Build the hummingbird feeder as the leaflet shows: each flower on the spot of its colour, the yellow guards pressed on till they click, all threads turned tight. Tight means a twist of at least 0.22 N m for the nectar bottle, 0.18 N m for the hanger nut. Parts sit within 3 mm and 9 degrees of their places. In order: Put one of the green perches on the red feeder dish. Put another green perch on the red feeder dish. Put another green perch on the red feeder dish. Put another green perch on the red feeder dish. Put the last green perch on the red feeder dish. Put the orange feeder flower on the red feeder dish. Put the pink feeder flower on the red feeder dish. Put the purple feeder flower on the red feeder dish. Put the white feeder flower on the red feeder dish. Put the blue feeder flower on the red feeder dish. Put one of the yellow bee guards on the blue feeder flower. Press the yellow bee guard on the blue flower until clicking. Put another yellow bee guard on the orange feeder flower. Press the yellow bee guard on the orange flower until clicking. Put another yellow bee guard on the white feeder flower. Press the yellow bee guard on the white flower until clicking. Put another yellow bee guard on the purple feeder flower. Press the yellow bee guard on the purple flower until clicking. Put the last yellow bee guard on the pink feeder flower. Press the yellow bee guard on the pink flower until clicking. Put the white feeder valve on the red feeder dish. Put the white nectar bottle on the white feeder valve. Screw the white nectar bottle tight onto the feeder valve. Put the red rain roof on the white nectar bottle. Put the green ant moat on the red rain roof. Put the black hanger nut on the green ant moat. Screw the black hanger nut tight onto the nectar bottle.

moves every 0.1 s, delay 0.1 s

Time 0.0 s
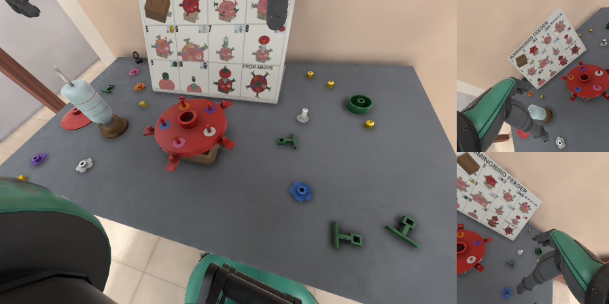C555 R514512303501600500538499593096t515488623i521606624m504606625r487607622l472604602e581480245 L421512314500600501462501407096t515512623i521394624m504394625r487393622l472396602e374529254

hold
Lm500502500
Li498500500m500519499r500511501l500502501
Li496500500m500544485r500542494l502524507
Li495500500m502556462r502564467l506554496
Lm502542456r503552448l507562468
Li498500500m502518468r502525456l504538454
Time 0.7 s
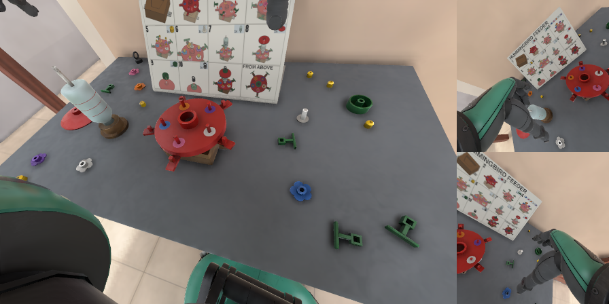C555 R514512303501600500538499593096t515488623i521606624m504606625r487607622l472604602e581480244 L421512314500600501462501407076t515512623i517395624m505447600r488449604l476436606e374529254

Lm501504486l502512463
Lm500501494r500500495l500499483
Li500501500m500500496r500499495l501500494
R504496498500499500500 L505498500t500494501i500506501m500500497
R510489494500498500500 L513496500t500489501i500511501e503498516
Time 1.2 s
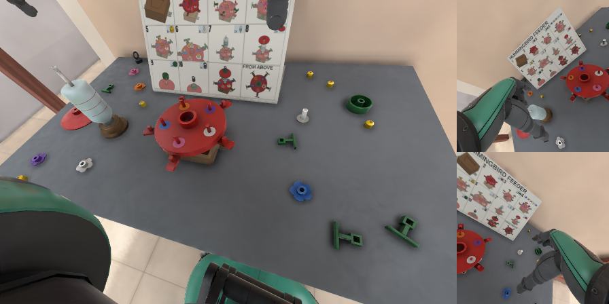C555 R514511303501600500537499593096t515488623i521606624m504606625r487607622l472604602e582480244 L422512314500600501462501407069t515511623i516397624m506456575r490460567l479461560e374529254

R523487487500493500500 L524499500500504500500t500488501i500515501e504500521
R537490480500487500500 L532506500500511500500t500487500i500514500e503501516
R546495476500482501500 L535513500500516500500t500487500i500513500
R549497474500481501500 L535516499500518500500t500487500i500513500
R549498474500481500500 L533517499500519500500t500487500i500511500
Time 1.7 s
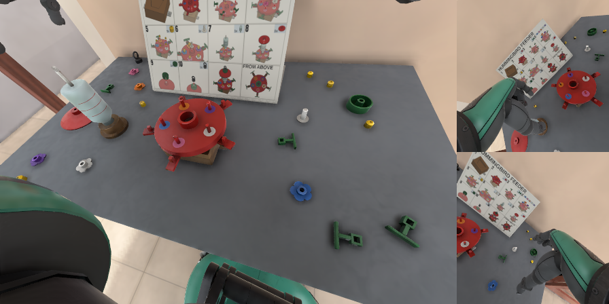C555 R533507293500600501514499599096t515488623i521606624m504606625r487607622l472604602e602488231 L437516314500600500445500417038t515491624i516419625m506456575r490460567l479461559e375529261

R548499474499481500500 L532517500500519499500t500490500i500505500
R548499475499481500500e532531456 L533517500500519499500t500497500i500503500
R548499475499481500500 L533517500500519499500t500498500
R547500475500482500500 L533517500500519500500t500501500
R546502475500483500500 L532517500500519500500t500491499i500510499m500500498r500500498l500500499
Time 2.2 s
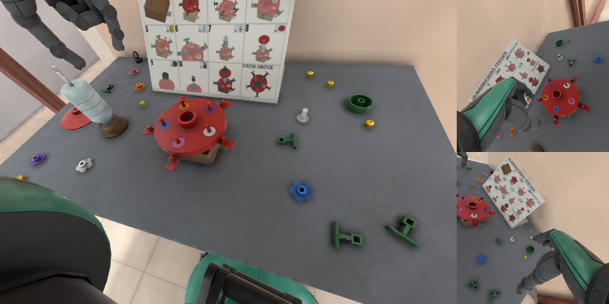C555 R558507279500600501480499598096t515488623i521606624m504606625r487607622l472604602e618505208 L454525314500600500419500441026t515482624i516426625m506456575r490460567l479461559e377527266

R537505480500488500500 L532517500500519499500t500498500i499500500m500500499r500500499l500499500
R524508488 L532517500500518499500t500492499i500507499
R511508495 L532518500500518499500t500503500i500495500m500500501r500500501l500500501
L532518501500519499500i500497500
L533517501500519499500
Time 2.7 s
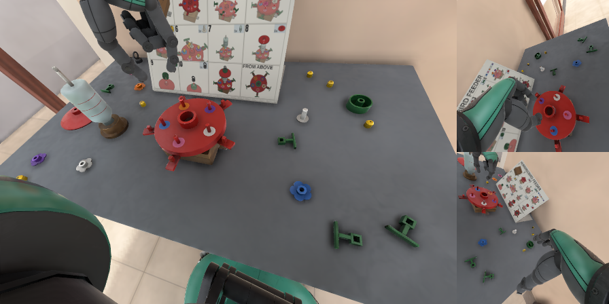C555 R569510273500600501470499595096t515488623i521606624m504606625r487607622l472604602e620513197 L472534314500600500404500472022t515479624i516428625m506456574r490460566l479461560e381524276

L533517500500519499500e515490523
R500500499e499497498 L533517500500518500500e515488523
Re499499499 L533517500501518500500e518489523
L532517500501519499500e520489523
L532517501500519499500e523489523
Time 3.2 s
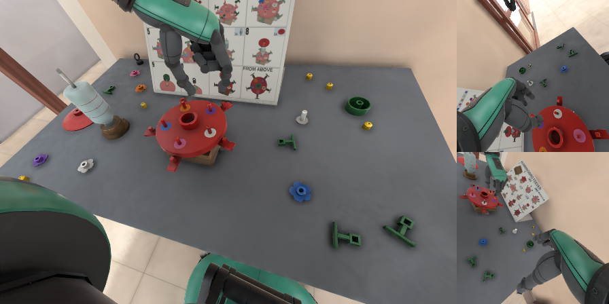C555 R570511273500600501470499595096t515488623i521606624m504606625r487607622l472604602e620513197 L488543314500600500400500502024t515481624i515426625m506456574r490460566l478461560e388520287

L533516501500518499500
L533518499500518500500
L533517499500519500500e531490525
L532517500500519499500e533490523
L532517500500518499500e534488520
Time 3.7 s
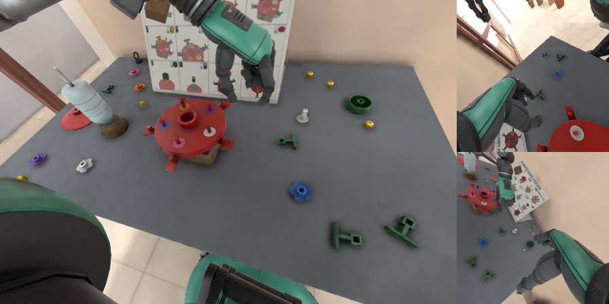C555 R569511273500600501470499595096t515488623i521606624m504606625r487607622l472604602e620513197 L507553314500600500408500540024t515481624i515426625m506456574r490460566l478461560e407513302

L532518500500518499500e538493520
L533517500501519499500
L533518500501519500500
L534518500501515500500
L535521500500511499500
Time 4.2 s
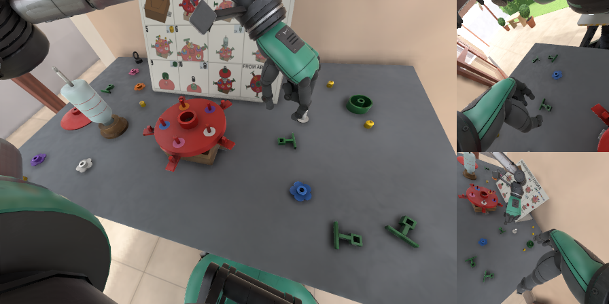C555 R569510273500600500470500595096t515488623i521606624m504606625r487607622l472604602e620513197 L524562314500600500426500567024t515481624i515426625m506456574r490460566l478461560e428512311

L529521500500506499500
L519519500
L508512500
L502505500
hold
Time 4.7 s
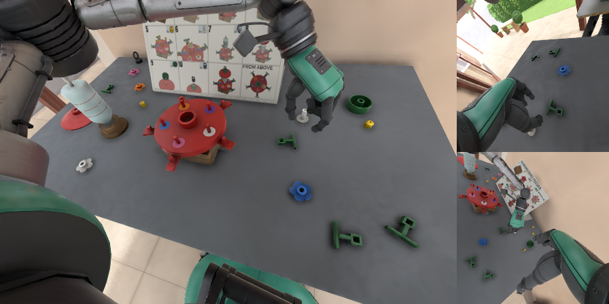C555 R569510273500600500470500595096t515488623i521606624m504606625r487607622l472604602e620513197 L533570314500600500430500571024t515481624i515426625m506456574r490460566l478461560e438515314

hold
hold
B499498500
B495492500
B489484500
R502499497 B484477500
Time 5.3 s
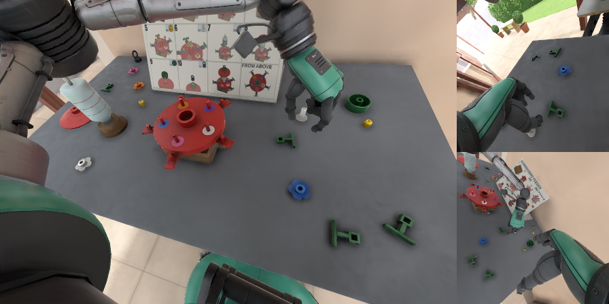C556 R569510273500600500470500595096t515488623i521606624m504606625r487607622l472604602e620513197 L533570314501600500429501571024t515481624i515426625m506456574r490460566l478461560e438515314

L502498496 B480471500
R501499498500499500500 B476465500
B472460500
R501500499500500500500 B470457500
B470456500
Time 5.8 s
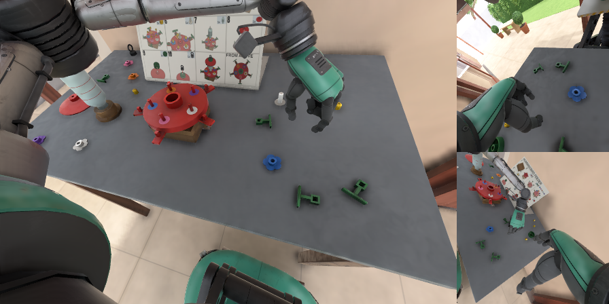C555 R570510273500600500469500595096t515488623i521606624m504606625r487607622l472604602e620513197 L533570314500600500429500571024t515481624i515426625m506456574r490460566l478461560e438515314

B470456500
B471457500
B473461500
B476465500
B480471500
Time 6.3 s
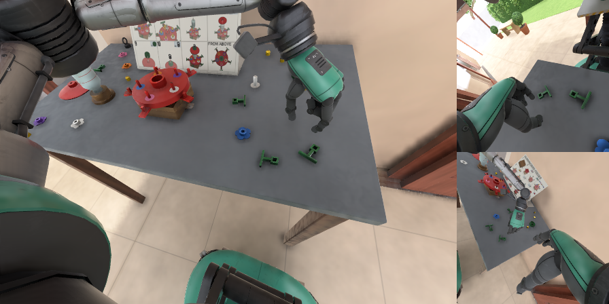C555 R570511273500600500470500595096t515488623i521606624m504606625r487607622l472604602e620513197 L533570314500600500429500571024t515481624i515426625m506456574r490460566l478461560e438515314

R498499501 B485478500
B490486499
B495493500
hold
hold
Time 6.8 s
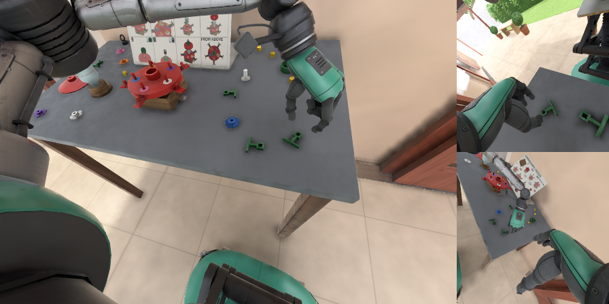C555 R569510273500600500470500595096t515488623i521606624m504606625r487607622l472604602e620513197 L533570314500600500429500571024t515481624i515426625m506456574r490460566l478461560e438515314

hold
hold
L501506499
L501513500
L501515501
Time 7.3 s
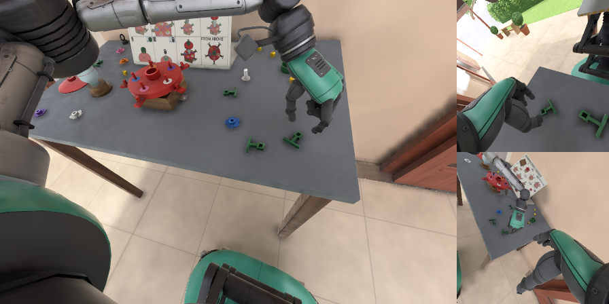C555 R569510273500600500470500595096t515488623i521606624m504606625r487607622l472604602e620513197 L533572314500600500429500571024t515481624i515426625m506456574r490460566l478461560e438515314

L501512501
L501507500
hold
hold
hold
L499504501500501500500t500495500i500504500
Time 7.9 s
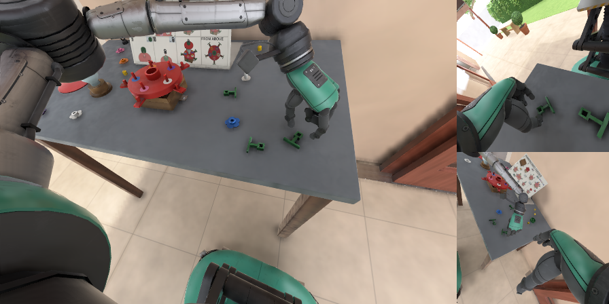C555 R569510273500600500470500595096t515488623i521606624m504606625r487607622l472604602e620513197 L534576314500600500429500571024t515481624i515426625m506456574r490460566l478461560e439517314

L498509502
L499512502501500500500
L499511502501500500500t500496500i500504500
L500508500
L500504500t500497500i500503500
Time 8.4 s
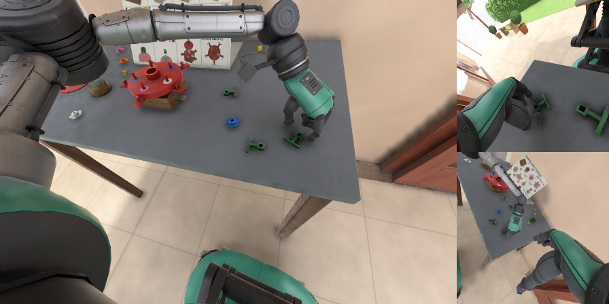C555 R569510273500600500470500595096t515488623i521606624m504606625r487607622l472604602e620513197 L533581315500600501430500571016t515475624i516431625m506456574r490460566l478461560e439519315

Lt500497500i500503500
L500502500t500497500i500503500
Lt500497500i500504500
Lt500497500
Lt500497500i500504500
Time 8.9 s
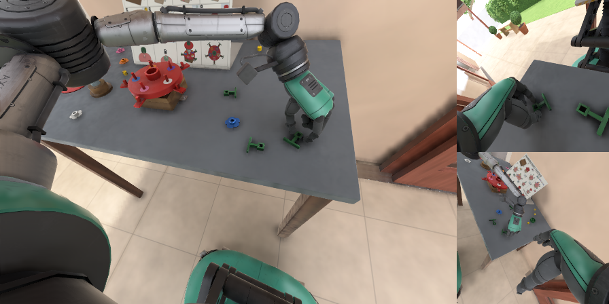C555 R569510273500600500470500595096t515488623i521606624m504606625r487607622l472604602e620513197 L534581315501600501430500571010t516470624i516434625m506456574r490460566l478461560e439520315

Lt500497500i500505500
L499502501t500497500i500505500
Lt499497501i500506500
Lt499497500i500507499
Lt500496500i501508499
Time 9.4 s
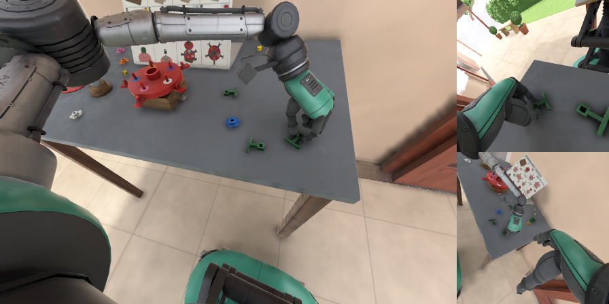C555 R569510273500600500470500595096t515488623i521606624m504606625r487607622l472604602e620513197 L534581315501600501430500571005t515467625i515436626m506456574r490460566l478461560e439520315

Lt500499499i500504499
Lt500494498i501508498m500500499r500500499l500500499
L498501501t501489497i502513496m500500497r500500497l501500497
L495494502t502486496i503516495
L491486504500499500500m500500497r500500497
L485482507500493500500i502514495m500500497r500500497l501500497
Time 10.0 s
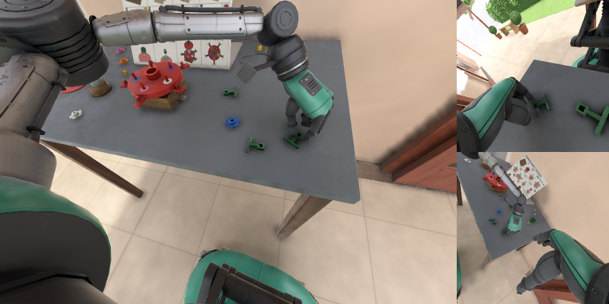C555 R569510273500600500470500595096t515488623i521606624m504606625r487607622l472604602e620513197 L533581315500600501430500571003t515465624i516439626m506456572r490460564l479461557e439519315

L479484510500486500500m500500497e473486493
L476488512500482500500m500500497r500500497e469483490
L476491513500481500500t501486496m500500497r500500497l500500498
L476492512500482500500
L475493512500482501500m500500497r500499497l500499498
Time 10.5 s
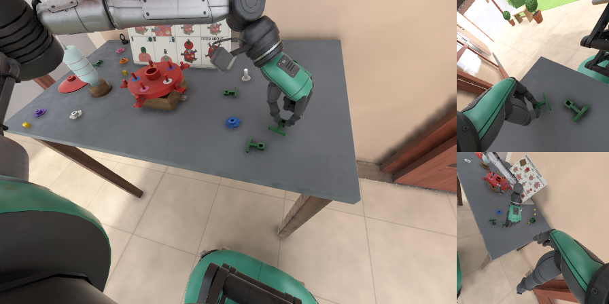C555 R569510273500600500470500595096t515488623i521606624m504606625r487607622l472604602e620513197 L523573320501600501415500553003t515466625i516440626m506456568r490461560l479461554e425513311

L475493512500481501500
L476493512500481500500
L476493512500482500500t501486495m500499498r500499499l500499499
L475493512500482500500
L476493512501481500500
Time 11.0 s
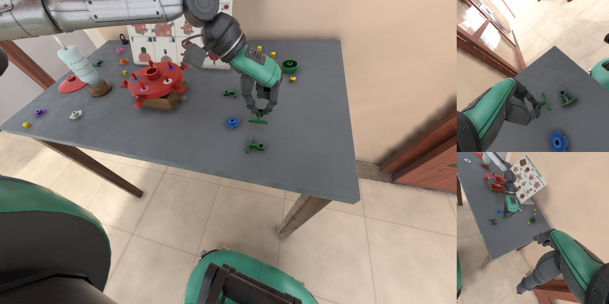C555 R569510273500600500470500595096t515488623i521606624m504606625r487607622l472604602e620513197 L510570327500600501402500522003t515466625i516440626m507456564r490460557l479460552e410511304

L476494512501481500500m500500499r499499499l500499499
L476494512500482501500
L475493512500482501500
L475493512500481500500r500498499
L476493511500481500500
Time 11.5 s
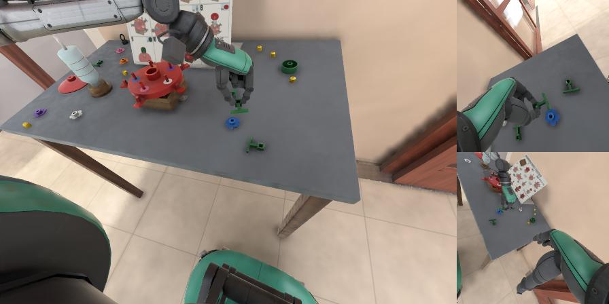C555 R569510273500600500470500595096t515488623i521606624m504606625r487607622l472604602e620513197 L497567334500600501401500488003t515465624i515440626m507455563r490458556l478458551e398511295

L476493512500482501500
L476493512501482501500
L475494512500481501500
L475493512500481500500
L476493512500482500500
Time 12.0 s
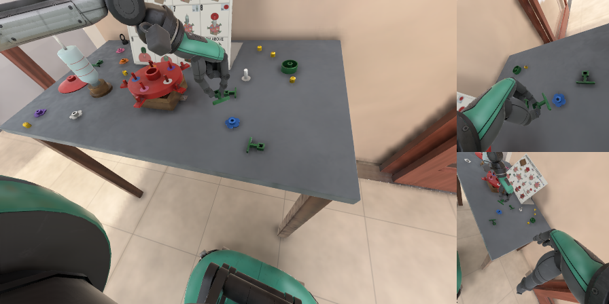C555 R569510273500600500470500595096t515488623i521606624m504606625r487607622l472604602e620513197 L484563340500600501411501455003t515465624i515440626m507455563r490457555l478458551e390515287

L476493512501482501500
L476494512501481501500
L476494512500481501500
L476493512500482500500
L475493512500482501500
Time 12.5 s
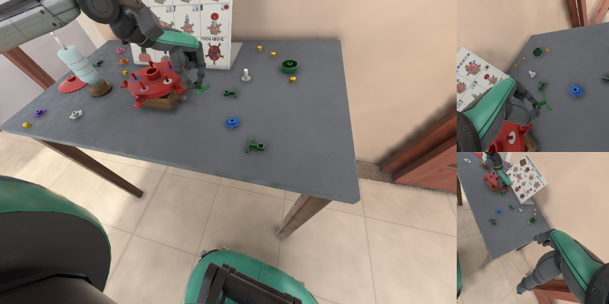C555 R569510273500600500470500595096t515488623i521606624m504606625r487607622l472604602e620513197 L470560347500600501434501425003t515465624i515440626m507455563r490457555l478458551e384521281

L473495513501485501500
L472498514501488501500
L478503511
L486507507
L493506503
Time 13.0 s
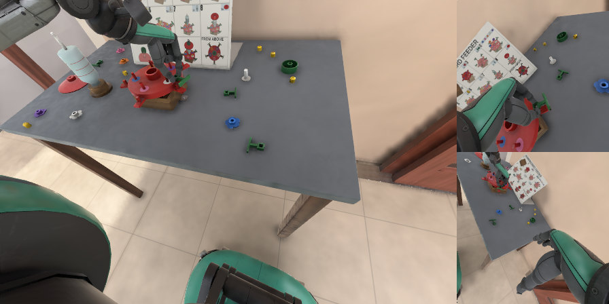C555 R569510273500600500470500595096t515488623i521606624m504606625r487607622l472604602e620513197 L458559353499600502451501413003t515465624i515440626m507455563r490457555l478458551e382525278

L498502501500500500500
hold
hold
L501501500498501500500
L502502500497502499500
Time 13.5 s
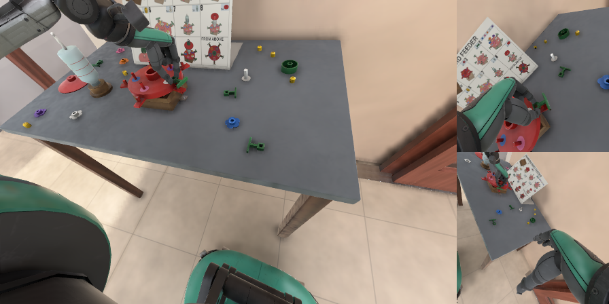C555 R569510273500600500470500595096t515488623i521606624m504606625r487607622l472604602e620513197 L457560354499600502450501413003t515465624i515440626m507455563r490457555l478458551e382526277

L501504500
L500506500
L500507500499500500500
L500507500
L500507500
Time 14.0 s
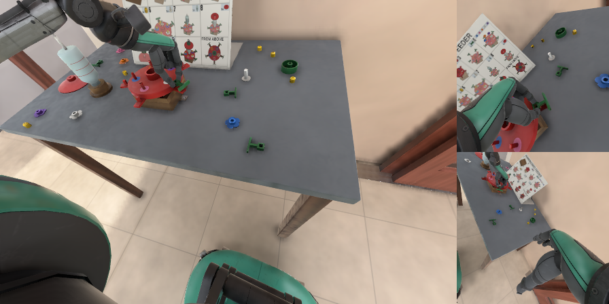C555 R569510273500600500470500595096t515488623i521606624m504606625r487607622l472604602e620513197 L457563354500600498449498414003t515465624i515440626m507455563r490457555l478458551e382525278

L500506499
L500504499
hold
hold
L500499500
hold
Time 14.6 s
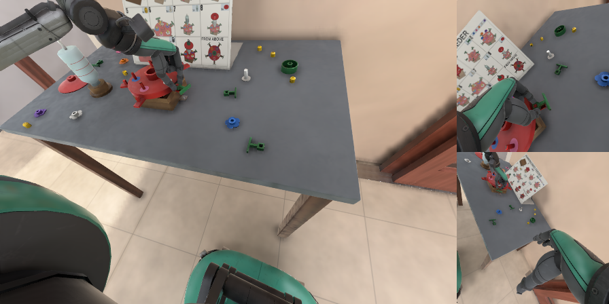C555 R569510273500600500470500595096t515488623i521606624m504606625r487607622l472604602e620513197 L457565354500600498449498414003t515465624i515440626m507455563r490457555l478458551e382526278

hold
hold
L500499500
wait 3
L500500499500502500500t500493498i501507498
L500501499500503500500t499500500i500501500
L500501500500503500500t500501500i500499500
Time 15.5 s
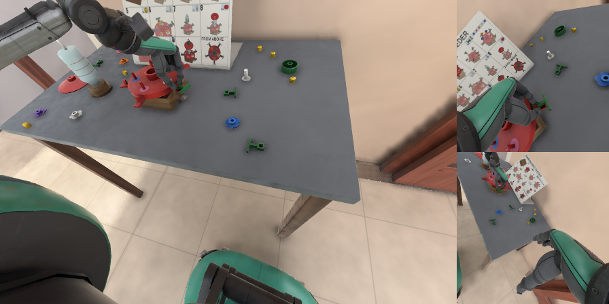C555 R569510273500600500470500595096t515488623i521606624m504606625r487607622l472604602e620513197 L457565354500600498448498414003t515465624i515439626m507455563r490457555l478458551e382526278

Lt501502500i500499500
Lt501502500i500498500
L500498500t500502500i499497500
L500490500t500508500i500492500m500502503r500502504l500501503
L504483501500499500500t500512500i500489500m500502505r500501503
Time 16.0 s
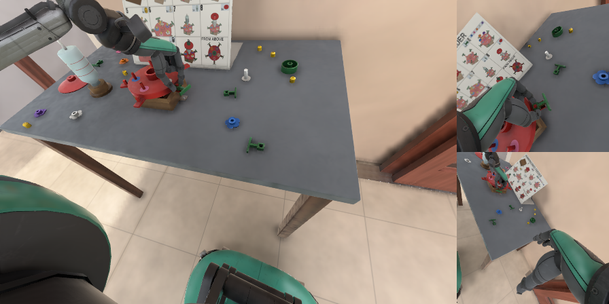C555 R569510273500600500470500595096t515488623i521606624m504606625r487607622l472604602e620513197 L457565354500600498446498416009t515469625i515436626m507455563r490457556l478458551e382525278

L519483504501493500500t500510500m500501508r500502507l501502506
L534488509501487500500r500501504l500501503e517472524
L543496511501484500500m500499506l500500503
L546504511501483500500i500500499r500500502l500500502
L544510511501482500500r500500502
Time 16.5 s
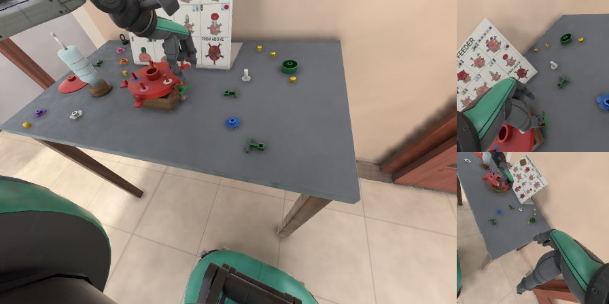C555 R569510273500600500470500595096t515488623i521606624m504606625r487607622l472604602e620513197 L469559357500600499460499409024t515480625i515426626m507457571r490459562l478460556e389515287

L540517510501482500500r500500502
L532526508502483500500r500500502l501500501
L523531506502484500500r500500502
L512528503501490499500
L505520501l500501501
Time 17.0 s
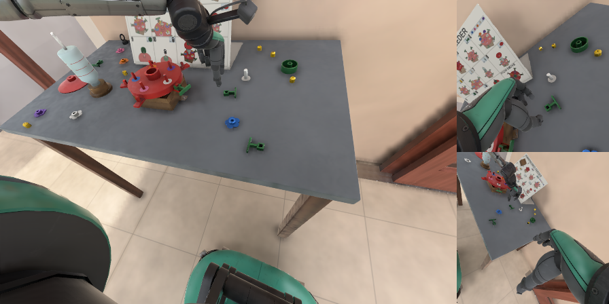C555 R569510273500600500470500595096t515488623i521606624m504606625r487607622l472604602e620513197 L488570362499600500490500401024t515480625i515426625m507456574r490459565l479460558e410504301

L500510500
hold
L500500499500499500500
hold
hold
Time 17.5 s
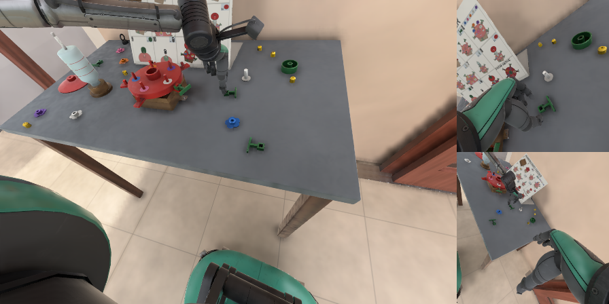C555 R569510273500600500470500595096t515488623i521606624m504606625r487607622l472604602e620513197 L489575362500600500493500400024t515480625i515426625m507456574r490459566l478461559e412504303

L499505500500499500500t500497500i500502500
L499510500t500494500i500504500
L500514499500498500500
L500513500t500495500i500504500
L500510500t500495500i500504500
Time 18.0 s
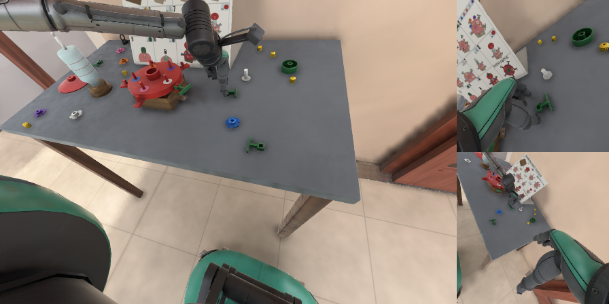C555 R569510273500600500470500595096t515488623i521606624m504606625r487607622l472604602e620513197 L489579362500600500495500400018t515476625i515429625m507456574r490459566l478461559e413505304

L500505500t500495500i500504500
Lt500495500i500504500
Lt500494499i500504500
Lt500494499i500504500
Lt500494499i500504500
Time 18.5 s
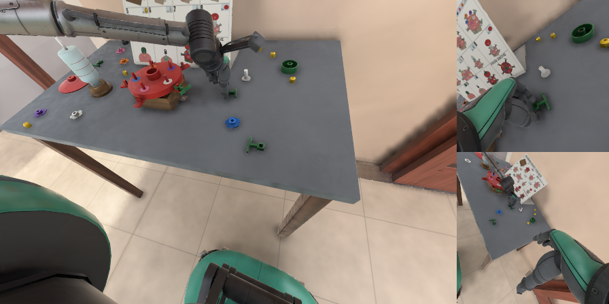C555 R569510273500600500470500595096t515488623i521606624m504606625r487607622l472604602e620513197 L489581362500600500496500400009t515470625i515435625m507456574r490459566l478461559e414506304

Lt500496500i500504500
Lt500497500i500504500
Lt500498499i500503499
Lt501494498i501508498m500500498r500500498l500500498
Lt501489496i502512496m500500497r500500497l501500497
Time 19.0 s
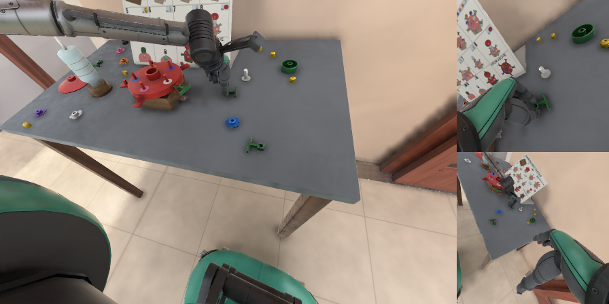C555 R569510273500600500470500595096t515488623i521606624m504606625r487607622l472604602e620513197 L489581362500600501496501400004t515466624i515438625m507456574r490459566l478461559e414506304

hold
Lt501488496i502512496m500500497r500500497l501499497
Lm500500497r500500497
L499500499m500500497l501499498
L497492501500499500500m500500497r500500497l500500498
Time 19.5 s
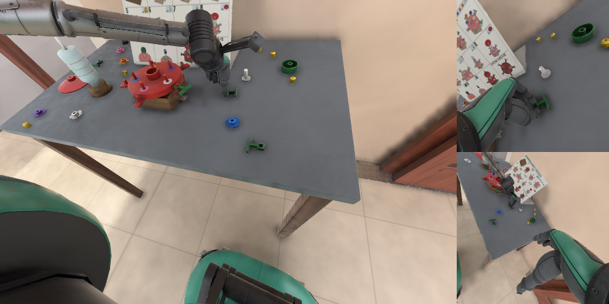C555 R569510273500600500470500595096t515488623i521606624m504606625r487607622l472604602e620513197 L489581362500600501496501400002t515465624i515439625m507456570r490459562l479460555e414506304

L493483503500496500500e494498496
L486477508500490500500m500500497r500499497l500500498e495497496
L478477512500484500500
L475478515500481500500m500500497r500499498l500499498
L473481516500481501500
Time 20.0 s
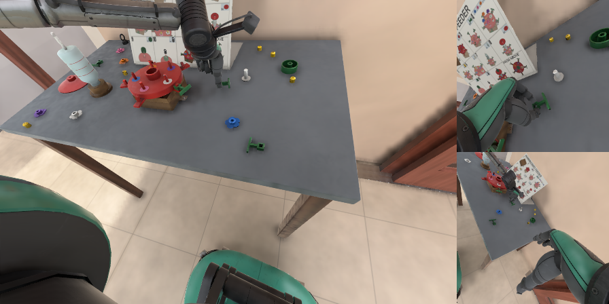C555 R569510273500600500470500595096t515488623i521606624m504606625r487607622l472604602e620513197 L482572366501600501513501401002t515465624i516439625m507456565r490459558l479460552e411504302

L472482517500481501500
L471482517500481501500m500499499r499499499l500499499
L471482516500480501500
L471483516500480501500
L472485517500481501500
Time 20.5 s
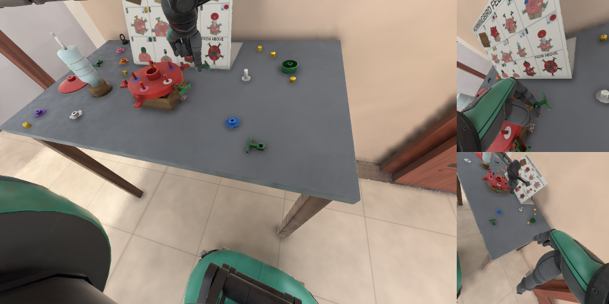C555 R569510273500600500470500595096t515488623i521606624m504606625r487607622l472604602e620513197 L469564374500600501543501410003t515465624i516439625m507455563r490458556l478458551e411502301

L472487517501483500500
L478495513501490500500
L485503508500496501500
L493505504
L498502501
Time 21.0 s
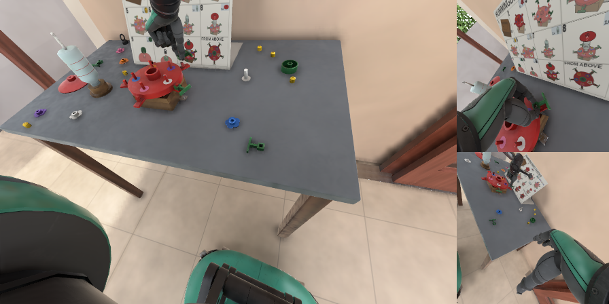C555 R569510273500600500470500595096t515488623i521606624m504606625r487607622l472604602e620513197 L456560382499600500563501422003t515465624i516439625m507455563r490458556l478458551e413501302

hold
hold
L501501499502500500500
L502502499504501501500
L501504499
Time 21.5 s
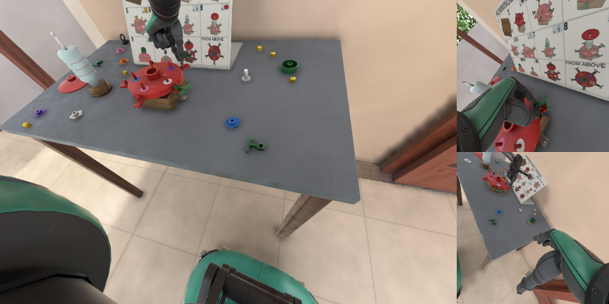C555 R569510273500600500470500595096t515488623i521606624m504606625r487607622l472604602e620513197 L457561382499600503563503422003t515465624i516439625m507455563r490458556l478458551e412502301

L500506499
L500508499e499506502
L500508500
L500507500
L500505500
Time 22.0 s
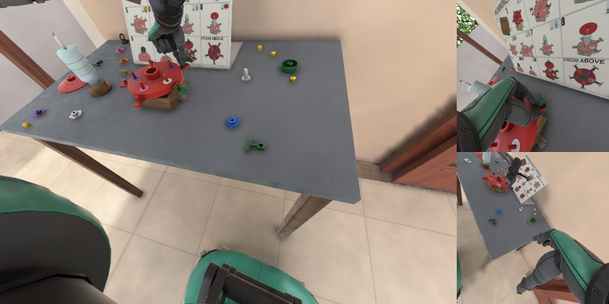C555 R569510273500600500470500595096t515488623i521606624m504606625r487607622l472604602e620512197 L457565382498600504562504422003t515465624i516439625m507455563r490458556l478458551e412503302

L500503499
hold
L500500500
hold
Lt500492498i501509497r500499500
L500500500t500497499i500503499
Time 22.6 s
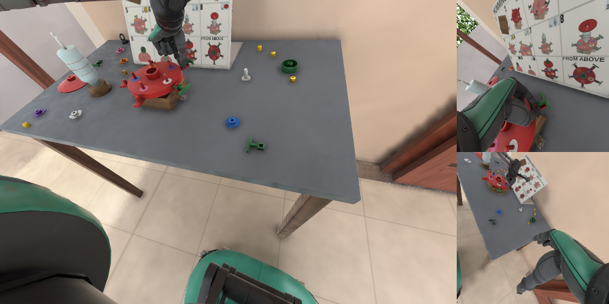C555 R569510273500600500470500595096t515488623i521606624m504606625r487607622l472604602e620512197 L457566382498600504562504422003t515465624i515439625m507455563r490458556l478458551e412503302

L500501500t500501500i500499500r500501500
Lt500501500r500501500
Lt500502500i500498500
Lt500502500i500498500
L500498499t500507500i500494500m500500502r500500501l500501501
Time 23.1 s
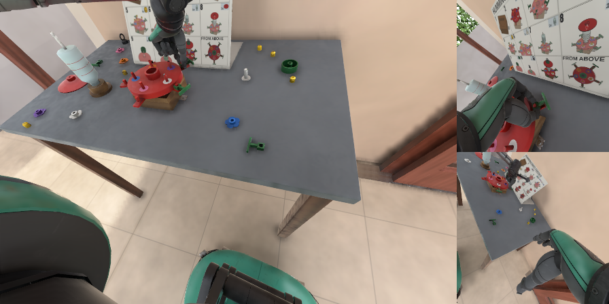C555 R569510273500600500470500595096t515488623i521606624m504606625r487607622l472604602e620513197 L457566382498600504562504422007t515467624i515437625m507455563r490458556l478458551e412504302

L500490499t500507500m500499504r500502503l500501503
L500480498500502500500t500506500m499500506r500501506l500501503
L501471495500507500500m499500506l501501506
L502466489499512500500t500502500m499501504r500500503l501500504
L502466484499516500500r500500502l500500503
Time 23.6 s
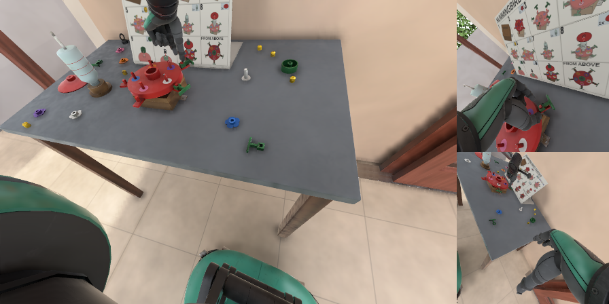C555 R569510273500600500470500595096t515488623i521606624m504606625r487607622l472604602e620512197 L457557380498600504557504418017t515474624i515431625m506455569r490459562l478460556e410502300

L502468480499518499500m500500502r500500502l500500502
L502470478499518499500m500500502r500500502
L503471477499518500500r500500502
L504472476498518500500m500500502r500500502l501500501
L503472475498518500500
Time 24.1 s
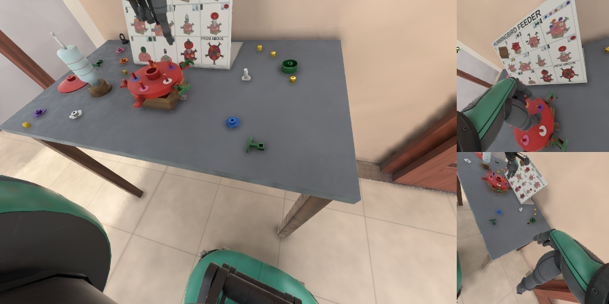C555 R569510273500600500470500595096t515488623i521606624m504606625r487607622l472604602e620513197 L458541369500600503528503404018t515475624i515430625m506455572r490460565l478460558e399501292

L503472475498518500500m500501501l500501501
L504473474499518500500m500501501l500501501
L504474474499517500500
L503477475499515500500
L503485480499509500500
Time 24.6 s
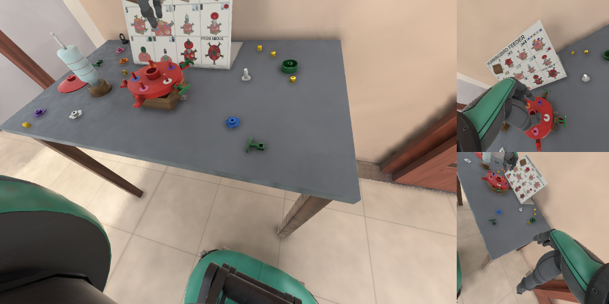C555 R569510273500600500470500595096t515488623i521606624m504606625r487607622l472604602e620513197 L460526354500600501494502400017t515475624i515431625m506457574r490460566l479461560e391504284

L502494486
L501499492499501500500
hold
hold
hold
L499500500
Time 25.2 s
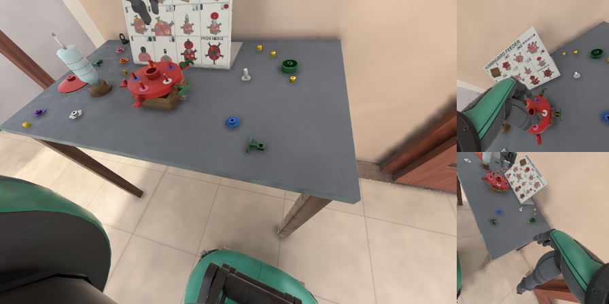C555 R569510273500600500470500595096t515488623i521606624m504606625r487607622l472604602e620513197 L461524350500600501490501400017t515475624i515431625m506457574r490460566l479461560e390505283

L493501498499502500500
L482504495498505501500
L472508491496510502500
L467513486495515503500
L468517483495521502500
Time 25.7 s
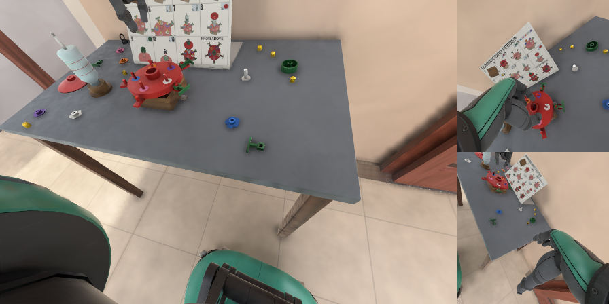C555 R569510273500600500470500595096t515488623i521606624m504606625r487607622l472604602e620513197 L452527348498600497480497402017t515475624i515431625m506457574r490460566l479461560e386511280

L473521481496526501500
Re501500500 L482523481497529499500e492548489
L492523481499531498500e499549494
L503520484501532496500e505546500
L508515487503529496500e508537502
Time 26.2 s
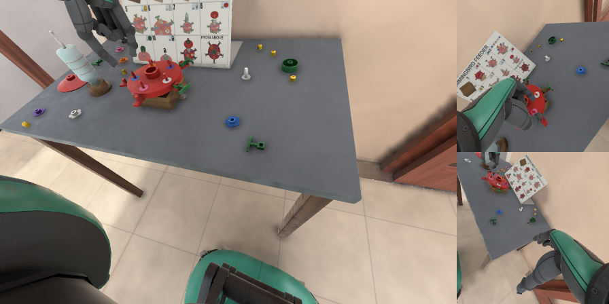C555 R569510273500600500470500595096t515488623i521606624m504606625r487607622l472604602e620512197 L443539337497600496431495428017t515476624i515431625m506457574r490460566l479461560e381540274

L509512490503522497500e508529503
L507506494503514498500e506517502
Le503507501
hold
hold
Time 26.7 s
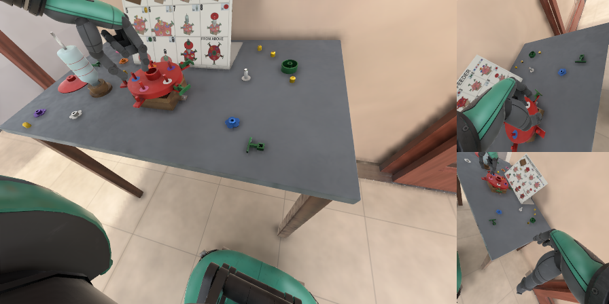C555 R569510273500600500470500595096t515488623i521606624m504606625r487607622l472604602e620512197 L446543335500600500417500445017t515476624i515431625m506457574r490460566l479461560e384548275

hold
hold
Le504506504
Le507511507
Lt500503500i499498500e508511507
L506497498500502500500t500505500i499495500
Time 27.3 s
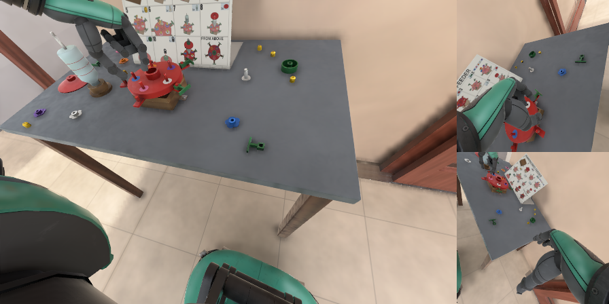C555 R569510273500600500470500595096t515488623i521606624m504606625r487607622l472604602e620512197 L446542335500600500417500445017t515476624i515430625m506457574r490460566l479461560e385550276

L512494495500503500500e497489502
L516497493500508500500i500497500
L517502492500515500500
L517505493500519499500
L516507493500520499500
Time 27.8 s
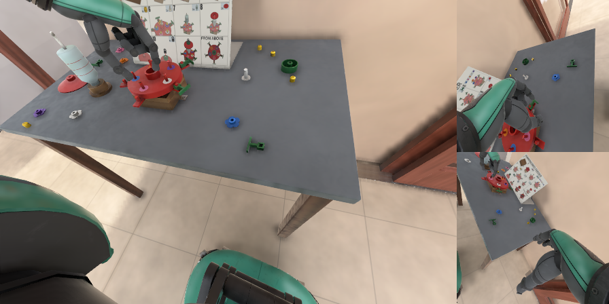C555 R569510273500600500470500595096t515488623i521606624m504606625r487607622l472604602e620512197 L453542332499600500409500459024t515480624i515426625m506456574r490460566l479461560e385547278

L516507493500520500500
L516507493500519500500
L516508494499519499500
L516509494499519499500
L516508494500520499500
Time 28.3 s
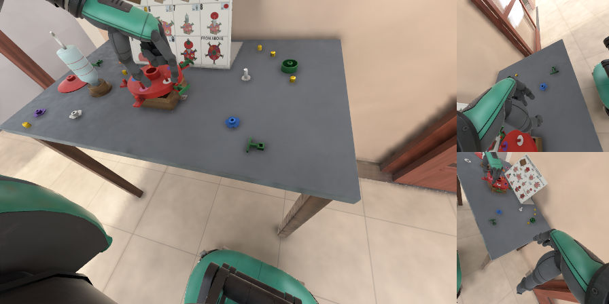C555 R569510273500600500470500595096t515488623i521606624m504606625r487607622l472604602e620512197 L462547328499600500400499497024t515480624i515426625m506456574r490460566l479461560e385540281

L517508493500520499500
L517508493500520499500
L516509493500519500500
L516508494500519500500
L516508493500519500500
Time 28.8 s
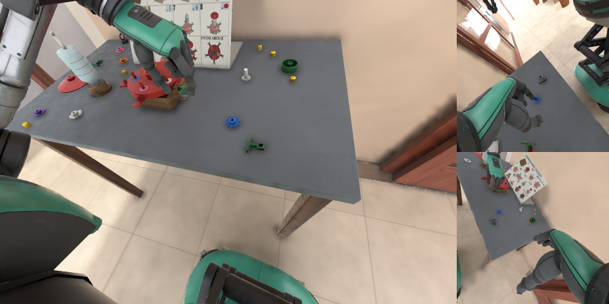C555 R569510273500600500470500595096t515488623i521606624m504606625r487607622l472604602e620512197 L470551324500600500404500529024t515480624i515426625m506456574r490460566l479461560e393546289

L516508493500520500500
L516509493500520500500e517503514
L516508493500520500500e515498513
L516508493500519500500e513495512
L516508493499519500500e513494512
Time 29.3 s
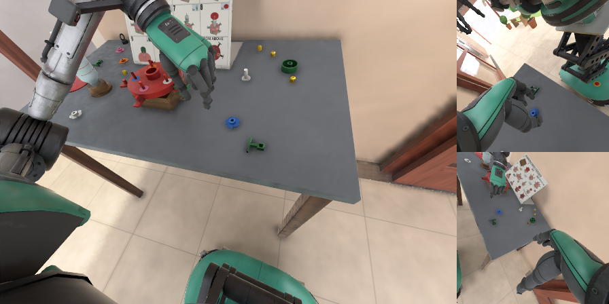C555 R569510273500600500470500595096t515488623i521606624m504606625r487607622l472604602e620512197 L478555321500600500421499562024t515480624i515426625m506456574r490460566l479461560e403550297

L516508494500519499500e515495512
L516508494500520499500e516496512
L516509493500520500500e516493512
L516509493500519500500e515490512
L516508493500519500500e516489512
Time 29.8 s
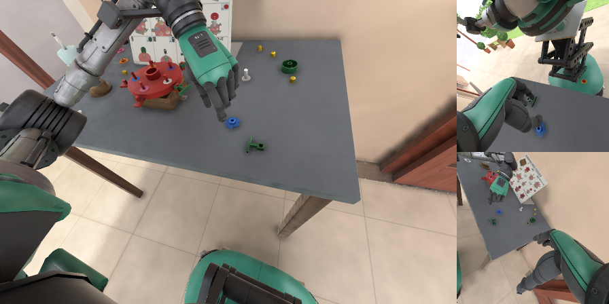C555 R569510273500600500470500595096t515488623i521606624m504606625r487607622l472604602e620512197 L487560317500600500448500586024t515480624i515426625m506456574r490460566l479461560e411547304

L516508493500519499500e517489511
L516508493500520499500e518488511
L516508493500520500500e519486511
L516508493500519500500e520486510
L517507493500519499500e520485509
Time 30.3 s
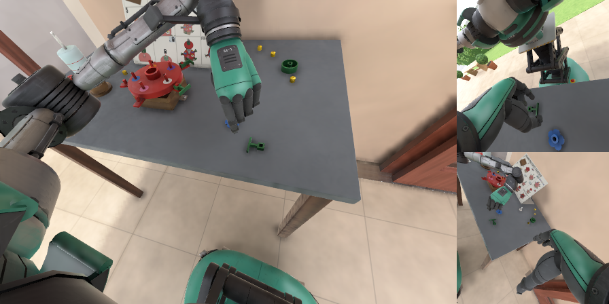C555 R569510273500600500470500595096t515488623i521606624m504606625r487607622l472604602e620512197 L496565314500600500482500598024t515480624i515426625m506456574r490460566l479461560e420541310

L516508493500519499500e521485509
L516509493500520500500e523485508
L516509494500520500500e524484507
L517510493500518500500e524485506
L518513492500516500500e524490505
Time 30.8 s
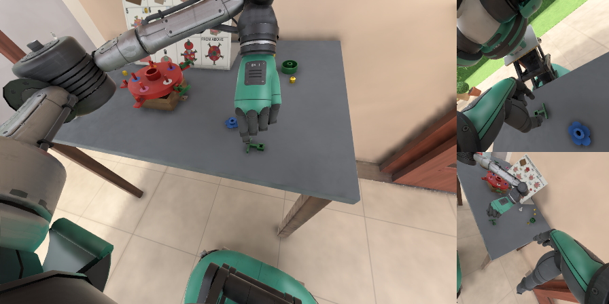C555 R569510273500600500470500595096t515488623i521606624m504606625r487607622l472604602e620512197 L504570310500600500517500598024t515480624i515426625m506456574r490460566l479461560e432533314

L516514493500511499500e520496503
L513515495
L507511497
hold
hold
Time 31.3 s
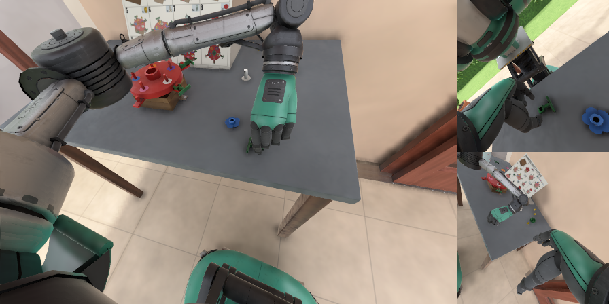C555 R569510273500600500470500595096t515488623i521606624m504606625r487607622l472604602e620512197 L511576308500600500530500595024t515480624i515426625m506456574r490460566l479461560e441531315

hold
L499504500t500496501i500505500
L499509500501500500500
L499513500t500495500i500505500
L499513500t500495500i500505500
L500509500t500495500i500505500
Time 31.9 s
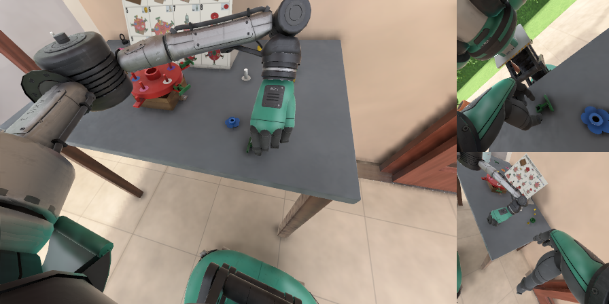C555 R569510273500600500470500595096t515488623i521606624m504606625r487607622l472604602e620512197 L510579308501600501530499595018t515477625i515430626m506457574r490460566l479461560e440533315

L500504500t500496500i500506500
L500502500t500495500i500506500
Lt500495500i500507500
Lt500495500i501508500
Lt500495500i501509499
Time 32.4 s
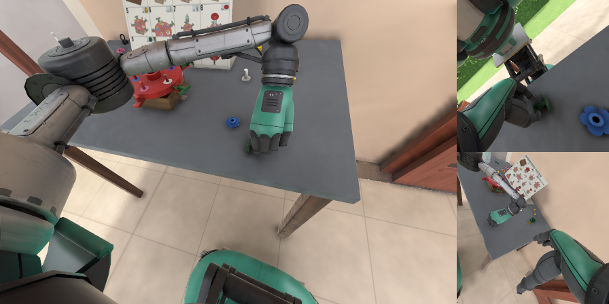C555 R569510273500600500470500595096t515488623i521606624m504606625r487607622l472604602e620512197 L510581308500600500530500595009t515470625i515435626m506457574r490460566l479461560e441534315

Lt500495500i501510499
Lt500497500i501509499
Lt500495498i501510497l500500499
Lt501490496i502514495m500500497r500500497l501500498
Lt501486495i503517494l501500497
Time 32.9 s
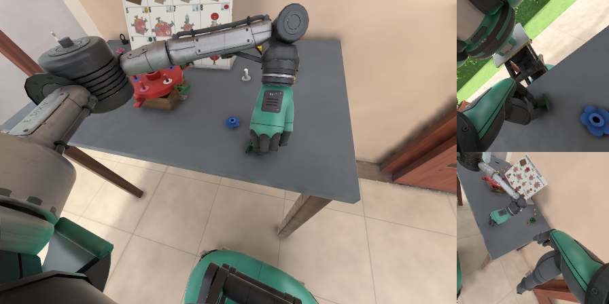C555 R569510273500600500470500595096t515488623i521606624m504606625r487607622l472604602e620512197 L510581308500600500530500595004t515466625i515439627m506457574r490460566l479461560e441534315

Lm500500497r500500497
Lm500500497r500500497l501500497
Lm500500497r500500497
L500501501m500500497l501500498
L502495499500498500500m500500497r500500497l500500498
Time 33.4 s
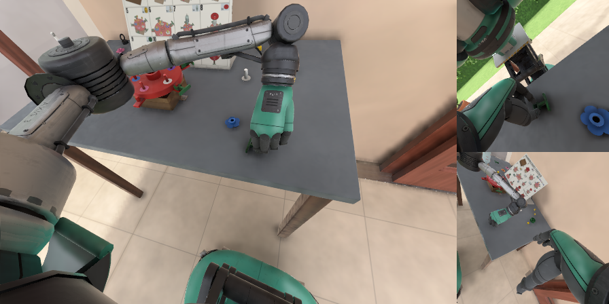C555 R569510273500600500470500595096t515488623i521606624m504606625r487607622l472604602e620512197 L510581308500600500530500595003t515466624i516440626m506456569r490460561l479461555e440534315

L504487497500495500500
L506483493500489500500m500500497r500499497l500500498
L508485491500483500500e493492500
L509488489500481500500t502486496m500500497l500499499
L509490489500480500500
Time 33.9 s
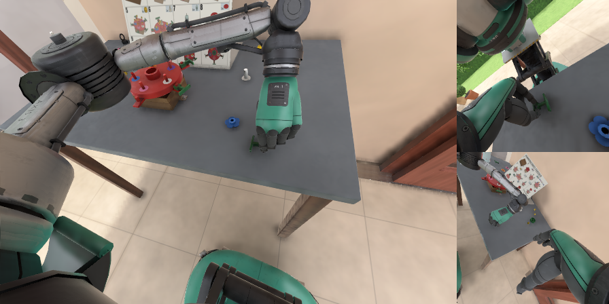C555 R569510273500600500470500595096t515488623i521606624m504606625r487607622l472604602e620512197 L513576305500600500515500599003t515466624i516440626m506456565r490459558l479461553e439532315

L510490489500480499500m500499498r499499499l500499499
L510491489500480499500
L510491488500480500500
L510492488499480500500i502515495r500499499l500499499e490494498
L510492488499480499500
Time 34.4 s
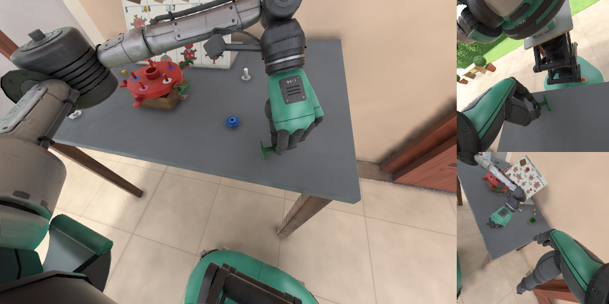C555 R569510273500600500470500595096t515488623i521606624m504606625r487607622l472604602e620512197 L518571299500600501479499598004t515466625i516441626m506455563r490458557l478460552e434530315

L510492488500481499500
L510492488500481499500
L511492488500480499500
L511492487500480499500
L510492487500480500500
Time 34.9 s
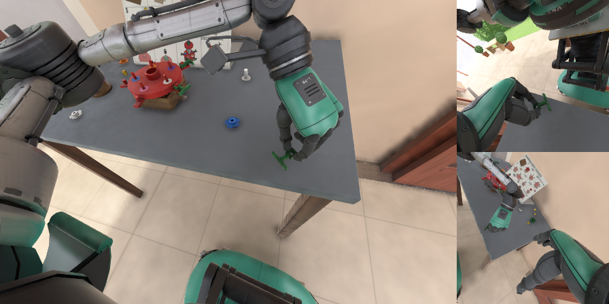C555 R569510273500600500470500595096t515488623i521606624m504606625r487607622l472604602e620512197 L523567293501600500446500584003t515466625i515441626m506455563r490458556l478459551e430527314

L510492488500480500500e495489498
L510492488500481499500e495487498
L510492488500481499500e497486498
L510493488499480499500
L511492488500480499500
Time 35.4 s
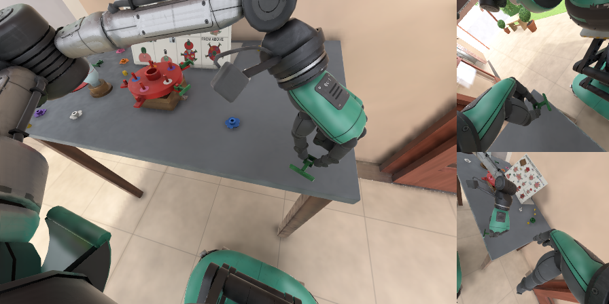C555 R569510273500600500470500595096t515488623i521606624m504606625r487607622l472604602e620512197 L529563286501600501418500557003t515466625i515441626m506455563r490458556l478459551e428521313

L511493487500480500500
L511493486500480500500
L511495487500482499500
L510499487500488499500e511485499
L509502488500494500500
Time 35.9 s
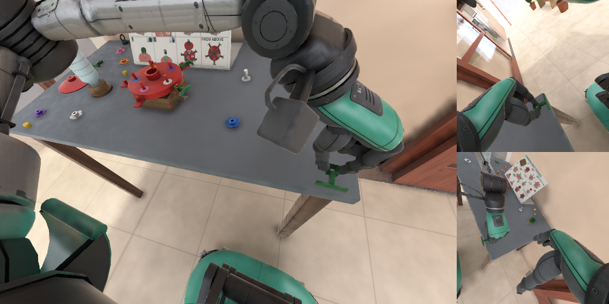C555 R569510273500600500470500595096t515488623i521606624m504606625r487607622l472604602e620512197 L535560279502600501403501526003t515466625i515441626m506455563r490458556l478459551e432513313

L506502492
hold
L500500500
hold
hold
B501504500
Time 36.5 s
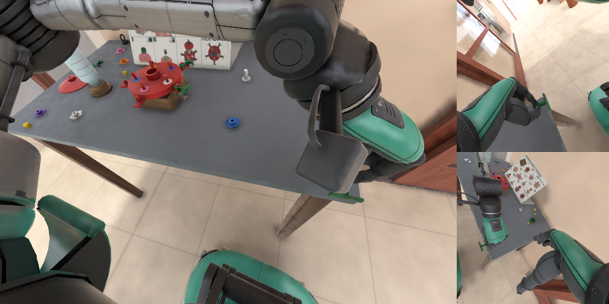C555 R569510273500600500470500595096t515488623i521606624m504606625r487607622l472604602e620512197 L537561276502600501403501523003t515466625i515441626m506455563r490458556l478459551e434512313

B502511500
B503520500
B505529500
B507537500
B508543500
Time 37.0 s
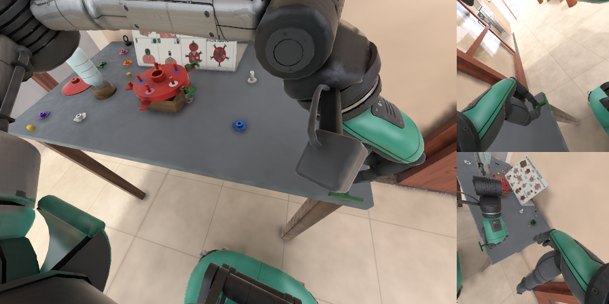C555 R569511273500600500470500595096t515488623i521606624m504606625r487607622l472604602e620512197 L537561276501600501403501523003t515466625i515441626m506455563r490458556l478459551e433512313

B508549500
B510556500
B511562500
B512566500
B512569501
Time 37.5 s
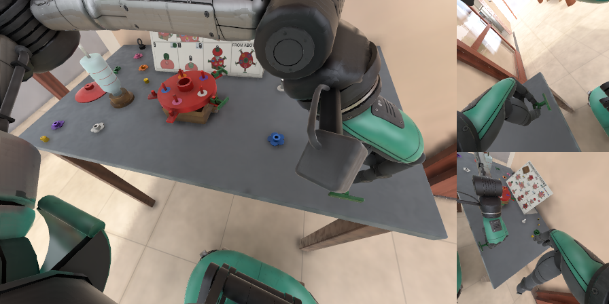C555 R569511273500600500470500595096t515488623i521606624m504606625r487607622l472604602e620512197 L537561276501600501403501523003t515466625i515441626m506455563r490458556l478459551e434512313

B512571500
B512572500
B513572500
B513571500
B512569500
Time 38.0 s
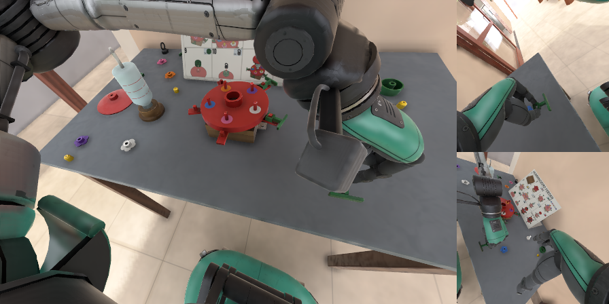C555 R569510273500600500470500595096t515488623i521606624m504606625r487607622l472604602e617512199 L537561276502600501403501523003t515466625i515441626m506455563r490458556l478459551e431512315

B512566501
B511562500
B510558500
B509552500
B508545500
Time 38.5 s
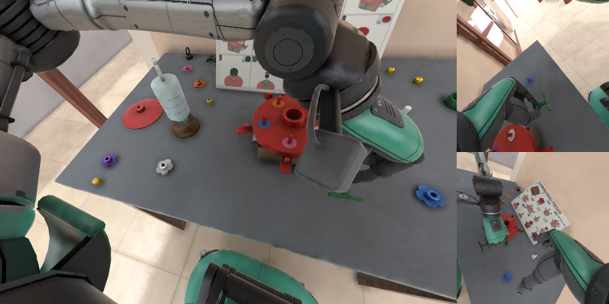C555 R569510273500600500470500595096t515488623i521606624m504606625r487607622l472604602e618512198 L537561276502600501403501523003t515466625i515441626m506455563r490458556l478459551e432512314

B507538500
B506530500
B504522500
B502514500
hold
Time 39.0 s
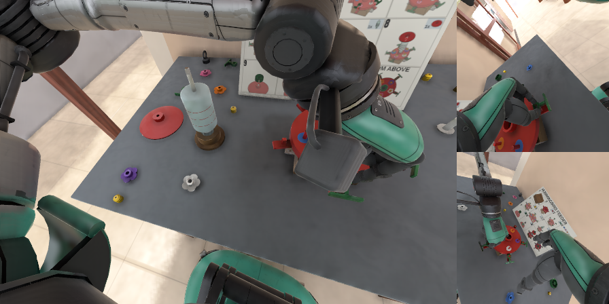C555 R569510273500600500470500595096t515488623i521606624m504606625r487607622l472604602e621512196 L537561276502600501403502523003t515466625i515441626m506455563r490458556l478459551e434512312

hold
hold
hold
hold
hold
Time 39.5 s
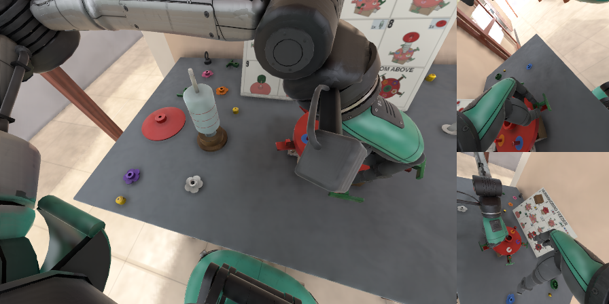C555 R569511273500600500470500595096t515488623i521606624m504606625r487607622l472604602e620512197 L537561276501600501403501523003t515466625i515441626m506455563r490458556l478459551e434512313

hold
hold
L501500500
L503501500499500500500
L504502500
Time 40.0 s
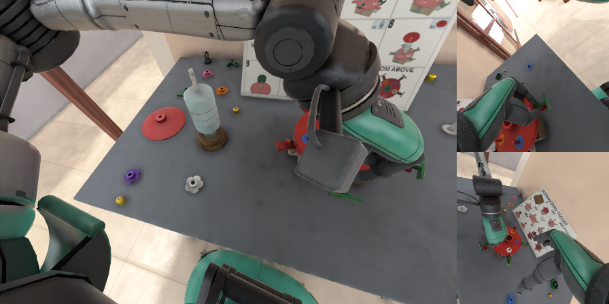C555 R569510273500600500470500595096t515488623i521606624m504606625r487607622l472604602e620512197 L537561276502600501403501523003t515466625i515441626m506455563r490458556l478459551e434512313

L503502499499501500500
L502502499
L501502500
L500502500
L499503500
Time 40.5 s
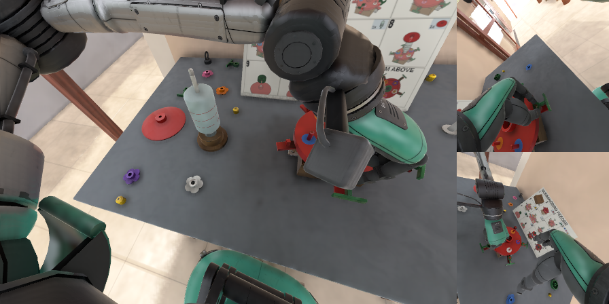C555 R569510273500600500470500595096t515488623i521606624m504606625r487607622l472604602e620512197 L539562276501600500403501524003t515466625i515441626m506455563r490458556l478459551e436513313

L500504499
L500506499
L500506500
L499506500
L500504500
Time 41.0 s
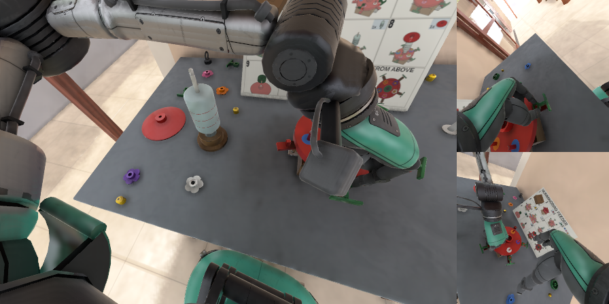C555 R569511273500600500470500595096t515488623i521606624m504606625r487607622l472604602e620512197 L539565276502600500403502524003t515466625i515441626m506455563r490458556l478459551e435514313

hold
Lt500486495i502514495r500499500l500499500
hold
Lt500489497i502511497
L499500500t501496499i501504499l500501500
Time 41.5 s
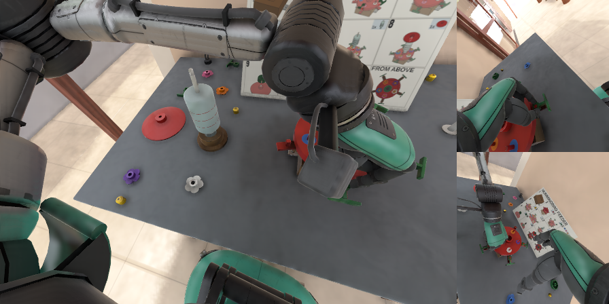C555 R569510273500600500470500595096t515488623i521606624m504606625r487607622l472604602e620512197 L539566276502600500403502524003t515466624i515441626m506455563r490457556l478458551e436514314

L499501500t501501500i500499500r500501500
Lt501502500
Lt500502500i499499500
Lt500502500i499498500
L500498500t500505500i499494499m500500502r500500501l501500501
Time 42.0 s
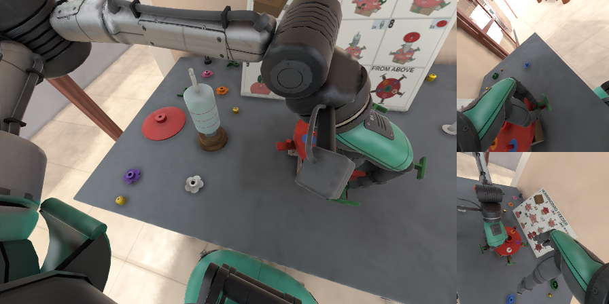C555 R569510273500600500470500595096t515488623i521606624m504606625r487607622l472604602e620512197 L539566276502600500403502524007t515469625i515438627m506455563r490458556l477459551e435515314

L500489500t500510500i500490499m500499504r500501502l501502503
L498478503t500511500i500488499m500500505r500502506l501501505
L493474513500496500500i500492500m500502508r500501505l501501503
L488476523500491500500m500502506l500500502e478491494
L486482527500486500500t500501500m500501505r500500502l500500503e476492493
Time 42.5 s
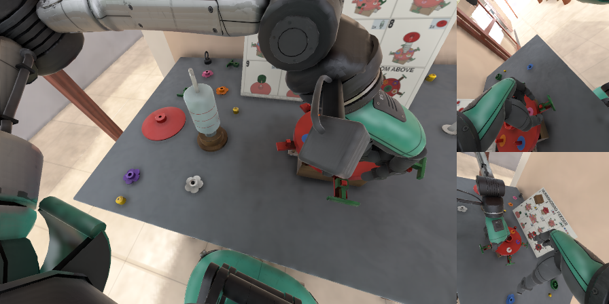C555 R569511273500600500470500595096t515488623i521606624m504606625r487607622l472604602e620512197 L537558280502600500402502520024t515480625i515426626m506456570r490460561l478460555e430512312

L485488526500482500500r500500502e478493492
L486493526500480500500m500500502r500500502e480494492
L486494525500480500500r500500502l501500502
L486496525500480501500r500500502
L486497526500480501500r500500502
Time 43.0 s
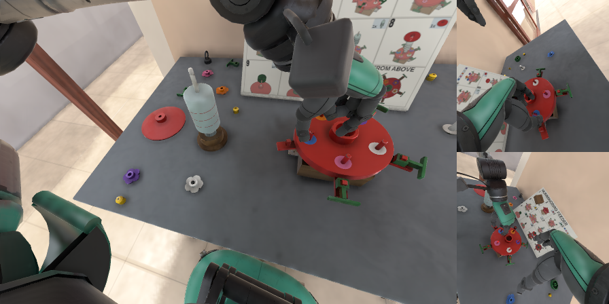C555 R569510273500600500470500595096t515488623i521606624m504606625r487607622l472604602e620512197 L530553292502600500400502490025t515481625i515425626m506457574r490459564l478460558e422509309

L486497527500481501500
L486497526501481500500
L485497526501480500500
L485498525500480501500e490495494
L485498525500480501500
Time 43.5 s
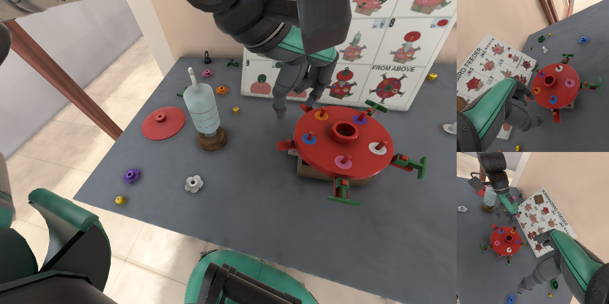C555 R569510273500600500470500595096t515488623i521606624m504606625r487607622l472604602e620512197 L523551306502600500410502456025t515481625i515425626m506457574r490459566l479461559e415509306

L485497525500480501500
L484497525500480501500
L483498524501481501500
L482498524501481500500
L482498523500480500500
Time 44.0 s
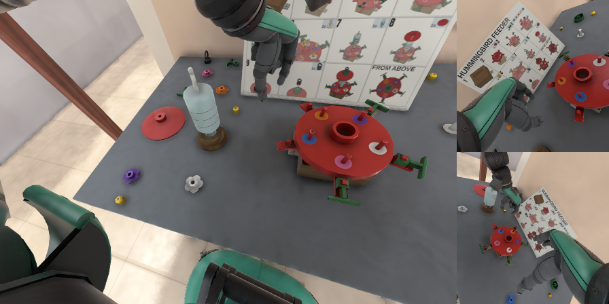C555 R569510273500600500470500595096t515488623i521606624m504606625r487607622l472604602e620512197 L515550320501600500432501427025t515481625i515425626m506457574r490459566l479461559e411508303

L482497523500480501500
L481497523500480501500e497495497
L480498522500481501500
L480498521500481501500
L480498521500480500500
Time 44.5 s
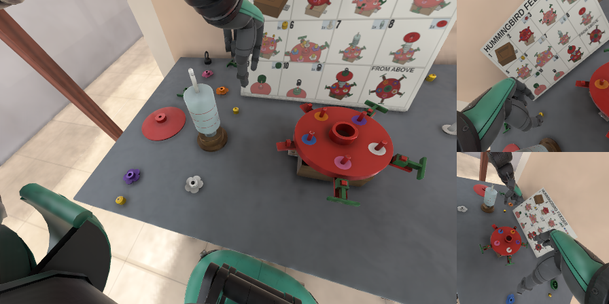C555 R569511273500600500470500595096t515488623i521606624m504606625r487607622l472604602e620512197 L504549334501600500465500406025t515481625i515425626m506457574r490459566l479461559e409508302

L479497521501480500500
L478497520501480501500
L478498519500480501500
L478498519500480501500
L477498519500481501500e500497499
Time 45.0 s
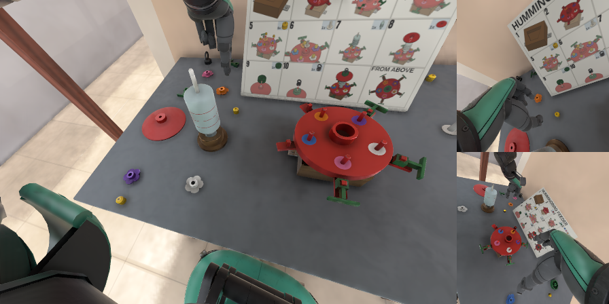C555 R569511273500600500470500595096t515488623i521606624m504606625r487607622l472604602e620512197 L494548343501600501497501400025t515481625i515425626m506457574r490459566l479461559e409508302

L476497518500481500500e501497499
L476497518500480500500e500497499
L476498517500480500500
L476499517500480501500
L476500517500480501500
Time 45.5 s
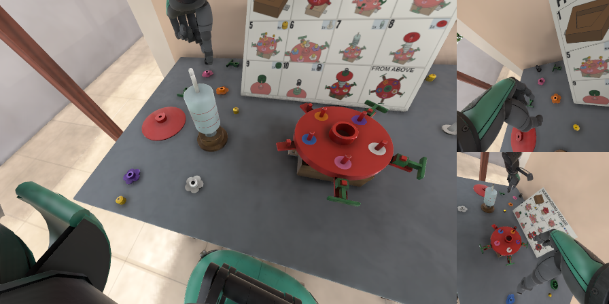C555 R569510273500600500470500595096t515488623i521606624m504606625r487607622l472604602e620512197 L482547353501600500533500406025t515481625i515425626m506457574r490459566l479461559e408507301

L476501517500481501500
L476504516500481500500
L476507516500480500500
L477510516500480501500
L478513515500480501500e506501504
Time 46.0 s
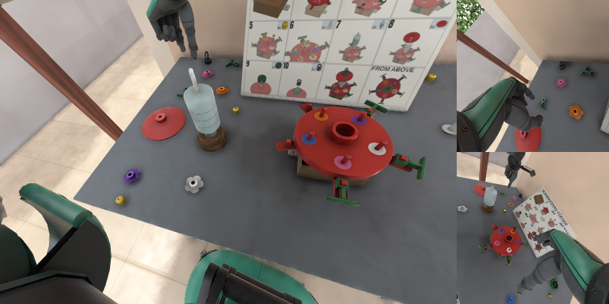C555 R569510273500600500470500595096t515488623i521606624m504606625r487607622l472604602e620512197 L468549363501600500567499426025t515481625i515425626m506457574r490459566l479461559e410509303

L481518513501480501500e506502504
L483520511501480500500e507503505
L485524509500481500500e508508508
L488525508500482500500e509508507
L491533506500486500500
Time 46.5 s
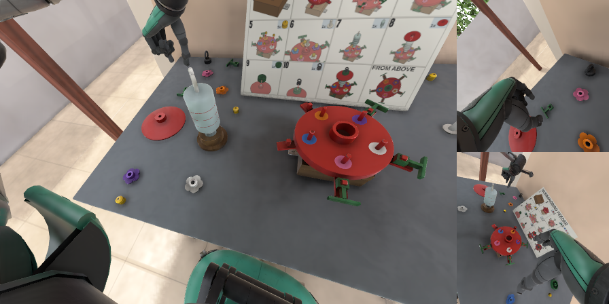C555 R569510273500600500470500595096t515488623i521606624m504606625r487607622l472604602e620512197 L459558369501600500587500451025t515481625i515425626m506457574r490459566l479461559e413510305

L492538505500491500500
L495535503
L497525501
L499512500501500500500
L500503499
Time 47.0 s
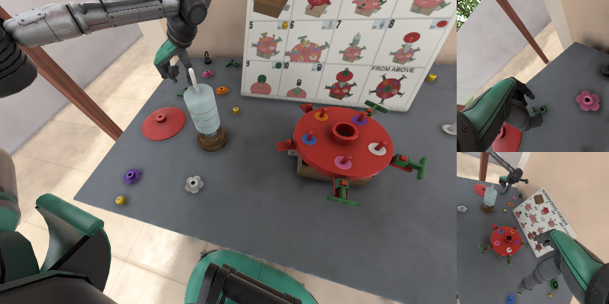C555 R569511273500600500470500595096t515488623i521606624m504606625r487607622l472604602e620512197 L456576372501600500593499464025t515481625i515425626m506457574r490459566l479461559e415517307

hold
hold
L500505500t500497500i500504500
L501510500t500494500i500506500
L501513500i500506500
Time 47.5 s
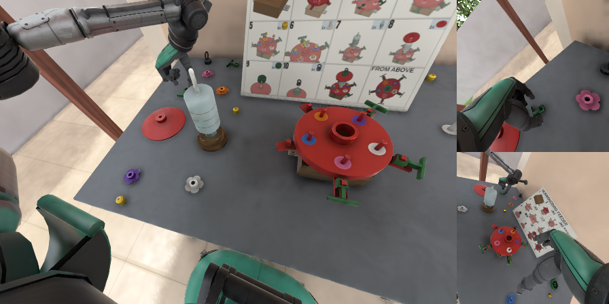C555 R569511273500600500470500595096t515488623i521606624m504606625r487607622l472604602e620512197 L456577372501600501594500465024t515480625i515426626m506457574r490459566l479461559e415517308

L500513501t500495500i500507500
L500510500t500495500i500507500
L500505500t500495500i501507500
L501503499499500500500t500495500i501508500
Lt500495500i501509499
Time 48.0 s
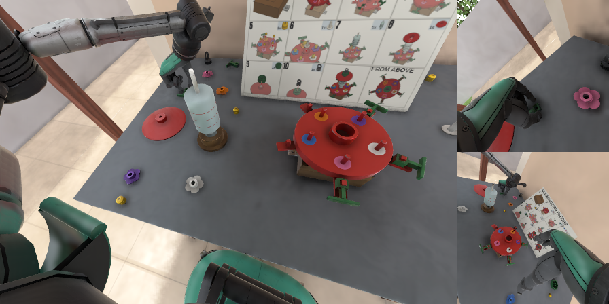C555 R569511273500600500470500595096t515488623i521606624m504606625r487607622l472604602e620512197 L456582372500600501594500465012t515472625i515434626m507457574r490459566l479461559e415519308

Lt500495500i501510499
Lt499495500i501510499
Lt500499499i501505498
Lt500494498i501510497m500500499r500500499
Lt501489496i502514495m500500497r500500497l500500497
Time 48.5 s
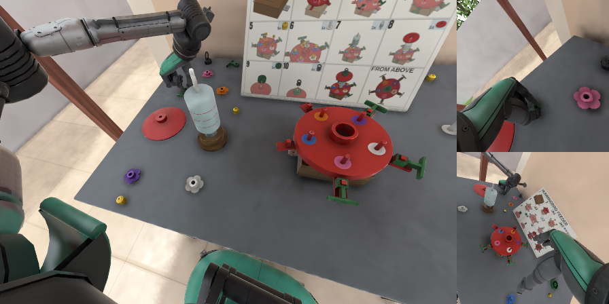C555 R570511273500600500470500595096t515488623i521606624m504606625r487607622l472604602e620512197 L456581372500600501594500465005t515468625i515440627m506457574r490459566l479461559e416519309

Lt502486496i503515495
Lm500500497r500500497
Li503516494m500500497r500500497l501499498
Lm500500497l501499498
Li502515495m500500497r500500497l501499498
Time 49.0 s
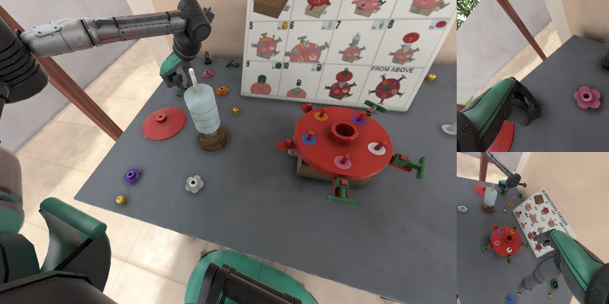C555 R569511273500600500470500595096t515488623i521606624m504606625r487607622l472604602e620512197 L456582372500600501594500465003t515467624i516441626m507456570r490460562l479460556e416519309

L501501500m500500497r500500497l500500498
L501493500e500494499
L501480499500501500500t502486496m500500497r500499497l500500498e499490498
L503463498500506500500e495485495
L507452495500511500500t502487496m500500497l500499498
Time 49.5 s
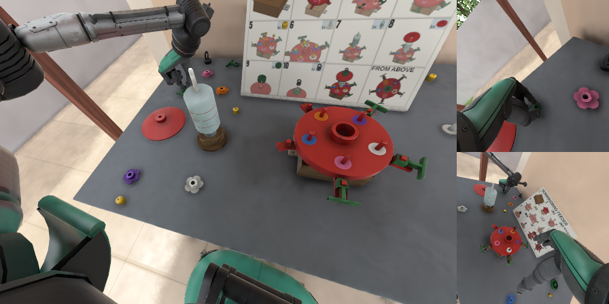C555 R569511273500600500470500595096t515488623i521606624m504606625r487607622l472604602e620512197 L457576372500600500593500464003t515467624i516441626m507456566r490459558l479460553e415516307

L514449492500515500500
L521452488500517500500m500499498r499499499
L531462482499518500500
L539473477499518500500e509485500
L545486474500518500500e513486502
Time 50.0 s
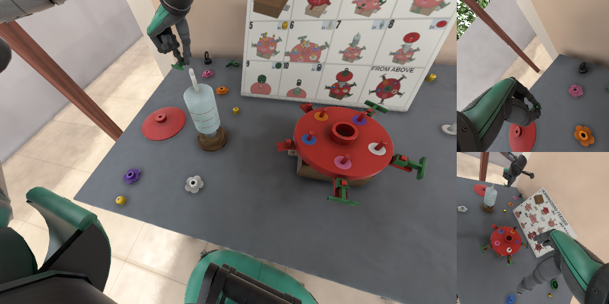C555 R569510273500600500470500595096t515488623i521606624m504606625r487607622l472604602e620512197 L468553365500600500579500438004t516467624i516441626m507455563r490458556l478459551e415508305

L547495472500518500500
L546502470500517500500
L544504468500517499500
L542504464500518499500e514496504
L540504461499518500500e514493503
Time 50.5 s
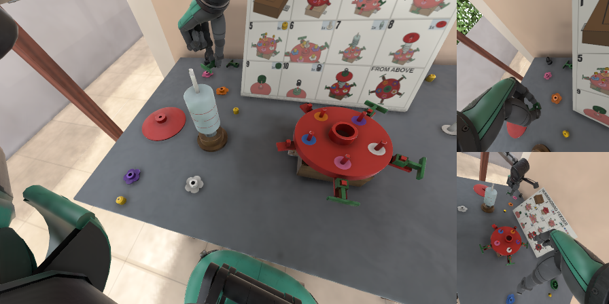C555 R569511273500600500470500595096t515488623i521606624m504606625r487607622l472604602e620512197 L491552349500600501555501417004t516467624i516441626m507455563r490458556l478459551e423505308

L536504459499518500500e516494503
L533504457500518500500e514496503
L530504454500518499500e513495502
L528504452499517499500
L526503451500517499500
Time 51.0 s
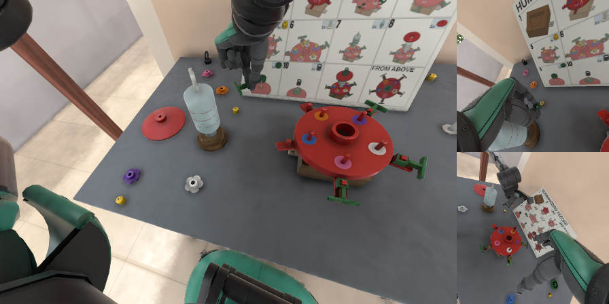C555 R569510273500600500470500595096t515488623i521606624m504606625r487607622l472604602e620512197 L509554326500600501525501403004t516467624i516441626m507455563r490458556l478459551e431502309

L524505450500517500500
L523506452499513500500
L521509456499509500500e530494501
L515512469
L508512483
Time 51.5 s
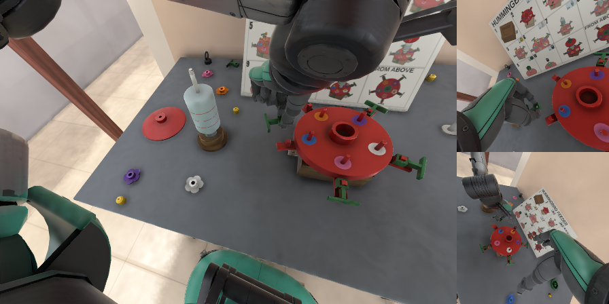C555 R569511273500600500470500595096t515488623i521606624m504606625r487607622l472604602e620512197 L520558302500600502502502400004t516467624i516441626m507455563r490458556l478459551e444500310

L502508494
L500503499
hold
hold
L499501500500501499500
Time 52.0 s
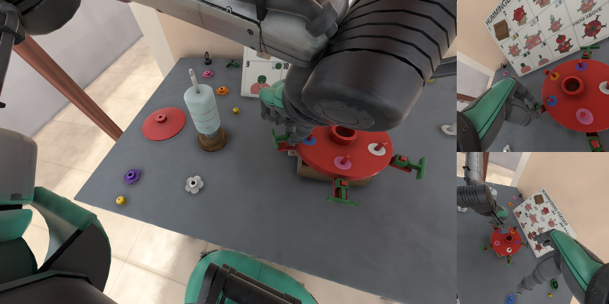C555 R570511273500600500470500595096t515488623i521606624m504606625r487607622l472604602e620512197 L522561299500600501502501400004t516467624i516441626m507455563r490458556l478459551e446500310

L499502500501502499500
L499504500t503486496r500499500
L499505500
L500506500
L500506500
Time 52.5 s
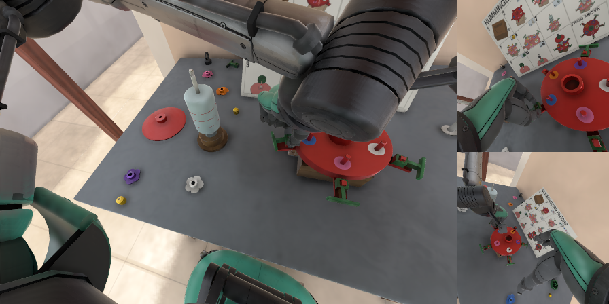C555 R570511273500600500470500595096t515488623i521606624m504606625r487607622l472604602e620512197 L521563299501600502500502400004t517467625i516441626m507455563r490457556l478459551e445501311

L500507500
L500507500
L500504500
hold
hold
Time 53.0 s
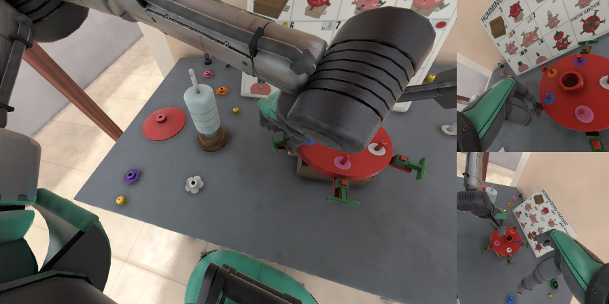C555 R570511273500600500470500595096t515488623i521606624m504606625r487607622l472604602e620512197 L521566299501600502500502400004t517467625i516441626m507455563r490457556l478459551e446503311

L500500500500501500500t501490497i501511497
L500501500t500497499i500504499
L500501499500501500500t500501500i500499500
Lt500501500
Lt500502500i500498500
L500498500t500502500i500498500
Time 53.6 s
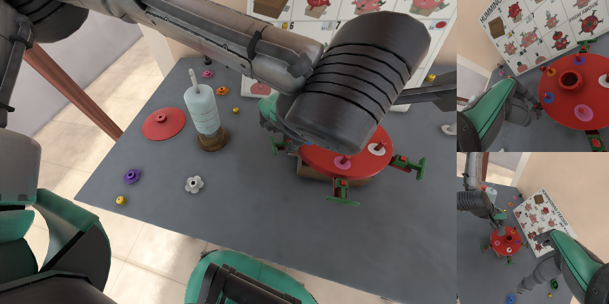C555 R570511273500600500470500595096t515488623i521606624m504606625r487607622l472604602e620512197 L521567299501600502499502400007t517469625i516439626m507455563r490457556l478459551e446503311

L499490500t500505500i499493499m500500502r500501501l500501501
L498479502t499508500i499491499r500502504l501502503
L494469511500502499500t499505500i499493499m500501507l500502505e480489494
L488464521500504498500m500501504r500501507l500501503e464491493
L481470532499506496500m500500506l500500502e451501492
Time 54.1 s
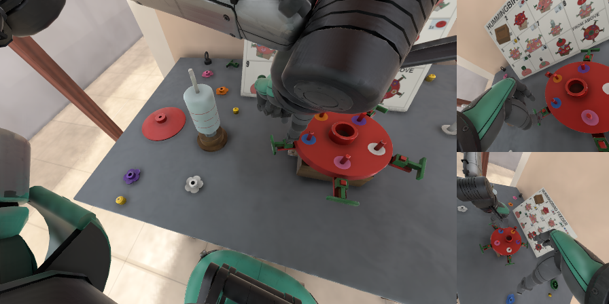C555 R569511273500600500470500595096t515488623i521606624m504606625r487607622l472604602e620512197 L520557302502600502497502400018t516476625i515431625m507456567r490459560l478461555e442500310

L475480541499507495500m500500502r500500504l501500502
L473492546500508495500m500500502r500500502
L472498547500508495500m499500502r500500502
L474502548500508496500l500500502
L475503549500508496500i500501500m500500502
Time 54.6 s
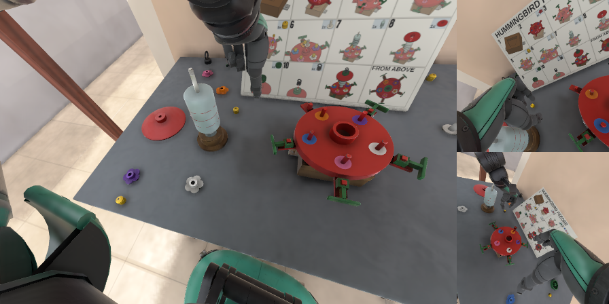C555 R569510273500600500470500595096t515488623i521606624m504606625r487607622l472604602e620512197 L507549324510599500484501401018t516476625i515430625m506456571r490460566l479461557e415507305

L477504549499508495500m500500502l500500502e472517485
L480504550499508495500m500500502e480512489
L484503552499507495500m500500502
L487504553499507495500
L490504553499508495500
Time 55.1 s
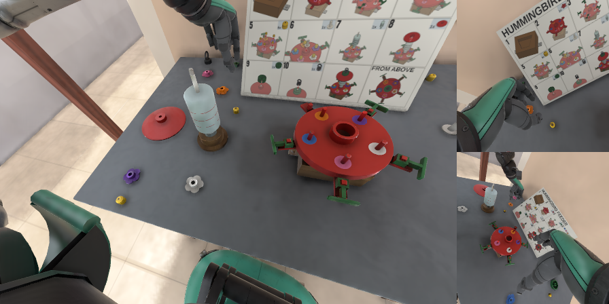C555 R569510273500600500470500595096t515488623i521606624m504606625r487607622l472604602e620512197 L497551354518598494468500405017t516476625i515430625m506457574r490460566l479461559e402516300

L493504553499508495500
L497503554499508495500
L500504554499508496500e526500517
L502507554499508496500
L503511552498507495500
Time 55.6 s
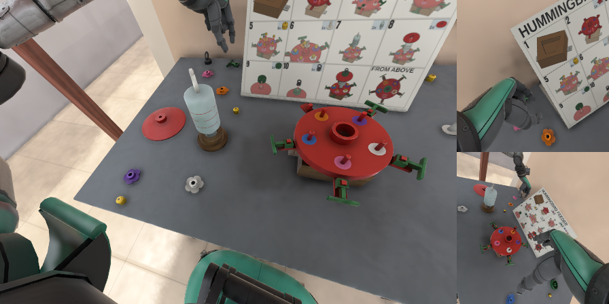C555 R570511273500600500470500595096t515488623i521606624m504606625r487607622l472604602e620513197 L496554382524596488454501411017t516476625i515431625m506457574r490460566l479461559e413519307

L503521548498507495500
L504528544498507496500
L503537533499506497500
L504542521499504498500
L503535510
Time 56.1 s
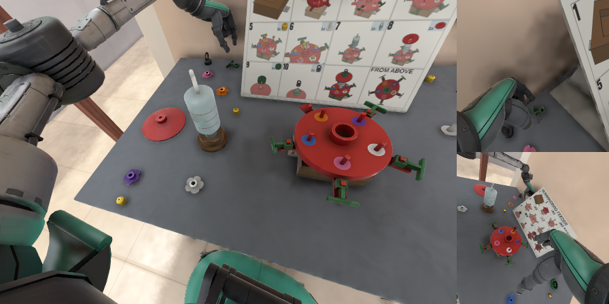C555 R570511273500600500470500595096t515488623i521606624m504606625r487607622l472604602e620512197 L496568401528594482445500416017t516476625i515431625m506457574r490460566l479461559e431526314

L503523503
L502511500
hold
hold
hold
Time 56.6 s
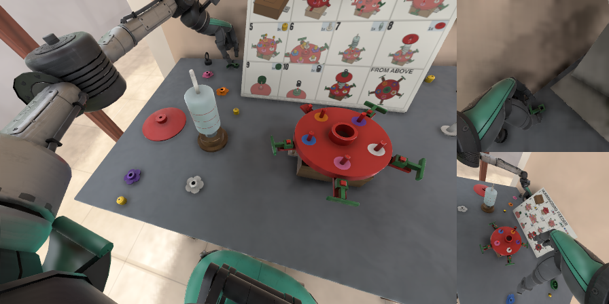C555 R570511273500600500470500595096t515488623i521606624m504606625r487607622l472604602e620513197 L497576403529594481444500417017t516476625i515431625m506457574r490460566l479461559e438532315

L502498499503501503500t499499500
L503497498505502506500t500494499i501505499m500500499r500500499
L505497498506502508500t500499500i500502500m499500500r500501500
L505499497505501508500i500501500m499500500e496491500
L504500498503501505500m500500501
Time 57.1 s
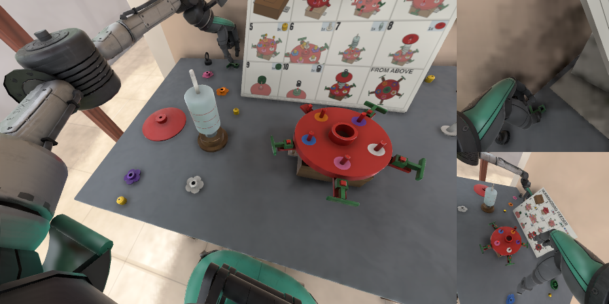C555 R570511273500600500470500595096t515488623i521606624m504606625r487607622l472604602e620513197 L498576403519598488443501418014t515474624i516433625m506457574r490460566l479461559e436529315

hold
Lr500499500
hold
L500500499
L501504499500499500500
L501509498500498500500
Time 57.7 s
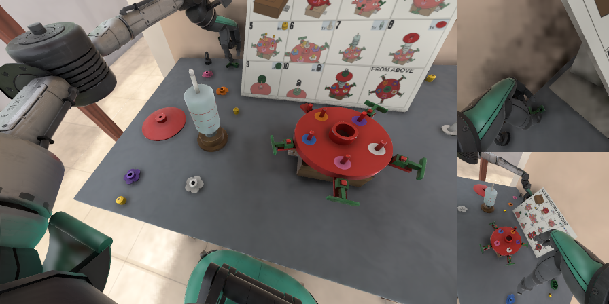C555 R570511273500600500470500595096t515488623i521606624m504606625r487607622l472604602e620512197 L499576402517598489443501418015t515475625i515432625m506457574r490460566l479461560e435529315

L501513498
L501513498500499500500
L502508499
L501503499
L500500500
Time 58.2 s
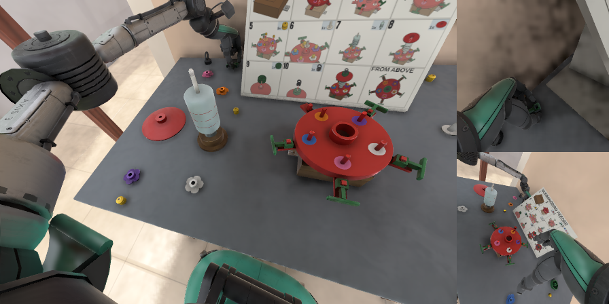C555 R570511273500600500470500595096t515488623i521606624m504606625r487607622l472604602e620512197 L500581402517598489444501417015t515475625i515432625m506457574r490460566l479461560e435531315

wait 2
Lt499500500
Lt499496500i499502500
L500501499t500494500i500504500
Lt500494500i500504500
Lt500494500i500505500
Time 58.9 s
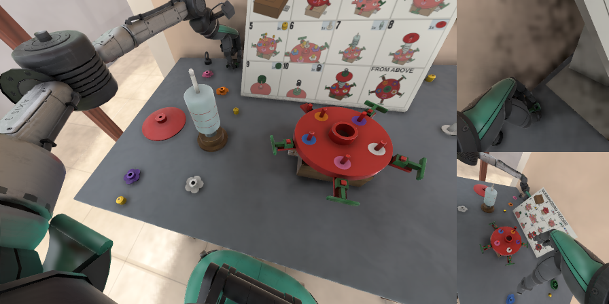C555 R570511273500600500470500595096t515488623i521606624m504606625r487607622l472604602e620512197 L500581402517598489444501417011t515471625i515434625m506457574r490460566l479461560e435531315

Lt500494499i500505500
L500502501t500494499i501505500
Lt500494499i501505500
Lt500497499i501503499m500500499
L500502500501500500500t500492497i501507497m500500498r500500498l500500498
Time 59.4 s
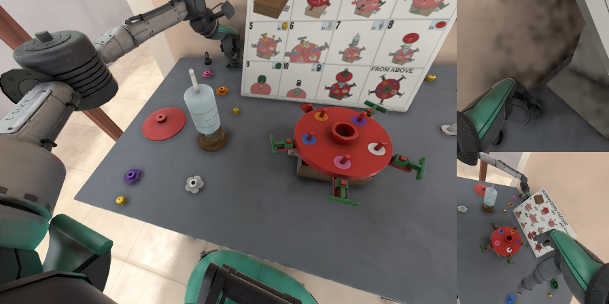C555 R570511273500600500470500595096t515488623i521606624m504606625r487607622l472604602e620512197 L499581402517598489444501417004t515467625i516439626m506457574r490460566l479461560e435531315

Lt501487496i502512496m500500497r500500497l501500497
Lt501486496i501511496m500500497
L500501500m500500497r500500497l501499497
Li501511496m500500497r500500497
Lm500500497l500500498
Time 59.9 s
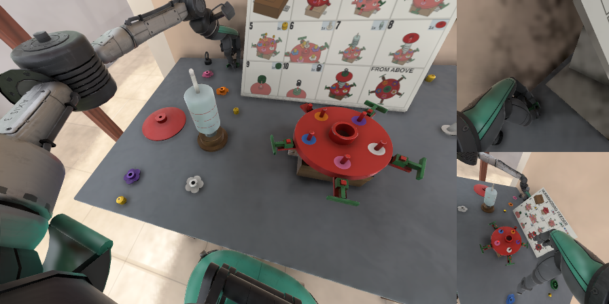C555 R570511273500600500470500595096t515488623i521606624m504606625r487607622l472604602e620512197 L499582402517598490444501417003t515466624i516440625m506456571r490460562l479460556e434531315

Lm500500497r500500497l500500498
L500499500
L500491500m500500497r500499497l500499498
L500478500t501489497i502509497m500500497r500499497l500499498
L500462498500503500500t501493498i501505498m500500497
L500451496500505500500t501495499i501504499m500499498r499499499
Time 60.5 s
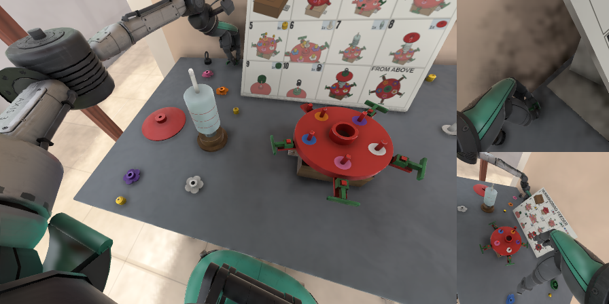C555 R569511273500600500470500595096t515488623i521606624m504606625r487607622l472604602e620512197 L499578401517598490444501417003t515466624i516440625m507456566r490459558l479459552e434529314

L500445492500507500500i500505499m500499500r499499500e500477499
L499445487500509500500r500499501l500500501e497476498
L497448480500509500500e489479496
L495454472499509500500t500494498i501507498e481483493
L493465462499509500500t500492497i501508497e470488490
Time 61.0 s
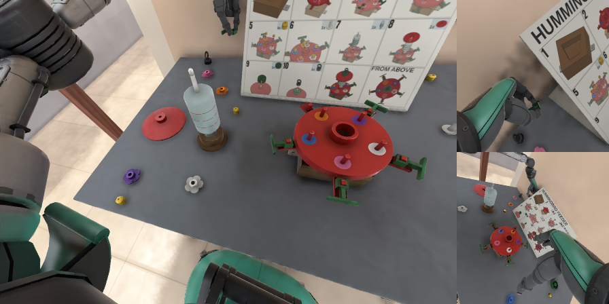C555 R569511273500600500470500595096t515488623i521606624m504606625r487607622l472604602e620512197 L499551396515598489434502425004t516466625i515439626m507455565r490458558l478459552e431518313

L492477454499509500500t501491497i502510497m500500499r500499499l500500499e462495486
L491492448499509500500t501490497i502511497l500499499e458502483
L493502446499509500500t501488496i502512496m500500498r499499498e459507481
L497510445499509500500e465506482
L503514446499510500500l500500499
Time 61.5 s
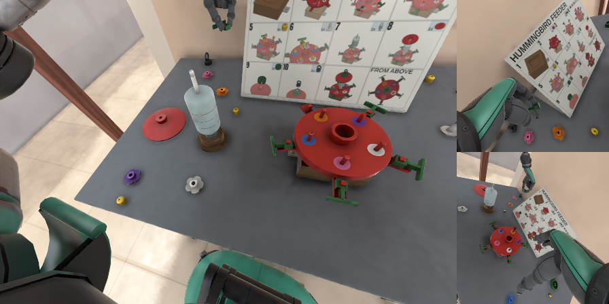C555 R570511273500600500470500595096t515488623i521606624m504606625r487607622l472604602e620513197 L494542369513598486422502438003t515466624i516440625m507455563r490457557l478458552e408517304

L512512448499510499500
L520513449499509500500
L529512454499509500500
L536513459499509500500
L543513466499509500500e518497512
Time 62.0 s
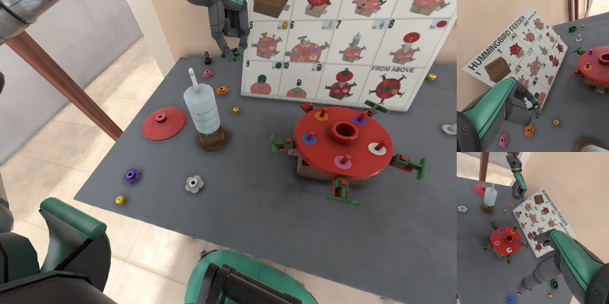C555 R569510273500600500470500595096t515488623i521606624m504606625r487607622l472604602e620512197 L503548343510598484412501452003t515466624i516440625m507455563r489457556l478458551e404519302

L547511470500509500500t501492498i501508498e526496516
L548510473500509499500t501495499i501505499m500500501l501500501e531495517
L548512474500509499500t501494498i501506498r500500501
L547512476500506499500t501494499i501506498m500500502r500501501
L543514478500504500500t501493498i501507497
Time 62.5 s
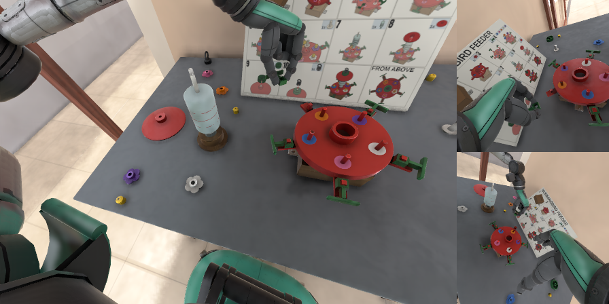C555 R569510273500600500470500595096t515488623i521606624m504606625r487607622l472604602e620512197 L527555328507598483406501466004t516466624i516440625m507455563r489457557l478458551e421518310

L529515485t501491498i501508498m499500500
L515514492t501490497i501510497m500500499r500499499
L505509497t501489497i501511497l500500499
Lt501494498i501508498
Lt501495499i501505499l501500500
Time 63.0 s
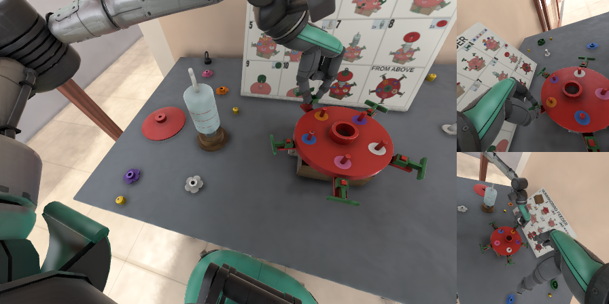C555 R569510273500600500470500595096t515488623i521606624m504606625r487607622l472604602e620512197 L538561322507598482405501469003t516466624i516440625m507455563r490457557l478458551e428519313

Lm500500501r500501501l501501501
L499500500500500499500t500495499m500500502r500501502l501501502
L499501500501501498500
L498502500503502497500
L499503500e497500499
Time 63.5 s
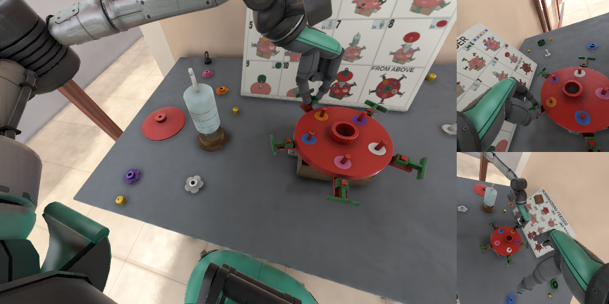C555 R569510273500600500470500595096t515488623i521606624m504606625r487607622l472604602e620512197 L538561322508598483405502469004t516466625i516439626m507456565r490458558l479459553e427520312

L500505500e498497499
L500506500
L500506499
L499507499
L500506500
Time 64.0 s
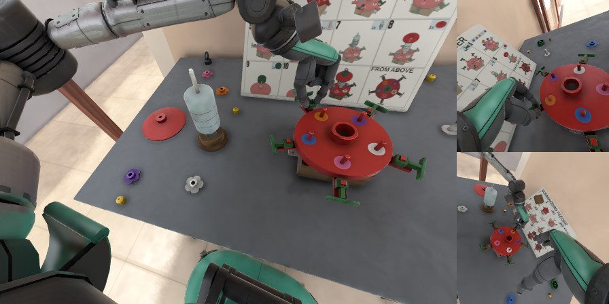C555 R570511273500600500470500595096t515488623i521606624m504606625r487607622l472604602e620512197 L538564322510598485405505470004t515466625i516439626m507455565r490458558l479459553e426520312

L500504500
hold
hold
hold
L500500500500498500500t500497499i500503499
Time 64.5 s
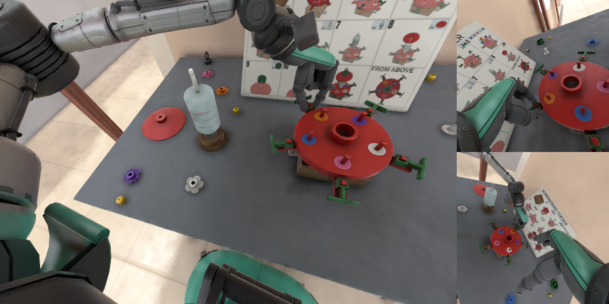C555 R570511273500600500470500595096t515488623i521606624m504606625r487607622l472604602e620512197 L538566322510598485405505470004t515466625i516439626m507455565r490458558l479459553e426521312

L500501500500497500500t500501500i500501500
Li500499500
L500500499500499500500t500502500i500498500
Lt500502500i500497500
L499498500t500503500i500497500
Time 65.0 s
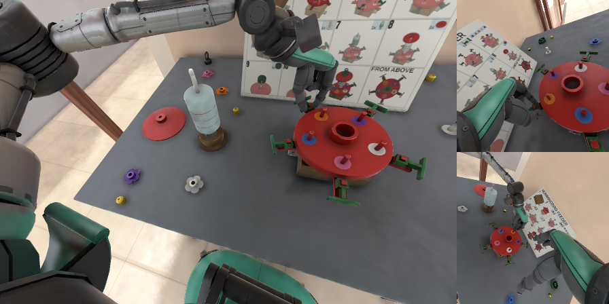C555 R569511273500600500470500595096t515488623i521606624m504606625r487607622l472604602e620512197 L538566322510598485406505467007t515469625i516437626m507455565r490458558l479459553e426520312

L499493501t500508500i499492500m500501503r500500502l500500502
L498487501t500511500i499490500m500502504l500500503
L498485501t500509500m500500503r500503504l500501503
L498486501m500500502r500502504l500500503
L499492501m499500505r500501504l500500502
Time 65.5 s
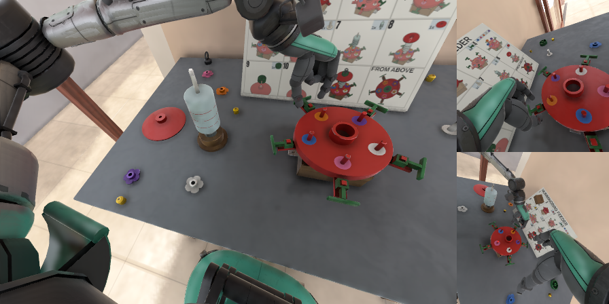C555 R569511273500600500470500595096t515488623i521606624m504606625r487607622l472604602e620512197 L537561323510598485406505467023t515480625i515426626m507456569r490460562l478460556e425519312

L500497500r500499503l500500502
Lr500500502
Lr500500502
Lm500499501l501500501
Lt500503501i500496501
Lt500513501i500486501l501501501
Lt500523500i500476499
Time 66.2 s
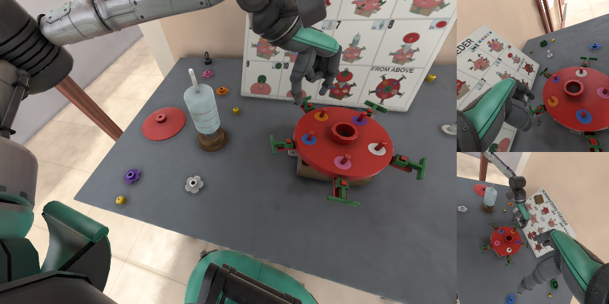C555 R570511273500600500470500595096t515488623i521606624m504606625r487607622l472604602e620512197 L537560323510598485406505467027t515482625i515423626m506456574r490460566l479460559e425519312

Lt500527498i500474497
Lt500520497
hold
hold
hold
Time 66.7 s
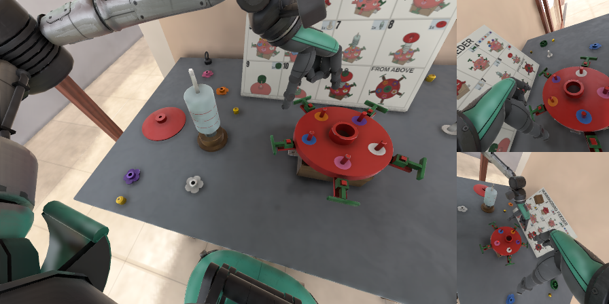C555 R569511273500600500470500595096t515488623i521606624m504606625r487607622l472604602e620512197 L537560323510598485406505467071t515511623i515394624m506456574r490460566l479461559e425519312

hold
L494496502500499500500t500489502i500505502
L487492504500498500500t500485501i500511502
L479493506501495501500t500484497i500511501
L473497507502492501500t500488493i500512498
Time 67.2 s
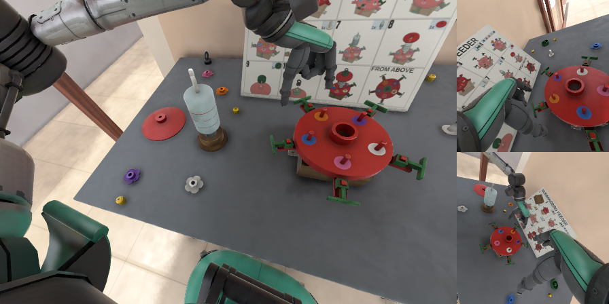C555 R569511273500600500470500595096t515488623i521606624m504606625r487607622l472604602e620512197 L534558324510598485406505465056t515500624i515403626m506456574r490460566l479461559e423518311

L467502509502489501500t500489485i500510491
L464505510502487502500t501490486i501512485e470499485
L463506511502486503500t501489489i501511485e472498484
L464507513502486503500t501495495i501510490
L466508516502486503500t501496498i500501500
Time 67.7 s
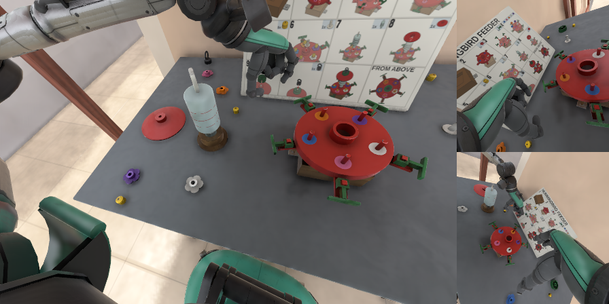C555 R569510273500600500470500595096t515488623i521606624m504606625r487607622l472604602e620512197 L516560330510599492416504446028t516482607i516422610m506456574r490460566l479461559e408518304

L467509519501486503500t501494499i500501500m500500499r500500499
L469508523501486503500t500499500i500503499m500501500
L472508525502486503500t500498500i500502498
L475509527502486503500i501502499m500500501
L477509530502486503500t499501500i500502499
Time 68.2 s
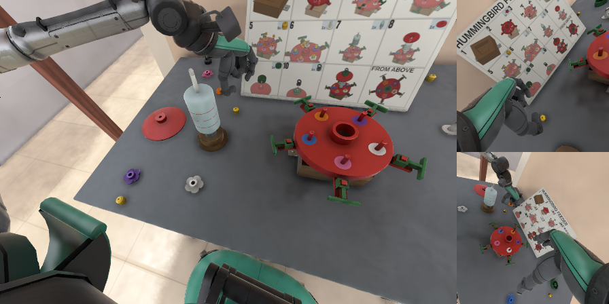C555 R569511273500600500470500595096t515488623i521606624m504606625r487607622l472604602e620512197 L500565342507600497433502426022t517478606i516426608m506457574r490460566l479461559e399521298

L479509532501486503500t500499499i501505498m500500498r500500499l500500499e501500501
L482509533501486503500t500501500i500501500m500500499r500500501l500500501e505498504
L484512532502487503500t500497500i500502500r500500499l500500499e506499505
L485515530502488503500t500500501i500499501m500500501r500500501l500500501
L487517525501490503500
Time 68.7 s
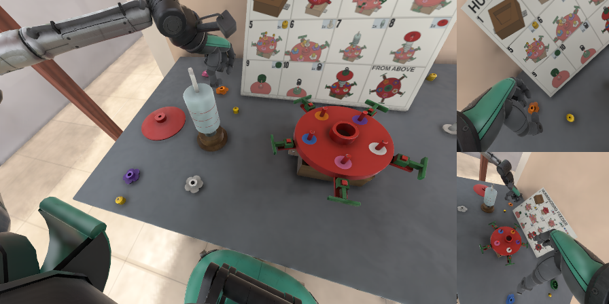C555 R569510273500600500470500595096t515488623i521606624m504606625r487607622l472604602e620512197 L489571360502600500455501411019t516477606i517429607m506457574r490460566l479461559e400521299

L490517520501493502500
L493516513501496501500
L497513507
L499508502
hold
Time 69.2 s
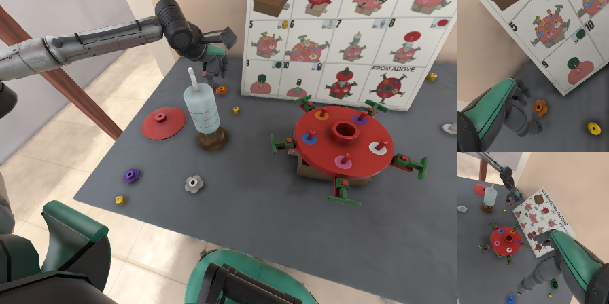C555 R569510273500600500470500595096t515488623i521606624m504606625r487607622l472604602e620512197 L486578367500600501461501408020t516478607i517429607m506457574r490460566l478461560e402523301

hold
L500499500
L500500500t501497499i500503500
L501505500t501495499i500505500
L501510499t501495500
L500513500i500505500
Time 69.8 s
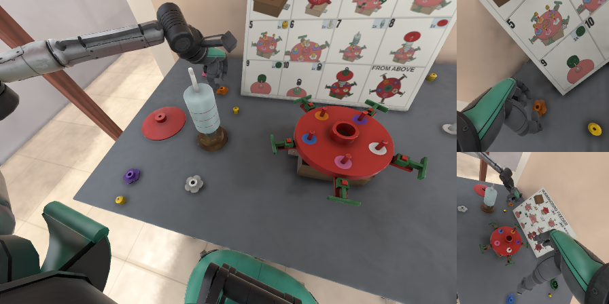C555 R569510273500600500470500595096t515488623i521606624m504606625r487607622l472604602e620512197 L486581367501600501461501408014t517474606i517432608m506457574r490460566l478461560e402524301

L500512500i501505500
L500509500t500499500i501505500
L500505500t500498500i501505500
Lt500497500i500505500
Lt500496500i500505500
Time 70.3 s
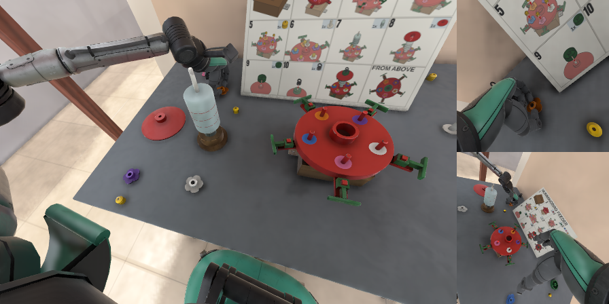C555 R569510273500600500470500595096t515488623i521606624m504606625r487607622l472604602e620512197 L486585367501600501461501408008t517471607i518439608m506457574r490460566l478461560e403525301

Lt500496500i500505500
Lt500499499i500502499r500500499
Lt501497497i501504497m500500498r500500497l500500498
Lt501494496i501506495m500500497l501500497
Li501506496m500500497r500500497
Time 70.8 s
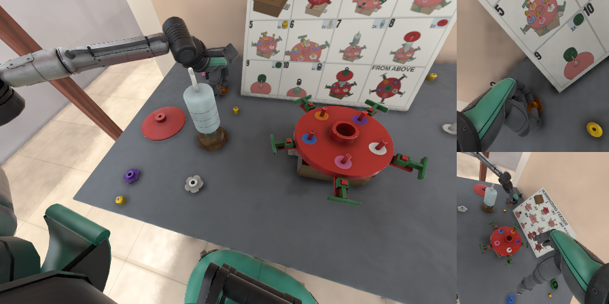C555 R569510273500600500470500595096t515488623i521606624m504606625r487607622l472604602e620512197 L486585367501600501461501408005t518469606i518441608m506457573r490460565l478461559e403525301

Lt500494498i502508497m500500497r500500497l501499497
Lm500500497r500500497
Li501509496m500500497r500500497l501500498
L500499499m500500497r500500497l500500498
L502491496
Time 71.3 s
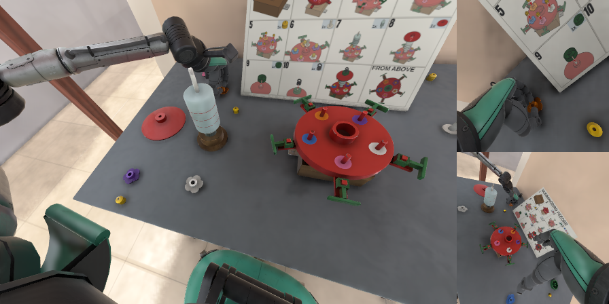C555 R569510273500600500470500595096t515488623i521606624m504606625r487607622l472604602e620512197 L486585367501600501461501408004t519468607i518441608m506457568r490460560l479460554e403525301

L505482490500501500500t499494497m500500497r500499497l500500498
L511477477500506500500
L517478464500512500500m500500497l500499498e495492495
L521480456500516500500e494492494
L523482453500517501500m500499498r499499499
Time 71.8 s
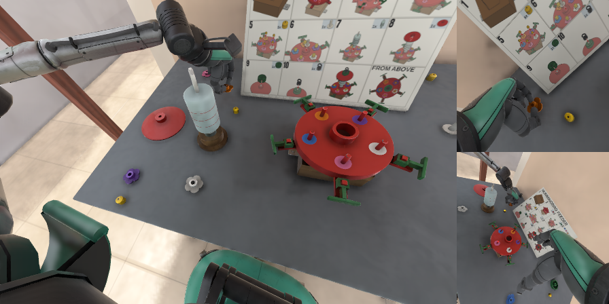C555 R569511273500600500470500595096t515488623i521606624m504606625r487607622l472604602e620512197 L493575353501600502448502415004t518468607i518441608m506457564r490459557l478459552e400523299

L525483453500517501500
L529484455500517500500
L533483459500517500500t499495497m500499500r500498499l500499499
L537483463500517500500e520488513
L541483467500517500500e526486516
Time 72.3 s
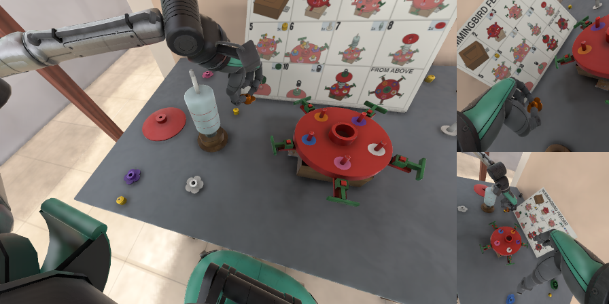C555 R570511273500600500470500595096t515488623i521606624m504606625r487607622l472604602e620513197 L506567333500600503427502432005t518468606i518441609m506455563r490457556l478459551e402521301

L544484471500517500500e530486517
L546483476500517500500
L547484479500517500500
L547487480500514499500
L544491482500511499500e539492511
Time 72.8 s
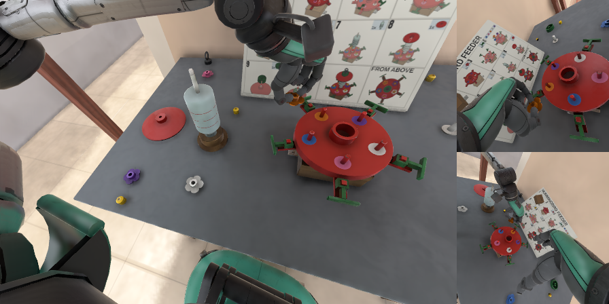C555 R569511273500600500470500595096t515488623i521606624m504606625r487607622l472604602e620512197 L532558317500600503409501459005t518468606i518441609m506455563r490457556l478458551e424513311

L532498487500506499500
L517505492
L506506497
hold
L500500500
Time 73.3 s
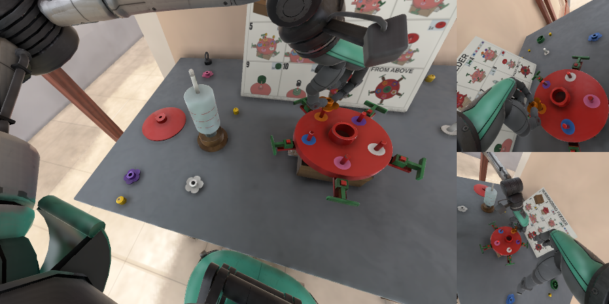C555 R570511273500600500470500595096t515488623i521606624m504606625r487607622l472604602e620512197 L541559314501600503407502464005t518468606i518441609m506455563r490457556l478458551e433512313

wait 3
L499500500
hold
hold
Lt499495498i502509495
hold
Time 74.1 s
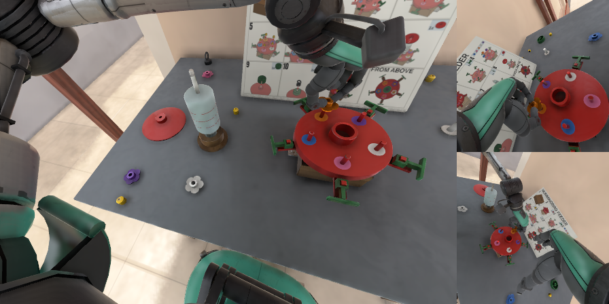C555 R570511273500600500470500595096t515488623i521606624m504606625r487607622l472604602e620512197 L541559314501600503407502464005t518468606i518441609m506455563r490457556l478458551e433513313

hold
L500501500502500499500
L500502500503500498500
L499504499502500498500
L499506500
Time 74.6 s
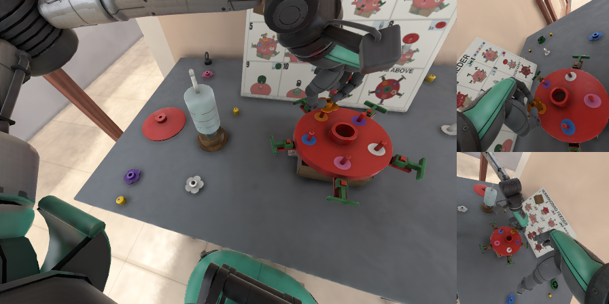C555 R570511273500600500470500595096t515488623i521606624m504606625r487607622l472604602e620512197 L541560314503600505407504464005t518468607i518441609m506455563r490457556l478458551e432513313

L500509500
L500511500
L500512499
L500511500
hold
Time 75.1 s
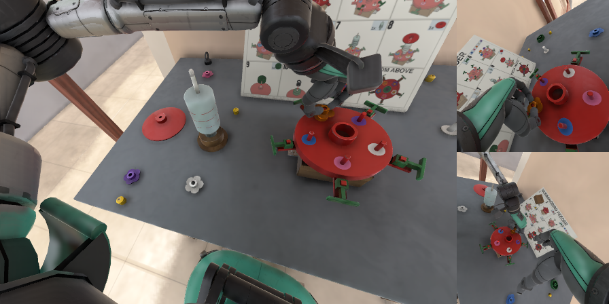C555 R570511273500600500470500595096t515488623i521606624m504606625r487607622l472604602e620512197 L541565314503600506407505464005t518468607i518441609m506455563r490457556l478458551e432515313

L500502500
hold
hold
Lt499497498i501507495
L499500500t500499500i501503499
Lt500501500i500499500
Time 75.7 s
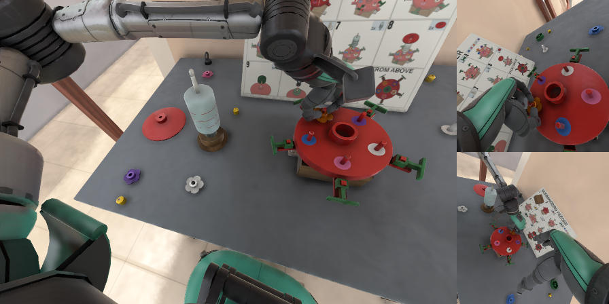C555 R570511273500600500470500595096t515488623i521606624m504606625r487607622l472604602e620512197 L541567314503600506407505464005t518468607i518440608m506455563r490457556l478458551e432516313

Lt500502500i500499500
L500500500t500502500i500498500
L500499500t500503500i500498499
L500490500t499505500i499493500m500501502r500501501l500501501
L498481501t499509500i498490499m500501505r500501502e498490498
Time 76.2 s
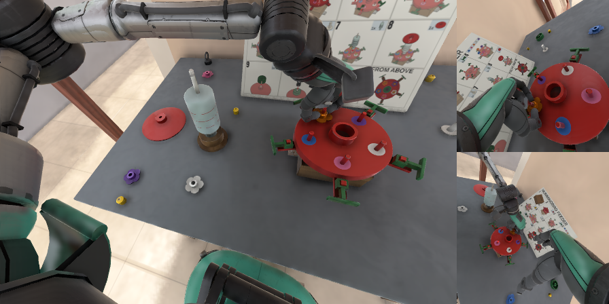C555 R570511273500600500470500595096t515488623i521606624m504606625r487607622l472604602e620512197 L541567314503600506407505464010t518471607i518438608m506455563r490457556l478458551e432516313

L487477508t499506500m500502507r500502506l501502505e486491495
L474480516m500501507r500501504l501501504e473497492
L463488524i500499500m500500506r500501507l501501506e465503489
L457500527499500501500r500501505e462508487
L456506529l500501504e462511485
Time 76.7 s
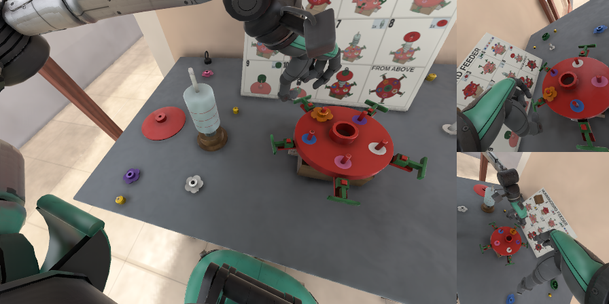C555 R569510273500600500470500595096t515488623i521606624m504606625r487607622l472604602e620512197 L527558323503600506407505464020t517478607i517429608m506457573r490459564l479461558e418515308

L456506529499500501500m500500501l500500502e464510483
L456509530m500500501r500500501
L458508532499499501500
L460507535
L462507536499500501500
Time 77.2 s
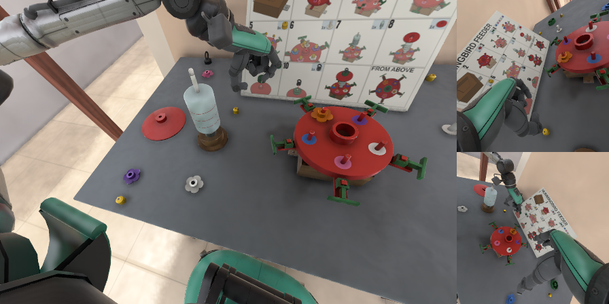C555 R569511273500600500470500595096t515488623i521606624m504606625r487607622l472604602e620512197 L507562338502600504407504463020t517478607i517429608m506457574r490460566l478461560e404520302

L464507539499500501500
L466508541
L469508543499499500500e501501501
L472507544499499501500
L475506546
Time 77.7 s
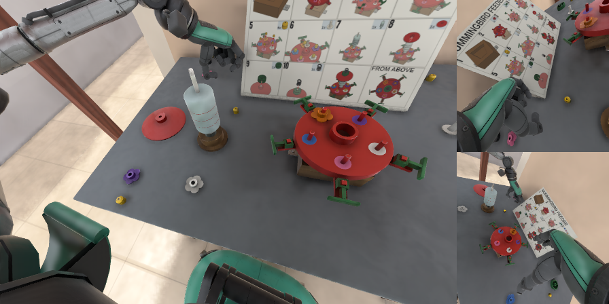C555 R569510273500600500470500595096t515488623i521606624m504606625r487607622l472604602e620512197 L489566359502600502407503463021t517478607i517429608m506456574r490460566l478461560e400523299

L477508546499500501500
L477509547
L478512546
L479516543
L482520537
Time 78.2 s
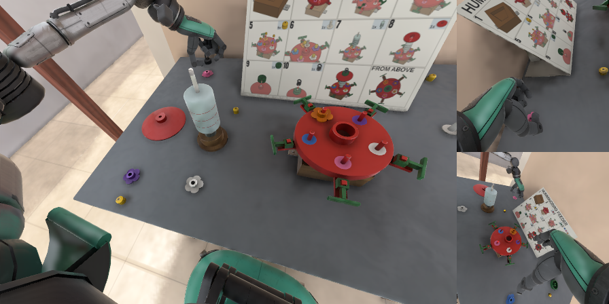C555 R569510273500600500470500595096t515488623i521606624m504606625r487607622l472604602e620512197 L478571384501600500407501463021t517478607i517429608m506456574r490460566l478461560e409525305

L488520525500499501500
L494517513
L498509504
hold
L500500500501500500500
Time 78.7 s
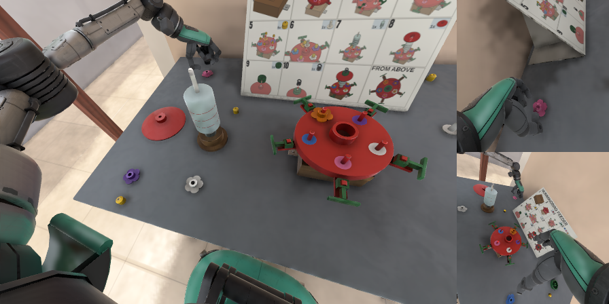C555 R569510273500600500470500595096t515488623i521606624m504606625r487607622l472604602e620512197 L473579393500600500407500462021t517478607i517429608m506456574r490460566l478461560e418529310

L500500500
L500501500t500497500i500503500
L500504499t501495500i501505500e499498500
L500509499i501505500
L500512499i501505500
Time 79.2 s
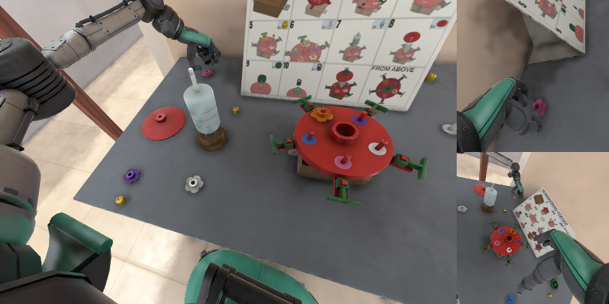C555 R569510273500600500470500595096t515488623i521606624m504606625r487607622l472604602e620512197 L474580393500600501407501462014t517474607i518433608m506456574r490460566l478461560e417529310

L500513500t500498499i500505500
L500509500i500505500
L500504500t500498500i500505500
Lt500497500i500505500
Lt500496500i500505500
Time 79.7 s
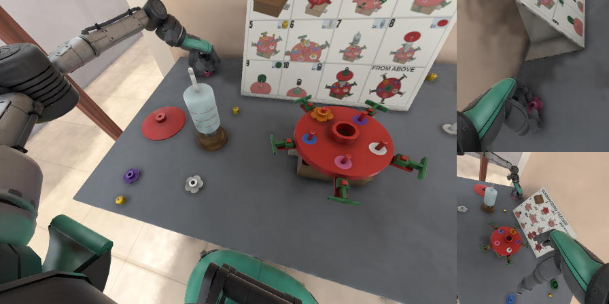C555 R569510273500600500470500595096t515488623i521606624m504606625r487607622l472604602e620512197 L474584393500600500407501462009t517471606i518439608m506457574r490460566l478461560e418531310

Lt500496500i501505500
Lt500499499i500502499
Lt501497498i501504497m500500498r500500498l501500499
Lt501494497i501506496m500500497r500500497l501500497
Li501506496m500500497
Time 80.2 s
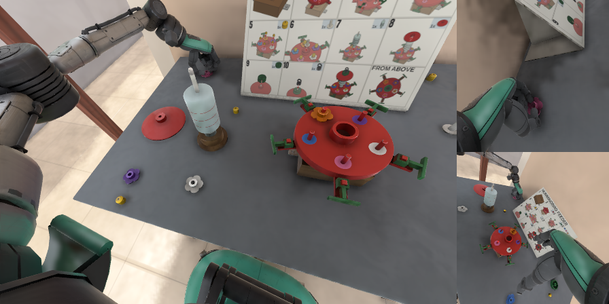C555 R569510273500600500470500595096t515488623i521606624m504606625r487607622l472604602e620512197 L474584393500600501407501462005t518469606i518441608m506456573r490460565l479461559e418531310

Lm500500497r500500497l501500497
Lm500500497r500500497l501500498
L500501500m500500497l500500498
L500499499m500500497r500500497l500500498
L501491497
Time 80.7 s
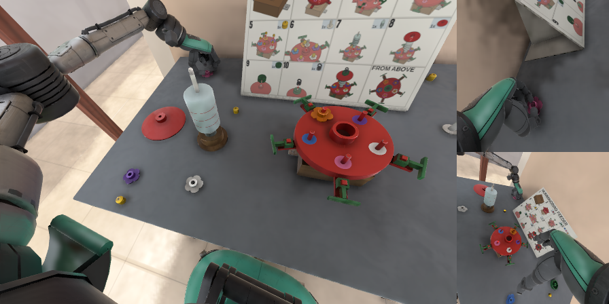C555 R569510273500600500470500595096t515488623i521606624m504606625r487607622l472604602e620512197 L474584393500600501407501462004t518468607i518441608m506456568r490460560l479461555e417531310

L503481493m500500497r500499497l500499498
L508473479500502500500
L513473463500504500500m500500497r500499498l500499498
L516478453500505500500e471489483
L518484450499505500500e474491482
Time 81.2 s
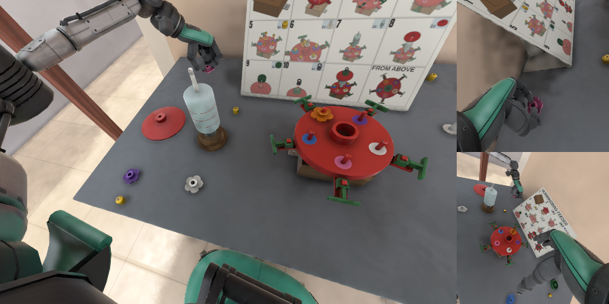C555 R569510273500600500470500595096t515488623i521606624m504606625r487607622l472604602e620512197 L478573379500600501406501466004t518468607i518441608m506456564r490459557l479459552e407526304

L519488448499506500500m500499499r499499499l500499499e478494484
L520490448499506500500e482496486
L521492448499506500500
L522491448499506500500r500498499
L524491449499506500500
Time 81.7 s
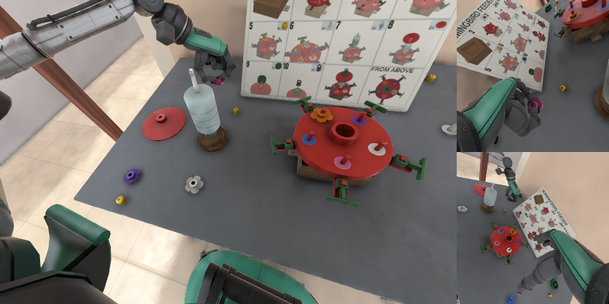C555 R570511273500600500470500595096t515488623i521606624m504606625r487607622l472604602e620512197 L487569355500600502403500475005t518468607i518441608m506455563r490458556l478458551e399525298

L526490450499506500500
L528491452499506500500
L530491453499506500500e506493505
L532491454499506500500e510490508
L533491456499506500500
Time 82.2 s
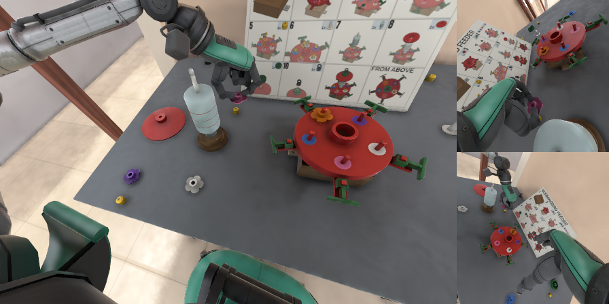C555 R569511273500600500470500595096t515488623i521606624m504606625r487607622l472604602e620512197 L501564329499600501401499486005t518468607i518441608m506455563r490457556l478458551e398523297

L535491457499506500500
L537491458500506500500
L539491460500506500500
L540491461500506500500e536486518
L540491462500506500500e538483516
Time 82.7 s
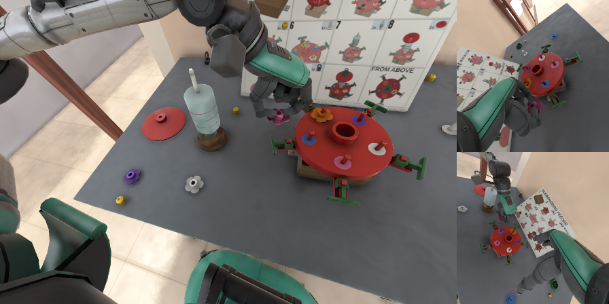C555 R569511273500600500470500595096t515488623i521606624m504606625r487607622l472604602e620512197 L520560307498600501400498496005t518468607i518441608m506455563r490457556l478458551e410518305

L540491462500505500500
L539494463499504500500
L536497465
L525503475500501499500
L514508486e515496502
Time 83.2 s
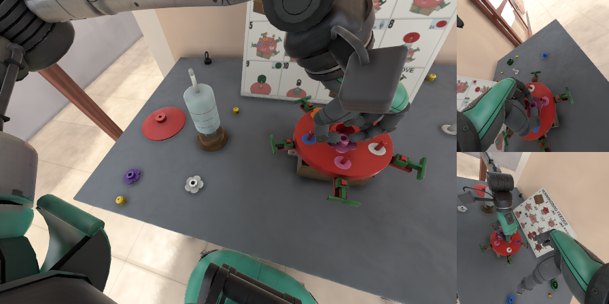C555 R569511273500600500470500595096t515488623i521606624m504606625r487607622l472604602e620512197 L540557287498600501400498504005t518468607i518441608m506455563r490457556l478458551e435510313

L505507495
hold
hold
hold
L500501499502500500500
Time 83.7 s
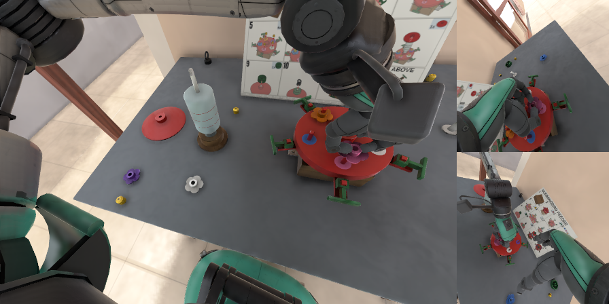C555 R569510273500600500470500595096t515488623i521606624m504606625r487607622l472604602e620512197 L542559286498600501400498504005t518468607i518441608m506455563r490457556l478458551e437510313

L499502499503500500500
L499504499503500500500
L500506500
L500509500
L500511500
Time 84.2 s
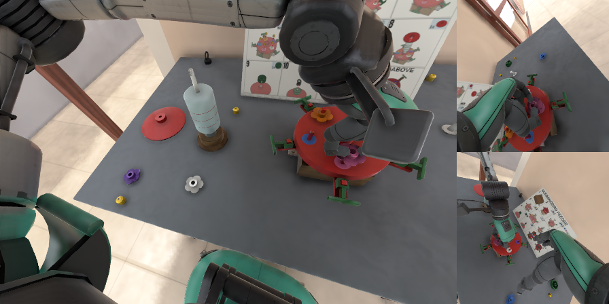C555 R569510273500600500470500595096t515488623i521606624m504606625r487607622l472604602e620512197 L542562286498600504400498504005t518468607i518441608m506455563r490457556l478458551e438510313

L499511500
L499511499
L500507500t499496497
hold
hold
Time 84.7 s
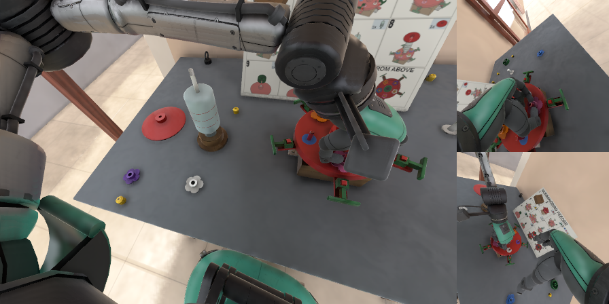C555 R569510273500600500470500595096t515488623i521606624m504606625r487607622l472604602e620512197 L542566286498600504400498504005t518468607i518441608m506455563r490457556l478458551e438512313

hold
L500500500t500498498i501504498
L500501500t501500500i500501500
Lt500501500i500499500
Lt500502500i500498500
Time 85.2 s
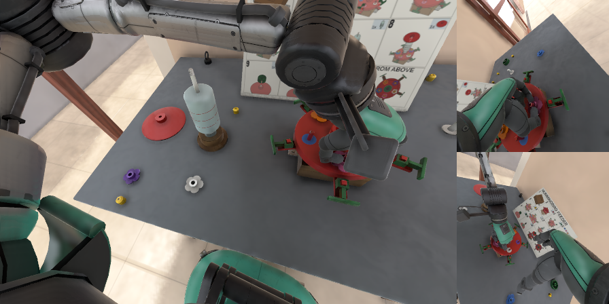C555 R569510273500600500470500595096t515488623i521606624m504606625r487607622l472604602e620512197 L542567286499600504400498504005t518468607i518440608m506455563r490457556l478458551e438512313

Lt500503500i500497500
L499498500t500504500i500497500
L499489499t499508501i498490499m500501504r500502504l500501503
L499477500t499507500i499490500m500502507r500501503
L493463501i499493500m500501509r500502507l501502506e490485495
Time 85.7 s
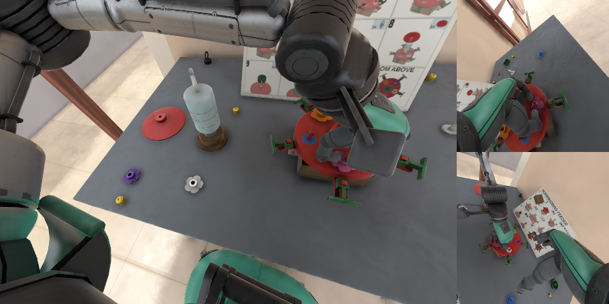C555 R569511273500600500470500595096t515488623i521606624m504606625r487607622l472604602e620512197 L541562286499600504400498503018t517476607i517431608m506457566r490458558l478459553e437511313

L483454502i500498500r500501504e481482492
L468457503500499500500m500499504r500500504l500500503
L456467505499498500500r500500502l500500502
L448478507m500500502r500500502l500500502
L444486507499498500500
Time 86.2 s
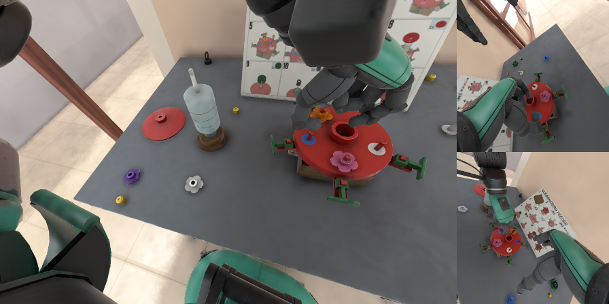C555 R570511273500600500470500595096t515488623i521606624m504606625r487607622l472604602e620512197 L527545288499600504400499502021t517478607i517429608m506456573r490459564l478460558e424507309

L442492507r500500502e442516471
L442495507499498501500r500501501e445516465
L442498507499498501500r500501501
L442501506
L442503507499498501500
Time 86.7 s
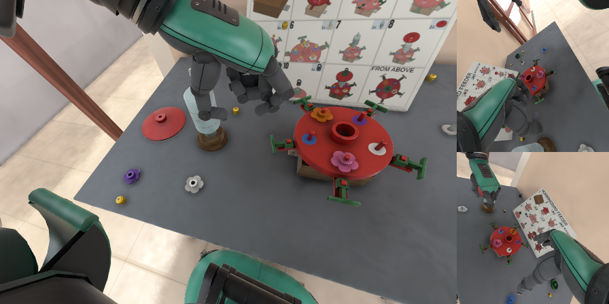C555 R569511273500600500470500595096t515488623i521606624m504606625r487607622l472604602e620512197 L494541292500600504400500498020t517478607i517429608m506457574r490460566l478460559e390518288

L442504507499498501500
L442505507499498501500
L442505507
L442506507499498501500e484525447
L442507507e490525451
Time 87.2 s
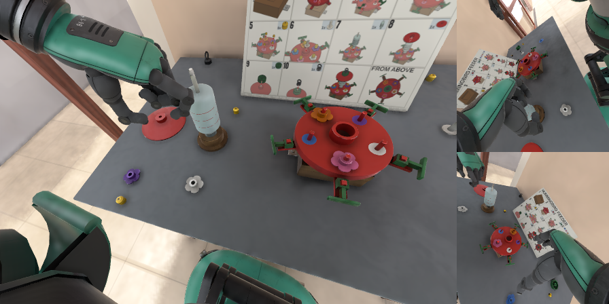C555 R569510273500600500470500595096t515488623i521606624m504606625r487607622l472604602e620512197 L464544296500600503400500495020t517478607i517429608m506457574r490460566l478460559e375531258

L442509507499498501500e495522454
L442510507499498501500e498516457
L443514506499498501500e501514462
L444517506499498501500e503513467
L445521507499498501500e504511472
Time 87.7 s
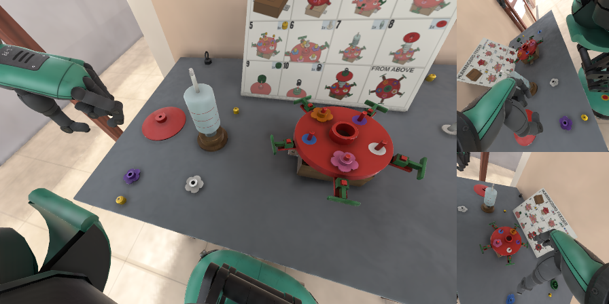C555 R569510273500600500470500595096t515488623i521606624m504606625r487607622l472604602e620512197 L435550300501600502400501491020t517478607i517429608m506457574r490460566l478460559e374541237

L447525507499498501500e504509475
Re500499500 L451531506499498501500e505508478
L455537504e506507480
L465544503500499501500e504504483
Re500500499 L475547502500499501500e505505486
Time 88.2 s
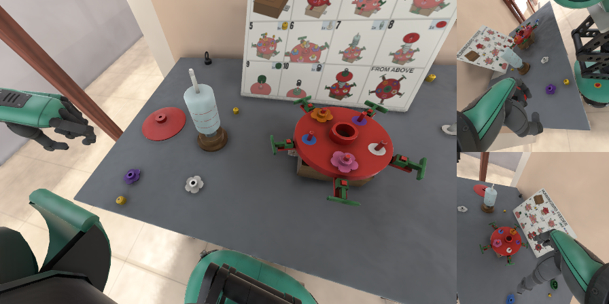C555 R569511273500600500470500595096t515488623i521606624m504606625r487607622l472604602e620513197 L413565303501600501401501488020t517478607i517429608m506457574r490460566l478460559e376545228

L486538502e504506491
L494525501
L499513499
hold
L500500500
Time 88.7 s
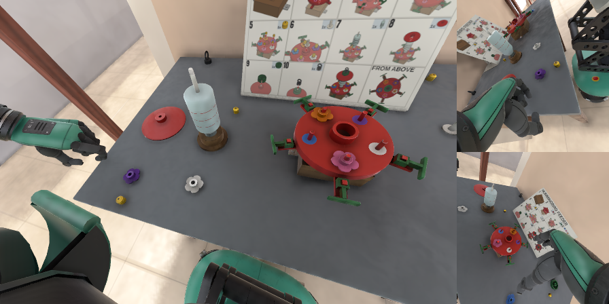C555 R569510273500600500470500595096t515488623i521606624m504606625r487607622l472604602e620512197 L408579304501600501401501488020t517478607i517429608m506457574r490460566l478460559e378546223

hold
B500499500
B501491500
B502477500
B503462500
B504453500
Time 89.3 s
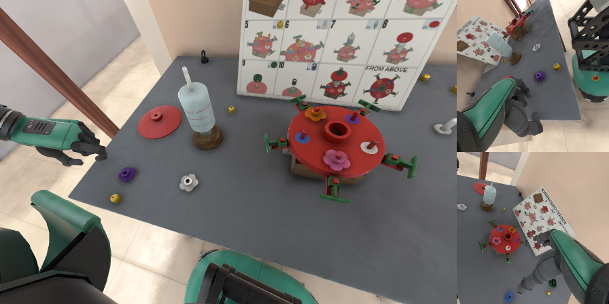C556 R569510273501600500470500595096t515488623i521606624m504606625r487607622l472604602e621512197 L408580304501600501401501488020t517478607i517429608m506457574r490460566l478460559e379546222

B504452500
B503459501
B502472501
B501487500
hold
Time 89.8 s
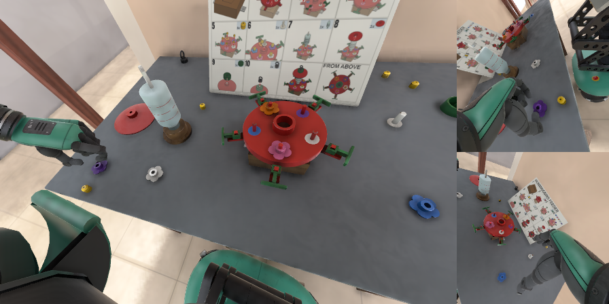C555 R569511273500600500470500595096t515488623i521606624m504606625r487607622l472604602e618512198 L407579304500600501401500488020t517478607i517429608m506457574r490460566l478460559e376546223

hold
hold
hold
L501504500t500496500i500503500
L500510500t500495500i500505500
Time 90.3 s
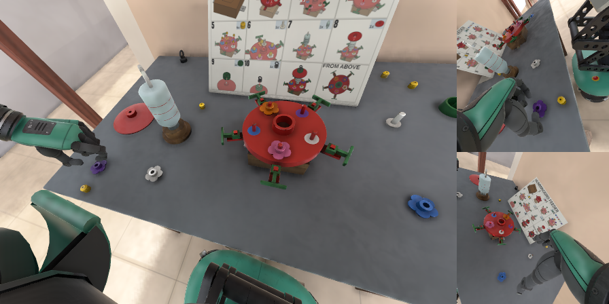C555 R569510273500600500470500595096t515488623i521606624m504606625r487607622l472604602e620512197 L407579304500600501401500488020t517478607i517429608m506457574r490460566l478460559e378546223

L500513500
L501513499t500497500i500505500
L500509499i500505500
L500504500t500498500i500505500
Lt501498500i501505500
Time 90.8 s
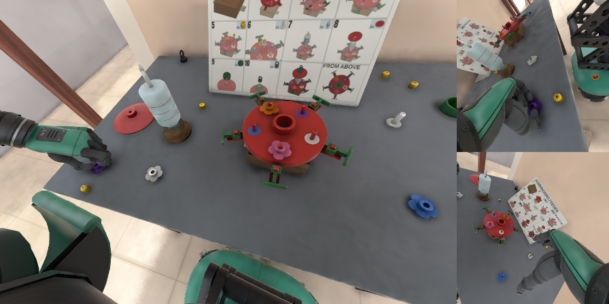C555 R569510273500600500470500595096t515488623i521606624m504606625r487607622l472604602e620512197 L408585304500600501401500488010t517472607i518437608m506457574r490460566l478460559e378546222

L500500500t501497500i501505500
Lt500497500i500505500
Lt500496500i501505500
Lt500499499i500502499
Lt500497497i501504497m500500497r500500498l501500499
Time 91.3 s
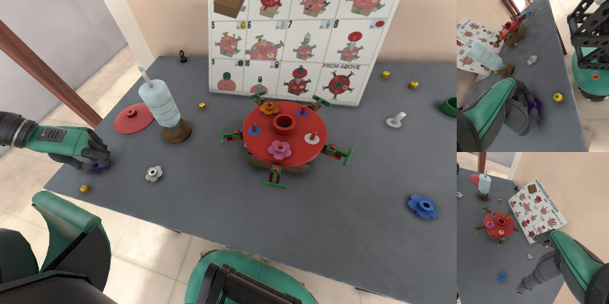C555 R569510273500600500470500595096t515488623i521606624m504606625r487607622l472604602e620512197 L408585304500600501401500488006t517469607i518441609m506457574r490460566l478460559e378546222

Lt501494496i501506495r500500497l501500497
Lm500500497
Lt500494498i501508496m500500497r500500497
Lm500500497r500500497l500500498
L500498500m500500497l500500498
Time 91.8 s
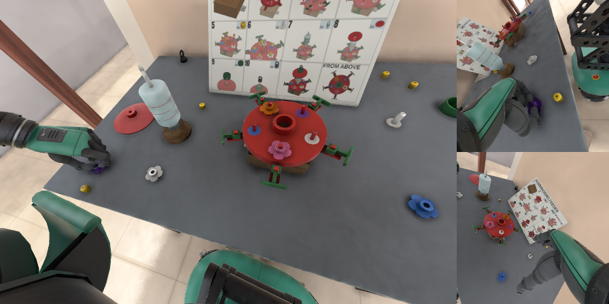C555 R569510273500600500470500595096t515488623i521606624m504606625r487607622l472604602e620512197 L408585304500600501401500488004t519468606i518440608m507457570r490460562l479460556e378546222

L501490500m500500497r500500497l500499498
L503478500
L508465501500501500500i502509496m500500497r500499497l500499498e497499508
L516456502500502500500e495497515
L526455504500503500500m500500497l500499498e493493520
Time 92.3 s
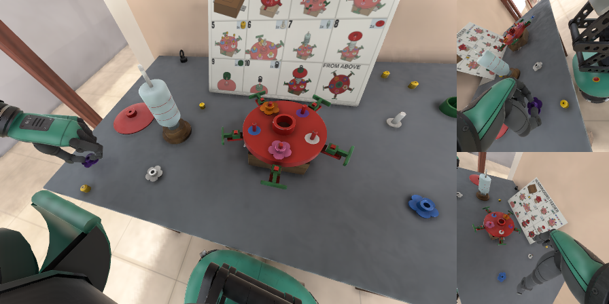C555 R569510273500600500470500595096t515488623i521606624m504606625r487607622l472604602e620512197 L411571304500600501401500489004t519468607i519441609m507457565r490459558l478459553e377545225

L535459505500504500500m500499498r500499499l500499498e493493527
L542467505500504500500
L548474505500503500500
L551480506500503500500t499494497m500499499r499499499
L552484506500504499500
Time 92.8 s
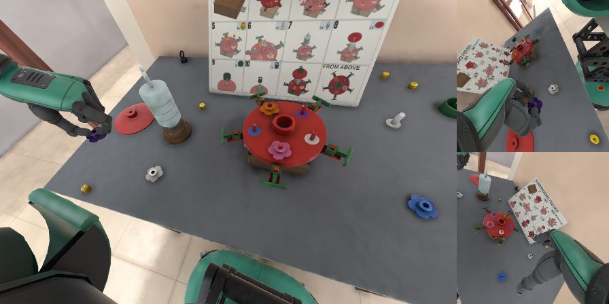C555 R569511273500600500470500595096t515488623i521606624m504606625r487607622l472604602e620512197 L434555306499600501400499495005t519468607i519441609m507455563r490458557l478458551e374540241

L553488506500504499500
L554492506500504499500e502485543
L555494506500503499500e505485545
L555496506501503499500
L555497506501503499500
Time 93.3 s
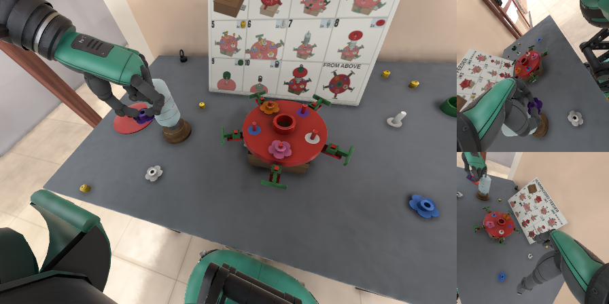C555 R569510273500600500470500595096t515488623i521606624m504606625r487607622l472604602e620512197 L459551308499600501400499502005t518468607i519441609m507455562r490458556l478458551e375532259

L555499506501504499500
L555499507501504499500
L555499507501503499500
L555500507500503499500e532481544
L555500507501503499500e537480541
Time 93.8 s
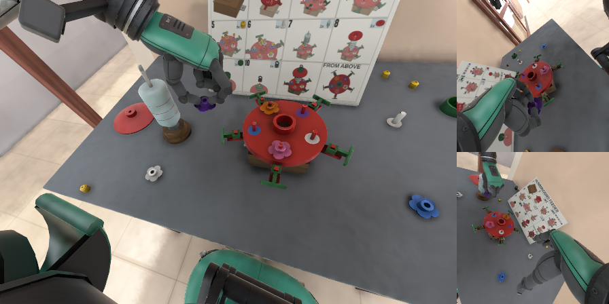C555 R569510273500600500470500595096t515488623i521606624m504606625r487607622l472604602e620512197 L488550311499600501400499508005t518468607i519441609m507455562r490458556l478458551e386523284

L555499507501503499500e539483537
L555500507501504499500e544487535
L555501508501504499500e545486530
L555504507501503499500
L551509506
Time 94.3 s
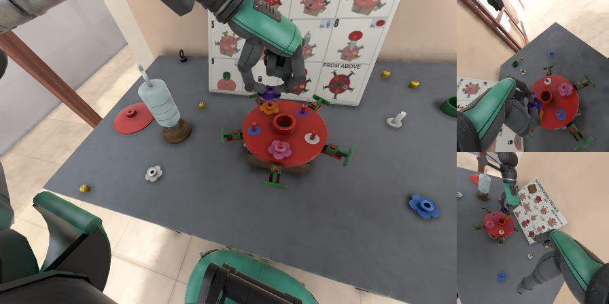C555 R569510273500600500470500595096t515488623i521606624m504606625r487607622l472604602e620512197 L517550314499600501401499515005t518468607i519441609m507455562r490458556l478458551e409514304

L545516506501501499500
L529519505
L514518503
L503511502
hold
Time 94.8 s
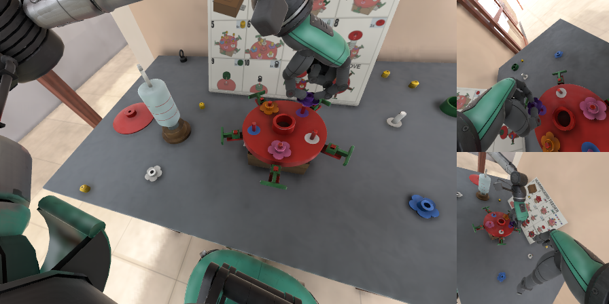C555 R569510273500600500470500595096t515488623i521606624m504606625r487607622l472604602e620512197 L533558315500600501401500517005t518468607i519441609m507455562r490458556l478458551e426514311

hold
hold
L499501501501500498500
L499502501502500496500
L498504500
L499506500
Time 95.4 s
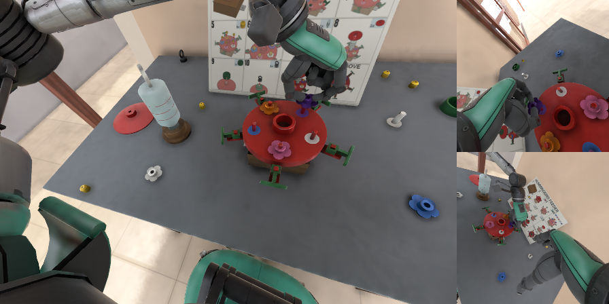C555 R569510273500600500470500595096t515488623i521606624m504606625r487607622l472604602e620512197 L533559316503600503401503517005t518468607i519441609m507455562r490458556l478458551e425515311

L500509500
L500511500i501509494r500499499e500501500
L500512500e500501500
L500511500
L500508499
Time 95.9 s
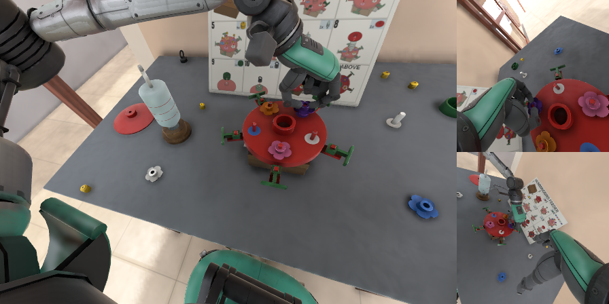C555 R569510273500600500470500595096t515488623i521606624m504606625r487607622l472604602e620512197 L533565316504600503401503517005t518468607i518441609m507455562r490457556l478458551e424517311

hold
hold
hold
L500500500t500497499i501505498
Lt500500499i500501500
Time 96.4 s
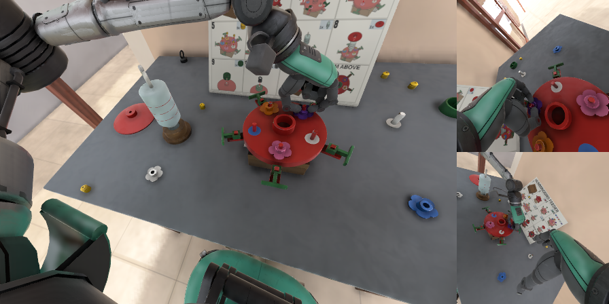C555 R569510273500600500470500595096t515488623i521606624m504606625r487607622l472604602e620512197 L533566316504600503401503517005t518468607i518441609m507455562r490457556l478458551e424517311

L500501500t500501500i500499500
Lt500502500i500498500
Lt500503500i500497499
L500498500t500503500i500497500
L500489500t499508501i499491499m500501504r500501504l500501503
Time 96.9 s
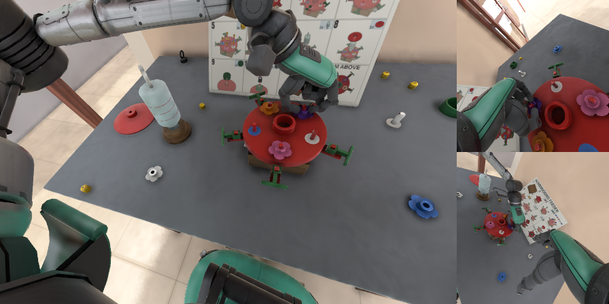C555 R569510273500600500470500595096t515488623i521606624m504606625r487607622l472604602e620512197 L533566316504600503401503517008t518470607i518439609m507455562r490457556l478458551e424517311

L497479499t499507500i499491500m500502507
L482476495500502500500t499505500i499493499m500501508r500502507l501502506
L466480491499504500500t499501499m500500507l500501503
L453489489499506501500m500500505r500500503l500500503e460502482
L447499487499508501500r500500502l500500502
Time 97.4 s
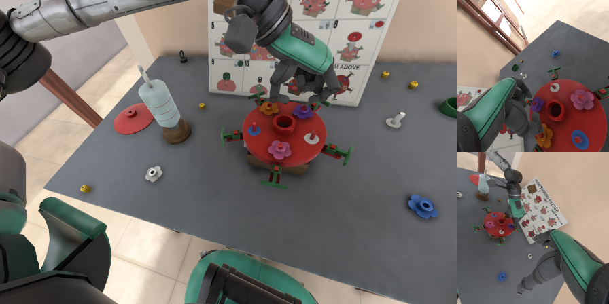C555 R569511273500600500470500595096t515488623i521606624m504606625r487607622l472604602e620512197 L526558314504600503402504519020t517478607i517429608m507456571r490459562l478460556e417516309

L445505486499510501500r500500502
L445507486499510501500
L445506486499510501500r500500502l501500501
L445506486499510502500
L445506486499510502500r500501501
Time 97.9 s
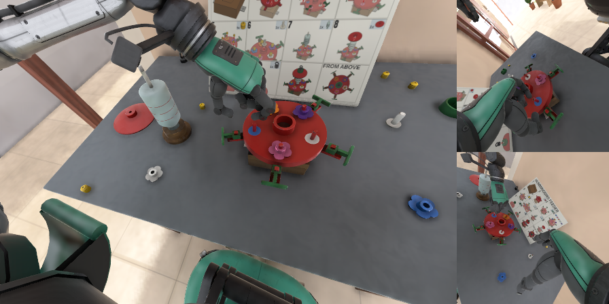C555 R569510273500600500470500595096t515488623i521606624m504606625r487607622l472604602e620512197 L495560307504600502407503536020t517478607i517429608m507457574r490459565l478460558e391524290

L445507486499510502500l500501501
L445509486499510501500
L446511486499510502500
L447514486499510502500e480510456
L448517487499510502500e484512458
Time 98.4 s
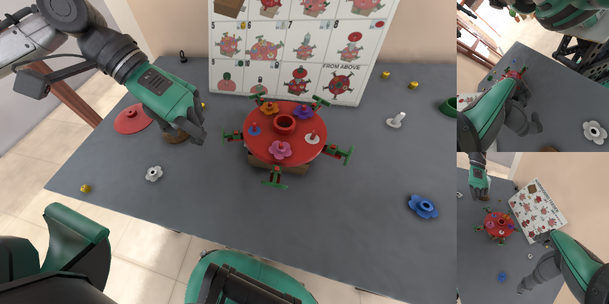C555 R569510273500600500470500595096t515488623i521606624m504606625r487607622l472604602e620512197 L470564301503600501414502551020t517478607i517429608m507457574r490460566l478461559e379528272

L453525488499508501500
L461529490500507501500
L475528493
L488521496
L496512499
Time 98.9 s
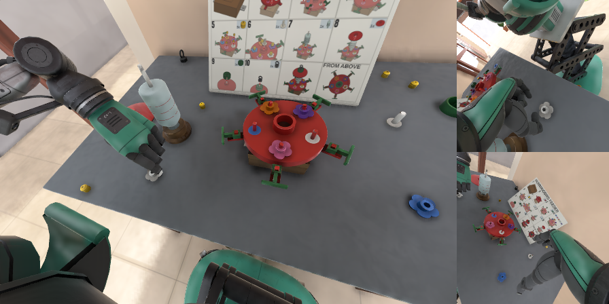C555 R569510273500600500470500595096t515488623i521606624m504606625r487607622l472604602e620512197 L448577296502600501421501561020t517478607i517429608m507457574r490460566l478461559e374531252

L499504500
hold
hold
L500505500500500501500t501495500i501505500
L500510500
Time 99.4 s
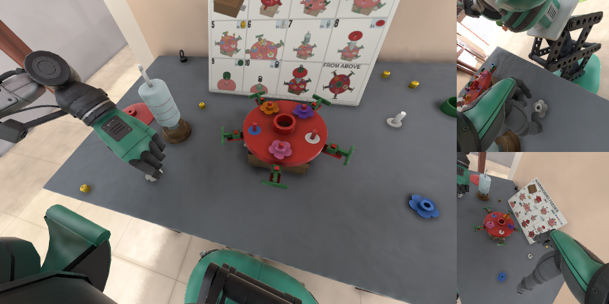C555 R569510273500600500470500595096t515488623i521606624m504606625r487607622l472604602e620512197 L447580296501600501421500561019t517477607i517430608m507457574r490460566l478461559e374531252

L499513500
L499513500t500498500i500505500
L500509500i500505500
L500505499t500498500i500505500
Lt500497500i500505500
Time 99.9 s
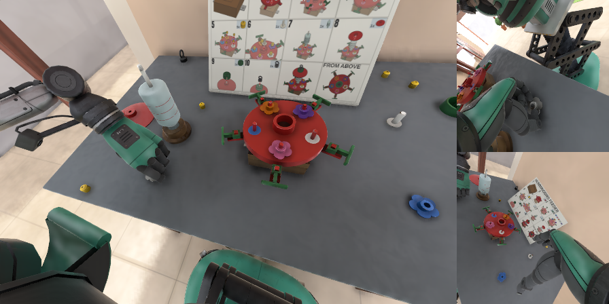C555 R569510273500600500470500595096t515488623i521606624m504606625r487607622l472604602e620512197 L447585296500600501421500561010t517472607i518438608m507457574r490460566l478461559e374530252

L500500500t500496500i500505500
Lt500496500i500505500
Lt500500499i500501499
Lt501497498i501503498m500500499r500499498l501500499
Lt501494496i501505496m500500497r500500497l501500497
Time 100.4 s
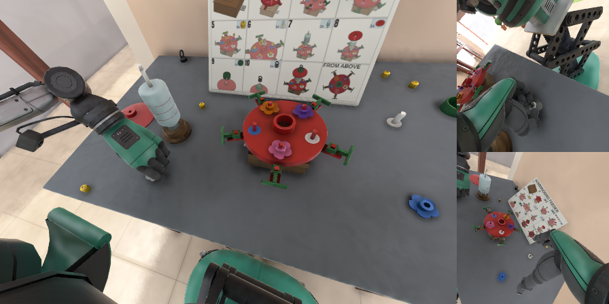C555 R569510273500600500470500595096t515488623i521606624m504606625r487607622l472604602e620512197 L447585296500600501421500561006t517470607i518441608m507457574r490460566l479461559e374530253

Lt501495498i501505498
Lt500497498i501504498m500500497r500500497l501500497
Lm500500497r500500497l501499497
Lm500500497
L500498500i501505497m500500497r500500497l500500498
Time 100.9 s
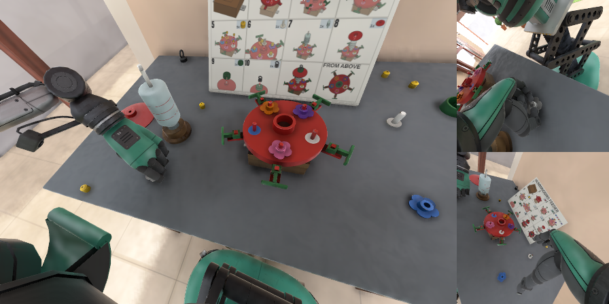C555 R569510273500600500470500595096t515488623i521606624m504606625r487607622l472604602e620512197 L447585296500600501421500561005t518468606i519440608m507457569r490460561l479461555e374530253

L502490500m500500497l500500498
L505480500500499500500m500500497r500499497l500500498
L516471500499495500500m500500497l500499498e500503507
L528466502500491500500i501506497r500499498e503502516
L539469503500488500500t500497498m500499498r500499499l500499499
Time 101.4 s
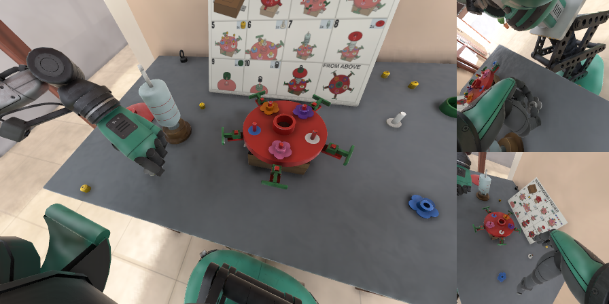C555 R569510273500600500470500595096t515488623i521606624m504606625r487607622l472604602e620512197 L453574296500600501417500556005t518468606i519440608m507456564r490459557l479460552e374531256

L546475502500487499500t500496498i501507497r500499499l500499499
L550480503500487499500m500499499
L552484502500487499500r499499499
L553487503500486499500r499499499l500499500
L553489503501486499500
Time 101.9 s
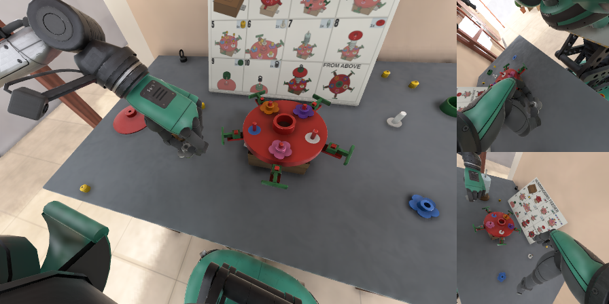C555 R569510273500600500470500595096t515488623i521606624m504606625r487607622l472604602e620512197 L476564297500600501407500537005t518468607i519440608m507455563r490458556l478459551e379528271

L553491503501486499500e525487542
L553491503501486498500e531484540
L553491503501486498500
L554492502501487499500
L554492503501487499500
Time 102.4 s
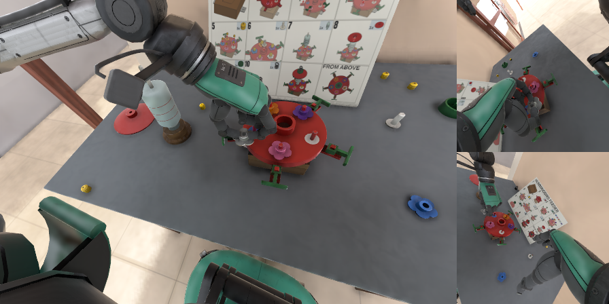C555 R569511273500600500470500595096t515488623i521606624m504606625r487607622l472604602e620512197 L507559298500600501401500511005t518468607i519440608m507455563r490458556l478458551e399520298

L553492503501487499500e548481530
L552494503501489499500e549481525
L548497503501491499500e546486520
L534503503e532492512
L518509502e517499506
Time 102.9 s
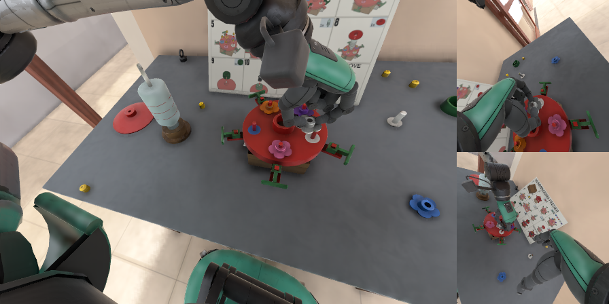C556 R569510273500600500470500595096t515488623i521606624m504606625r487607622l472604602e620512197 L530556298500600502400500494005t518468607i519440608m507455563r490458556l478458551e419511308

L506507501
hold
L500500500
hold
L500500500501500499500
L500501500502500498500
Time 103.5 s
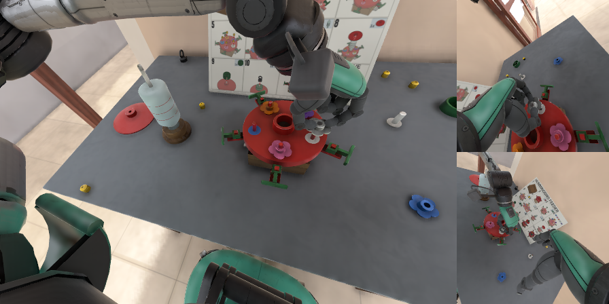C555 R569510273500600500470500595096t515488623i521606624m504606625r487607622l472604602e620512197 L533559299501600502400501494005t518468607i519440608m507455563r490458556l478458551e424512310

L499502501503500497500
L499504501
L500506500
L500509500
L500511500
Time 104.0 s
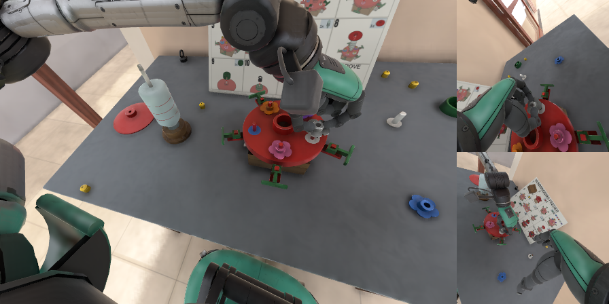C555 R569510273500600500470500595096t515488623i521606624m504606625r487607622l472604602e620512197 L533561299504600505400504494005t518468607i519440608m507455563r490458556l478458551e423513310

L499512500
L500510499
L500506499
hold
hold
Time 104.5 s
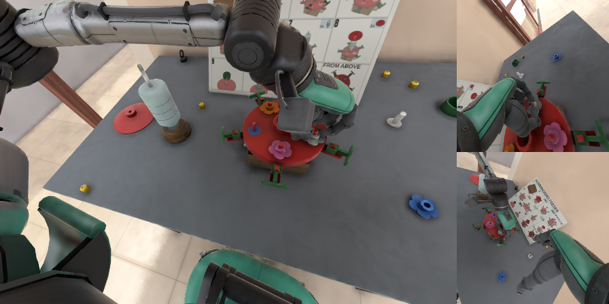C555 R569510273500600500470500595096t515488623i521606624m504606625r487607622l472604602e620512197 L533566299504600505400504494005t518468607i519440608m507455563r490458556l478458551e423515311

hold
R505494497500502500500 L500501501t500498499i500504498
R514489494500504500500 Lt499500500i500501500
R527489489500508500500 L500501500t500501500i500499500
R539493484500512500500 Lt500502500i500498500
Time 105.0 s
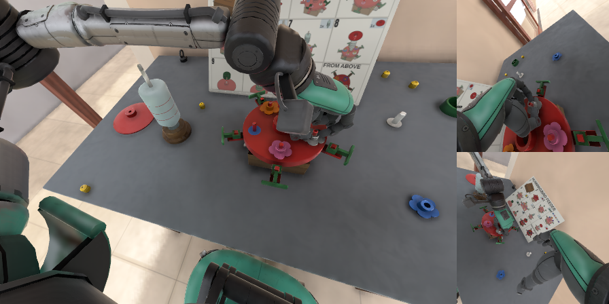C555 R573507271500600500473500596096t515488623i521606624m504606625r487607622l472604602e620512196 L533566299504600505400504494006t518468607i519440608m507455563r490458556l478458551e423515311

R546496481500514500500 Lt500503500i500497500
R547500480500515500500 L500498499t500504500i500497500
R545503481500515500500 L500490500t500509501i499491500m500501504r500500503l501502502
R541506483500513499500 L500479500t499508501m500502507r500501504l500501503
R529508488499508499500 L504465500500499500500t499504500i498494500m500502507r501503504l501502506e504484498
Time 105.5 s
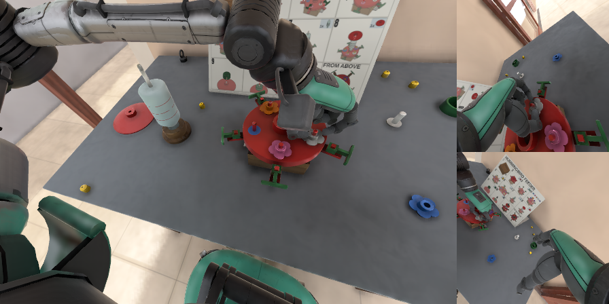C555 R597507261499600501499499600096t515488623i521606624m504606625r487607622l472604602e619519183 L533564299504600505400504494016t518476607i518432608m507456565r490458558l478459552e423515310

R516509493 L509456500500498501500m500500506r500501505l500501503e512477498
R507506497500501500500 L522456499500496501500t500499499m500499505e524476501
L534463498499495500500r500500504l500500502e538478502
L544476495499495500500r500500502e546480502
L549484494499495500500r500500502
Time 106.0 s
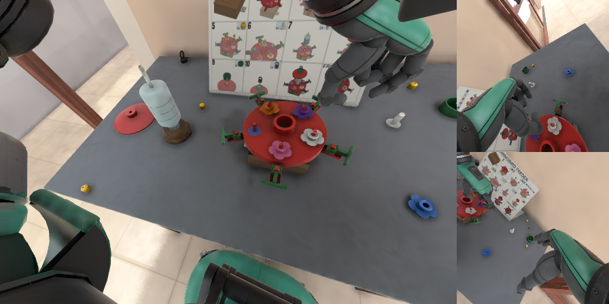C555 R603510259499600500504500600096t515488623i521606624m504606625r487607622l472604602e618522177 L544544299503600504401503488020t517477606i517429608m507456574r490460564l478460557e433505311

L550488487499494500500r500500502l500500502
L547490478499494500500
L540490468500494500500l501500501e546483487
L533492462500494500500l501501501e540481483
L527504460500494499500e534486484
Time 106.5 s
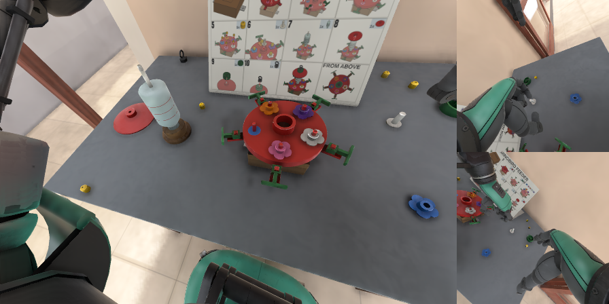C555 R603510259500600500504500600096t515488623i521606624m504606625r487607622l472604602e618522177 L567538287501600503402501478020t517477606i517429608m507456574r490460566l478460559e459497307

L521519462499495499500e530494487
L515534471499495500500e524500491
L509545481499494500500e521507495
L506551488499494500500e517512499
L503552492499495500500e517514499
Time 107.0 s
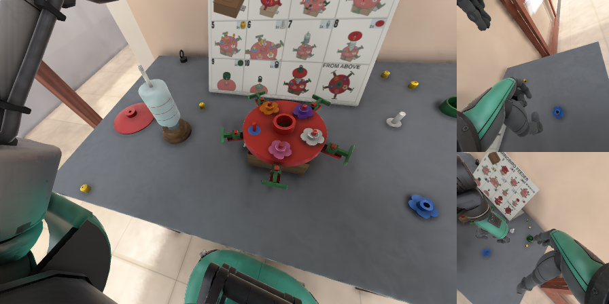C555 R603510259500600500504500600096t515488623i521606624m504606625r487607622l472604602e618522177 L576554272500600501405501468020t517477606i517429608m507456574r490460566l479461560e474494301

L501551495500496499500e514516501
L500548497500497499500e513523505
L500536499e508527507
L500524499e503528509
L500510500e501516505
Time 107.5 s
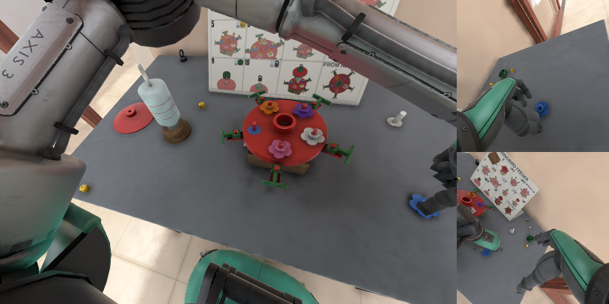C555 R603510259499600500504500600096t515488623i521606624m504606625r487607622l472604602e618522177 L576578270501600500407501463020t517477606i517429608m507456574r490460566l479461560e481507303

hold
hold
hold
L499505500t500497500i500503500e501506501
L499510500500499501500t501495500i501505500e501513503
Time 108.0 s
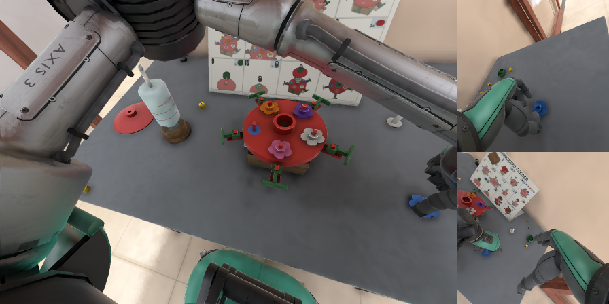C555 R603510259499600500504500600096t515488623i521606624m504606625r487607622l472604602e618522177 L576579270501600500407501463019t517477606i517429608m507456574r490460566l479461560e481510304

L499513500i501505500e502516503
L500513499t500497500i501505500e501515503
L500510500i501505500
L500505500t500499500i501505500
Lt500498500i500505500
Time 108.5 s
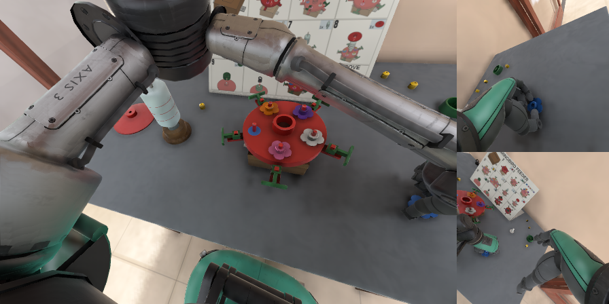C555 R603510259500600500504500600096t515488623i521606624m504606625r487607622l472604602e618522177 L576585270500600500408500462010t517472606i518437608m507456574r490460566l479461560e482516305

Lt500497500i500505500
R500500500 L500500500t500496500i500505500
Lt500500499i500501499
Lt501497498i501503497m500500499r500500498l500500499
Lt501494497i501505496m500500497r500500497l501500497
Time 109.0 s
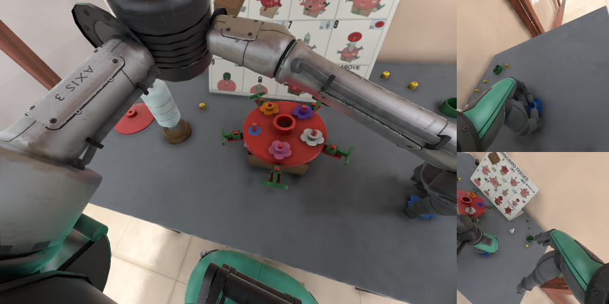C555 R603511259500600500504500600096t515488623i521606624m504606625r487607622l472604602e618522177 L576585270500600500408500462007t517471606i518441608m507456574r490460566l479461560e482516305

Li501506497
Lt500494498i501508497m500500497r500500497l501499497
L500498500t499498499i501505498m500500497r500500497l501500497
L500490500t499499499m500500497r500500497
L499478500500501500500m500500497r500500497l500500498
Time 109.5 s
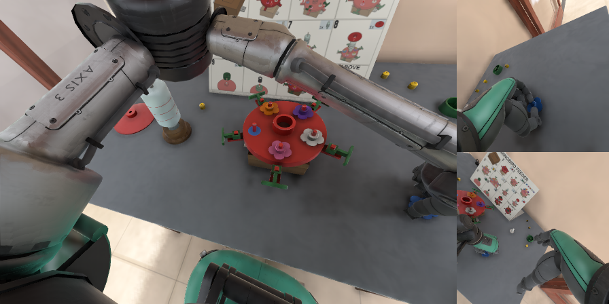C555 R603511259499600500504500600096t515488623i521606624m504606625r487607622l472604602e618522177 L576584270500600500408500462005t518468606i518440608m507456569r490460561l480461555e482515305

L498464501500506500500m500500497r500499498
L497453502500511500500l500499499
L495447503500514500500l500499499e481481504
L493446504500516500500r499499499e480483504
L489448505500517500500t499498499i501506497m500499499l500499499e477486505
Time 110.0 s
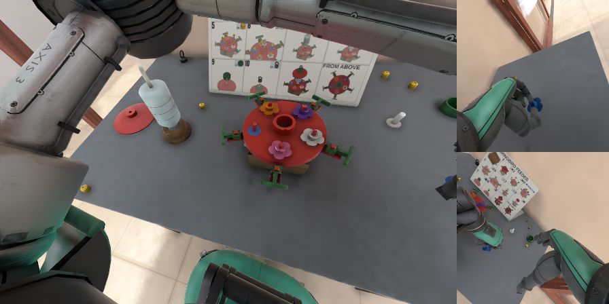C555 R603510259499600500504500600096t515488623i521606624m504606625r487607622l472604602e618522177 L574560272500600501402501480005t518468606i518440608m507456566r490459559l479460553e474507307

L484450508500518500500t499497499m500499498r500499498l500499499
L478453512500518500500t499496498i501507496r500499498l500499498
L471459516499517500500i501508496m500500498
L463471519499517500500t500495497r500499498
L456483522500517501500
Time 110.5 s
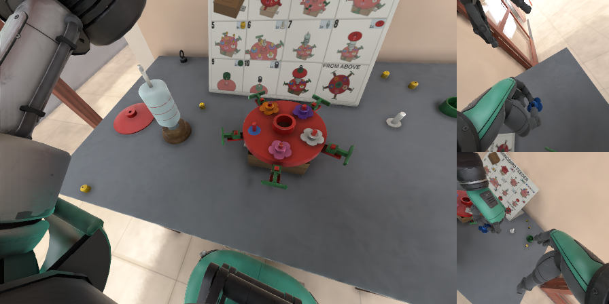C555 R603510259499600500504500600096t515488623i521606624m504606625r487607622l472604602e618522177 L564539277501600501400501509005t518468606i518440608m507455564r490458557l478459551e463505310

L453497524500517501500i502509495e458519509
L453507525500517501500e456523507
L453515524499517501500e458526504
L454520524499517501500e460528501
L455521523500518501500e463524497
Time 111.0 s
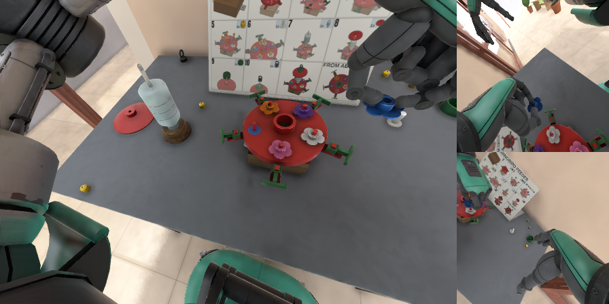C555 R603510259499600500504500600096t515488623i521606624m504606625r487607622l472604602e618522177 L537541291502600501409502542005t519468606i518440608m507455563r490457556l478459551e436518314

L454522523500518501500
L454521522500517501500
L455523523500516501500
L457524522500513502500
L461525520499508502500e472510488
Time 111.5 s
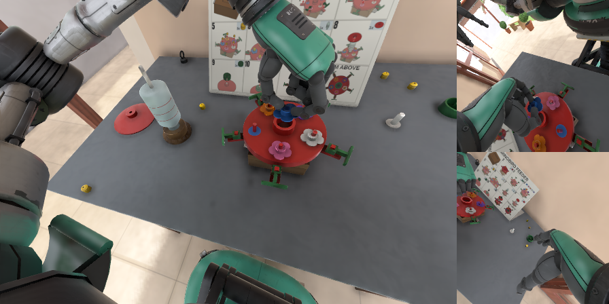C555 R603511259499600500504500600096t515488623i521606624m504606625r487607622l472604602e618522177 L515552303503600501425501566005t519468606i518440608m507455563r490457556l478459551e419530310

L473522513499504501500
L486518506t498497498i501508496
L495510502i501507496
L499504501t498500499i501505497
L500501500501500501500m500500501r500500501l500500501
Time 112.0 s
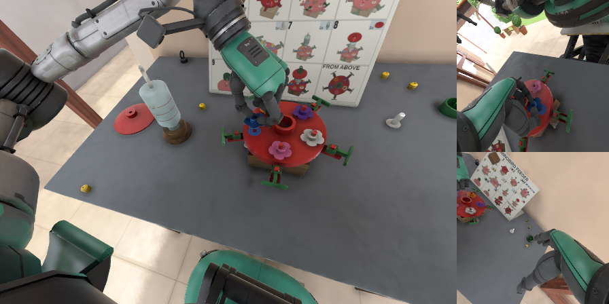C555 R603511259499600500504500600096t515488623i521606624m504606625r487607622l472604602e618522177 L507559307502600500428502569005t518468606i518440608m507455563r490457556l478459551e412532307

Lm500500502r500500502
Ll501501502
hold
L500500500
L500501500501500499500
L500503500
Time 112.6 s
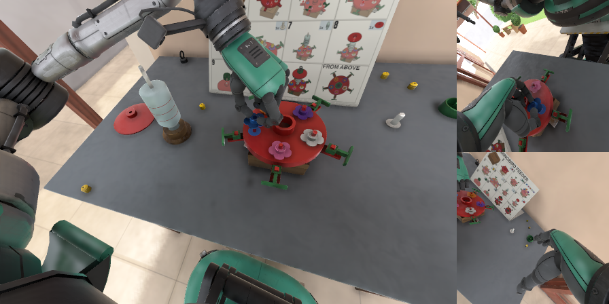C555 R603511259500600500504500600096t515488623i521606624m504606625r487607622l472604602e618522177 L507560307502600501428500569006t517469606i518441608m507455565r490458558l479459553e412532307

L500505500
L500508500
L500510500
L499512500
L499511500
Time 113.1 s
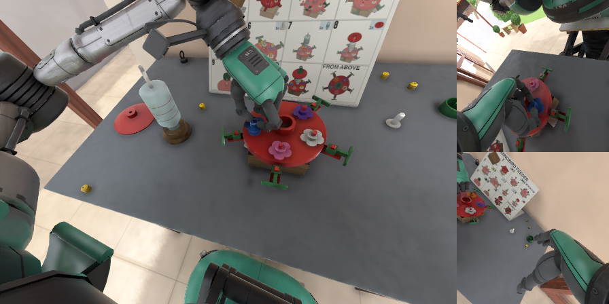C555 R603511259500600500504500600096t515488623i521606624m504606625r487607622l472604602e618522177 L507564307502600502428501569006t517469606i518441608m507455565r490458558l479459553e412534307

L500507499
hold
hold
L500499500
Li501503498m500500501
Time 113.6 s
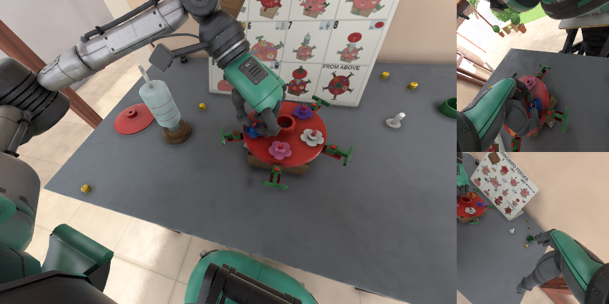C555 R603511259500600500504500600096t515488623i521606624m504606625r487607622l472604602e618522177 L507566307502600502428501569006t517469606i518441608m507455565r490458558l479459553e411535306

L500500500i500501500m500500501
L500501500t500501500i500499500m500500499
Lt500502500i500499500m500500499
Lt500503500i500498499
Lt500503501i500497500
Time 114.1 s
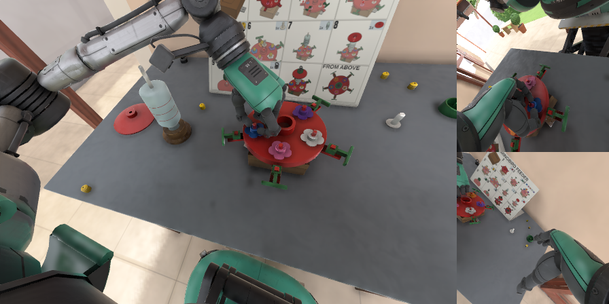C555 R603511259500600500504500600096t515488623i521606624m504606625r487607622l472604602e618522177 L507567307503600502428501569008t517470606i519439608m507455565r490458558l479459553e411535306

L500498500t500506501i499493500m500500502r500501501l500500501
L499489500t499510501i498488500m500501505r500500503
L498480500t499509501i498489499m500501507r499499504l500501502
L497478499t500504499r500500504
L498481499t500501499m499500504r500500502l500500502
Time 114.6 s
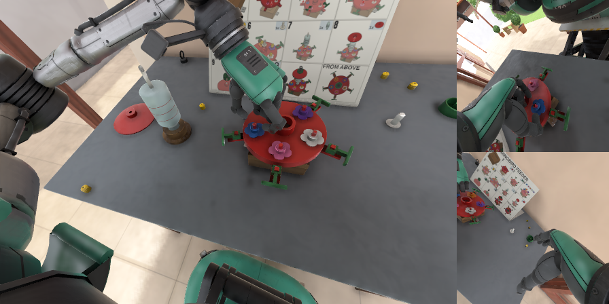C555 R603511259500600500504500600096t515488623i521606624m504606625r487607622l472604602e618522177 L507561307503600502428501569024t516481608i517427607m507457571r490457561l479460555e412533307

L499488500r500500502l500500502
Lm500500502r500500502
Lm500500501l500500502
Lr500501501
L500499499i500500501l500500502
Lt500501504i500497506m500500504r500501501
Lt502509513i501487515m499495523r500501501
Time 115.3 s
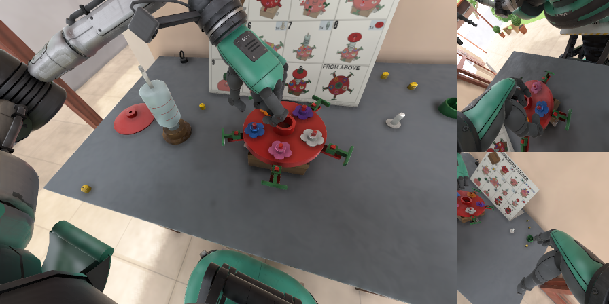C555 R603511259500600500504500600096t515488623i521606624m504606625r487607622l472604602e618522177 L506557307502600502428501569025t516481606i516425607m506457574r490458565l478460558e412532307

Lt501520517i503477516m499472544l501501501
Lt498527512i505476510m500448544
Lt498522504i505487503m501445527
Li505496501m501462508
Lt499505499i503497499m501483500
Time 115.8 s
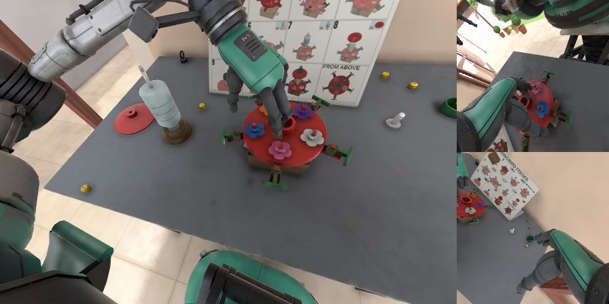C555 R603511259500600500504500600096t515488623i521606624m504606625r487607622l472604602e618522177 L506557307502600502428501569094t516510624i521397625m506404626r490459566l479461560e412532307

hold
hold
Lm500499500
Le504513501
Le508524502
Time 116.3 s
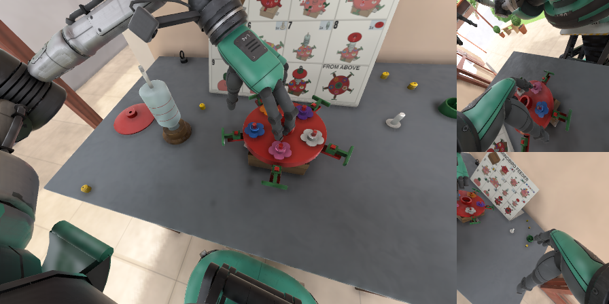C555 R603511259500600500504500600096t515488623i521606624m504606625r487607622l472604602e618522177 L506557307502600502428501569096t515513623i524395624m506394625r490459566l479461560e412532307

Le510529502
Le512528501
Le514529500
Le517529499
Le519530498
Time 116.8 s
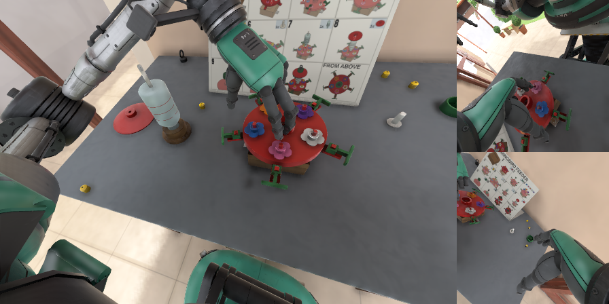C555 R603510259500600500504500600096t515488623i521606624m504606625r487607622l472604602e618522177 L506557307503600502428501569096t515513623i524394624m506394625r490459566l479461560e417545307

Le522530497
L499500499t500497501i500507501m500503500e521527496
L491495497t500492501i500513501m500509500e505511497
L481491496500499501500t500488501i500516501m500513500e487498496
L465494493500493501500t500489500i500514500m500513500
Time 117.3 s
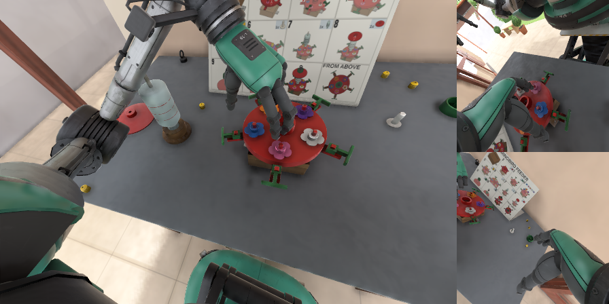C555 R603510259499600500504500600096t515488623i521606624m504606625r487607622l472604602e618522177 L504556306503600502427501569090t515507624i524404625m506399625r490459566l479461560e423558305

L452502490500488500500t500488500i500513500m500512500
L448507489499486500500t500487500i500513500m500512500
L449508490499486501500t500486500i500511500m500512500
L456508491499487501500t500488500i500505500m500512500e445482453
L463507491500489501500t500499500i500501500m500501500e463495458
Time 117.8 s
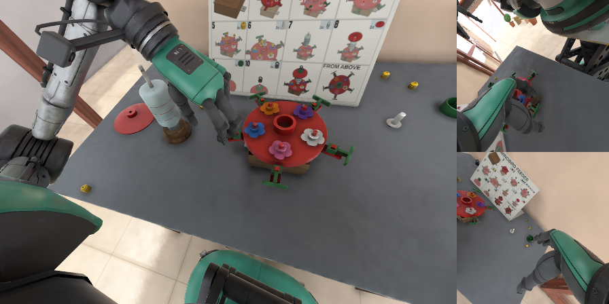C555 R603510259499600500504500600096t515488623i521606624m504606625r487607622l472604602e618522177 L482557303502600502415501553054t515489624i524423625m506417625r490459566l479461560e398555291

L467506492500491501500t501495500i500504500m500502500r500500499l500499499e481514464
L463507492499490501500t500498500i500501500m500503500r500501500l500499500e494532463
L454508491499487501500t500496500e500541454
L446510489499485501500t500498500i500501500m500501500e507544449
L443511489499484501500t501492499i500504499m500502499r500499498l500500499e511540450
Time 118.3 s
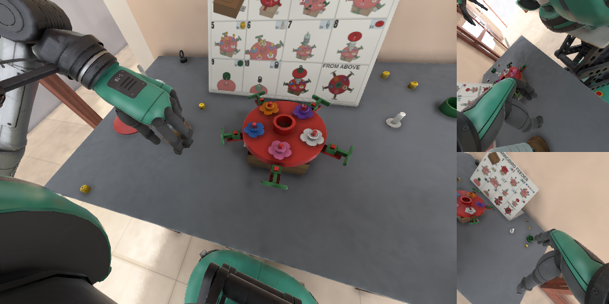C555 R603511259499600500504500600096t515488623i521606624m504606625r487607622l472604602e618522177 L461561298502600502406501534042t515482624i524426625m506425625r490460566l479460559e388564268

L443511489499484501500t500499500i500500501m500501500r500499500l500501500e508526449
L444512489499484502500i500498500e499508445
L444511489499485502500r500500501e494495443
L443511488499485501500i500499500e494489444
L444512489499485501500e496484446
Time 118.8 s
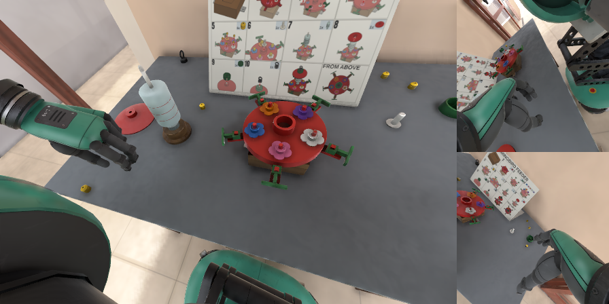C555 R603511259499600500504500600096t515488623i521606624m504606625r487607622l472604602e618522177 L432567293501600502400501506039t515480624i524426625m506426625r490459566l478461560e390575240

L446514489499487501500e497479450
L454514491499491501500e497477459
L469515494e497479471
L484512497e498485482
L494507499e499493491
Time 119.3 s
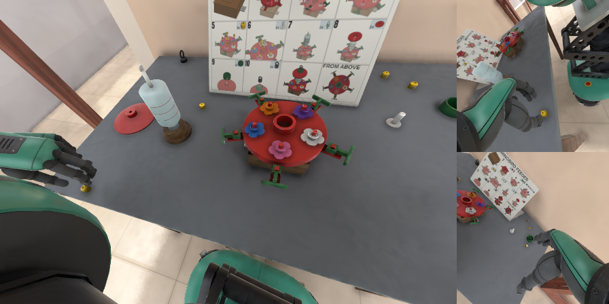C555 R603510259500600500504500600096t515488623i521606624m504606625r487607622l472604602e618522177 L407575288500600500401501487040t515481624i524426626m506426625r490460566l478461560e388564216

hold
L500500500
hold
L500502500t500495500i500506500m500505500
L500507500e501498495
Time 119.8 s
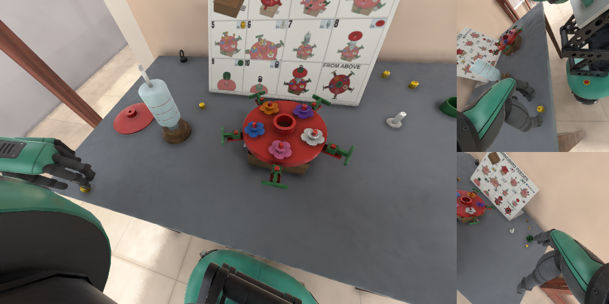C555 R603510259500600500504500600096t515488623i521606624m504606625r487607622l472604602e618522177 L406576288500600500401500487040t515481624i524426626m506426625r490460566l478461560e388563215

L500511500t500495500i500506500e501495490
L500513500t500496500i500506500m500505500e500492490
L500511500t500496500i500506500e500493491
L500507500t500496500i500506500m500505500e499493494
L500503500t500496500i500506500m500505500e499494495
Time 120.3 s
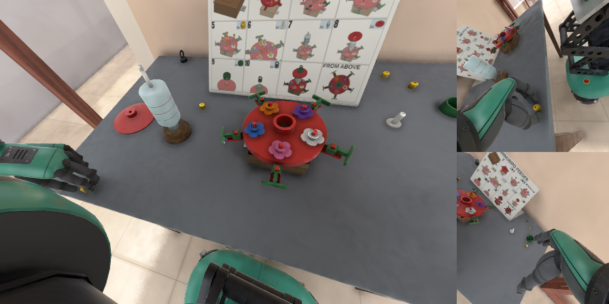C555 R603510259500600500504500600096t515488623i521606624m504606625r487607622l472604602e618522177 L406581288500600500401500487023t515473624i524436626m506434625r490460566l478461560e388560211

Lt500496500i500506500m500505500e499496497
L500500500t500496500i500506500m500505500
Lt500496500i500506500m500505500
Lt500496500i500506500m500505500
Lt499500500i500506499m500505500
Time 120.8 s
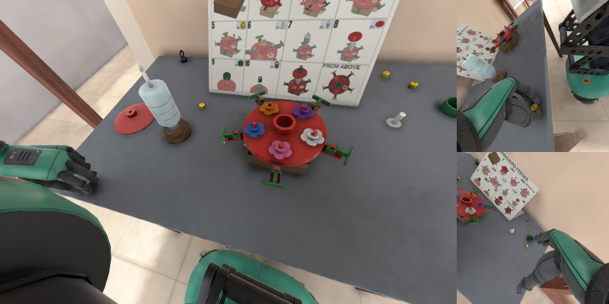C555 R603510259500600500504500600096t515488623i521606624m504606625r487607622l472604602e618522177 L406582288500600500401500487011t515469624i524444626m506441625r490460566l478461560e387559211

Lt500496499i499503499m500501499
Lt501491497i499503498m500502498r500500498l501499498
Lt502485495i499503498m500503497r500500497
Lt502487496i499504498l501499497
Lt501489497i498506498m500506498r500500497
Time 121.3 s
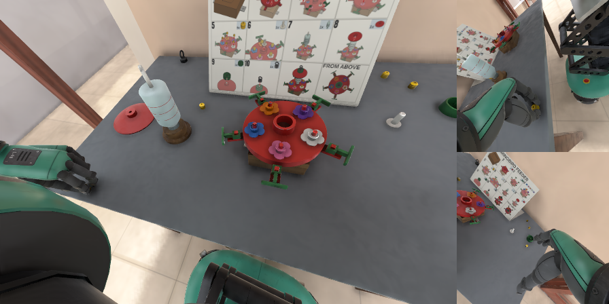C555 R603510259500600500504500600096t515488623i521606624m504606625r487607622l472604602e618522177 L406582288500600500401500487007t515466624i524446626m506442625r490459564l479460558e388559211

Lr500500497l500500498
Ll500500498
L501496500r500500497l500500498
L505488501
L515481503501502500500i499506498r500499497l500499498
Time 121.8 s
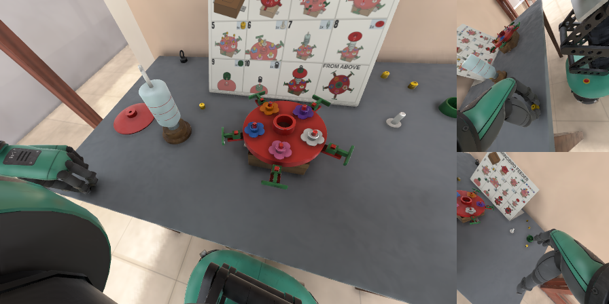C555 R603510259500600500504500600096t515488623i521606624m504606625r487607622l472604602e618522177 L406581288500600500401500487007t515467624i523446626m507442625r490460560l479460554e387559211

L531479506501506500500
L543481509500509500500
L549485510499512500500m499506497r499499498l500499498e483490531
L551487510500513500500e483487538
L552487510500513500500e483485543
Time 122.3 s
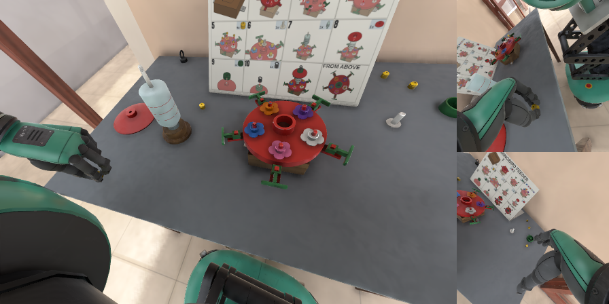C555 R603511259500600500504500600096t515488623i521606624m504606625r487607622l472604602e618522177 L425571292499600500400499502007t515467624i524447626m506442625r490458557l478459552e380555225

L552487510500513500500e484482548
L552487510500513499500
L551488510500513499500
L551487511501513500500
L552487511501513500500
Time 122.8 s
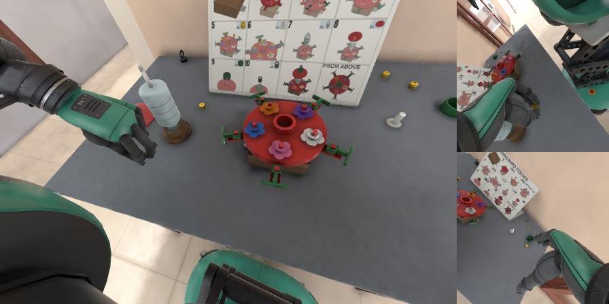C555 R603510259500600500504500600096t515488623i521606624m504606625r487607622l472604602e618522177 L450565296499600500403499523007t515467624i524447626m506442625r490458556l478458551e375545248

L552488510500513499500
L552488510500512499500
L551487511501512499500
L551487511501513499500
L552487511501513499500e543462548
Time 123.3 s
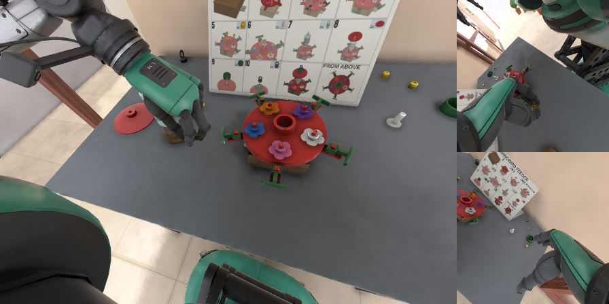C555 R603510259500600500504500600096t515488623i521606624m504606625r487607622l472604602e618522177 L479558302497600501412497547007t515467624i524447626m506442625r490458556l478458551e388518285

L552489511501511499500e546469542
L550492511501508499500e546476535
L542496509501505499500
L527504506
L513507503
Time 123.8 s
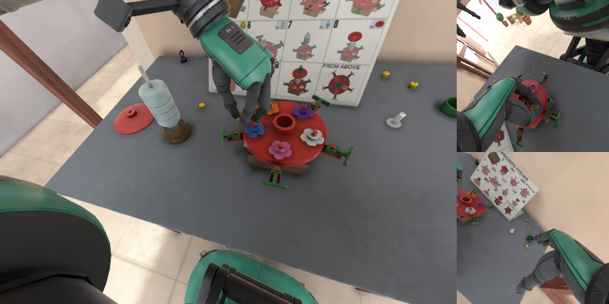C555 R603511259500600500504500600096t515488623i521606624m504606625r487607622l472604602e618522177 L503554306497600502421496561007t515467624i524447626m506442625r490458556l478458551e408507301

L504505502500500499500
hold
hold
hold
L500501499
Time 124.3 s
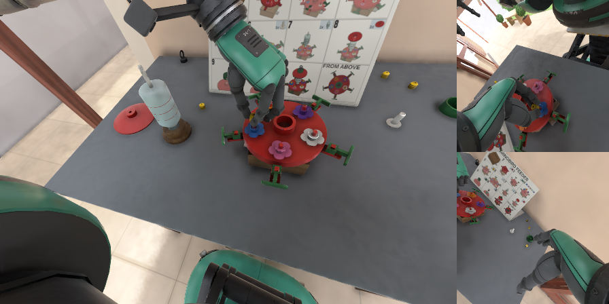C555 R603510259500600500504500600096t515488623i521606624m504606625r487607622l472604602e618522177 L505556307498600502421497561007t515467624i524447626m506442625r490458556l478458551e409507302

L500502499
L500504499
L500505500
L500506500
L500507500
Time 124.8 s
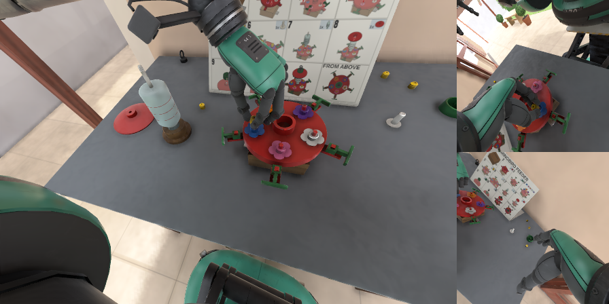C555 R603510259500600500504500600096t515488623i521606624m504606625r487607622l472604602e618522177 L506558307498600502421497561007t515467624i524447626m506442625r490458556l478458551e409507302

hold
hold
L500500500
hold
Lt501492498i499504498m500504498r500499500
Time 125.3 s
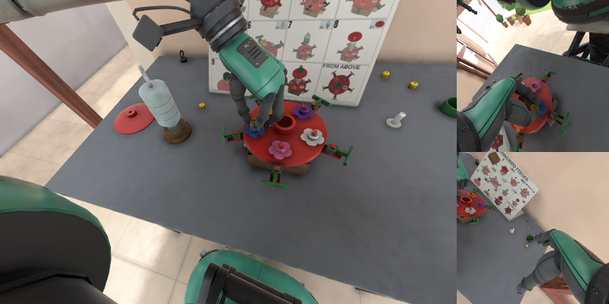C555 R603510259500600500504500600096t515488623i521606624m504606625r487607622l472604602e618522177 L506559307498600502421497561007t515467624i524447626m506442625r490458556l478458551e409508302

Lt500497499i500501499m500501499
L500501500t500501500i500499500m500499500r500501500
L500501500500499500500t500501500i500499500m500499500r500501500
Lt500502500i500498500m500498500
Lt500502500i500497500m500498500
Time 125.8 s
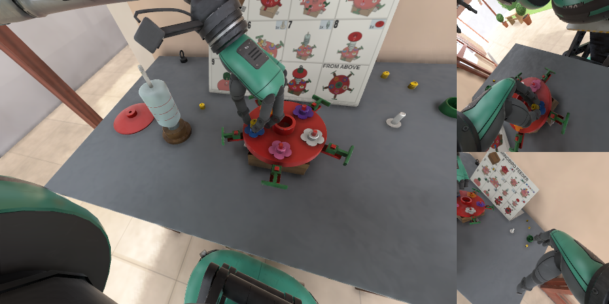C555 R603510259500600500504500600096t515488623i521606624m504606625r487607622l472604602e618522177 L506560307498600502420497560010t515468624i524445626m506441625r490459556l478458551e409508302

L499498500500501500500t500506500i500492500m500494500r500500501l500501501
L500491500t500505500i500490500r500501504
L500486500t500502500l501502505
L500489499t500499500r500501507l501501504
hold
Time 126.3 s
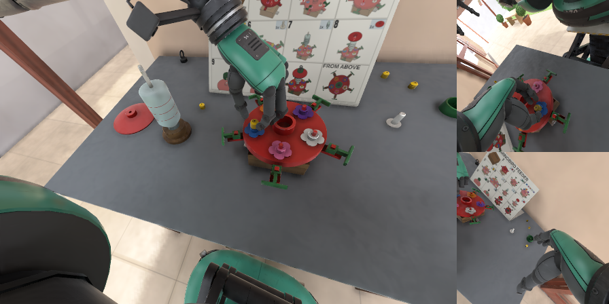C555 R603510259500600500504500600096t515488623i521606624m504606625r487607622l472604602e618522177 L506556307498600502421497561023t515473624i524435625m506435625r490460561l479460555e409507302

Lr500500504l500500502
Lr500500502
Lt500497500i500503500m500502500r500500502l500501504
L499499501t500495500i500505500m500504500
L499499502i500505500m500504500
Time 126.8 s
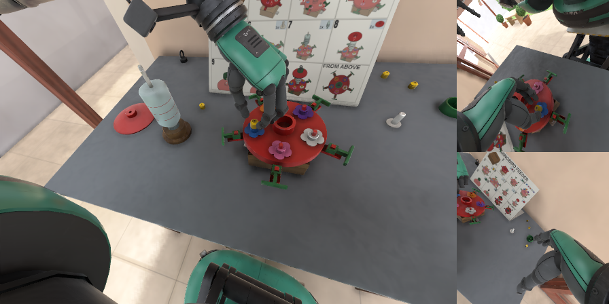C555 R603510259500600500504500600096t515488623i521606624m504606625r487607622l472604602e618522177 L506556307498600502421497561018t515470624i524437626m506436625r490460566l478461559e409507302

Lt500496500i500506500m500504500
Lt500496500i500506500m500504500
Lt500496500i500506500m500504500
Lt500496500i499506500m500505500
L500501500t500496500i499506500m500505500
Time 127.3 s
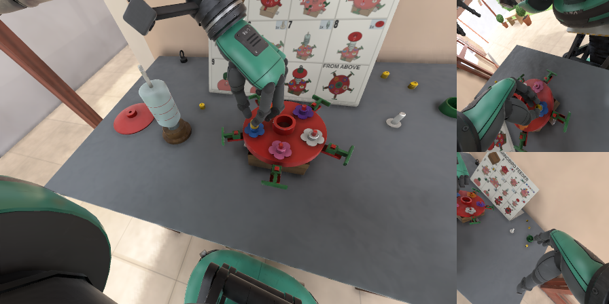C555 R603510259500600500504500600096t515488623i521606624m504606625r487607622l472604602e618522177 L505556307498600502421497561006t515464624i524444626m506442625r490460566l478461560e409507302

L500503500t500496500m500505500
L500505500t500496500m500505500
L501506499t500496500
L503508500t500498499i500502499m501500500l501500499
L504510500t500492497i499504498m500501499r500500498l501499498
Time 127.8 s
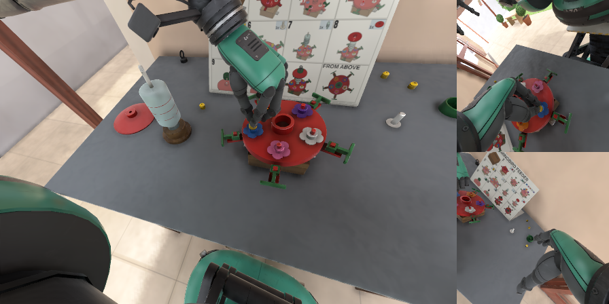C555 R603510259500600500504500600096t515488623i521606624m504606625r487607622l472604602e618522177 L506558307498600503421497561000t516461625i523449626m506450625r490460566l478461560e410507303

L504510500i499507498m500502499r500500497l501500497
L504510500
Lr500500497l500500497
L503510500t499490497
Lr500499498
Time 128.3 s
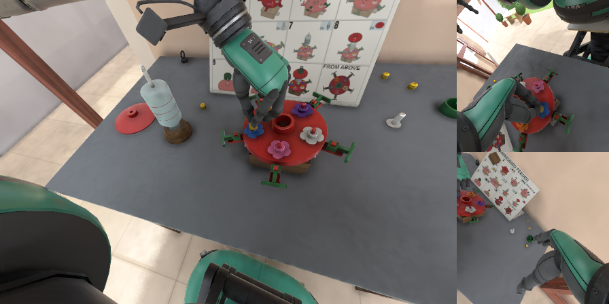C555 R603511259500600500504500600096t515488623i521606624m504606625r487607622l472604602e618522177 L507558308498600503420496560000t517463625i524453625m506452624r490460562l479461555e411507303

Lr500499498l500499499
L502509500i499503499r500499499
L499503500t499494498i500498500m500496501r500500501l501500500
L497497500t498502499i501491501m500489501r500500502l500500502
L498496500t499508500i501485502m500485502
Lt499511500i500486500m500488501r500500502l500500502
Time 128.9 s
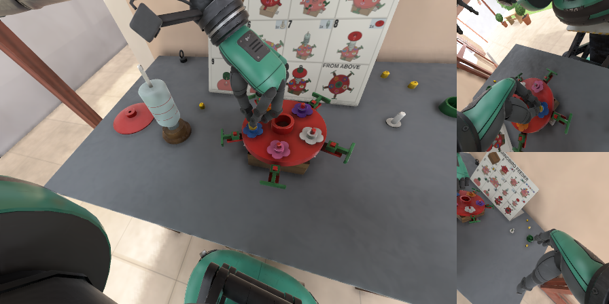C555 R603510259499600500504500600096t515488623i521606624m504606625r487607622l472604602e618522177 L506557307498600502421497561005t515464624i524446626m506442625r490459562l478460556e409507302

L500501499i499489499r500500502l500500502
L500503499t500503500i499495499r500500502
L500506499r500500502l500500502
L499508499r500500502
L499506499
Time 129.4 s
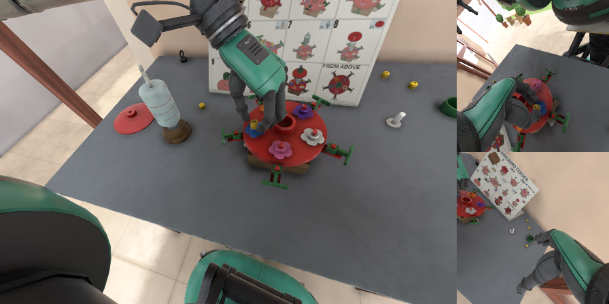C555 R603510259500600500504500600096t515488623i521606624m504606625r487607622l472604602e618522177 L506559307498600502421497561021t515471624i523435625m506436625r490459565l478460559e409507302

Ll501501501
L500500500
hold
Lt500497500i500502500m500503500
Lt500495500i500504500m500505500
L500500500500499500500i500504500m500505500
L500500500500500500500t500496500i500504500m500505500
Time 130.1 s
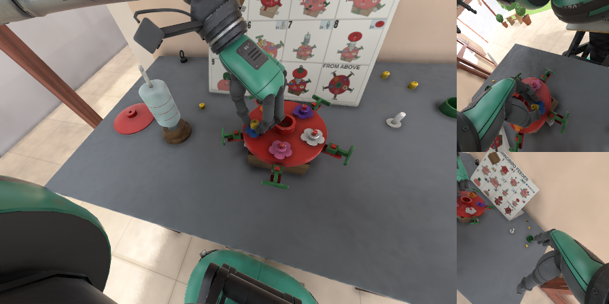C555 R603510259500600500504500600096t515488623i521606624m504606625r487607622l472604602e618522177 L506560307498600502421497561015t515468624i523438625m506439626r490459566l479461560e409508302

L500500500500501500500t500501500i500504500m500506500
Li500505500m500501499
Li500505500m500500499
Li500505500
L499499500i500505500
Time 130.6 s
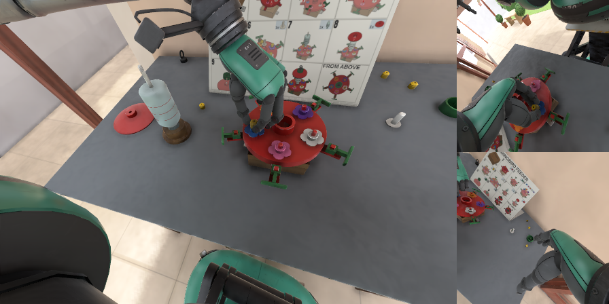C555 R603510259500600500504500600096t515488623i521606624m504606625r487607622l472604602e618522177 L506560307498600502421497561011t515469625i524445626m506441625r490459566l479461560e409508302

L500497500t500497500i500501500m500501500
L500496500t500493499i499502499m500503499r500500498l500500498
Lr500500497l500500497
Li499503499m500504499
Lt500493498i499504498m500505498r500500497l501500497
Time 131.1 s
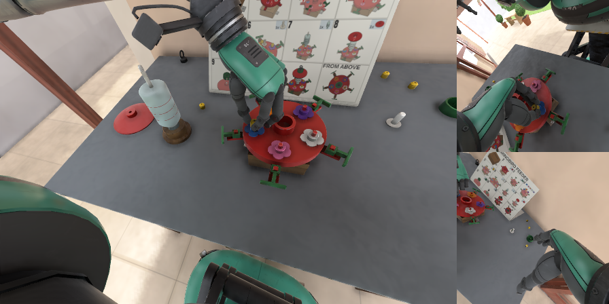C555 R603510259500600500504500600096t515488623i521606624m504606625r487607622l472604602e618522177 L506559307498600502421497561009t515467625i523446626m506441626r490460564l479461558e409508302

Lt500492498i499505498m500506498r500500497
L500499500l501499498
L500498500r500500497l500500498
L500497500t500491497l500500498
hold
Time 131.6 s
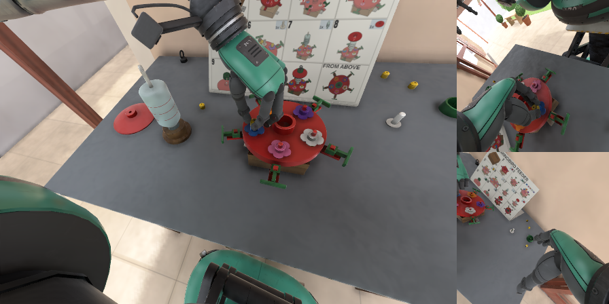C555 R603510259500600500504500600096t515488623i521606624m504606625r487607622l472604602e618522177 L506559307498600502421497561008t515467625i523447625m507442626r490460560l479461554e409507302

Li500503499r499499498l500499498
Lm499506497
Lt501490497i499504499m499507497
Lt500494498i499502499m500505498r500499499
L499501500t500498500i500501500m500501500r501500500
L500503500t500501500i500499500m501499500r500500501
Lt500501500i500498500m500499500l500500501
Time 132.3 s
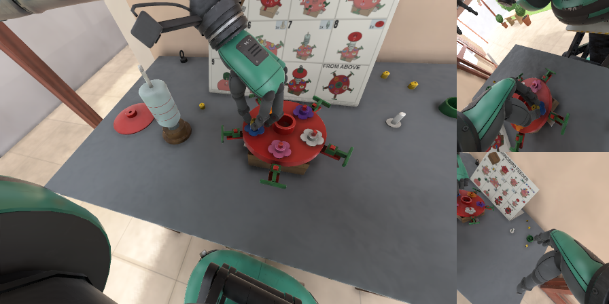C555 R603510259500600500504500600096t515488623i521606624m504606625r487607622l472604602e618522177 L506559307498600502421497561008t515467625i524447625m506441626r490459557l479460552e409507302

L500501500t500502500i500498500m500498500
Lt500502500i500497500m500497500
L500498500t500505500i500492500m500494500r500501501l500501501
L499489500t500507500i500487500m500493500r500500503l501501503
L498479501500498500500t500504499i500490500m500495499r500500504l501501504
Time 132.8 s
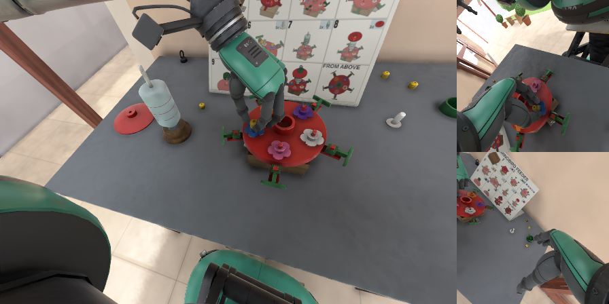C555 R603510259500600500504500600096t515488623i521606624m504606625r487607622l472604602e618522177 L506559307498600502421497561018t515472625i524441625m507436626r490459559l478460553e409508302

L494476505500493499500r500500504
L489479510500487500500t500499500r500499503l500500503
L487483512500483500500r500500502
L487487512500481500500r500500502l500500502
L488489512500480500500
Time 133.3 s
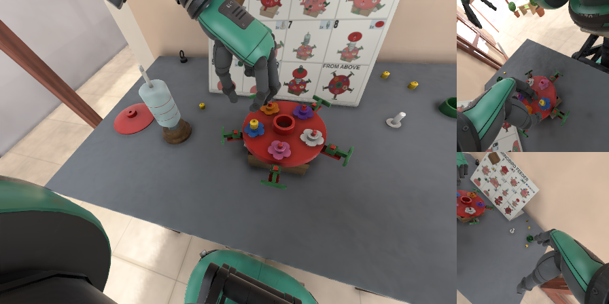C555 R603510259499600500504500600096t515488623i521606624m504606625r487607622l472604602e618522177 L501548311498600502410498544026t515474624i524433625m507433625r490459564l479461558e404506298

L487490512500480500500e485506489
L487490512500480500500r500501501
L487491512500480500500
L487491512500481500500
L487491512500481500500
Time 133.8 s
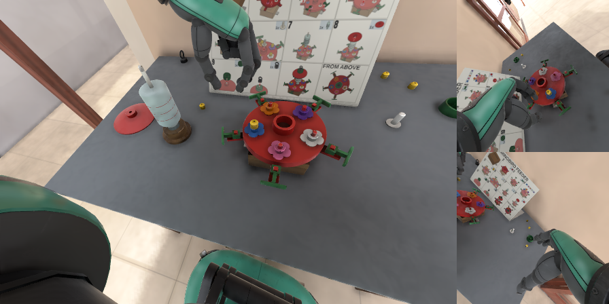C555 R603511259499600500504500600096t515488623i521606624m504606625r487607622l472604602e618522177 L494543318498600500400498505026t515474625i524433625m507432625r490460566l479461559e395509291

L487491513500481500500
L486491513500480500500
L486491512501480500500
L487491512501480500500
L487491512500481500500
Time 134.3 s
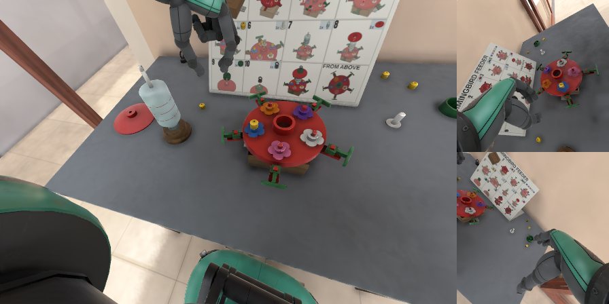C555 R603511259499600500504500600096t515488623i521606624m504606625r487607622l472604602e618522177 L488539324499600500404499473026t515474625i524433625m507432625r490460566l479461559e391510287

L487491512500481500500
L487491512500480500500
L487491512501480500500
L487491513501481501500
L487491512500481501500
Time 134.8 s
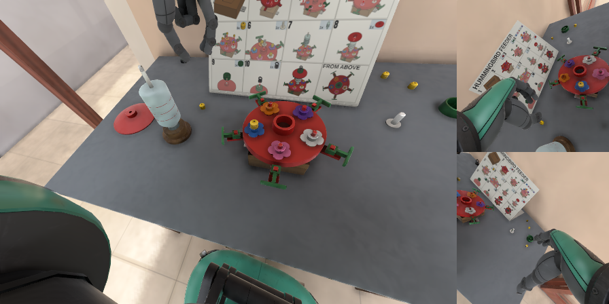C555 R603511259499600500504500600096t515488623i521606624m504606625r487607622l472604602e618522177 L481534331500600500419500441026t515474625i524433625m507432625r490460566l479461559e388511284

L487491512500480500500
L487490512501480500500e500500500
L487491512501481500500e501499501
L487491512500481500500e502497501
L487491512500480500500
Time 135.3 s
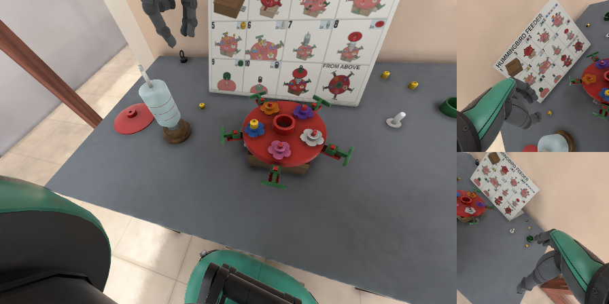C555 R603510259500600500504500600096t515488623i521606624m504606625r487607622l472604602e618522177 L473529338501600500448500414026t515474625i524433625m507432625r490460566l479461559e388510283

L487492512500480501500
L487490513501481501500
L487491512501481501500
L485492513501481500500
L484493515501483500500
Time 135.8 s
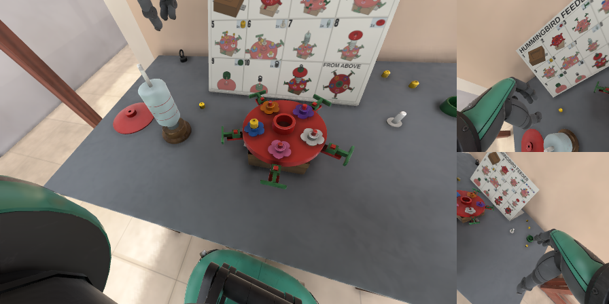C555 R603510259500600500504500600096t515488623i521606624m504606625r487607622l472604602e618522177 L467525344500600500478501402026t515474625i524433625m507432625r490460566l479461559e390507284

L485497514500490500500
L488501512
L492503507
hold
hold
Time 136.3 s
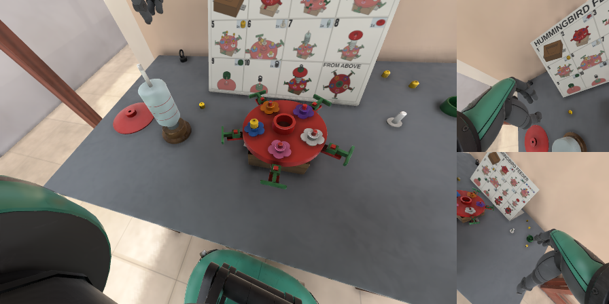C556 R603510259500600500504500600096t515488623i521606624m504606625r487607622l472604602e618522177 L461524350501600500490500400026t515474625i524433625m507432625r490460566l479461559e390506284

hold
hold
hold
L497500500500500501500
L490501499499503502500
L481502498497506502500
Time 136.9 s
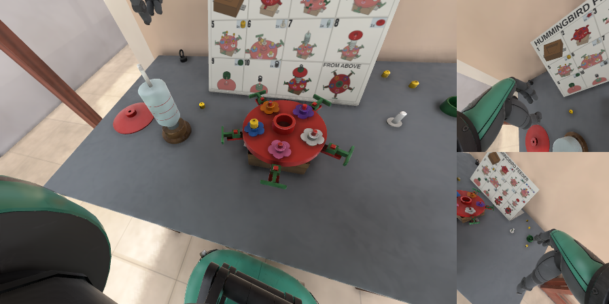C555 R603510259499600500504500600096t515488623i521606624m504606625r487607622l472604602e618522177 L460524350500600500490500401026t515474625i524433625m507432625r490460566l479461559e390506283

L471504497496510502500
L464506495495514503500
L461510493495518503500
L461513491495521501500
L463517490496524500500
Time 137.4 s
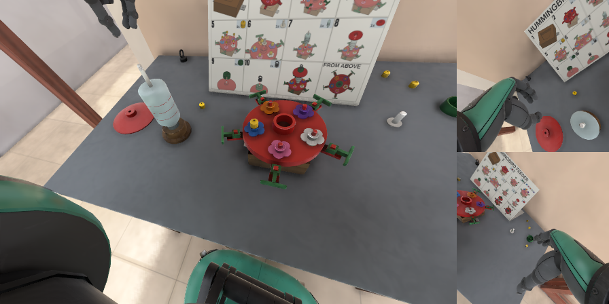C555 R603510259499600500504500600096t515488623i521606624m504606625r487607622l472604602e618522177 L443528347494600494466492406026t515474625i524433625m507432625r490460566l479461559e383517279

L468519490498526498500
L475520491500527497500e497537490
L481520492502526496500e500537493
L488518494503523496500e502532495
L492516495503519496500e503525496
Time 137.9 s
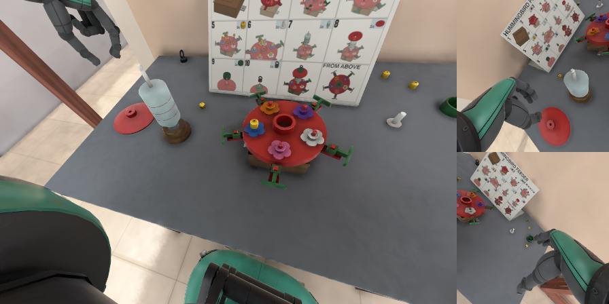C555 R603510259500600500504500600096t515488623i521606624m504606625r487607622l472604602e618522177 L430538343497600496427495431026t515474625i524433625m507432625r490460566l479461559e380537272

L496511496503514497500e503518498
L498506498502508498500
hold
L500500500500501500500
hold
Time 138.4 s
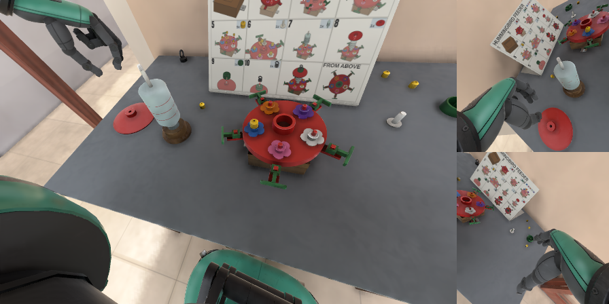C555 R603510259500600500504500600096t515488623i521606624m504606625r487607622l472604602e618522177 L428543342500600500416500445026t515474625i524433625m507432625r490460566l479461559e381545271

hold
L506498501500502500500t500503500i500497500m500497500
L513498502500504500500t500507500i500493500m500493500
L521504504500509500500
L525512504500515500500
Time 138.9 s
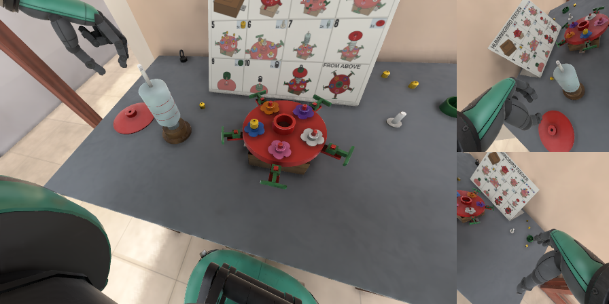C555 R603510259500600500504500600096t515488623i521606624m504606625r487607622l472604602e618522177 L432542342500600500414500449035t515478625i524428625m507428625r490460566l479461559e381543272

L526517505500518500500
L526519505500519500500
L526520505500519499500
L526521504501519499500
L526521505501518499500
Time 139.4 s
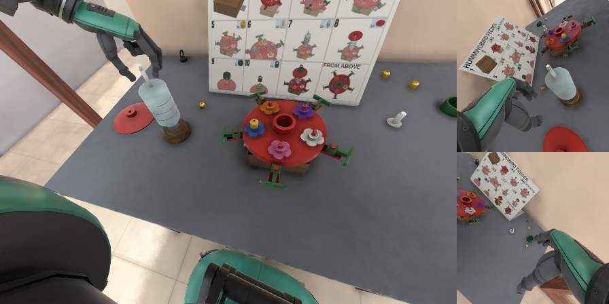C555 R603510259500600500504500600096t515488623i521606624m504606625r487607622l472604602e618522177 L446551345499600500402499480040t515481624i524426625m507426625r490460566l479461559e381531275

L526520505500518499500
L525520505500519499500
L526521505501519499500
L526521505501519499500
L526521505500519499500
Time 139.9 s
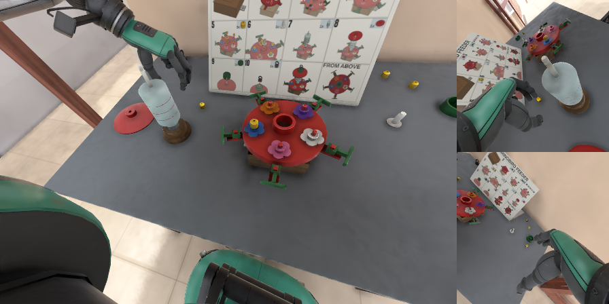C555 R603510259500600500504500600096t515488623i521606624m504606625r487607622l472604602e618522177 L460563348500600500401500517040t515481625i524426625m507426625r490460566l479461559e391508286

L525522504500518499500
L523522504500516499500
L518520503501510499500
L511517501e507509510
L505510500e500509504
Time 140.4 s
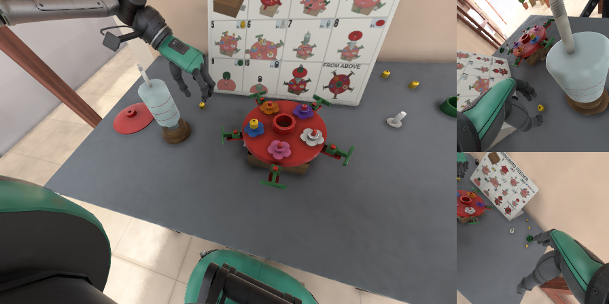C555 R603510259500600500504500600096t515488623i521606624m504606625r487607622l472604602e618522177 L471574349500600500408500538040t515481625i524426625m507426625r490460566l479461559e402506297

Le499504501
L500499500500500500500
hold
hold
L500505500t500496500i500502500m500502500
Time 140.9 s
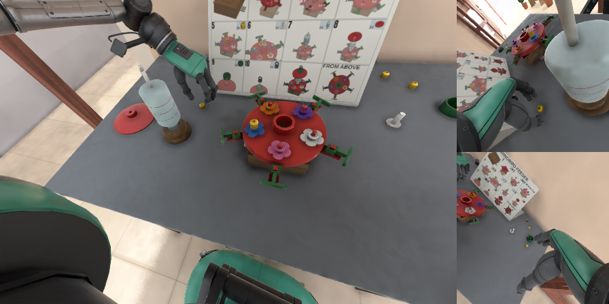C555 R603511259499600500504500600096t515488623i521606624m504606625r487607622l472604602e618522177 L471575349500600500408500538040t515481625i524426625m507426625r490460566l479461559e403507297

L500510500t500494500i500505500m500505500
L500513500t500494500
L500513500t500495500i500505500m500505500
L500509499t500495500i500505500m500505500
L500505499t500496500i500505500m500505500
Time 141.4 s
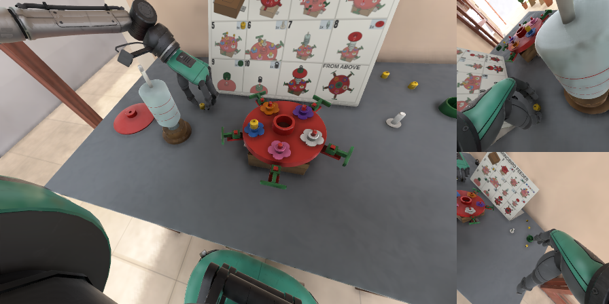C555 R603510259500600500504500600096t515488623i521606624m504606625r487607622l472604602e618522177 L471581350500600500408500538026t515473625i524432625m507432625r490460566l479461559e403509298

Lt500496500i500505500m500505500
L500500500t500496500i500505500m500505500
Lt500495500i500505500m500505500
Lt500495500i500505500m500505500
Lt500495500i500505500m500505500
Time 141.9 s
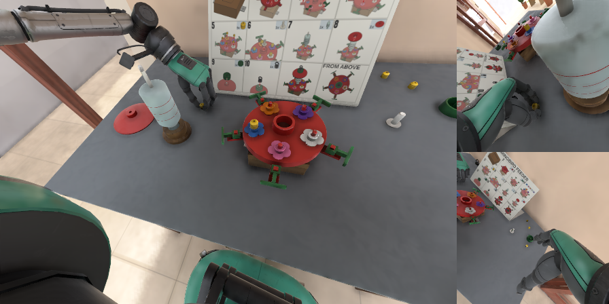C555 R603510259500600500504500600096t515488623i521606624m504606625r487607622l472604602e618522177 L471582350500600500408500538013t515468625i524439625m507439625r490460566l479461559e403509299

Lt500495500i500505500m500505500
Lt500498500i500502500m500501500
Lt500494498i499502499m499502499r500500499
Lt500489496i499503498m499504497r500500497l500499498
Lt501486495i498505498m499506497l501500497
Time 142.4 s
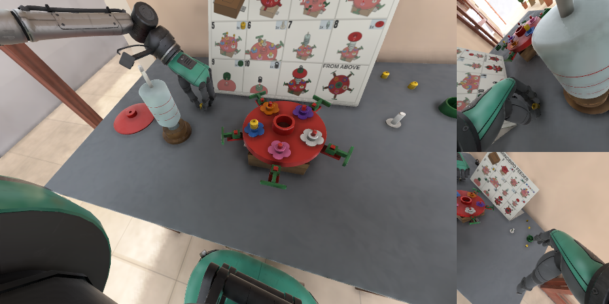C555 R603510259500600500504500600096t515488623i521606624m504606625r487607622l472604602e618522177 L471581350500600500408500538009t515466625i524442625m506441626r490460565l479461559e403509299

Lt501488496r500500497l501499497
Li499507498r500500497l501499498
L500498500r500500497l500500498
L502490499r500500497l500500498
L505481497
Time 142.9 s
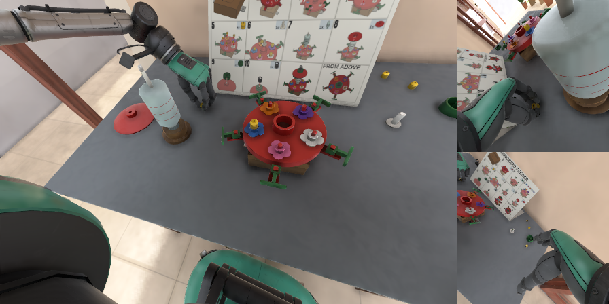C555 R603510259500600500504500600096t515488623i521606624m504606625r487607622l472604602e618522177 L472580349500600500408500538007t516464624i524443625m506442625r490460560l479460555e403509298

L515472490t500490497i498505498r500499497l500499498
L526468483t500492498i499504499m500505499l500499498
L535469478500500501500l500499498
L540473476m500504498r500499499
L541477475501500501500
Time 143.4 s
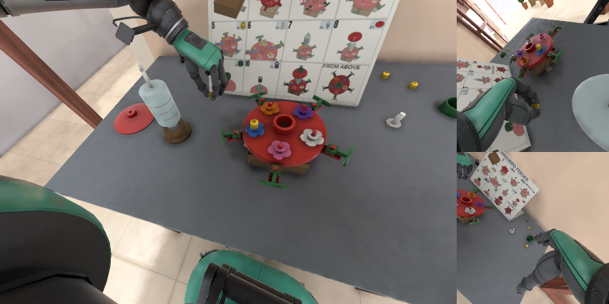C555 R603510259500600500504500600096t515488623i521606624m504606625r487607622l472604602e618522177 L486565341499600501408499538008t515465625i524443626m506442626r490459557l478459552e406502297

L542480474
L542480473t500491497r499499499e517490506
L542481473500500500500t500490497i498505498m500505498l500499499e516496508
L541484475t500489496e517500510
L538487476500500500500t500488496i498506498m500506498r500499499e518502511
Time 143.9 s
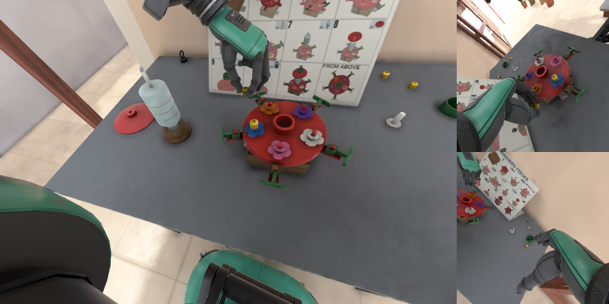C555 R603510259500600500504500600096t515488623i521606624m504606625r487607622l472604602e618522177 L507555327498600502408497539008t515465624i524443625m506442625r490458556l478458551e414497300

L527496483i499506498e513506510
L515504490e507505506
L506506496e503503503
Le500502501
hold
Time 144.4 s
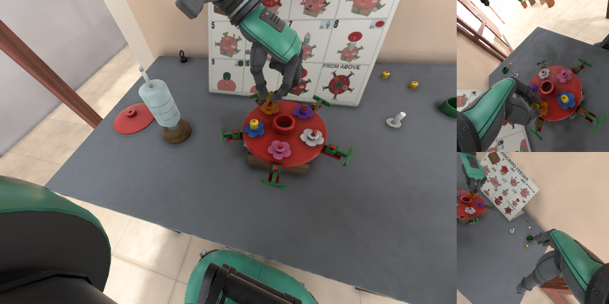C555 R603511259500600500504500600096t515488623i521606624m504606625r487607622l472604602e618522177 L515556322497600502408497538007t515464624i524443625m506442626r490457556l478458551e419498303

hold
L499501499
L499502498
L499504499
L500505500
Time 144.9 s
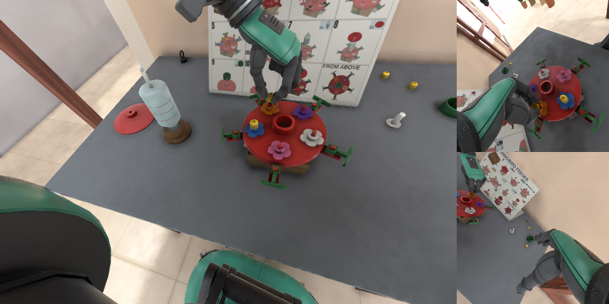C555 R603511259500600500504500600096t515488623i521606624m504606625r487607622l472604602e618522177 L515557321498600502408497538007t515464624i524443625m506442626r490457556l478458551e418499303

L500507500
L500507499
hold
hold
hold
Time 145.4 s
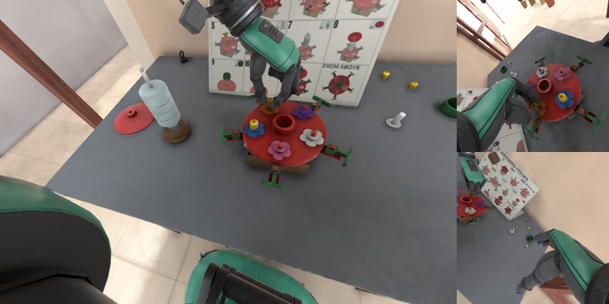C555 R603511259500600500504500600096t515488623i521606624m504606625r487607622l472604602e618522177 L515559321498600502408497538007t515464624i524443625m506442626r490457556l478458551e418499304

L500500500t500495499i499503499m500503499
L500501500t500499500i500501500m500501500
L500501500500499500500t500501500i500499500m500499500
Lt500501500i500498500m500498500
Lt500502500i500497500m500497500
L500498500t500502500i500497500m500497500
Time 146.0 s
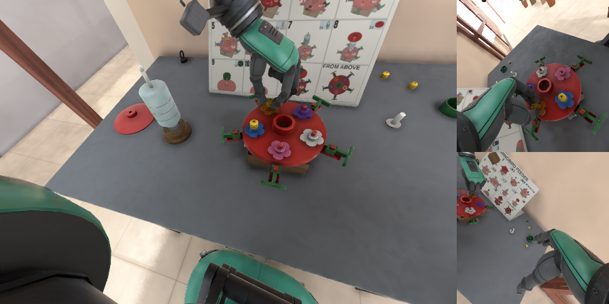C555 R603511259500600500504500600096t515488623i521606624m504606625r487607622l472604602e618522177 L515560321498600502407497538011t515467625i524441626m506440626r490457556l478458551e418499304

L500492500500501500500t500506500i500493500m500494500r500500503l501502502
L500486500t500505500i500495500m500496500r500501504l500501503
L500489499r500502507l501502506
Ll500501503
Lr500500504
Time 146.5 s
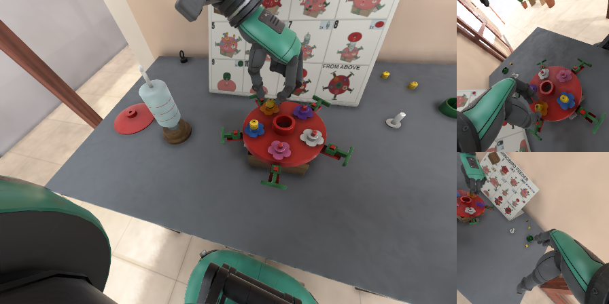C555 R603511259500600500504500600096t515488623i521606624m504606625r487607622l472604602e618522177 L515556321498600502408497538023t515472625i524435626m506434626r490459561l478460555e418498303

Lr500500502l501501503
Lt500495500i500504500m500504500r500500503l501501504
L500499501t500493500i500506500m500506500
L501499502i500506500m500506500
Lt500494499i500507499m500506499
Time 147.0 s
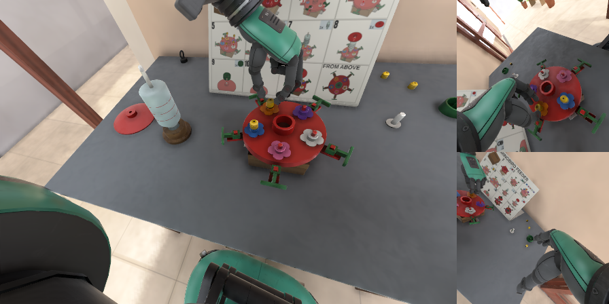C555 R603511259500600500504500600096t515488623i521606624m504606625r487607622l472604602e618522177 L515556321498600502408497538016t515469625i524438626m506437626r490459566l479461559e418498303

Lt500494499i500506499m500506499
Lt500495500i500506500m500506500
Li500504500m500505500
L500501500t500497500i500505500m500505500
L500503500i499501500m500501500
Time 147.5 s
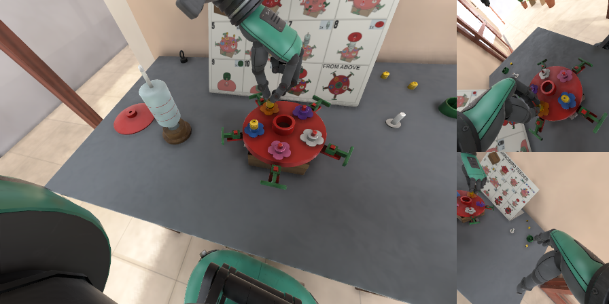C555 R603511259500600500504500600096t515488623i521606624m504606625r487607622l472604602e618522177 L516556322498600502408497538000t515461625i524446626m506446626r490459566l479461560e419498303

L500505499t501494498i499503499m500503499r500500499l500500499
L500506498t501490497i499505499m500504498r500500497l500500497
L500508498t501492497i499504498l501500497
L500511497t501494498i499503499m500502499r500500497
L499513497r500500497l501499498
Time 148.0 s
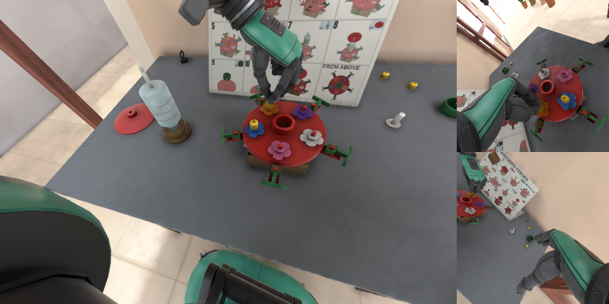C555 R603511259500600500504500600096t515488623i521606624m504606625r487607622l472604602e618522177 L516557322498600502408498538000t515459624i524450625m506450624r490459563l479461557e419499304

L499513497
Lr500499498l500499498
hold
hold
L498506500t501495498i500501499m501500500
L498500501t501502500i500495500m501494501r500500502l500500502
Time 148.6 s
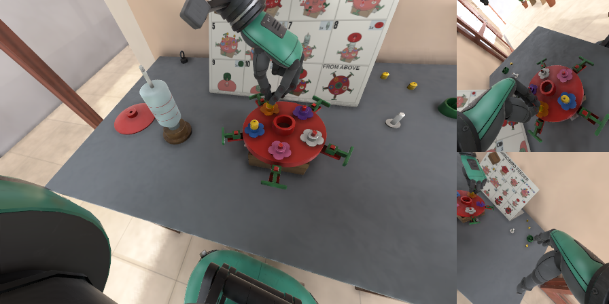C555 R603511259500600500504500600096t515488623i521606624m504606625r487607622l472604602e618522177 L516557322498600502408497538000t515459624i523450625m506450624r490459561l479460554e419499304

L498499500t500510501i501488501m500487501r500500503
Lt500513501i501488501m500486501r500499503
L499501499t500513501i500490500m500489501r500500502l500500502
L499503500t500506500m500496500r500500502
L499506500t500502500m500499500l500500502
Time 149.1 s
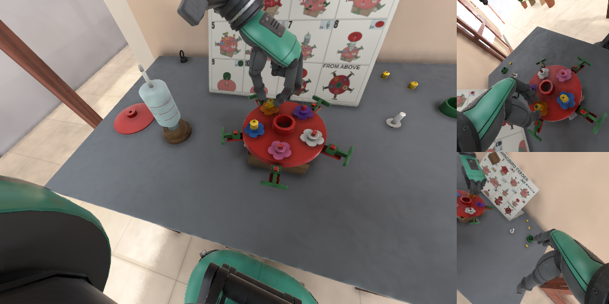C555 R603510259500600500504500600096t515488623i521606624m504606625r487607622l472604602e618522177 L515557321498600502408497538020t515471625i524437625m506435625r490458564l479460557e418499304

L499508500t500499500r500501501
hold
Lr500501501l500501501
hold
hold
L500500500500499500500t500497500i500502500m500503500
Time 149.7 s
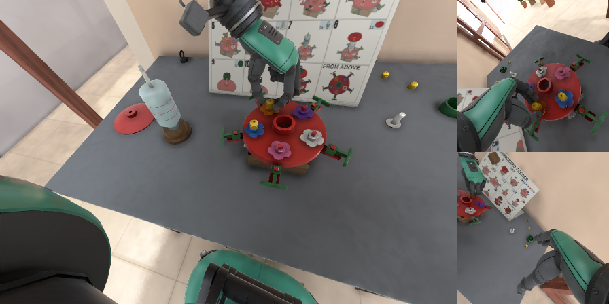C555 R603510259500600500504500600096t515488623i521606624m504606625r487607622l472604602e618522177 L515560321498600502408497538021t515471624i524435625m506435625r490460566l478461559e418500304

Lt500495500i500504500m500505500
L500500500500500500500t500495500i500504500
L500500500500502500500t500495500i500504500m500505500
L500500500500501500500t500495500i500505500m500505500
Lt500500499m500500499
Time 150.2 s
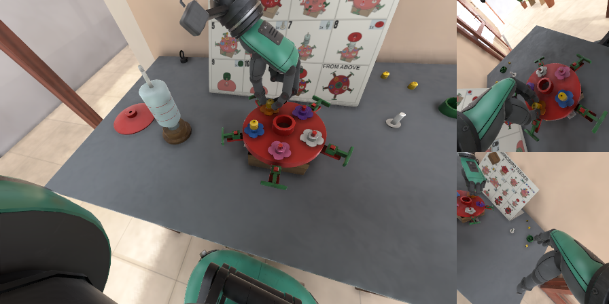C555 R603511259500600500504500600096t515488623i521606624m504606625r487607622l472604602e618522177 L515560321498600502408497539011t515466625i524440625m506440626r490460566l478461559e418500304

Lt500497499i500501500m500502499
Lt501492497i499502499m500503498r500500498l501500499
L499498500t501490498m500504499r500500497l501499497
L500496499
L500496499i499504499r500500497l501500497
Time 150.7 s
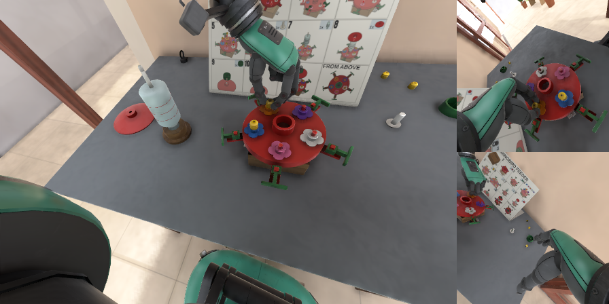C555 R603511259500600500504500600096t515488623i521606624m504606625r487607622l472604602e618522177 L515559321498600501408497538009t515464624i524440626m507440626r490460563l479460557e418500304

Lt500493498i499504498m499505498r500500497l500500498
Ll500500498
Lr500500497l500500498
hold
Lr500500497l500499498
Ri501500500r500487501l500497502
Ri502500500m501500500r500460494l502476507
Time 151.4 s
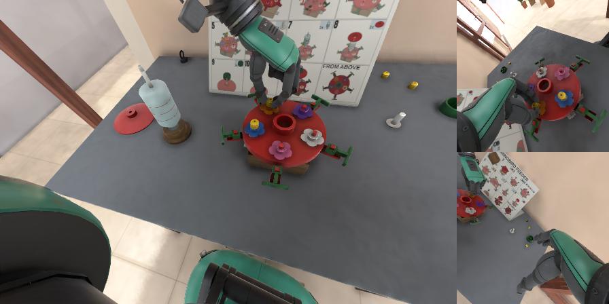C555 R603511259500600500504500600096t515488623i521606624m504606625r487606622l472604602e618522177 L515559321498600502408497539009t515464625i523440625m506441625r491460558l479460553e418500304

Rm502500500r502439468l506444494 Lr499499499l500499499
Ri502500500m502500500r503449451l507439465
Rr502475452l504461454
Rr501495473l502490464 Lr500498499
Rl500500488
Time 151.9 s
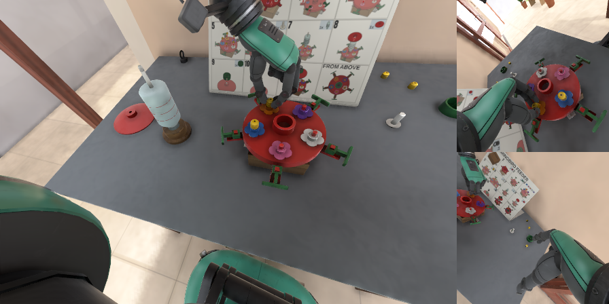C555 R603511259500600500504500600096t515488623i524605624m506606625r490540576l479538575e618522177 L515559321498600502408497539009t515464625i523440625m506441625r490459557l478459552e418500304

Rt500501500i500497501m500499500l501501495 Lm500504498
R501499506t500506501i500490501m500493500 L500500500t500497499i500502499m500502499r500501500
R502498515t500511501i500485501m500488500 L500502500t500501500i500499500m500499500
R503507527500501500500t500515501i500488500m500488500 Lt500501500
R504520538500504500500t500513500i500490500m500488500l500500499 Lt500501500i500498500m500498500
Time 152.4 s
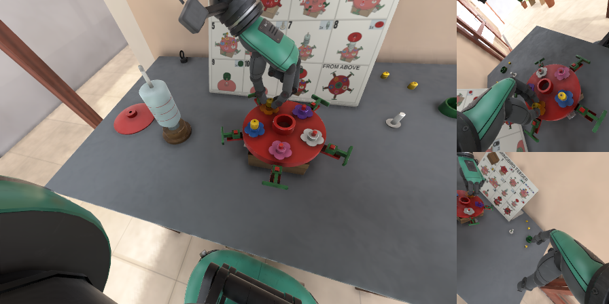C555 R604510263499600500504500600084t515496624i524593626m506597625r490540566l479539560e619521181 L515560321498600502408497538011t515466625i524440625m506440626r490459557l478459552e418500304

R506529543500505499500t500512500i500489500m500488500 L500500500t500502500i500497500m500498500
R506532545500506499500t500513500i500489500m500488500 Lt500504500i500496500m500496500
R506533545501506500500t500513500i500489500m500488500 L499492500t500508500i500493501m500494500r500501504l500500502
R506533545501506500500i500495500m500490500e503498520 L498481501t500506500i500496501l500500503
R506533544501505499500t500503500i500496500m500495500e502498523 L486474508500496500500i500498500r500499505l500501504
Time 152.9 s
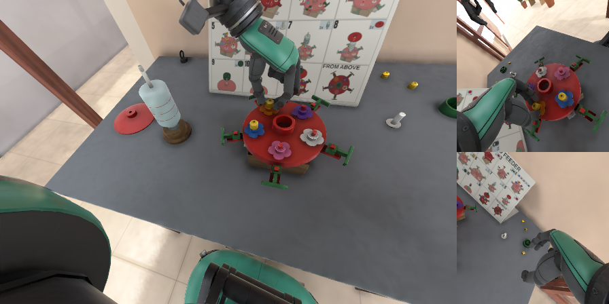C555 R607526286499600500514501599047t515516624i524577626m506579625r490540566l479539560e621520192 L515558321498600502408497539023t515472625i524434625m506435625r490459559l478459553e418499303

R505532544501505499500t500502500m500497500e502498527 L470474518500491500500r500500505l501502505
R505534545501506499500t500503499i500496499m500498499r500500499e501503529 L457481526500487500500l501502503
R505532547501506499500t500499500i500499500m500499500r500501500e499501533 L453485530499485499500r500501503l501501503
R506532546501506499500t500500501r500500501 L452487531499485499500r500500502
R506532544501506499500t500499500r500500501 L451488530500485500500
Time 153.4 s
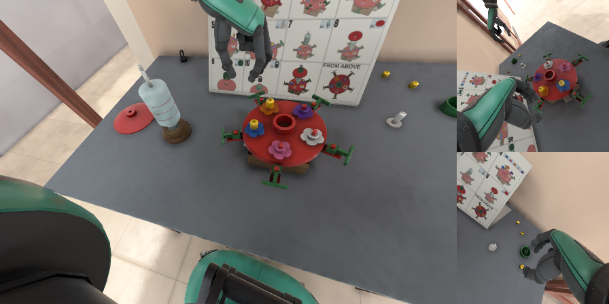C555 R610543310500600499523501597040t515519624i524573625m506574625r490540566l479539559e621520208 L497547333499600500402499520026t515474625i524433625m506433626r490460565l479461558e403502295

R506534544501506500500t500501500 L451489529500485500500l500500501
R506533546501506500500 L451489530500485500500
R507534546501506499500 L452491530500485500500
R507533545501506499500 L453492529500486500500
R506532543501505499500 L463498523500490501500
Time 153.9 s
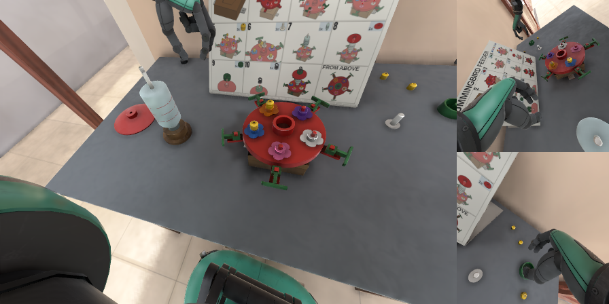C555 R613559331500600499532501595040t515519624i524574626m506575625r490540566l479539559e618524224 L474542347500600500400500495026t515474625i524433625m506433626r490459566l479461560e394507289

R506533541501504499500 L476504515
R505529531 L488505507
R503522519
R502512508 L499500500
hold
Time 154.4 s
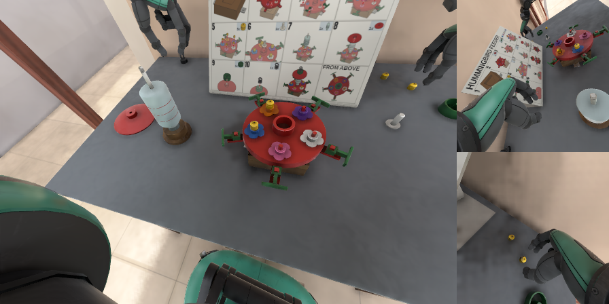C555 R616575349500600499537501593040t515519624i524574626m506575625r490540566l479539559e609529241 L463543354500600500401500487026t515474625i524433625m506433626r490459566l479461560e392509287

hold
R500500500
Rt500501500i500498500m500499500
R499504499t500505500i500494500m500495500
R498508499501501500500
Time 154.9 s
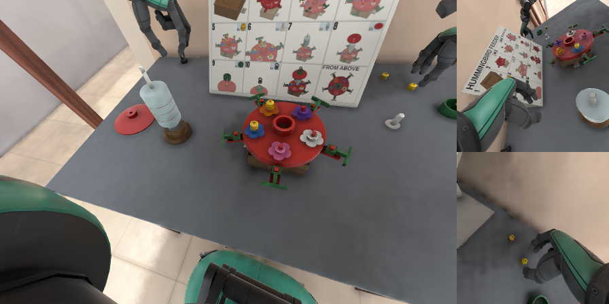C555 R616576350501600500537500593039t515520624i524573626m506574625r490540566l479539559e609530241 L463543355500600500401500487026t515474625i524433625m506433626r490459566l479461560e392509288

R499512499t500504500i500494500m500495500
R499513500t500504500i500494500m500495500
R499511500t500504500i500494500m500495500e501500501
R499507500t500504500i500494500m500495500e501499501
Rt500504500i500494500m500495500
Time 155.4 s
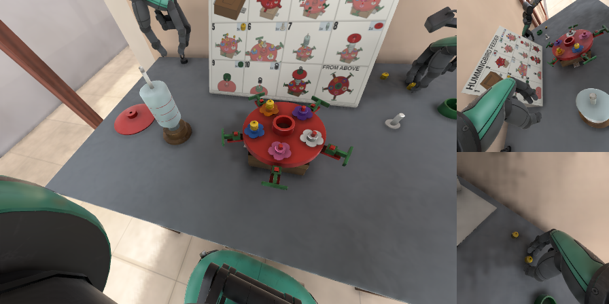C555 R615582349501600500538499592023t515527624i524563626m506566625r490540566l479539559e610530241 L463543354500600500401500487026t515474625i524433625m506433626r490459566l479461560e392510288

Rt500505500i500494500m500495500
Rt500505500i500494500m500495500
Rt500505500i500493500m500495500
Rt500505500i500493500m500495500
Rt500500499i499498499m500495500
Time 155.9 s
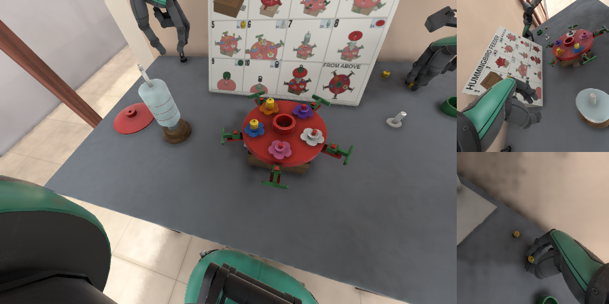C555 R615582349501600501538499592011t515531625i524556626m506559625r490540566l479539559e610530241 L463542354500600500401500487026t515474625i524433625m506433626r490459566l479461560e392509287

Rt500503499i499497498m500499499
Rt501508498i499494498m500498498r500500499
Rt501513497i499493498m500497498r500500497l501500498
Rt501515496i498492498m500495498
Rr500500497l501500497
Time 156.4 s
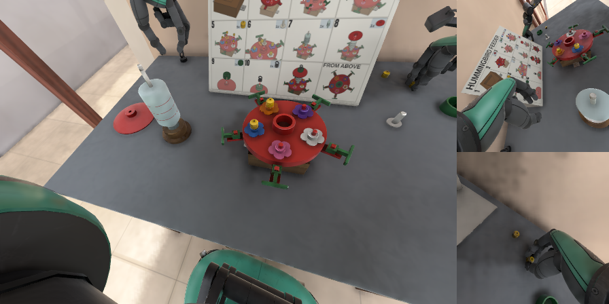C555 R615582349501600500538499592007t515533624i525553626m506557625r490540565l479539559e610530241 L463542354500600500401500487026t515474625i524433625m506433626r490459566l479461560e392509287

Rm500494497r500500497
Rt502512496r500500497l501500497
R498494498r500500497
R493485495
R480478488500497500500t503512496r500500497l500500498
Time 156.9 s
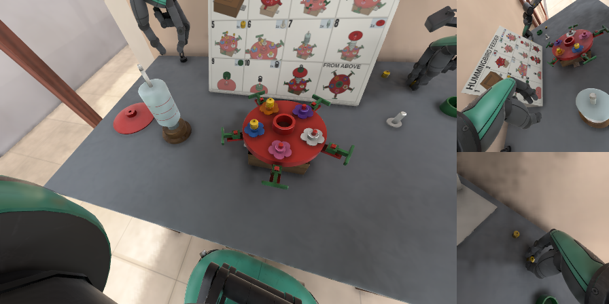C555 R615580349501600500538499592007t514533624i524552626m506557625r490540561l480539555e610529240 L463542354500600500401500487026t515474625i524433625m506433626r490459566l479461560e392509287

R466477479499494500500 L500499499
R457480473499491500500
R453484471499490500500t502512497r500501498l500501499
R452486471499490501500
R451486471499490501500
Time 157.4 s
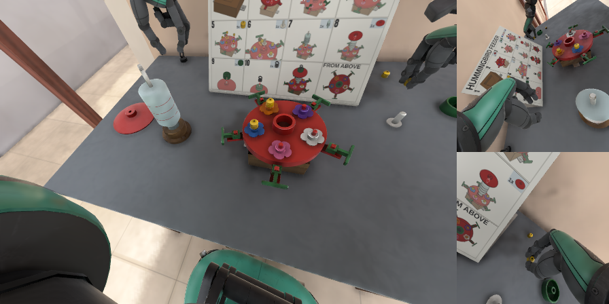C555 R598571339502600500528499596007t515533624i524553626m506557625r491540558l479539553e614526232 L463542354500600500401500487026t515474625i524433625m506433626r490459566l479461560e392509287

R452485471499490501500r499501499l500501499
R452485471499490501500
R452485471499490501500
R452485471498490501500t503513496r500502499l500501499e499491500
R452486471498490500500e498488502
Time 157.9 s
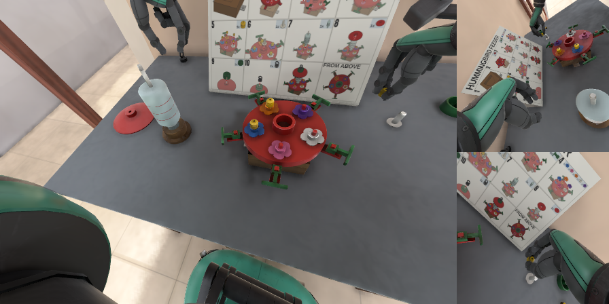C555 R573564324501600500511500599007t515533624i524552626m506557625r490541557l478541551e616524227 L463542354500600500401500487026t515474625i524433625m506433626r490459566l479461560e392509287

R451486471499490500500e497490505
R451486471499490500500
R452486471499491501500
R453486472499492501500
R454490472499493500500
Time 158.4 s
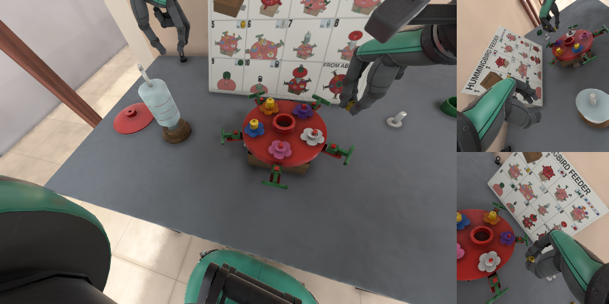C555 R548556309501600499494501600007t515533624i524553626m506557625r490543556l478542551e615519230 L463542354500600500401500487026t515474625i524433625m506433626r490459566l479461560e392509287

R464497478499495500500
R478505487
R491507494
hold
hold
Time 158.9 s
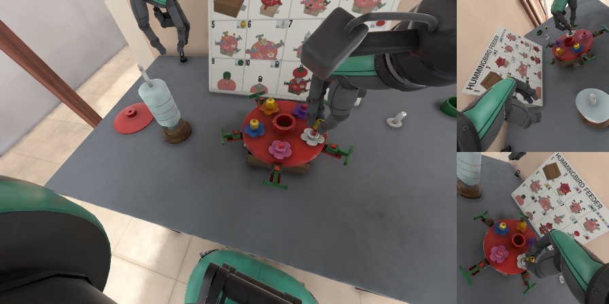C555 R532556300501600499487502599007t515533624i524553626m506557625r490543556l478542551e611517237 L463542354500600500401500487026t515474625i524433625m506433626r490459566l479461560e392509287

R500500500
hold
hold
R500501500500500501500
R500503500
R500504500
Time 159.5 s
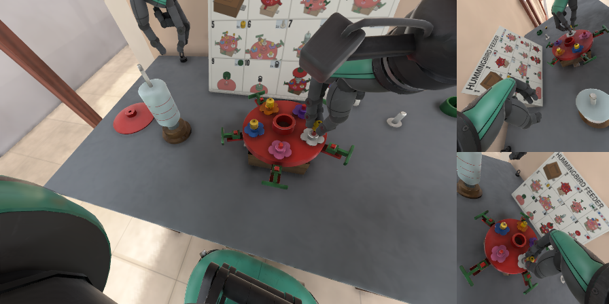C555 R532556300501600498486502599007t515533624i524553626m506557625r490543556l478542551e611517236 L463542354500600500401500487026t515474625i524433625m506433626r490459566l479461560e392509287

R500506500
R500507500
R500505500
hold
hold
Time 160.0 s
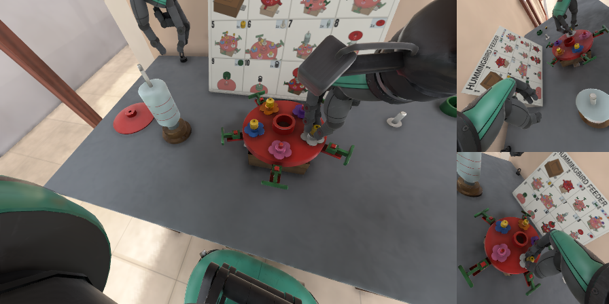C555 R532559300500600498486502599007t515533624i524553626m506557625r490543556l478542551e612518236 L463542354500600500401500487026t515474625i524433625m506433626r490459566l479461560e392509287

R500500499t502511497i498494498
R500501499t501505499i499497499m500498499
Rt500499500i500500499m500501500
R500500500500499500500t500499500i500501500
Rt500498500i500502500m500502500
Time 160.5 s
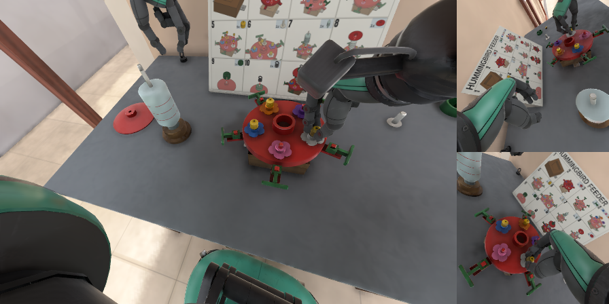C555 R532560300500600498486502599008t515532625i524553626m506558625r490543556l478542551e612519236 L463542354500600500401500487026t515474625i524433625m506433626r490459566l479461560e392509287

R500498500500501500500t500498500i500502500m500502500
R500492500t500496500i500504500m500504500
R499487500t500494500i499512500m500507500r500498504l500499504
R499490499t500497500i499511499m500505500r500499504l500499503
R500496499t500500499i499507499r500498507l501498506
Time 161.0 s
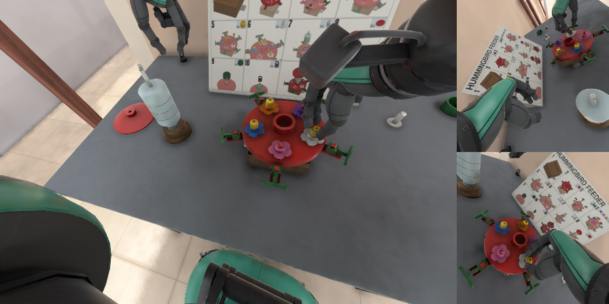C555 R532557300500600498487502599018t515528625i524559626m506563625r490542556l478541551e611517236 L463542354500600500401500487026t515474625i524433625m506433626r490459566l479461560e392509287

Rt500502500l500500503
Rr500500504l500500503
Rt500503500i500498500m500497500r500500504l501499503
R502499499t500506500i500495500m500495500l501499503
R503499499m500495500
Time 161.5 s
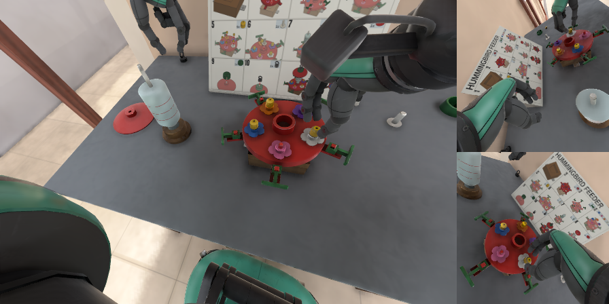C555 R532556300500600498487502599022t515528625i523566625m506565625r490541564l478540557e611517236 L463542354500600500401500487026t515474625i524433625m506433626r490459566l479461560e392509287

R503499499t500505500i500495500m500495500
Rt500505500i500495500m500495500
R500500500t500505500i500495500m500495500
R500501500t500505500i500495500m500495500
R500502500t500505500i500495500m500495500
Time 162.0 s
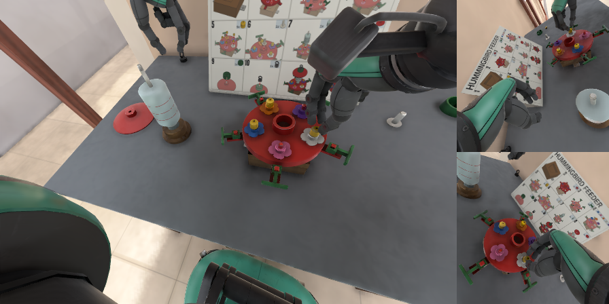C555 R533556299500600498487502599005t515537625i524557625m506556625r490541566l479539559e612517236 L463542354500600500401500487026t515474625i524433625m506433626r490459566l479461560e392509287

R500502499t500505500i500495500m500495500
R499504500t500502499i500498499m500498499
R498506501t501507498i499496499m500496499r500500498l500500499e499498501
R497509501t501511496i499495498m499495498r500500497l500500497
R496511501t501509497i499496499m500497499l501500497
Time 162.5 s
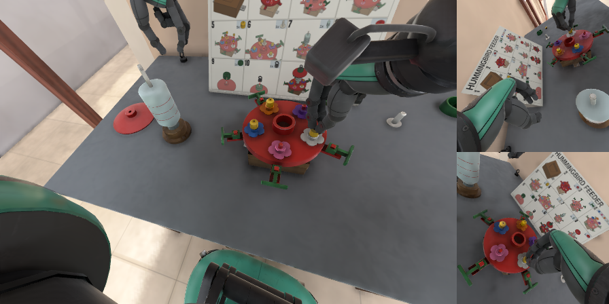C555 R533557300500600499487501599000t515540624i523552625m506550624r490541565l479539559e612517236 L463542354500600500401500487026t515474625i524433625m506433626r490459566l479461560e392509288

R495513501r500500497
R495513501r500500497l501501498
hold
hold
R498506499t501507498i500501500m500501501
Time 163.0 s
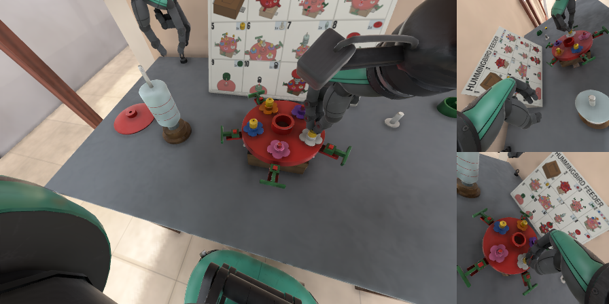C555 R532558301501600500487501599000t514540624i523550625m506548623r490541561l479540555e611517237 L463543354499600500401500487026t515474625i524433625m506433626r490459566l479461560e392509288

R500500497t501500500i501506501m500507502r500500501l500500502
R500499498t501492500i501512501m500513502r500499503l500499503
Rt500488500i501512500m500515501l500498503
R498501499t500486500i500510500r500500502l500499503
R498503500t500492500i500505500m500505500r500500502
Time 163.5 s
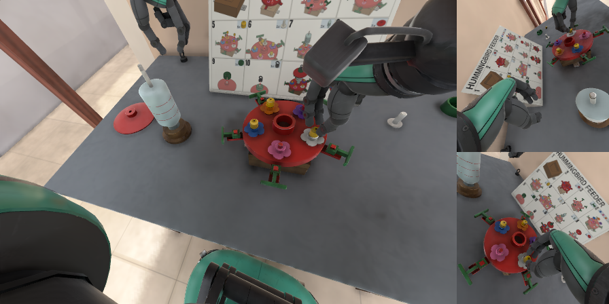C555 R532557300500600498487502599018t515531624i524563625m506563625r490540564l479538558e612517236 L463542354500600500401500487026t515474625i524433625m506433626r490459566l479461560e392509287

R499506500t500498500
R499507500
R499505500
hold
hold
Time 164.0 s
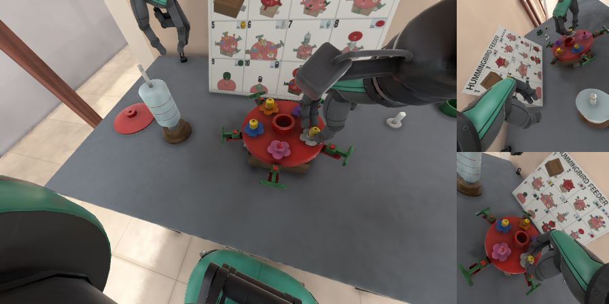C555 R532560300500600498487502599021t515529624i524565625m506565625r490540566l479539560e611518236 L463542354500600500401500487026t515474625i524433625m506433626r490459566l479461560e392509287

hold
R500500499500499500500t500505500i500495500m500496500
hold
R501500500500500500500i500495500m500495500
R501500500500502500500t500504500i500495500m500495500
R500500500t500499500i500495500m500495500
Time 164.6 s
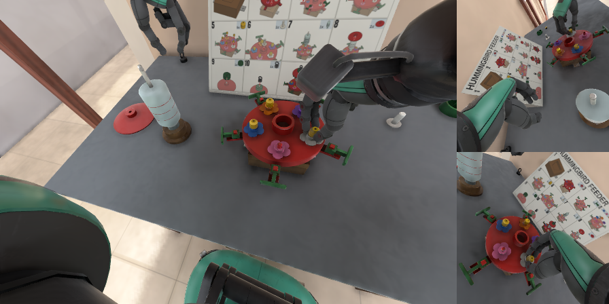C555 R532560300500600498487502599012t515533624i524559626m506560625r490540566l479539560e612518236 L463542354500600500401500487026t515474625i524433625m506433626r490459566l479461560e392509288

R499500500500500500500i500495500m500498500
Rt500502499i499499499
R500499500500499500500t501509498i499499499m500498499r500501499l500500499
R500497499t501513497i499498499m500497498r500500497l501500497
R500496500t501510498
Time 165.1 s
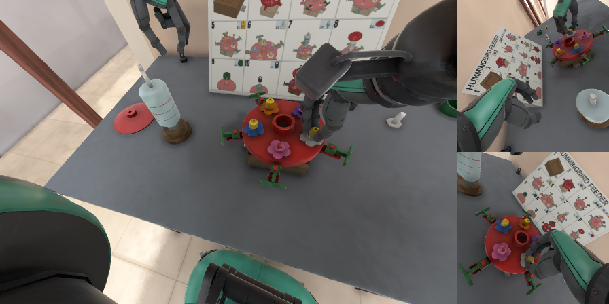C555 R532560300500600498487502599010t515533624i524557625m506558625r490540565l479539559e611518236 L463543354500600500401500487026t515474625i524433625m506433626r490459566l479461560e392509287

R500497500t500507498i499496499r500500497
Ri499495498m500495498r500500497l500500497
hold
Rr500500497
Ri499497499m500497499l500500498
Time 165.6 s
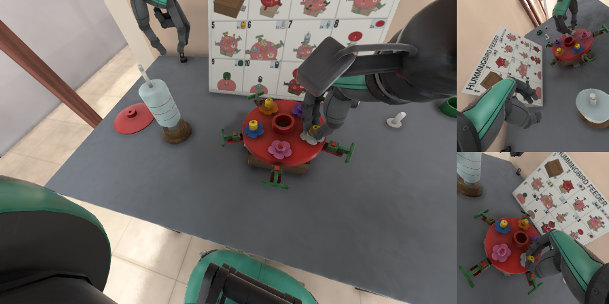C555 R532559300500600498487502599009t515534624i524557625m506558625r491540559l479539554e611518236 L463543354500600500401500487026t515474625i524433625m506433626r490459566l479461560e392509287

R500500499t500503499i500499499m500499499r500500499l500500499
R500502499t500499500i500501500m500501500r500500501l500500501
Ri500501500m500501500
R500501500t500498500i500502500m500502500
Rt500498500i500502500m500502500r500500501
Rt500496500i500504500m500504500
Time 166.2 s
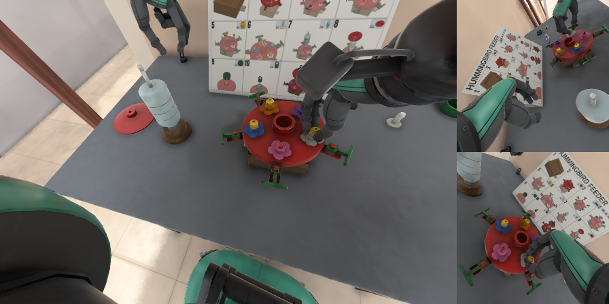C555 R532560300500600498487502599013t515532624i524559625m506561625r491540560l479539555e612518236 L463543354500600500401500487026t515474625i524433625m506433626r490459566l479461560e392509287

R500495500t500491500i500511500m500509500r500500502l500500502
R501487501i500511500m500510500r499501503l500500503
R502483501m500507500r499501504
R502483501
R501489501r500500502l501500502
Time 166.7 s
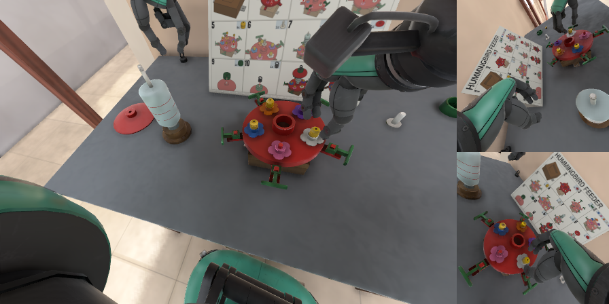C555 R532555300500600498487502599033t515523624i524571625m507571625r490540564l478539558e611517236 L463543354500600500401500487026t515474625i524433625m506433626r490459566l479461560e392509287

R500495501
Rr500500501
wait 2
Rt500498501i499503501m500499499
Rt500490502i498513503m499487491
Rt500478501i496524501m499476475
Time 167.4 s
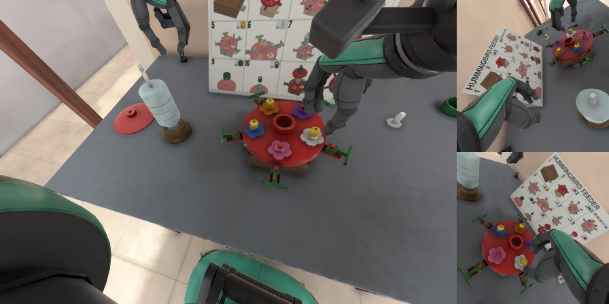C555 R533553301500600498487502599036t515521625i523573626m506570625r490541566l479539559e611516236 L463543354500600500401500487026t515474625i524433625m506433626r490459566l479461560e392509287

Rt500471499i495529498m499477461
Rt501475497i494521496m502485464
Ri495511497m501495478
Rm500499489
Rm500500494
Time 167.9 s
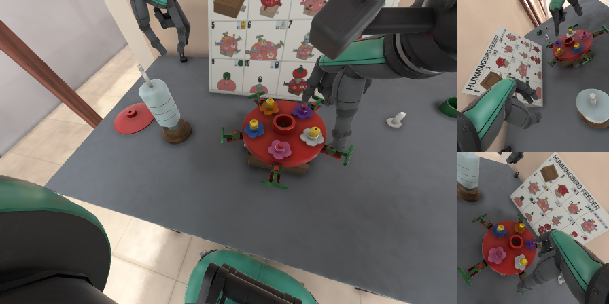C555 R533553301500600498487502599070t515489623i516604624m506543579r490541566l479539559e611516236 L463543354500600500401500487026t515474625i524433625m506433626r490459566l479461560e392509287

Rt500501500i500499500
R505497501t500506501i500493501
R512493504t500511501i500488501
R522494509500502501500t500515501i500485501
R531499513500505503500t500513500i500486500
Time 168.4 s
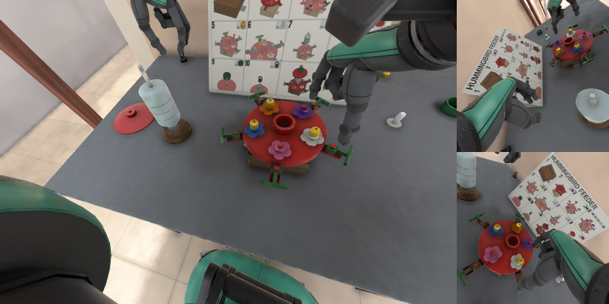C555 R536551302500600498487502599058t516496624i515595625m506543575r490541566l479539559e612516235 L463543354500600500401500487026t515474625i524433625m506433626r490459566l479461560e392509287

R538504516500507504500t500512500i500487500
R542507517500507505500t500513500i500487500
R543510518500507505500t500514500i500487500
R543511519500508505500t500511500i500488500
R542511520501508505500t500509500i500495500e505507486
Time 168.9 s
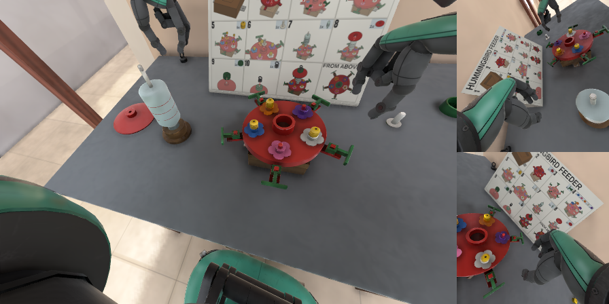C555 R556555310492600498499502600027t515517624i515574625m506543575r490541566l479539559e617521225 L463543354500600500401500487026t515474625i524433625m506433626r490459566l479461560e392509288

R541511522501508505500t500507500i500496500e504505489
R540511524501508505500t500500499i500497500m500500499
R539511526501508505500t500499500i499500500
R537511528502508504500t500499500i499500500
R534511530502508504500t500506499i500496499r500500499
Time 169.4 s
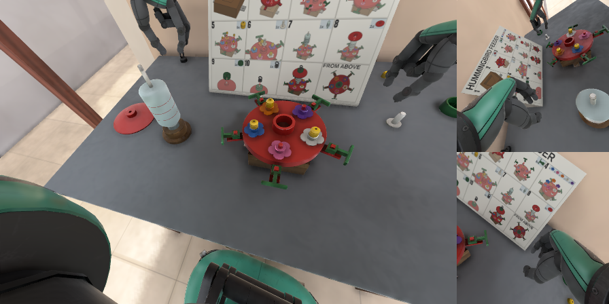C555 R577561323482598501513501599020t515522624i515569625m506543574r490541566l479539559e619525221 L463543354500600500401500487026t515474625i524433625m506433626r490459566l479461560e392509287

R532511533502509505500t500503500i500498500m500500501r500499500
R530510535502509505500t500502500i501497500
R529511536502508504500t500498501i500501501r500500501
R527510537502508504500t500501500i500499500
R525511538502508504500t500501500i500501500
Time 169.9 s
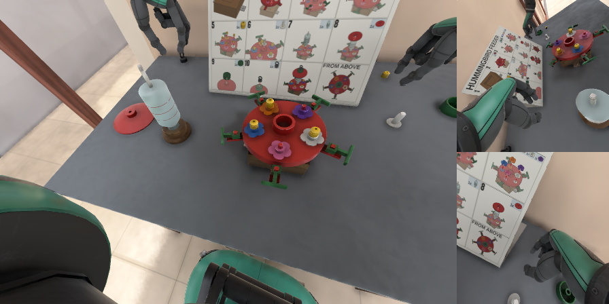C555 R595567343473596507528501596016t515524624i515568626m506543574r490540566l479539560e615529232 L463543354500600500401500487026t515474625i524433625m506433626r490459566l479461560e392509287

R524511538503507504500
R523512536503506503500
R521512533502505502500i499500500
R515511525502504501500
R508511516
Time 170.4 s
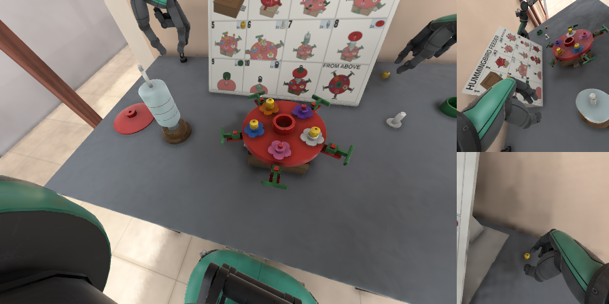C555 R607574360468594512537501593015t515526624i515568625m506543575r490540566l479539560e605533246 L463543354500600500401500487026t515474625i524433625m506433626r490459566l479461560e392509287

R504508508
R501503503
hold
hold
hold
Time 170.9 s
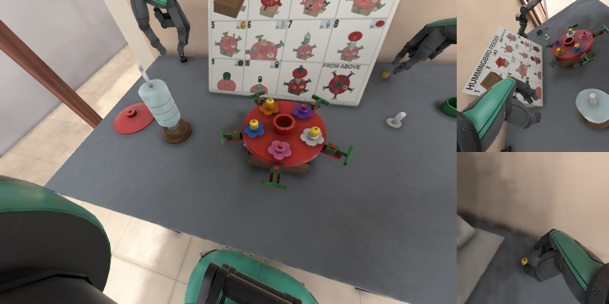C555 R608576362469594513538500592015t515526624i515568625m506543575r490540566l479539560e603534249 L463543354500600500401500487026t515474625i524433625m506433626r490459566l479461560e392509287

hold
hold
R499498500
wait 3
R498505500
R496510501
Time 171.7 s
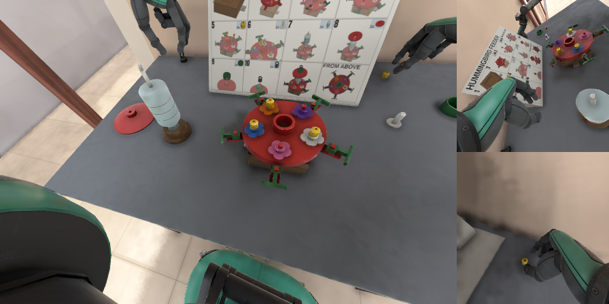C555 R607576362469594513538500592015t515526624i515568625m506543575r490540566l479539560e603534248 L463543354500600500401500487026t515474625i524433625m506433626r490459566l479461560e392509287

R495514501
R496513501499500500500
R497509501
R498503501
hold
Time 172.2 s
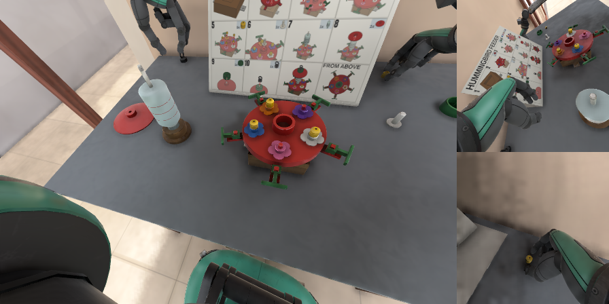C555 R605582363469594512538501593015t515526624i515568625m506543575r490540566l479539560e602536249 L463543354500600500401500487026t515474625i524433625m506433626r490459566l479461560e392509287

hold
R500500500t499502500i500497500
R500501500t499504500i500495500
Rt500504500i501495500
Rt500504500i500494500
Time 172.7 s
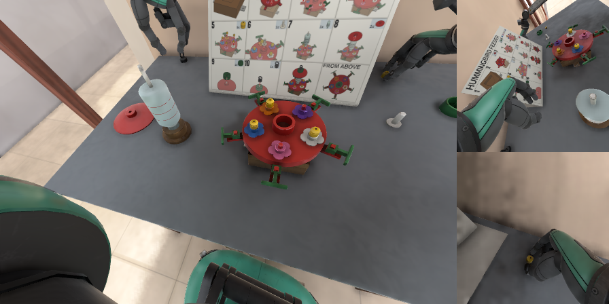C555 R605582363469594512538500593011t515528624i515565626m506543575r490540566l479539560e602536250 L463543354500600500401500487026t515474625i524433625m506433626r490459566l479461560e392509287

Rt500504500i500494500
Rt500504500i500494500
Rt500504500i501494500
Rt500502500i501496499
Rt500506498i501492497m500500498r500500498l500500499
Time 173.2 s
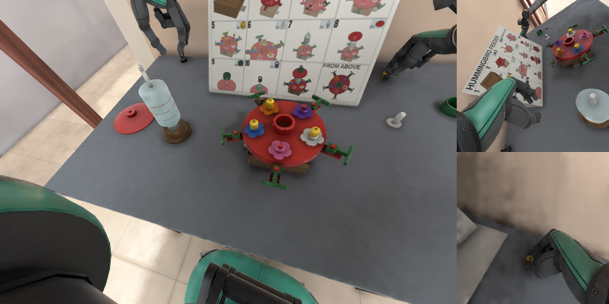C555 R605582363469594512538500592005t515531625i516559627m506543575r490540566l479539560e602536250 L463543354500600500401500487026t515474625i524433625m506433626r490459566l479461560e392509288

Rt501511496i502489495m500500497r500500497l500500497
Ri502489496l501500497
Rt501508498i501494498m500500497r500500497
Rt500504499i500497499m500500497r500500497l501501497
Rm500500497
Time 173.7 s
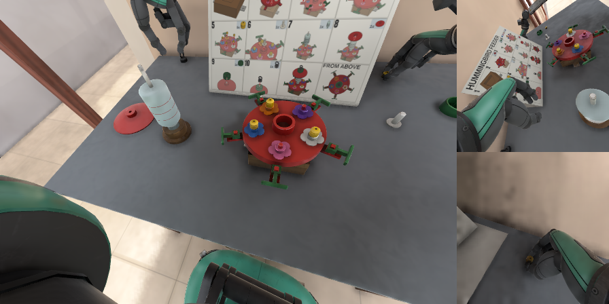C555 R605582363469594512538501593004t515532624i516558625m506544571r490540563l479539557e602536250 L463543354500600500401500487026t515474625i524433625m506433626r490459566l479461560e392509288

R499498499m500500497r500501497
R497491496m500500497l500501499
R494483492e510489489
R486478480501503500500
R476479468500506500500t501505499i501495499
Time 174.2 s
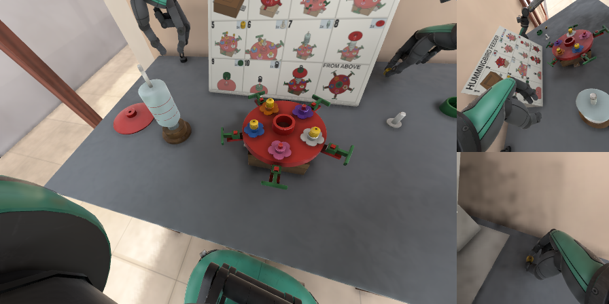C555 R603578360469594513539500592005t515531624i516559625m507544567r490541560l479541554e604534247 L463543354500600500401500487026t515474625i524433625m506433626r490459566l479461560e392509287

R470482460500509501500r500501500
R467484458499509501500t501507498i501494498r500501499
R466486459499509501500t500508498i501493498m500501498l500500499
R464486461499509501500t500509497i501492497r499501498l500501498
R462486463499510501500t500510497i501491497m500501497r499501498
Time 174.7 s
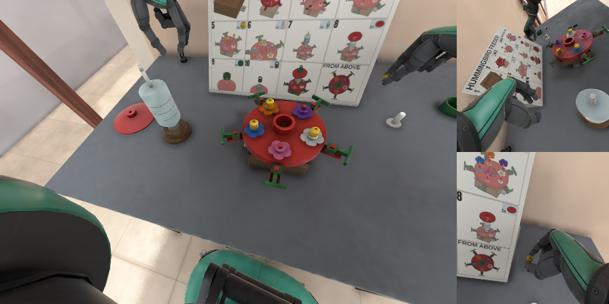C555 R586568339472594519555499584004t515532624i516558625m507545565r490542559l479541553e616528228 L463543354500600500401500487026t515474625i524433625m506433626r490459566l479461560e392509288

R460485466499510500500t501511497i502489496r500501498l500501498
R457485470499509500500t501510497r500501498
R454484474499509500500m500500499
R452485478499509501500
R451485482499510500500
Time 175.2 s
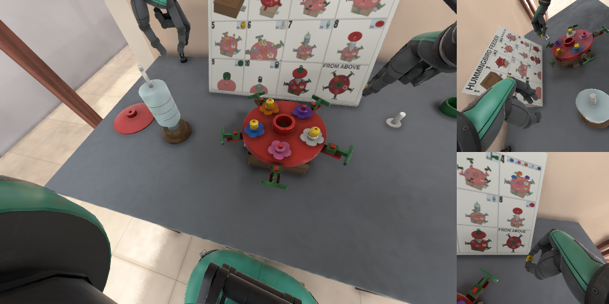C555 R565561325475594524567499574004t515532624i516558625m507545563r490543556l478542551e616525228 L463543354500600500401500487026t515474625i524433625m506433626r490459566l479461560e392509288

R450486485499510500500e479484535
R449486487499509500500e474483538
R450488487499507500500
R454492488499505500500
R467499492500503500500
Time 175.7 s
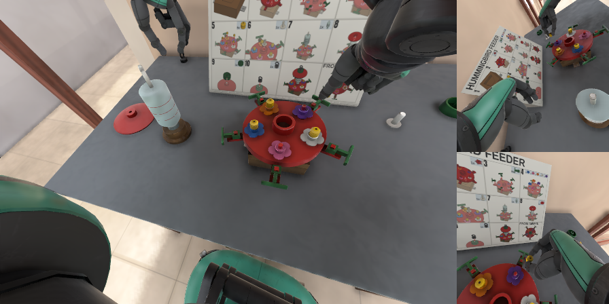C555 R538554317479594528579500562004t515532624i516558625m507545563r490543556l478542551e603517248 L463543354500600500401500487026t515474625i524433625m506433626r490459566l479461560e392509287

R482506496
R493507498i501491497
Rt501506499i500495499
Rt501504499i500497499m500500501r500499501l500499501
Ri500496499m500499502r500499502l500499502
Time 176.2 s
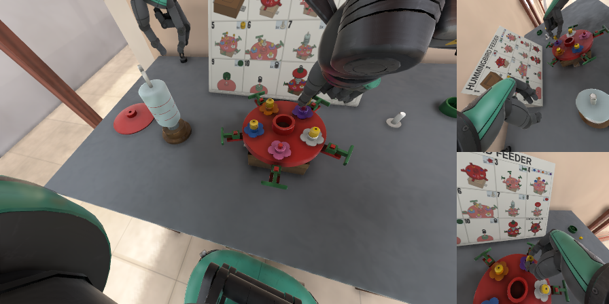C555 R533556316479594528579499561005t515532624i516559626m507545563r490543556l478542551e600518251 L463543354500600500401500487026t515474625i524433625m506433626r490459566l479461560e392509288

Rm500499503
R500500500r500500502
R500502500500500499500
R500504500
R500505500
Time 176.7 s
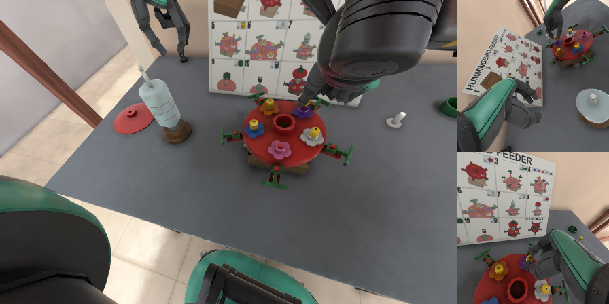C555 R533557316480594528579499561005t516532624i516559626m507544566r490542559l478541553e600518251 L463543354500600500401500487026t515474625i524433625m506433626r490459566l479461560e392509287

R500506500
R500507500
R500505500
hold
hold
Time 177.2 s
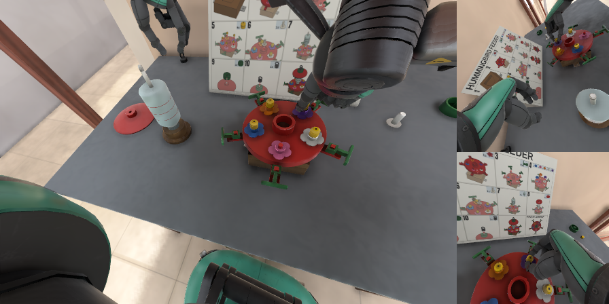C555 R533560316480594528579499561005t516532624i516559626m507544566r490542559l478541553e600519252 L463543354500600500401500487026t515474625i524433625m506433626r490459566l479461560e392509288

hold
Rt500502499i500498499
R500501500t500499500i500499500
Ri500501500
R500500499500499500500t500499500i500502500
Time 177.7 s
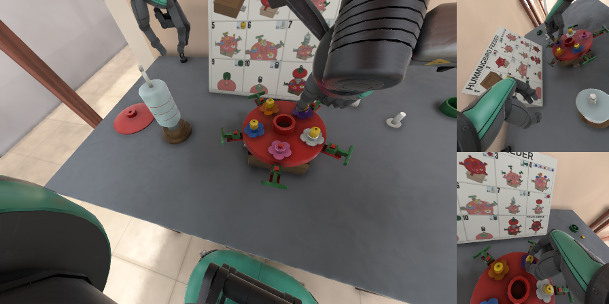C555 R533560316480594528579499561006t516530624i516560626m507544566r490542559l478541553e600519252 L463543354500600500401500487026t515474625i524433625m506433626r490459566l479461560e392509288

Rt500498500i500503500
R500498500500501500500t500497500i499503500
R500492500t500497500i499505500m500500501r500500501l500500501
R500487500t500499500m500500502r500498503l500500502
R500490500r500498504l500500503
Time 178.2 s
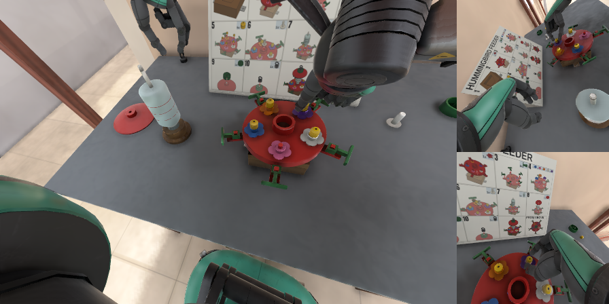C555 R533557316480594528579499561012t516527624i515565626m507544567r490542560l478541554e600518252 L463543354500600500401500487026t515474625i524433625m506433626r490459566l479461560e392509287

Rm500500502l501498504
R500499500m500500502r500499503
Rr500500502l501499503
Rt499502501i500496500m499500506r500500503l500500502
R500499499t500504501i501494500
R500499500i501494500l500500501
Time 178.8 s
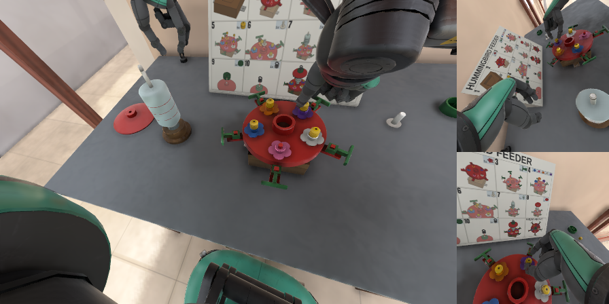C555 R533556316480594528579499561012t516528624i515565626m507544570r490540565l479539559e600518252 L463543354500600500401500487026t515474625i524433625m506433626r490459566l479461560e392509287

Rt500506500i501493500m500500501
Rt500506500i501494500
Rt499506500i500494500
R500500499t500506499i501494499
R500501499t500506499
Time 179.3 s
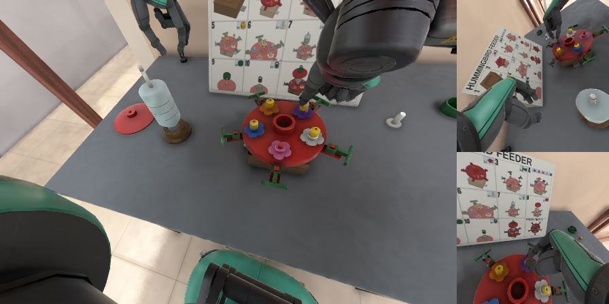C555 R533556317480594528579499561000t515536625i516556626m506544574r490540566l478539560e600518252 L463543354500600500401500487026t515474625i524433625m506433626r490459566l479461560e392509287

R500503500
R500504500t500504499i500496499m500500499r500500499l500500499
R499506499t500508497i501491497m500500497r500500497l501500497
R499509498t501511496i502488496
R498512498t500507498i501491497m500500497r500500497
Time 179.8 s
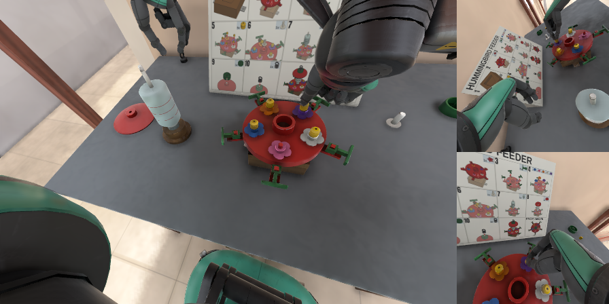C555 R533557317480594529580499561000t516541624i516552626m506544573r490540565l479539559e600518252 L463543354500600500401500487026t515474625i524433625m506433626r490459566l479461560e392509288

R498513498t500505498i501492497m500500497r500500497l500500498
R498514499m500500497r500500497l500500498
Rm500500497r500501498l500501498
hold
R498514498
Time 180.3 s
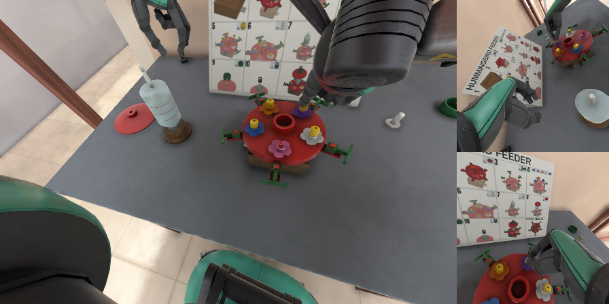C555 R533558317480593530580498560000t516541623i516553626m506544568r490540561l479540555e600519252 L463543354500600500401500487026t515474625i524433625m506433626r490459566l479461560e392509288

hold
R498513498r500501499
R499507499t500501500i501497499m500500501r500501501l500500501
R500501500498499500500t499494501i499506500m500500504r500500502l500500502
R500500501t499489501i499512500m500500506r500498504
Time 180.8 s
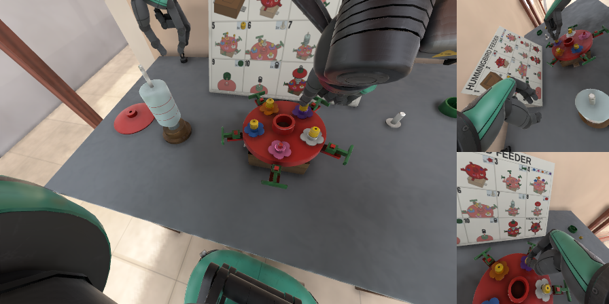C555 R533557316480593529580498561000t516541624i517552625m506544568r490541561l479540555e600518252 L463543354500600500401500487026t515474625i524433625m506433626r490459566l479461560e392509288

Rt499488501i498513500m500500506l500500502
R500501499t499489500m500500502r500499503l500500502
R500503499t500496500i500503500m500500501
R501506500i500501500l500500502
R500508500t500501500r500501501
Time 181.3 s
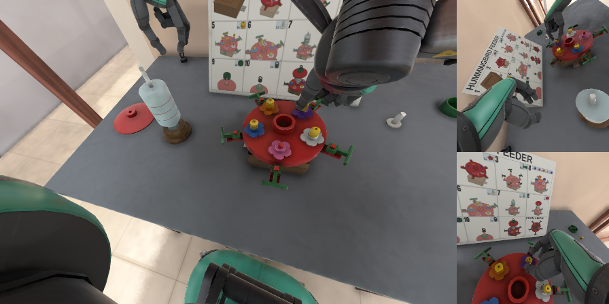C555 R533558316480594529579498561012t515528624i515565625m506544574r491539565l478540558e600519252 L463542354500600500401500487026t515474625i524433625m506433626r490459566l479461560e392509288

R500505500l500499501
hold
hold
R500500500t500503500i500498500
R500501500500499500500t500505500i500496500
R500501500500500500500i500496500
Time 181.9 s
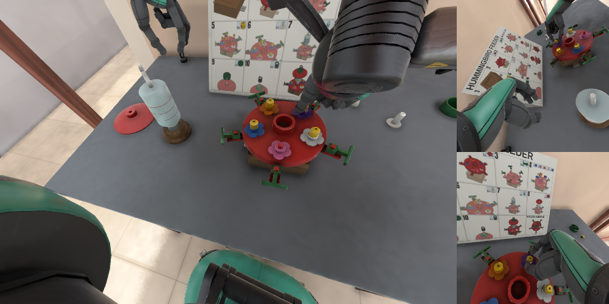C555 R533560316480594529579499561009t515530624i516564625m506544574r491540566l478539559e600519252 L463543354500600500401500487026t515474625i524433625m506433626r490459566l479461560e392509288

R501500499500501500500t500499500i500495500
Rt500499500i500495500
R500499500i501495500
Rt500505499i500497499
Rt501510497i501493497m500500497r499500498l501500498
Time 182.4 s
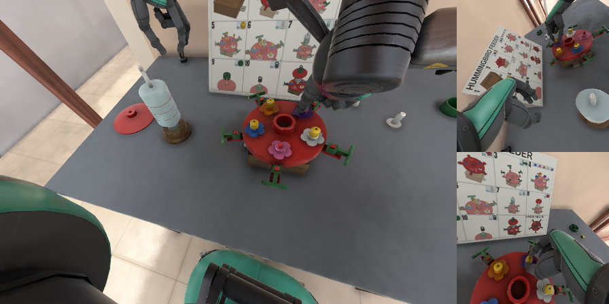C555 R533560316480594529579499561006t515530625i516559626m506544574r491540566l478539559e600519252 L463543354500600500401500487026t515474625i524433625m506433626r490459566l479461560e392509287

R500498500t501514496i501490496r500500497
R500496500i502490496m500500497l501501497
Rm500500497r500500497
Rm500500497r500500497l501500498
Rm500500497l500500498
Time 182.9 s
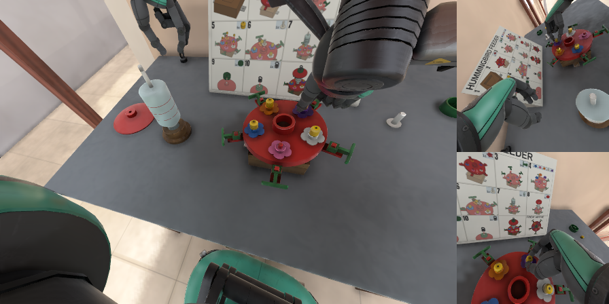C555 R533559316480594528579499561004t515532624i516558625m506544570r490540562l479540556e600519252 L463543354500600500401500487026t515474625i524433625m506433626r490459566l479461560e392509287

Rm500500497r500500497l500500498
Rt501509498i501493498
R500500500t500503499i500498499m500500501r500500501l501500500
R500501499t500499500i500501500l500500501
Rt500499500i500501500
Rt500498500i500502500l500500501
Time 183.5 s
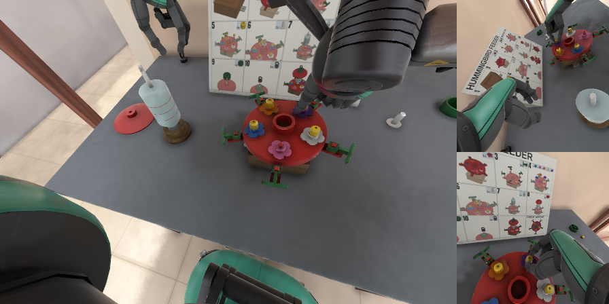C555 R533560316480594529580499561006t515531624i516560625m506544569r491540561l479540555e600519252 L463543354500600500401500487026t515474625i524433625m506433626r490459566l479461560e392509287

R500500500t500497500i500502500
R500499500t500494500i499506500m500500501r500500501l501500501
R501492500t500490500i499512500m500500502r500500502l500500502
R502485499t500492500m500499503l500499503
R502483499m500499503r500500502
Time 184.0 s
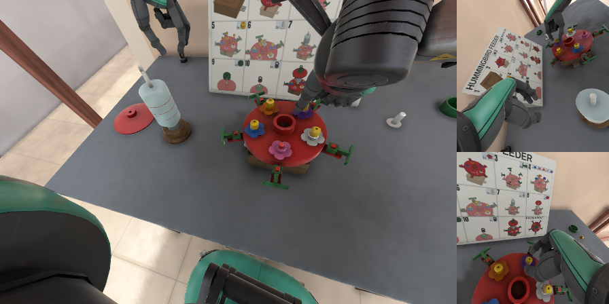C555 R533557316480594529579499561021t514521624i515570625m506544571r491540563l479540557e600518251 L463543354500600500401500487026t515474625i524433625m506433626r490459566l479461560e392509287

R502485500i500503500m500500502r500500502l500500502
R502491500t501500500m500500502l500500502
R501497500r499500502
hold
hold
Rt500499500i500502500m500500501
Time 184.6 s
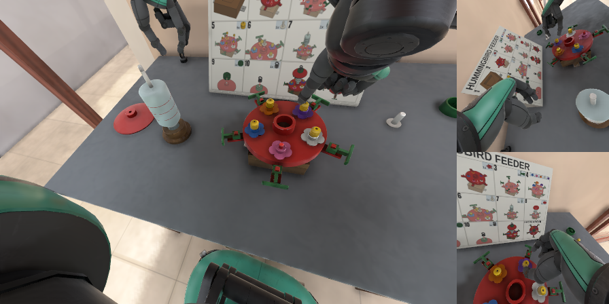C555 R534553316480594529579499561023t515520624i515573625m506543574r490540566l478539560e600516251 L463543354500600500401500487026t515474625i524433625m506433626r490459566l479461560e392509287

Rt500492502i501510502m499501512
Rt500481502i504518502m498514535
Rt500473500i505526500m499537547
Rt500476497i506519498m500558538
Ri505514497m502545517
Rm501528502
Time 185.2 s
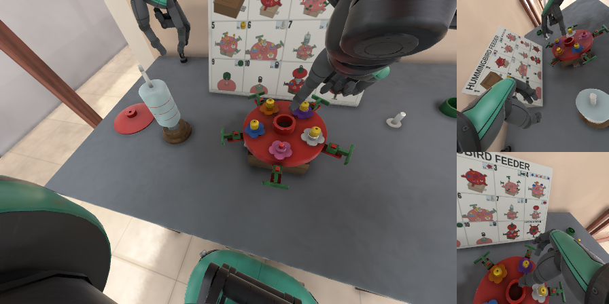C555 R534553316480594529579499561087t515492624i521601626m505588626r490540566l478539560e600516251 L463543354500600500401500487026t515474625i524433625m506433626r490459566l479461560e392509287

Rm501512499
hold
R504497499t500505501i500491501m500492500
R511493499t500510501i500485501m500488500
R523493498499501499500t500513501i500486501m500489500
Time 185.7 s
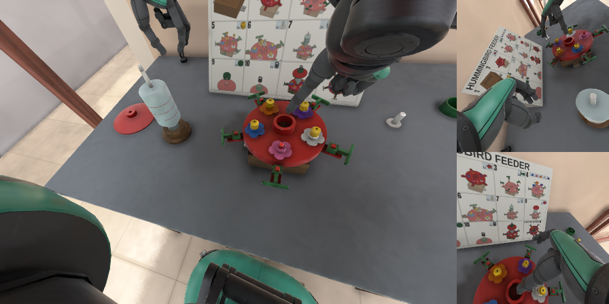C555 R534552316480594528579499561096t515489623i523603625m506604626r490540566l478539560e601516250 L463543354500600500401500487026t515474625i524433625m506433626r490459566l479461560e392509287

R537499497497503498500t500513500i500488500m500490500
R547506497495504497500t500511500i500488500m500488500
R550511497494504496500t500512500i500489500m500488500
R550512496495505496500t500513500i500489500m500488500
R550513496495505496500t500511500i500495500m500495500
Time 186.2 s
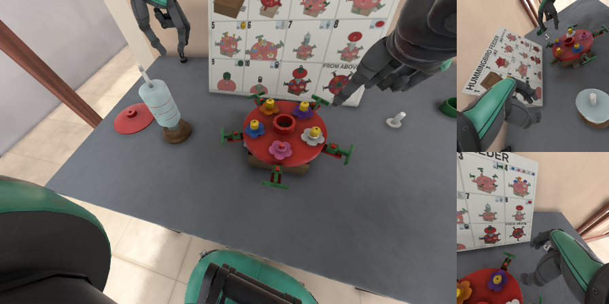C555 R554553315485596523582499557060t515508624i523581625m506584626r490540566l478539560e610518239 L463543354500600500401500487026t515474625i524433625m506433626r490459566l479461560e392509288

R551513497494505496500t500503500i500496500m500495500
R551513497494505496500t500502500m500496500
R551513497495505497500i500498500m500498500
R550513497495505497500t500506499i500496499m500497499r500501498l501500498
R550512497494505497500t500501500i500499500m500499500r500501500l501500500
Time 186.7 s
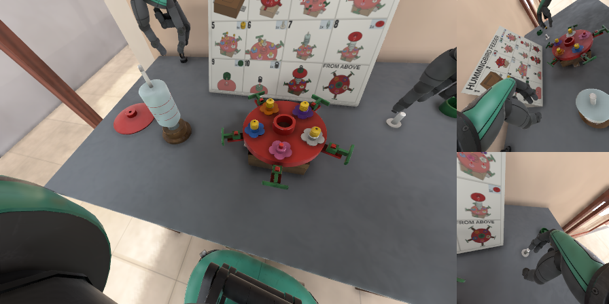C555 R584561312493599514587499549042t515518624i523574626m506576626r490540566l478539560e618522224 L463543354500600500401500487026t515474625i524433625m506433626r490459566l479461560e392509287

R550513497494505496500t500501500i500501500
R551513497495505496500r500500501l500500501e504502487
R551513497495505497500e503500489
R549513496495504497500
R547515496496503498500
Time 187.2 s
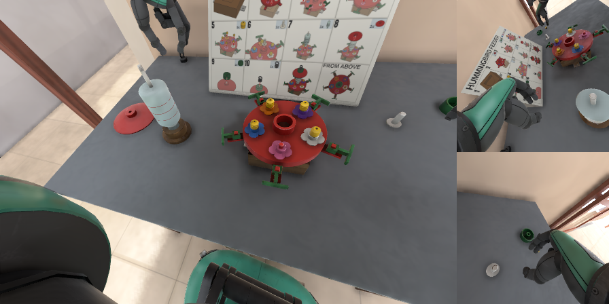C555 R608568310499600504591500542040t515519624i523574625m506575626r490540566l479539560e619523218 L463543354500600500401500487026t515474625i524433625m506433626r490459566l479461560e392509287

R537516497497502498500
R524514498499502499500
R511510499
R503504500
hold
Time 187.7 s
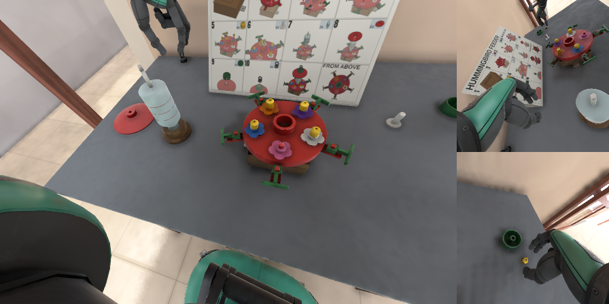C555 R624575309500600499592500538040t515519624i523574625m506574626r490540566l479539560e620526215 L463543354500600500401500487026t515474625i524433625m506433626r490459566l479461560e392509287

hold
hold
R500505500t500505500i500495500m500495500
R499510500
R499513499t500505500i500495500m500494500
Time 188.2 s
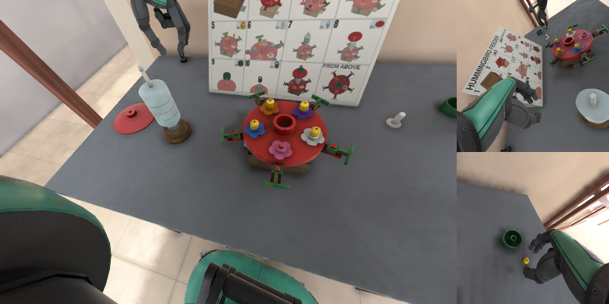C555 R624577309501600500592499538036t515522624i523572625m506572626r490540566l479539560e620526215 L463543354500600500401500487026t515474625i524433625m506433626r490459566l479461560e392509288

R499513499t500504500i500495500m500494500
R500509500t500504500i500495500m500494500
R500505500t500504500i500495500m500494500
Rt500504500i500495500m500494500
Rt500504500i500495500m500494500
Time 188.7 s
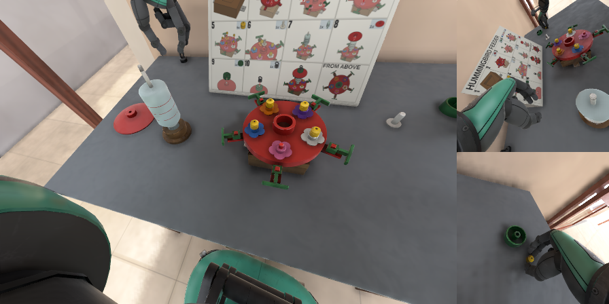C555 R624582309501600500592499538021t515528624i523564625m506563626r490540566l479539560e620527215 L463543354500600500401500487026t515474625i524433625m506433626r490459566l479461560e392509287

Rt500504500i500495500m500494500
Rt500504500i500495500m500494500
Rt500505500i500495500m500494500
Rt499500500i500494500m500499500
Rt500502499i500498499m500498499
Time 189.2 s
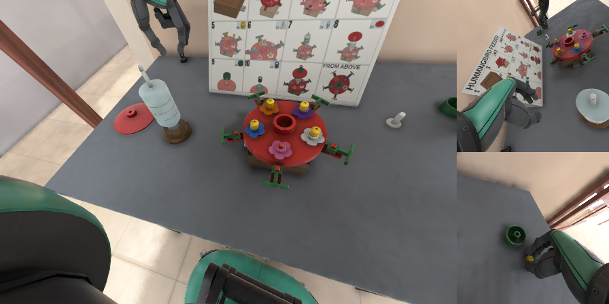C555 R624581309501600500592499538010t515531625i524557626m506556626r490540566l479539560e620528215 L463543354500600500401500487026t515474625i524433625m506433626r490459566l479461560e392509288

Rt500507498i500498499m500496498r500500499l500500499
Rt501513496i499497498m500494497r500500497l500500497
Rt501511497i499497499m500496498l501500497
Ri499496499m500495498r500500497
Rt501509498r500500497l501501497
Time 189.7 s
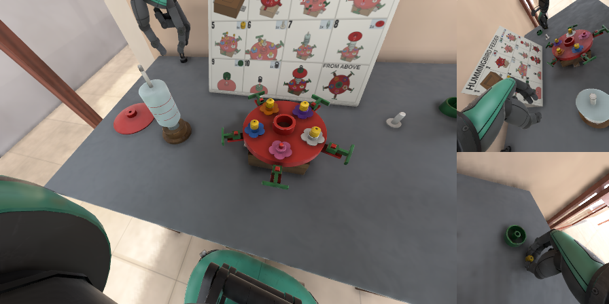C555 R624582309501600500592499538008t515533624i524557626m507555626r490540563l479539557e620528215 L463543354500600500401500487026t515474625i524433625m506433626r490459566l479461560e392509288

R499498500i499495498
R496491499r500500497
R490483499500499500500t501510497r500501497l500500498
R478479497500493500500l500500498
R466480495500487500500t501511497r500501497l500500498
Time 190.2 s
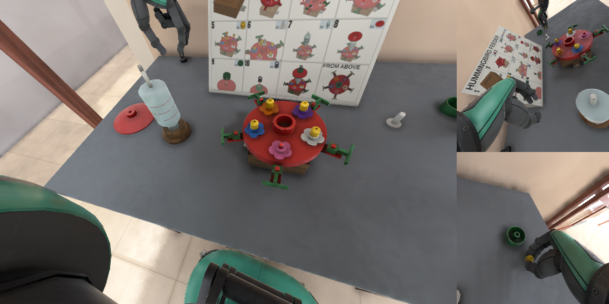C555 R619576308501600500591499542008t515533624i524557625m507555626r490541559l479540553e620526215 L463543354500600500401500487026t515474625i524433625m506433626r490459566l479461560e392509287

R460484494500483500500l500501498
R459487494500482500500t501512497i499494498m499494497r500501498
R459488494500481501500
R459489494499481501500r500501499l500501499e501494496
R459489493499481501500t501512496r499501499e500493499
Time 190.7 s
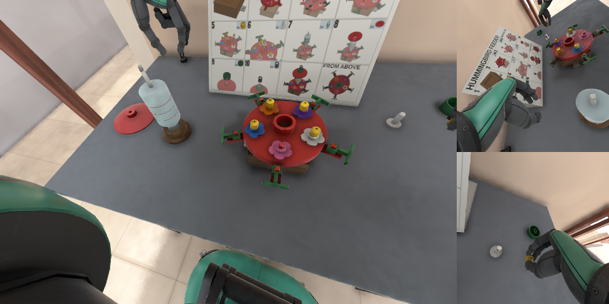C555 R600570306501600500575499566007t516533625i524557625m506554625r490542556l478541552e621525212 L463543354500600500401500487026t515474625i524433625m506433626r490459566l479461560e392509287

R459489493499481501500
R459489494500481501500
R459488494500481501500
R459488494500481501500
R459489494499481501500
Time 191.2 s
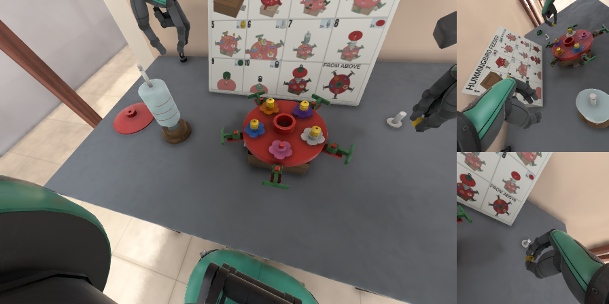C555 R579563303500600500548500588007t516534624i524557625m506554625r489543556l478542551e620522213 L463542354500600500401500487026t515474625i524433625m506433626r490459566l479461560e392509287

R459489494499481501500
R459489494500481500500
R459488494500481500500e495491514
R459489494500481501500
R459489494500481501500
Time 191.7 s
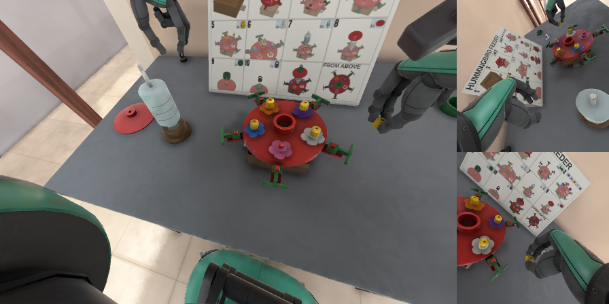C555 R557558300501600499515501599007t516534624i524557625m506554625r489543556l478542551e619519220 L463542354500600500401500487026t515474625i524433625m506433626r490459566l479461560e392509287

R459489494499481501500
R459488494499481500500
R460489494500481500500
R459490494500481501500
R458492494500482501500e486492523
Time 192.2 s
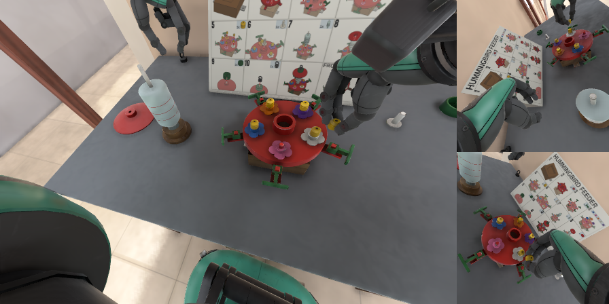C555 R535552297502600499480502598007t516534624i524557625m506554625r489543556l478542551e614516230 L463542354500600500401500487026t515474625i524433625m506433626r490459566l479461560e392509287

R458498494499485501500e484493525
R459504494499490500500e482495527
R471511495500495500500e486499520
R486514497
R496510499
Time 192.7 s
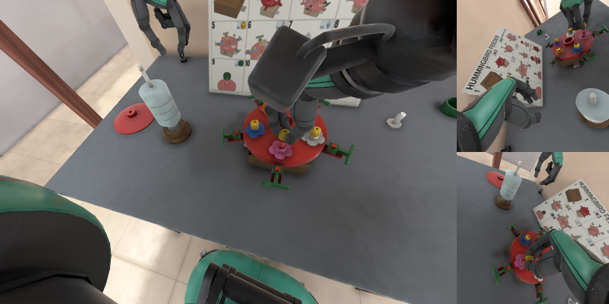C555 R516555294502600498461503592007t516534624i524557625m506554625r489543556l478542551e606513243 L463543354500600500401500487026t515474625i524433625m506433626r490459566l479461560e392509287

hold
hold
hold
R502501500
R503502500499500501500
R502503500
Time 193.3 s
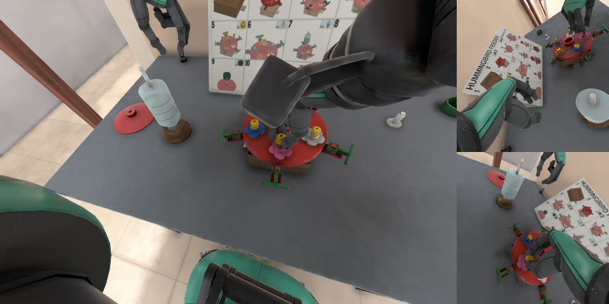C555 R516556294502600498462502592007t516534624i524557625m506554625r489543556l478542551e606514243 L463542354500600500401500487026t515474625i524433625m506433626r490459566l479461560e392509287

R501502500
R500502499
R500503499
R500505500
R500506500
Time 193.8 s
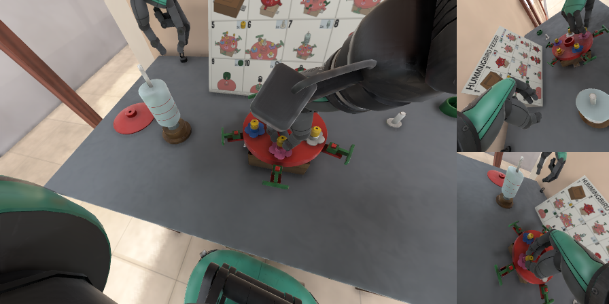C555 R517558294501600497462503592007t516534624i524557625m506554625r489543556l478542551e607515243 L463542354500600500401500487026t515474625i524433625m506433626r490459566l479461560e392509287

hold
hold
R500500499
hold
Rt501509497i499495498m500496498
R500500500t500503499i499498499m500499499
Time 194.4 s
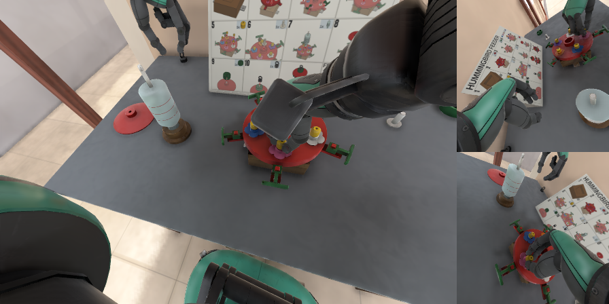C555 R517559294501600497462503592007t516534624i524557625m506554625r489543556l478542551e607516243 L463542354500600500401500487026t515474625i524433625m506433626r490459566l479461560e392509287

R500501500t500499500i500501500m500501500
R500501500500499500500t500499500i500502500m500501500
Rt500498500i500502500m500502500
Rt500498500i500502500m500502500
R500498500500501500500t500495500i500506500m500508500r500499502l500499501
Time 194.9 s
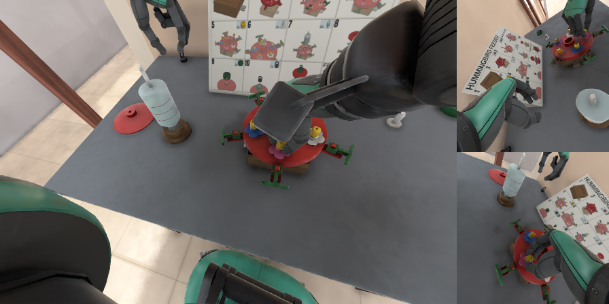C555 R517560294501600497461503592013t515531624i524560625m506557625r489543556l478542551e607516243 L463542354500600500401500487026t515474625i524433625m506433626r490459566l479461560e392509287

R500492500i500506500m500509500r501497503l500500503
R499487500t500498500r500498506l500499504
R499490499r500499504l501498506
R500495499r500500503
Rr500501504l501499502
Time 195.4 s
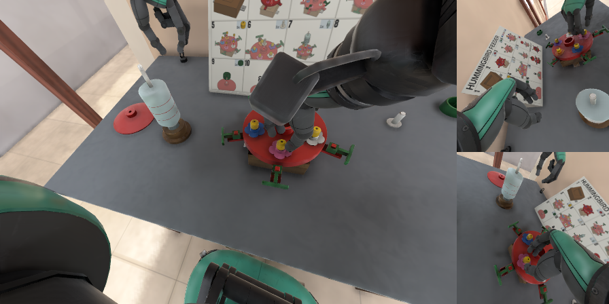C555 R517556294501600497462503592023t515527624i524566625m506566626r490540561l478540557e607514243 L463542354500600500401500487026t515474625i524433625m506433626r490459566l479461560e392509287

Rl500500502
R500500500r500501503
Rr500500502
Rl501500501
R500501500
hold
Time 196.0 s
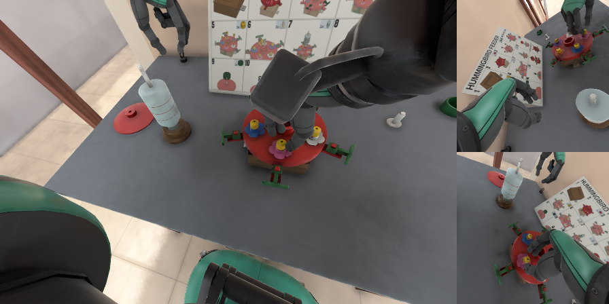C555 R517556294501600497462503592023t515528624i524566625m506566626r490541566l478540559e606514243 L463542354500600500401500487026t515474625i524433625m506433626r490459566l479461560e392509287

hold
hold
R499499498t500505500i500495500m500494500
R498498497
Rt500505500i500495500m500494500
R500500499t500504500i499495500m500494500
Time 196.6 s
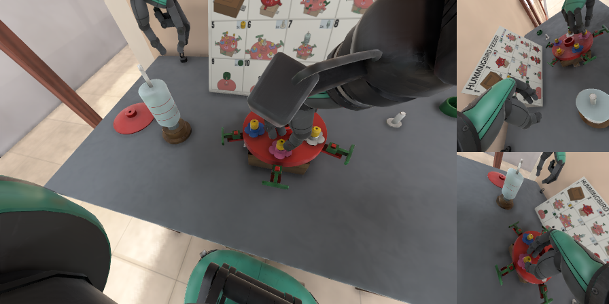C555 R516556294501600497462503592014t515532624i524561625m506560626r490541566l479540560e606514243 L463542354500600500401500487026t515474625i524433625m506433626r490459566l479461560e392509287

Rt500504500i500495500m500494500
R500501499t500504500i500495500m500494500
R500501499t500504500i500495500m500494500
R500503500t499504500i500494500m500499499
R500505501t499505500
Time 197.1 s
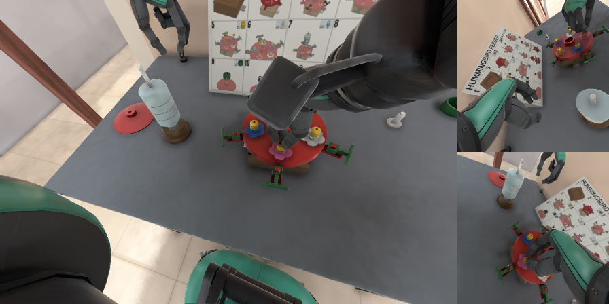C555 R516556294501600497462503592000t515538624i524554626m506552626r490541566l479540560e606515243 L463542354500600500401500487026t515474625i524433625m506433626r490459566l479461560e392509287

R500506501t500505500
R501508503t500501499i499498499m500500501
R502511504t501506498i499496499m500496500r500500499l500500499
R502512505t501510496i498495498m499494498r500500497l500500497
R502512505t500513496i498495498m499494497
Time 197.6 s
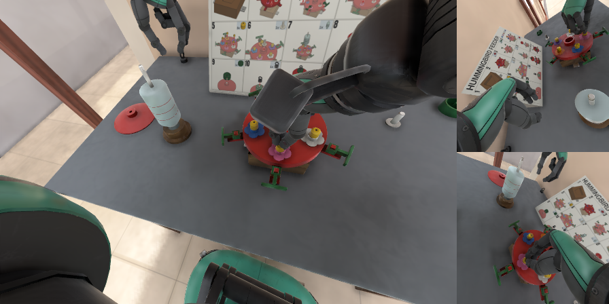C555 R517558295501600498461502592000t516538624i524550625m506551625r490541565l479540559e607516244 L463542354500600500401500487026t515474625i524433625m506433626r490459566l479461560e392509288

Rt500512496i499496498m500497498r500500497
Rt500511497r500500497l501501498
Rt500512496i499495498m500499500l501501498
Rt500513496r500500497l501501498
R501511504l500500498
R501505501t500508497i499500499m500503500r500500499l500499500
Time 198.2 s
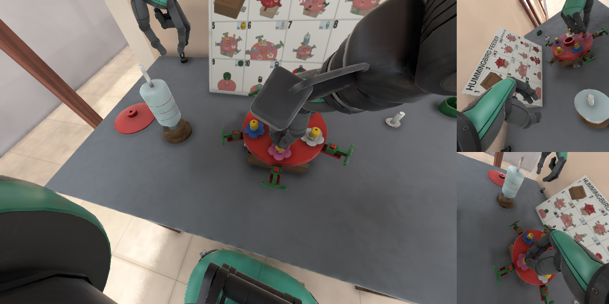C555 R517558295501600497461503592000t516538624i524549625m506548623r490541560l479541554e607516244 L463542354500600500401500487026t515474625i524433625m506433626r490459566l479461560e392509288

R500499498t499498499i501509501m501511501r500500503l500498502
R500498499t499490500i500514501m501516502r500500504l500499504
Rt499488501i500513500m500515502
R500500500t500488501m500510501r500500502l500501503
R500502500t500496501m500503501r500500502l500500502
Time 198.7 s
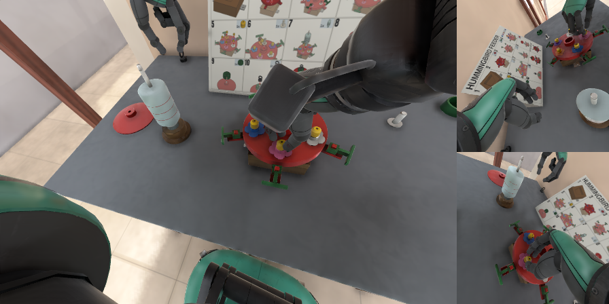C555 R516557294501600497462503592020t515529624i524564625m506565625r490540564l478539558e606515243 L463542354500600500401500487026t515474625i524433625m506433626r490459566l479461560e392509287

R501506500t500499500i500501500r500500502
R501508500t500501500m500499500r500500502
R501506500
R500502500
hold
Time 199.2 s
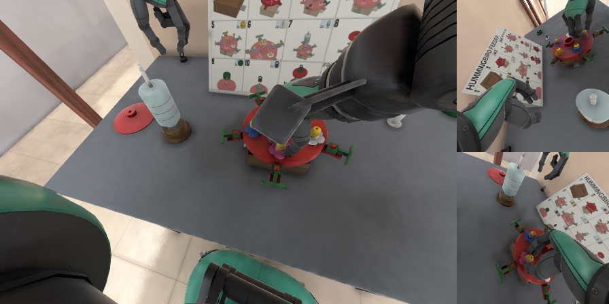C555 R517560294501600497462503592021t515528624i524565625m506565625r490540566l478539559e607517243 L463542354500600500401500487026t515474625i524433625m506433626r490459566l479461560e392509287

hold
R500500500500499500500t500503500i500498500m500497500
Rt500505500i500496500m500495500
R500500500500500500500t500505500i500496500m500495500
R500500500500502500500t500505500i500495500m500495500
Rt500505500i500495500m500495500
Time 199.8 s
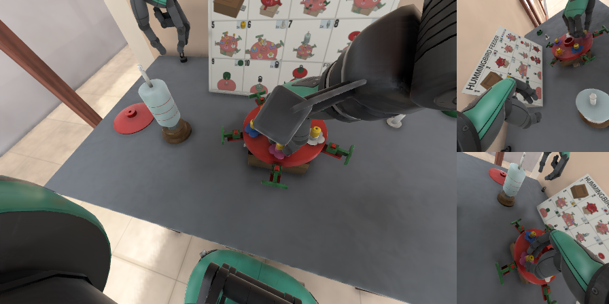C555 R517560294501600497461503592013t515533625i524561625m506560625r490540566l478539559e607517243 L463542354500600500401500487026t515474625i524433625m506433626r490459566l479461560e392509287

R500500500500500500500t500499500i500495500m500495500
R500499500i499500500m500495500
Rt501506498i499498499m500499499
R500498499t501513497i499497499m500498498r500500498l501500498
R500496499r500500497
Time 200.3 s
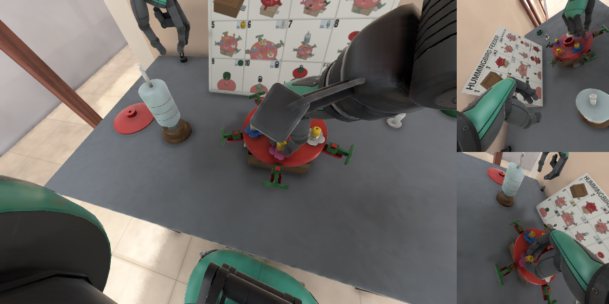C555 R517560294501600497462503592010t515533625i523559625m506556626r490540566l478539559e607517243 L463542354500600500401500487026t515474625i524433625m506433626r490459566l479461560e392509287

Rt501510497l501501497
R500498500t501508498i499494498m499495498r500500497
Rr500500497l501500498
Rr500500497l500500498
hold
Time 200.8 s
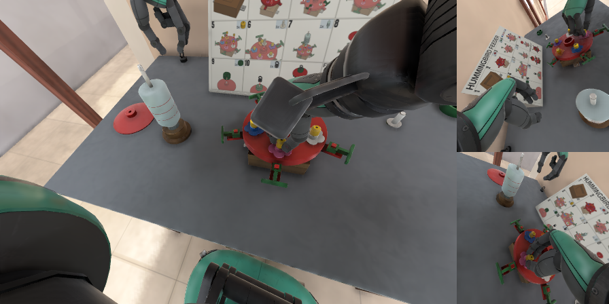C555 R517559294501600497462503592008t515535625i524559626m506557626r490540562l479540556e607516243 L463542354500600500401500487026t515474625i524433625m506433626r490459566l479461560e392509287

Rt501509497r500500497l500500498
R500500499t500504499i500497499m500498499r500500499l500500499
R500502499t500499500i500500501m501500500r500500501l500500501
R500503500i500501500m500501500
Rt500499500i500502500m500502500
Rt500499500i500503499m499503500
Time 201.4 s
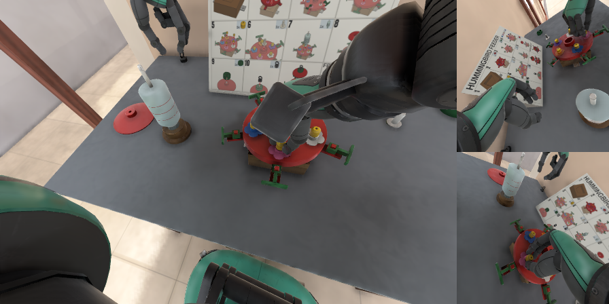C555 R517560294501600497462503592011t515533625i524560626m506558626r491540560l479540555e607517243 L463542354500600500401500487026t515474625i524433625m506433626r490459566l479461560e392509287

Rt500498500i500503500m500503500
R500495500t500492500i500508500m500509500r500500502l500500501
R500485500t500488500i500511500m500512500r500500503l501499503
R510482503500501500500t500490500i500509500r500501503
R528486509500504500500m500506500r500500502
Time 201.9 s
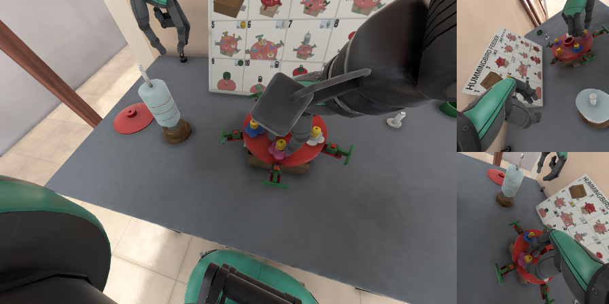C555 R517557294501600497462503592026t515526625i524568626m506567626r491540562l479540556e607516243 L463542354500600500401500487026t515474625i524433625m506433626r490459566l479461560e392509287

R542495515501508500500r500500502l500500502e517502474
R548503517501510500500e517505472
R549508517501511500500
R549511517500511500500r499500501
R548511517501511499500
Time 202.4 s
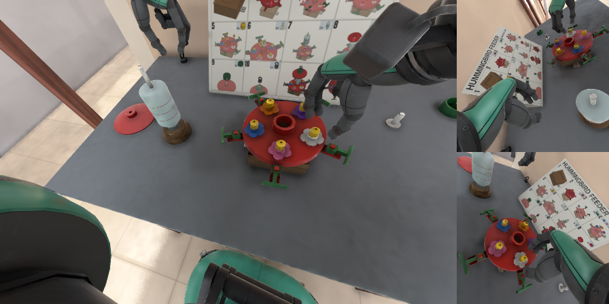C555 R540557302500600498477502597037t515521625i524573626m506573626r491540565l479539559e616519228 L463543354500600500401500487026t515474625i524433625m506433626r490459566l479461560e392509288

R548511517501511499500
R549510517501512499500
R549510517501512500500
R549511517501511500500
R549511517501511499500
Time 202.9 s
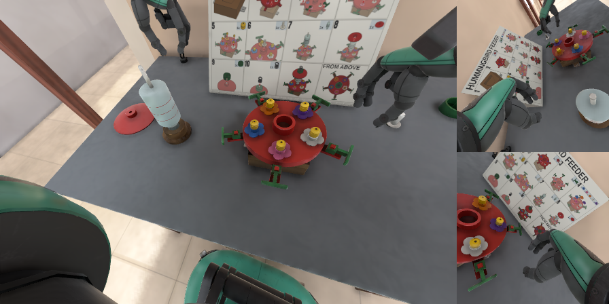C555 R566562311500600499497501600037t515520625i524573626m506573626r490540566l479539559e619524219 L463543354500600500401500487026t515474625i524433625m506433626r490459566l479461560e392509288

R547512517501510499500e502503493
R544513516501509499500e501502496
R536513512501507499500
R523513507
R511510504
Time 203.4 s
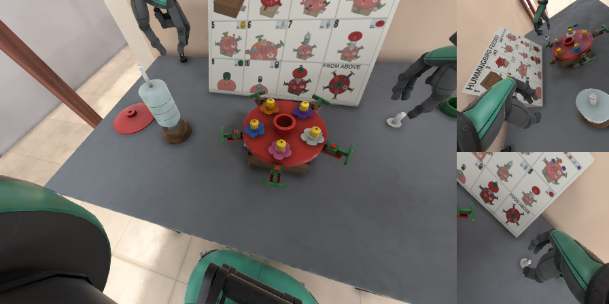C555 R587568318501600500512500599037t515520625i524573626m506573626r490540566l479539559e620525216 L463543354500600500401500487026t515474625i524433625m506433626r490459566l479461560e392509287

R504505501500500500500
hold
hold
R499499500
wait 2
R499499500
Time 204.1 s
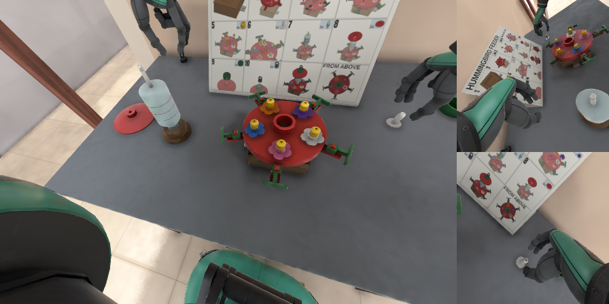C555 R589571319501600500513500599037t515520625i524573626m506573626r490540566l479539559e620526216 L463543354500600500401500487026t515474625i524433625m506433626r490459566l479461560e392509287

hold
hold
hold
R500504499t500507500i500493500m501494500
R500509499
R500513499t500507499i500493499
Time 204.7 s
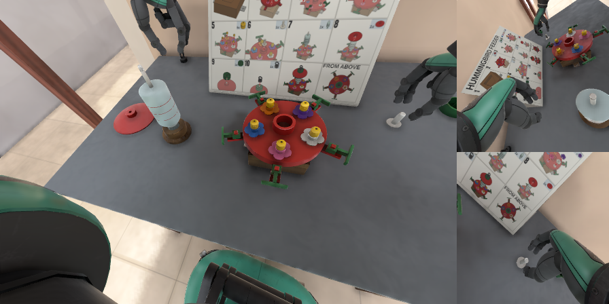C555 R589572319501600500513500599031t515523625i524570626m506570626r490540566l479539559e620526216 L463543354500600500401500487026t515474625i524433625m506433626r490459566l479461560e392509288

R500513499t500506499i500493499m500494499
R500510499t500505500i500494500m500494500
R500505500
Rt500503500i500495500m500495500
Rt500505500i500494500m500494500
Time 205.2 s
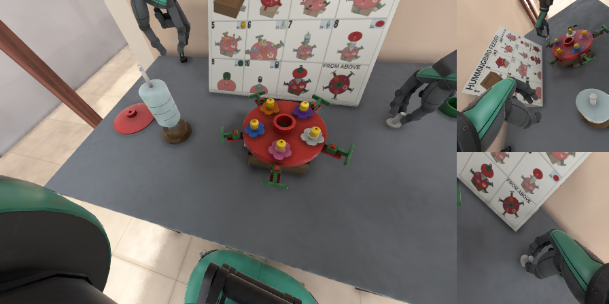C555 R589577319501600500513500599014t515532625i524560626m507561626r490540566l479539559e620528216 L463543354500600500401500487026t515474625i524433625m506433626r490459566l479461560e392509287

Rt500505500i500494500m500494500
Rt500505500i499494500m500494500
Rt500501500i499494500m500494500
Rt500505499i499497499m499498499
Rt501510497i499497498m499497498r500500498l500500498
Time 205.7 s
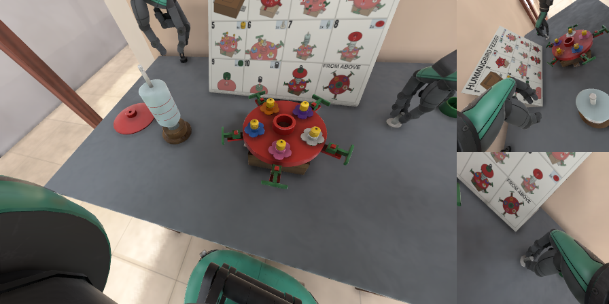C555 R589577319501600500513500599005t515534625i524553627m507554627r490540566l479539559e620528216 L463543354500600500401500487026t515474625i524433625m506433626r490459566l479461560e392509288

Rt502515495i499496498m499496497r500500497l501500497
Ri499496498
Rt501513496i498493498m500493497r500500497l501501497
Ri498492497r500500497
Rl500500498
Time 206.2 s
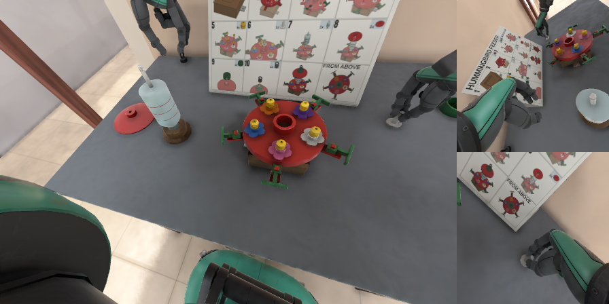C555 R589577319501600500513500599002t515537624i524554626m506555626r490540562l479540555e620528216 L463543354500600500401500487026t515474625i524433625m506433626r490459566l479461560e392509288

Rr500500497l500500498
hold
Ri498494498r500501497l500501498
R500500499
hold
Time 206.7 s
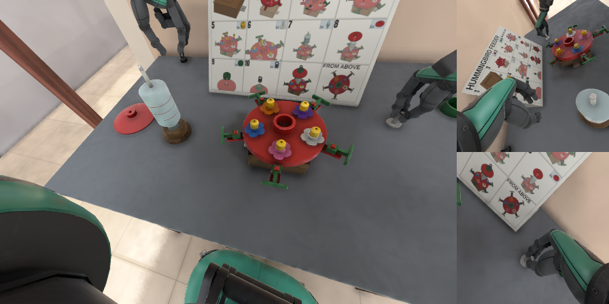C555 R589577319501600500513500599002t515537624i524554626m506555626r490540558l478540553e620528216 L463543354500600500401500487026t515474625i524433625m506433626r490459566l479461560e392509287

Rr500501499l500501498
hold
hold
R497489499r500501499
R492478498
R478469497
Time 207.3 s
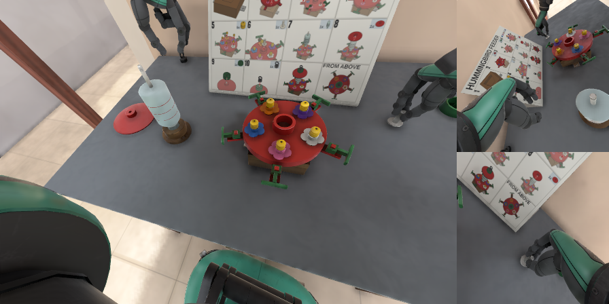C555 R588574319501600500513500599002t515537624i524554626m506555626r490542557l478542551e620528216 L463543354500600500401500487026t515474625i524433625m506433626r490459566l479461560e392509287

R463467494
R453470492e495485516
R449475491500500500500
R447479490
R446481490500500500500
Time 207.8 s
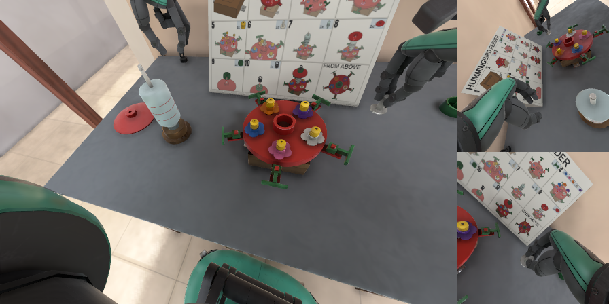C555 R567560315501600501513499599002t515537624i524554626m506555626r490542556l478542551e618521223 L463543354500600500401500487026t515474625i524433625m506433626r490459566l479461560e392509287

R446481490
R446481490500500499500
R445482491
R445484491501500500500e473480533
R446490490
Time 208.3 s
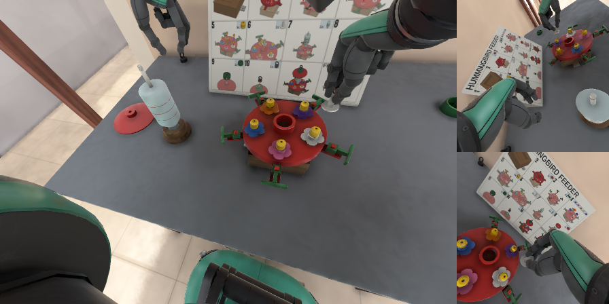C555 R538550311502600502513498599002t515537624i524554626m506555626r490542556l478542551e609514239 L463542354500600500401500487026t515474625i524433625m506433626r490459566l479461560e392509287

R451497491
R466507494
R483513497
R495511498
hold
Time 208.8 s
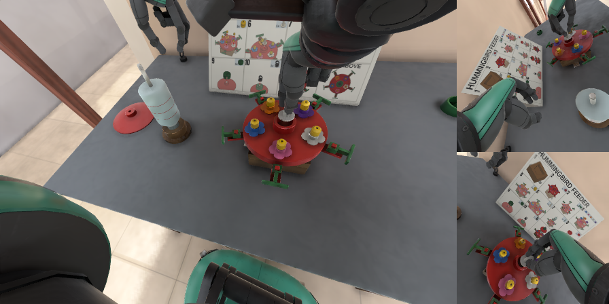C556 R520552307501600503513497599002t515537624i524554626m506555626r490542556l478542551e597509252 L463542354500600500401500487026t515474625i524433625m506433626r490459566l479461560e392509287

hold
hold
R500500500502500500500
R500502500503500499500
R500503499
R500505499
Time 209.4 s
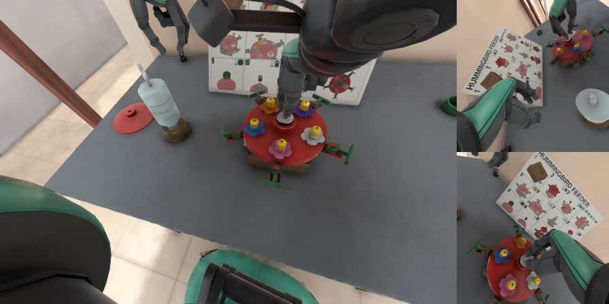C556 R520553308502600505513495599002t515537624i524554626m506555626r490542556l478542551e597509252 L463542354500600500401500487026t515474625i524433625m506433626r490459566l479461560e392509287

R500507500
R500509500
R500509499
R500509499
R500505500501500500500
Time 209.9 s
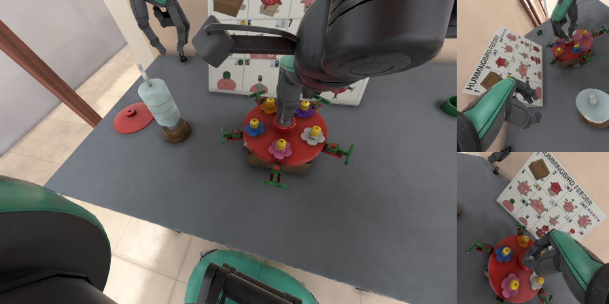C556 R520557307502600505513495599002t515537624i524554626m506555626r490542556l478542551e598511252 L463542354500600500401500487026t515474625i524433625m506433626r490459566l479461560e392509287

R500502500
hold
hold
hold
L495498500501499500500
L482494501502497501500
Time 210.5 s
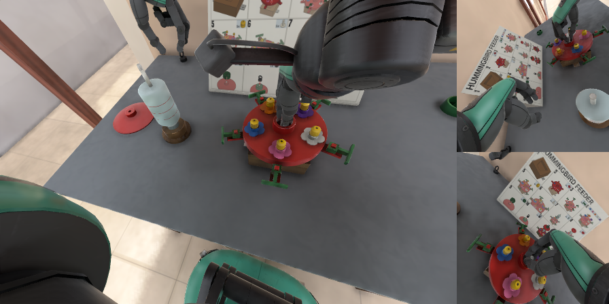C556 R520558308502600506513494599002t515537624i524554626m506555626r490542556l478542551e598512252 L463542354500600500401500487026t515474625i524433625m506433626r490459566l479461560e392509287

L465489502503494501500
L449486502503490502500
L438486499503488502500
L432490495503486502500
L433496492501485501500
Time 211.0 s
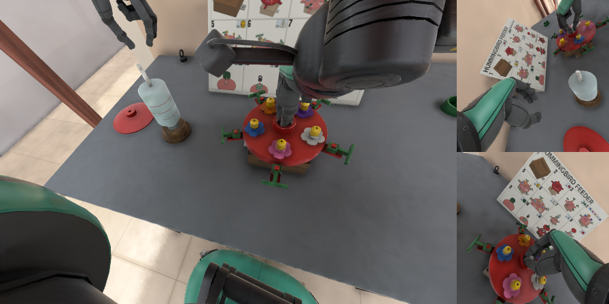C556 R520558308502600506513494599002t515537624i524554626m506555626r490542556l478542551e598512252 L439536355497600505404499471026t515474625i524433625m506433626r490459566l479461560e382521278

L439503490499484500500
L449509490497486499500e497541489
L462512490497488498500e502539496
L475512493497491498500e505532500
L484511495497494499500e505521502
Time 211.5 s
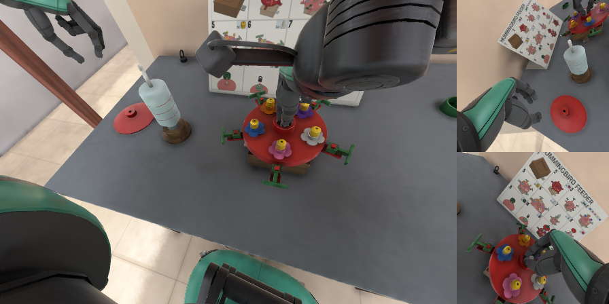C555 R520558308502600506513494599002t515537624i524554626m506555626r490542556l478542551e598512252 L414540351499600503413501450026t515474625i524433625m506433626r490459566l479461560e381539273

L492506497e504512503
hold
L500500499499500501500
hold
hold
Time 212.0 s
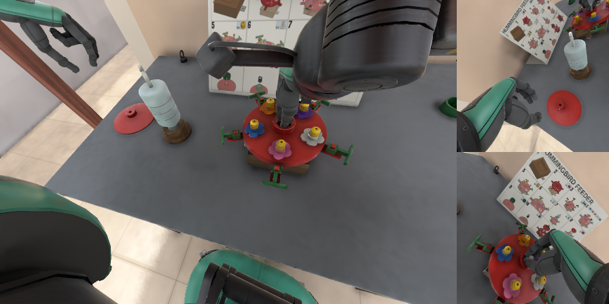C555 R520558308502600506513494599002t515537624i524554626m506555626r490542556l478542551e598512252 L410543349500600500416500445026t515474625i524433625m506433626r490459566l479461560e382545274

Rt500507498i499495498m500495498r500501500 L506492497t500503500i500497500m500497500
R500501500t500502500i500499500m500499500r500501500 L514484493t500509500i500491500m500491500
Rt500499500i500501500m500501500r500499500 L528481486t500514500i500486500m500486500
Rt500499500i500502500m500502500r500499500 L540484480t500517500i500483500m500483500
Rt500498499i499502499m500502499 L547486477t500518500i500482500m500482500
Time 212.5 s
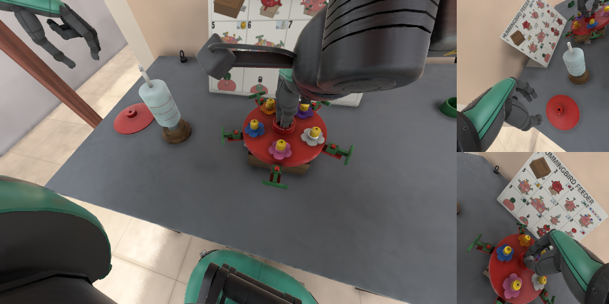C555 R520558308502600506513494599004t514536625i524555626m507556626r490543556l478542551e598512252 L416538346500600500416500445042t515481625i524425625m506425626r490459566l479461560e382543274

R500498499t500497500i499503500m500502500 L549488476500500499500t500518499i500483500m500482499
R500490499t500492500i500509500m500507500r500499502l500499501 L550489475i500488500m500488500
R503480498t501490500i500511499m500509499r500497503l501498505 L550490476
R513471492t501494500i500508499m500507499r500499506l500499504 L549492476
R524467485499499500500t500499500i500503500l501498504 L545495477500501499500
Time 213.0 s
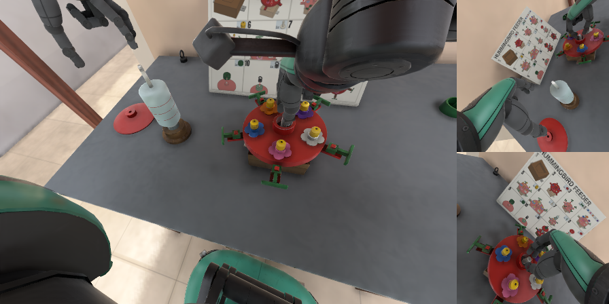C555 R521553307502600506513494599022t515527624i524565625m507565625r490540559l478540553e599509249 L443531333499600500416499445088t515504624i524401625m506401626r490459566l479461560e382538275

R532468480499498500500t500501500r500500503l500499504 L534500483
R536471477499498501500r500500502l501499504 L521504490
R538473476499498501500r500500502l500501503 L509505496
R539474476498498500500r500500502l500500502
R540474475r500500502l500500501
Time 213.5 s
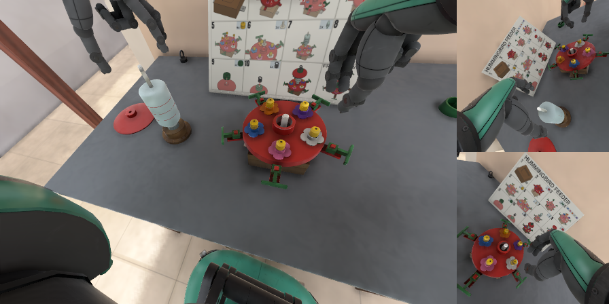C555 R537539297501600505511495599024t515528624i524566626m507566625r490540564l479539559e610508234 L456532326500600500416500446088t514505624i524401625m506401626r490459566l479461560e381534276

R540474475498498500500
R539474476
R539474476498498500500
R539474476498498500500e508505458
R540473476
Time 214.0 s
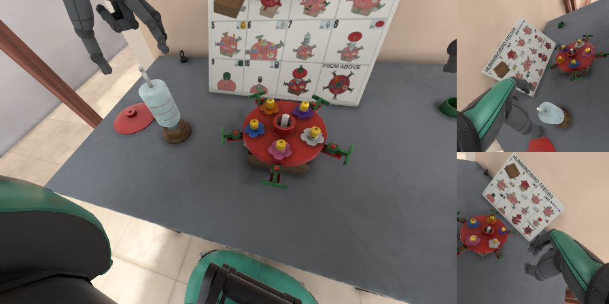C555 R557526284501600503508497600024t515528624i524566626m507566625r490540565l479539560e619512211 L456532326500600500416500446088t514505624i524401625m506401626r490459566l479461560e381535276

R540473475499498500500
R539474475498498500500
R538477477
R536480479499499500500
R527490484
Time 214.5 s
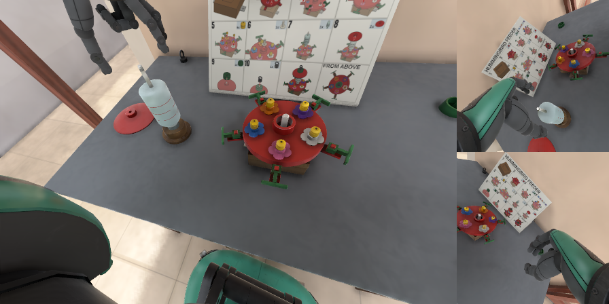C555 R580511270500600501505499600024t515528624i524566626m507566625r490540565l479539560e620516191 L456532326500600500416500446088t514505624i524401625m506401626r490459566l479461560e381535276

R517499489
R508502495
L500500500
hold
hold
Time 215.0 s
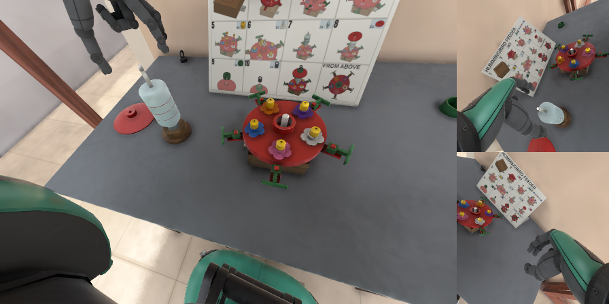C555 R586510265500600500504500600024t515528624i524566626m507566625r490540565l479539560e620518187 L456532326500600500416500446088t514505624i524401625m506401626r490459566l479461560e381535276

L499507500t501493501i500505500m500504500
L499516500501499499500
L499525500i500505500m500504500e502527494
L499530500t500496500i500505500m500504500
L499531499i500505500m500504500
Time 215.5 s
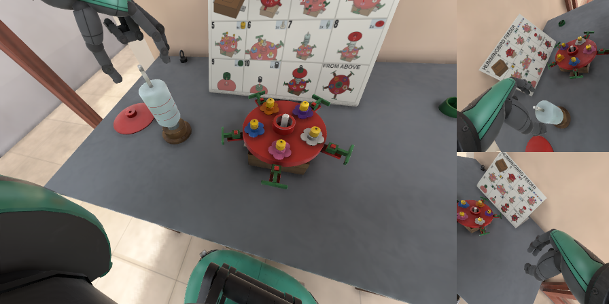C555 R586510266500600500504500600024t515528624i524566626m507566625r490540565l479539560e620518187 L456538327501600501416502445078t515498625i524407625m506405626r490459566l479461560e382542275

L500528499t500497500i500505500m500504500
L500519500t500497500i500505500m500505500
L500510500t500497500i500505500m500505500
Lt500497500i500505500m500505500
L500501500t500497500i500505500m500505500
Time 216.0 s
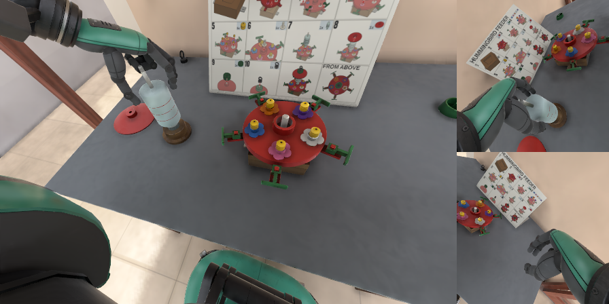C555 R586510266500600500504500600024t515528624i524566626m507566625r490540565l479539560e620518187 L455551327501600501416502445065t515494625i524415625m506413626r490459566l479461560e383553271

Lt500497500i500505500m500505500
Lt500497500i500505500m500505500
Lt500497500i500505500m500505500
Lt500496500i500505500m500506500
Lt500501500i500499500m500506500
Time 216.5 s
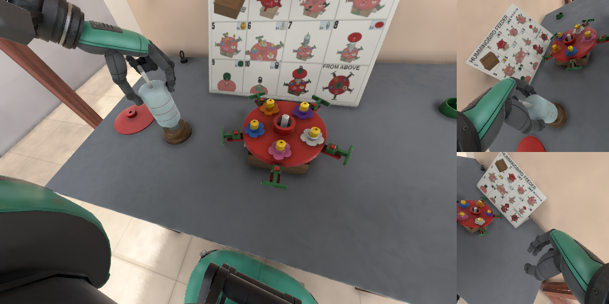C555 R586511266500600500504500600024t515528624i524566626m507566625r490540565l479539560e620518187 L455551327501600501416502445055t515491625i524421626m506419626r490459566l479461560e383553271

Li500499500m500506500
Lt500487499i499506499m500505498r500500499l500500499
Lt501471496i499514498m500510497r500500497l500500497
Lt502460491i499519496m500515494
Lt503464491m500517494r500500497l501500497
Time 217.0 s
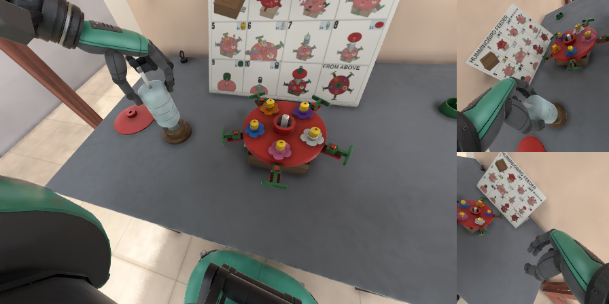C555 R586510266500600500504500600024t515528624i524566626m507566625r490540565l479539560e620518187 L455551327501600501416502445051t515489625i524423625m506423625r490459564l479461558e384553271

Lt503463491i498520496m500519494r500500497l501499498
Ll501499498
Lr500500497l500500498
Ll500500498e505506505
Lr500500497l500500498e510515508
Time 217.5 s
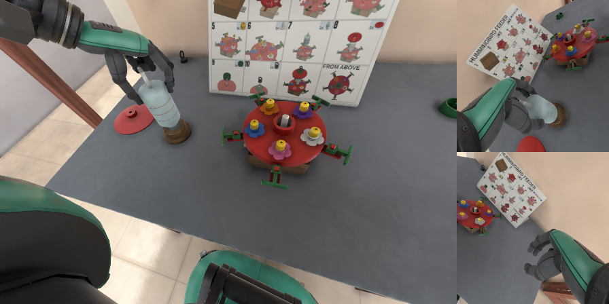C555 R586510266500600500504500600024t515528624i524566626m507566625r490540565l479539560e620518187 L455551327501600501416502445050t515488625i524424625m506423625r490460560l479460554e384554271

Le515520511
Lr500499498l500499498e517521512
Le519521513
Le521520513
L500492500r499499499l500499499e515508514
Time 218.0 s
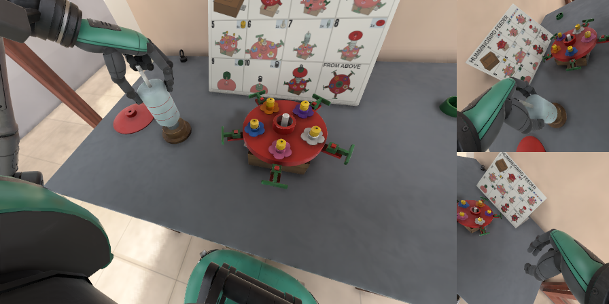C555 R586510265500600500504500600024t515528624i524566626m507566625r490540565l479539560e620517187 L455550326501600501416502445050t515488625i524424625m506423625r491459557l479459552e393565277

L500482499e505492514
L505472498500497501500e496476516
L513466497500493501500r500499499e491463517
L522468494500488500500
L528476492500484499500
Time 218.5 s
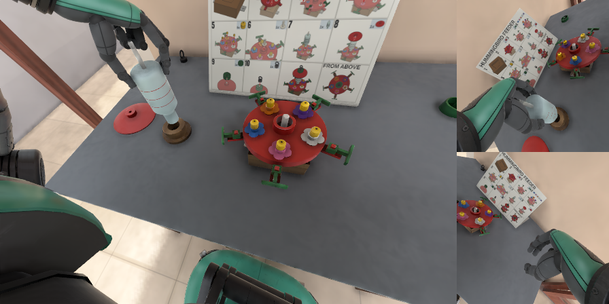C555 R586510266500600500504500600024t515528624i524566626m507566625r490540565l479539560e620518187 L460537325500600501422501438050t515488625i524424625m506423625r490458556l478458551e392552285

L531483491500482499500e496461512
L533487491499481499500e512473523
L535488491499481499500t504462490e526482533
L537489490500482499500e538487538
L536490490501482499500e542488536
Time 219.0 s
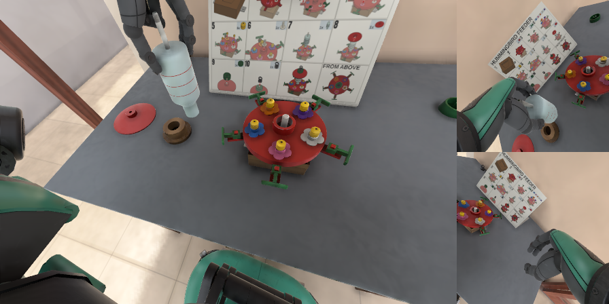C555 R586510266500600500504500600024t515528624i524566626m507566625r490540565l479539560e620518187 L476531321500600500444500417050t516488625i524424625m506423625r490457556l478458551e396539295

L536490490501481499500e539477530
L536491489500481499500e530460520
L536491489500482499500e525451513
L535491489500482499500e527448508
L535491490500481500500e530448505
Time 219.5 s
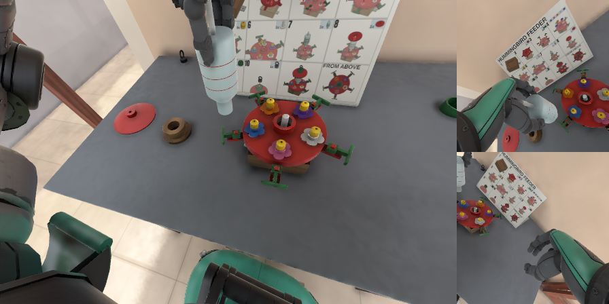C555 R586510266500600500504500600024t515528624i524566626m507566625r490540565l479539560e620518187 L495526315501600501474501403050t516488625i524424626m506423625r490457556l478458551e414523308

Re499498498 L535491491500481500500e534448500
L535491491500481499500e536452496
L535493490500483499500e538458493
L537494489500486499500e540462490
L530499491500491499500e530472490
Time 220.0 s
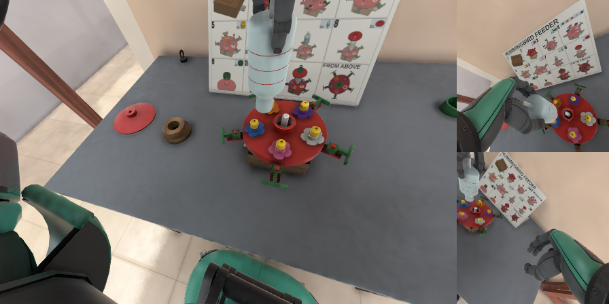C555 R586510266500600500504500600024t515528624i524566626m507566625r490540565l479539560e620517187 L513522310501600500507500400050t516488625i524424626m506423625r490457556l478458551e433498308

L518506494e515483492
L508507497e505491495
L502503499
hold
hold
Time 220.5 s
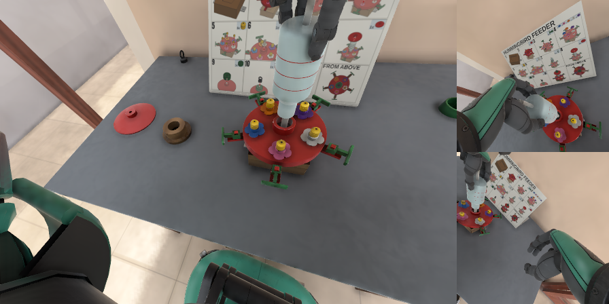C555 R586510266500600500504500600024t515528624i524566626m507566625r490540565l479539560e620518187 L521524308501600500512500401050t516488625i524424626m506423625r490457556l478458551e441489304

L500500500
L500502501500500499500t502463490i497520495e497496497
L500503500e496493495
L499504500e497494495
L499508499e498496497
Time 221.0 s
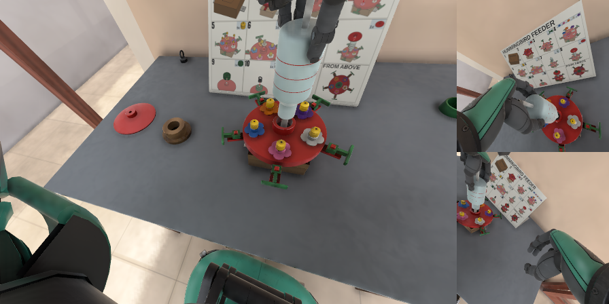C555 R586510266500600500504500600024t515528624i524566626m507566625r490540565l479539560e620518187 L521525308502600500512500401050t516488624i524424625m506424625r490457556l478458551e440488303

L500511500e498497498
L500512500e499496497
L500512499e499498498
L500507499e500499499
hold
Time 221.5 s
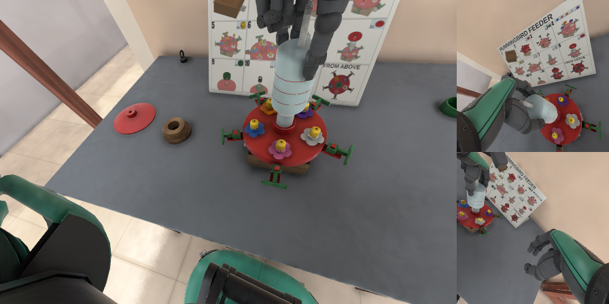C555 R586510266500600500504500600024t515528624i524566626m507566625r490540565l479539560e620517187 L521531308502600501512500401050t516488624i524424625m506424625r490457556l478458551e439486302

hold
hold
L500500500500514500500
L500500500500529500500
L500501500500541500500e465519504
L500501500500548500500t501463491m500518495
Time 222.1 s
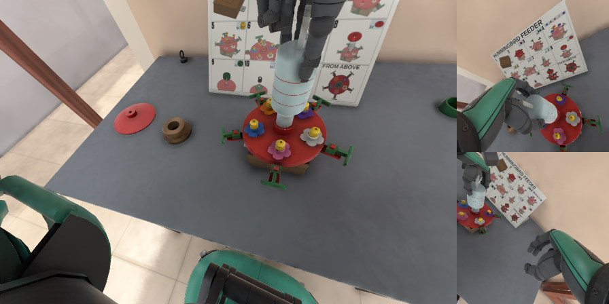C555 R586510266500600500504500600024t515528624i524566626m507566625r490540565l479539560e620518187 L521531308502600500493500400050t516488624i524424625m506424625r490457556l478458551e434489303

L500500499500551499500
L500501499500552499500
L500501499500552499500e475530502
L500501499500552500500
L500501500500552500500
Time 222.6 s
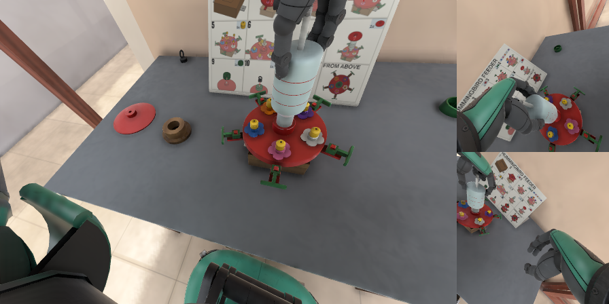C555 R586510266500600500504500600024t515528624i524566626m507566625r490540565l479539560e620517187 L521531307501600499412500452050t516488624i524424625m506424625r490457556l478458551e416506305

L501501500499553500500e505519509
L500501500499553500500
L500501499499553500500
L500501499499552500500
L500501499499552500500e539509513
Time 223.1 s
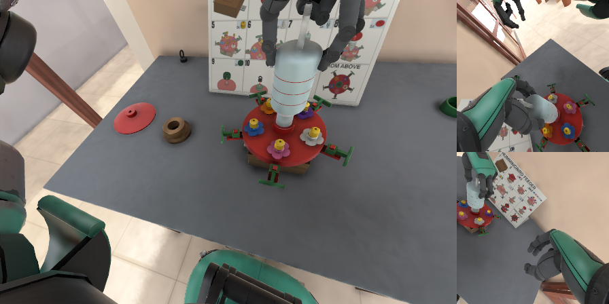C555 R586510266500600500504500600024t515528624i524566626m507566625r490540565l479539560e620517187 L521531307499600500406499535050t516488624i524424625m506424625r490457556l478458551e422513310

L500501499499553501500
L500501499499553501500
L500502499500553501500e550502505
L499501499500551501500e544494500
L500501499500543501500e531479495
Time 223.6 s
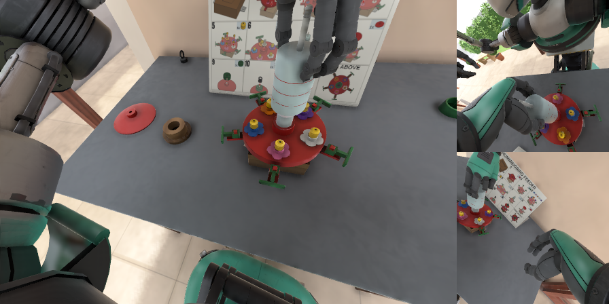C555 R586510266500600500504500600024t515528624i524566626m507566625r490540565l479539560e620517187 L521531306499600501482499598050t516488624i524424625m506424625r490457556l478458551e449516314

L500501500500532501500e518466491
L500501500500518501500t500463491e509472492
hold
hold
hold
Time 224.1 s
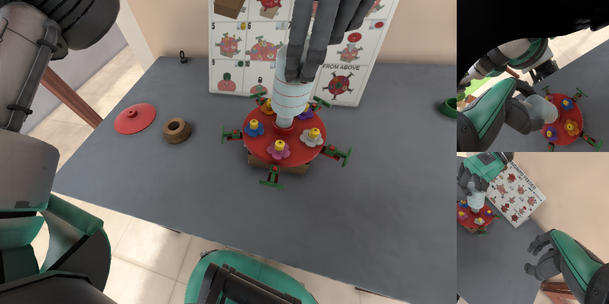C555 R586511266500600500504500600024t515528624i524566626m507566625r490540565l479539560e620518187 L520532307499600501521499598050t515488624i524424625m506424626r490457556l478458551e453506312

L500501500500499501500t500481498i499510499m500509498
L500501500500498501500t501500500i500501500m500501500
Lt500501500i500499500m500499500
Lt500501500i500498500m500498500
Lt500501500i500498500m500498500
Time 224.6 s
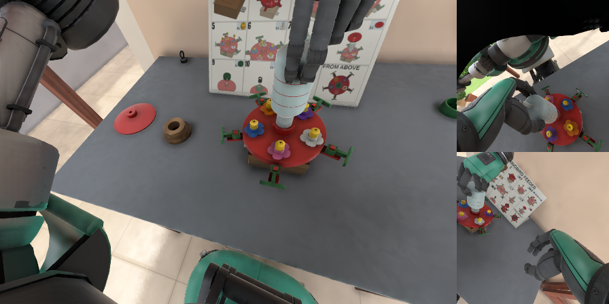C555 R586510266500600500504500600024t515528624i524566626m507566625r490540565l479539560e620518187 L520532307498600501520500598054t516491624i524422626m506422626r490457556l478458551e453506312

L500500500500497500500t500502500i500498500m500498500
L501500500500486500500t500505500i499492500m500492500r500500503l500501503
L500499500500472500500t500506500i499489500m500490500r500501504
L500499500500459500500t500503500i500492500r500502507l501502506e463497499
L500499500500451499500l500501503
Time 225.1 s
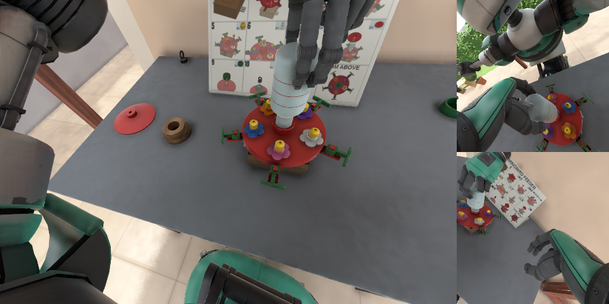C555 R586510266500600500504500600024t515528624i524566626m507566625r490540565l479539560e620518187 L521532307498600500492499600069t516496624i523412626m506413626r490458559l478459553e448507312

L500499500500447499500m500499500r500500504l500500503e449494491
L500499501500446499500r500500502l500500502
L500498501500445499500r500500502
L500498500500445499500e458487480
L500499500501446499500t500499500r500500502l500500501
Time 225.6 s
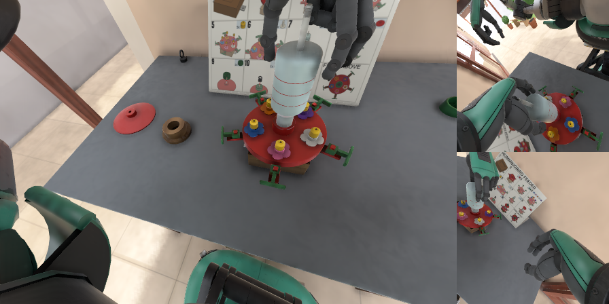C555 R586510266500600500504500600024t515528624i524566626m507566625r490540565l479539560e620517187 L521532307499600499409499542070t515496624i524411626m506411626r490459565l478460558e421502306

L500499500501446499500
L500499500500446499500e483476478
L500499500500446499500
L500499500501446500500l501501501e507478490
L500499501501446501500e520490504
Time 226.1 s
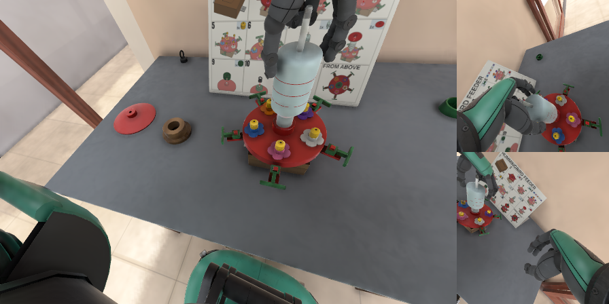C555 R586510266500600500504500600024t515528624i524566626m507566625r490540565l479539560e620518187 L521532307500600499410500457069t516495624i524411626m506411626r490459566l478460559e413492297

L500499502501446500500e531493511
L500500502501445500500e540489510
L500499500501445501500
L499499500501446502500
L499499500501446502500
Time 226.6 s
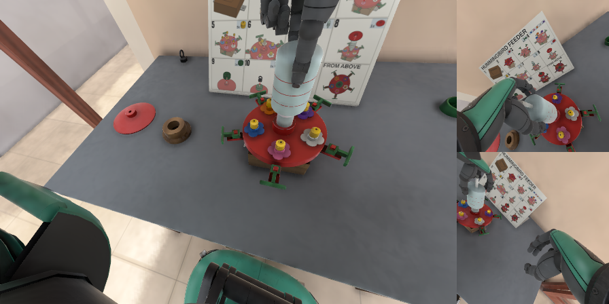C555 R586510266500600500504500600024t515528624i524566626m507566625r490540565l479539560e620517187 L521532308501600500495500400069t516495624i524411626m506411626r490459566l479461560e434483299

L499500500501446502500e549477487
L499500500500445502500e546480484
L499499499500447501500
L499500499500456501500
L499499500500468501500
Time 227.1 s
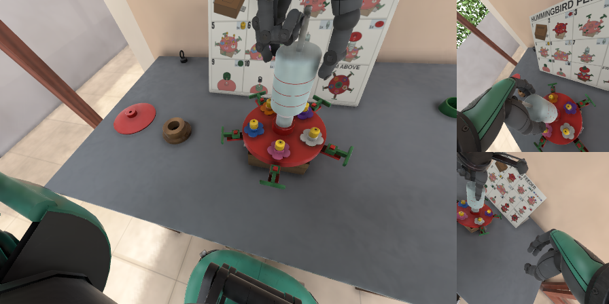C555 R586510266500600500504500600024t515528624i524566626m507566625r490540565l479539560e620518187 L520532308501600500572500431069t516495624i524411626m506411626r490459566l479461560e452476294

L499500500500483501500
hold
hold
hold
L500499500500499500500t499497500i500502500m500503500
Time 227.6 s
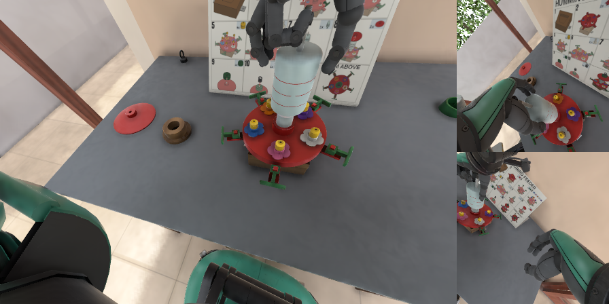C555 R586510266500600500504500600024t515528624i524566626m507566625r490540565l479539560e620518187 L520532308500600500585501448069t516495624i524411626m506411626r490459566l479461560e458477294

L500499500500498500500t499495500i500504500m500505500
Li500504500
Lt500496500i500504500m500505500
Lt500496500i500504500m500505500
Lt500501500i500504500m500505500
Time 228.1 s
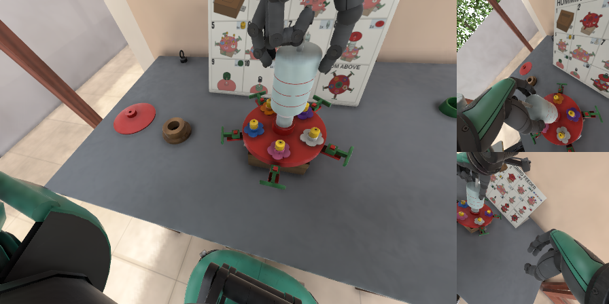C555 R586510266500600500504500600024t515528624i524566626m507566625r490540565l479539560e620518187 L520532308500600500586501450060t515491624i524416626m506417626r490459566l479461560e459477293

Lt500501500i500505500m500506500
L499500500i500505500m500506500
Li500505500m500506500
Li500505500m500500499
Li500506500
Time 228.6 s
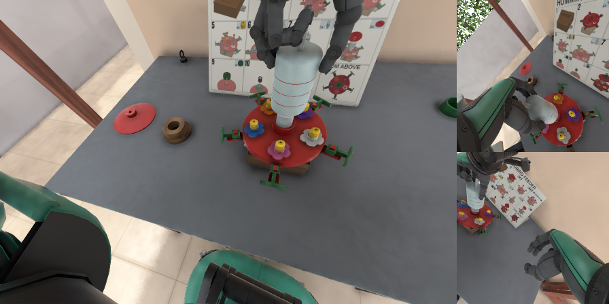C555 R586510266500600500504500600024t515528624i524566626m507566625r490540565l479539560e620518187 L520532308500600500586501450054t515492624i524423626m506423626r490459566l479461560e458477293

L500500499500502500500i500503500
L501500500500514500500t501486500i499506499m500508499r500500498l500500499
L501500500500528500500t502472496i498512497m500515496r500500497l500500497e484497500
L500499500500542500500t502462492i498518496m500519495l501500497
L500499500500551500500i498518496r500500497
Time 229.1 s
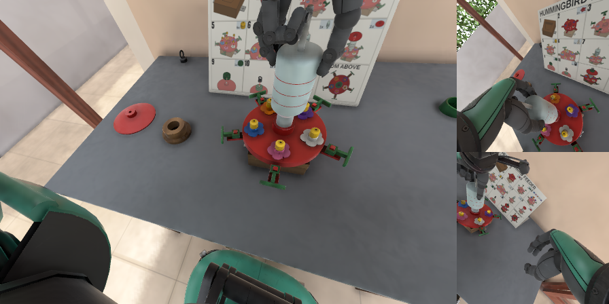C555 R586510266500600500504500600024t515528624i524566626m507566625r490540565l479539560e620518187 L520532308500600500569501428050t516490625i524425625m506424625r490459564l479461558e455477294

L501499500500555499500t502463491i498520495m500520494r500500497l501499497e455510509
L501499500500556499500
L501499499500556499500r500500497e449522509
L501499499500556499500t501463491r500500497l500500498
L501499499500557499500e454533508
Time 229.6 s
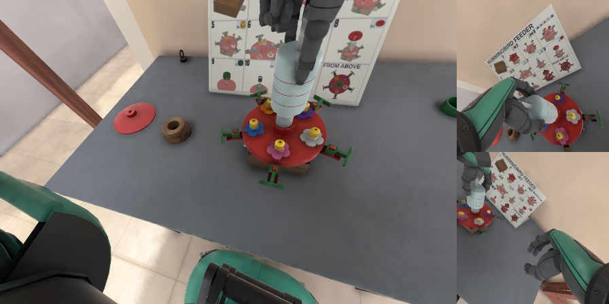C555 R586510265500600500504500600024t515528624i524566626m507566625r490540565l479539560e620517187 L521532308500600500477500403049t516489624i524425625m506425625r490459560l479460554e433483298

L500499499500557499500i498519495r500499497l500500498
L500499499500556499500
L500499499500556499500e481533507
L500499500499556499500r499499499l500499499
L500499500499556500500
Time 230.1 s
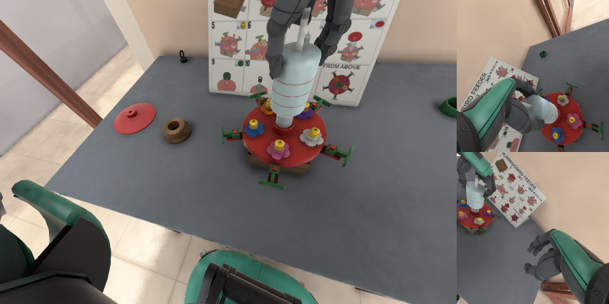C555 R586510266500600500504500600024t515528624i524566626m507566625r490540565l479539560e620517187 L521532307499600502405500469049t515489625i524426625m507425625r490459557l479460552e415500303

L500500499499557500500e516521515
L500500499498557500500r500499499l500499499
L500500499498557500500
L500500499499557500500e544510516
L499500499499557501500
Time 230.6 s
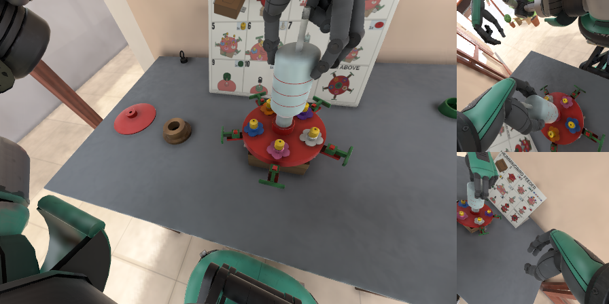C555 R586510266500600500504500600024t515528624i524566626m507566625r490540565l479539560e620518187 L521532307501600502431500573049t515489625i524426625m507425625r490457556l478458551e429512312

L499500499499555501500e551503509
L499500499499545501500
L500500499499533501500
L500500499500518502500
L500500499500507502500
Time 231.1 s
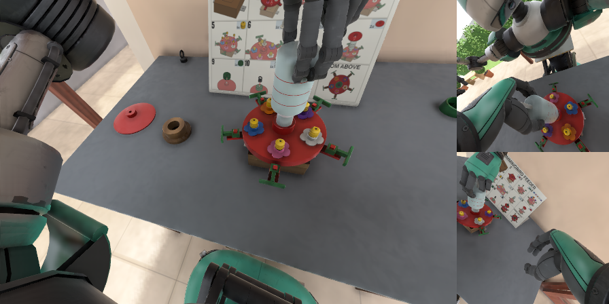C555 R586510266500600500504500600024t515528624i524566626m507566625r490540565l479539560e620517187 L521532307501600500494500600049t515490625i524426625m507425625r490457556l478458551e447513314

hold
hold
L500499500500499500500t500471495i498514497m499515496
L500499500500498500500t500490499i499505499m500505499
L500500500500498500500t500501500i500499500m500499500
Lt501501500i500499500
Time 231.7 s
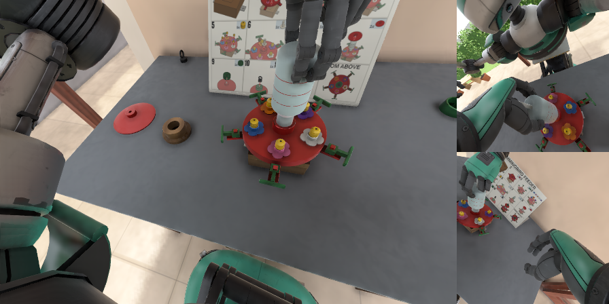C555 R586510266500600500504500600024t515528624i524566626m507566625r490540565l479539560e620517187 L521532306501600500494500600050t515490624i524425625m506424625r490457556l478458551e448513314

Lt500501500i500498500m500498500
L500499500500498500500t500501500i500498500m500498500e497496499
L500499500500486500500t500504500i500493500m500494500r500501501l500501501e487496499
L500500500500472500500t500507500i499486500m500489500r500503503l501503503
L500500500500458500500t500503500i499486500r500502506l500501504
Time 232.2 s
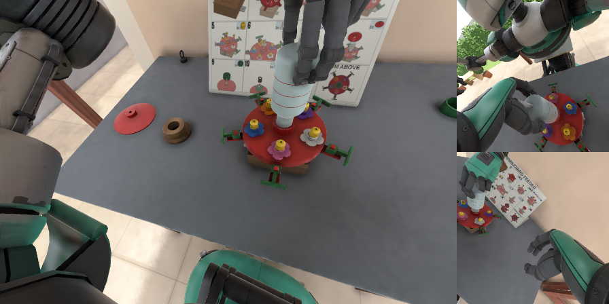C555 R586510266500600500504500600024t515528624i524566626m507566625r490540565l479539560e620518187 L521532307500600500485500599058t515493624i525421625m506420626r490458556l478459551e445513314

L500499500500449500500i499494500r500501504l500501503e453495492
L501499500500445499500t500498500r500500503l500500505
L501499500500444499500i500503500r500500502
L500499500500444499500r500500502l501500504e462487482
L500498501500444499500r500500502
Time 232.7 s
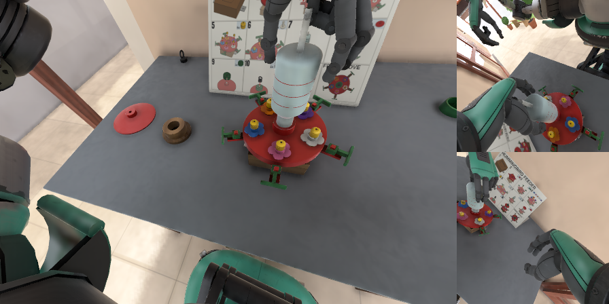C555 R586510266500600500504500600024t515528624i524566626m507566625r490540565l479539560e620518187 L521532307499600500409499542070t515496624i523411626m506411626r490460562l478461558e420509308

L500498500500444499500r500500502
L500499500501444499500r500500502e490475485
L500499500501444500500r500500502
L500499500501444500500
L500500501501444500500e526464492
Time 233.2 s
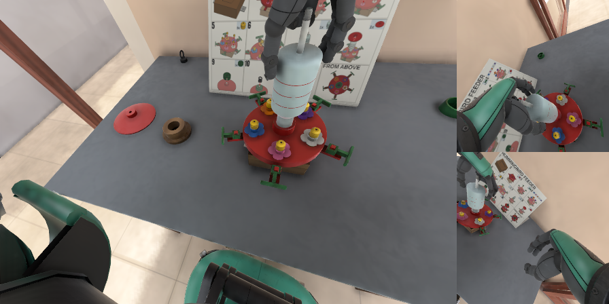C555 R586510266500600500504500600024t515528624i524566626m507566625r490540565l479539560e620518187 L521532307500600500411500454069t515496624i524411626m506411626r490460565l479461559e415499302

L500499502501444500500
L499499501501444501500e545473498
L499500500500443501500
L499500500500443501500e552477492
L499499500501444501500e550475486
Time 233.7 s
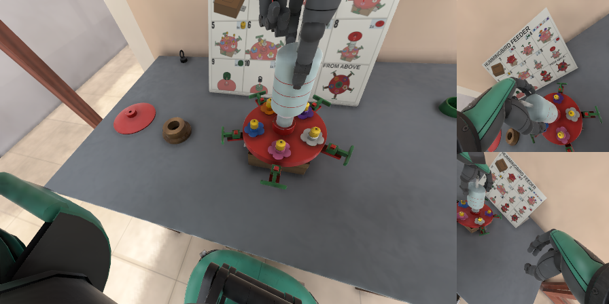C555 R586510266500600500504500600024t515528624i524566626m507566625r490540565l479539560e620517187 L521532308501600499491500400069t515496624i524411626m506411626r490460566l479461559e433484300

L499499499501444502500
L498499499500445502500e544491490
L499501499500455501500e533494490
L499500500500468501500
L499499499500483501500
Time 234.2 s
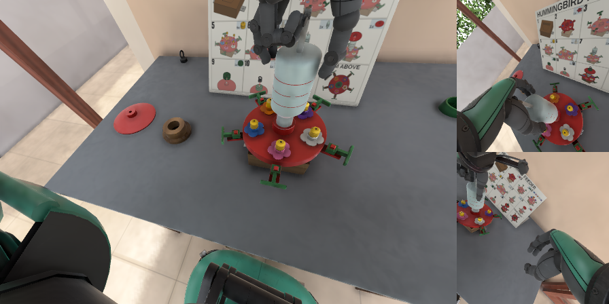C555 R586510266500600500504500600024t515528624i524566626m507566625r490540565l479539560e620517187 L520532308500600501580500440069t515496624i524411626m506411626r490460566l479461559e457476293

hold
hold
L500500500500500500500
hold
hold
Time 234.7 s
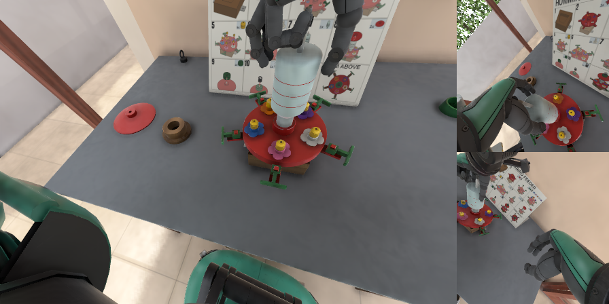C555 R586510266500600500504500600024t515528624i524566626m507566625r490540565l479539560e620517187 L520533308500600501586501448069t515496624i524411626m506411626r490460566l479461559e458477293

L500499500500499500500t500497500i500502500m500503500
L500499500500498500500t500495500i500504500m500505500
Li500504500
Lt500496500i500504500m500505500
Lt500496500i500504500m500505500
Lt500501500i500504500m500505500
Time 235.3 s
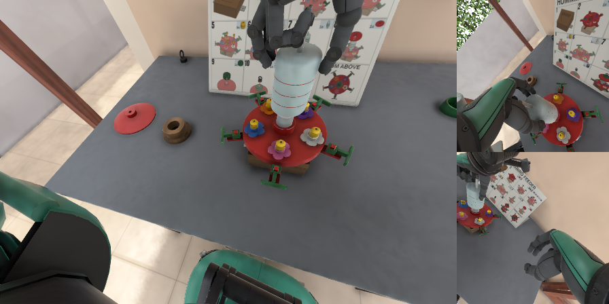C555 R586510266500600500504500600024t515528624i524566626m507566625r490540565l479539560e620518187 L520532308500600501587501450060t515491624i524416626m506417626r490460566l479461559e459477293

Lt500501500i500505500m500505500
Li500505500m500505500
Li500505500m500505500
Li500505500m500501500
Li500505500
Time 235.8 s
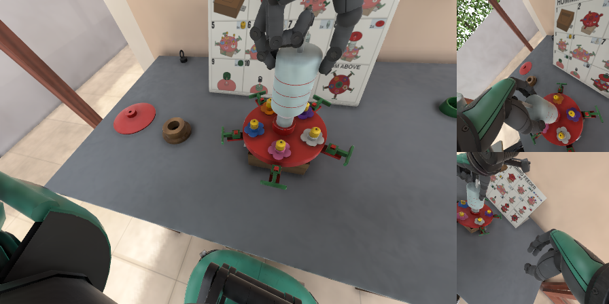C555 R586510266500600500504500600024t515528624i524566626m507566625r490540565l479539560e620517187 L520532308500600501587501450054t515492624i524423626m506423626r490460566l479461559e459477293

L500500500500502500500t500493500i500503500m500504499
L500500500500514500500t501479498i499508498m500511497r500500498l500500498e492497498
L500500500500528500500t502466494i499515496m499516495r500500497
L500499500500540500500t502462492i498518496m499518494l501500497
L501499500500547499500t502462492i498519496m499520494r500500497e465503506
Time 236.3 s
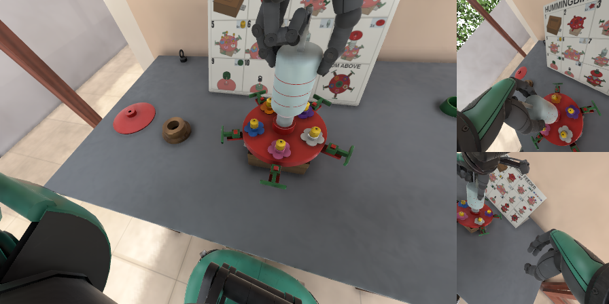C555 R586510265500600500504500600024t515528624i524566626m507566625r490540565l479539560e620517187 L520532308500600500570501429050t516490624i524425625m506425625r490460564l479461558e452476294

L501499500500550499500t502462491r500500497l501499498
L501499499500551500500l500500498
L501499499500551500500r500500497l500500498
L501499499500550499500e456531515
L500499500500550499500t501462491i498519495r500499497l500499498
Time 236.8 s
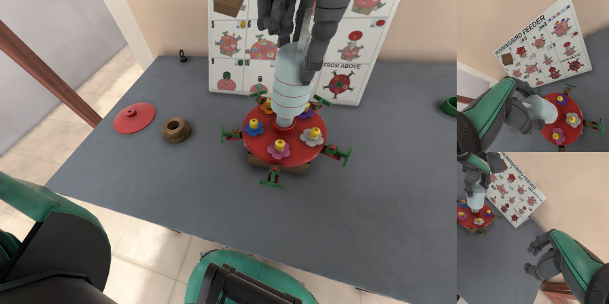C555 R586510265500600500504500600024t515528624i524566626m507566625r490540565l479539560e620517187 L521532308499600500495500400049t516490625i523425625m505425625r490460560l479460555e435482298

L500499500500551500500
L500499499500551500500
L500499499499551499500r499499499l500499498e472530503
L500500499499550499500
L500499500499550499500
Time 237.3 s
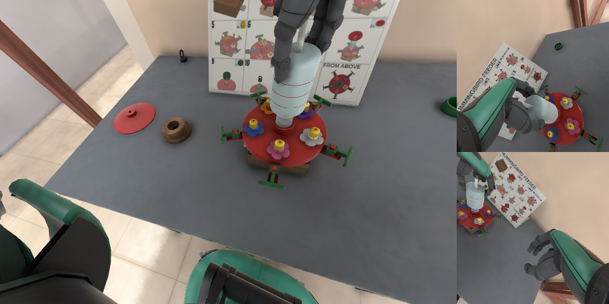C555 R586510266500600500504500600024t515528624i524566626m507566625r490540565l479539560e620517187 L521532307499600501418500443049t516490625i523425625m505425626r490459557l479459552e417499303

L500500499499551500500t500462491r500499499
L501500500499551500500e513519513
L500500499499551500500
L500500499499551500500
L500500499499551501500e537511515
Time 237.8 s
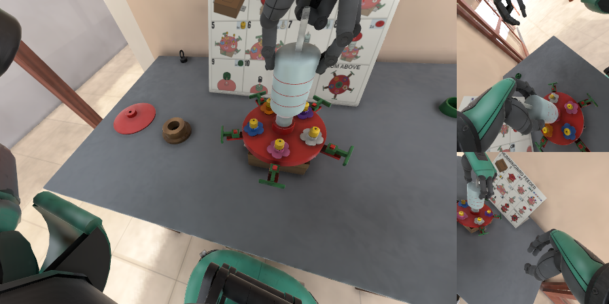C555 R586510266500600500504500600024t515528624i524566626m507566625r490540565l479539560e620518187 L521532307500600502405500531049t515490625i523425625m505425626r490458556l478458551e420510308

L500500499499552501500
L499500498499552501500e545503510
L499500499499550501500e543495505
L499500499499542502500
L500500499499531502500
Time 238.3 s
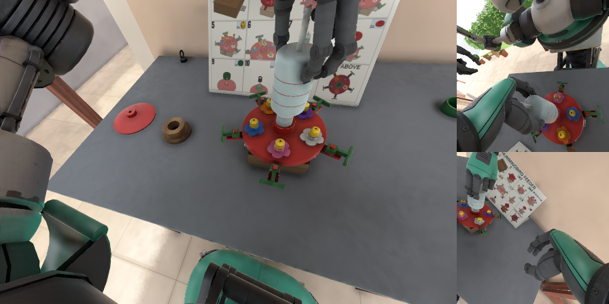C555 R586510266500600500504500600024t515528624i524566626m507566625r490540565l479539560e620517187 L521533307502600501474499597049t515490625i523425625m505425626r490458556l478458551e443513314

L500500499500518501500
L500500500500507501500
Lt499462491m501519494r500499499
hold
Lt499471495i499514497m501515496r500499500
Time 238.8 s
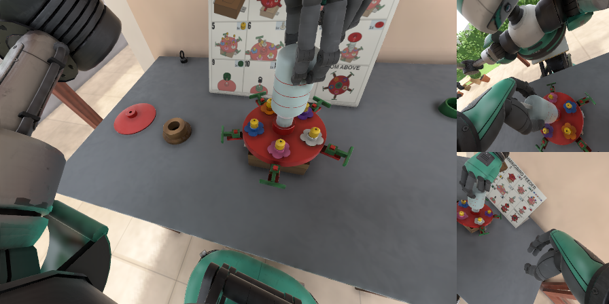C555 R586510266500600500504500600024t515528624i524566626m507566625r490540565l479539560e620518187 L521533307501600500496500600049t515490625i523426625m505425626r490458556l478458551e448514314

L500500500500499500500t501490500i499505500m499505499r500501500
L500500500500498500500t502501500i499499500m499500500
Lt502501500i499498500m499499500
Lt501501500i500498500m500498500
Lt501501500i500498500m500498500
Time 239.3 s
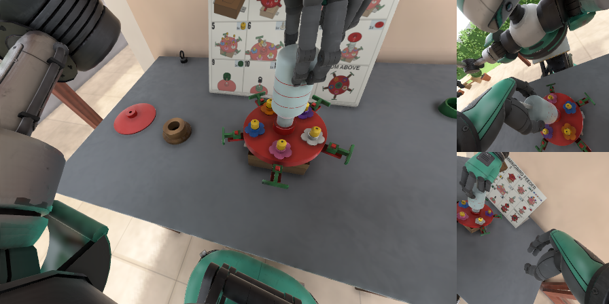C555 R586510266500600500504500600024t515528624i524566626m507566625r490540565l479539560e620518187 L521533307501600500494500600054t515492625i523423626m505423626r490458556l478458551e448514314

L500500500500497500500t500504500i500494500m500493500r500500502l500501501
L500500500500486500500t500507499i500487499m500488499r500501504e486496499
L500499500501472500500t500503499i500487499m501490499r500499505l500502505
L500499499501458500500i500494500r500501506l501501504
L500499500500449500500t500498500m501499500r500500504l501502504e454499493
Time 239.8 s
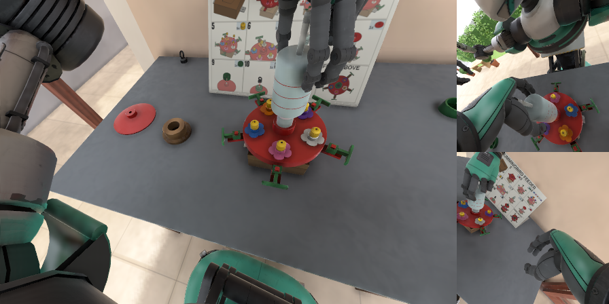C555 R586511266500600500504500600024t515528624i524566626m507566625r490540565l479539560e620518187 L521533307500600501467499594072t515497624i523410625m506411625r490458560l478460554e442513314

L500499501500445499500l501500504
L501499501500444499500r500500502l500500504e455489485
L501499500500444499500
L500499500500444499500r500500502
L500498500500444499500r500501501e478480483
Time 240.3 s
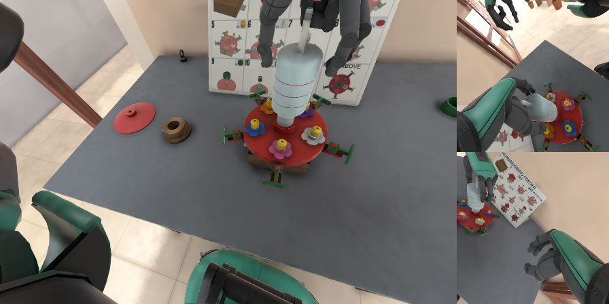C555 R586510265500600500504500600024t515528624i524566626m507566625r490540565l479539560e620517187 L521533307499600501403499524070t515496624i523411626m507411625r490459565l478461559e420508308

L500499500500443499500r500501501
L500499500501444499500
L500499500501444500500e514466490
L500499501501444500500
L500499501501443500500
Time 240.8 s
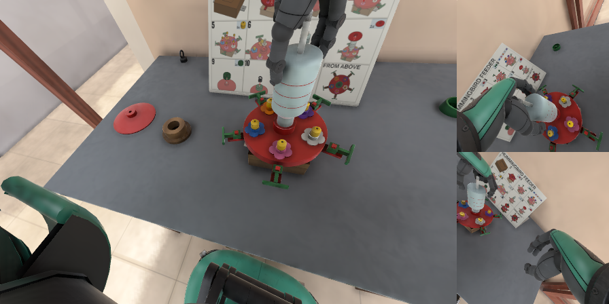C555 R586510266500600500504500600024t515528624i524566626m507566625r490540565l479539560e620518187 L521533307500600500428500430070t515496624i523411626m507411625r490460566l478461560e417496301

L500500500501443500500e546475500
L499500500501443501500
L499500500500444501500e552476492
L499499500500444501500e550475486
L499499499500443501500
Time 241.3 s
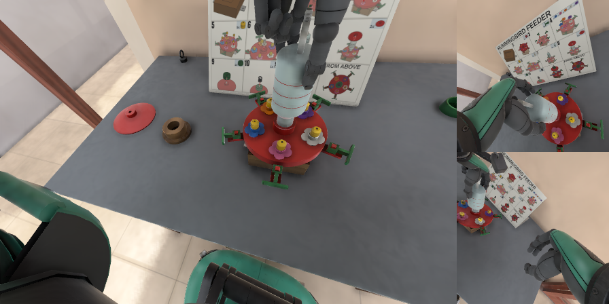C555 R586510266500600500504500600024t515528624i524566626m507566625r490540565l479539560e620518187 L520533308501600500522499402070t515496624i523411626m507411625r490460566l478461560e439482299

L499500499500445502500e544491490
L499501500500455502500e533493489
L499499500500468501500
L499499499500483501500
L499499499500494501500
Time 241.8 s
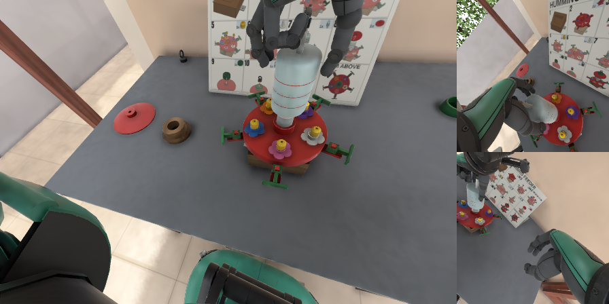C555 R586510266500600500504500600024t515528624i524566626m507566625r490540565l479539560e620517187 L520533308500600500585500447070t515496624i523411626m507411625r490460566l478461560e457477293

hold
hold
L500500500500499500500t500495501i500502500m500503500
L500500500500498500500t500493501i500504500m500505500
Lt500494500i500504500m500505500
Lt500501500i500504500m500505500
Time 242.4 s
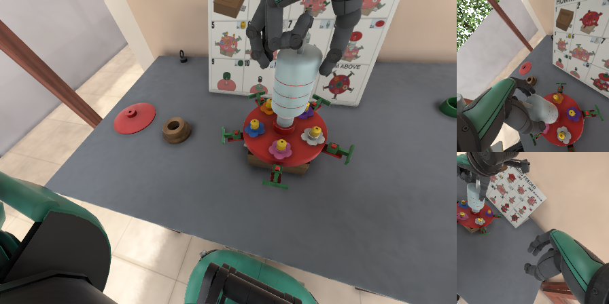C555 R586510266500600500504500600024t515528624i524566626m507566625r490540565l479539560e620517187 L520533308500600500586500450064t515492625i523413625m507413625r490460566l478461560e459477293

Li500504500m500505500
Li500505500m500505500
Li501505500m500505500
Li501505500m500505500
Li500505500m500505500
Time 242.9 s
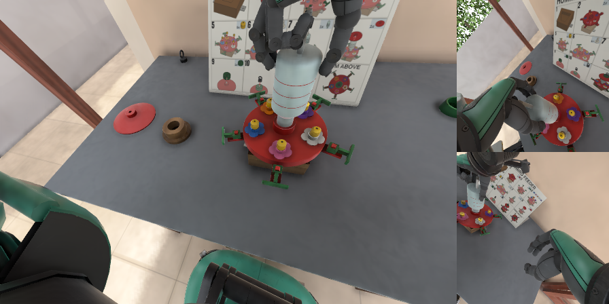C555 R586510266500600500504500600024t515528624i524566626m507566625r490540565l479539560e620517187 L520533308500600500587500450057t515493625i524420626m506422625r490460566l478461560e459477293

Li500505500m500505500
Li500505500m500500499
L500500500500502500500i500506500m500499500
L500500500500514499500t500492500i499503499m500504499
L501500500500528499500t501478498i499509498m499511498r500499498l501500498
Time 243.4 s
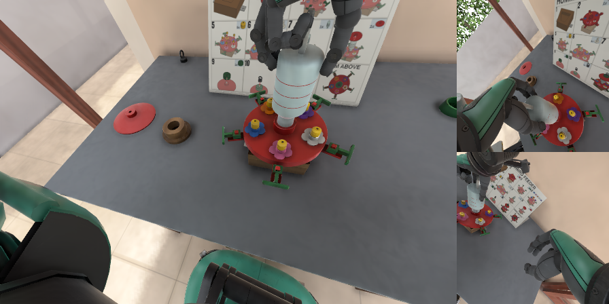C555 R586510266500600500504500600024t515528624i524566626m507566625r490540565l479539560e620517187 L520533308499600500586501449054t515494625i524426626m506424625r490460566l478461560e459477293

L501499500500540500500t502464494i498515496m499517495r500500497e474498502
L501499500500547500500t502463493i498517496m499517495l501500497
L501499499500550500500t501462492i498520495m500519494r500500497
L501499499500551499500r500500497l500500497e456512508
L501499500500551499500r500500497
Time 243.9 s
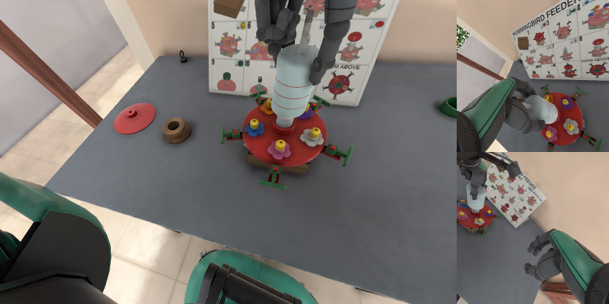C555 R586510266500600500504500600024t515528624i524566626m507566625r490540565l479539560e620518187 L521533308499600500532500405050t516491625i523426625m505426625r490460563l479461557e444478296

L501499499500551499500r500500497l500500498e456531515
L500499499500550499500r500500497l500499498
L500499500500550499500
L500499499500551500500r499499498l500499498
L500499499500551500500
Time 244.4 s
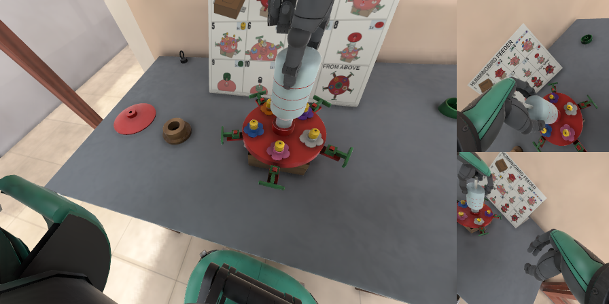C555 R586511266500600500504500600024t515528624i524566626m507566625r490540565l479539560e620518187 L521533308499600501437500423049t516491625i524427625m506427625r491460558l479460553e420497303

L501499499499551499500
L500500499499551499500t501462491r500499499l500499499e491526506
L500500500499551499500
L500499499499551500500
L500500499499551500500r500498499e522516514
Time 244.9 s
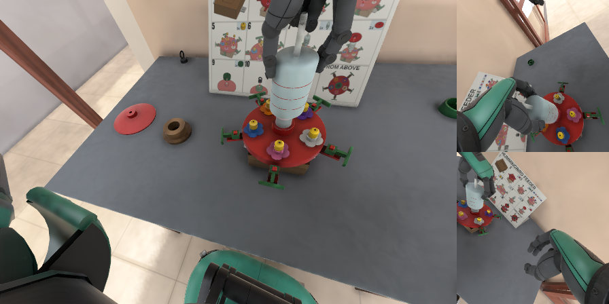C555 R586511266500600500504500600024t515528624i524566626m507566625r490540565l479539560e620518187 L521534307500600502400500504049t516491624i524427625m506426625r490459557l478459551e418510307

L500500499499551500500
L500500499499551501500e536509514
L500500499499552501500
L499500499499552501500e545504510
L499500499499550501500e544497506
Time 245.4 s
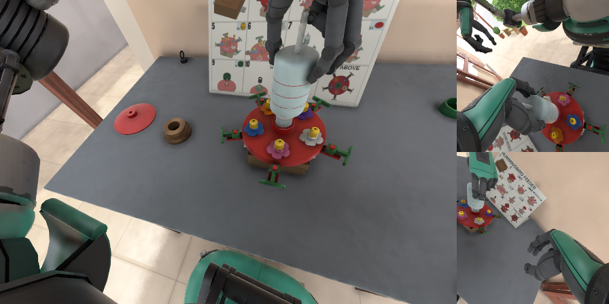C555 R586511266500600500504500600024t515528624i524566626m507566625r490540565l479539560e620518187 L521533307501600502436499577049t516491624i524427625m506426625r490457556l478458551e431514313

L499500499499542502500
L499500499500532502500
L500499499500518501500
hold
hold
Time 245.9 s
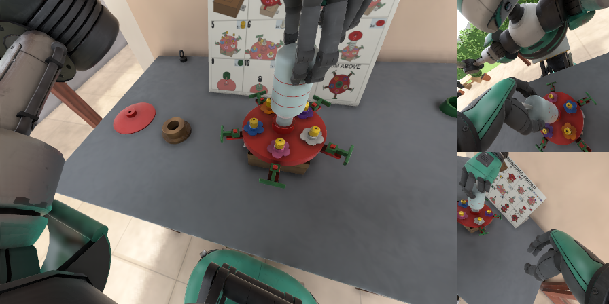C555 R586510266500600500504500600024t515528624i524566626m507566625r490540565l479539560e620517187 L521533306501600501496499600049t516491624i524427625m506426625r490457556l478458551e447514314

hold
L500500500500499501500t500480498i499510498m500510497
L500500500500498500500t501500500i500501500m500501500
Lt500501500i500499500m500499500
Lt500501500i500498500m500498500
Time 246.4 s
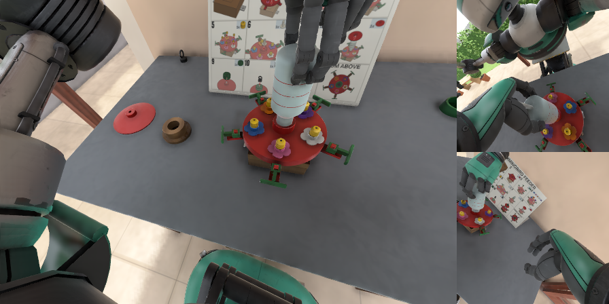C555 R586510266500600500504500600024t515528624i524566626m507566625r490540565l479539560e620517187 L521533306501600500495500600052t516493624i524426625m506426626r490457556l478458551e448514314

Lt500501500i500498500m500498500
L499499500500498500500t500502500i500497500m500498500
L500499500500486500500t500505500i499489500m500489500r500502504l500501501e487496499
L500500500501472500500i499486500m500484499r500501503l501502505
L500500500501458500500t499501500m500488500r500502507l500501504
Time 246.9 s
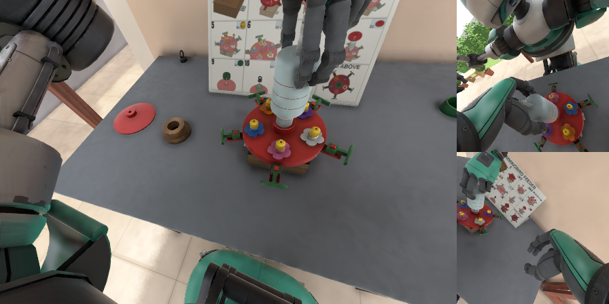C555 R586510266500600500504500600024t515528624i524566626m507566625r490540565l479539560e620518187 L521533307500600501481499598064t516497624i524418626m506418626r490458558l478459552e445514314

L500500500500449500500t499498500i500496500m500496500l500501503e454498493
L501499501499444500500m500501500r500500504l500500502
L501499501500443499500t500498500i500501500m500502500r500500502e455489485
L501498500500443499500r500500502l501500502
L500498500500444499500
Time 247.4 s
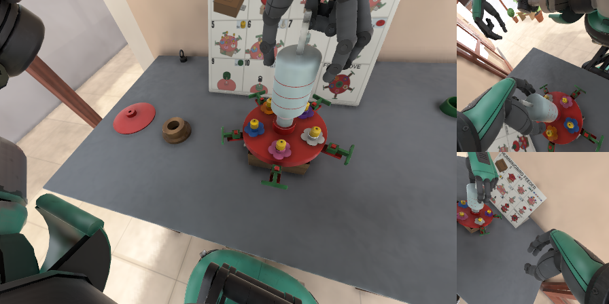C556 R586510265500600500504500600024t515528624i524566626m507566625r490540565l479539560e620517187 L521533307499600501410498543070t515496624i524411626m506411625r490459564l478460557e424510310

L500499500500444499500r500500502l500500502e479479483
L500499500501444499500
L500499500501444499500
L500499500500443499500e514468491
L500499501500443500500l501501501
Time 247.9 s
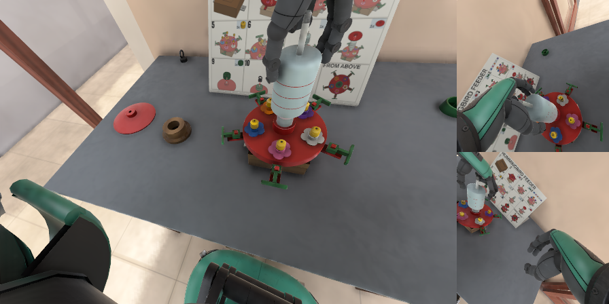C555 R586510266500600500504500600024t515528624i524566626m507566625r490540565l479539560e620517187 L521533307500600500416500446070t515495624i523411626m506411625r490459566l478460559e415500303

L500499501501443501500e536461492
L499500501501443501500e546472498
L499499500501443501500
L499500500501444501500e552478493
L499500500501444501500e550477487
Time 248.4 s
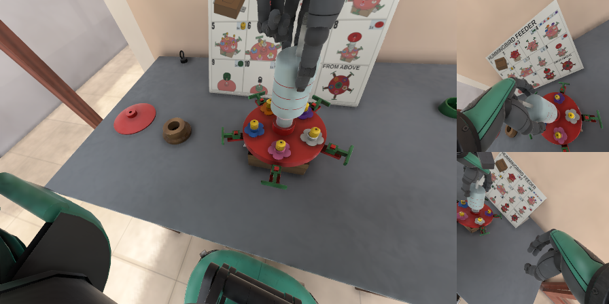C555 R586510266500600500504500600024t515528624i524566626m507566625r490540565l479539560e620518187 L521534308501600499512499401069t515495624i523411626m506411625r490459566l479461560e439482299

L499500499500443501500
L499499499500445501500e543491490
L499501499500455502500e533493489
L499500499500468501500
L499499499500483501500
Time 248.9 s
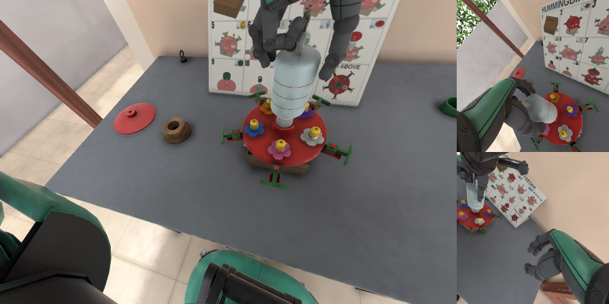C555 R586510266500600500504500600024t515528624i524566626m507566625r490540565l479539560e620517187 L520534308500600500581500441069t515495624i523411626m506411625r490459566l479461560e455477294

L499499500500494501500
L500500500500499500500
hold
Lt500497500i500502500m500503500
L500499500500499500500t500495500i500504500m500505500
L500499500500498500500t500495500i500504500m500505500
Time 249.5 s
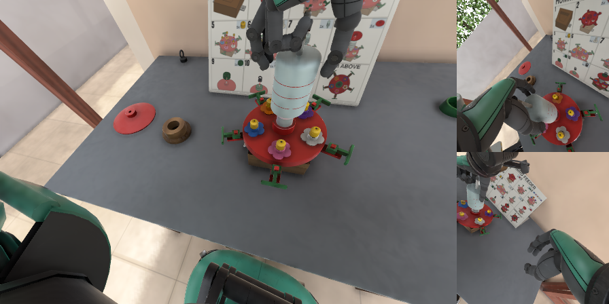C555 R586510266500600500504500600024t515528624i524566626m507566625r490540565l479539560e620517187 L520533308500600500586500449067t515494624i523412625m506412625r490459566l479461560e458477294

Lt500495500i500505500m500505500
Lt500496500i500505500m500505500
Lt500501500i500505500m500505500
Lt500501500i500505500m500505500
L499500500i500505500m500505500
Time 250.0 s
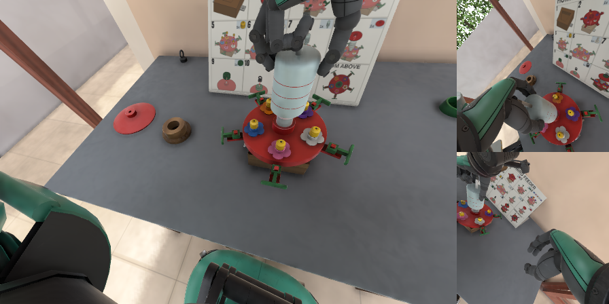C555 R586510266500600500504500600024t515528624i524566626m507566625r490540565l479539560e620517187 L520533308500600500587500451056t515491624i523419625m506420625r490459566l479461560e459477294

Li500505500m500502500
Li500505500m500500499
Lt500498500i500501500m500501500
Lt501484499i500506499m500508498r500500498l500499499
L500500499500502500500t502470496i499512498m500514497r500500497l500500497
L500500499500514500500t503462492i498518496m499518495l501500497
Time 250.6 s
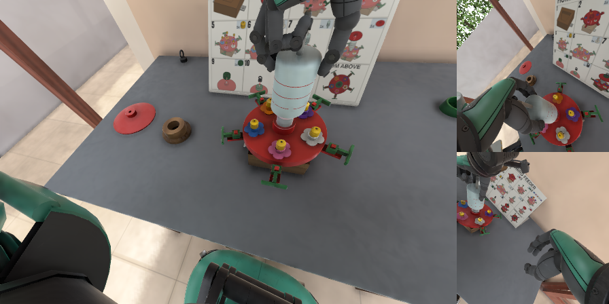C555 R586510266500600500504500600024t515528624i524566626m507566625r490540565l479539560e620517187 L520533308500600500587500450052t515490624i524424626m506423625r490459565l479461559e459477294

L500499500500528500500t502464492r500500497l501500497
L500499501500541500500t502463491i498520495m500520494r500500497l501499497e473499503
L501499500500549499500
L501499500500553499500r500500497l500500498e458507507
L501499500500554500500l500500498
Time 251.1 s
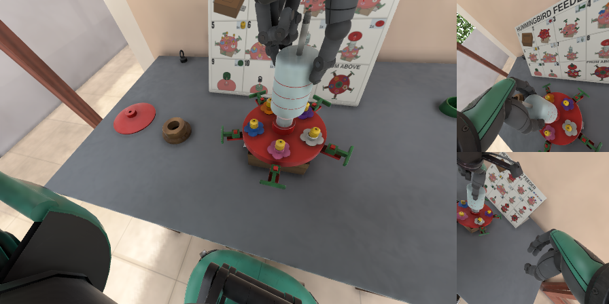C555 R586510266500600500504500600024t515528624i524566626m507566625r490540565l479539560e620518187 L521534308500600500530500405050t516489625i524424625m506424625r490459561l479460554e444479296

L501499499500554500500r500500497l500500498
L501499499500554499500e452526508
L501499499500554499500r499499498l500499498
L500499499500554499500
L500499500500554499500e466533505
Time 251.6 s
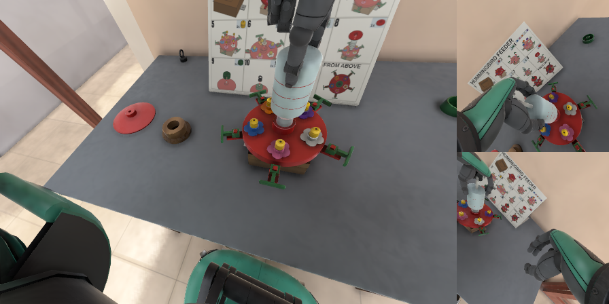C555 R586510265500600500504500600024t515528624i524566626m507566625r490540565l479539560e620517187 L521533307499600500445500416050t516489625i524424625m507424625r490459558l479460552e425489300

L500500499500554499500r500499499l500499499
L501499499500554499500
L501499500499554500500
L501499500499554500500t501462491r500499499e511521513
L500500499499554500500
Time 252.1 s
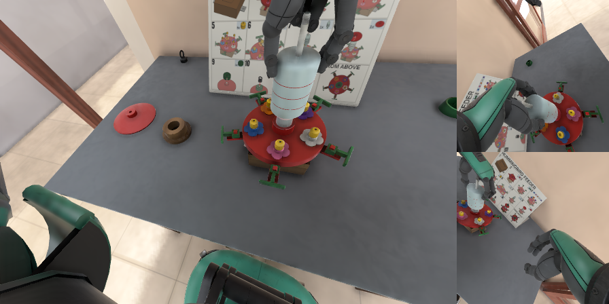C555 R586510266500600500504500600024t515528624i524566626m507566625r490540565l479539560e620517187 L521533307499600502400499508050t516489625i524424625m507424625r490458556l478458551e417507306

L500500498499554500500
L500500498498553500500e536513516
L500500498498544500500
L500500498498534501500
L500500498499525501500e522501505
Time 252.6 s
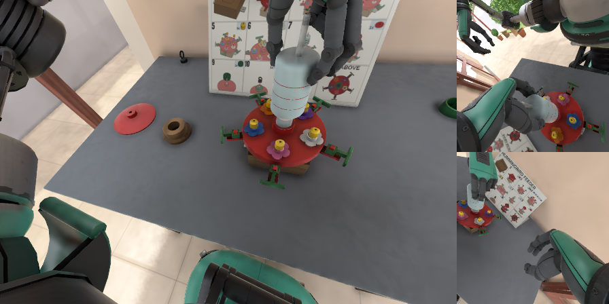C555 R586511266500600500504500600024t515528624i524566626m507566625r490540565l479539560e620518187 L521534307501600502435499576049t516489625i524425625m507424625r490457556l478458551e429512312

L500500499499519501500
L500499499499511501500t497462490i498519496m500518494
hold
Lt493462490m500517494
hold
hold
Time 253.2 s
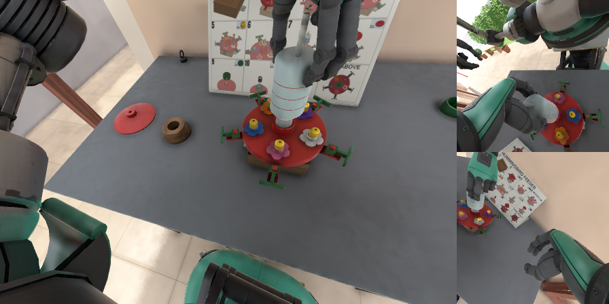C555 R586510266500600500504500600024t515528624i524566626m507566625r490540565l479539560e620518187 L521534306500600501453499588049t521489625i523424625m506425625r490457556l478458551e436513313

Lt492462490
hold
Lt491462490
hold
Lt490462490
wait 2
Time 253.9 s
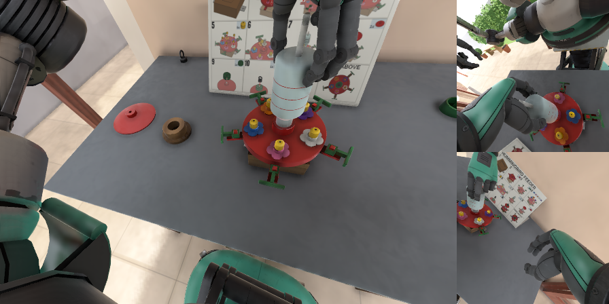C555 R586510266500600500504500600024t515528624i524566626m507566625r490540565l479539560e620518187 L521534306500600501452499588049t519489625i523424625m506425625r490457556l478458551e436513313

L500499499500501500500t494480497i500510498m501509497
L500499499500500500500t501500500i500501500m500501500
Lt501501500i500499500m500499500
Lt500501500i500498500m500498500
Lt499501500i500498500m500498500
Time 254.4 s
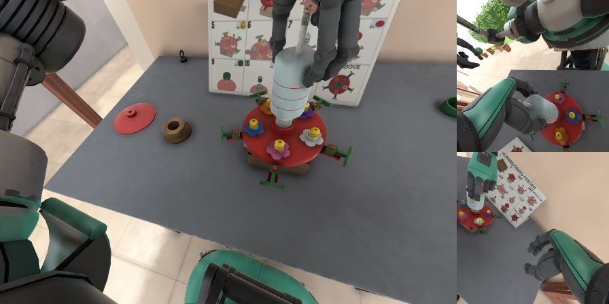C555 R586510266500600500504500600024t515528624i524566626m507566625r490540565l479539560e620518187 L521533306500600501451499587053t520491625i524423626m506424626r490457556l478458551e436513313

L500498500t499502500i500497500m500497500
L500489500t498505500i500492500m500491500r500500503l500501503
L498479500t497508500i500488500m500487500r500501504
L488473501500498500500t497505500r500502507l501502506
L475474501500495500500t497501500m501494500l500501503e480490494
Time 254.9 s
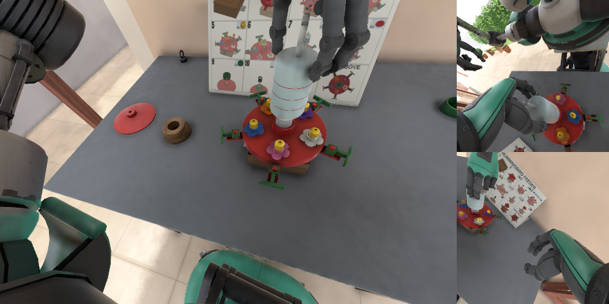C555 R586510266500600500504500600024t515528624i524566626m507566625r490540565l479539560e620518187 L521529306500600501452499588067t518496625i524415626m506415626r490458558l478459553e437511313

L462486503500490500500r500500504e461496490
L455502504500485500500r500500502l500500502
L452512504500482500500r500500502
L453517504500481500500
L454518504499481500500r500500502l500500502
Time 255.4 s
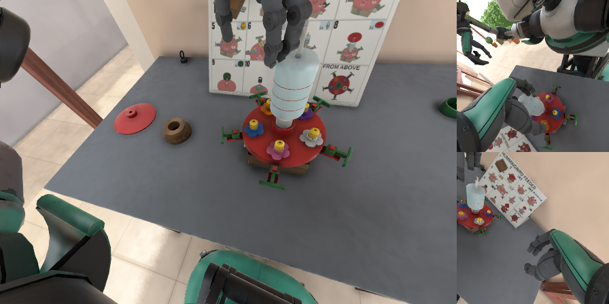C555 R586510266500600500504500600024t515528624i524566626m507566625r490540565l479539560e620518187 L499526309500600501433499574073t515498625i524409626m507409626r490459565l478460558e411514305

L454518505499481500500
L455518507500482501500
L455518508500482501500l501500501
L456519510499482500500
L456519513500481500500
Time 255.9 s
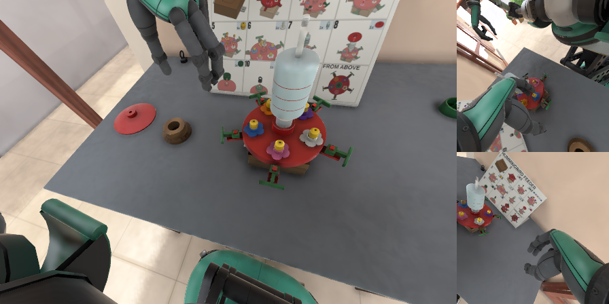C555 R586510266500600500504500600024t515528624i524566626m507566625r490540565l479539560e620518187 L476536312500600501412500547073t515498625i524409626m507409626r490459566l479461559e388523287

L457519515500481501500
L457518516500482501500
L458518518500482501500
L460519521500481500500e487508471
L461519523500481500500e490509476
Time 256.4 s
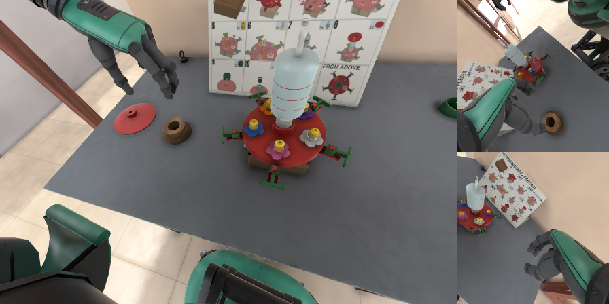C555 R586510266500600500504500600024t515528624i524566626m507566625r490540565l479539560e620518187 L455545320500600500402500518073t515498625i524409626m507409626r490459566l479461560e379526271

L461519525500482500500
L462518525501482501500
L462520525500481501500
L463520526500481501500
L464522526501482501500
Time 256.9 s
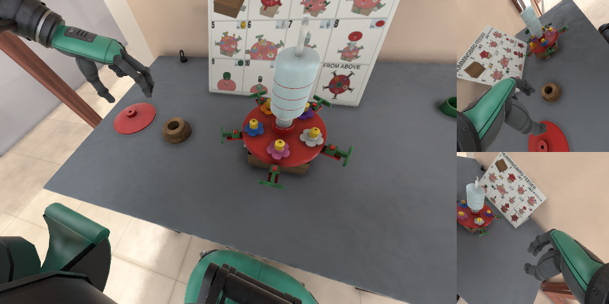C555 R586510266500600500504500600024t515528624i524566626m507566625r490540565l479539560e620517187 L435555333500600500401500484073t515498625i524409626m507409626r490459566l479461560e375528261

L467526523501486501500
L471529520501491500500
L481526513501496500500
L491519507
L497510502
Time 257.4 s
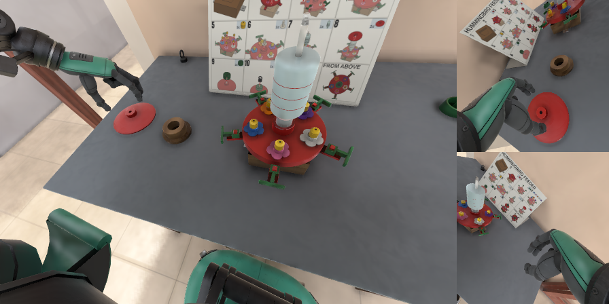C555 R586510266500600500504500600024t515528624i524566626m507566625r490540565l479539560e620517187 L419570345500600500407500463073t515498625i524409626m507409626r490459566l479461560e375528259

hold
hold
hold
L500504500t500497500i500504500m500505500
L500509501
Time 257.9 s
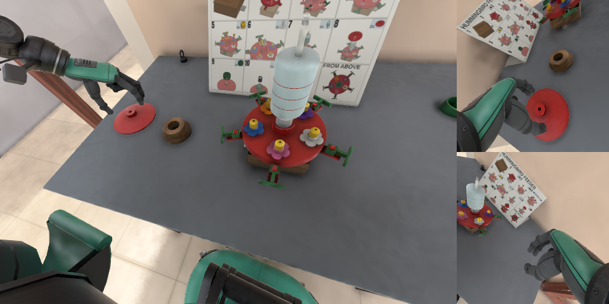C555 R586510266500600500504500600024t515528624i524566626m507566625r490540565l479539560e620517187 L419571346500600501407500463073t515498625i524410626m507409626r490459566l479461560e375528259

L500513500i500504500m500505500e500503501
L500513500t500497500i500504500m500505500e500504500
L500509500500499500500t500497500i500504500m500505500
L500505500t500497500i500504500m500505500
Lt500497500i500505500m500505500
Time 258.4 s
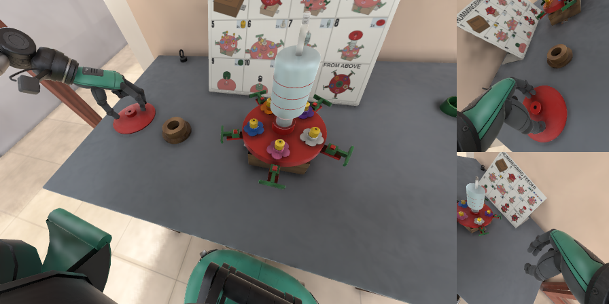C555 R586510265500600500504500600024t515528624i524566626m507566625r490540565l479539560e620517187 L419577346500600500407500462061t515493625i524416626m507417626r490459566l479461560e375529259

Lt500497500i500505500m500506500
Lt500497500i500505500m500506500
Lt500496500i500505500m500506500
Lt500496500i500505500m500506500
Lt500496500i500505500m500506500
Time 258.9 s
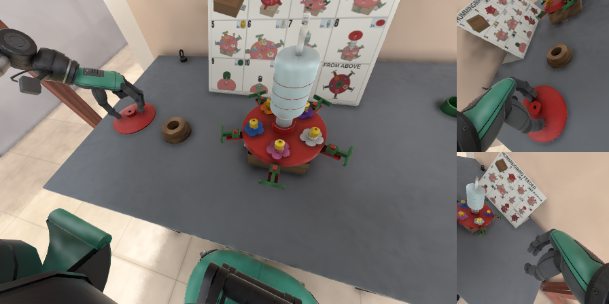C555 R586510265500600500504500600024t515528624i524566626m507566625r490540565l479539560e620517187 L419577346500600500407500462047t515488625i524425626m506427626r490459566l479461560e375529259

Lt500495500i500505500m500506500
Lt500495500i500506500m500506500
Lt500495500i500506500m500506500
Lt500495500i500506500m500506500
Lt500494500i500506500m500506500
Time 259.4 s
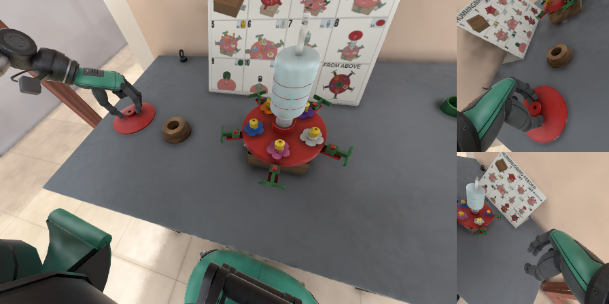C555 R586510265500600500504500600024t515528624i524566626m507566625r490540565l479539560e620517187 L419577346500600500407500462033t515482625i524432626m506435626r490459566l479461560e375529259

Lt500494500i500506500m500506500
Lt500494500i500506500
Lt500499500i500506500m500501499
Li500506500
Lt500491498i500503499m500506498
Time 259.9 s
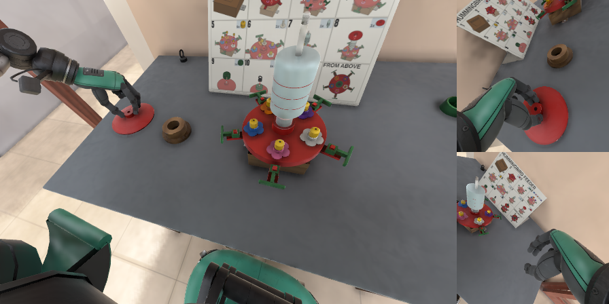C555 R586510265500600500504500600024t515528624i524566626m507566625r490540565l479539560e620517187 L419577346500600500407500462024t515479625i524440626m507439626r490459566l479461560e375529259

Lt501482496i499505498m499509497r500500497l500500498
Lt501478495i498506497m499510496
Lt501480495r500500497l501500497
Lr500500497
L500498500m500510496r500500497l501500498
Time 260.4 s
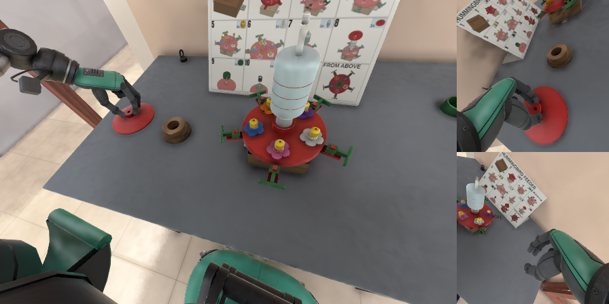C555 R586510265500600500504500600024t515528624i524566626m507566625r490540565l479539560e620517187 L419577346500600500407500462021t515476625i523441626m506440626r490459563l479461557e375529259

L500489499r500500497l500500498
L502478499
L506464498500499500500r500500497l500500498
L512454497500496500500
L518451494500494500500r500499497l500499498
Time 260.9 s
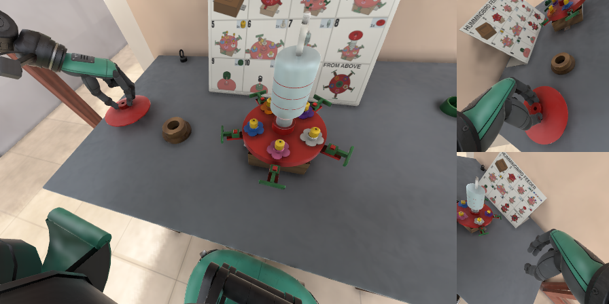C555 R586510265500600500504500600024t515528624i524566626m507566625r490540565l479539560e620517187 L421564345500600501408500460021t516476625i523441626m507439626r490460559l479460554e375528259

L524452491500494500500i499508497m499511495l500499498
L530455489500494500500t501479495i499509497m499512495
L535459488499493500500t501477493i498510496m499513494r499499499l500499499
L538463487499493500500t501476493i498510496m499514494r499499499l500499499
L541466486500494500500
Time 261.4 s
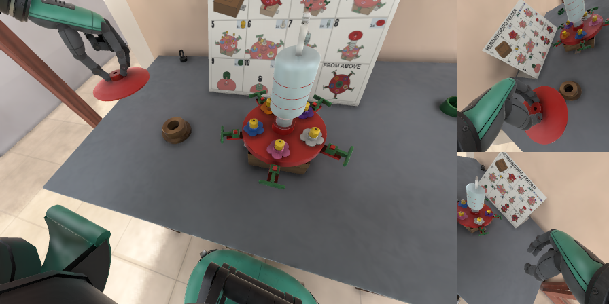C555 R586510265500600500504500600024t515528624i524566626m507566625r490540565l479539560e620517187 L435543340500600500413500450021t516476625i524441625m506439626r490458557l479459552e375527261

L543469485500494500500r500499499
L544471484500493499500
L545473484500493499500
L547476484499493500500
L548478484499494500500e520488534
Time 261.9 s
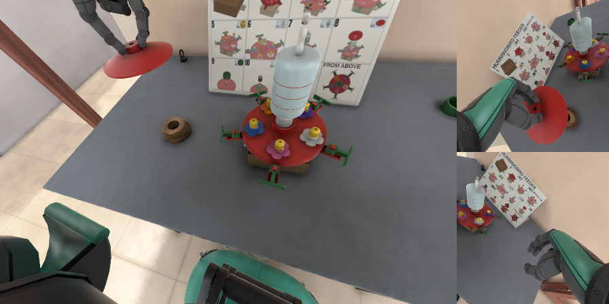C555 R586510265500600500504500600024t515528624i524566626m507566625r490540565l479539560e620517187 L458528331500600501420500440020t516476625i524441625m506440626r490457556l478458551e380524273

Re498498497 L548478483500494499500e522483533
L548478482500493499500e526481532
L548480482500493500500t499483496i499506498m500511495e530480533
L549480483500493500500t499480495i499507498m500512495
L548479483500493500500t500478494i498508497m500513494
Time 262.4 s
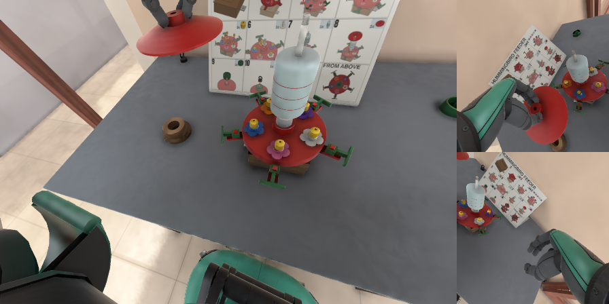C555 R586510266500600500504500600024t515528624i524566626m507566625r490540565l479539560e620517187 L483517322500600500428500431021t516476625i524441625m506439626r490457556l478458551e393516291

L548480483500494500500t500476493i498509497m499514494
L548480482500494499500t500479494i498508497m499512494e545471520
L549482482500493499500t500481495i499507498m499511495e547470515
L548485482500494500500t500483496i499506498e548472511
L544497484500496500500e541481508
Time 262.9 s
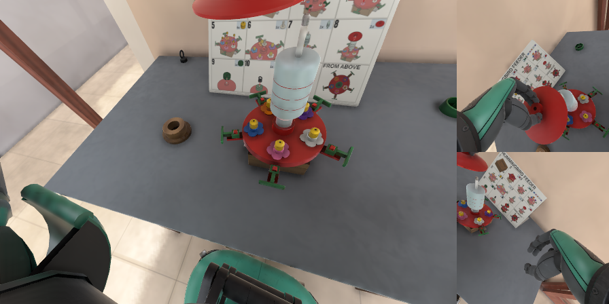C555 R586510266500600500504500600024t515528624i524566626m507566625r490540565l479539560e620517187 L511506312500600500438499422021t515476625i524441625m506439626r490457556l478458551e421499305

L538509486e531490506
L522517492t500481495i499507497e515499504
L507517497
L499511500
Lt499482495i499506498
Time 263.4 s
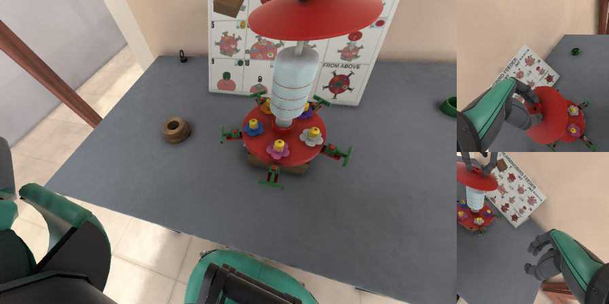C555 R586510266500600500504500600024t515528624i524566626m507566625r490540565l479539560e620517187 L521512308500600500439500421021t515476625i524442625m506439626r490457556l478458551e429497306

L500500500
hold
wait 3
L499500500
hold
hold
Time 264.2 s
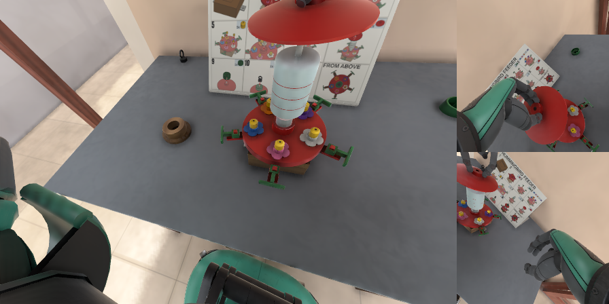C555 R586510266500600500504500600024t515528624i524566626m507566625r490540565l479539560e620517187 L521513308500600500439500421021t515476625i524442625m506439626r490457556l478458551e428498307

hold
L501501499502500502500
L501502499504500504500
L501502499
L500502499502500501500
L500502499
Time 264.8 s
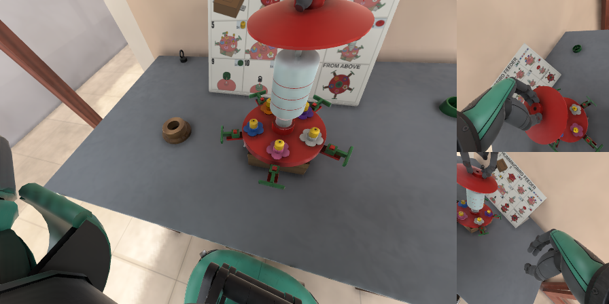C555 R586510266500600500504500600024t515528624i524566626m507566625r490540565l479539560e620517187 L521514308497600503439501421021t515476625i524442625m506439626r490457556l478458551e430497307

L500503500t501482496i498506498
L500506500
L500509500
L500510500
L500510500
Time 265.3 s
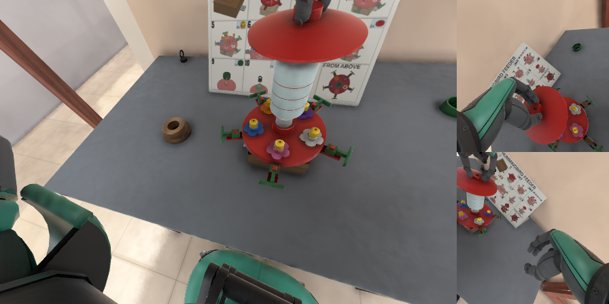C555 R586510266500600500504500600024t515528624i524566626m507566625r490540565l479539560e620517187 L521517308496600504439501421021t515476625i523441625m506439626r490457556l478458551e430498307

L499510500
L499510499
L500510499
L500510500
L500511500
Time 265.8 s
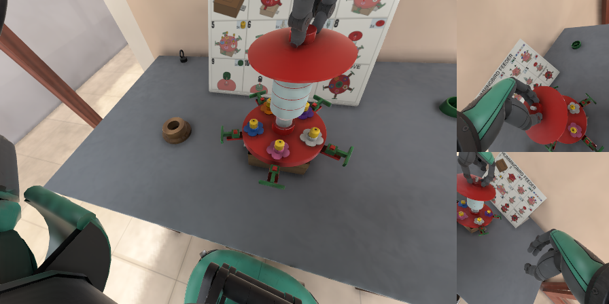C555 R586510266500600500504500600024t515528624i524566626m507566625r490540565l479539560e620517187 L521523308497600504439501421021t515476625i523441625m506439626r490457556l478458551e428501308

L500510500
L500506500
hold
hold
hold
R504499506t500495500i500505500m500505500 L500500500t499491498i499503499m500506498
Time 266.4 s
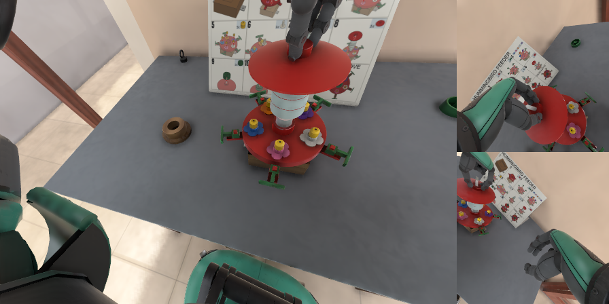C555 R586510266500600500504500600024t515528624i524566626m507566625r490540565l479539560e620517187 L521526308497600504439501421021t515476625i523441625m506439626r490457556l478458551e428502308

R509502514t500489500i500511500m500511500 L500501500t499500500i500501500m500501500
R515513524500503500500t500484500i500516500m500516500 Lt500501500i500499500m500499500
R519525530500505500500t500482500i500518500m500517500 Lt500501500i500498500m500498500
R521533533500506500500t500484500i500516500m500516500 Lt500501500i500497500m500498500
R521536533501506500500t500489500 L499499500t500502500i500497500m500497500
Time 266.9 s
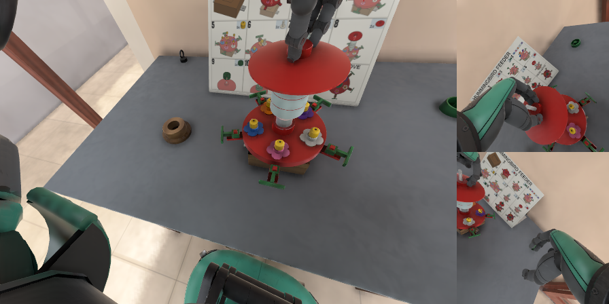C555 R592515274500600500507500600055t515512625i524582626m507582625r490540565l479539560e620518190 L521526308497600504439501421024t515478625i523440625m506438627r490457556l478458551e428502308

R522537533501507499500 L499490500t500507499i500489500m500487499r500500503l500501501
R522536533501507499500 L498480501t500509499i500486500m500485498r500501504l501502505
R521536534501507500500 L489478509500503500500t500505500m500489499r500502507l500501504e489494494
R521536534501507500500 L476482518499507500500t500499500m500496500l500501503
R521536533500506499500 L465495526499511499500r500499503l500500502
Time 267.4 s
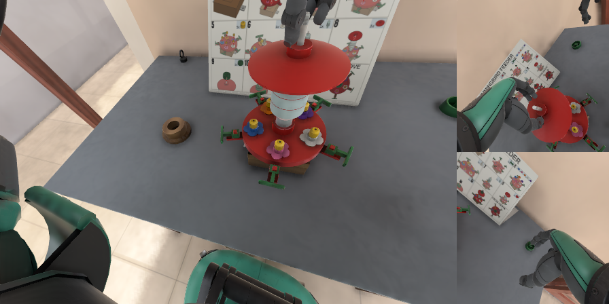C555 R603534292500600500519500598076t515501625i524592626m507592625r490540565l479539560e621522194 L520520309496600504438501422046t515486624i523426625m506424625r490459560l479460555e426500307

R521536533500506499500e500502518 L460508531499515499500t500497500m500501500r500500502
R521536534501507499500 L458516532499517499500r500500502l500500502
R521536534501507499500 L458517532499518499500
R522537533501507499500 L458518531499518500500r500500502l500500502
R522536533501507499500 L459517532499517500500r500501501
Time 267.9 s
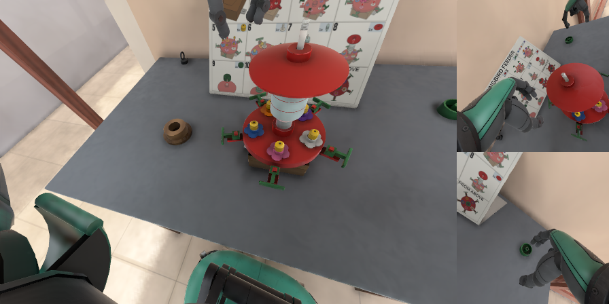C555 R615554310500600499530501595076t515501625i524592626m507592625r490540565l479539560e622525205 L500525325499600503419501441044t515483624i523424625m506424625r490459565l478460557e405514301

R521536532501506500500 L459517532499517500500l501500501
R518535528501504500500 L458517532499517500500
R512528519 L458517532499518500500l501501501
R507519510501501499500 L459517531499517500500
R503509504 L461518530499515500500
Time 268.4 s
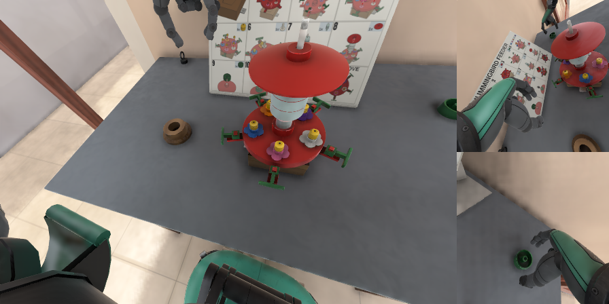C555 R624572324500600499538501593076t515501625i524592626m507592625r490540565l479539560e620530217 L479533342500600501405500469044t515483624i523424625m506424625r490460566l479461559e394523293

L464519527500513500500
L475518519500508500500
L486515510
L494509504
hold
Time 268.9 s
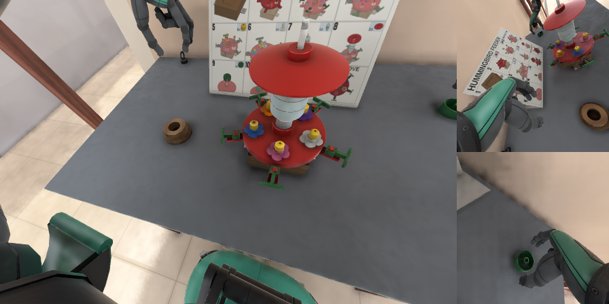C555 R625575326500600500538500592076t515501625i524592626m507592625r490540565l479539560e620531218 L464543354501600500401500487044t515483624i523424625m506424625r490460566l479461560e393526292

hold
hold
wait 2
L501499499
hold
hold
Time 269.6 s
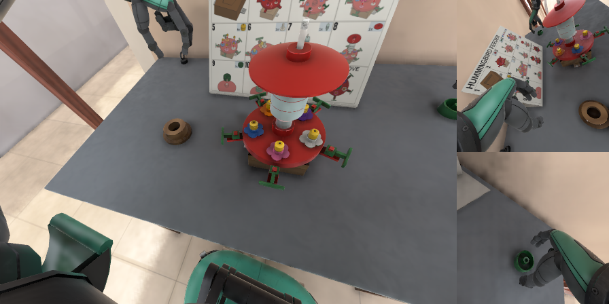C555 R625575326500600500538500592076t515501625i524592626m507592625r490540565l479539560e620531218 L463544355500600500401500487044t515483624i523424625m506424625r490460566l479461560e393526292

hold
R500505500t500504500i500497500m500495500
R500510500
R500513499t500504500i500497500m500495500
R500512499t500504500i500497500m500495500
R500509500t500504500i500497500m500495500
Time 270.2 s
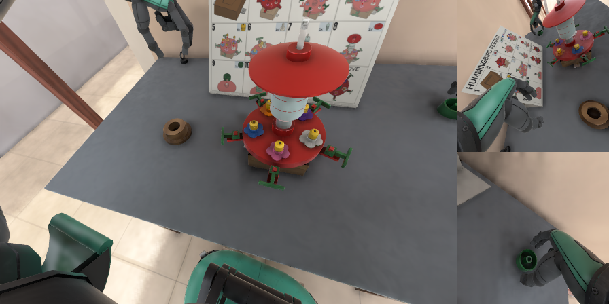C555 R625579326500600500538500592067t515506625i524589626m507586625r490540565l479539560e620533217 L463544355500600500401500487044t515483624i523424625m506424625r490460566l479461560e393526292

R500505500t500504500i500497500m500495500
Rt500504500i500497500m500495500
Rt500504500i500496500m500495500
Rt500504500m500495500
Rt500504500i500496500m500495500
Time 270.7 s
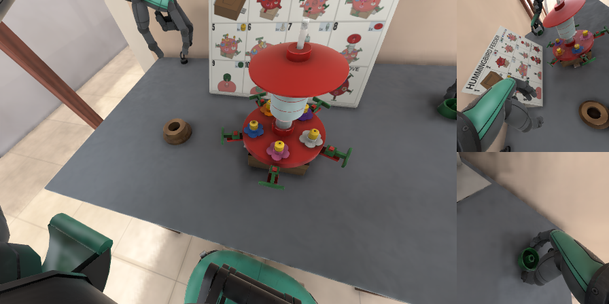C555 R625581326500600500538500592054t515512625i524583626m507579625r490540565l479539560e620533218 L463544355500600500401500487044t515483624i523424625m506424625r490460566l479461560e393526292

Rt500504500i500496500m500495500
R500500500t500504500i500496500m500495500
Rt500499500i500495500m500500499
Ri500495500m500501500
Ri500494500
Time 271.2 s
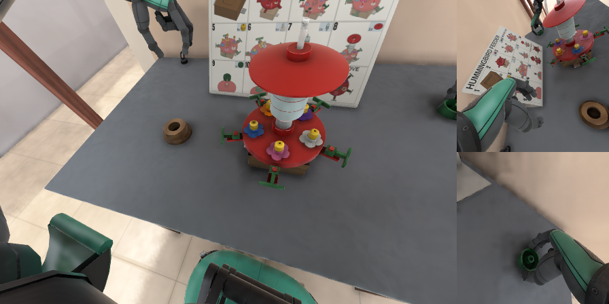C555 R625581326500600500538500592050t515512625i524577626m507577625r490540565l479539560e620533218 L463544355500600500401500487044t515483624i523424625m506424625r490460566l479461560e393526292

Ri500494500
Rt500504499i500498499m500498499
Rt501514499i499495499m500494499r500501499l500501498
Rt501522497i499492498m499491497r500500497l501500497
Rt502523497i499489498m499490498l501501497
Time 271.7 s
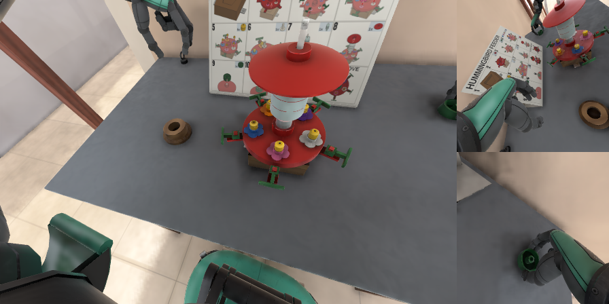C555 R625581326500600500538500592046t515514624i524575625m506575625r490540564l479539558e620533218 L463544355500600500401500487044t515483624i523424625m506424625r490460566l479461560e393526292

R499498499t501523496i499487497m499489497r500500497l501501497
R497490499r500500497
R492480499m500489497l500500498
R480472497500499500500r499500497l500500498e502489497
R468468494500498500500e502487498 Le501498500
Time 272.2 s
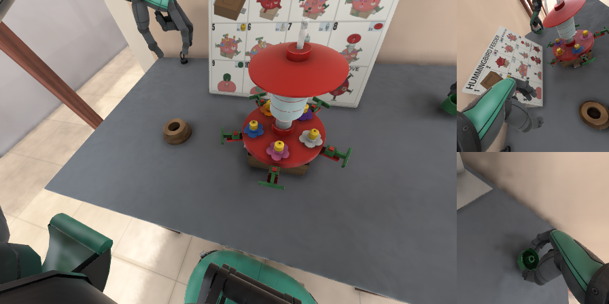C555 R623576325500600500538500592045t515515625i524574625m506575625r491540560l479540555e620532217 L463543355500600500401500487044t515483624i523424625m506424625r490460566l479461560e393526292

R460467493500497500500t502523496r500501497l500501498
R457466492500496500500
R455469491500496500500
R455470492499497500500r500501499l500501498
R456470493499497500500
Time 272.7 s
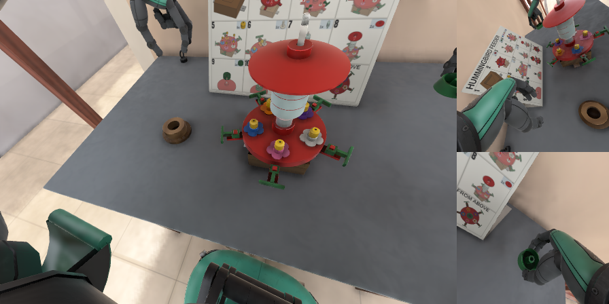C555 R601558321501600501533499594045t515515625i524574625m506575625r491541557l479541552e620526217 L463543354500600500401500487044t515483624i523424625m506424625r490460566l479461560e392525292

R456470493500496500500
R456469492500496500500r499501499
R455469492499496501500
R456469492499496501500
R456470492500496500500e490482518
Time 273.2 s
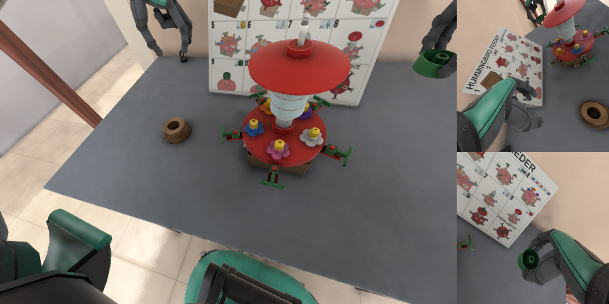C555 R576541317501600500526499597045t515515625i524574625m506575625r490542556l478542551e616518226 L463543354500600500401500487044t515483624i523424625m506424625r490460566l479461560e392525292

R456470493500496500500e488480519
R455470493500496500500
R455470492500497500500
R456470492500497500500
R457469492500496500500
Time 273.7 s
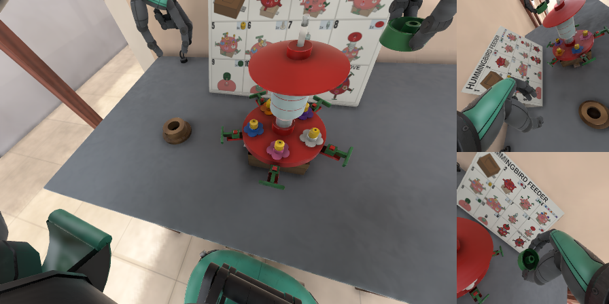C555 R555527314501600501521499598045t515515625i524574625m506575625r490542556l478542551e611510235 L463543354500600500401500487044t515483624i523424625m506424625r490460566l479461560e392525292

R456469492500496500500
R455470492500496500500
R455472493500497500500
R455478492500498500500
R457486492500498500500
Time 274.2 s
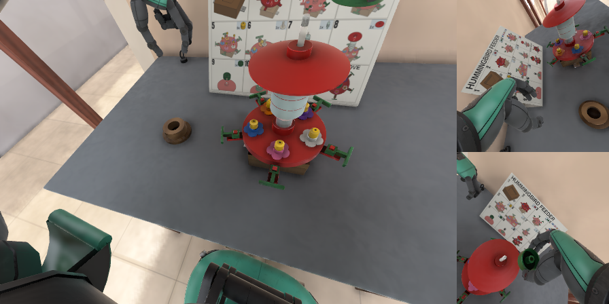C555 R531512310502600501514498599045t515515625i524574625m506575625r490542556l478542551e598499246 L463543354500600500401500487044t515483624i523424625m506424625r490460566l479461560e392525292

R471499494
R486509498t503523496i498488498r500501500
R496509499500500501500
hold
hold
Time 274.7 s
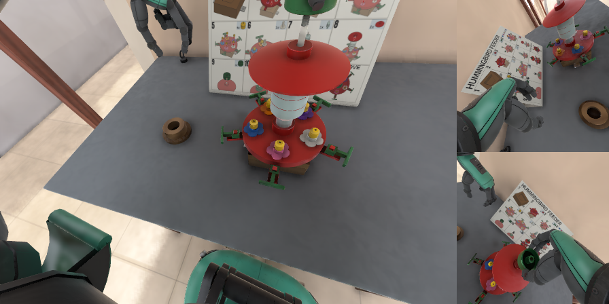C555 R520512308501600501513499599045t516514625i523574625m506574625r490543556l478542551e590495251 L463543354500600500401500487044t515483624i523424625m506424625r490460566l479461560e392525292

hold
R500501500499500500500
R500503501498500499500
R500504501
R500505500
R500508499
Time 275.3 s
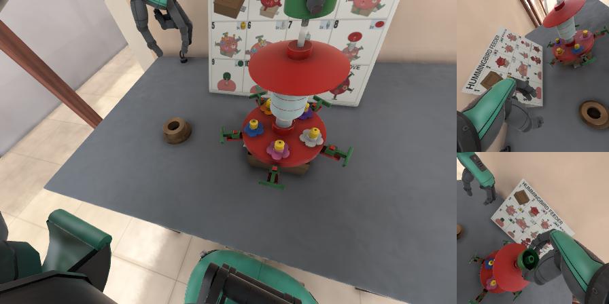C555 R520513308502600499513500599045t516514625i523574625m506574625r490543556l478542551e590495251 L463543354500600500401500487044t515483624i523424625m506424625r490460566l479461560e392525292

R500511499
R500512500
R500511500
R500512500t501523496
R500511499e503501498
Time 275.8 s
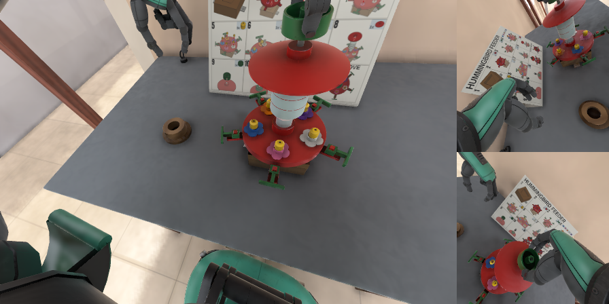C555 R520519308502600499513500599045t516514625i523574625m506574625r490543556l478542551e592498251 L463543354500600500401500487044t515483624i523424625m506424625r490460566l479461560e392525292

R500507499
hold
R500500500
hold
Rt500517497i499491498m500492498 L499499501t500503500i500497500m500497500
R500500500t500506499i500497499m500497499 L496496505500499500500t500504500i500496500m500496500
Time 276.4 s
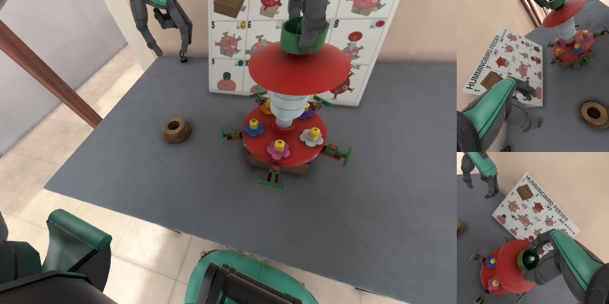C555 R520522308502600500513500599045t515514625i523574625m506574625r490543556l478542551e592498251 L463543354500600500401500487044t515483624i523424625m506424625r490460566l479461560e392525292

R500501500t500499500i500501500m500501500 L492493511500497500500
Ri500502500 L487496516500491500500
Rt500499500i500502500m500502500 L485502518500485501500
Rt500498500i500502500m500503500 L485506519500481501500
R500498500t500495500i500507500m500507500r500499501l500499501 L485507519501480500500
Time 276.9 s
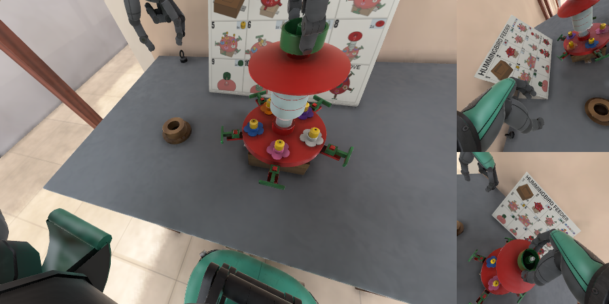C555 R520522308502600500513500599050t515512625i523576625m506576625r490543556l478542551e592498251 L458542362500600500404499471051t515486624i523420625m506420625r490460566l479461560e393524292

R500490500t500492500i500511500m500510500r500500503 L485508519501481500500
R502480498t500495500r500498506l501498505 L485508519500481500500
R512473491t500498500m500505500r500499504l501499504 L486508519500481500500
R525472483500499500500r500497504l501499506 L486508520501481501500
R537480476t500501500r500498503 L488508520501481501500
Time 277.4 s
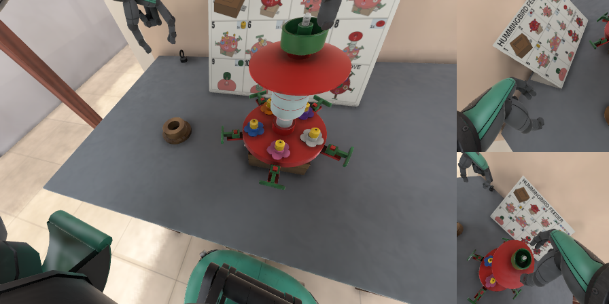C555 R525513305502600500512500599067t515505625i523587625m506587625r490541562l479540556e595496247 L450547373500600499422500437051t515486624i523420625m506420625r490460566l479461560e391525291

R544490472500498501500r500499503l500499504 L490509520500480500500
R546496471r500500502l500500502 L491509521500480500500
R546497471499498500500l500500501 L491509522501481501500
R546496470499498500500r500501501 L493509522501481501500e505497505
R546496470500498500500 L494509522501481500500
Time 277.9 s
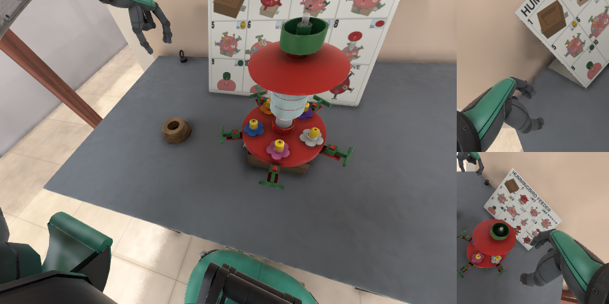C555 R546509291501600500510500600066t515506625i523587625m506587625r490540565l479539559e608501233 L445551384500600499446499416051t515486624i523420625m506420625r490460566l479461560e393526292

R546497470500498500500 L496508523501481500500
R546497471499497500500r500500501 L497510523501481500500
R546497471e514516452 L499509524501481501500
R545497471500498500500 L500509524500481501500
R544498471 L502509523500480501500
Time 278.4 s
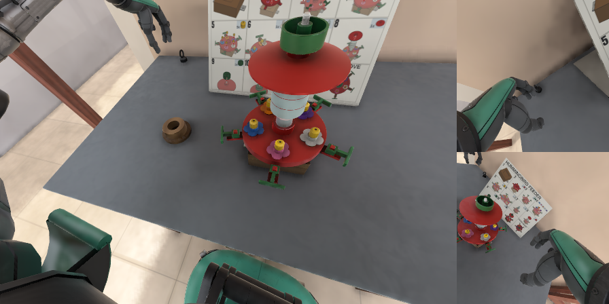C555 R573507274500600501506499600066t515506625i523587625m506587625r490540566l479539559e620512203 L443556397501600499482500402051t515486624i523420625m506420625r490460566l479461560e401525299

R541501474500499500500 L503509523501480500500
R529505481 L504508524501481500500
R517508489 L504509524501481501500
R507506496 L504510523500481501500
L504510523500481501500
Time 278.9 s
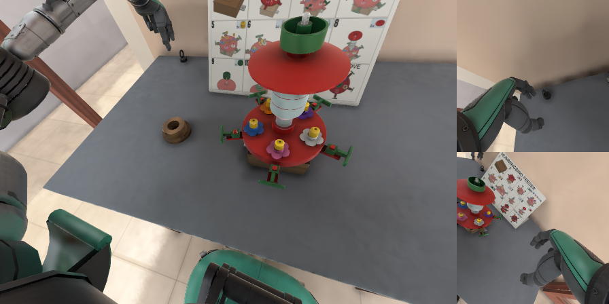C555 R586510265500600501504499600066t515506625i523587625m506587625r490540566l479539559e620518188 L445561410501600500517499401051t515486624i523420625m506420625r490460566l479461560e414525308

R500500500 L505511525501482500500
L505513525501485500500
L504514520501491501500
L503513513
L501508507
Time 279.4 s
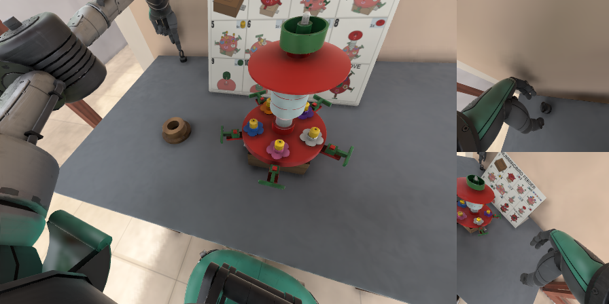C555 R586510265500600500505500600066t515506625i523587625m506587625r490540566l479539559e620518188 L447568420501600500538500407051t515486624i523420625m506420625r490460566l479461560e435526315

hold
hold
hold
L501510499t500494500i500505500m500505500
L501520499
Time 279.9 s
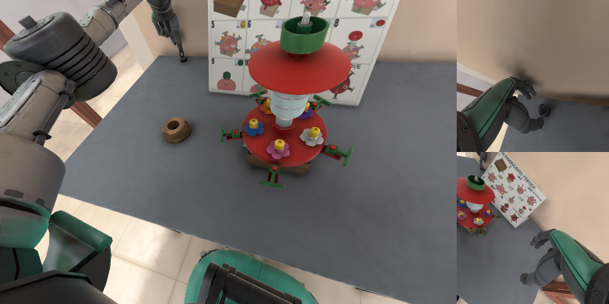C555 R586510265500600500505500600066t515506625i523587625m506587625r490540566l479539559e620518188 L448570421500600501537500407050t515486624i523421625m506421625r490460566l479461560e436527315

L500525499t500494500i500505500m500505500
L500524500t500496500i500505500m500505500
L500518499t500496500i500504500m500505500
L501509499t500496500i500504500m500505500
L501502500t500496500i500504500m500505500
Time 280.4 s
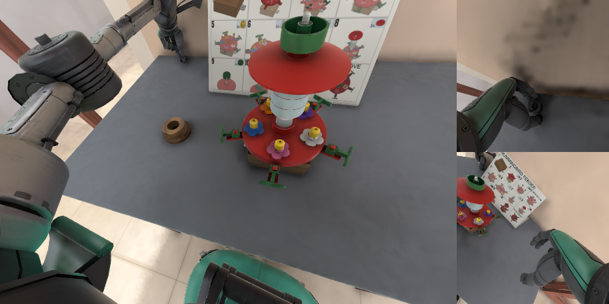C555 R586510265500600500505500600066t515506625i523587625m506587625r490540566l479539559e620518188 L448581421500600500537500407034t515478624i523429625m506429625r490460566l479461560e435532315

Lt500496500i500504500m500505500
L500500500t500496500i500504500m500505500
Lt500495500i500504500m500505500
Lt499495500i500504500m500505500
Lt499500500i500504500m500501500
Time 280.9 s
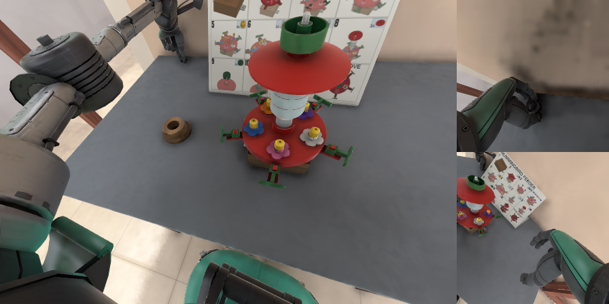C555 R586510265500600500505500600066t515506625i523587625m506587625r490540566l479539559e620518188 L448581421500600501537500407023t516473625i524435625m506435626r490460566l479461560e436532315

Li500505500m500500499
Lt500494499i500501500m500503499
Lt502484496i499503499m500507498r500499498l500499498
Lt502481495i499505498m500509497r500500497l501500497
hold
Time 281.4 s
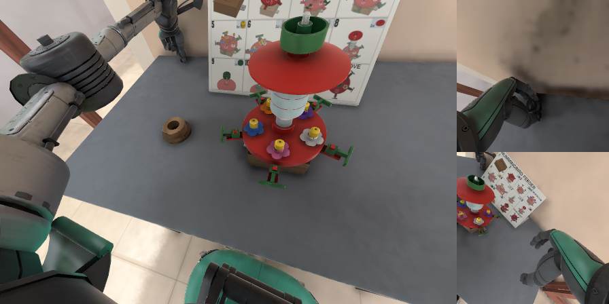C555 R586510265500600500505500600066t515506625i523587625m506587625r490540566l479539559e620518188 L448581421500600501537500407020t515471624i524436626m506436626r490460564l479461558e436532315

Li499508497m500510496r500500497l501500497
L499498500r500500497
L499489499i499507498l500500498
L500477499r500500497l500500498e499487500
L501461498e499480501
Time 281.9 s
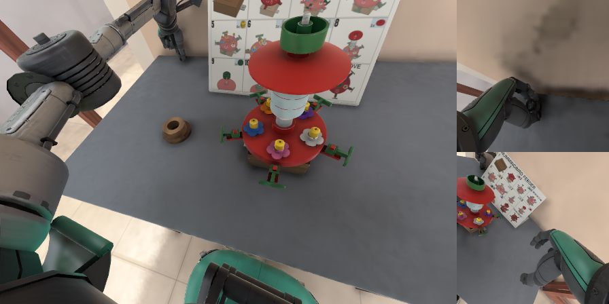C556 R586510265500600500505500600066t515506625i523587625m506587625r490540566l479539559e620518188 L448578421500600500537500407020t515471624i524436625m506436626r490460561l479461555e435531315

L500450497r500499497l500499498
L500445495
L501444493
L502445489t502483495r499499499l500499499
L502446485t502482495i499508498m499510496r499499499
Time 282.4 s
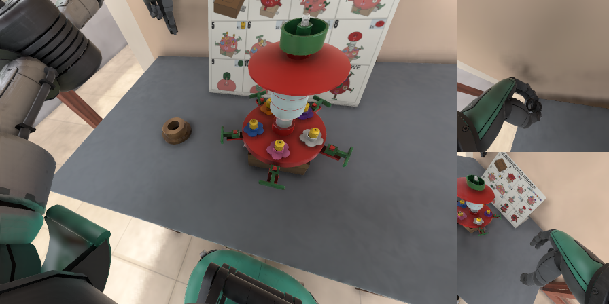C555 R586510266500600500505500600066t515506625i523587625m506587625r490540566l479539559e620519188 L448552418500600501537501407020t515471624i524436625m506436626r491459558l479460552e435521314

L502447481t502480493i498509497m499511495l500499499
L503449476t502478493i498510497m499512495r500499499l500499499e485478493
L504453470
L505458464r500499499
L506465457r500499499
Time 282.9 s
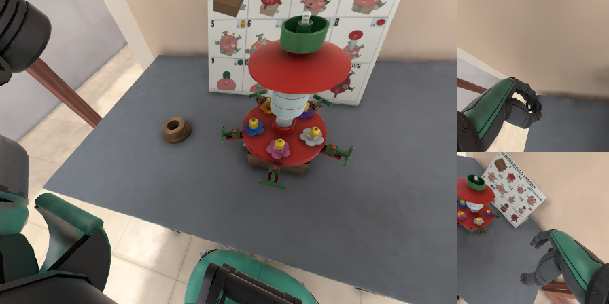C556 R586510265500600500505500600066t515506625i523587625m506587625r490540566l479539559e620518188 L450525406500600501537501407019t516471624i523436625m505437625r490458556l478458551e427510310

L506472452
L507480448
L509486446e473500486
L511491445e476500486
L513492445e481500488
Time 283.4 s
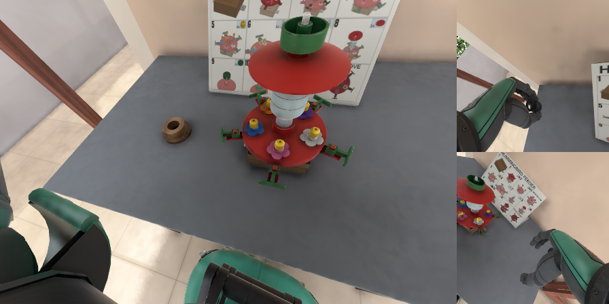C555 R586510266500600500505500600066t515506625i523587625m506587625r490540566l479539559e620519188 L453514380500600502537502407019t516471624i523436625m505437625r490457556l478458551e411509304

L516492447e489498492
L521492448e494492493
L526492450e497485492
L529491452e501475490
L533491454t500479493e506469490
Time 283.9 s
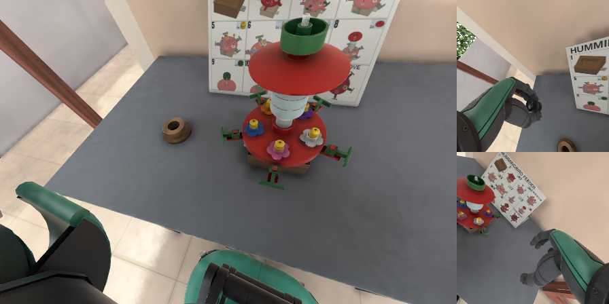C555 R586510266500600500505500600066t515506625i523587625m506587625r490540566l479539559e620518188 L463510353500600502537502407019t516471624i523436625m505437625r490457556l478458551e405506298

L536491456e512466491
L540491460e519466493
L543492463e525468495
L546492466499501500500e531470497
L548492468e536471498
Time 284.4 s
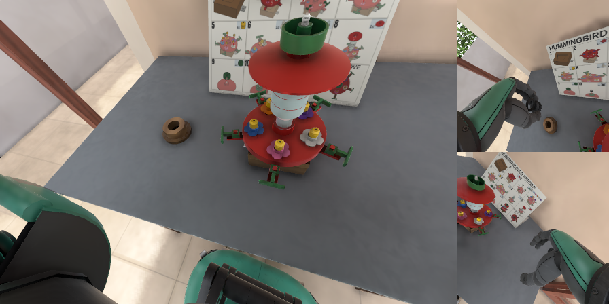C555 R586510266500600500505500600066t515506625i523587625m506587625r490540566l479539559e620518188 L482505331499600502537502407019t515471624i523437625m505437625r490457556l478458551e412489294

L548494470e539474498
L548495470e541477497
L548499471e543481497
L548503472e543485497
L544514474e539491498
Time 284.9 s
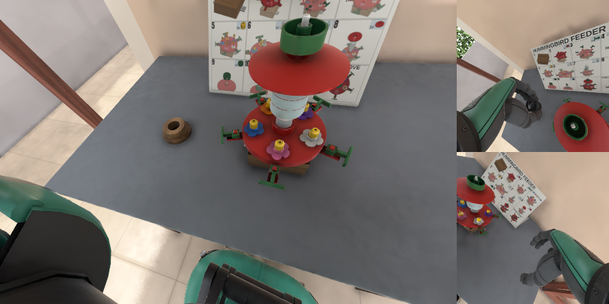C555 R586510266500600500505500600066t515506625i523587625m506587625r490540566l479539559e620519188 L510504314499600501537501407019t515471624i523437625m505437625r490457556l478458551e436475292

L536522477
L522523486500500500500
L509519494
L502512498
hold
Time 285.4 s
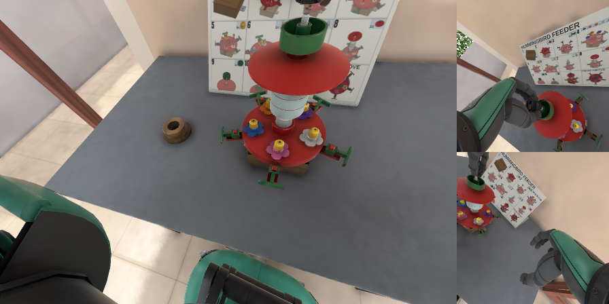C555 R586510266500600500505500600066t515506625i523587625m506587625r490540566l479539559e620519188 L520514307499600501537502407019t515471624i523437625m505437625r490457556l478458551e446475293

hold
hold
L500501501499500499500
L499502501499500498500
L499504501
L500505500
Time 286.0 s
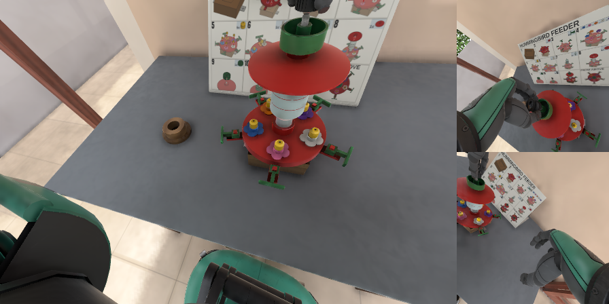C555 R586510266500600500505500600066t515506625i523587625m506587625r490540566l479539559e620519188 L520515307500600500537500407019t515471624i523437625m505437625r490457556l478458551e445475293

L500507500
L500507499
L500505500
hold
hold
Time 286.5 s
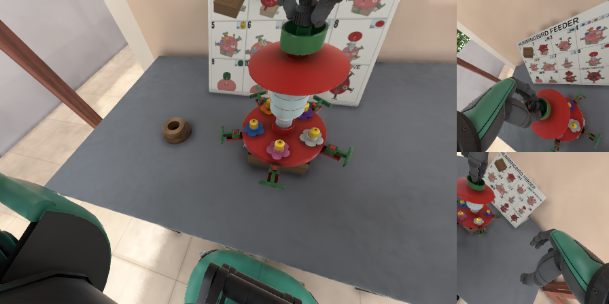C555 R586510266500600500505500600066t515506625i523587625m506587625r490540566l479539559e620519188 L521518307501600500537500407019t515471624i523437625m505437625r490457556l478458551e445476294

hold
L500501500500514500500
L500500499500529499500e475508506
L499500499500542499500
L499501500500550500500
L499501500500553500500e458529511
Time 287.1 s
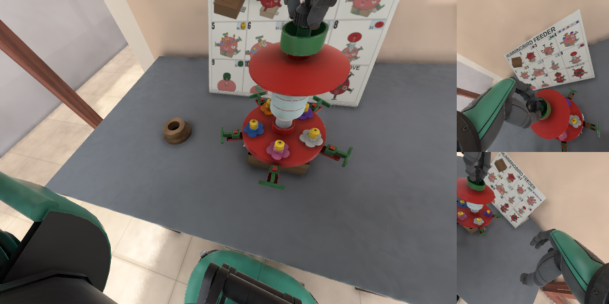C555 R586511266500600500505500600066t515506625i523587625m506587625r490540566l479539559e620519188 L521518307501600500502500400019t515471624i523437625m505437625r490457556l478458551e437480297

L500500500500553500500
L500500499500554499500
L499500500499554499500e475533509
L499501500499554500500
L499501500500554500500
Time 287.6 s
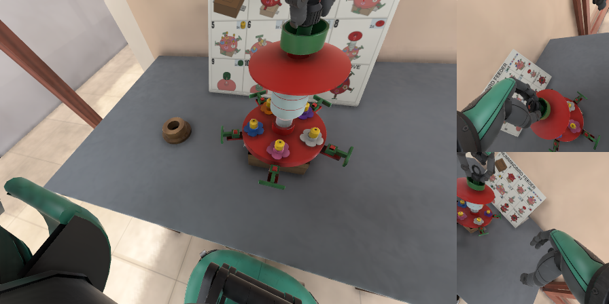C555 R586510265500600500505500600066t515506625i523587625m506587625r490540566l479539559e620518188 L520517307499600500414499450019t515471624i523437625m505437625r490457556l478458551e419499303

L500501500499554499500
L500501501499554500500i499511497m501513495e516520514
L500501500499554500500
L500501500499554500500
L500501500499554501500e542510513
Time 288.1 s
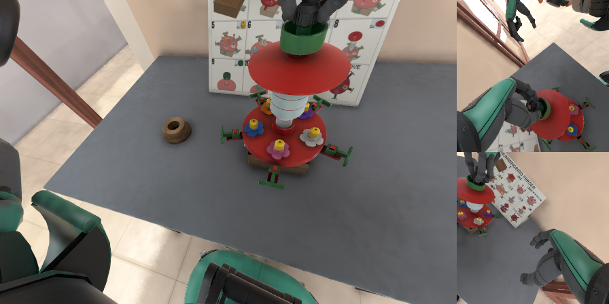C555 R586510266500600500505500600066t515506625i523587625m506587625r490540566l479539559e620519188 L520517307499600501406499534019t515471624i524437625m507437625r490457556l478458551e425507309

L500501500499554501500
L500501500500554501500e548500505
L500501500500553501500
L500501500500544501500e535482495
Re500501500 L500501500500533501500e517465488
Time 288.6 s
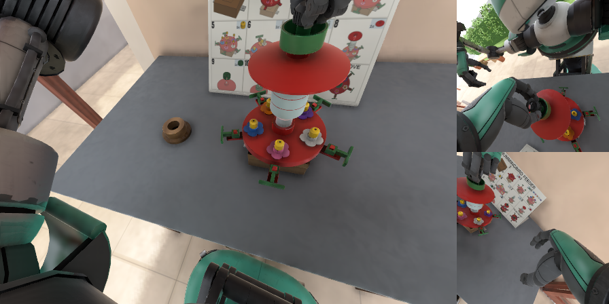C555 R586510266500600500505500600066t515506625i523587625m506587625r490540566l479539559e620518188 L520517307500600501474499597019t515471624i524437625m507437625r490457556l478458551e448510313

L499501500500518501500t502478493e506470489
hold
hold
hold
R495504506500497503500t500497500i500503500m500503500 L499501500501499501500t502484496i498507498m499510496
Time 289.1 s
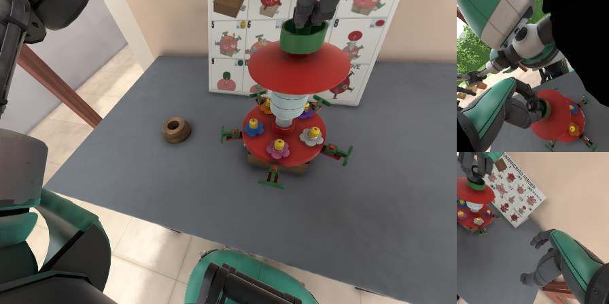C555 R586510265500600500505500600066t515506625i523587625m506587625r490540566l479539559e620519189 L520517307500600500505500600019t515471624i524437625m507437625r490457556l478458551e452500310

R489509513499495507500t500494500i500507500m500507500 L500501500501498501500t500494499i499503499m500503499
R483514519499493510500t500494500i500506500 Lt500501500i500499500m500499500
R479517522499492513500 Lm500498500
R477518523500492515500 L499501501500499500500t500501500i500498500m500498500
R477518522500493516500e501504504 L499500500500497500500t500502500i500498500m500498500
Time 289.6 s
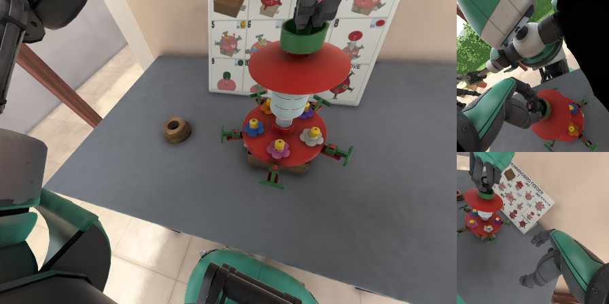C555 R579515273487599498495501600078t515500625i524594625m506594625r490540566l479539559e621520191 L520517307499600501503499600023t515473625i524436625m507435626r490457556l478458551e452500310

R477517520500494516500e501504504 L499499500500486500500t500506500i500494500m500494500r500501501l500501501
R477516519500495517500e501505505 L499499500500472500500t500507500i500491500m500491500r500503503l500500503e473496499
R477516518499496517500e501506506 L499500500500458500500t500505500i499493500m499493500r500502506l500502505
R478515517499497517500 L499498499500449500500m499497500l500501503
R480514515500498517500 L499499499500445499500r500500503l501502505
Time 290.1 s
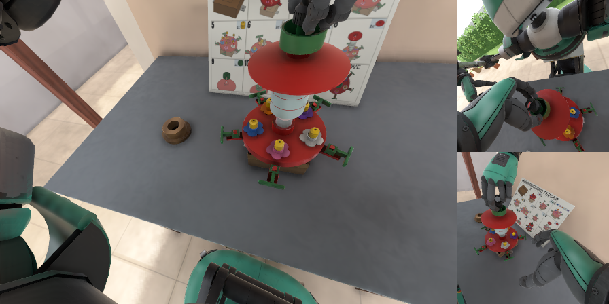C555 R566524283459591494484499599079t515500625i524594625m506594625r490540566l479539559e621523195 L520518307499600501467498594038t515480625i524427626m507426626r490460559l478459554e442499309

R482513515500499518500 L500498499500444499500r500500502e451492484
R484512515499499518500 L500499499500444499500r500500502l501501503
R485512514499500517500 L500498499500443499500t500499500r500500502l500500502e462484476
R486512514499502517500 L500499499501444499500r500500502e472486479
R487512513498503517500 L500498499501444499500r500500502e483488484
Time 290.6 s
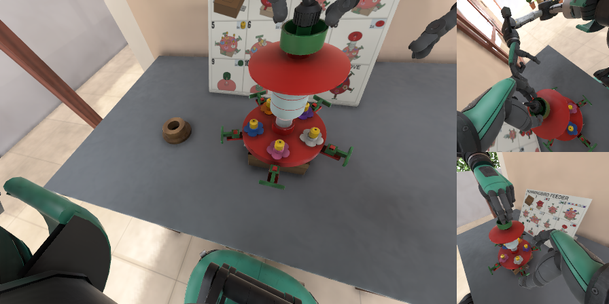C555 R556531292433574492482495598079t515500625i524594625m506594625r490540566l479539559e622527198 L520518307498600500403498522039t515480625i523426626m506426626r490460564l479461559e419494301

R489512513498503517500 L501499499501444499500r500500502e497492493
R491511513498504517500 L501499500501444500500e511495502
R493512513498505517500 L501500500501443500500e523489504
R494512513497505516500 L501500500501443500500e532482502
R496512512497506516500 L501498499501444500500
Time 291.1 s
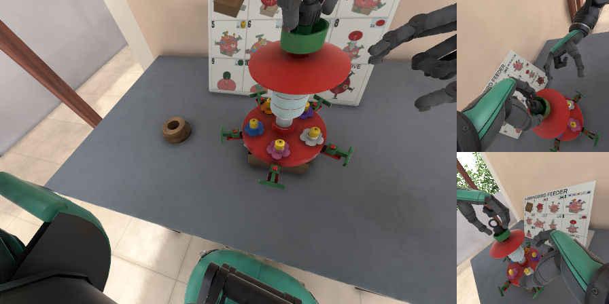C555 R549536299414550494490494599079t515500625i524594625m506594625r490540566l479539559e622532199 L520518307500600499429499429038t515480625i523426626m506426626r490460566l478461560e419489298

R497513511497507515500 L501499499501444501500
R499511510497507513500 L501499500501443501500e548470486
R500510508497505511500 L501499500501445501500
R501508507498504508500 L500499500501455501500e539481485
R501507505498504506500 L500499500500467501500
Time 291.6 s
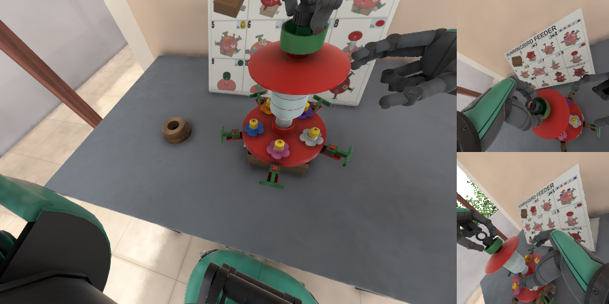C555 R548541305404526501501498600079t515500625i524594625m506594625r490540566l479539559e621537200 L520518307501600500521500402038t515479625i523426626m506426626r490460566l478461560e441476294

L499499500500482501500
R499501501 L499500500500493501500e507496496
R499500500500500500500
hold
hold
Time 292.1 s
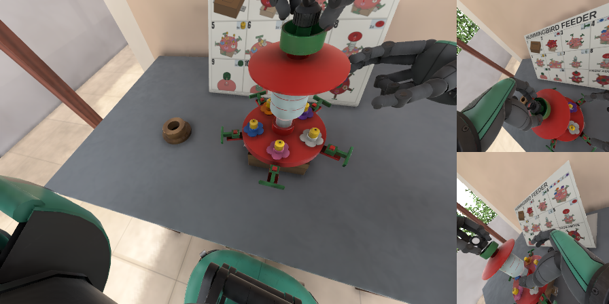C555 R548543306402521504504500600079t515500625i524594625m506594625r490540566l479539559e621539200 L520518307500600500551500414038t515479625i523426626m506426626r490460566l478461560e448473290

R500499500 L500500500500499500500t500496500i500503500m500503500
Lt500494500i500505500m500506500
L500499500500499500500t500494500i500505500
Lt500494500i500505500m500506500
Lt500495500i500505500m500506500
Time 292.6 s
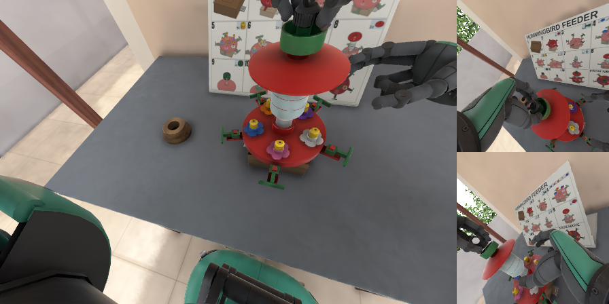C555 R548543306402521504504500600079t515500625i524594625m506594625r490540566l479539559e621539200 L520518307500600500552500414029t515474625i523431626m506431626r490460566l478461560e449473290

L500500499t500499500i500505500m500506500
Li500506500m500501500
Li500503500
Lt500489497i500503499m500505498r500500499l501500499
L500500500500502500500t501482495i499505498m500508497r500500497l501500497
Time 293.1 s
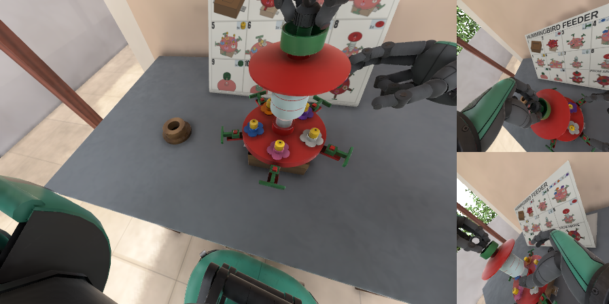C555 R548543306402521504504500600079t515500625i524594625m506594625r490540566l479539559e621539200 L521518307500600500552500415022t515473625i524436626m506435626r490460566l479461560e449473290

L500500500500514500500t501481495i499507498m500509497
L500499500500527500500t501484495r500500497
L499499499500540499500i499508498r500500497l501500498
L499500499500548499500m500509496l501500498e458518512
L499500499500552499500r500500497l500500498e458530518
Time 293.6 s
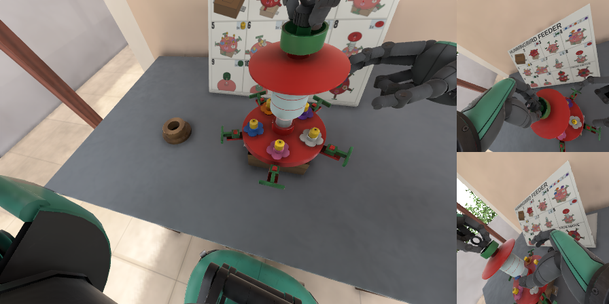C555 R548543306402521504504500600079t515500625i524594625m506594625r490540566l479539559e621539200 L521518307500600500510500401020t516471624i524436626m506435626r490460562l479461556e441476293

L500499499500553500500t501482495i498508497m500510496r500500497l500500498
L500499500500552500500t501480494i498509497m499510496l500500498
L499499500500552500500t501478493i498510497m499511496r500499498l500499498
L499500500500553499500i499510497r500499498l500499498
L499500500499553499500e484530509
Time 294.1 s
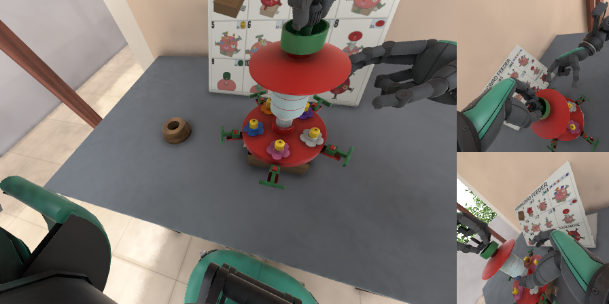C555 R548543306402521504504500600079t515500625i524594625m506594625r490540566l479539559e621539200 L520518307499600501419500442019t516470624i524436626m506436626r491460558l479460552e420496303

L500500500499552500500r499499499l500499499
L500500500499552500500
L500500500499553500500
L500500501499553500500i498511496r500498499l500499499e524516515
L501500500499553500500
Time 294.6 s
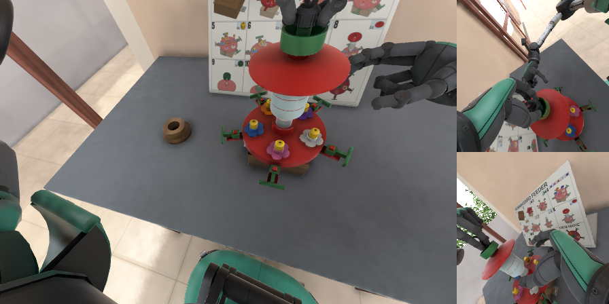C555 R548543306402521504504500600079t515500625i524594625m506594625r490540566l479539559e621539200 L520518307499600501403499523019t516470624i524436626m506436626r490459557l478459552e422506308

L501500500500553500500
L500500500500553500500e542503509
L500500499500551500500e544496505
L501499499500543501500
L501500499500532501500
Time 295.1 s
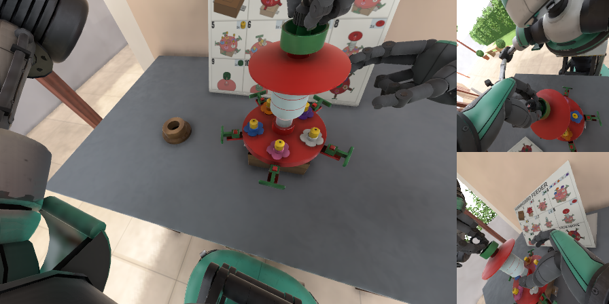C555 R548543306402521504504500600079t515500625i524594625m506594625r490540566l479539559e621539200 L520518307501600501466500594019t516470624i524436625m506436626r490457556l478458551e445510313

L500500499500518501500
hold
Lt499482494i498509497m500509496
Lt498485496i499507498m500508497
R499499500t500502500i500497500m500497500 Lt499488497i499506499m500506498
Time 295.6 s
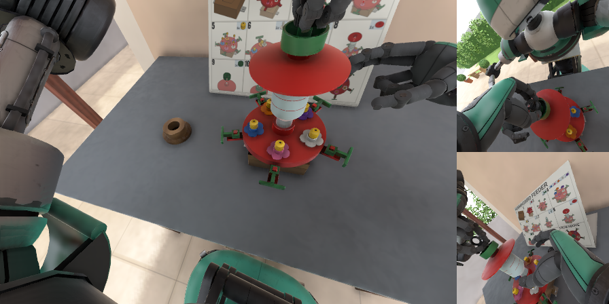C555 R548543306402521504504500600079t515500625i524594625m506594625r490540566l479539559e621539200 L520518307501600501481499598019t516471624i524436625m506436626r490457556l478458551e450510313

R492500500t500503500i500498500m500498500 L500500500500499500500t500496499i500502499m500502499
R483501500t500510501i500495501m500495500r500500498l500500499 L500500500500498500500t501500500i500499500m500499500
R476502501t500501500i500499500m500499500r500500499l501500500 Lt501501500i500499500m500499500
R472502501t500507500i500495500m500495500r500500499l500500499 Lt500501500i500498500m500498500
R470502501501500500500t500497499i500501499m500501500r500500501l500500501 Lt500502500i500498500m500498500
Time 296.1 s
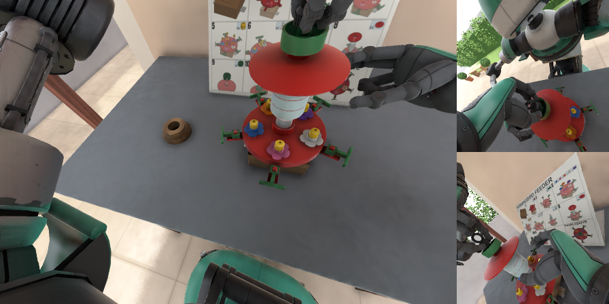C555 R540544307402521504504500600070t515505625i523590626m506590625r490540565l479539559e621539202 L520518307500600501479499598023t516473625i524435625m506434626r490457556l478458551e449510313

R470502500 L500499500500498500500t500505500i500494500m500494500r500501501l500501501
R470502500i500503500 L500499500500486500500t499508500i500493500m500493500r500501502e484498499
R471501500 L499500499500472500500t499506500r500502506l501502505
R476501501 L498499499500460500500t499503500r500501504l501501504
R483501500 L499499500500452500500r500503504l501501506e457496494
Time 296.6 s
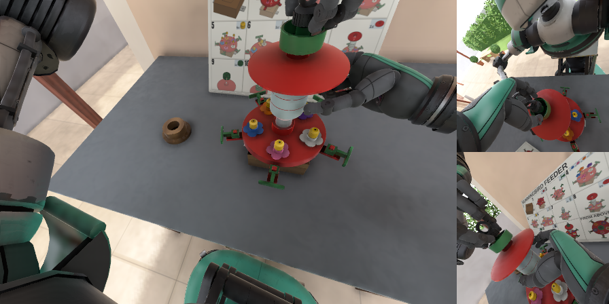C555 R525545307402521504504499600073t515503624i523591625m506591625r490540566l478539560e620538211 L520518307500600501454499589038t516480625i524427625m506427626r490459560l478460554e444509313

R491501500 L500499500500448500500r500502503l500501504
L500499499500448499500r500501503l500501504e457490486
L500498498500448499500l500500502
L500499499501448499500r500499502
R500500499500499500500 L500499499501448499500e480481484
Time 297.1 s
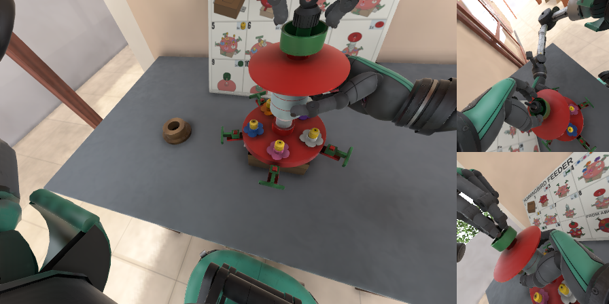C555 R521545308402521504504499600073t515503624i523591625m506591625r490540566l478539560e620535215 L520518307499600500401499517039t515480625i524427625m506427626r490461564l478461559e423505308

L500499500500448499500
L500499499500448499500r500500501
L501499499501449500500e510469487
L501499499501449500500
L501499500501448500500e530472494
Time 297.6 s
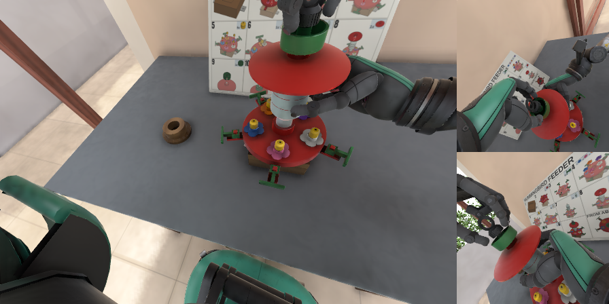C555 R521545307402521503503499600073t515503624i523591625m506591625r490540566l478539560e620536215 L520518307500600500428500431039t515480625i524427625m506427626r490460566l478461560e419493301

L500499500500448501500
L500499500500448501500
L501500500501448501500e544473487
L501500500501449501500e543474484
L500500500500457501500
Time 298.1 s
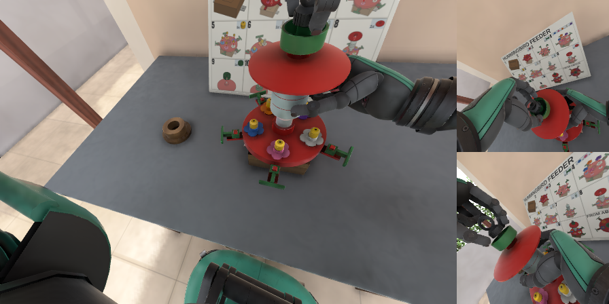C555 R521545307402521503503499600073t515503624i523591625m506591625r490540566l478539560e620536215 L521518307501600500513500401039t515480625i524427625m506427626r490460566l478461560e437479296

L500499499500469501500
L499500500500483501500
hold
hold
hold
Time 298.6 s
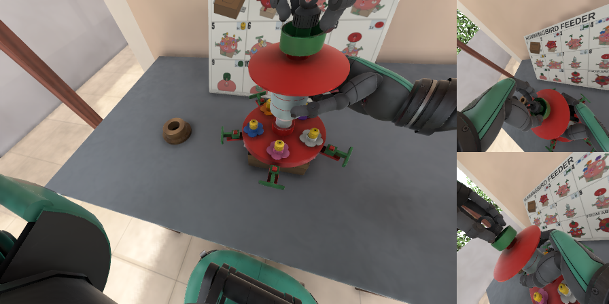C555 R521545308402521503503499600073t515503624i523591625m506591625r490540566l478539560e620536215 L521518307500600501550501413039t515480625i524427625m506427626r490460566l478461560e448475293

Rt500504500i500497500m500497500 L500500499500499500500t500496500i500503500m501504500
Rt500506500i500495500m500495500 L500500499500498500500t500494500i500505500m501506500
Rt500506500i500495500m500495500 L500500500t500494500i500505500m500506500
Rt500506500i500495500m500495500 Lt500494500i500505500m500506500
Rt500505500i500495500m500495500 Lt500495500i500505500m500506500
Rt500505500i500495500m500495500 Lt500495500i500505500m500506500
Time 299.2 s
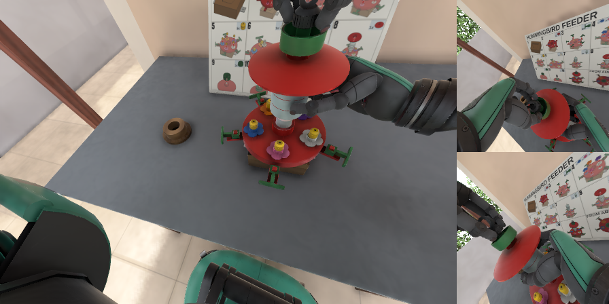C555 R521545308402521503503499600061t515509624i523585625m506586625r490540566l478539560e620536215 L521519307500600501551501414026t515474625i524432625m506433626r490460566l478461560e449475293

Rt500504500i500495500m500495500 Lt500500499i500505500m500501499
Rt500499500i500495500m500499500 Lt500497499i499501500m500503499
Rt501510500m500496500r500500499l501500499 Lt501486496i499505498m500508496r500499499l500500499
R500500500t501521497i499491499m500491498r500500497l501500497 L500499499500502500500t502476493i498509497m499512496r500500497l501500497
Rt502531494i499487498m500487497 L500499499500513500500m499512495e490501500
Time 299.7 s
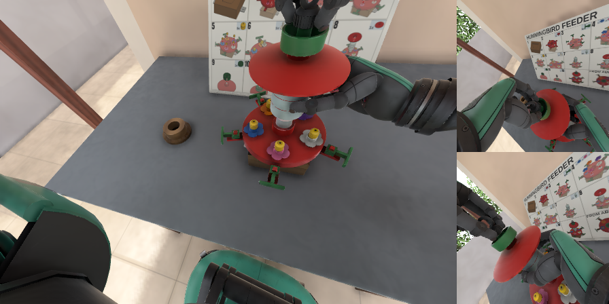C555 R522545308402521503503499600054t515512624i524581625m506581625r490540566l479539559e620536215 L521519307500600501551501414021t516472624i524436625m507436626r490460565l478461559e449475293

Rt502529494m500487497r500500497 L500499499500527500500r500500497
Rt502530494i499485498m500485497r500500497l501500498 L499499499500541500500t500478493i498510497m500513495r500500497l501500498
Rl501500498 L499499499500549500500r500500497l500500498e459517511
Rt502530493r500500497l500500498 L499499500500552500500t499476491i498512496m500514494r500500497l500500498
Rr500500497l500500498 L500499499500552499500t500473490i498513496m499515494r500500497l500500498
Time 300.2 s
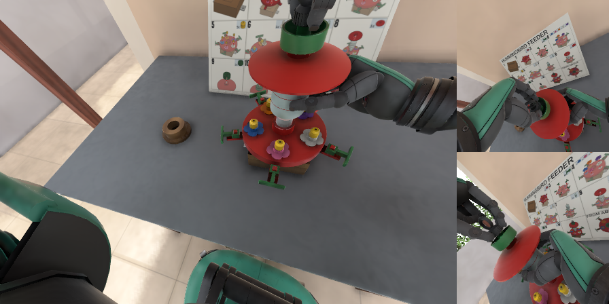C555 R521545307402521503503499600051t515514625i524580625m507580625r490540561l479539555e620536215 L521518307500600501491501400019t517470625i523436625m506436626r490460561l479461555e436479296

L500499499500552499500t500472489i498514495m499516493l500499498e462532511
Rr500501497l500501498 L499499500500553499500r500499498l500499498
L499499500500553500500t499473489l500499498
L499499500499552500500e485529509
Rm499485496r499501499l500501499 L500499500499552499500r499499499l500499499
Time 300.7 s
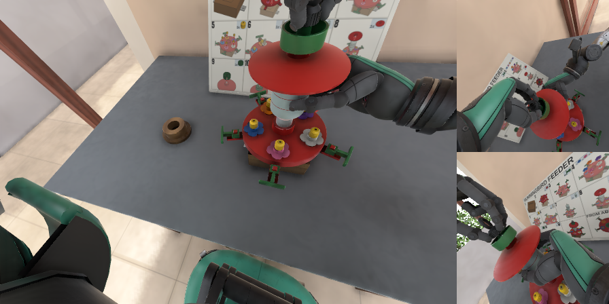C555 R521545307402521503503499600051t516514624i524580625m507580625r490541557l479540553e620536215 L520518306499600501414500450018t517470624i523437625m505436626r491459558l479459552e419495302

L500499500499553499500
L500499501499553500500
Rr500502499l500501499 L500500501499553500500i498512496r500499499l500499499e525515515
L501500500499553500500
L501500499499553500500
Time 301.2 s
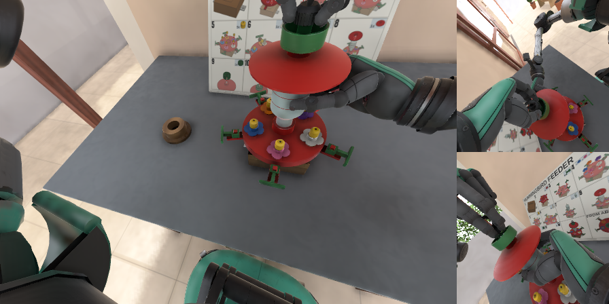C555 R522545308402521504503499600051t516514624i524580625m506580625r490542556l478542551e620536215 L520518307500600501409499541018t516470624i523437625m505436626r490458556l478458551e424507309

L501500499499553500500t498473490r500499499e545507511
L501500500499551501500
L501500500499543501500
L501499499500532501500e531498500
L500500499500518501500
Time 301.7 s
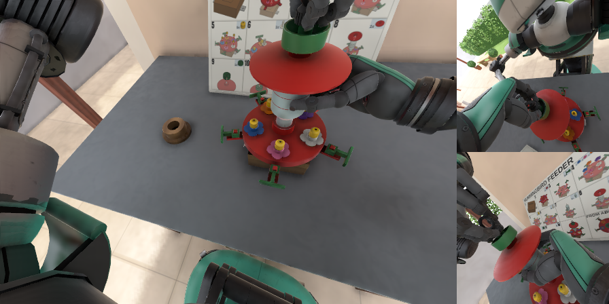C555 R522545307402521504503499600051t516514624i524580625m506580625r490543556l478542551e620536215 L520518307501600501471500596019t516470624i523437625m505436626r490457556l478458551e445510313

L500500499
hold
hold
L501499499500499500500t499486496i499506498m501508497
L501499499500498500500t501500500i500500501m500501500
L500500500t500501500i500499500m500499500
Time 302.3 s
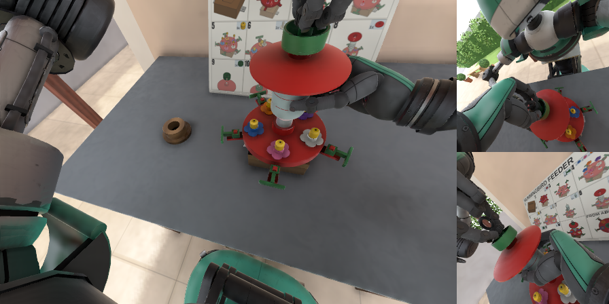C555 R522545308402521504503499600051t515514624i524580625m506580625r490543556l478542551e620536215 L520518307500600501480499598020t515471625i523437625m506436626r490457556l478458551e449510313

L500500500t500501500i500498500m499498500
Lt499501499i500498499m500498499
L500500500500498500500t499502500i500498500m500497500
L500500500500486500500t499507500i500491500m500492500r500501504l500502503
L500499499500472500500t499507500m501493500l500501503
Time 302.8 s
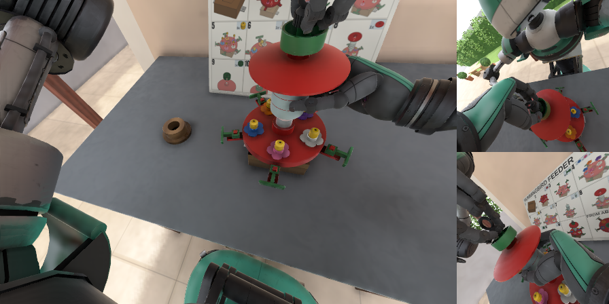C555 R521545308402521503503499600051t515514624i524580625m506580625r490543556l478542551e620536215 L520518307500600501476499597027t516475625i524434625m505432626r490457556l478458551e447510313

L499499499500460500500t499505500i500495500r500502507l501502506e462497497
L499499500500452500500t500501500i500499500r500501504l500501502
L499499500500449499500l501502504
L499499499500448499500r500500502l501501503e458492487
L500499499500448499500l501501503
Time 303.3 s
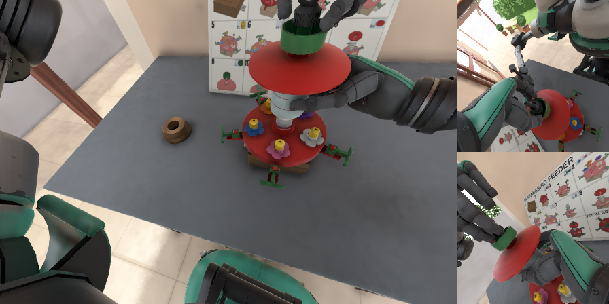C555 R521545307402521503503499600051t515514624i524580625m506580625r490543556l478542551e620536215 L520518307499600501414499552039t515480625i524427625m506426626r490459562l478461557e426508310

L500499499500448499500r500500502e471482483
L500499499500448499500r500500502l500500501
L500499499501448500500
L501499500501448500500e501473487
L501499500501448500500
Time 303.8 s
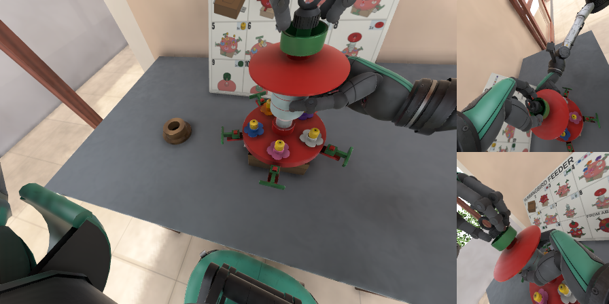C555 R522545308402521503503499600051t515514624i524580625m506580625r490543556l478542551e620536215 L520519307500600500408500461038t515480625i524427625m506426626r490459565l479461559e418497303

L501499500501448500500
L500499500501448500500e528466489
Rt501530493 L500499500500448501500
L500499500500448501500e540467486
L501500500501448501500
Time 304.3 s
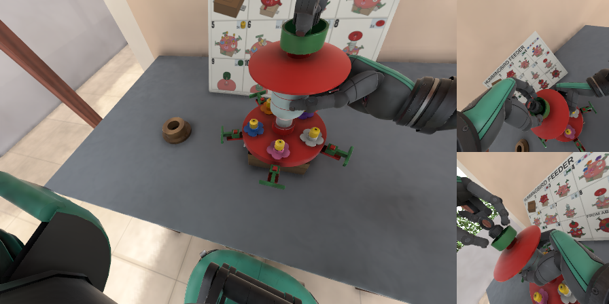C555 R521545308402521503503499600051t515514624i524580625m506580625r490543556l478542551e620536215 L521518307501600500477500403038t515480625i524427625m506426626r490459566l479461559e433481297

L500500500501450501500
L500500500500458502500e538485489
L500499500500468502500
L500499499500482501500
hold
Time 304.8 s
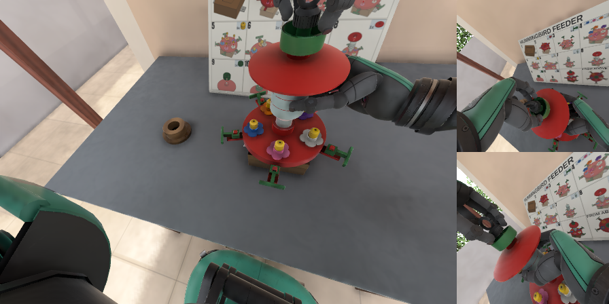C555 R521545308402521503503499600051t515514624i524580625m506580625r490543556l478542551e620536215 L521518307500600500548500413038t515480625i524427625m506426626r490459566l479461559e449474292

hold
hold
hold
L500500500500499500500t500494500i500505500m500506500
L500500500500498500500
Lt500494500i500505500m500506500
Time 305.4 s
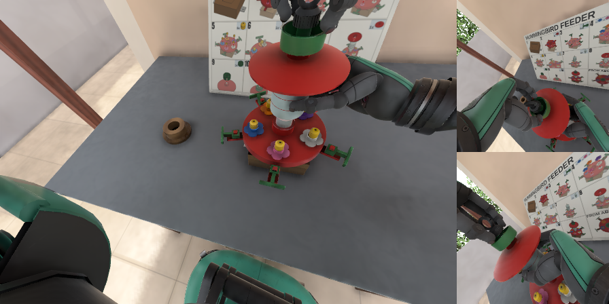C555 R522545308402521503503499600051t515514624i524580625m506580625r490543556l478542551e620536215 L521519307500600500551500414036t515479625i524428625m506427626r490459566l479461559e449474292

Lt500495500i500505500m500506500
Lt500495500i500505500m500506500
Lt500495500i500505500m500501500
Lt500495498i500502499m500504498
Lt501485495i499507498m500509496r500500498l500499498
Lt502476491i498511496m500514494r500500497l501500497
L500499500500502500500t502481494i498510497m500511496l501500497
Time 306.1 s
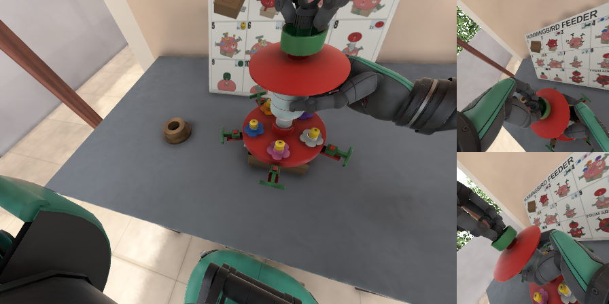C555 R522545308402521503503499600051t515514624i524580625m506580625r490543556l478542551e620536215 L521519307500600500552500414020t515470624i524435625m506435626r490459565l479461558e449474292

L500499500500513500500m499511496r500500497l501499497
L500499500500527500500r500500497l501500498
L499499499500540499500t501481494l500500498e466511508
L499499499500549499500r500500497l500500498
L499499500500552500500
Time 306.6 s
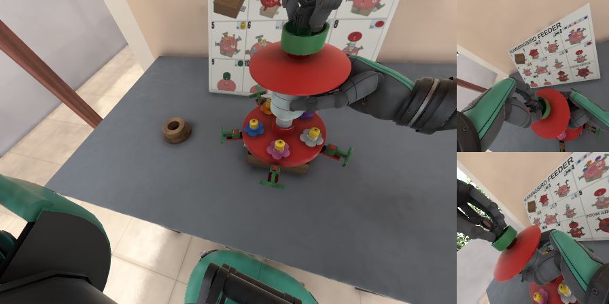C555 R522545307402521503503499600051t515514624i524580625m506580625r490543556l478542551e620536215 L521518307500600500500500400019t516470624i523436625m505436625r490460560l479461554e436479295

L500499500500552500500t500478493i499511497m500511496r500499497l500499498e459528512
L500499499500552499500t500475491i499512496m500512495
L499499499500553499500t500477492i499511497m500511495
L499499500500553500500t500480493i498509497m500510496r499499499l500499499e476532510
L499499501500552500500t501479493i498510497m500511496r499499499
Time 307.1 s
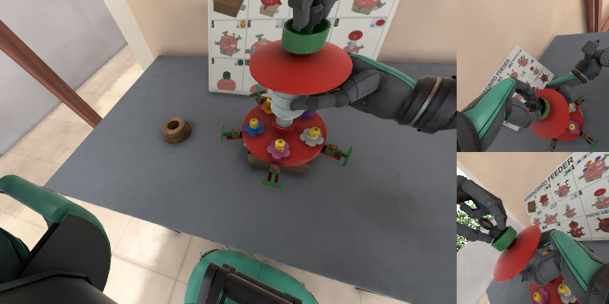C555 R522545307402521503503499600051t515514624i524580625m506580625r490543556l478542551e620536215 L520518306499600501424500434019t516470624i524436625m505436625r490459557l479460552e421492301

L500499500500552499500t501476491i498512496m500512495
L500500500500552499500t501473490i498513496m500514494r500499499l500499499e504523512
L500500501500553500500
L500500501500553500500
L500500500500553500500e532512515
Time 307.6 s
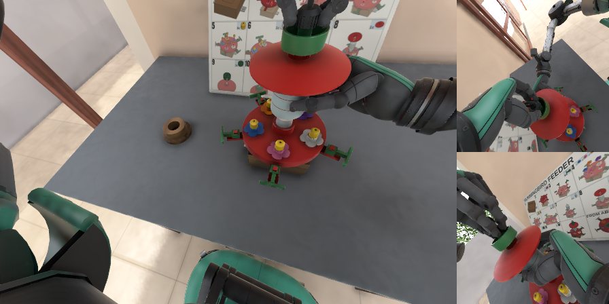C555 R522545308402521504503499600051t515514624i524580625m506580625r490543556l478542551e620536215 L520518307500600501405500532019t516470624i523436625m505436625r490457556l478458551e424507309

L500500500500553500500
L500500500500553501500
L501500500500551501500e547501507
L501500499500543501500
L500499499501532501500
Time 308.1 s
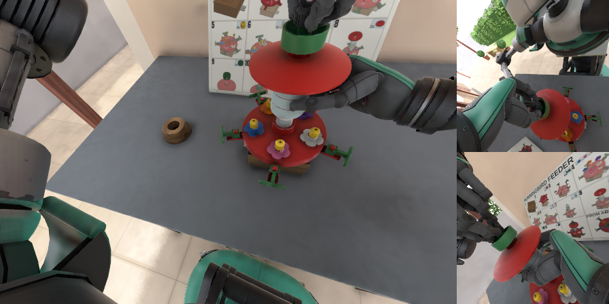C555 R522545307402521503503499600051t515514624i524580625m506580625r490543556l478542551e620536215 L520518307502600500460500592019t516470624i523436625m505436625r490457556l478458551e440509313

L500500499501518501500
hold
hold
hold
L500499500500499501500t500486496i499507498m501507497
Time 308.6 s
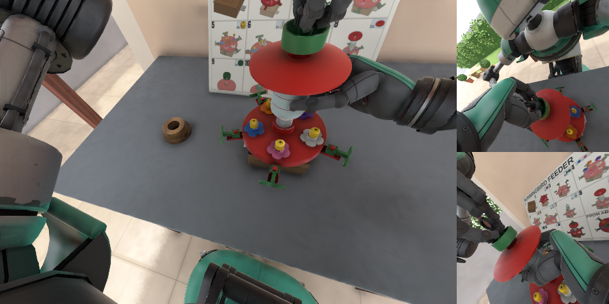C555 R522545307402521503503499600051t515514624i524580625m506580625r490543556l478542551e620536215 L520518307501600501481500598019t516470624i523436625m505436625r490457556l478458551e449509313

L500499500500498501500t500499500i500500501m500501500
Lt500501500i500499500m500499500
Lt500501500i500498500m499498500
Lt500501499i500498499
L500500500500498500500t500502500i500497500m500497500
L500500500500486500500t499508500i500492500m500492500r500500503l500502503
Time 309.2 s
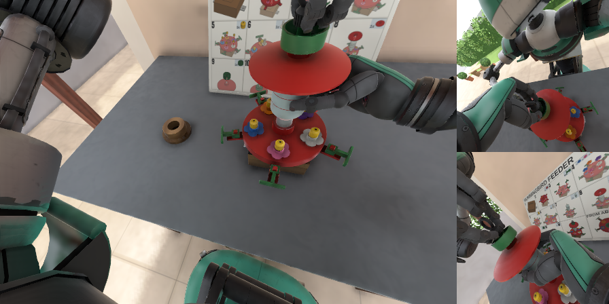C555 R521545307402521503503499600051t515514624i524580625m506580625r490543556l478542551e620536215 L520518307500600501479499598024t516473625i524434625m505434626r490457556l478458551e449509313

L499500499500472500500i500494500m501493500r500501504
L499499499500460500500t499505500r500502507l501502506e460496496
L499499500500452500500l500500504
L499499500500448499500r500500504l501500502
L500500499500447499500r500500502l500500502
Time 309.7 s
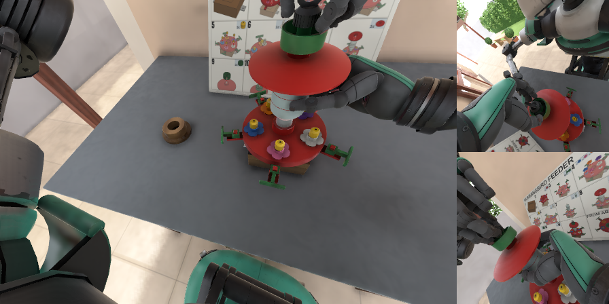C555 R522545307402521503503499600051t515514624i524580625m506580625r490543556l478542551e620536215 L520518307499600501432499573038t515480625i524427625m506427626r490459562l478460556e435508312

L500499499500448499500r500500502e464487484
L500499499500448499500
L500499499500448499500r500500502l500500501
L501499499500448500500e491475485
L501499500501448500500l501500501
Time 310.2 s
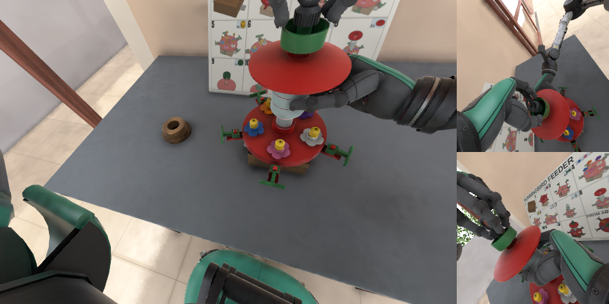C555 R521545307402521503503499600051t515514624i524580625m506580625r490543556l478542551e620536215 L520518306500600500401500488038t515480625i524427625m506427626r490459565l478460558e418502305

L501499500501447500500
L500500500501447500500
L500500500501448501500l500501501
L501500500500448501500e539474495
L501500500500447501500
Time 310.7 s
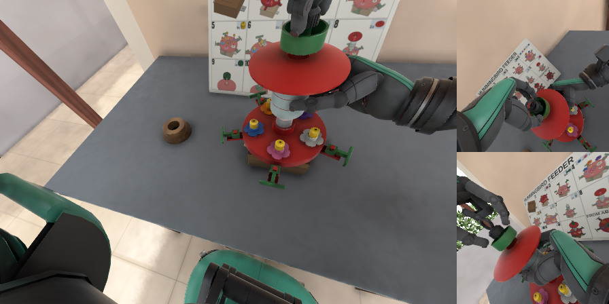C555 R522545308402521503503499600051t515514624i524580625m506580625r490543556l478542551e620536215 L520518307500600500452500412038t515480625i524427625m506427626r490459566l479461559e425487299

L500500500500447501500e545473487
L500499500501449501500
L500499500501458501500e536483486
L500500500500468502500
L499500500500482501500
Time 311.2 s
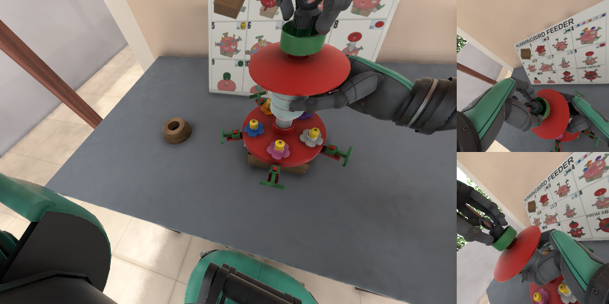C555 R521545308402521503503499600051t515514624i524580625m506580625r490543556l478542551e620536215 L521518307501600501538500408038t515480625i524427625m506427626r490459566l479461560e445476294

L500500500
hold
hold
L500500500500499500500t500496500i500502500m501504500
L500500500500498500500t500494500i500505500m501506500
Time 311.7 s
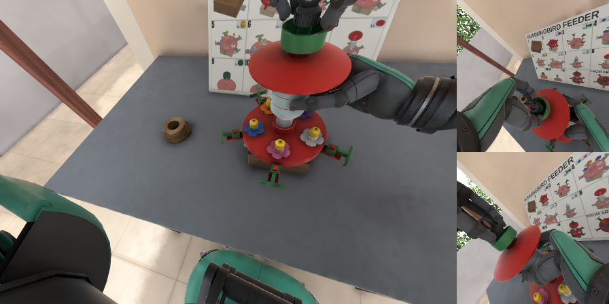C555 R521545307402521503503499600051t515514624i524580625m506580625r490543556l478542551e620536215 L521518307500600501552501415038t515480625i524427625m506427626r490459566l479461560e449475292

hold
Lt500495500i500505500m500506500
Lt500495500i500505500m500506500
Lt500495500i500505500m500506500
Lt500500499i500505500m500501499
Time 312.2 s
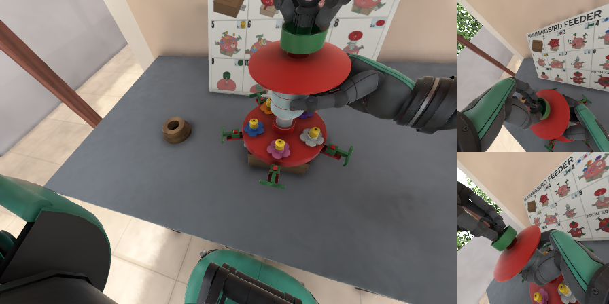C555 R521545307402521503503499600051t515514624i524580625m506580625r490543556l478542551e620536215 L521518307500600501554501416024t515473625i524434625m507434626r490459566l479461560e450475292

Li500505500
Lt501488497i499504499m499508497r500500499l500500499
L500499499500502500500t502477494i499508497m499513496r500500497l501500497
L500499499500514500500t502476493i498509496
L500499499500528500500t501479494r500500497l501499497
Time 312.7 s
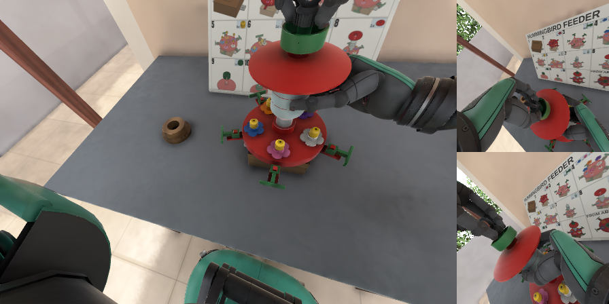C555 R521545307402521503503499600051t515514624i524580625m506580625r490543556l478542551e620536215 L521518307500600501551501414020t516471624i524436625m506435626r490459565l479461558e449475292

L499500499500540500500m500512495r500500497l501499497e466509508
L499499499500548500500r500500497
L499499499500553500500t500478492i499510497m500513494r500500497l500500498
L499500500500554500500t500475491i499512496m499515494r500500497l500500498e456529512
L499499500500553499500t500472489i498513495m499516493l500500498
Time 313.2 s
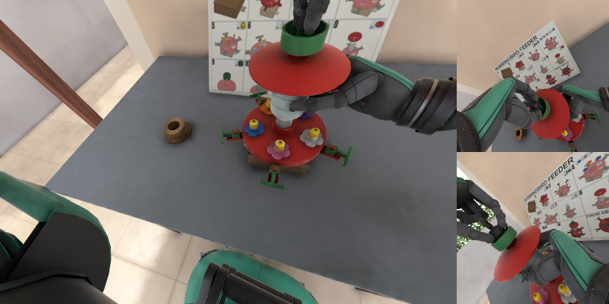C555 R522545308402521503503499600051t515514624i524580625m506580625r490543556l478542551e620536215 L521519307499600501464500407019t517471624i524437625m507436626r490459560l479460554e429485299

L499499499499553499500r500499497l500499498
L499499500499554499500i498512496e474535510
L500499500500554499500l500499499
L500499500500553499500r499499499l500499499
L500499501499553500500e504523512
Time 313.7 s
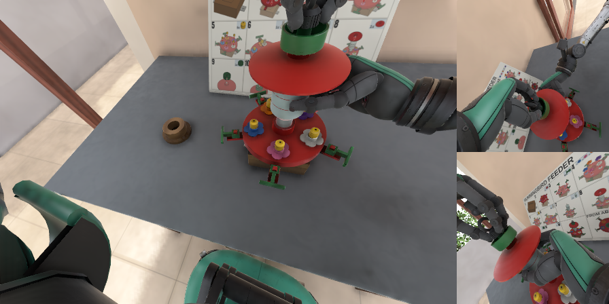C555 R522545307402521504503499600051t515514624i524580625m506580625r490543556l478542551e620536215 L521519306499600502406500467019t517470624i524438625m506436626r490459557l479459552e418499303

L500500501499553500500
L500500500499553500500r500499499
L500500500499554500500
L501500500499554500500e541507513
L501500500499554501500
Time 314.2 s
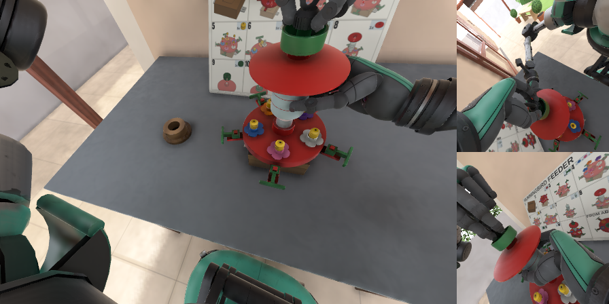C555 R522545308402521504503499600051t515514624i524580625m506580625r490543556l478542551e620536215 L520519307501600501419500559019t517470624i524438625m506436626r490457556l478459551e428509311

L501500500500552501500
L501500500499544501500t499473490
L500500499499532501500e530498500
L500500499500518501500
hold
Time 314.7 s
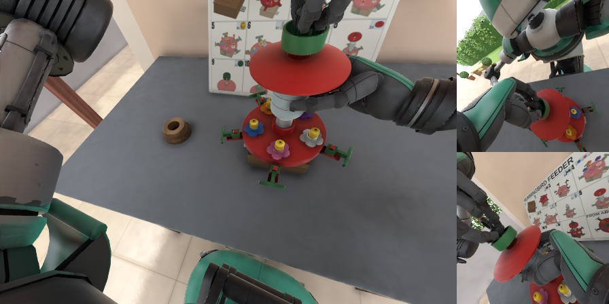C555 R522545308402521503503499600051t515514624i524580625m506580625r490543556l478542551e620536215 L520518307501600500481500598019t516470624i525438625m506436626r490457556l478459551e448510313

hold
hold
L500500500500499501500t499486496i498506498m500508497
L500500500500498500500t500499500i500501500m500501500
L500500500500498500500t500501500i500499500m500499500
Lt500501500i500498500m500498500
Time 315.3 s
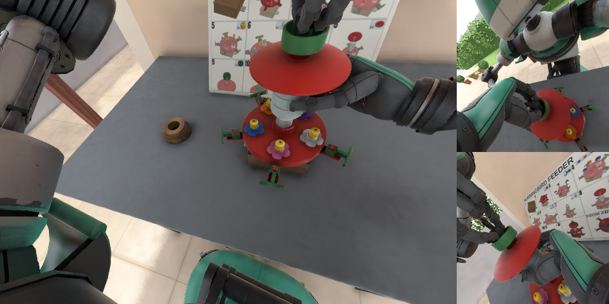C555 R522545308402521503503499600051t515514624i524580625m506580625r490543556l478542551e620536215 L520519307501600501482499598020t516471625i524437625m507435626r490457556l478459551e450510313

Lt500501500i500498500m500498500
L501500500500498500500t500502500i500497500m500497500
L500499500500486500500t499508499i500491500m500492499r500500503l500500502
L500499499500472500500t498508499m500493499r500501504l500501503
L499499499500459500500t499505499i499495500m500496499r500503505l501502506e460498497
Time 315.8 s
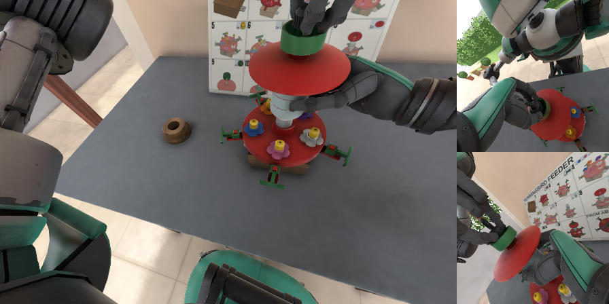C555 R521545308402521503503499600051t515514624i524580625m506580625r490543556l478542551e620536215 L520519307500600501468499595033t516477624i525430625m507429626r490457558l478459552e444510313

L499500500500451500500t499501500r500502505
L499499500500447499500r500500504l500500503
L500499499500446499500r500499503l500500502e457491486
L500499499500446499500r500500502l500500502
L500499499501446499500r500500502
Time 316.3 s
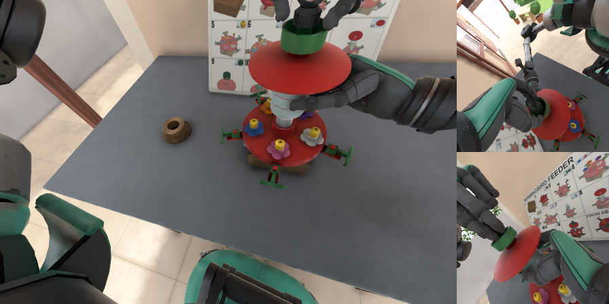C555 R521545307402521503503499600051t515514624i524580625m506580625r490543556l478542551e620536215 L520518307499600501406499534038t515480624i524427625m507427625r490459564l478460558e423506308

L500499499501446499500e480480484
L500498499500446500500r500500501
L500498499500446500500e501471487
L501500499501446500500
L501500500501446500500e521466489
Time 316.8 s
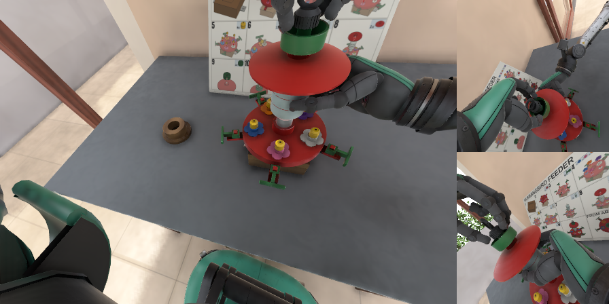C555 R522545308402521503503499600051t515514624i524580625m506580625r490543556l478542551e620536215 L520519307500600500419500441038t515480624i524427625m507427625r490459566l479460559e420494301

L501499500501446500500
L500499500501446501500e539465487
L500499500500446501500
L500499501500446501500e546473486
L500500501501447502500
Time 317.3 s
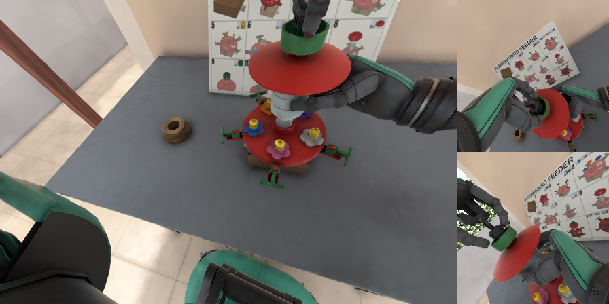C555 R521545308402521503503499600051t515514624i524580625m506580625r490543556l478542551e620536215 L521519307501600500493500400038t515480624i524427625m507427625r490459566l479460559e434480297

L500500500501456502500
L500500499500468501500
L500499500500482501500
hold
hold
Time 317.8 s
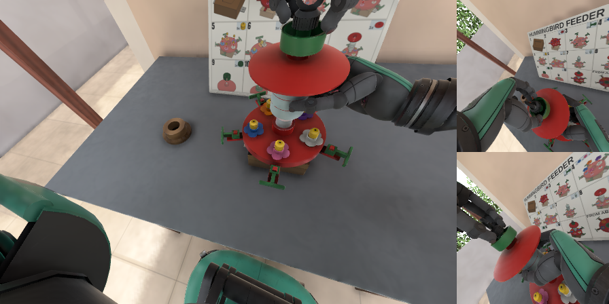C555 R522545308402521503503499600051t515514624i524580625m506580625r490543556l478542551e620536215 L521519307500600500558500418038t515480624i524427625m507427625r490459566l479460559e451475292

L499500500
Lt500498500i500502500m500502500
L500500500500499500500t500496500i500504500m500505500
L500500500500498500500t500496500
Lt500496500i500504500m500505500
Lt500496500i500504500m500505500
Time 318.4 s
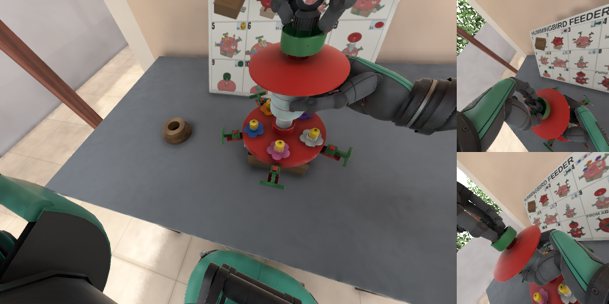C555 R522545308402521503503499600051t515514624i524580625m506580625r490543556l478542551e620536215 L521519307499600500559501419030t515476624i524431625m507432625r490459566l479460559e451475292

Li500504500m500505500
Lt500496500i500504500m500505500
Lt500496500i500504500m500499500
Lt500501500i500502500m500499500
Lt500491498i499504499m499506498r500500499
L500500499500502500500t501483495i499508498m499511496r500500497l500500497
L500499499500514500500l501500497e489499499
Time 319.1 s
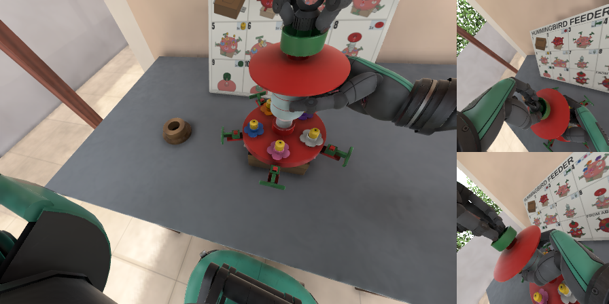C555 R522545308402521503503499600051t515514624i524580625m506580625r490543556l478542551e620536215 L521519307499600500559501419023t515473624i524435625m506434625r490459566l479460559e451475292

L500499499500528500500t502482494i499509497r500500497
L499499499500542499500i498508497r500500497l501499498
L499499500500551499500t500482494l500500498e457517512
L499499500500555500500t500481494i498509497m500510496r500500497l500500498
L500499499500556500500t500479493i498511497m500511496r500500497l500500498e455528512
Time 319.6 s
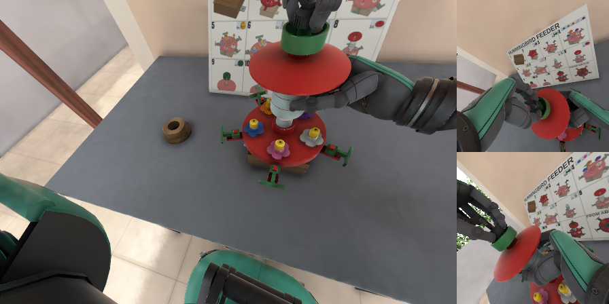C555 R522545308402521503503499600051t515514624i524580625m506580625r490543556l478542551e620536215 L521519307500600501497501400020t517471624i523436625m506436625r490459561l479460555e434481297

L500499500500556500500t500476491i498513496m500512495l500499498
L499499500500556499500t500475491m500513495r500499497l500499498
L499499500500556499500l500499498e473535510
L499499500500556500500t499475491m500512495
L500499500499556500500
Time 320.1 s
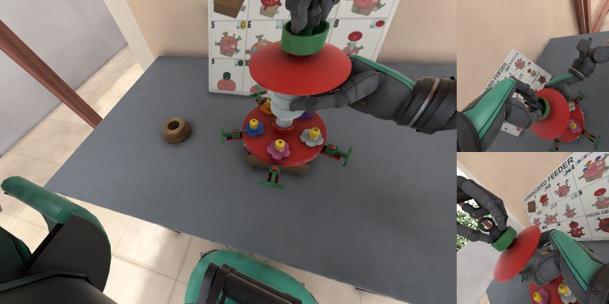C555 R522545307402521503503499600051t515514624i524580625m506580625r490543556l478542551e620536215 L520519307499600501413500450019t517471624i523436625m506437625r490459557l478459552e418498303

L500499500499557500500r499499499e507525514
L500499501499557500500
L500499500500557500500
L500499500500556500500e537511515
L500499500500555500500
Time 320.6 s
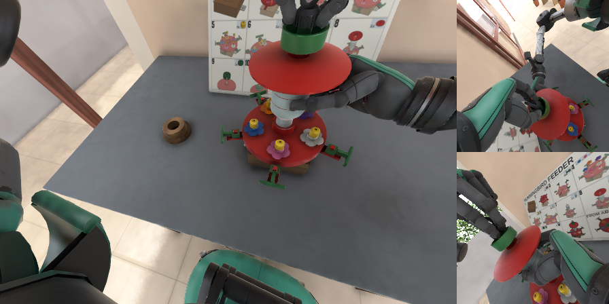C555 R521545307402521503503499600051t515514624i524580625m506580625r490543556l478542551e620536215 L520518307500600501412499547019t517470624i523436625m506437625r490458556l478459551e429508311

L500499499500546500500t497476491r500499500
L500499499499534500500
L499499499500525501500t494476491i499514495e524498502
Rt502530493i498485498m500486497 L499499499500519501500
L500499499500511501500
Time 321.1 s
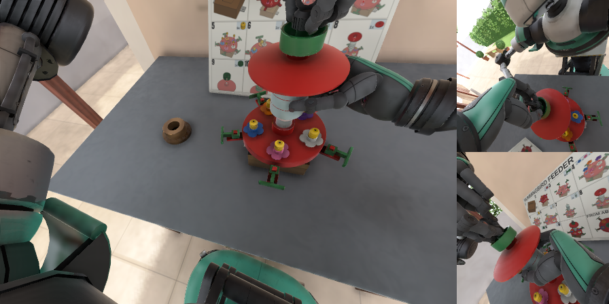C555 R521545307402521503503499600051t515514624i524580625m506580625r490543556l478542551e620536215 L520519307501600501460500592019t519470624i523435625m505438625r490457556l478459551e444510313

hold
Lt493476490m501510495
hold
Lt495482494i498511497m500507497
L499499499500499500500t498494498i499504499m500503499
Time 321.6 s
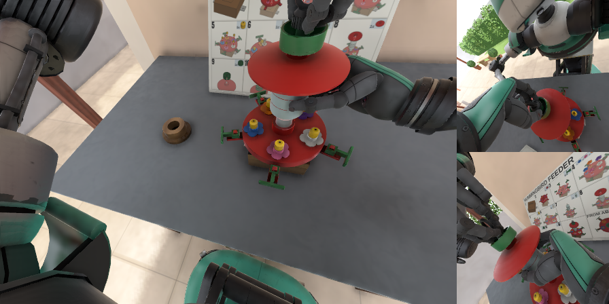C555 R521545307402521504503499600051t515514624i523580625m506580625r490543556l478542551e620536215 L520519307500600500466500594019t519470624i524435625m506438625r490457556l478459551e445510313

L499499499501498500500t500501500i500499500m499500500
Lt500501500i500499500m500499500
Lt500501500i500498500m500498500
Lt500501500i500497500m500497500
Lt499505500i500494500m500493500r500501501l500501501
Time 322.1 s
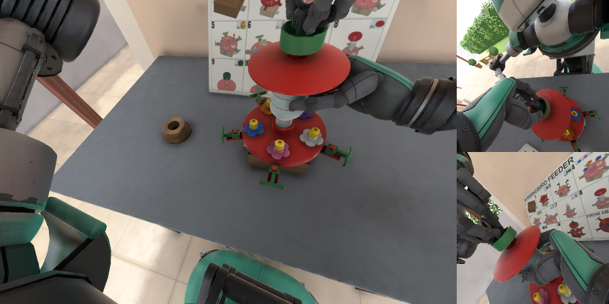C555 R521545307402521504503499600051t515514624i523580625m506580625r490543556l478542551e620536215 L520518307500600501464499593024t519473624i524433625m505436625r490457556l478459551e444510313

Lt497508500i500493500m501489499r500502504l501502503
Lm501491500r500501503l501502505
Lt497504500m501496500r500501507l500501503
Ll500500502
L500500500500499500500t499499500i500501500m500502500r500501506l500500504
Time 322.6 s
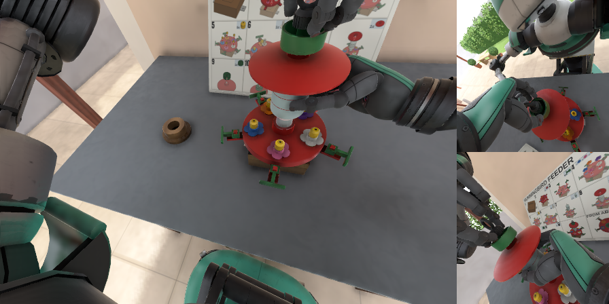C555 R522545308402521504503499600051t515514624i523580625m506580625r490543556l478542551e620536215 L520518307500600501464499593040t516481624i524426625m506425625r490459561l479461555e444510313

L500500500499493500500m500501500r500500502l501500502
L500499500499486500500r500500502l501500502
L500499500500482500500l501500502
L500499500500483500500l500500502e481498497
L500500500500489499500l500500501
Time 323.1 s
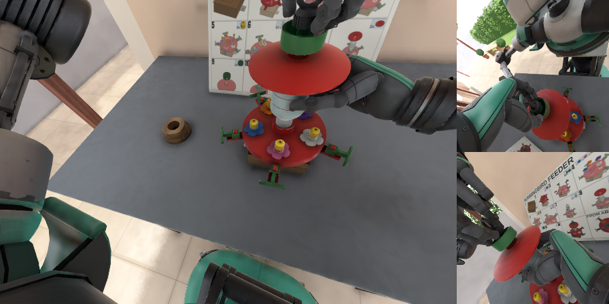C555 R522545307402521503503499600051t515514624i523580625m506580625r490543556l478542551e620536215 L520518307500600501446499584038t516480624i524427625m506427625r490460566l479461559e439510313

hold
hold
hold
L500499499500499500500t499496500i500505500m500504500
L500499499500498500500
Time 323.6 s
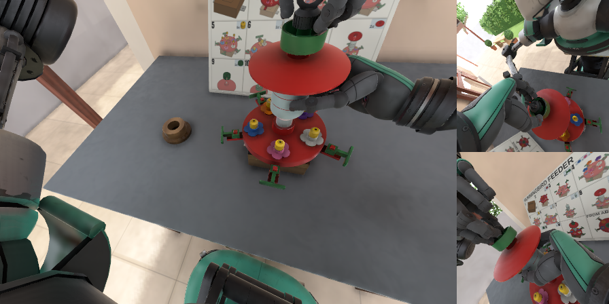C555 R521545307402521504503499600051t515514624i523580625m506580625r490543556l478542551e620536215 L520518307501600501441500580038t516480624i524427625m506427625r490460567l479461560e437509313

Li500505500m500505500
L500500500t500497500i500505500m500505500
Lt500497500i500505500
Lt500497500i500505500m500505500
Lt500496500i500506500m500505500
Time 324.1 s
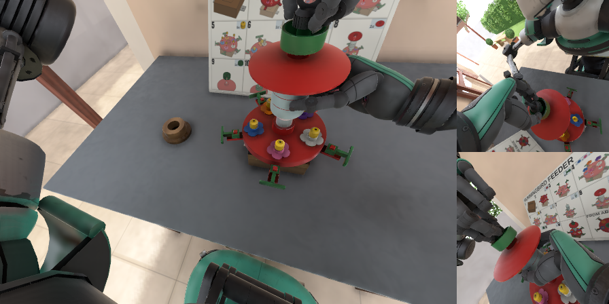C555 R521545308402521504503499600051t515514624i523580625m506580625r490543556l478542551e620536215 L520518307501600501439500579023t515474624i524436626m506436625r490460567l479461560e437509313

Lt500496500i500500499
Li499504499m500502499r500500499
L499500500500501500500t501486496i498508497m500506497r500500497l500500498
L499500500500511500500t502476492i498514496m500511495l501500497
L500500500500521500500t502481494i498511497m500509496r500500497
L501500500500526501500t501483495r500500497l501499497
L500500500500527501500t499480493i498513496m499509496r500500497e525496500
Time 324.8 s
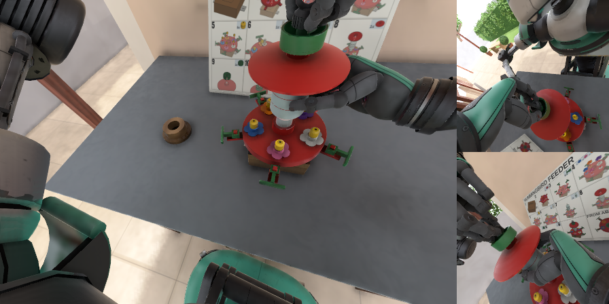C555 R521545307402521503503499600051t515514624i523580625m506580625r490543556l478542551e620536215 L520518307501600501452500588019t517471624i524437626m506437625r490460564l479461557e441510313

L499500500500527500500t497477492i498515495m499509496r500500497l500500498
L499499500500526500500t496475490i498516494m500510496r500500497l500500498e522495498
L500500500500517500500t494475491i498517494l500500498
Lt494476491i498514495r500499497l500499498
Lt492476491m500511495l500499498
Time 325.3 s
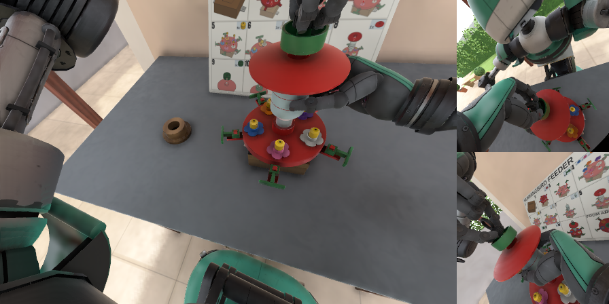C555 R522545308402521504504499600051t515514624i523580625m506580625r490543556l478542551e620536215 L520518307501600500493500600017t521470624i524438625m506438625r490460559l479460553e452509313

hold
Lt495482494i498510497m500508497
Lt498494498i499503499m500503499
L500499500500499500500t500501500i500499500m500499500r500500501l500500501
Rt500530493i499485498 Lt500501500i500499500
Lt499502500i500499500m500498500
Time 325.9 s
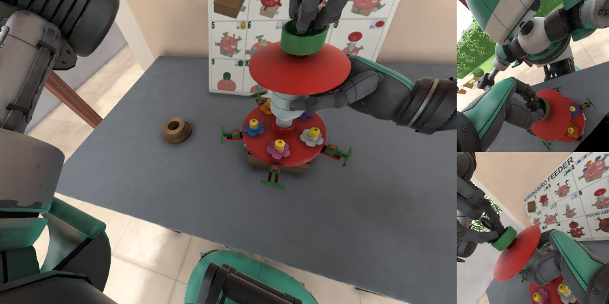C555 R522545308402521504504499600051t515514624i523580625m506580625r490543556l478542551e620536215 L520518307501600500492500600019t522471624i524437626m505437625r490459557l478459552e452509313

Lt499502500i500498500m500498500
Lt498506500i500493500m501494500r500500501l500501501
L500500500t496509500i500489499m501490500r500501503l500500502
Lt495506500i500492499m501492500r500502503l500500502
Li500496500r500502503l501502503
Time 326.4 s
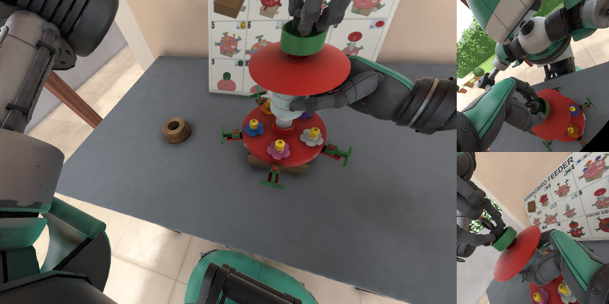C555 R522545307402521503503499600051t515514624i523580625m506580625r490543556l478542551e620536215 L520518307501600500492500600039t518480624i524426625m506427625r490460561l478459554e452509313

Lt497501500r500500502l501502503
Rt501523496i499489499m500489498 L500498500t498503500i500497500m500497500r500500502l501501503
Rt500508499i500496499m500496499 L500490500t499509500i500492500m500492500r500500502e501489497
Rt500499500i500501500m500501500 L498481500501499500500t499511500i500490500m500490500r500500502l500500502e498481494
Rt500499500 L491474500501496500500e491477492
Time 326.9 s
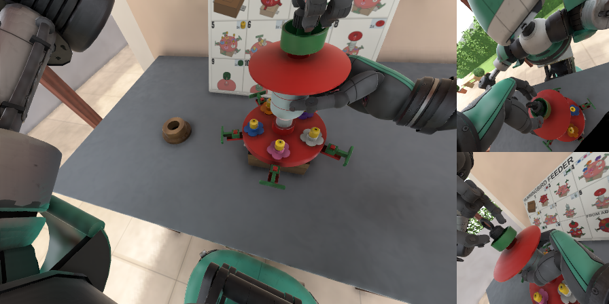C555 R521545307402521503503499600053t515513624i524581625m506581626r490543556l478542551e620536215 L520516307501600500492500600050t515485624i524420625m506421625r490461564l479461558e452507312

Rt500499500i500502500m500502500 L482471500500492500500r500499501l500500502e483479493
Rt500499500i500502500m500502500 L472477501500488500500r500499501e470488495
Rt500494500i500506500m500506500r500499501l500499501 L466486502500485500500e460496496
Rt500489500i500510500m500510500r500499502l500500503 L462492502500483500500
Rt500486500i500514500m500514500r500498506l500499504 L462495502499482500500r500500501
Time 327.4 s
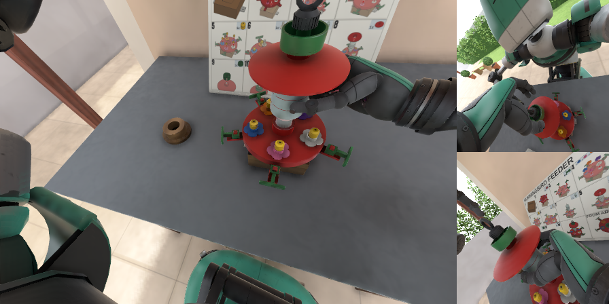C555 R522545308402521504503499600067t515506625i524588626m506588626r490542557l478542552e620536215 L506505308501600501470499595062t515492624i524415625m506415625r490460565l479461560e435500309

Rt500488500i500512500m500512500r500499504l501498506 L462495501499482500500
Ri500506500m500506500r500497504 L462495501500482501500
Rr500498503l500499502 L462495502500482501500e460504485
Rr500499503l500500502 L462496502500483500500
L463497501500484500500
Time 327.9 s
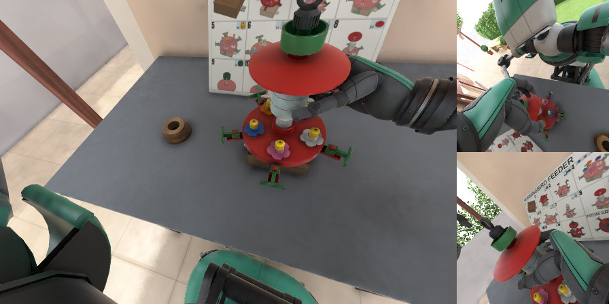C555 R521545307402521503503499600090t515494625i524599626m506599626r490539563l478540558e620536215 L488503309500600501443499582062t515492624i524415625m506415625r490460566l479461560e417502304

L466499501500485500500
Rr500501502 L475504501499491500500
Rl501499501 L484507501
L493506501500500501500
L498502500
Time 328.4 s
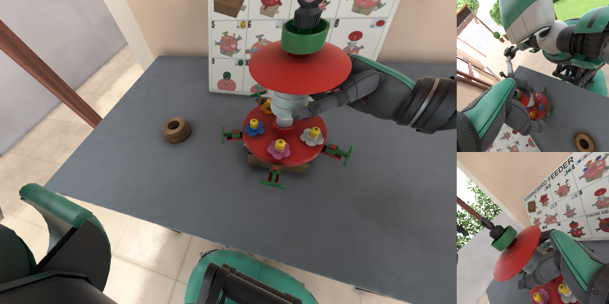C555 R521545307402521503503499600090t515494625i524599626m506599626r490540566l479539560e620536215 L474504310501600500430500571062t515492624i524415625m506415625r490460566l479461560e403507298

hold
hold
R508499499
R517499499
R525499499e502507483
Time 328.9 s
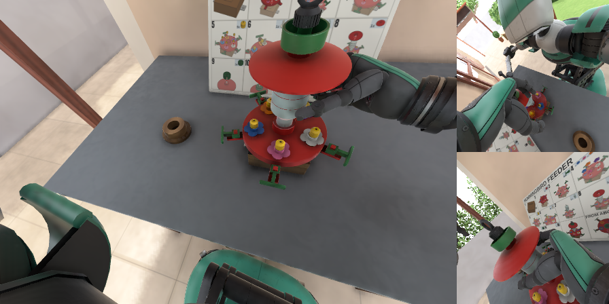C555 R524545307402521503503499600090t515494625i524599626m506599626r490540566l479539560e620537214 L474505310500600501430499571062t515492624i524415625m506415625r490460566l479461560e403507298

R528499499
R529498499
R528499499
R523499499500500500500
R519499500
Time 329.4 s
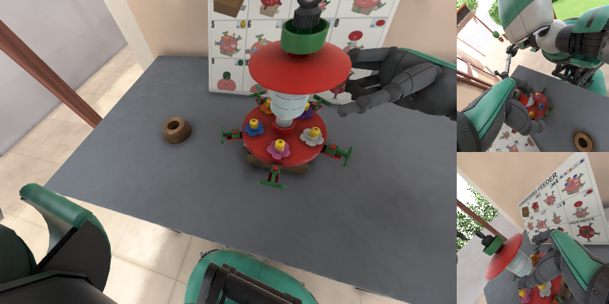C555 R538544307402521504503499600090t515494625i524599626m506599626r490540566l479539560e621540205 L474504310500600501430499571062t515492624i524415625m506415625r490460566l479461560e403507298

R517497500
R519496500
R527493499
R536491499
R540491499
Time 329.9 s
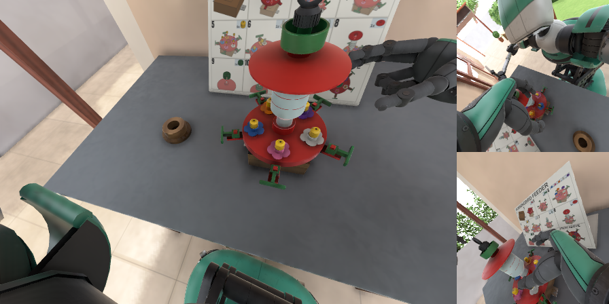C555 R550542306402521504504499600090t515494625i524599626m506599626r490540566l479539560e621540200 L474504310500600501430499571062t515492624i524415625m506415625r490460566l479461560e403507298

R537491499
R528493499
R518495499
R508498499
R503499500
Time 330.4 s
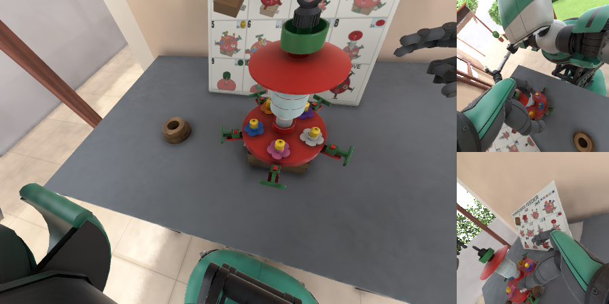C555 R565539306402521504504499600090t515494625i524599626m506599626r490540566l479539560e621538196 L474504310500600501430499571062t515492624i524415625m506415625r490460566l479461560e403507298

hold
hold
hold
hold
hold
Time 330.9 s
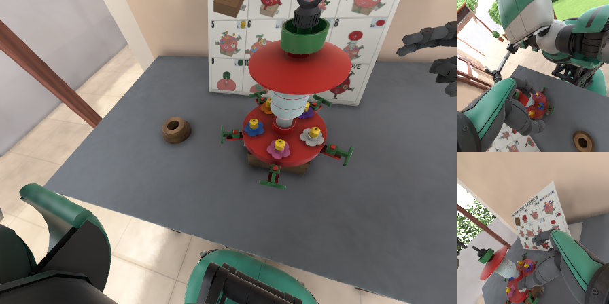C555 R565539306402521504503499600090t515494625i524599626m506599626r490540566l479539560e621538196 L474504310500600501430499571062t515492624i524415625m506415625r490460566l479461560e403507298

hold
hold
hold
hold
hold
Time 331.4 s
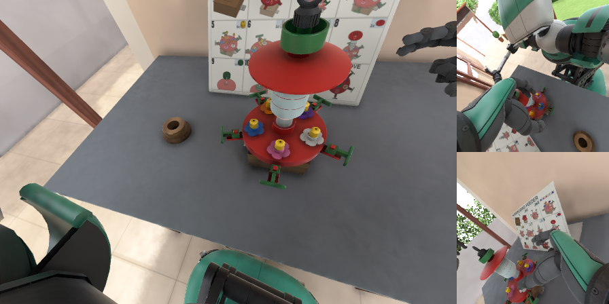C555 R565539306402521504503499600090t515494625i524599626m506599626r490540566l479539560e621538196 L474504310500600501430499571062t515492624i524415625m506415625r490460566l479461560e403507298

done
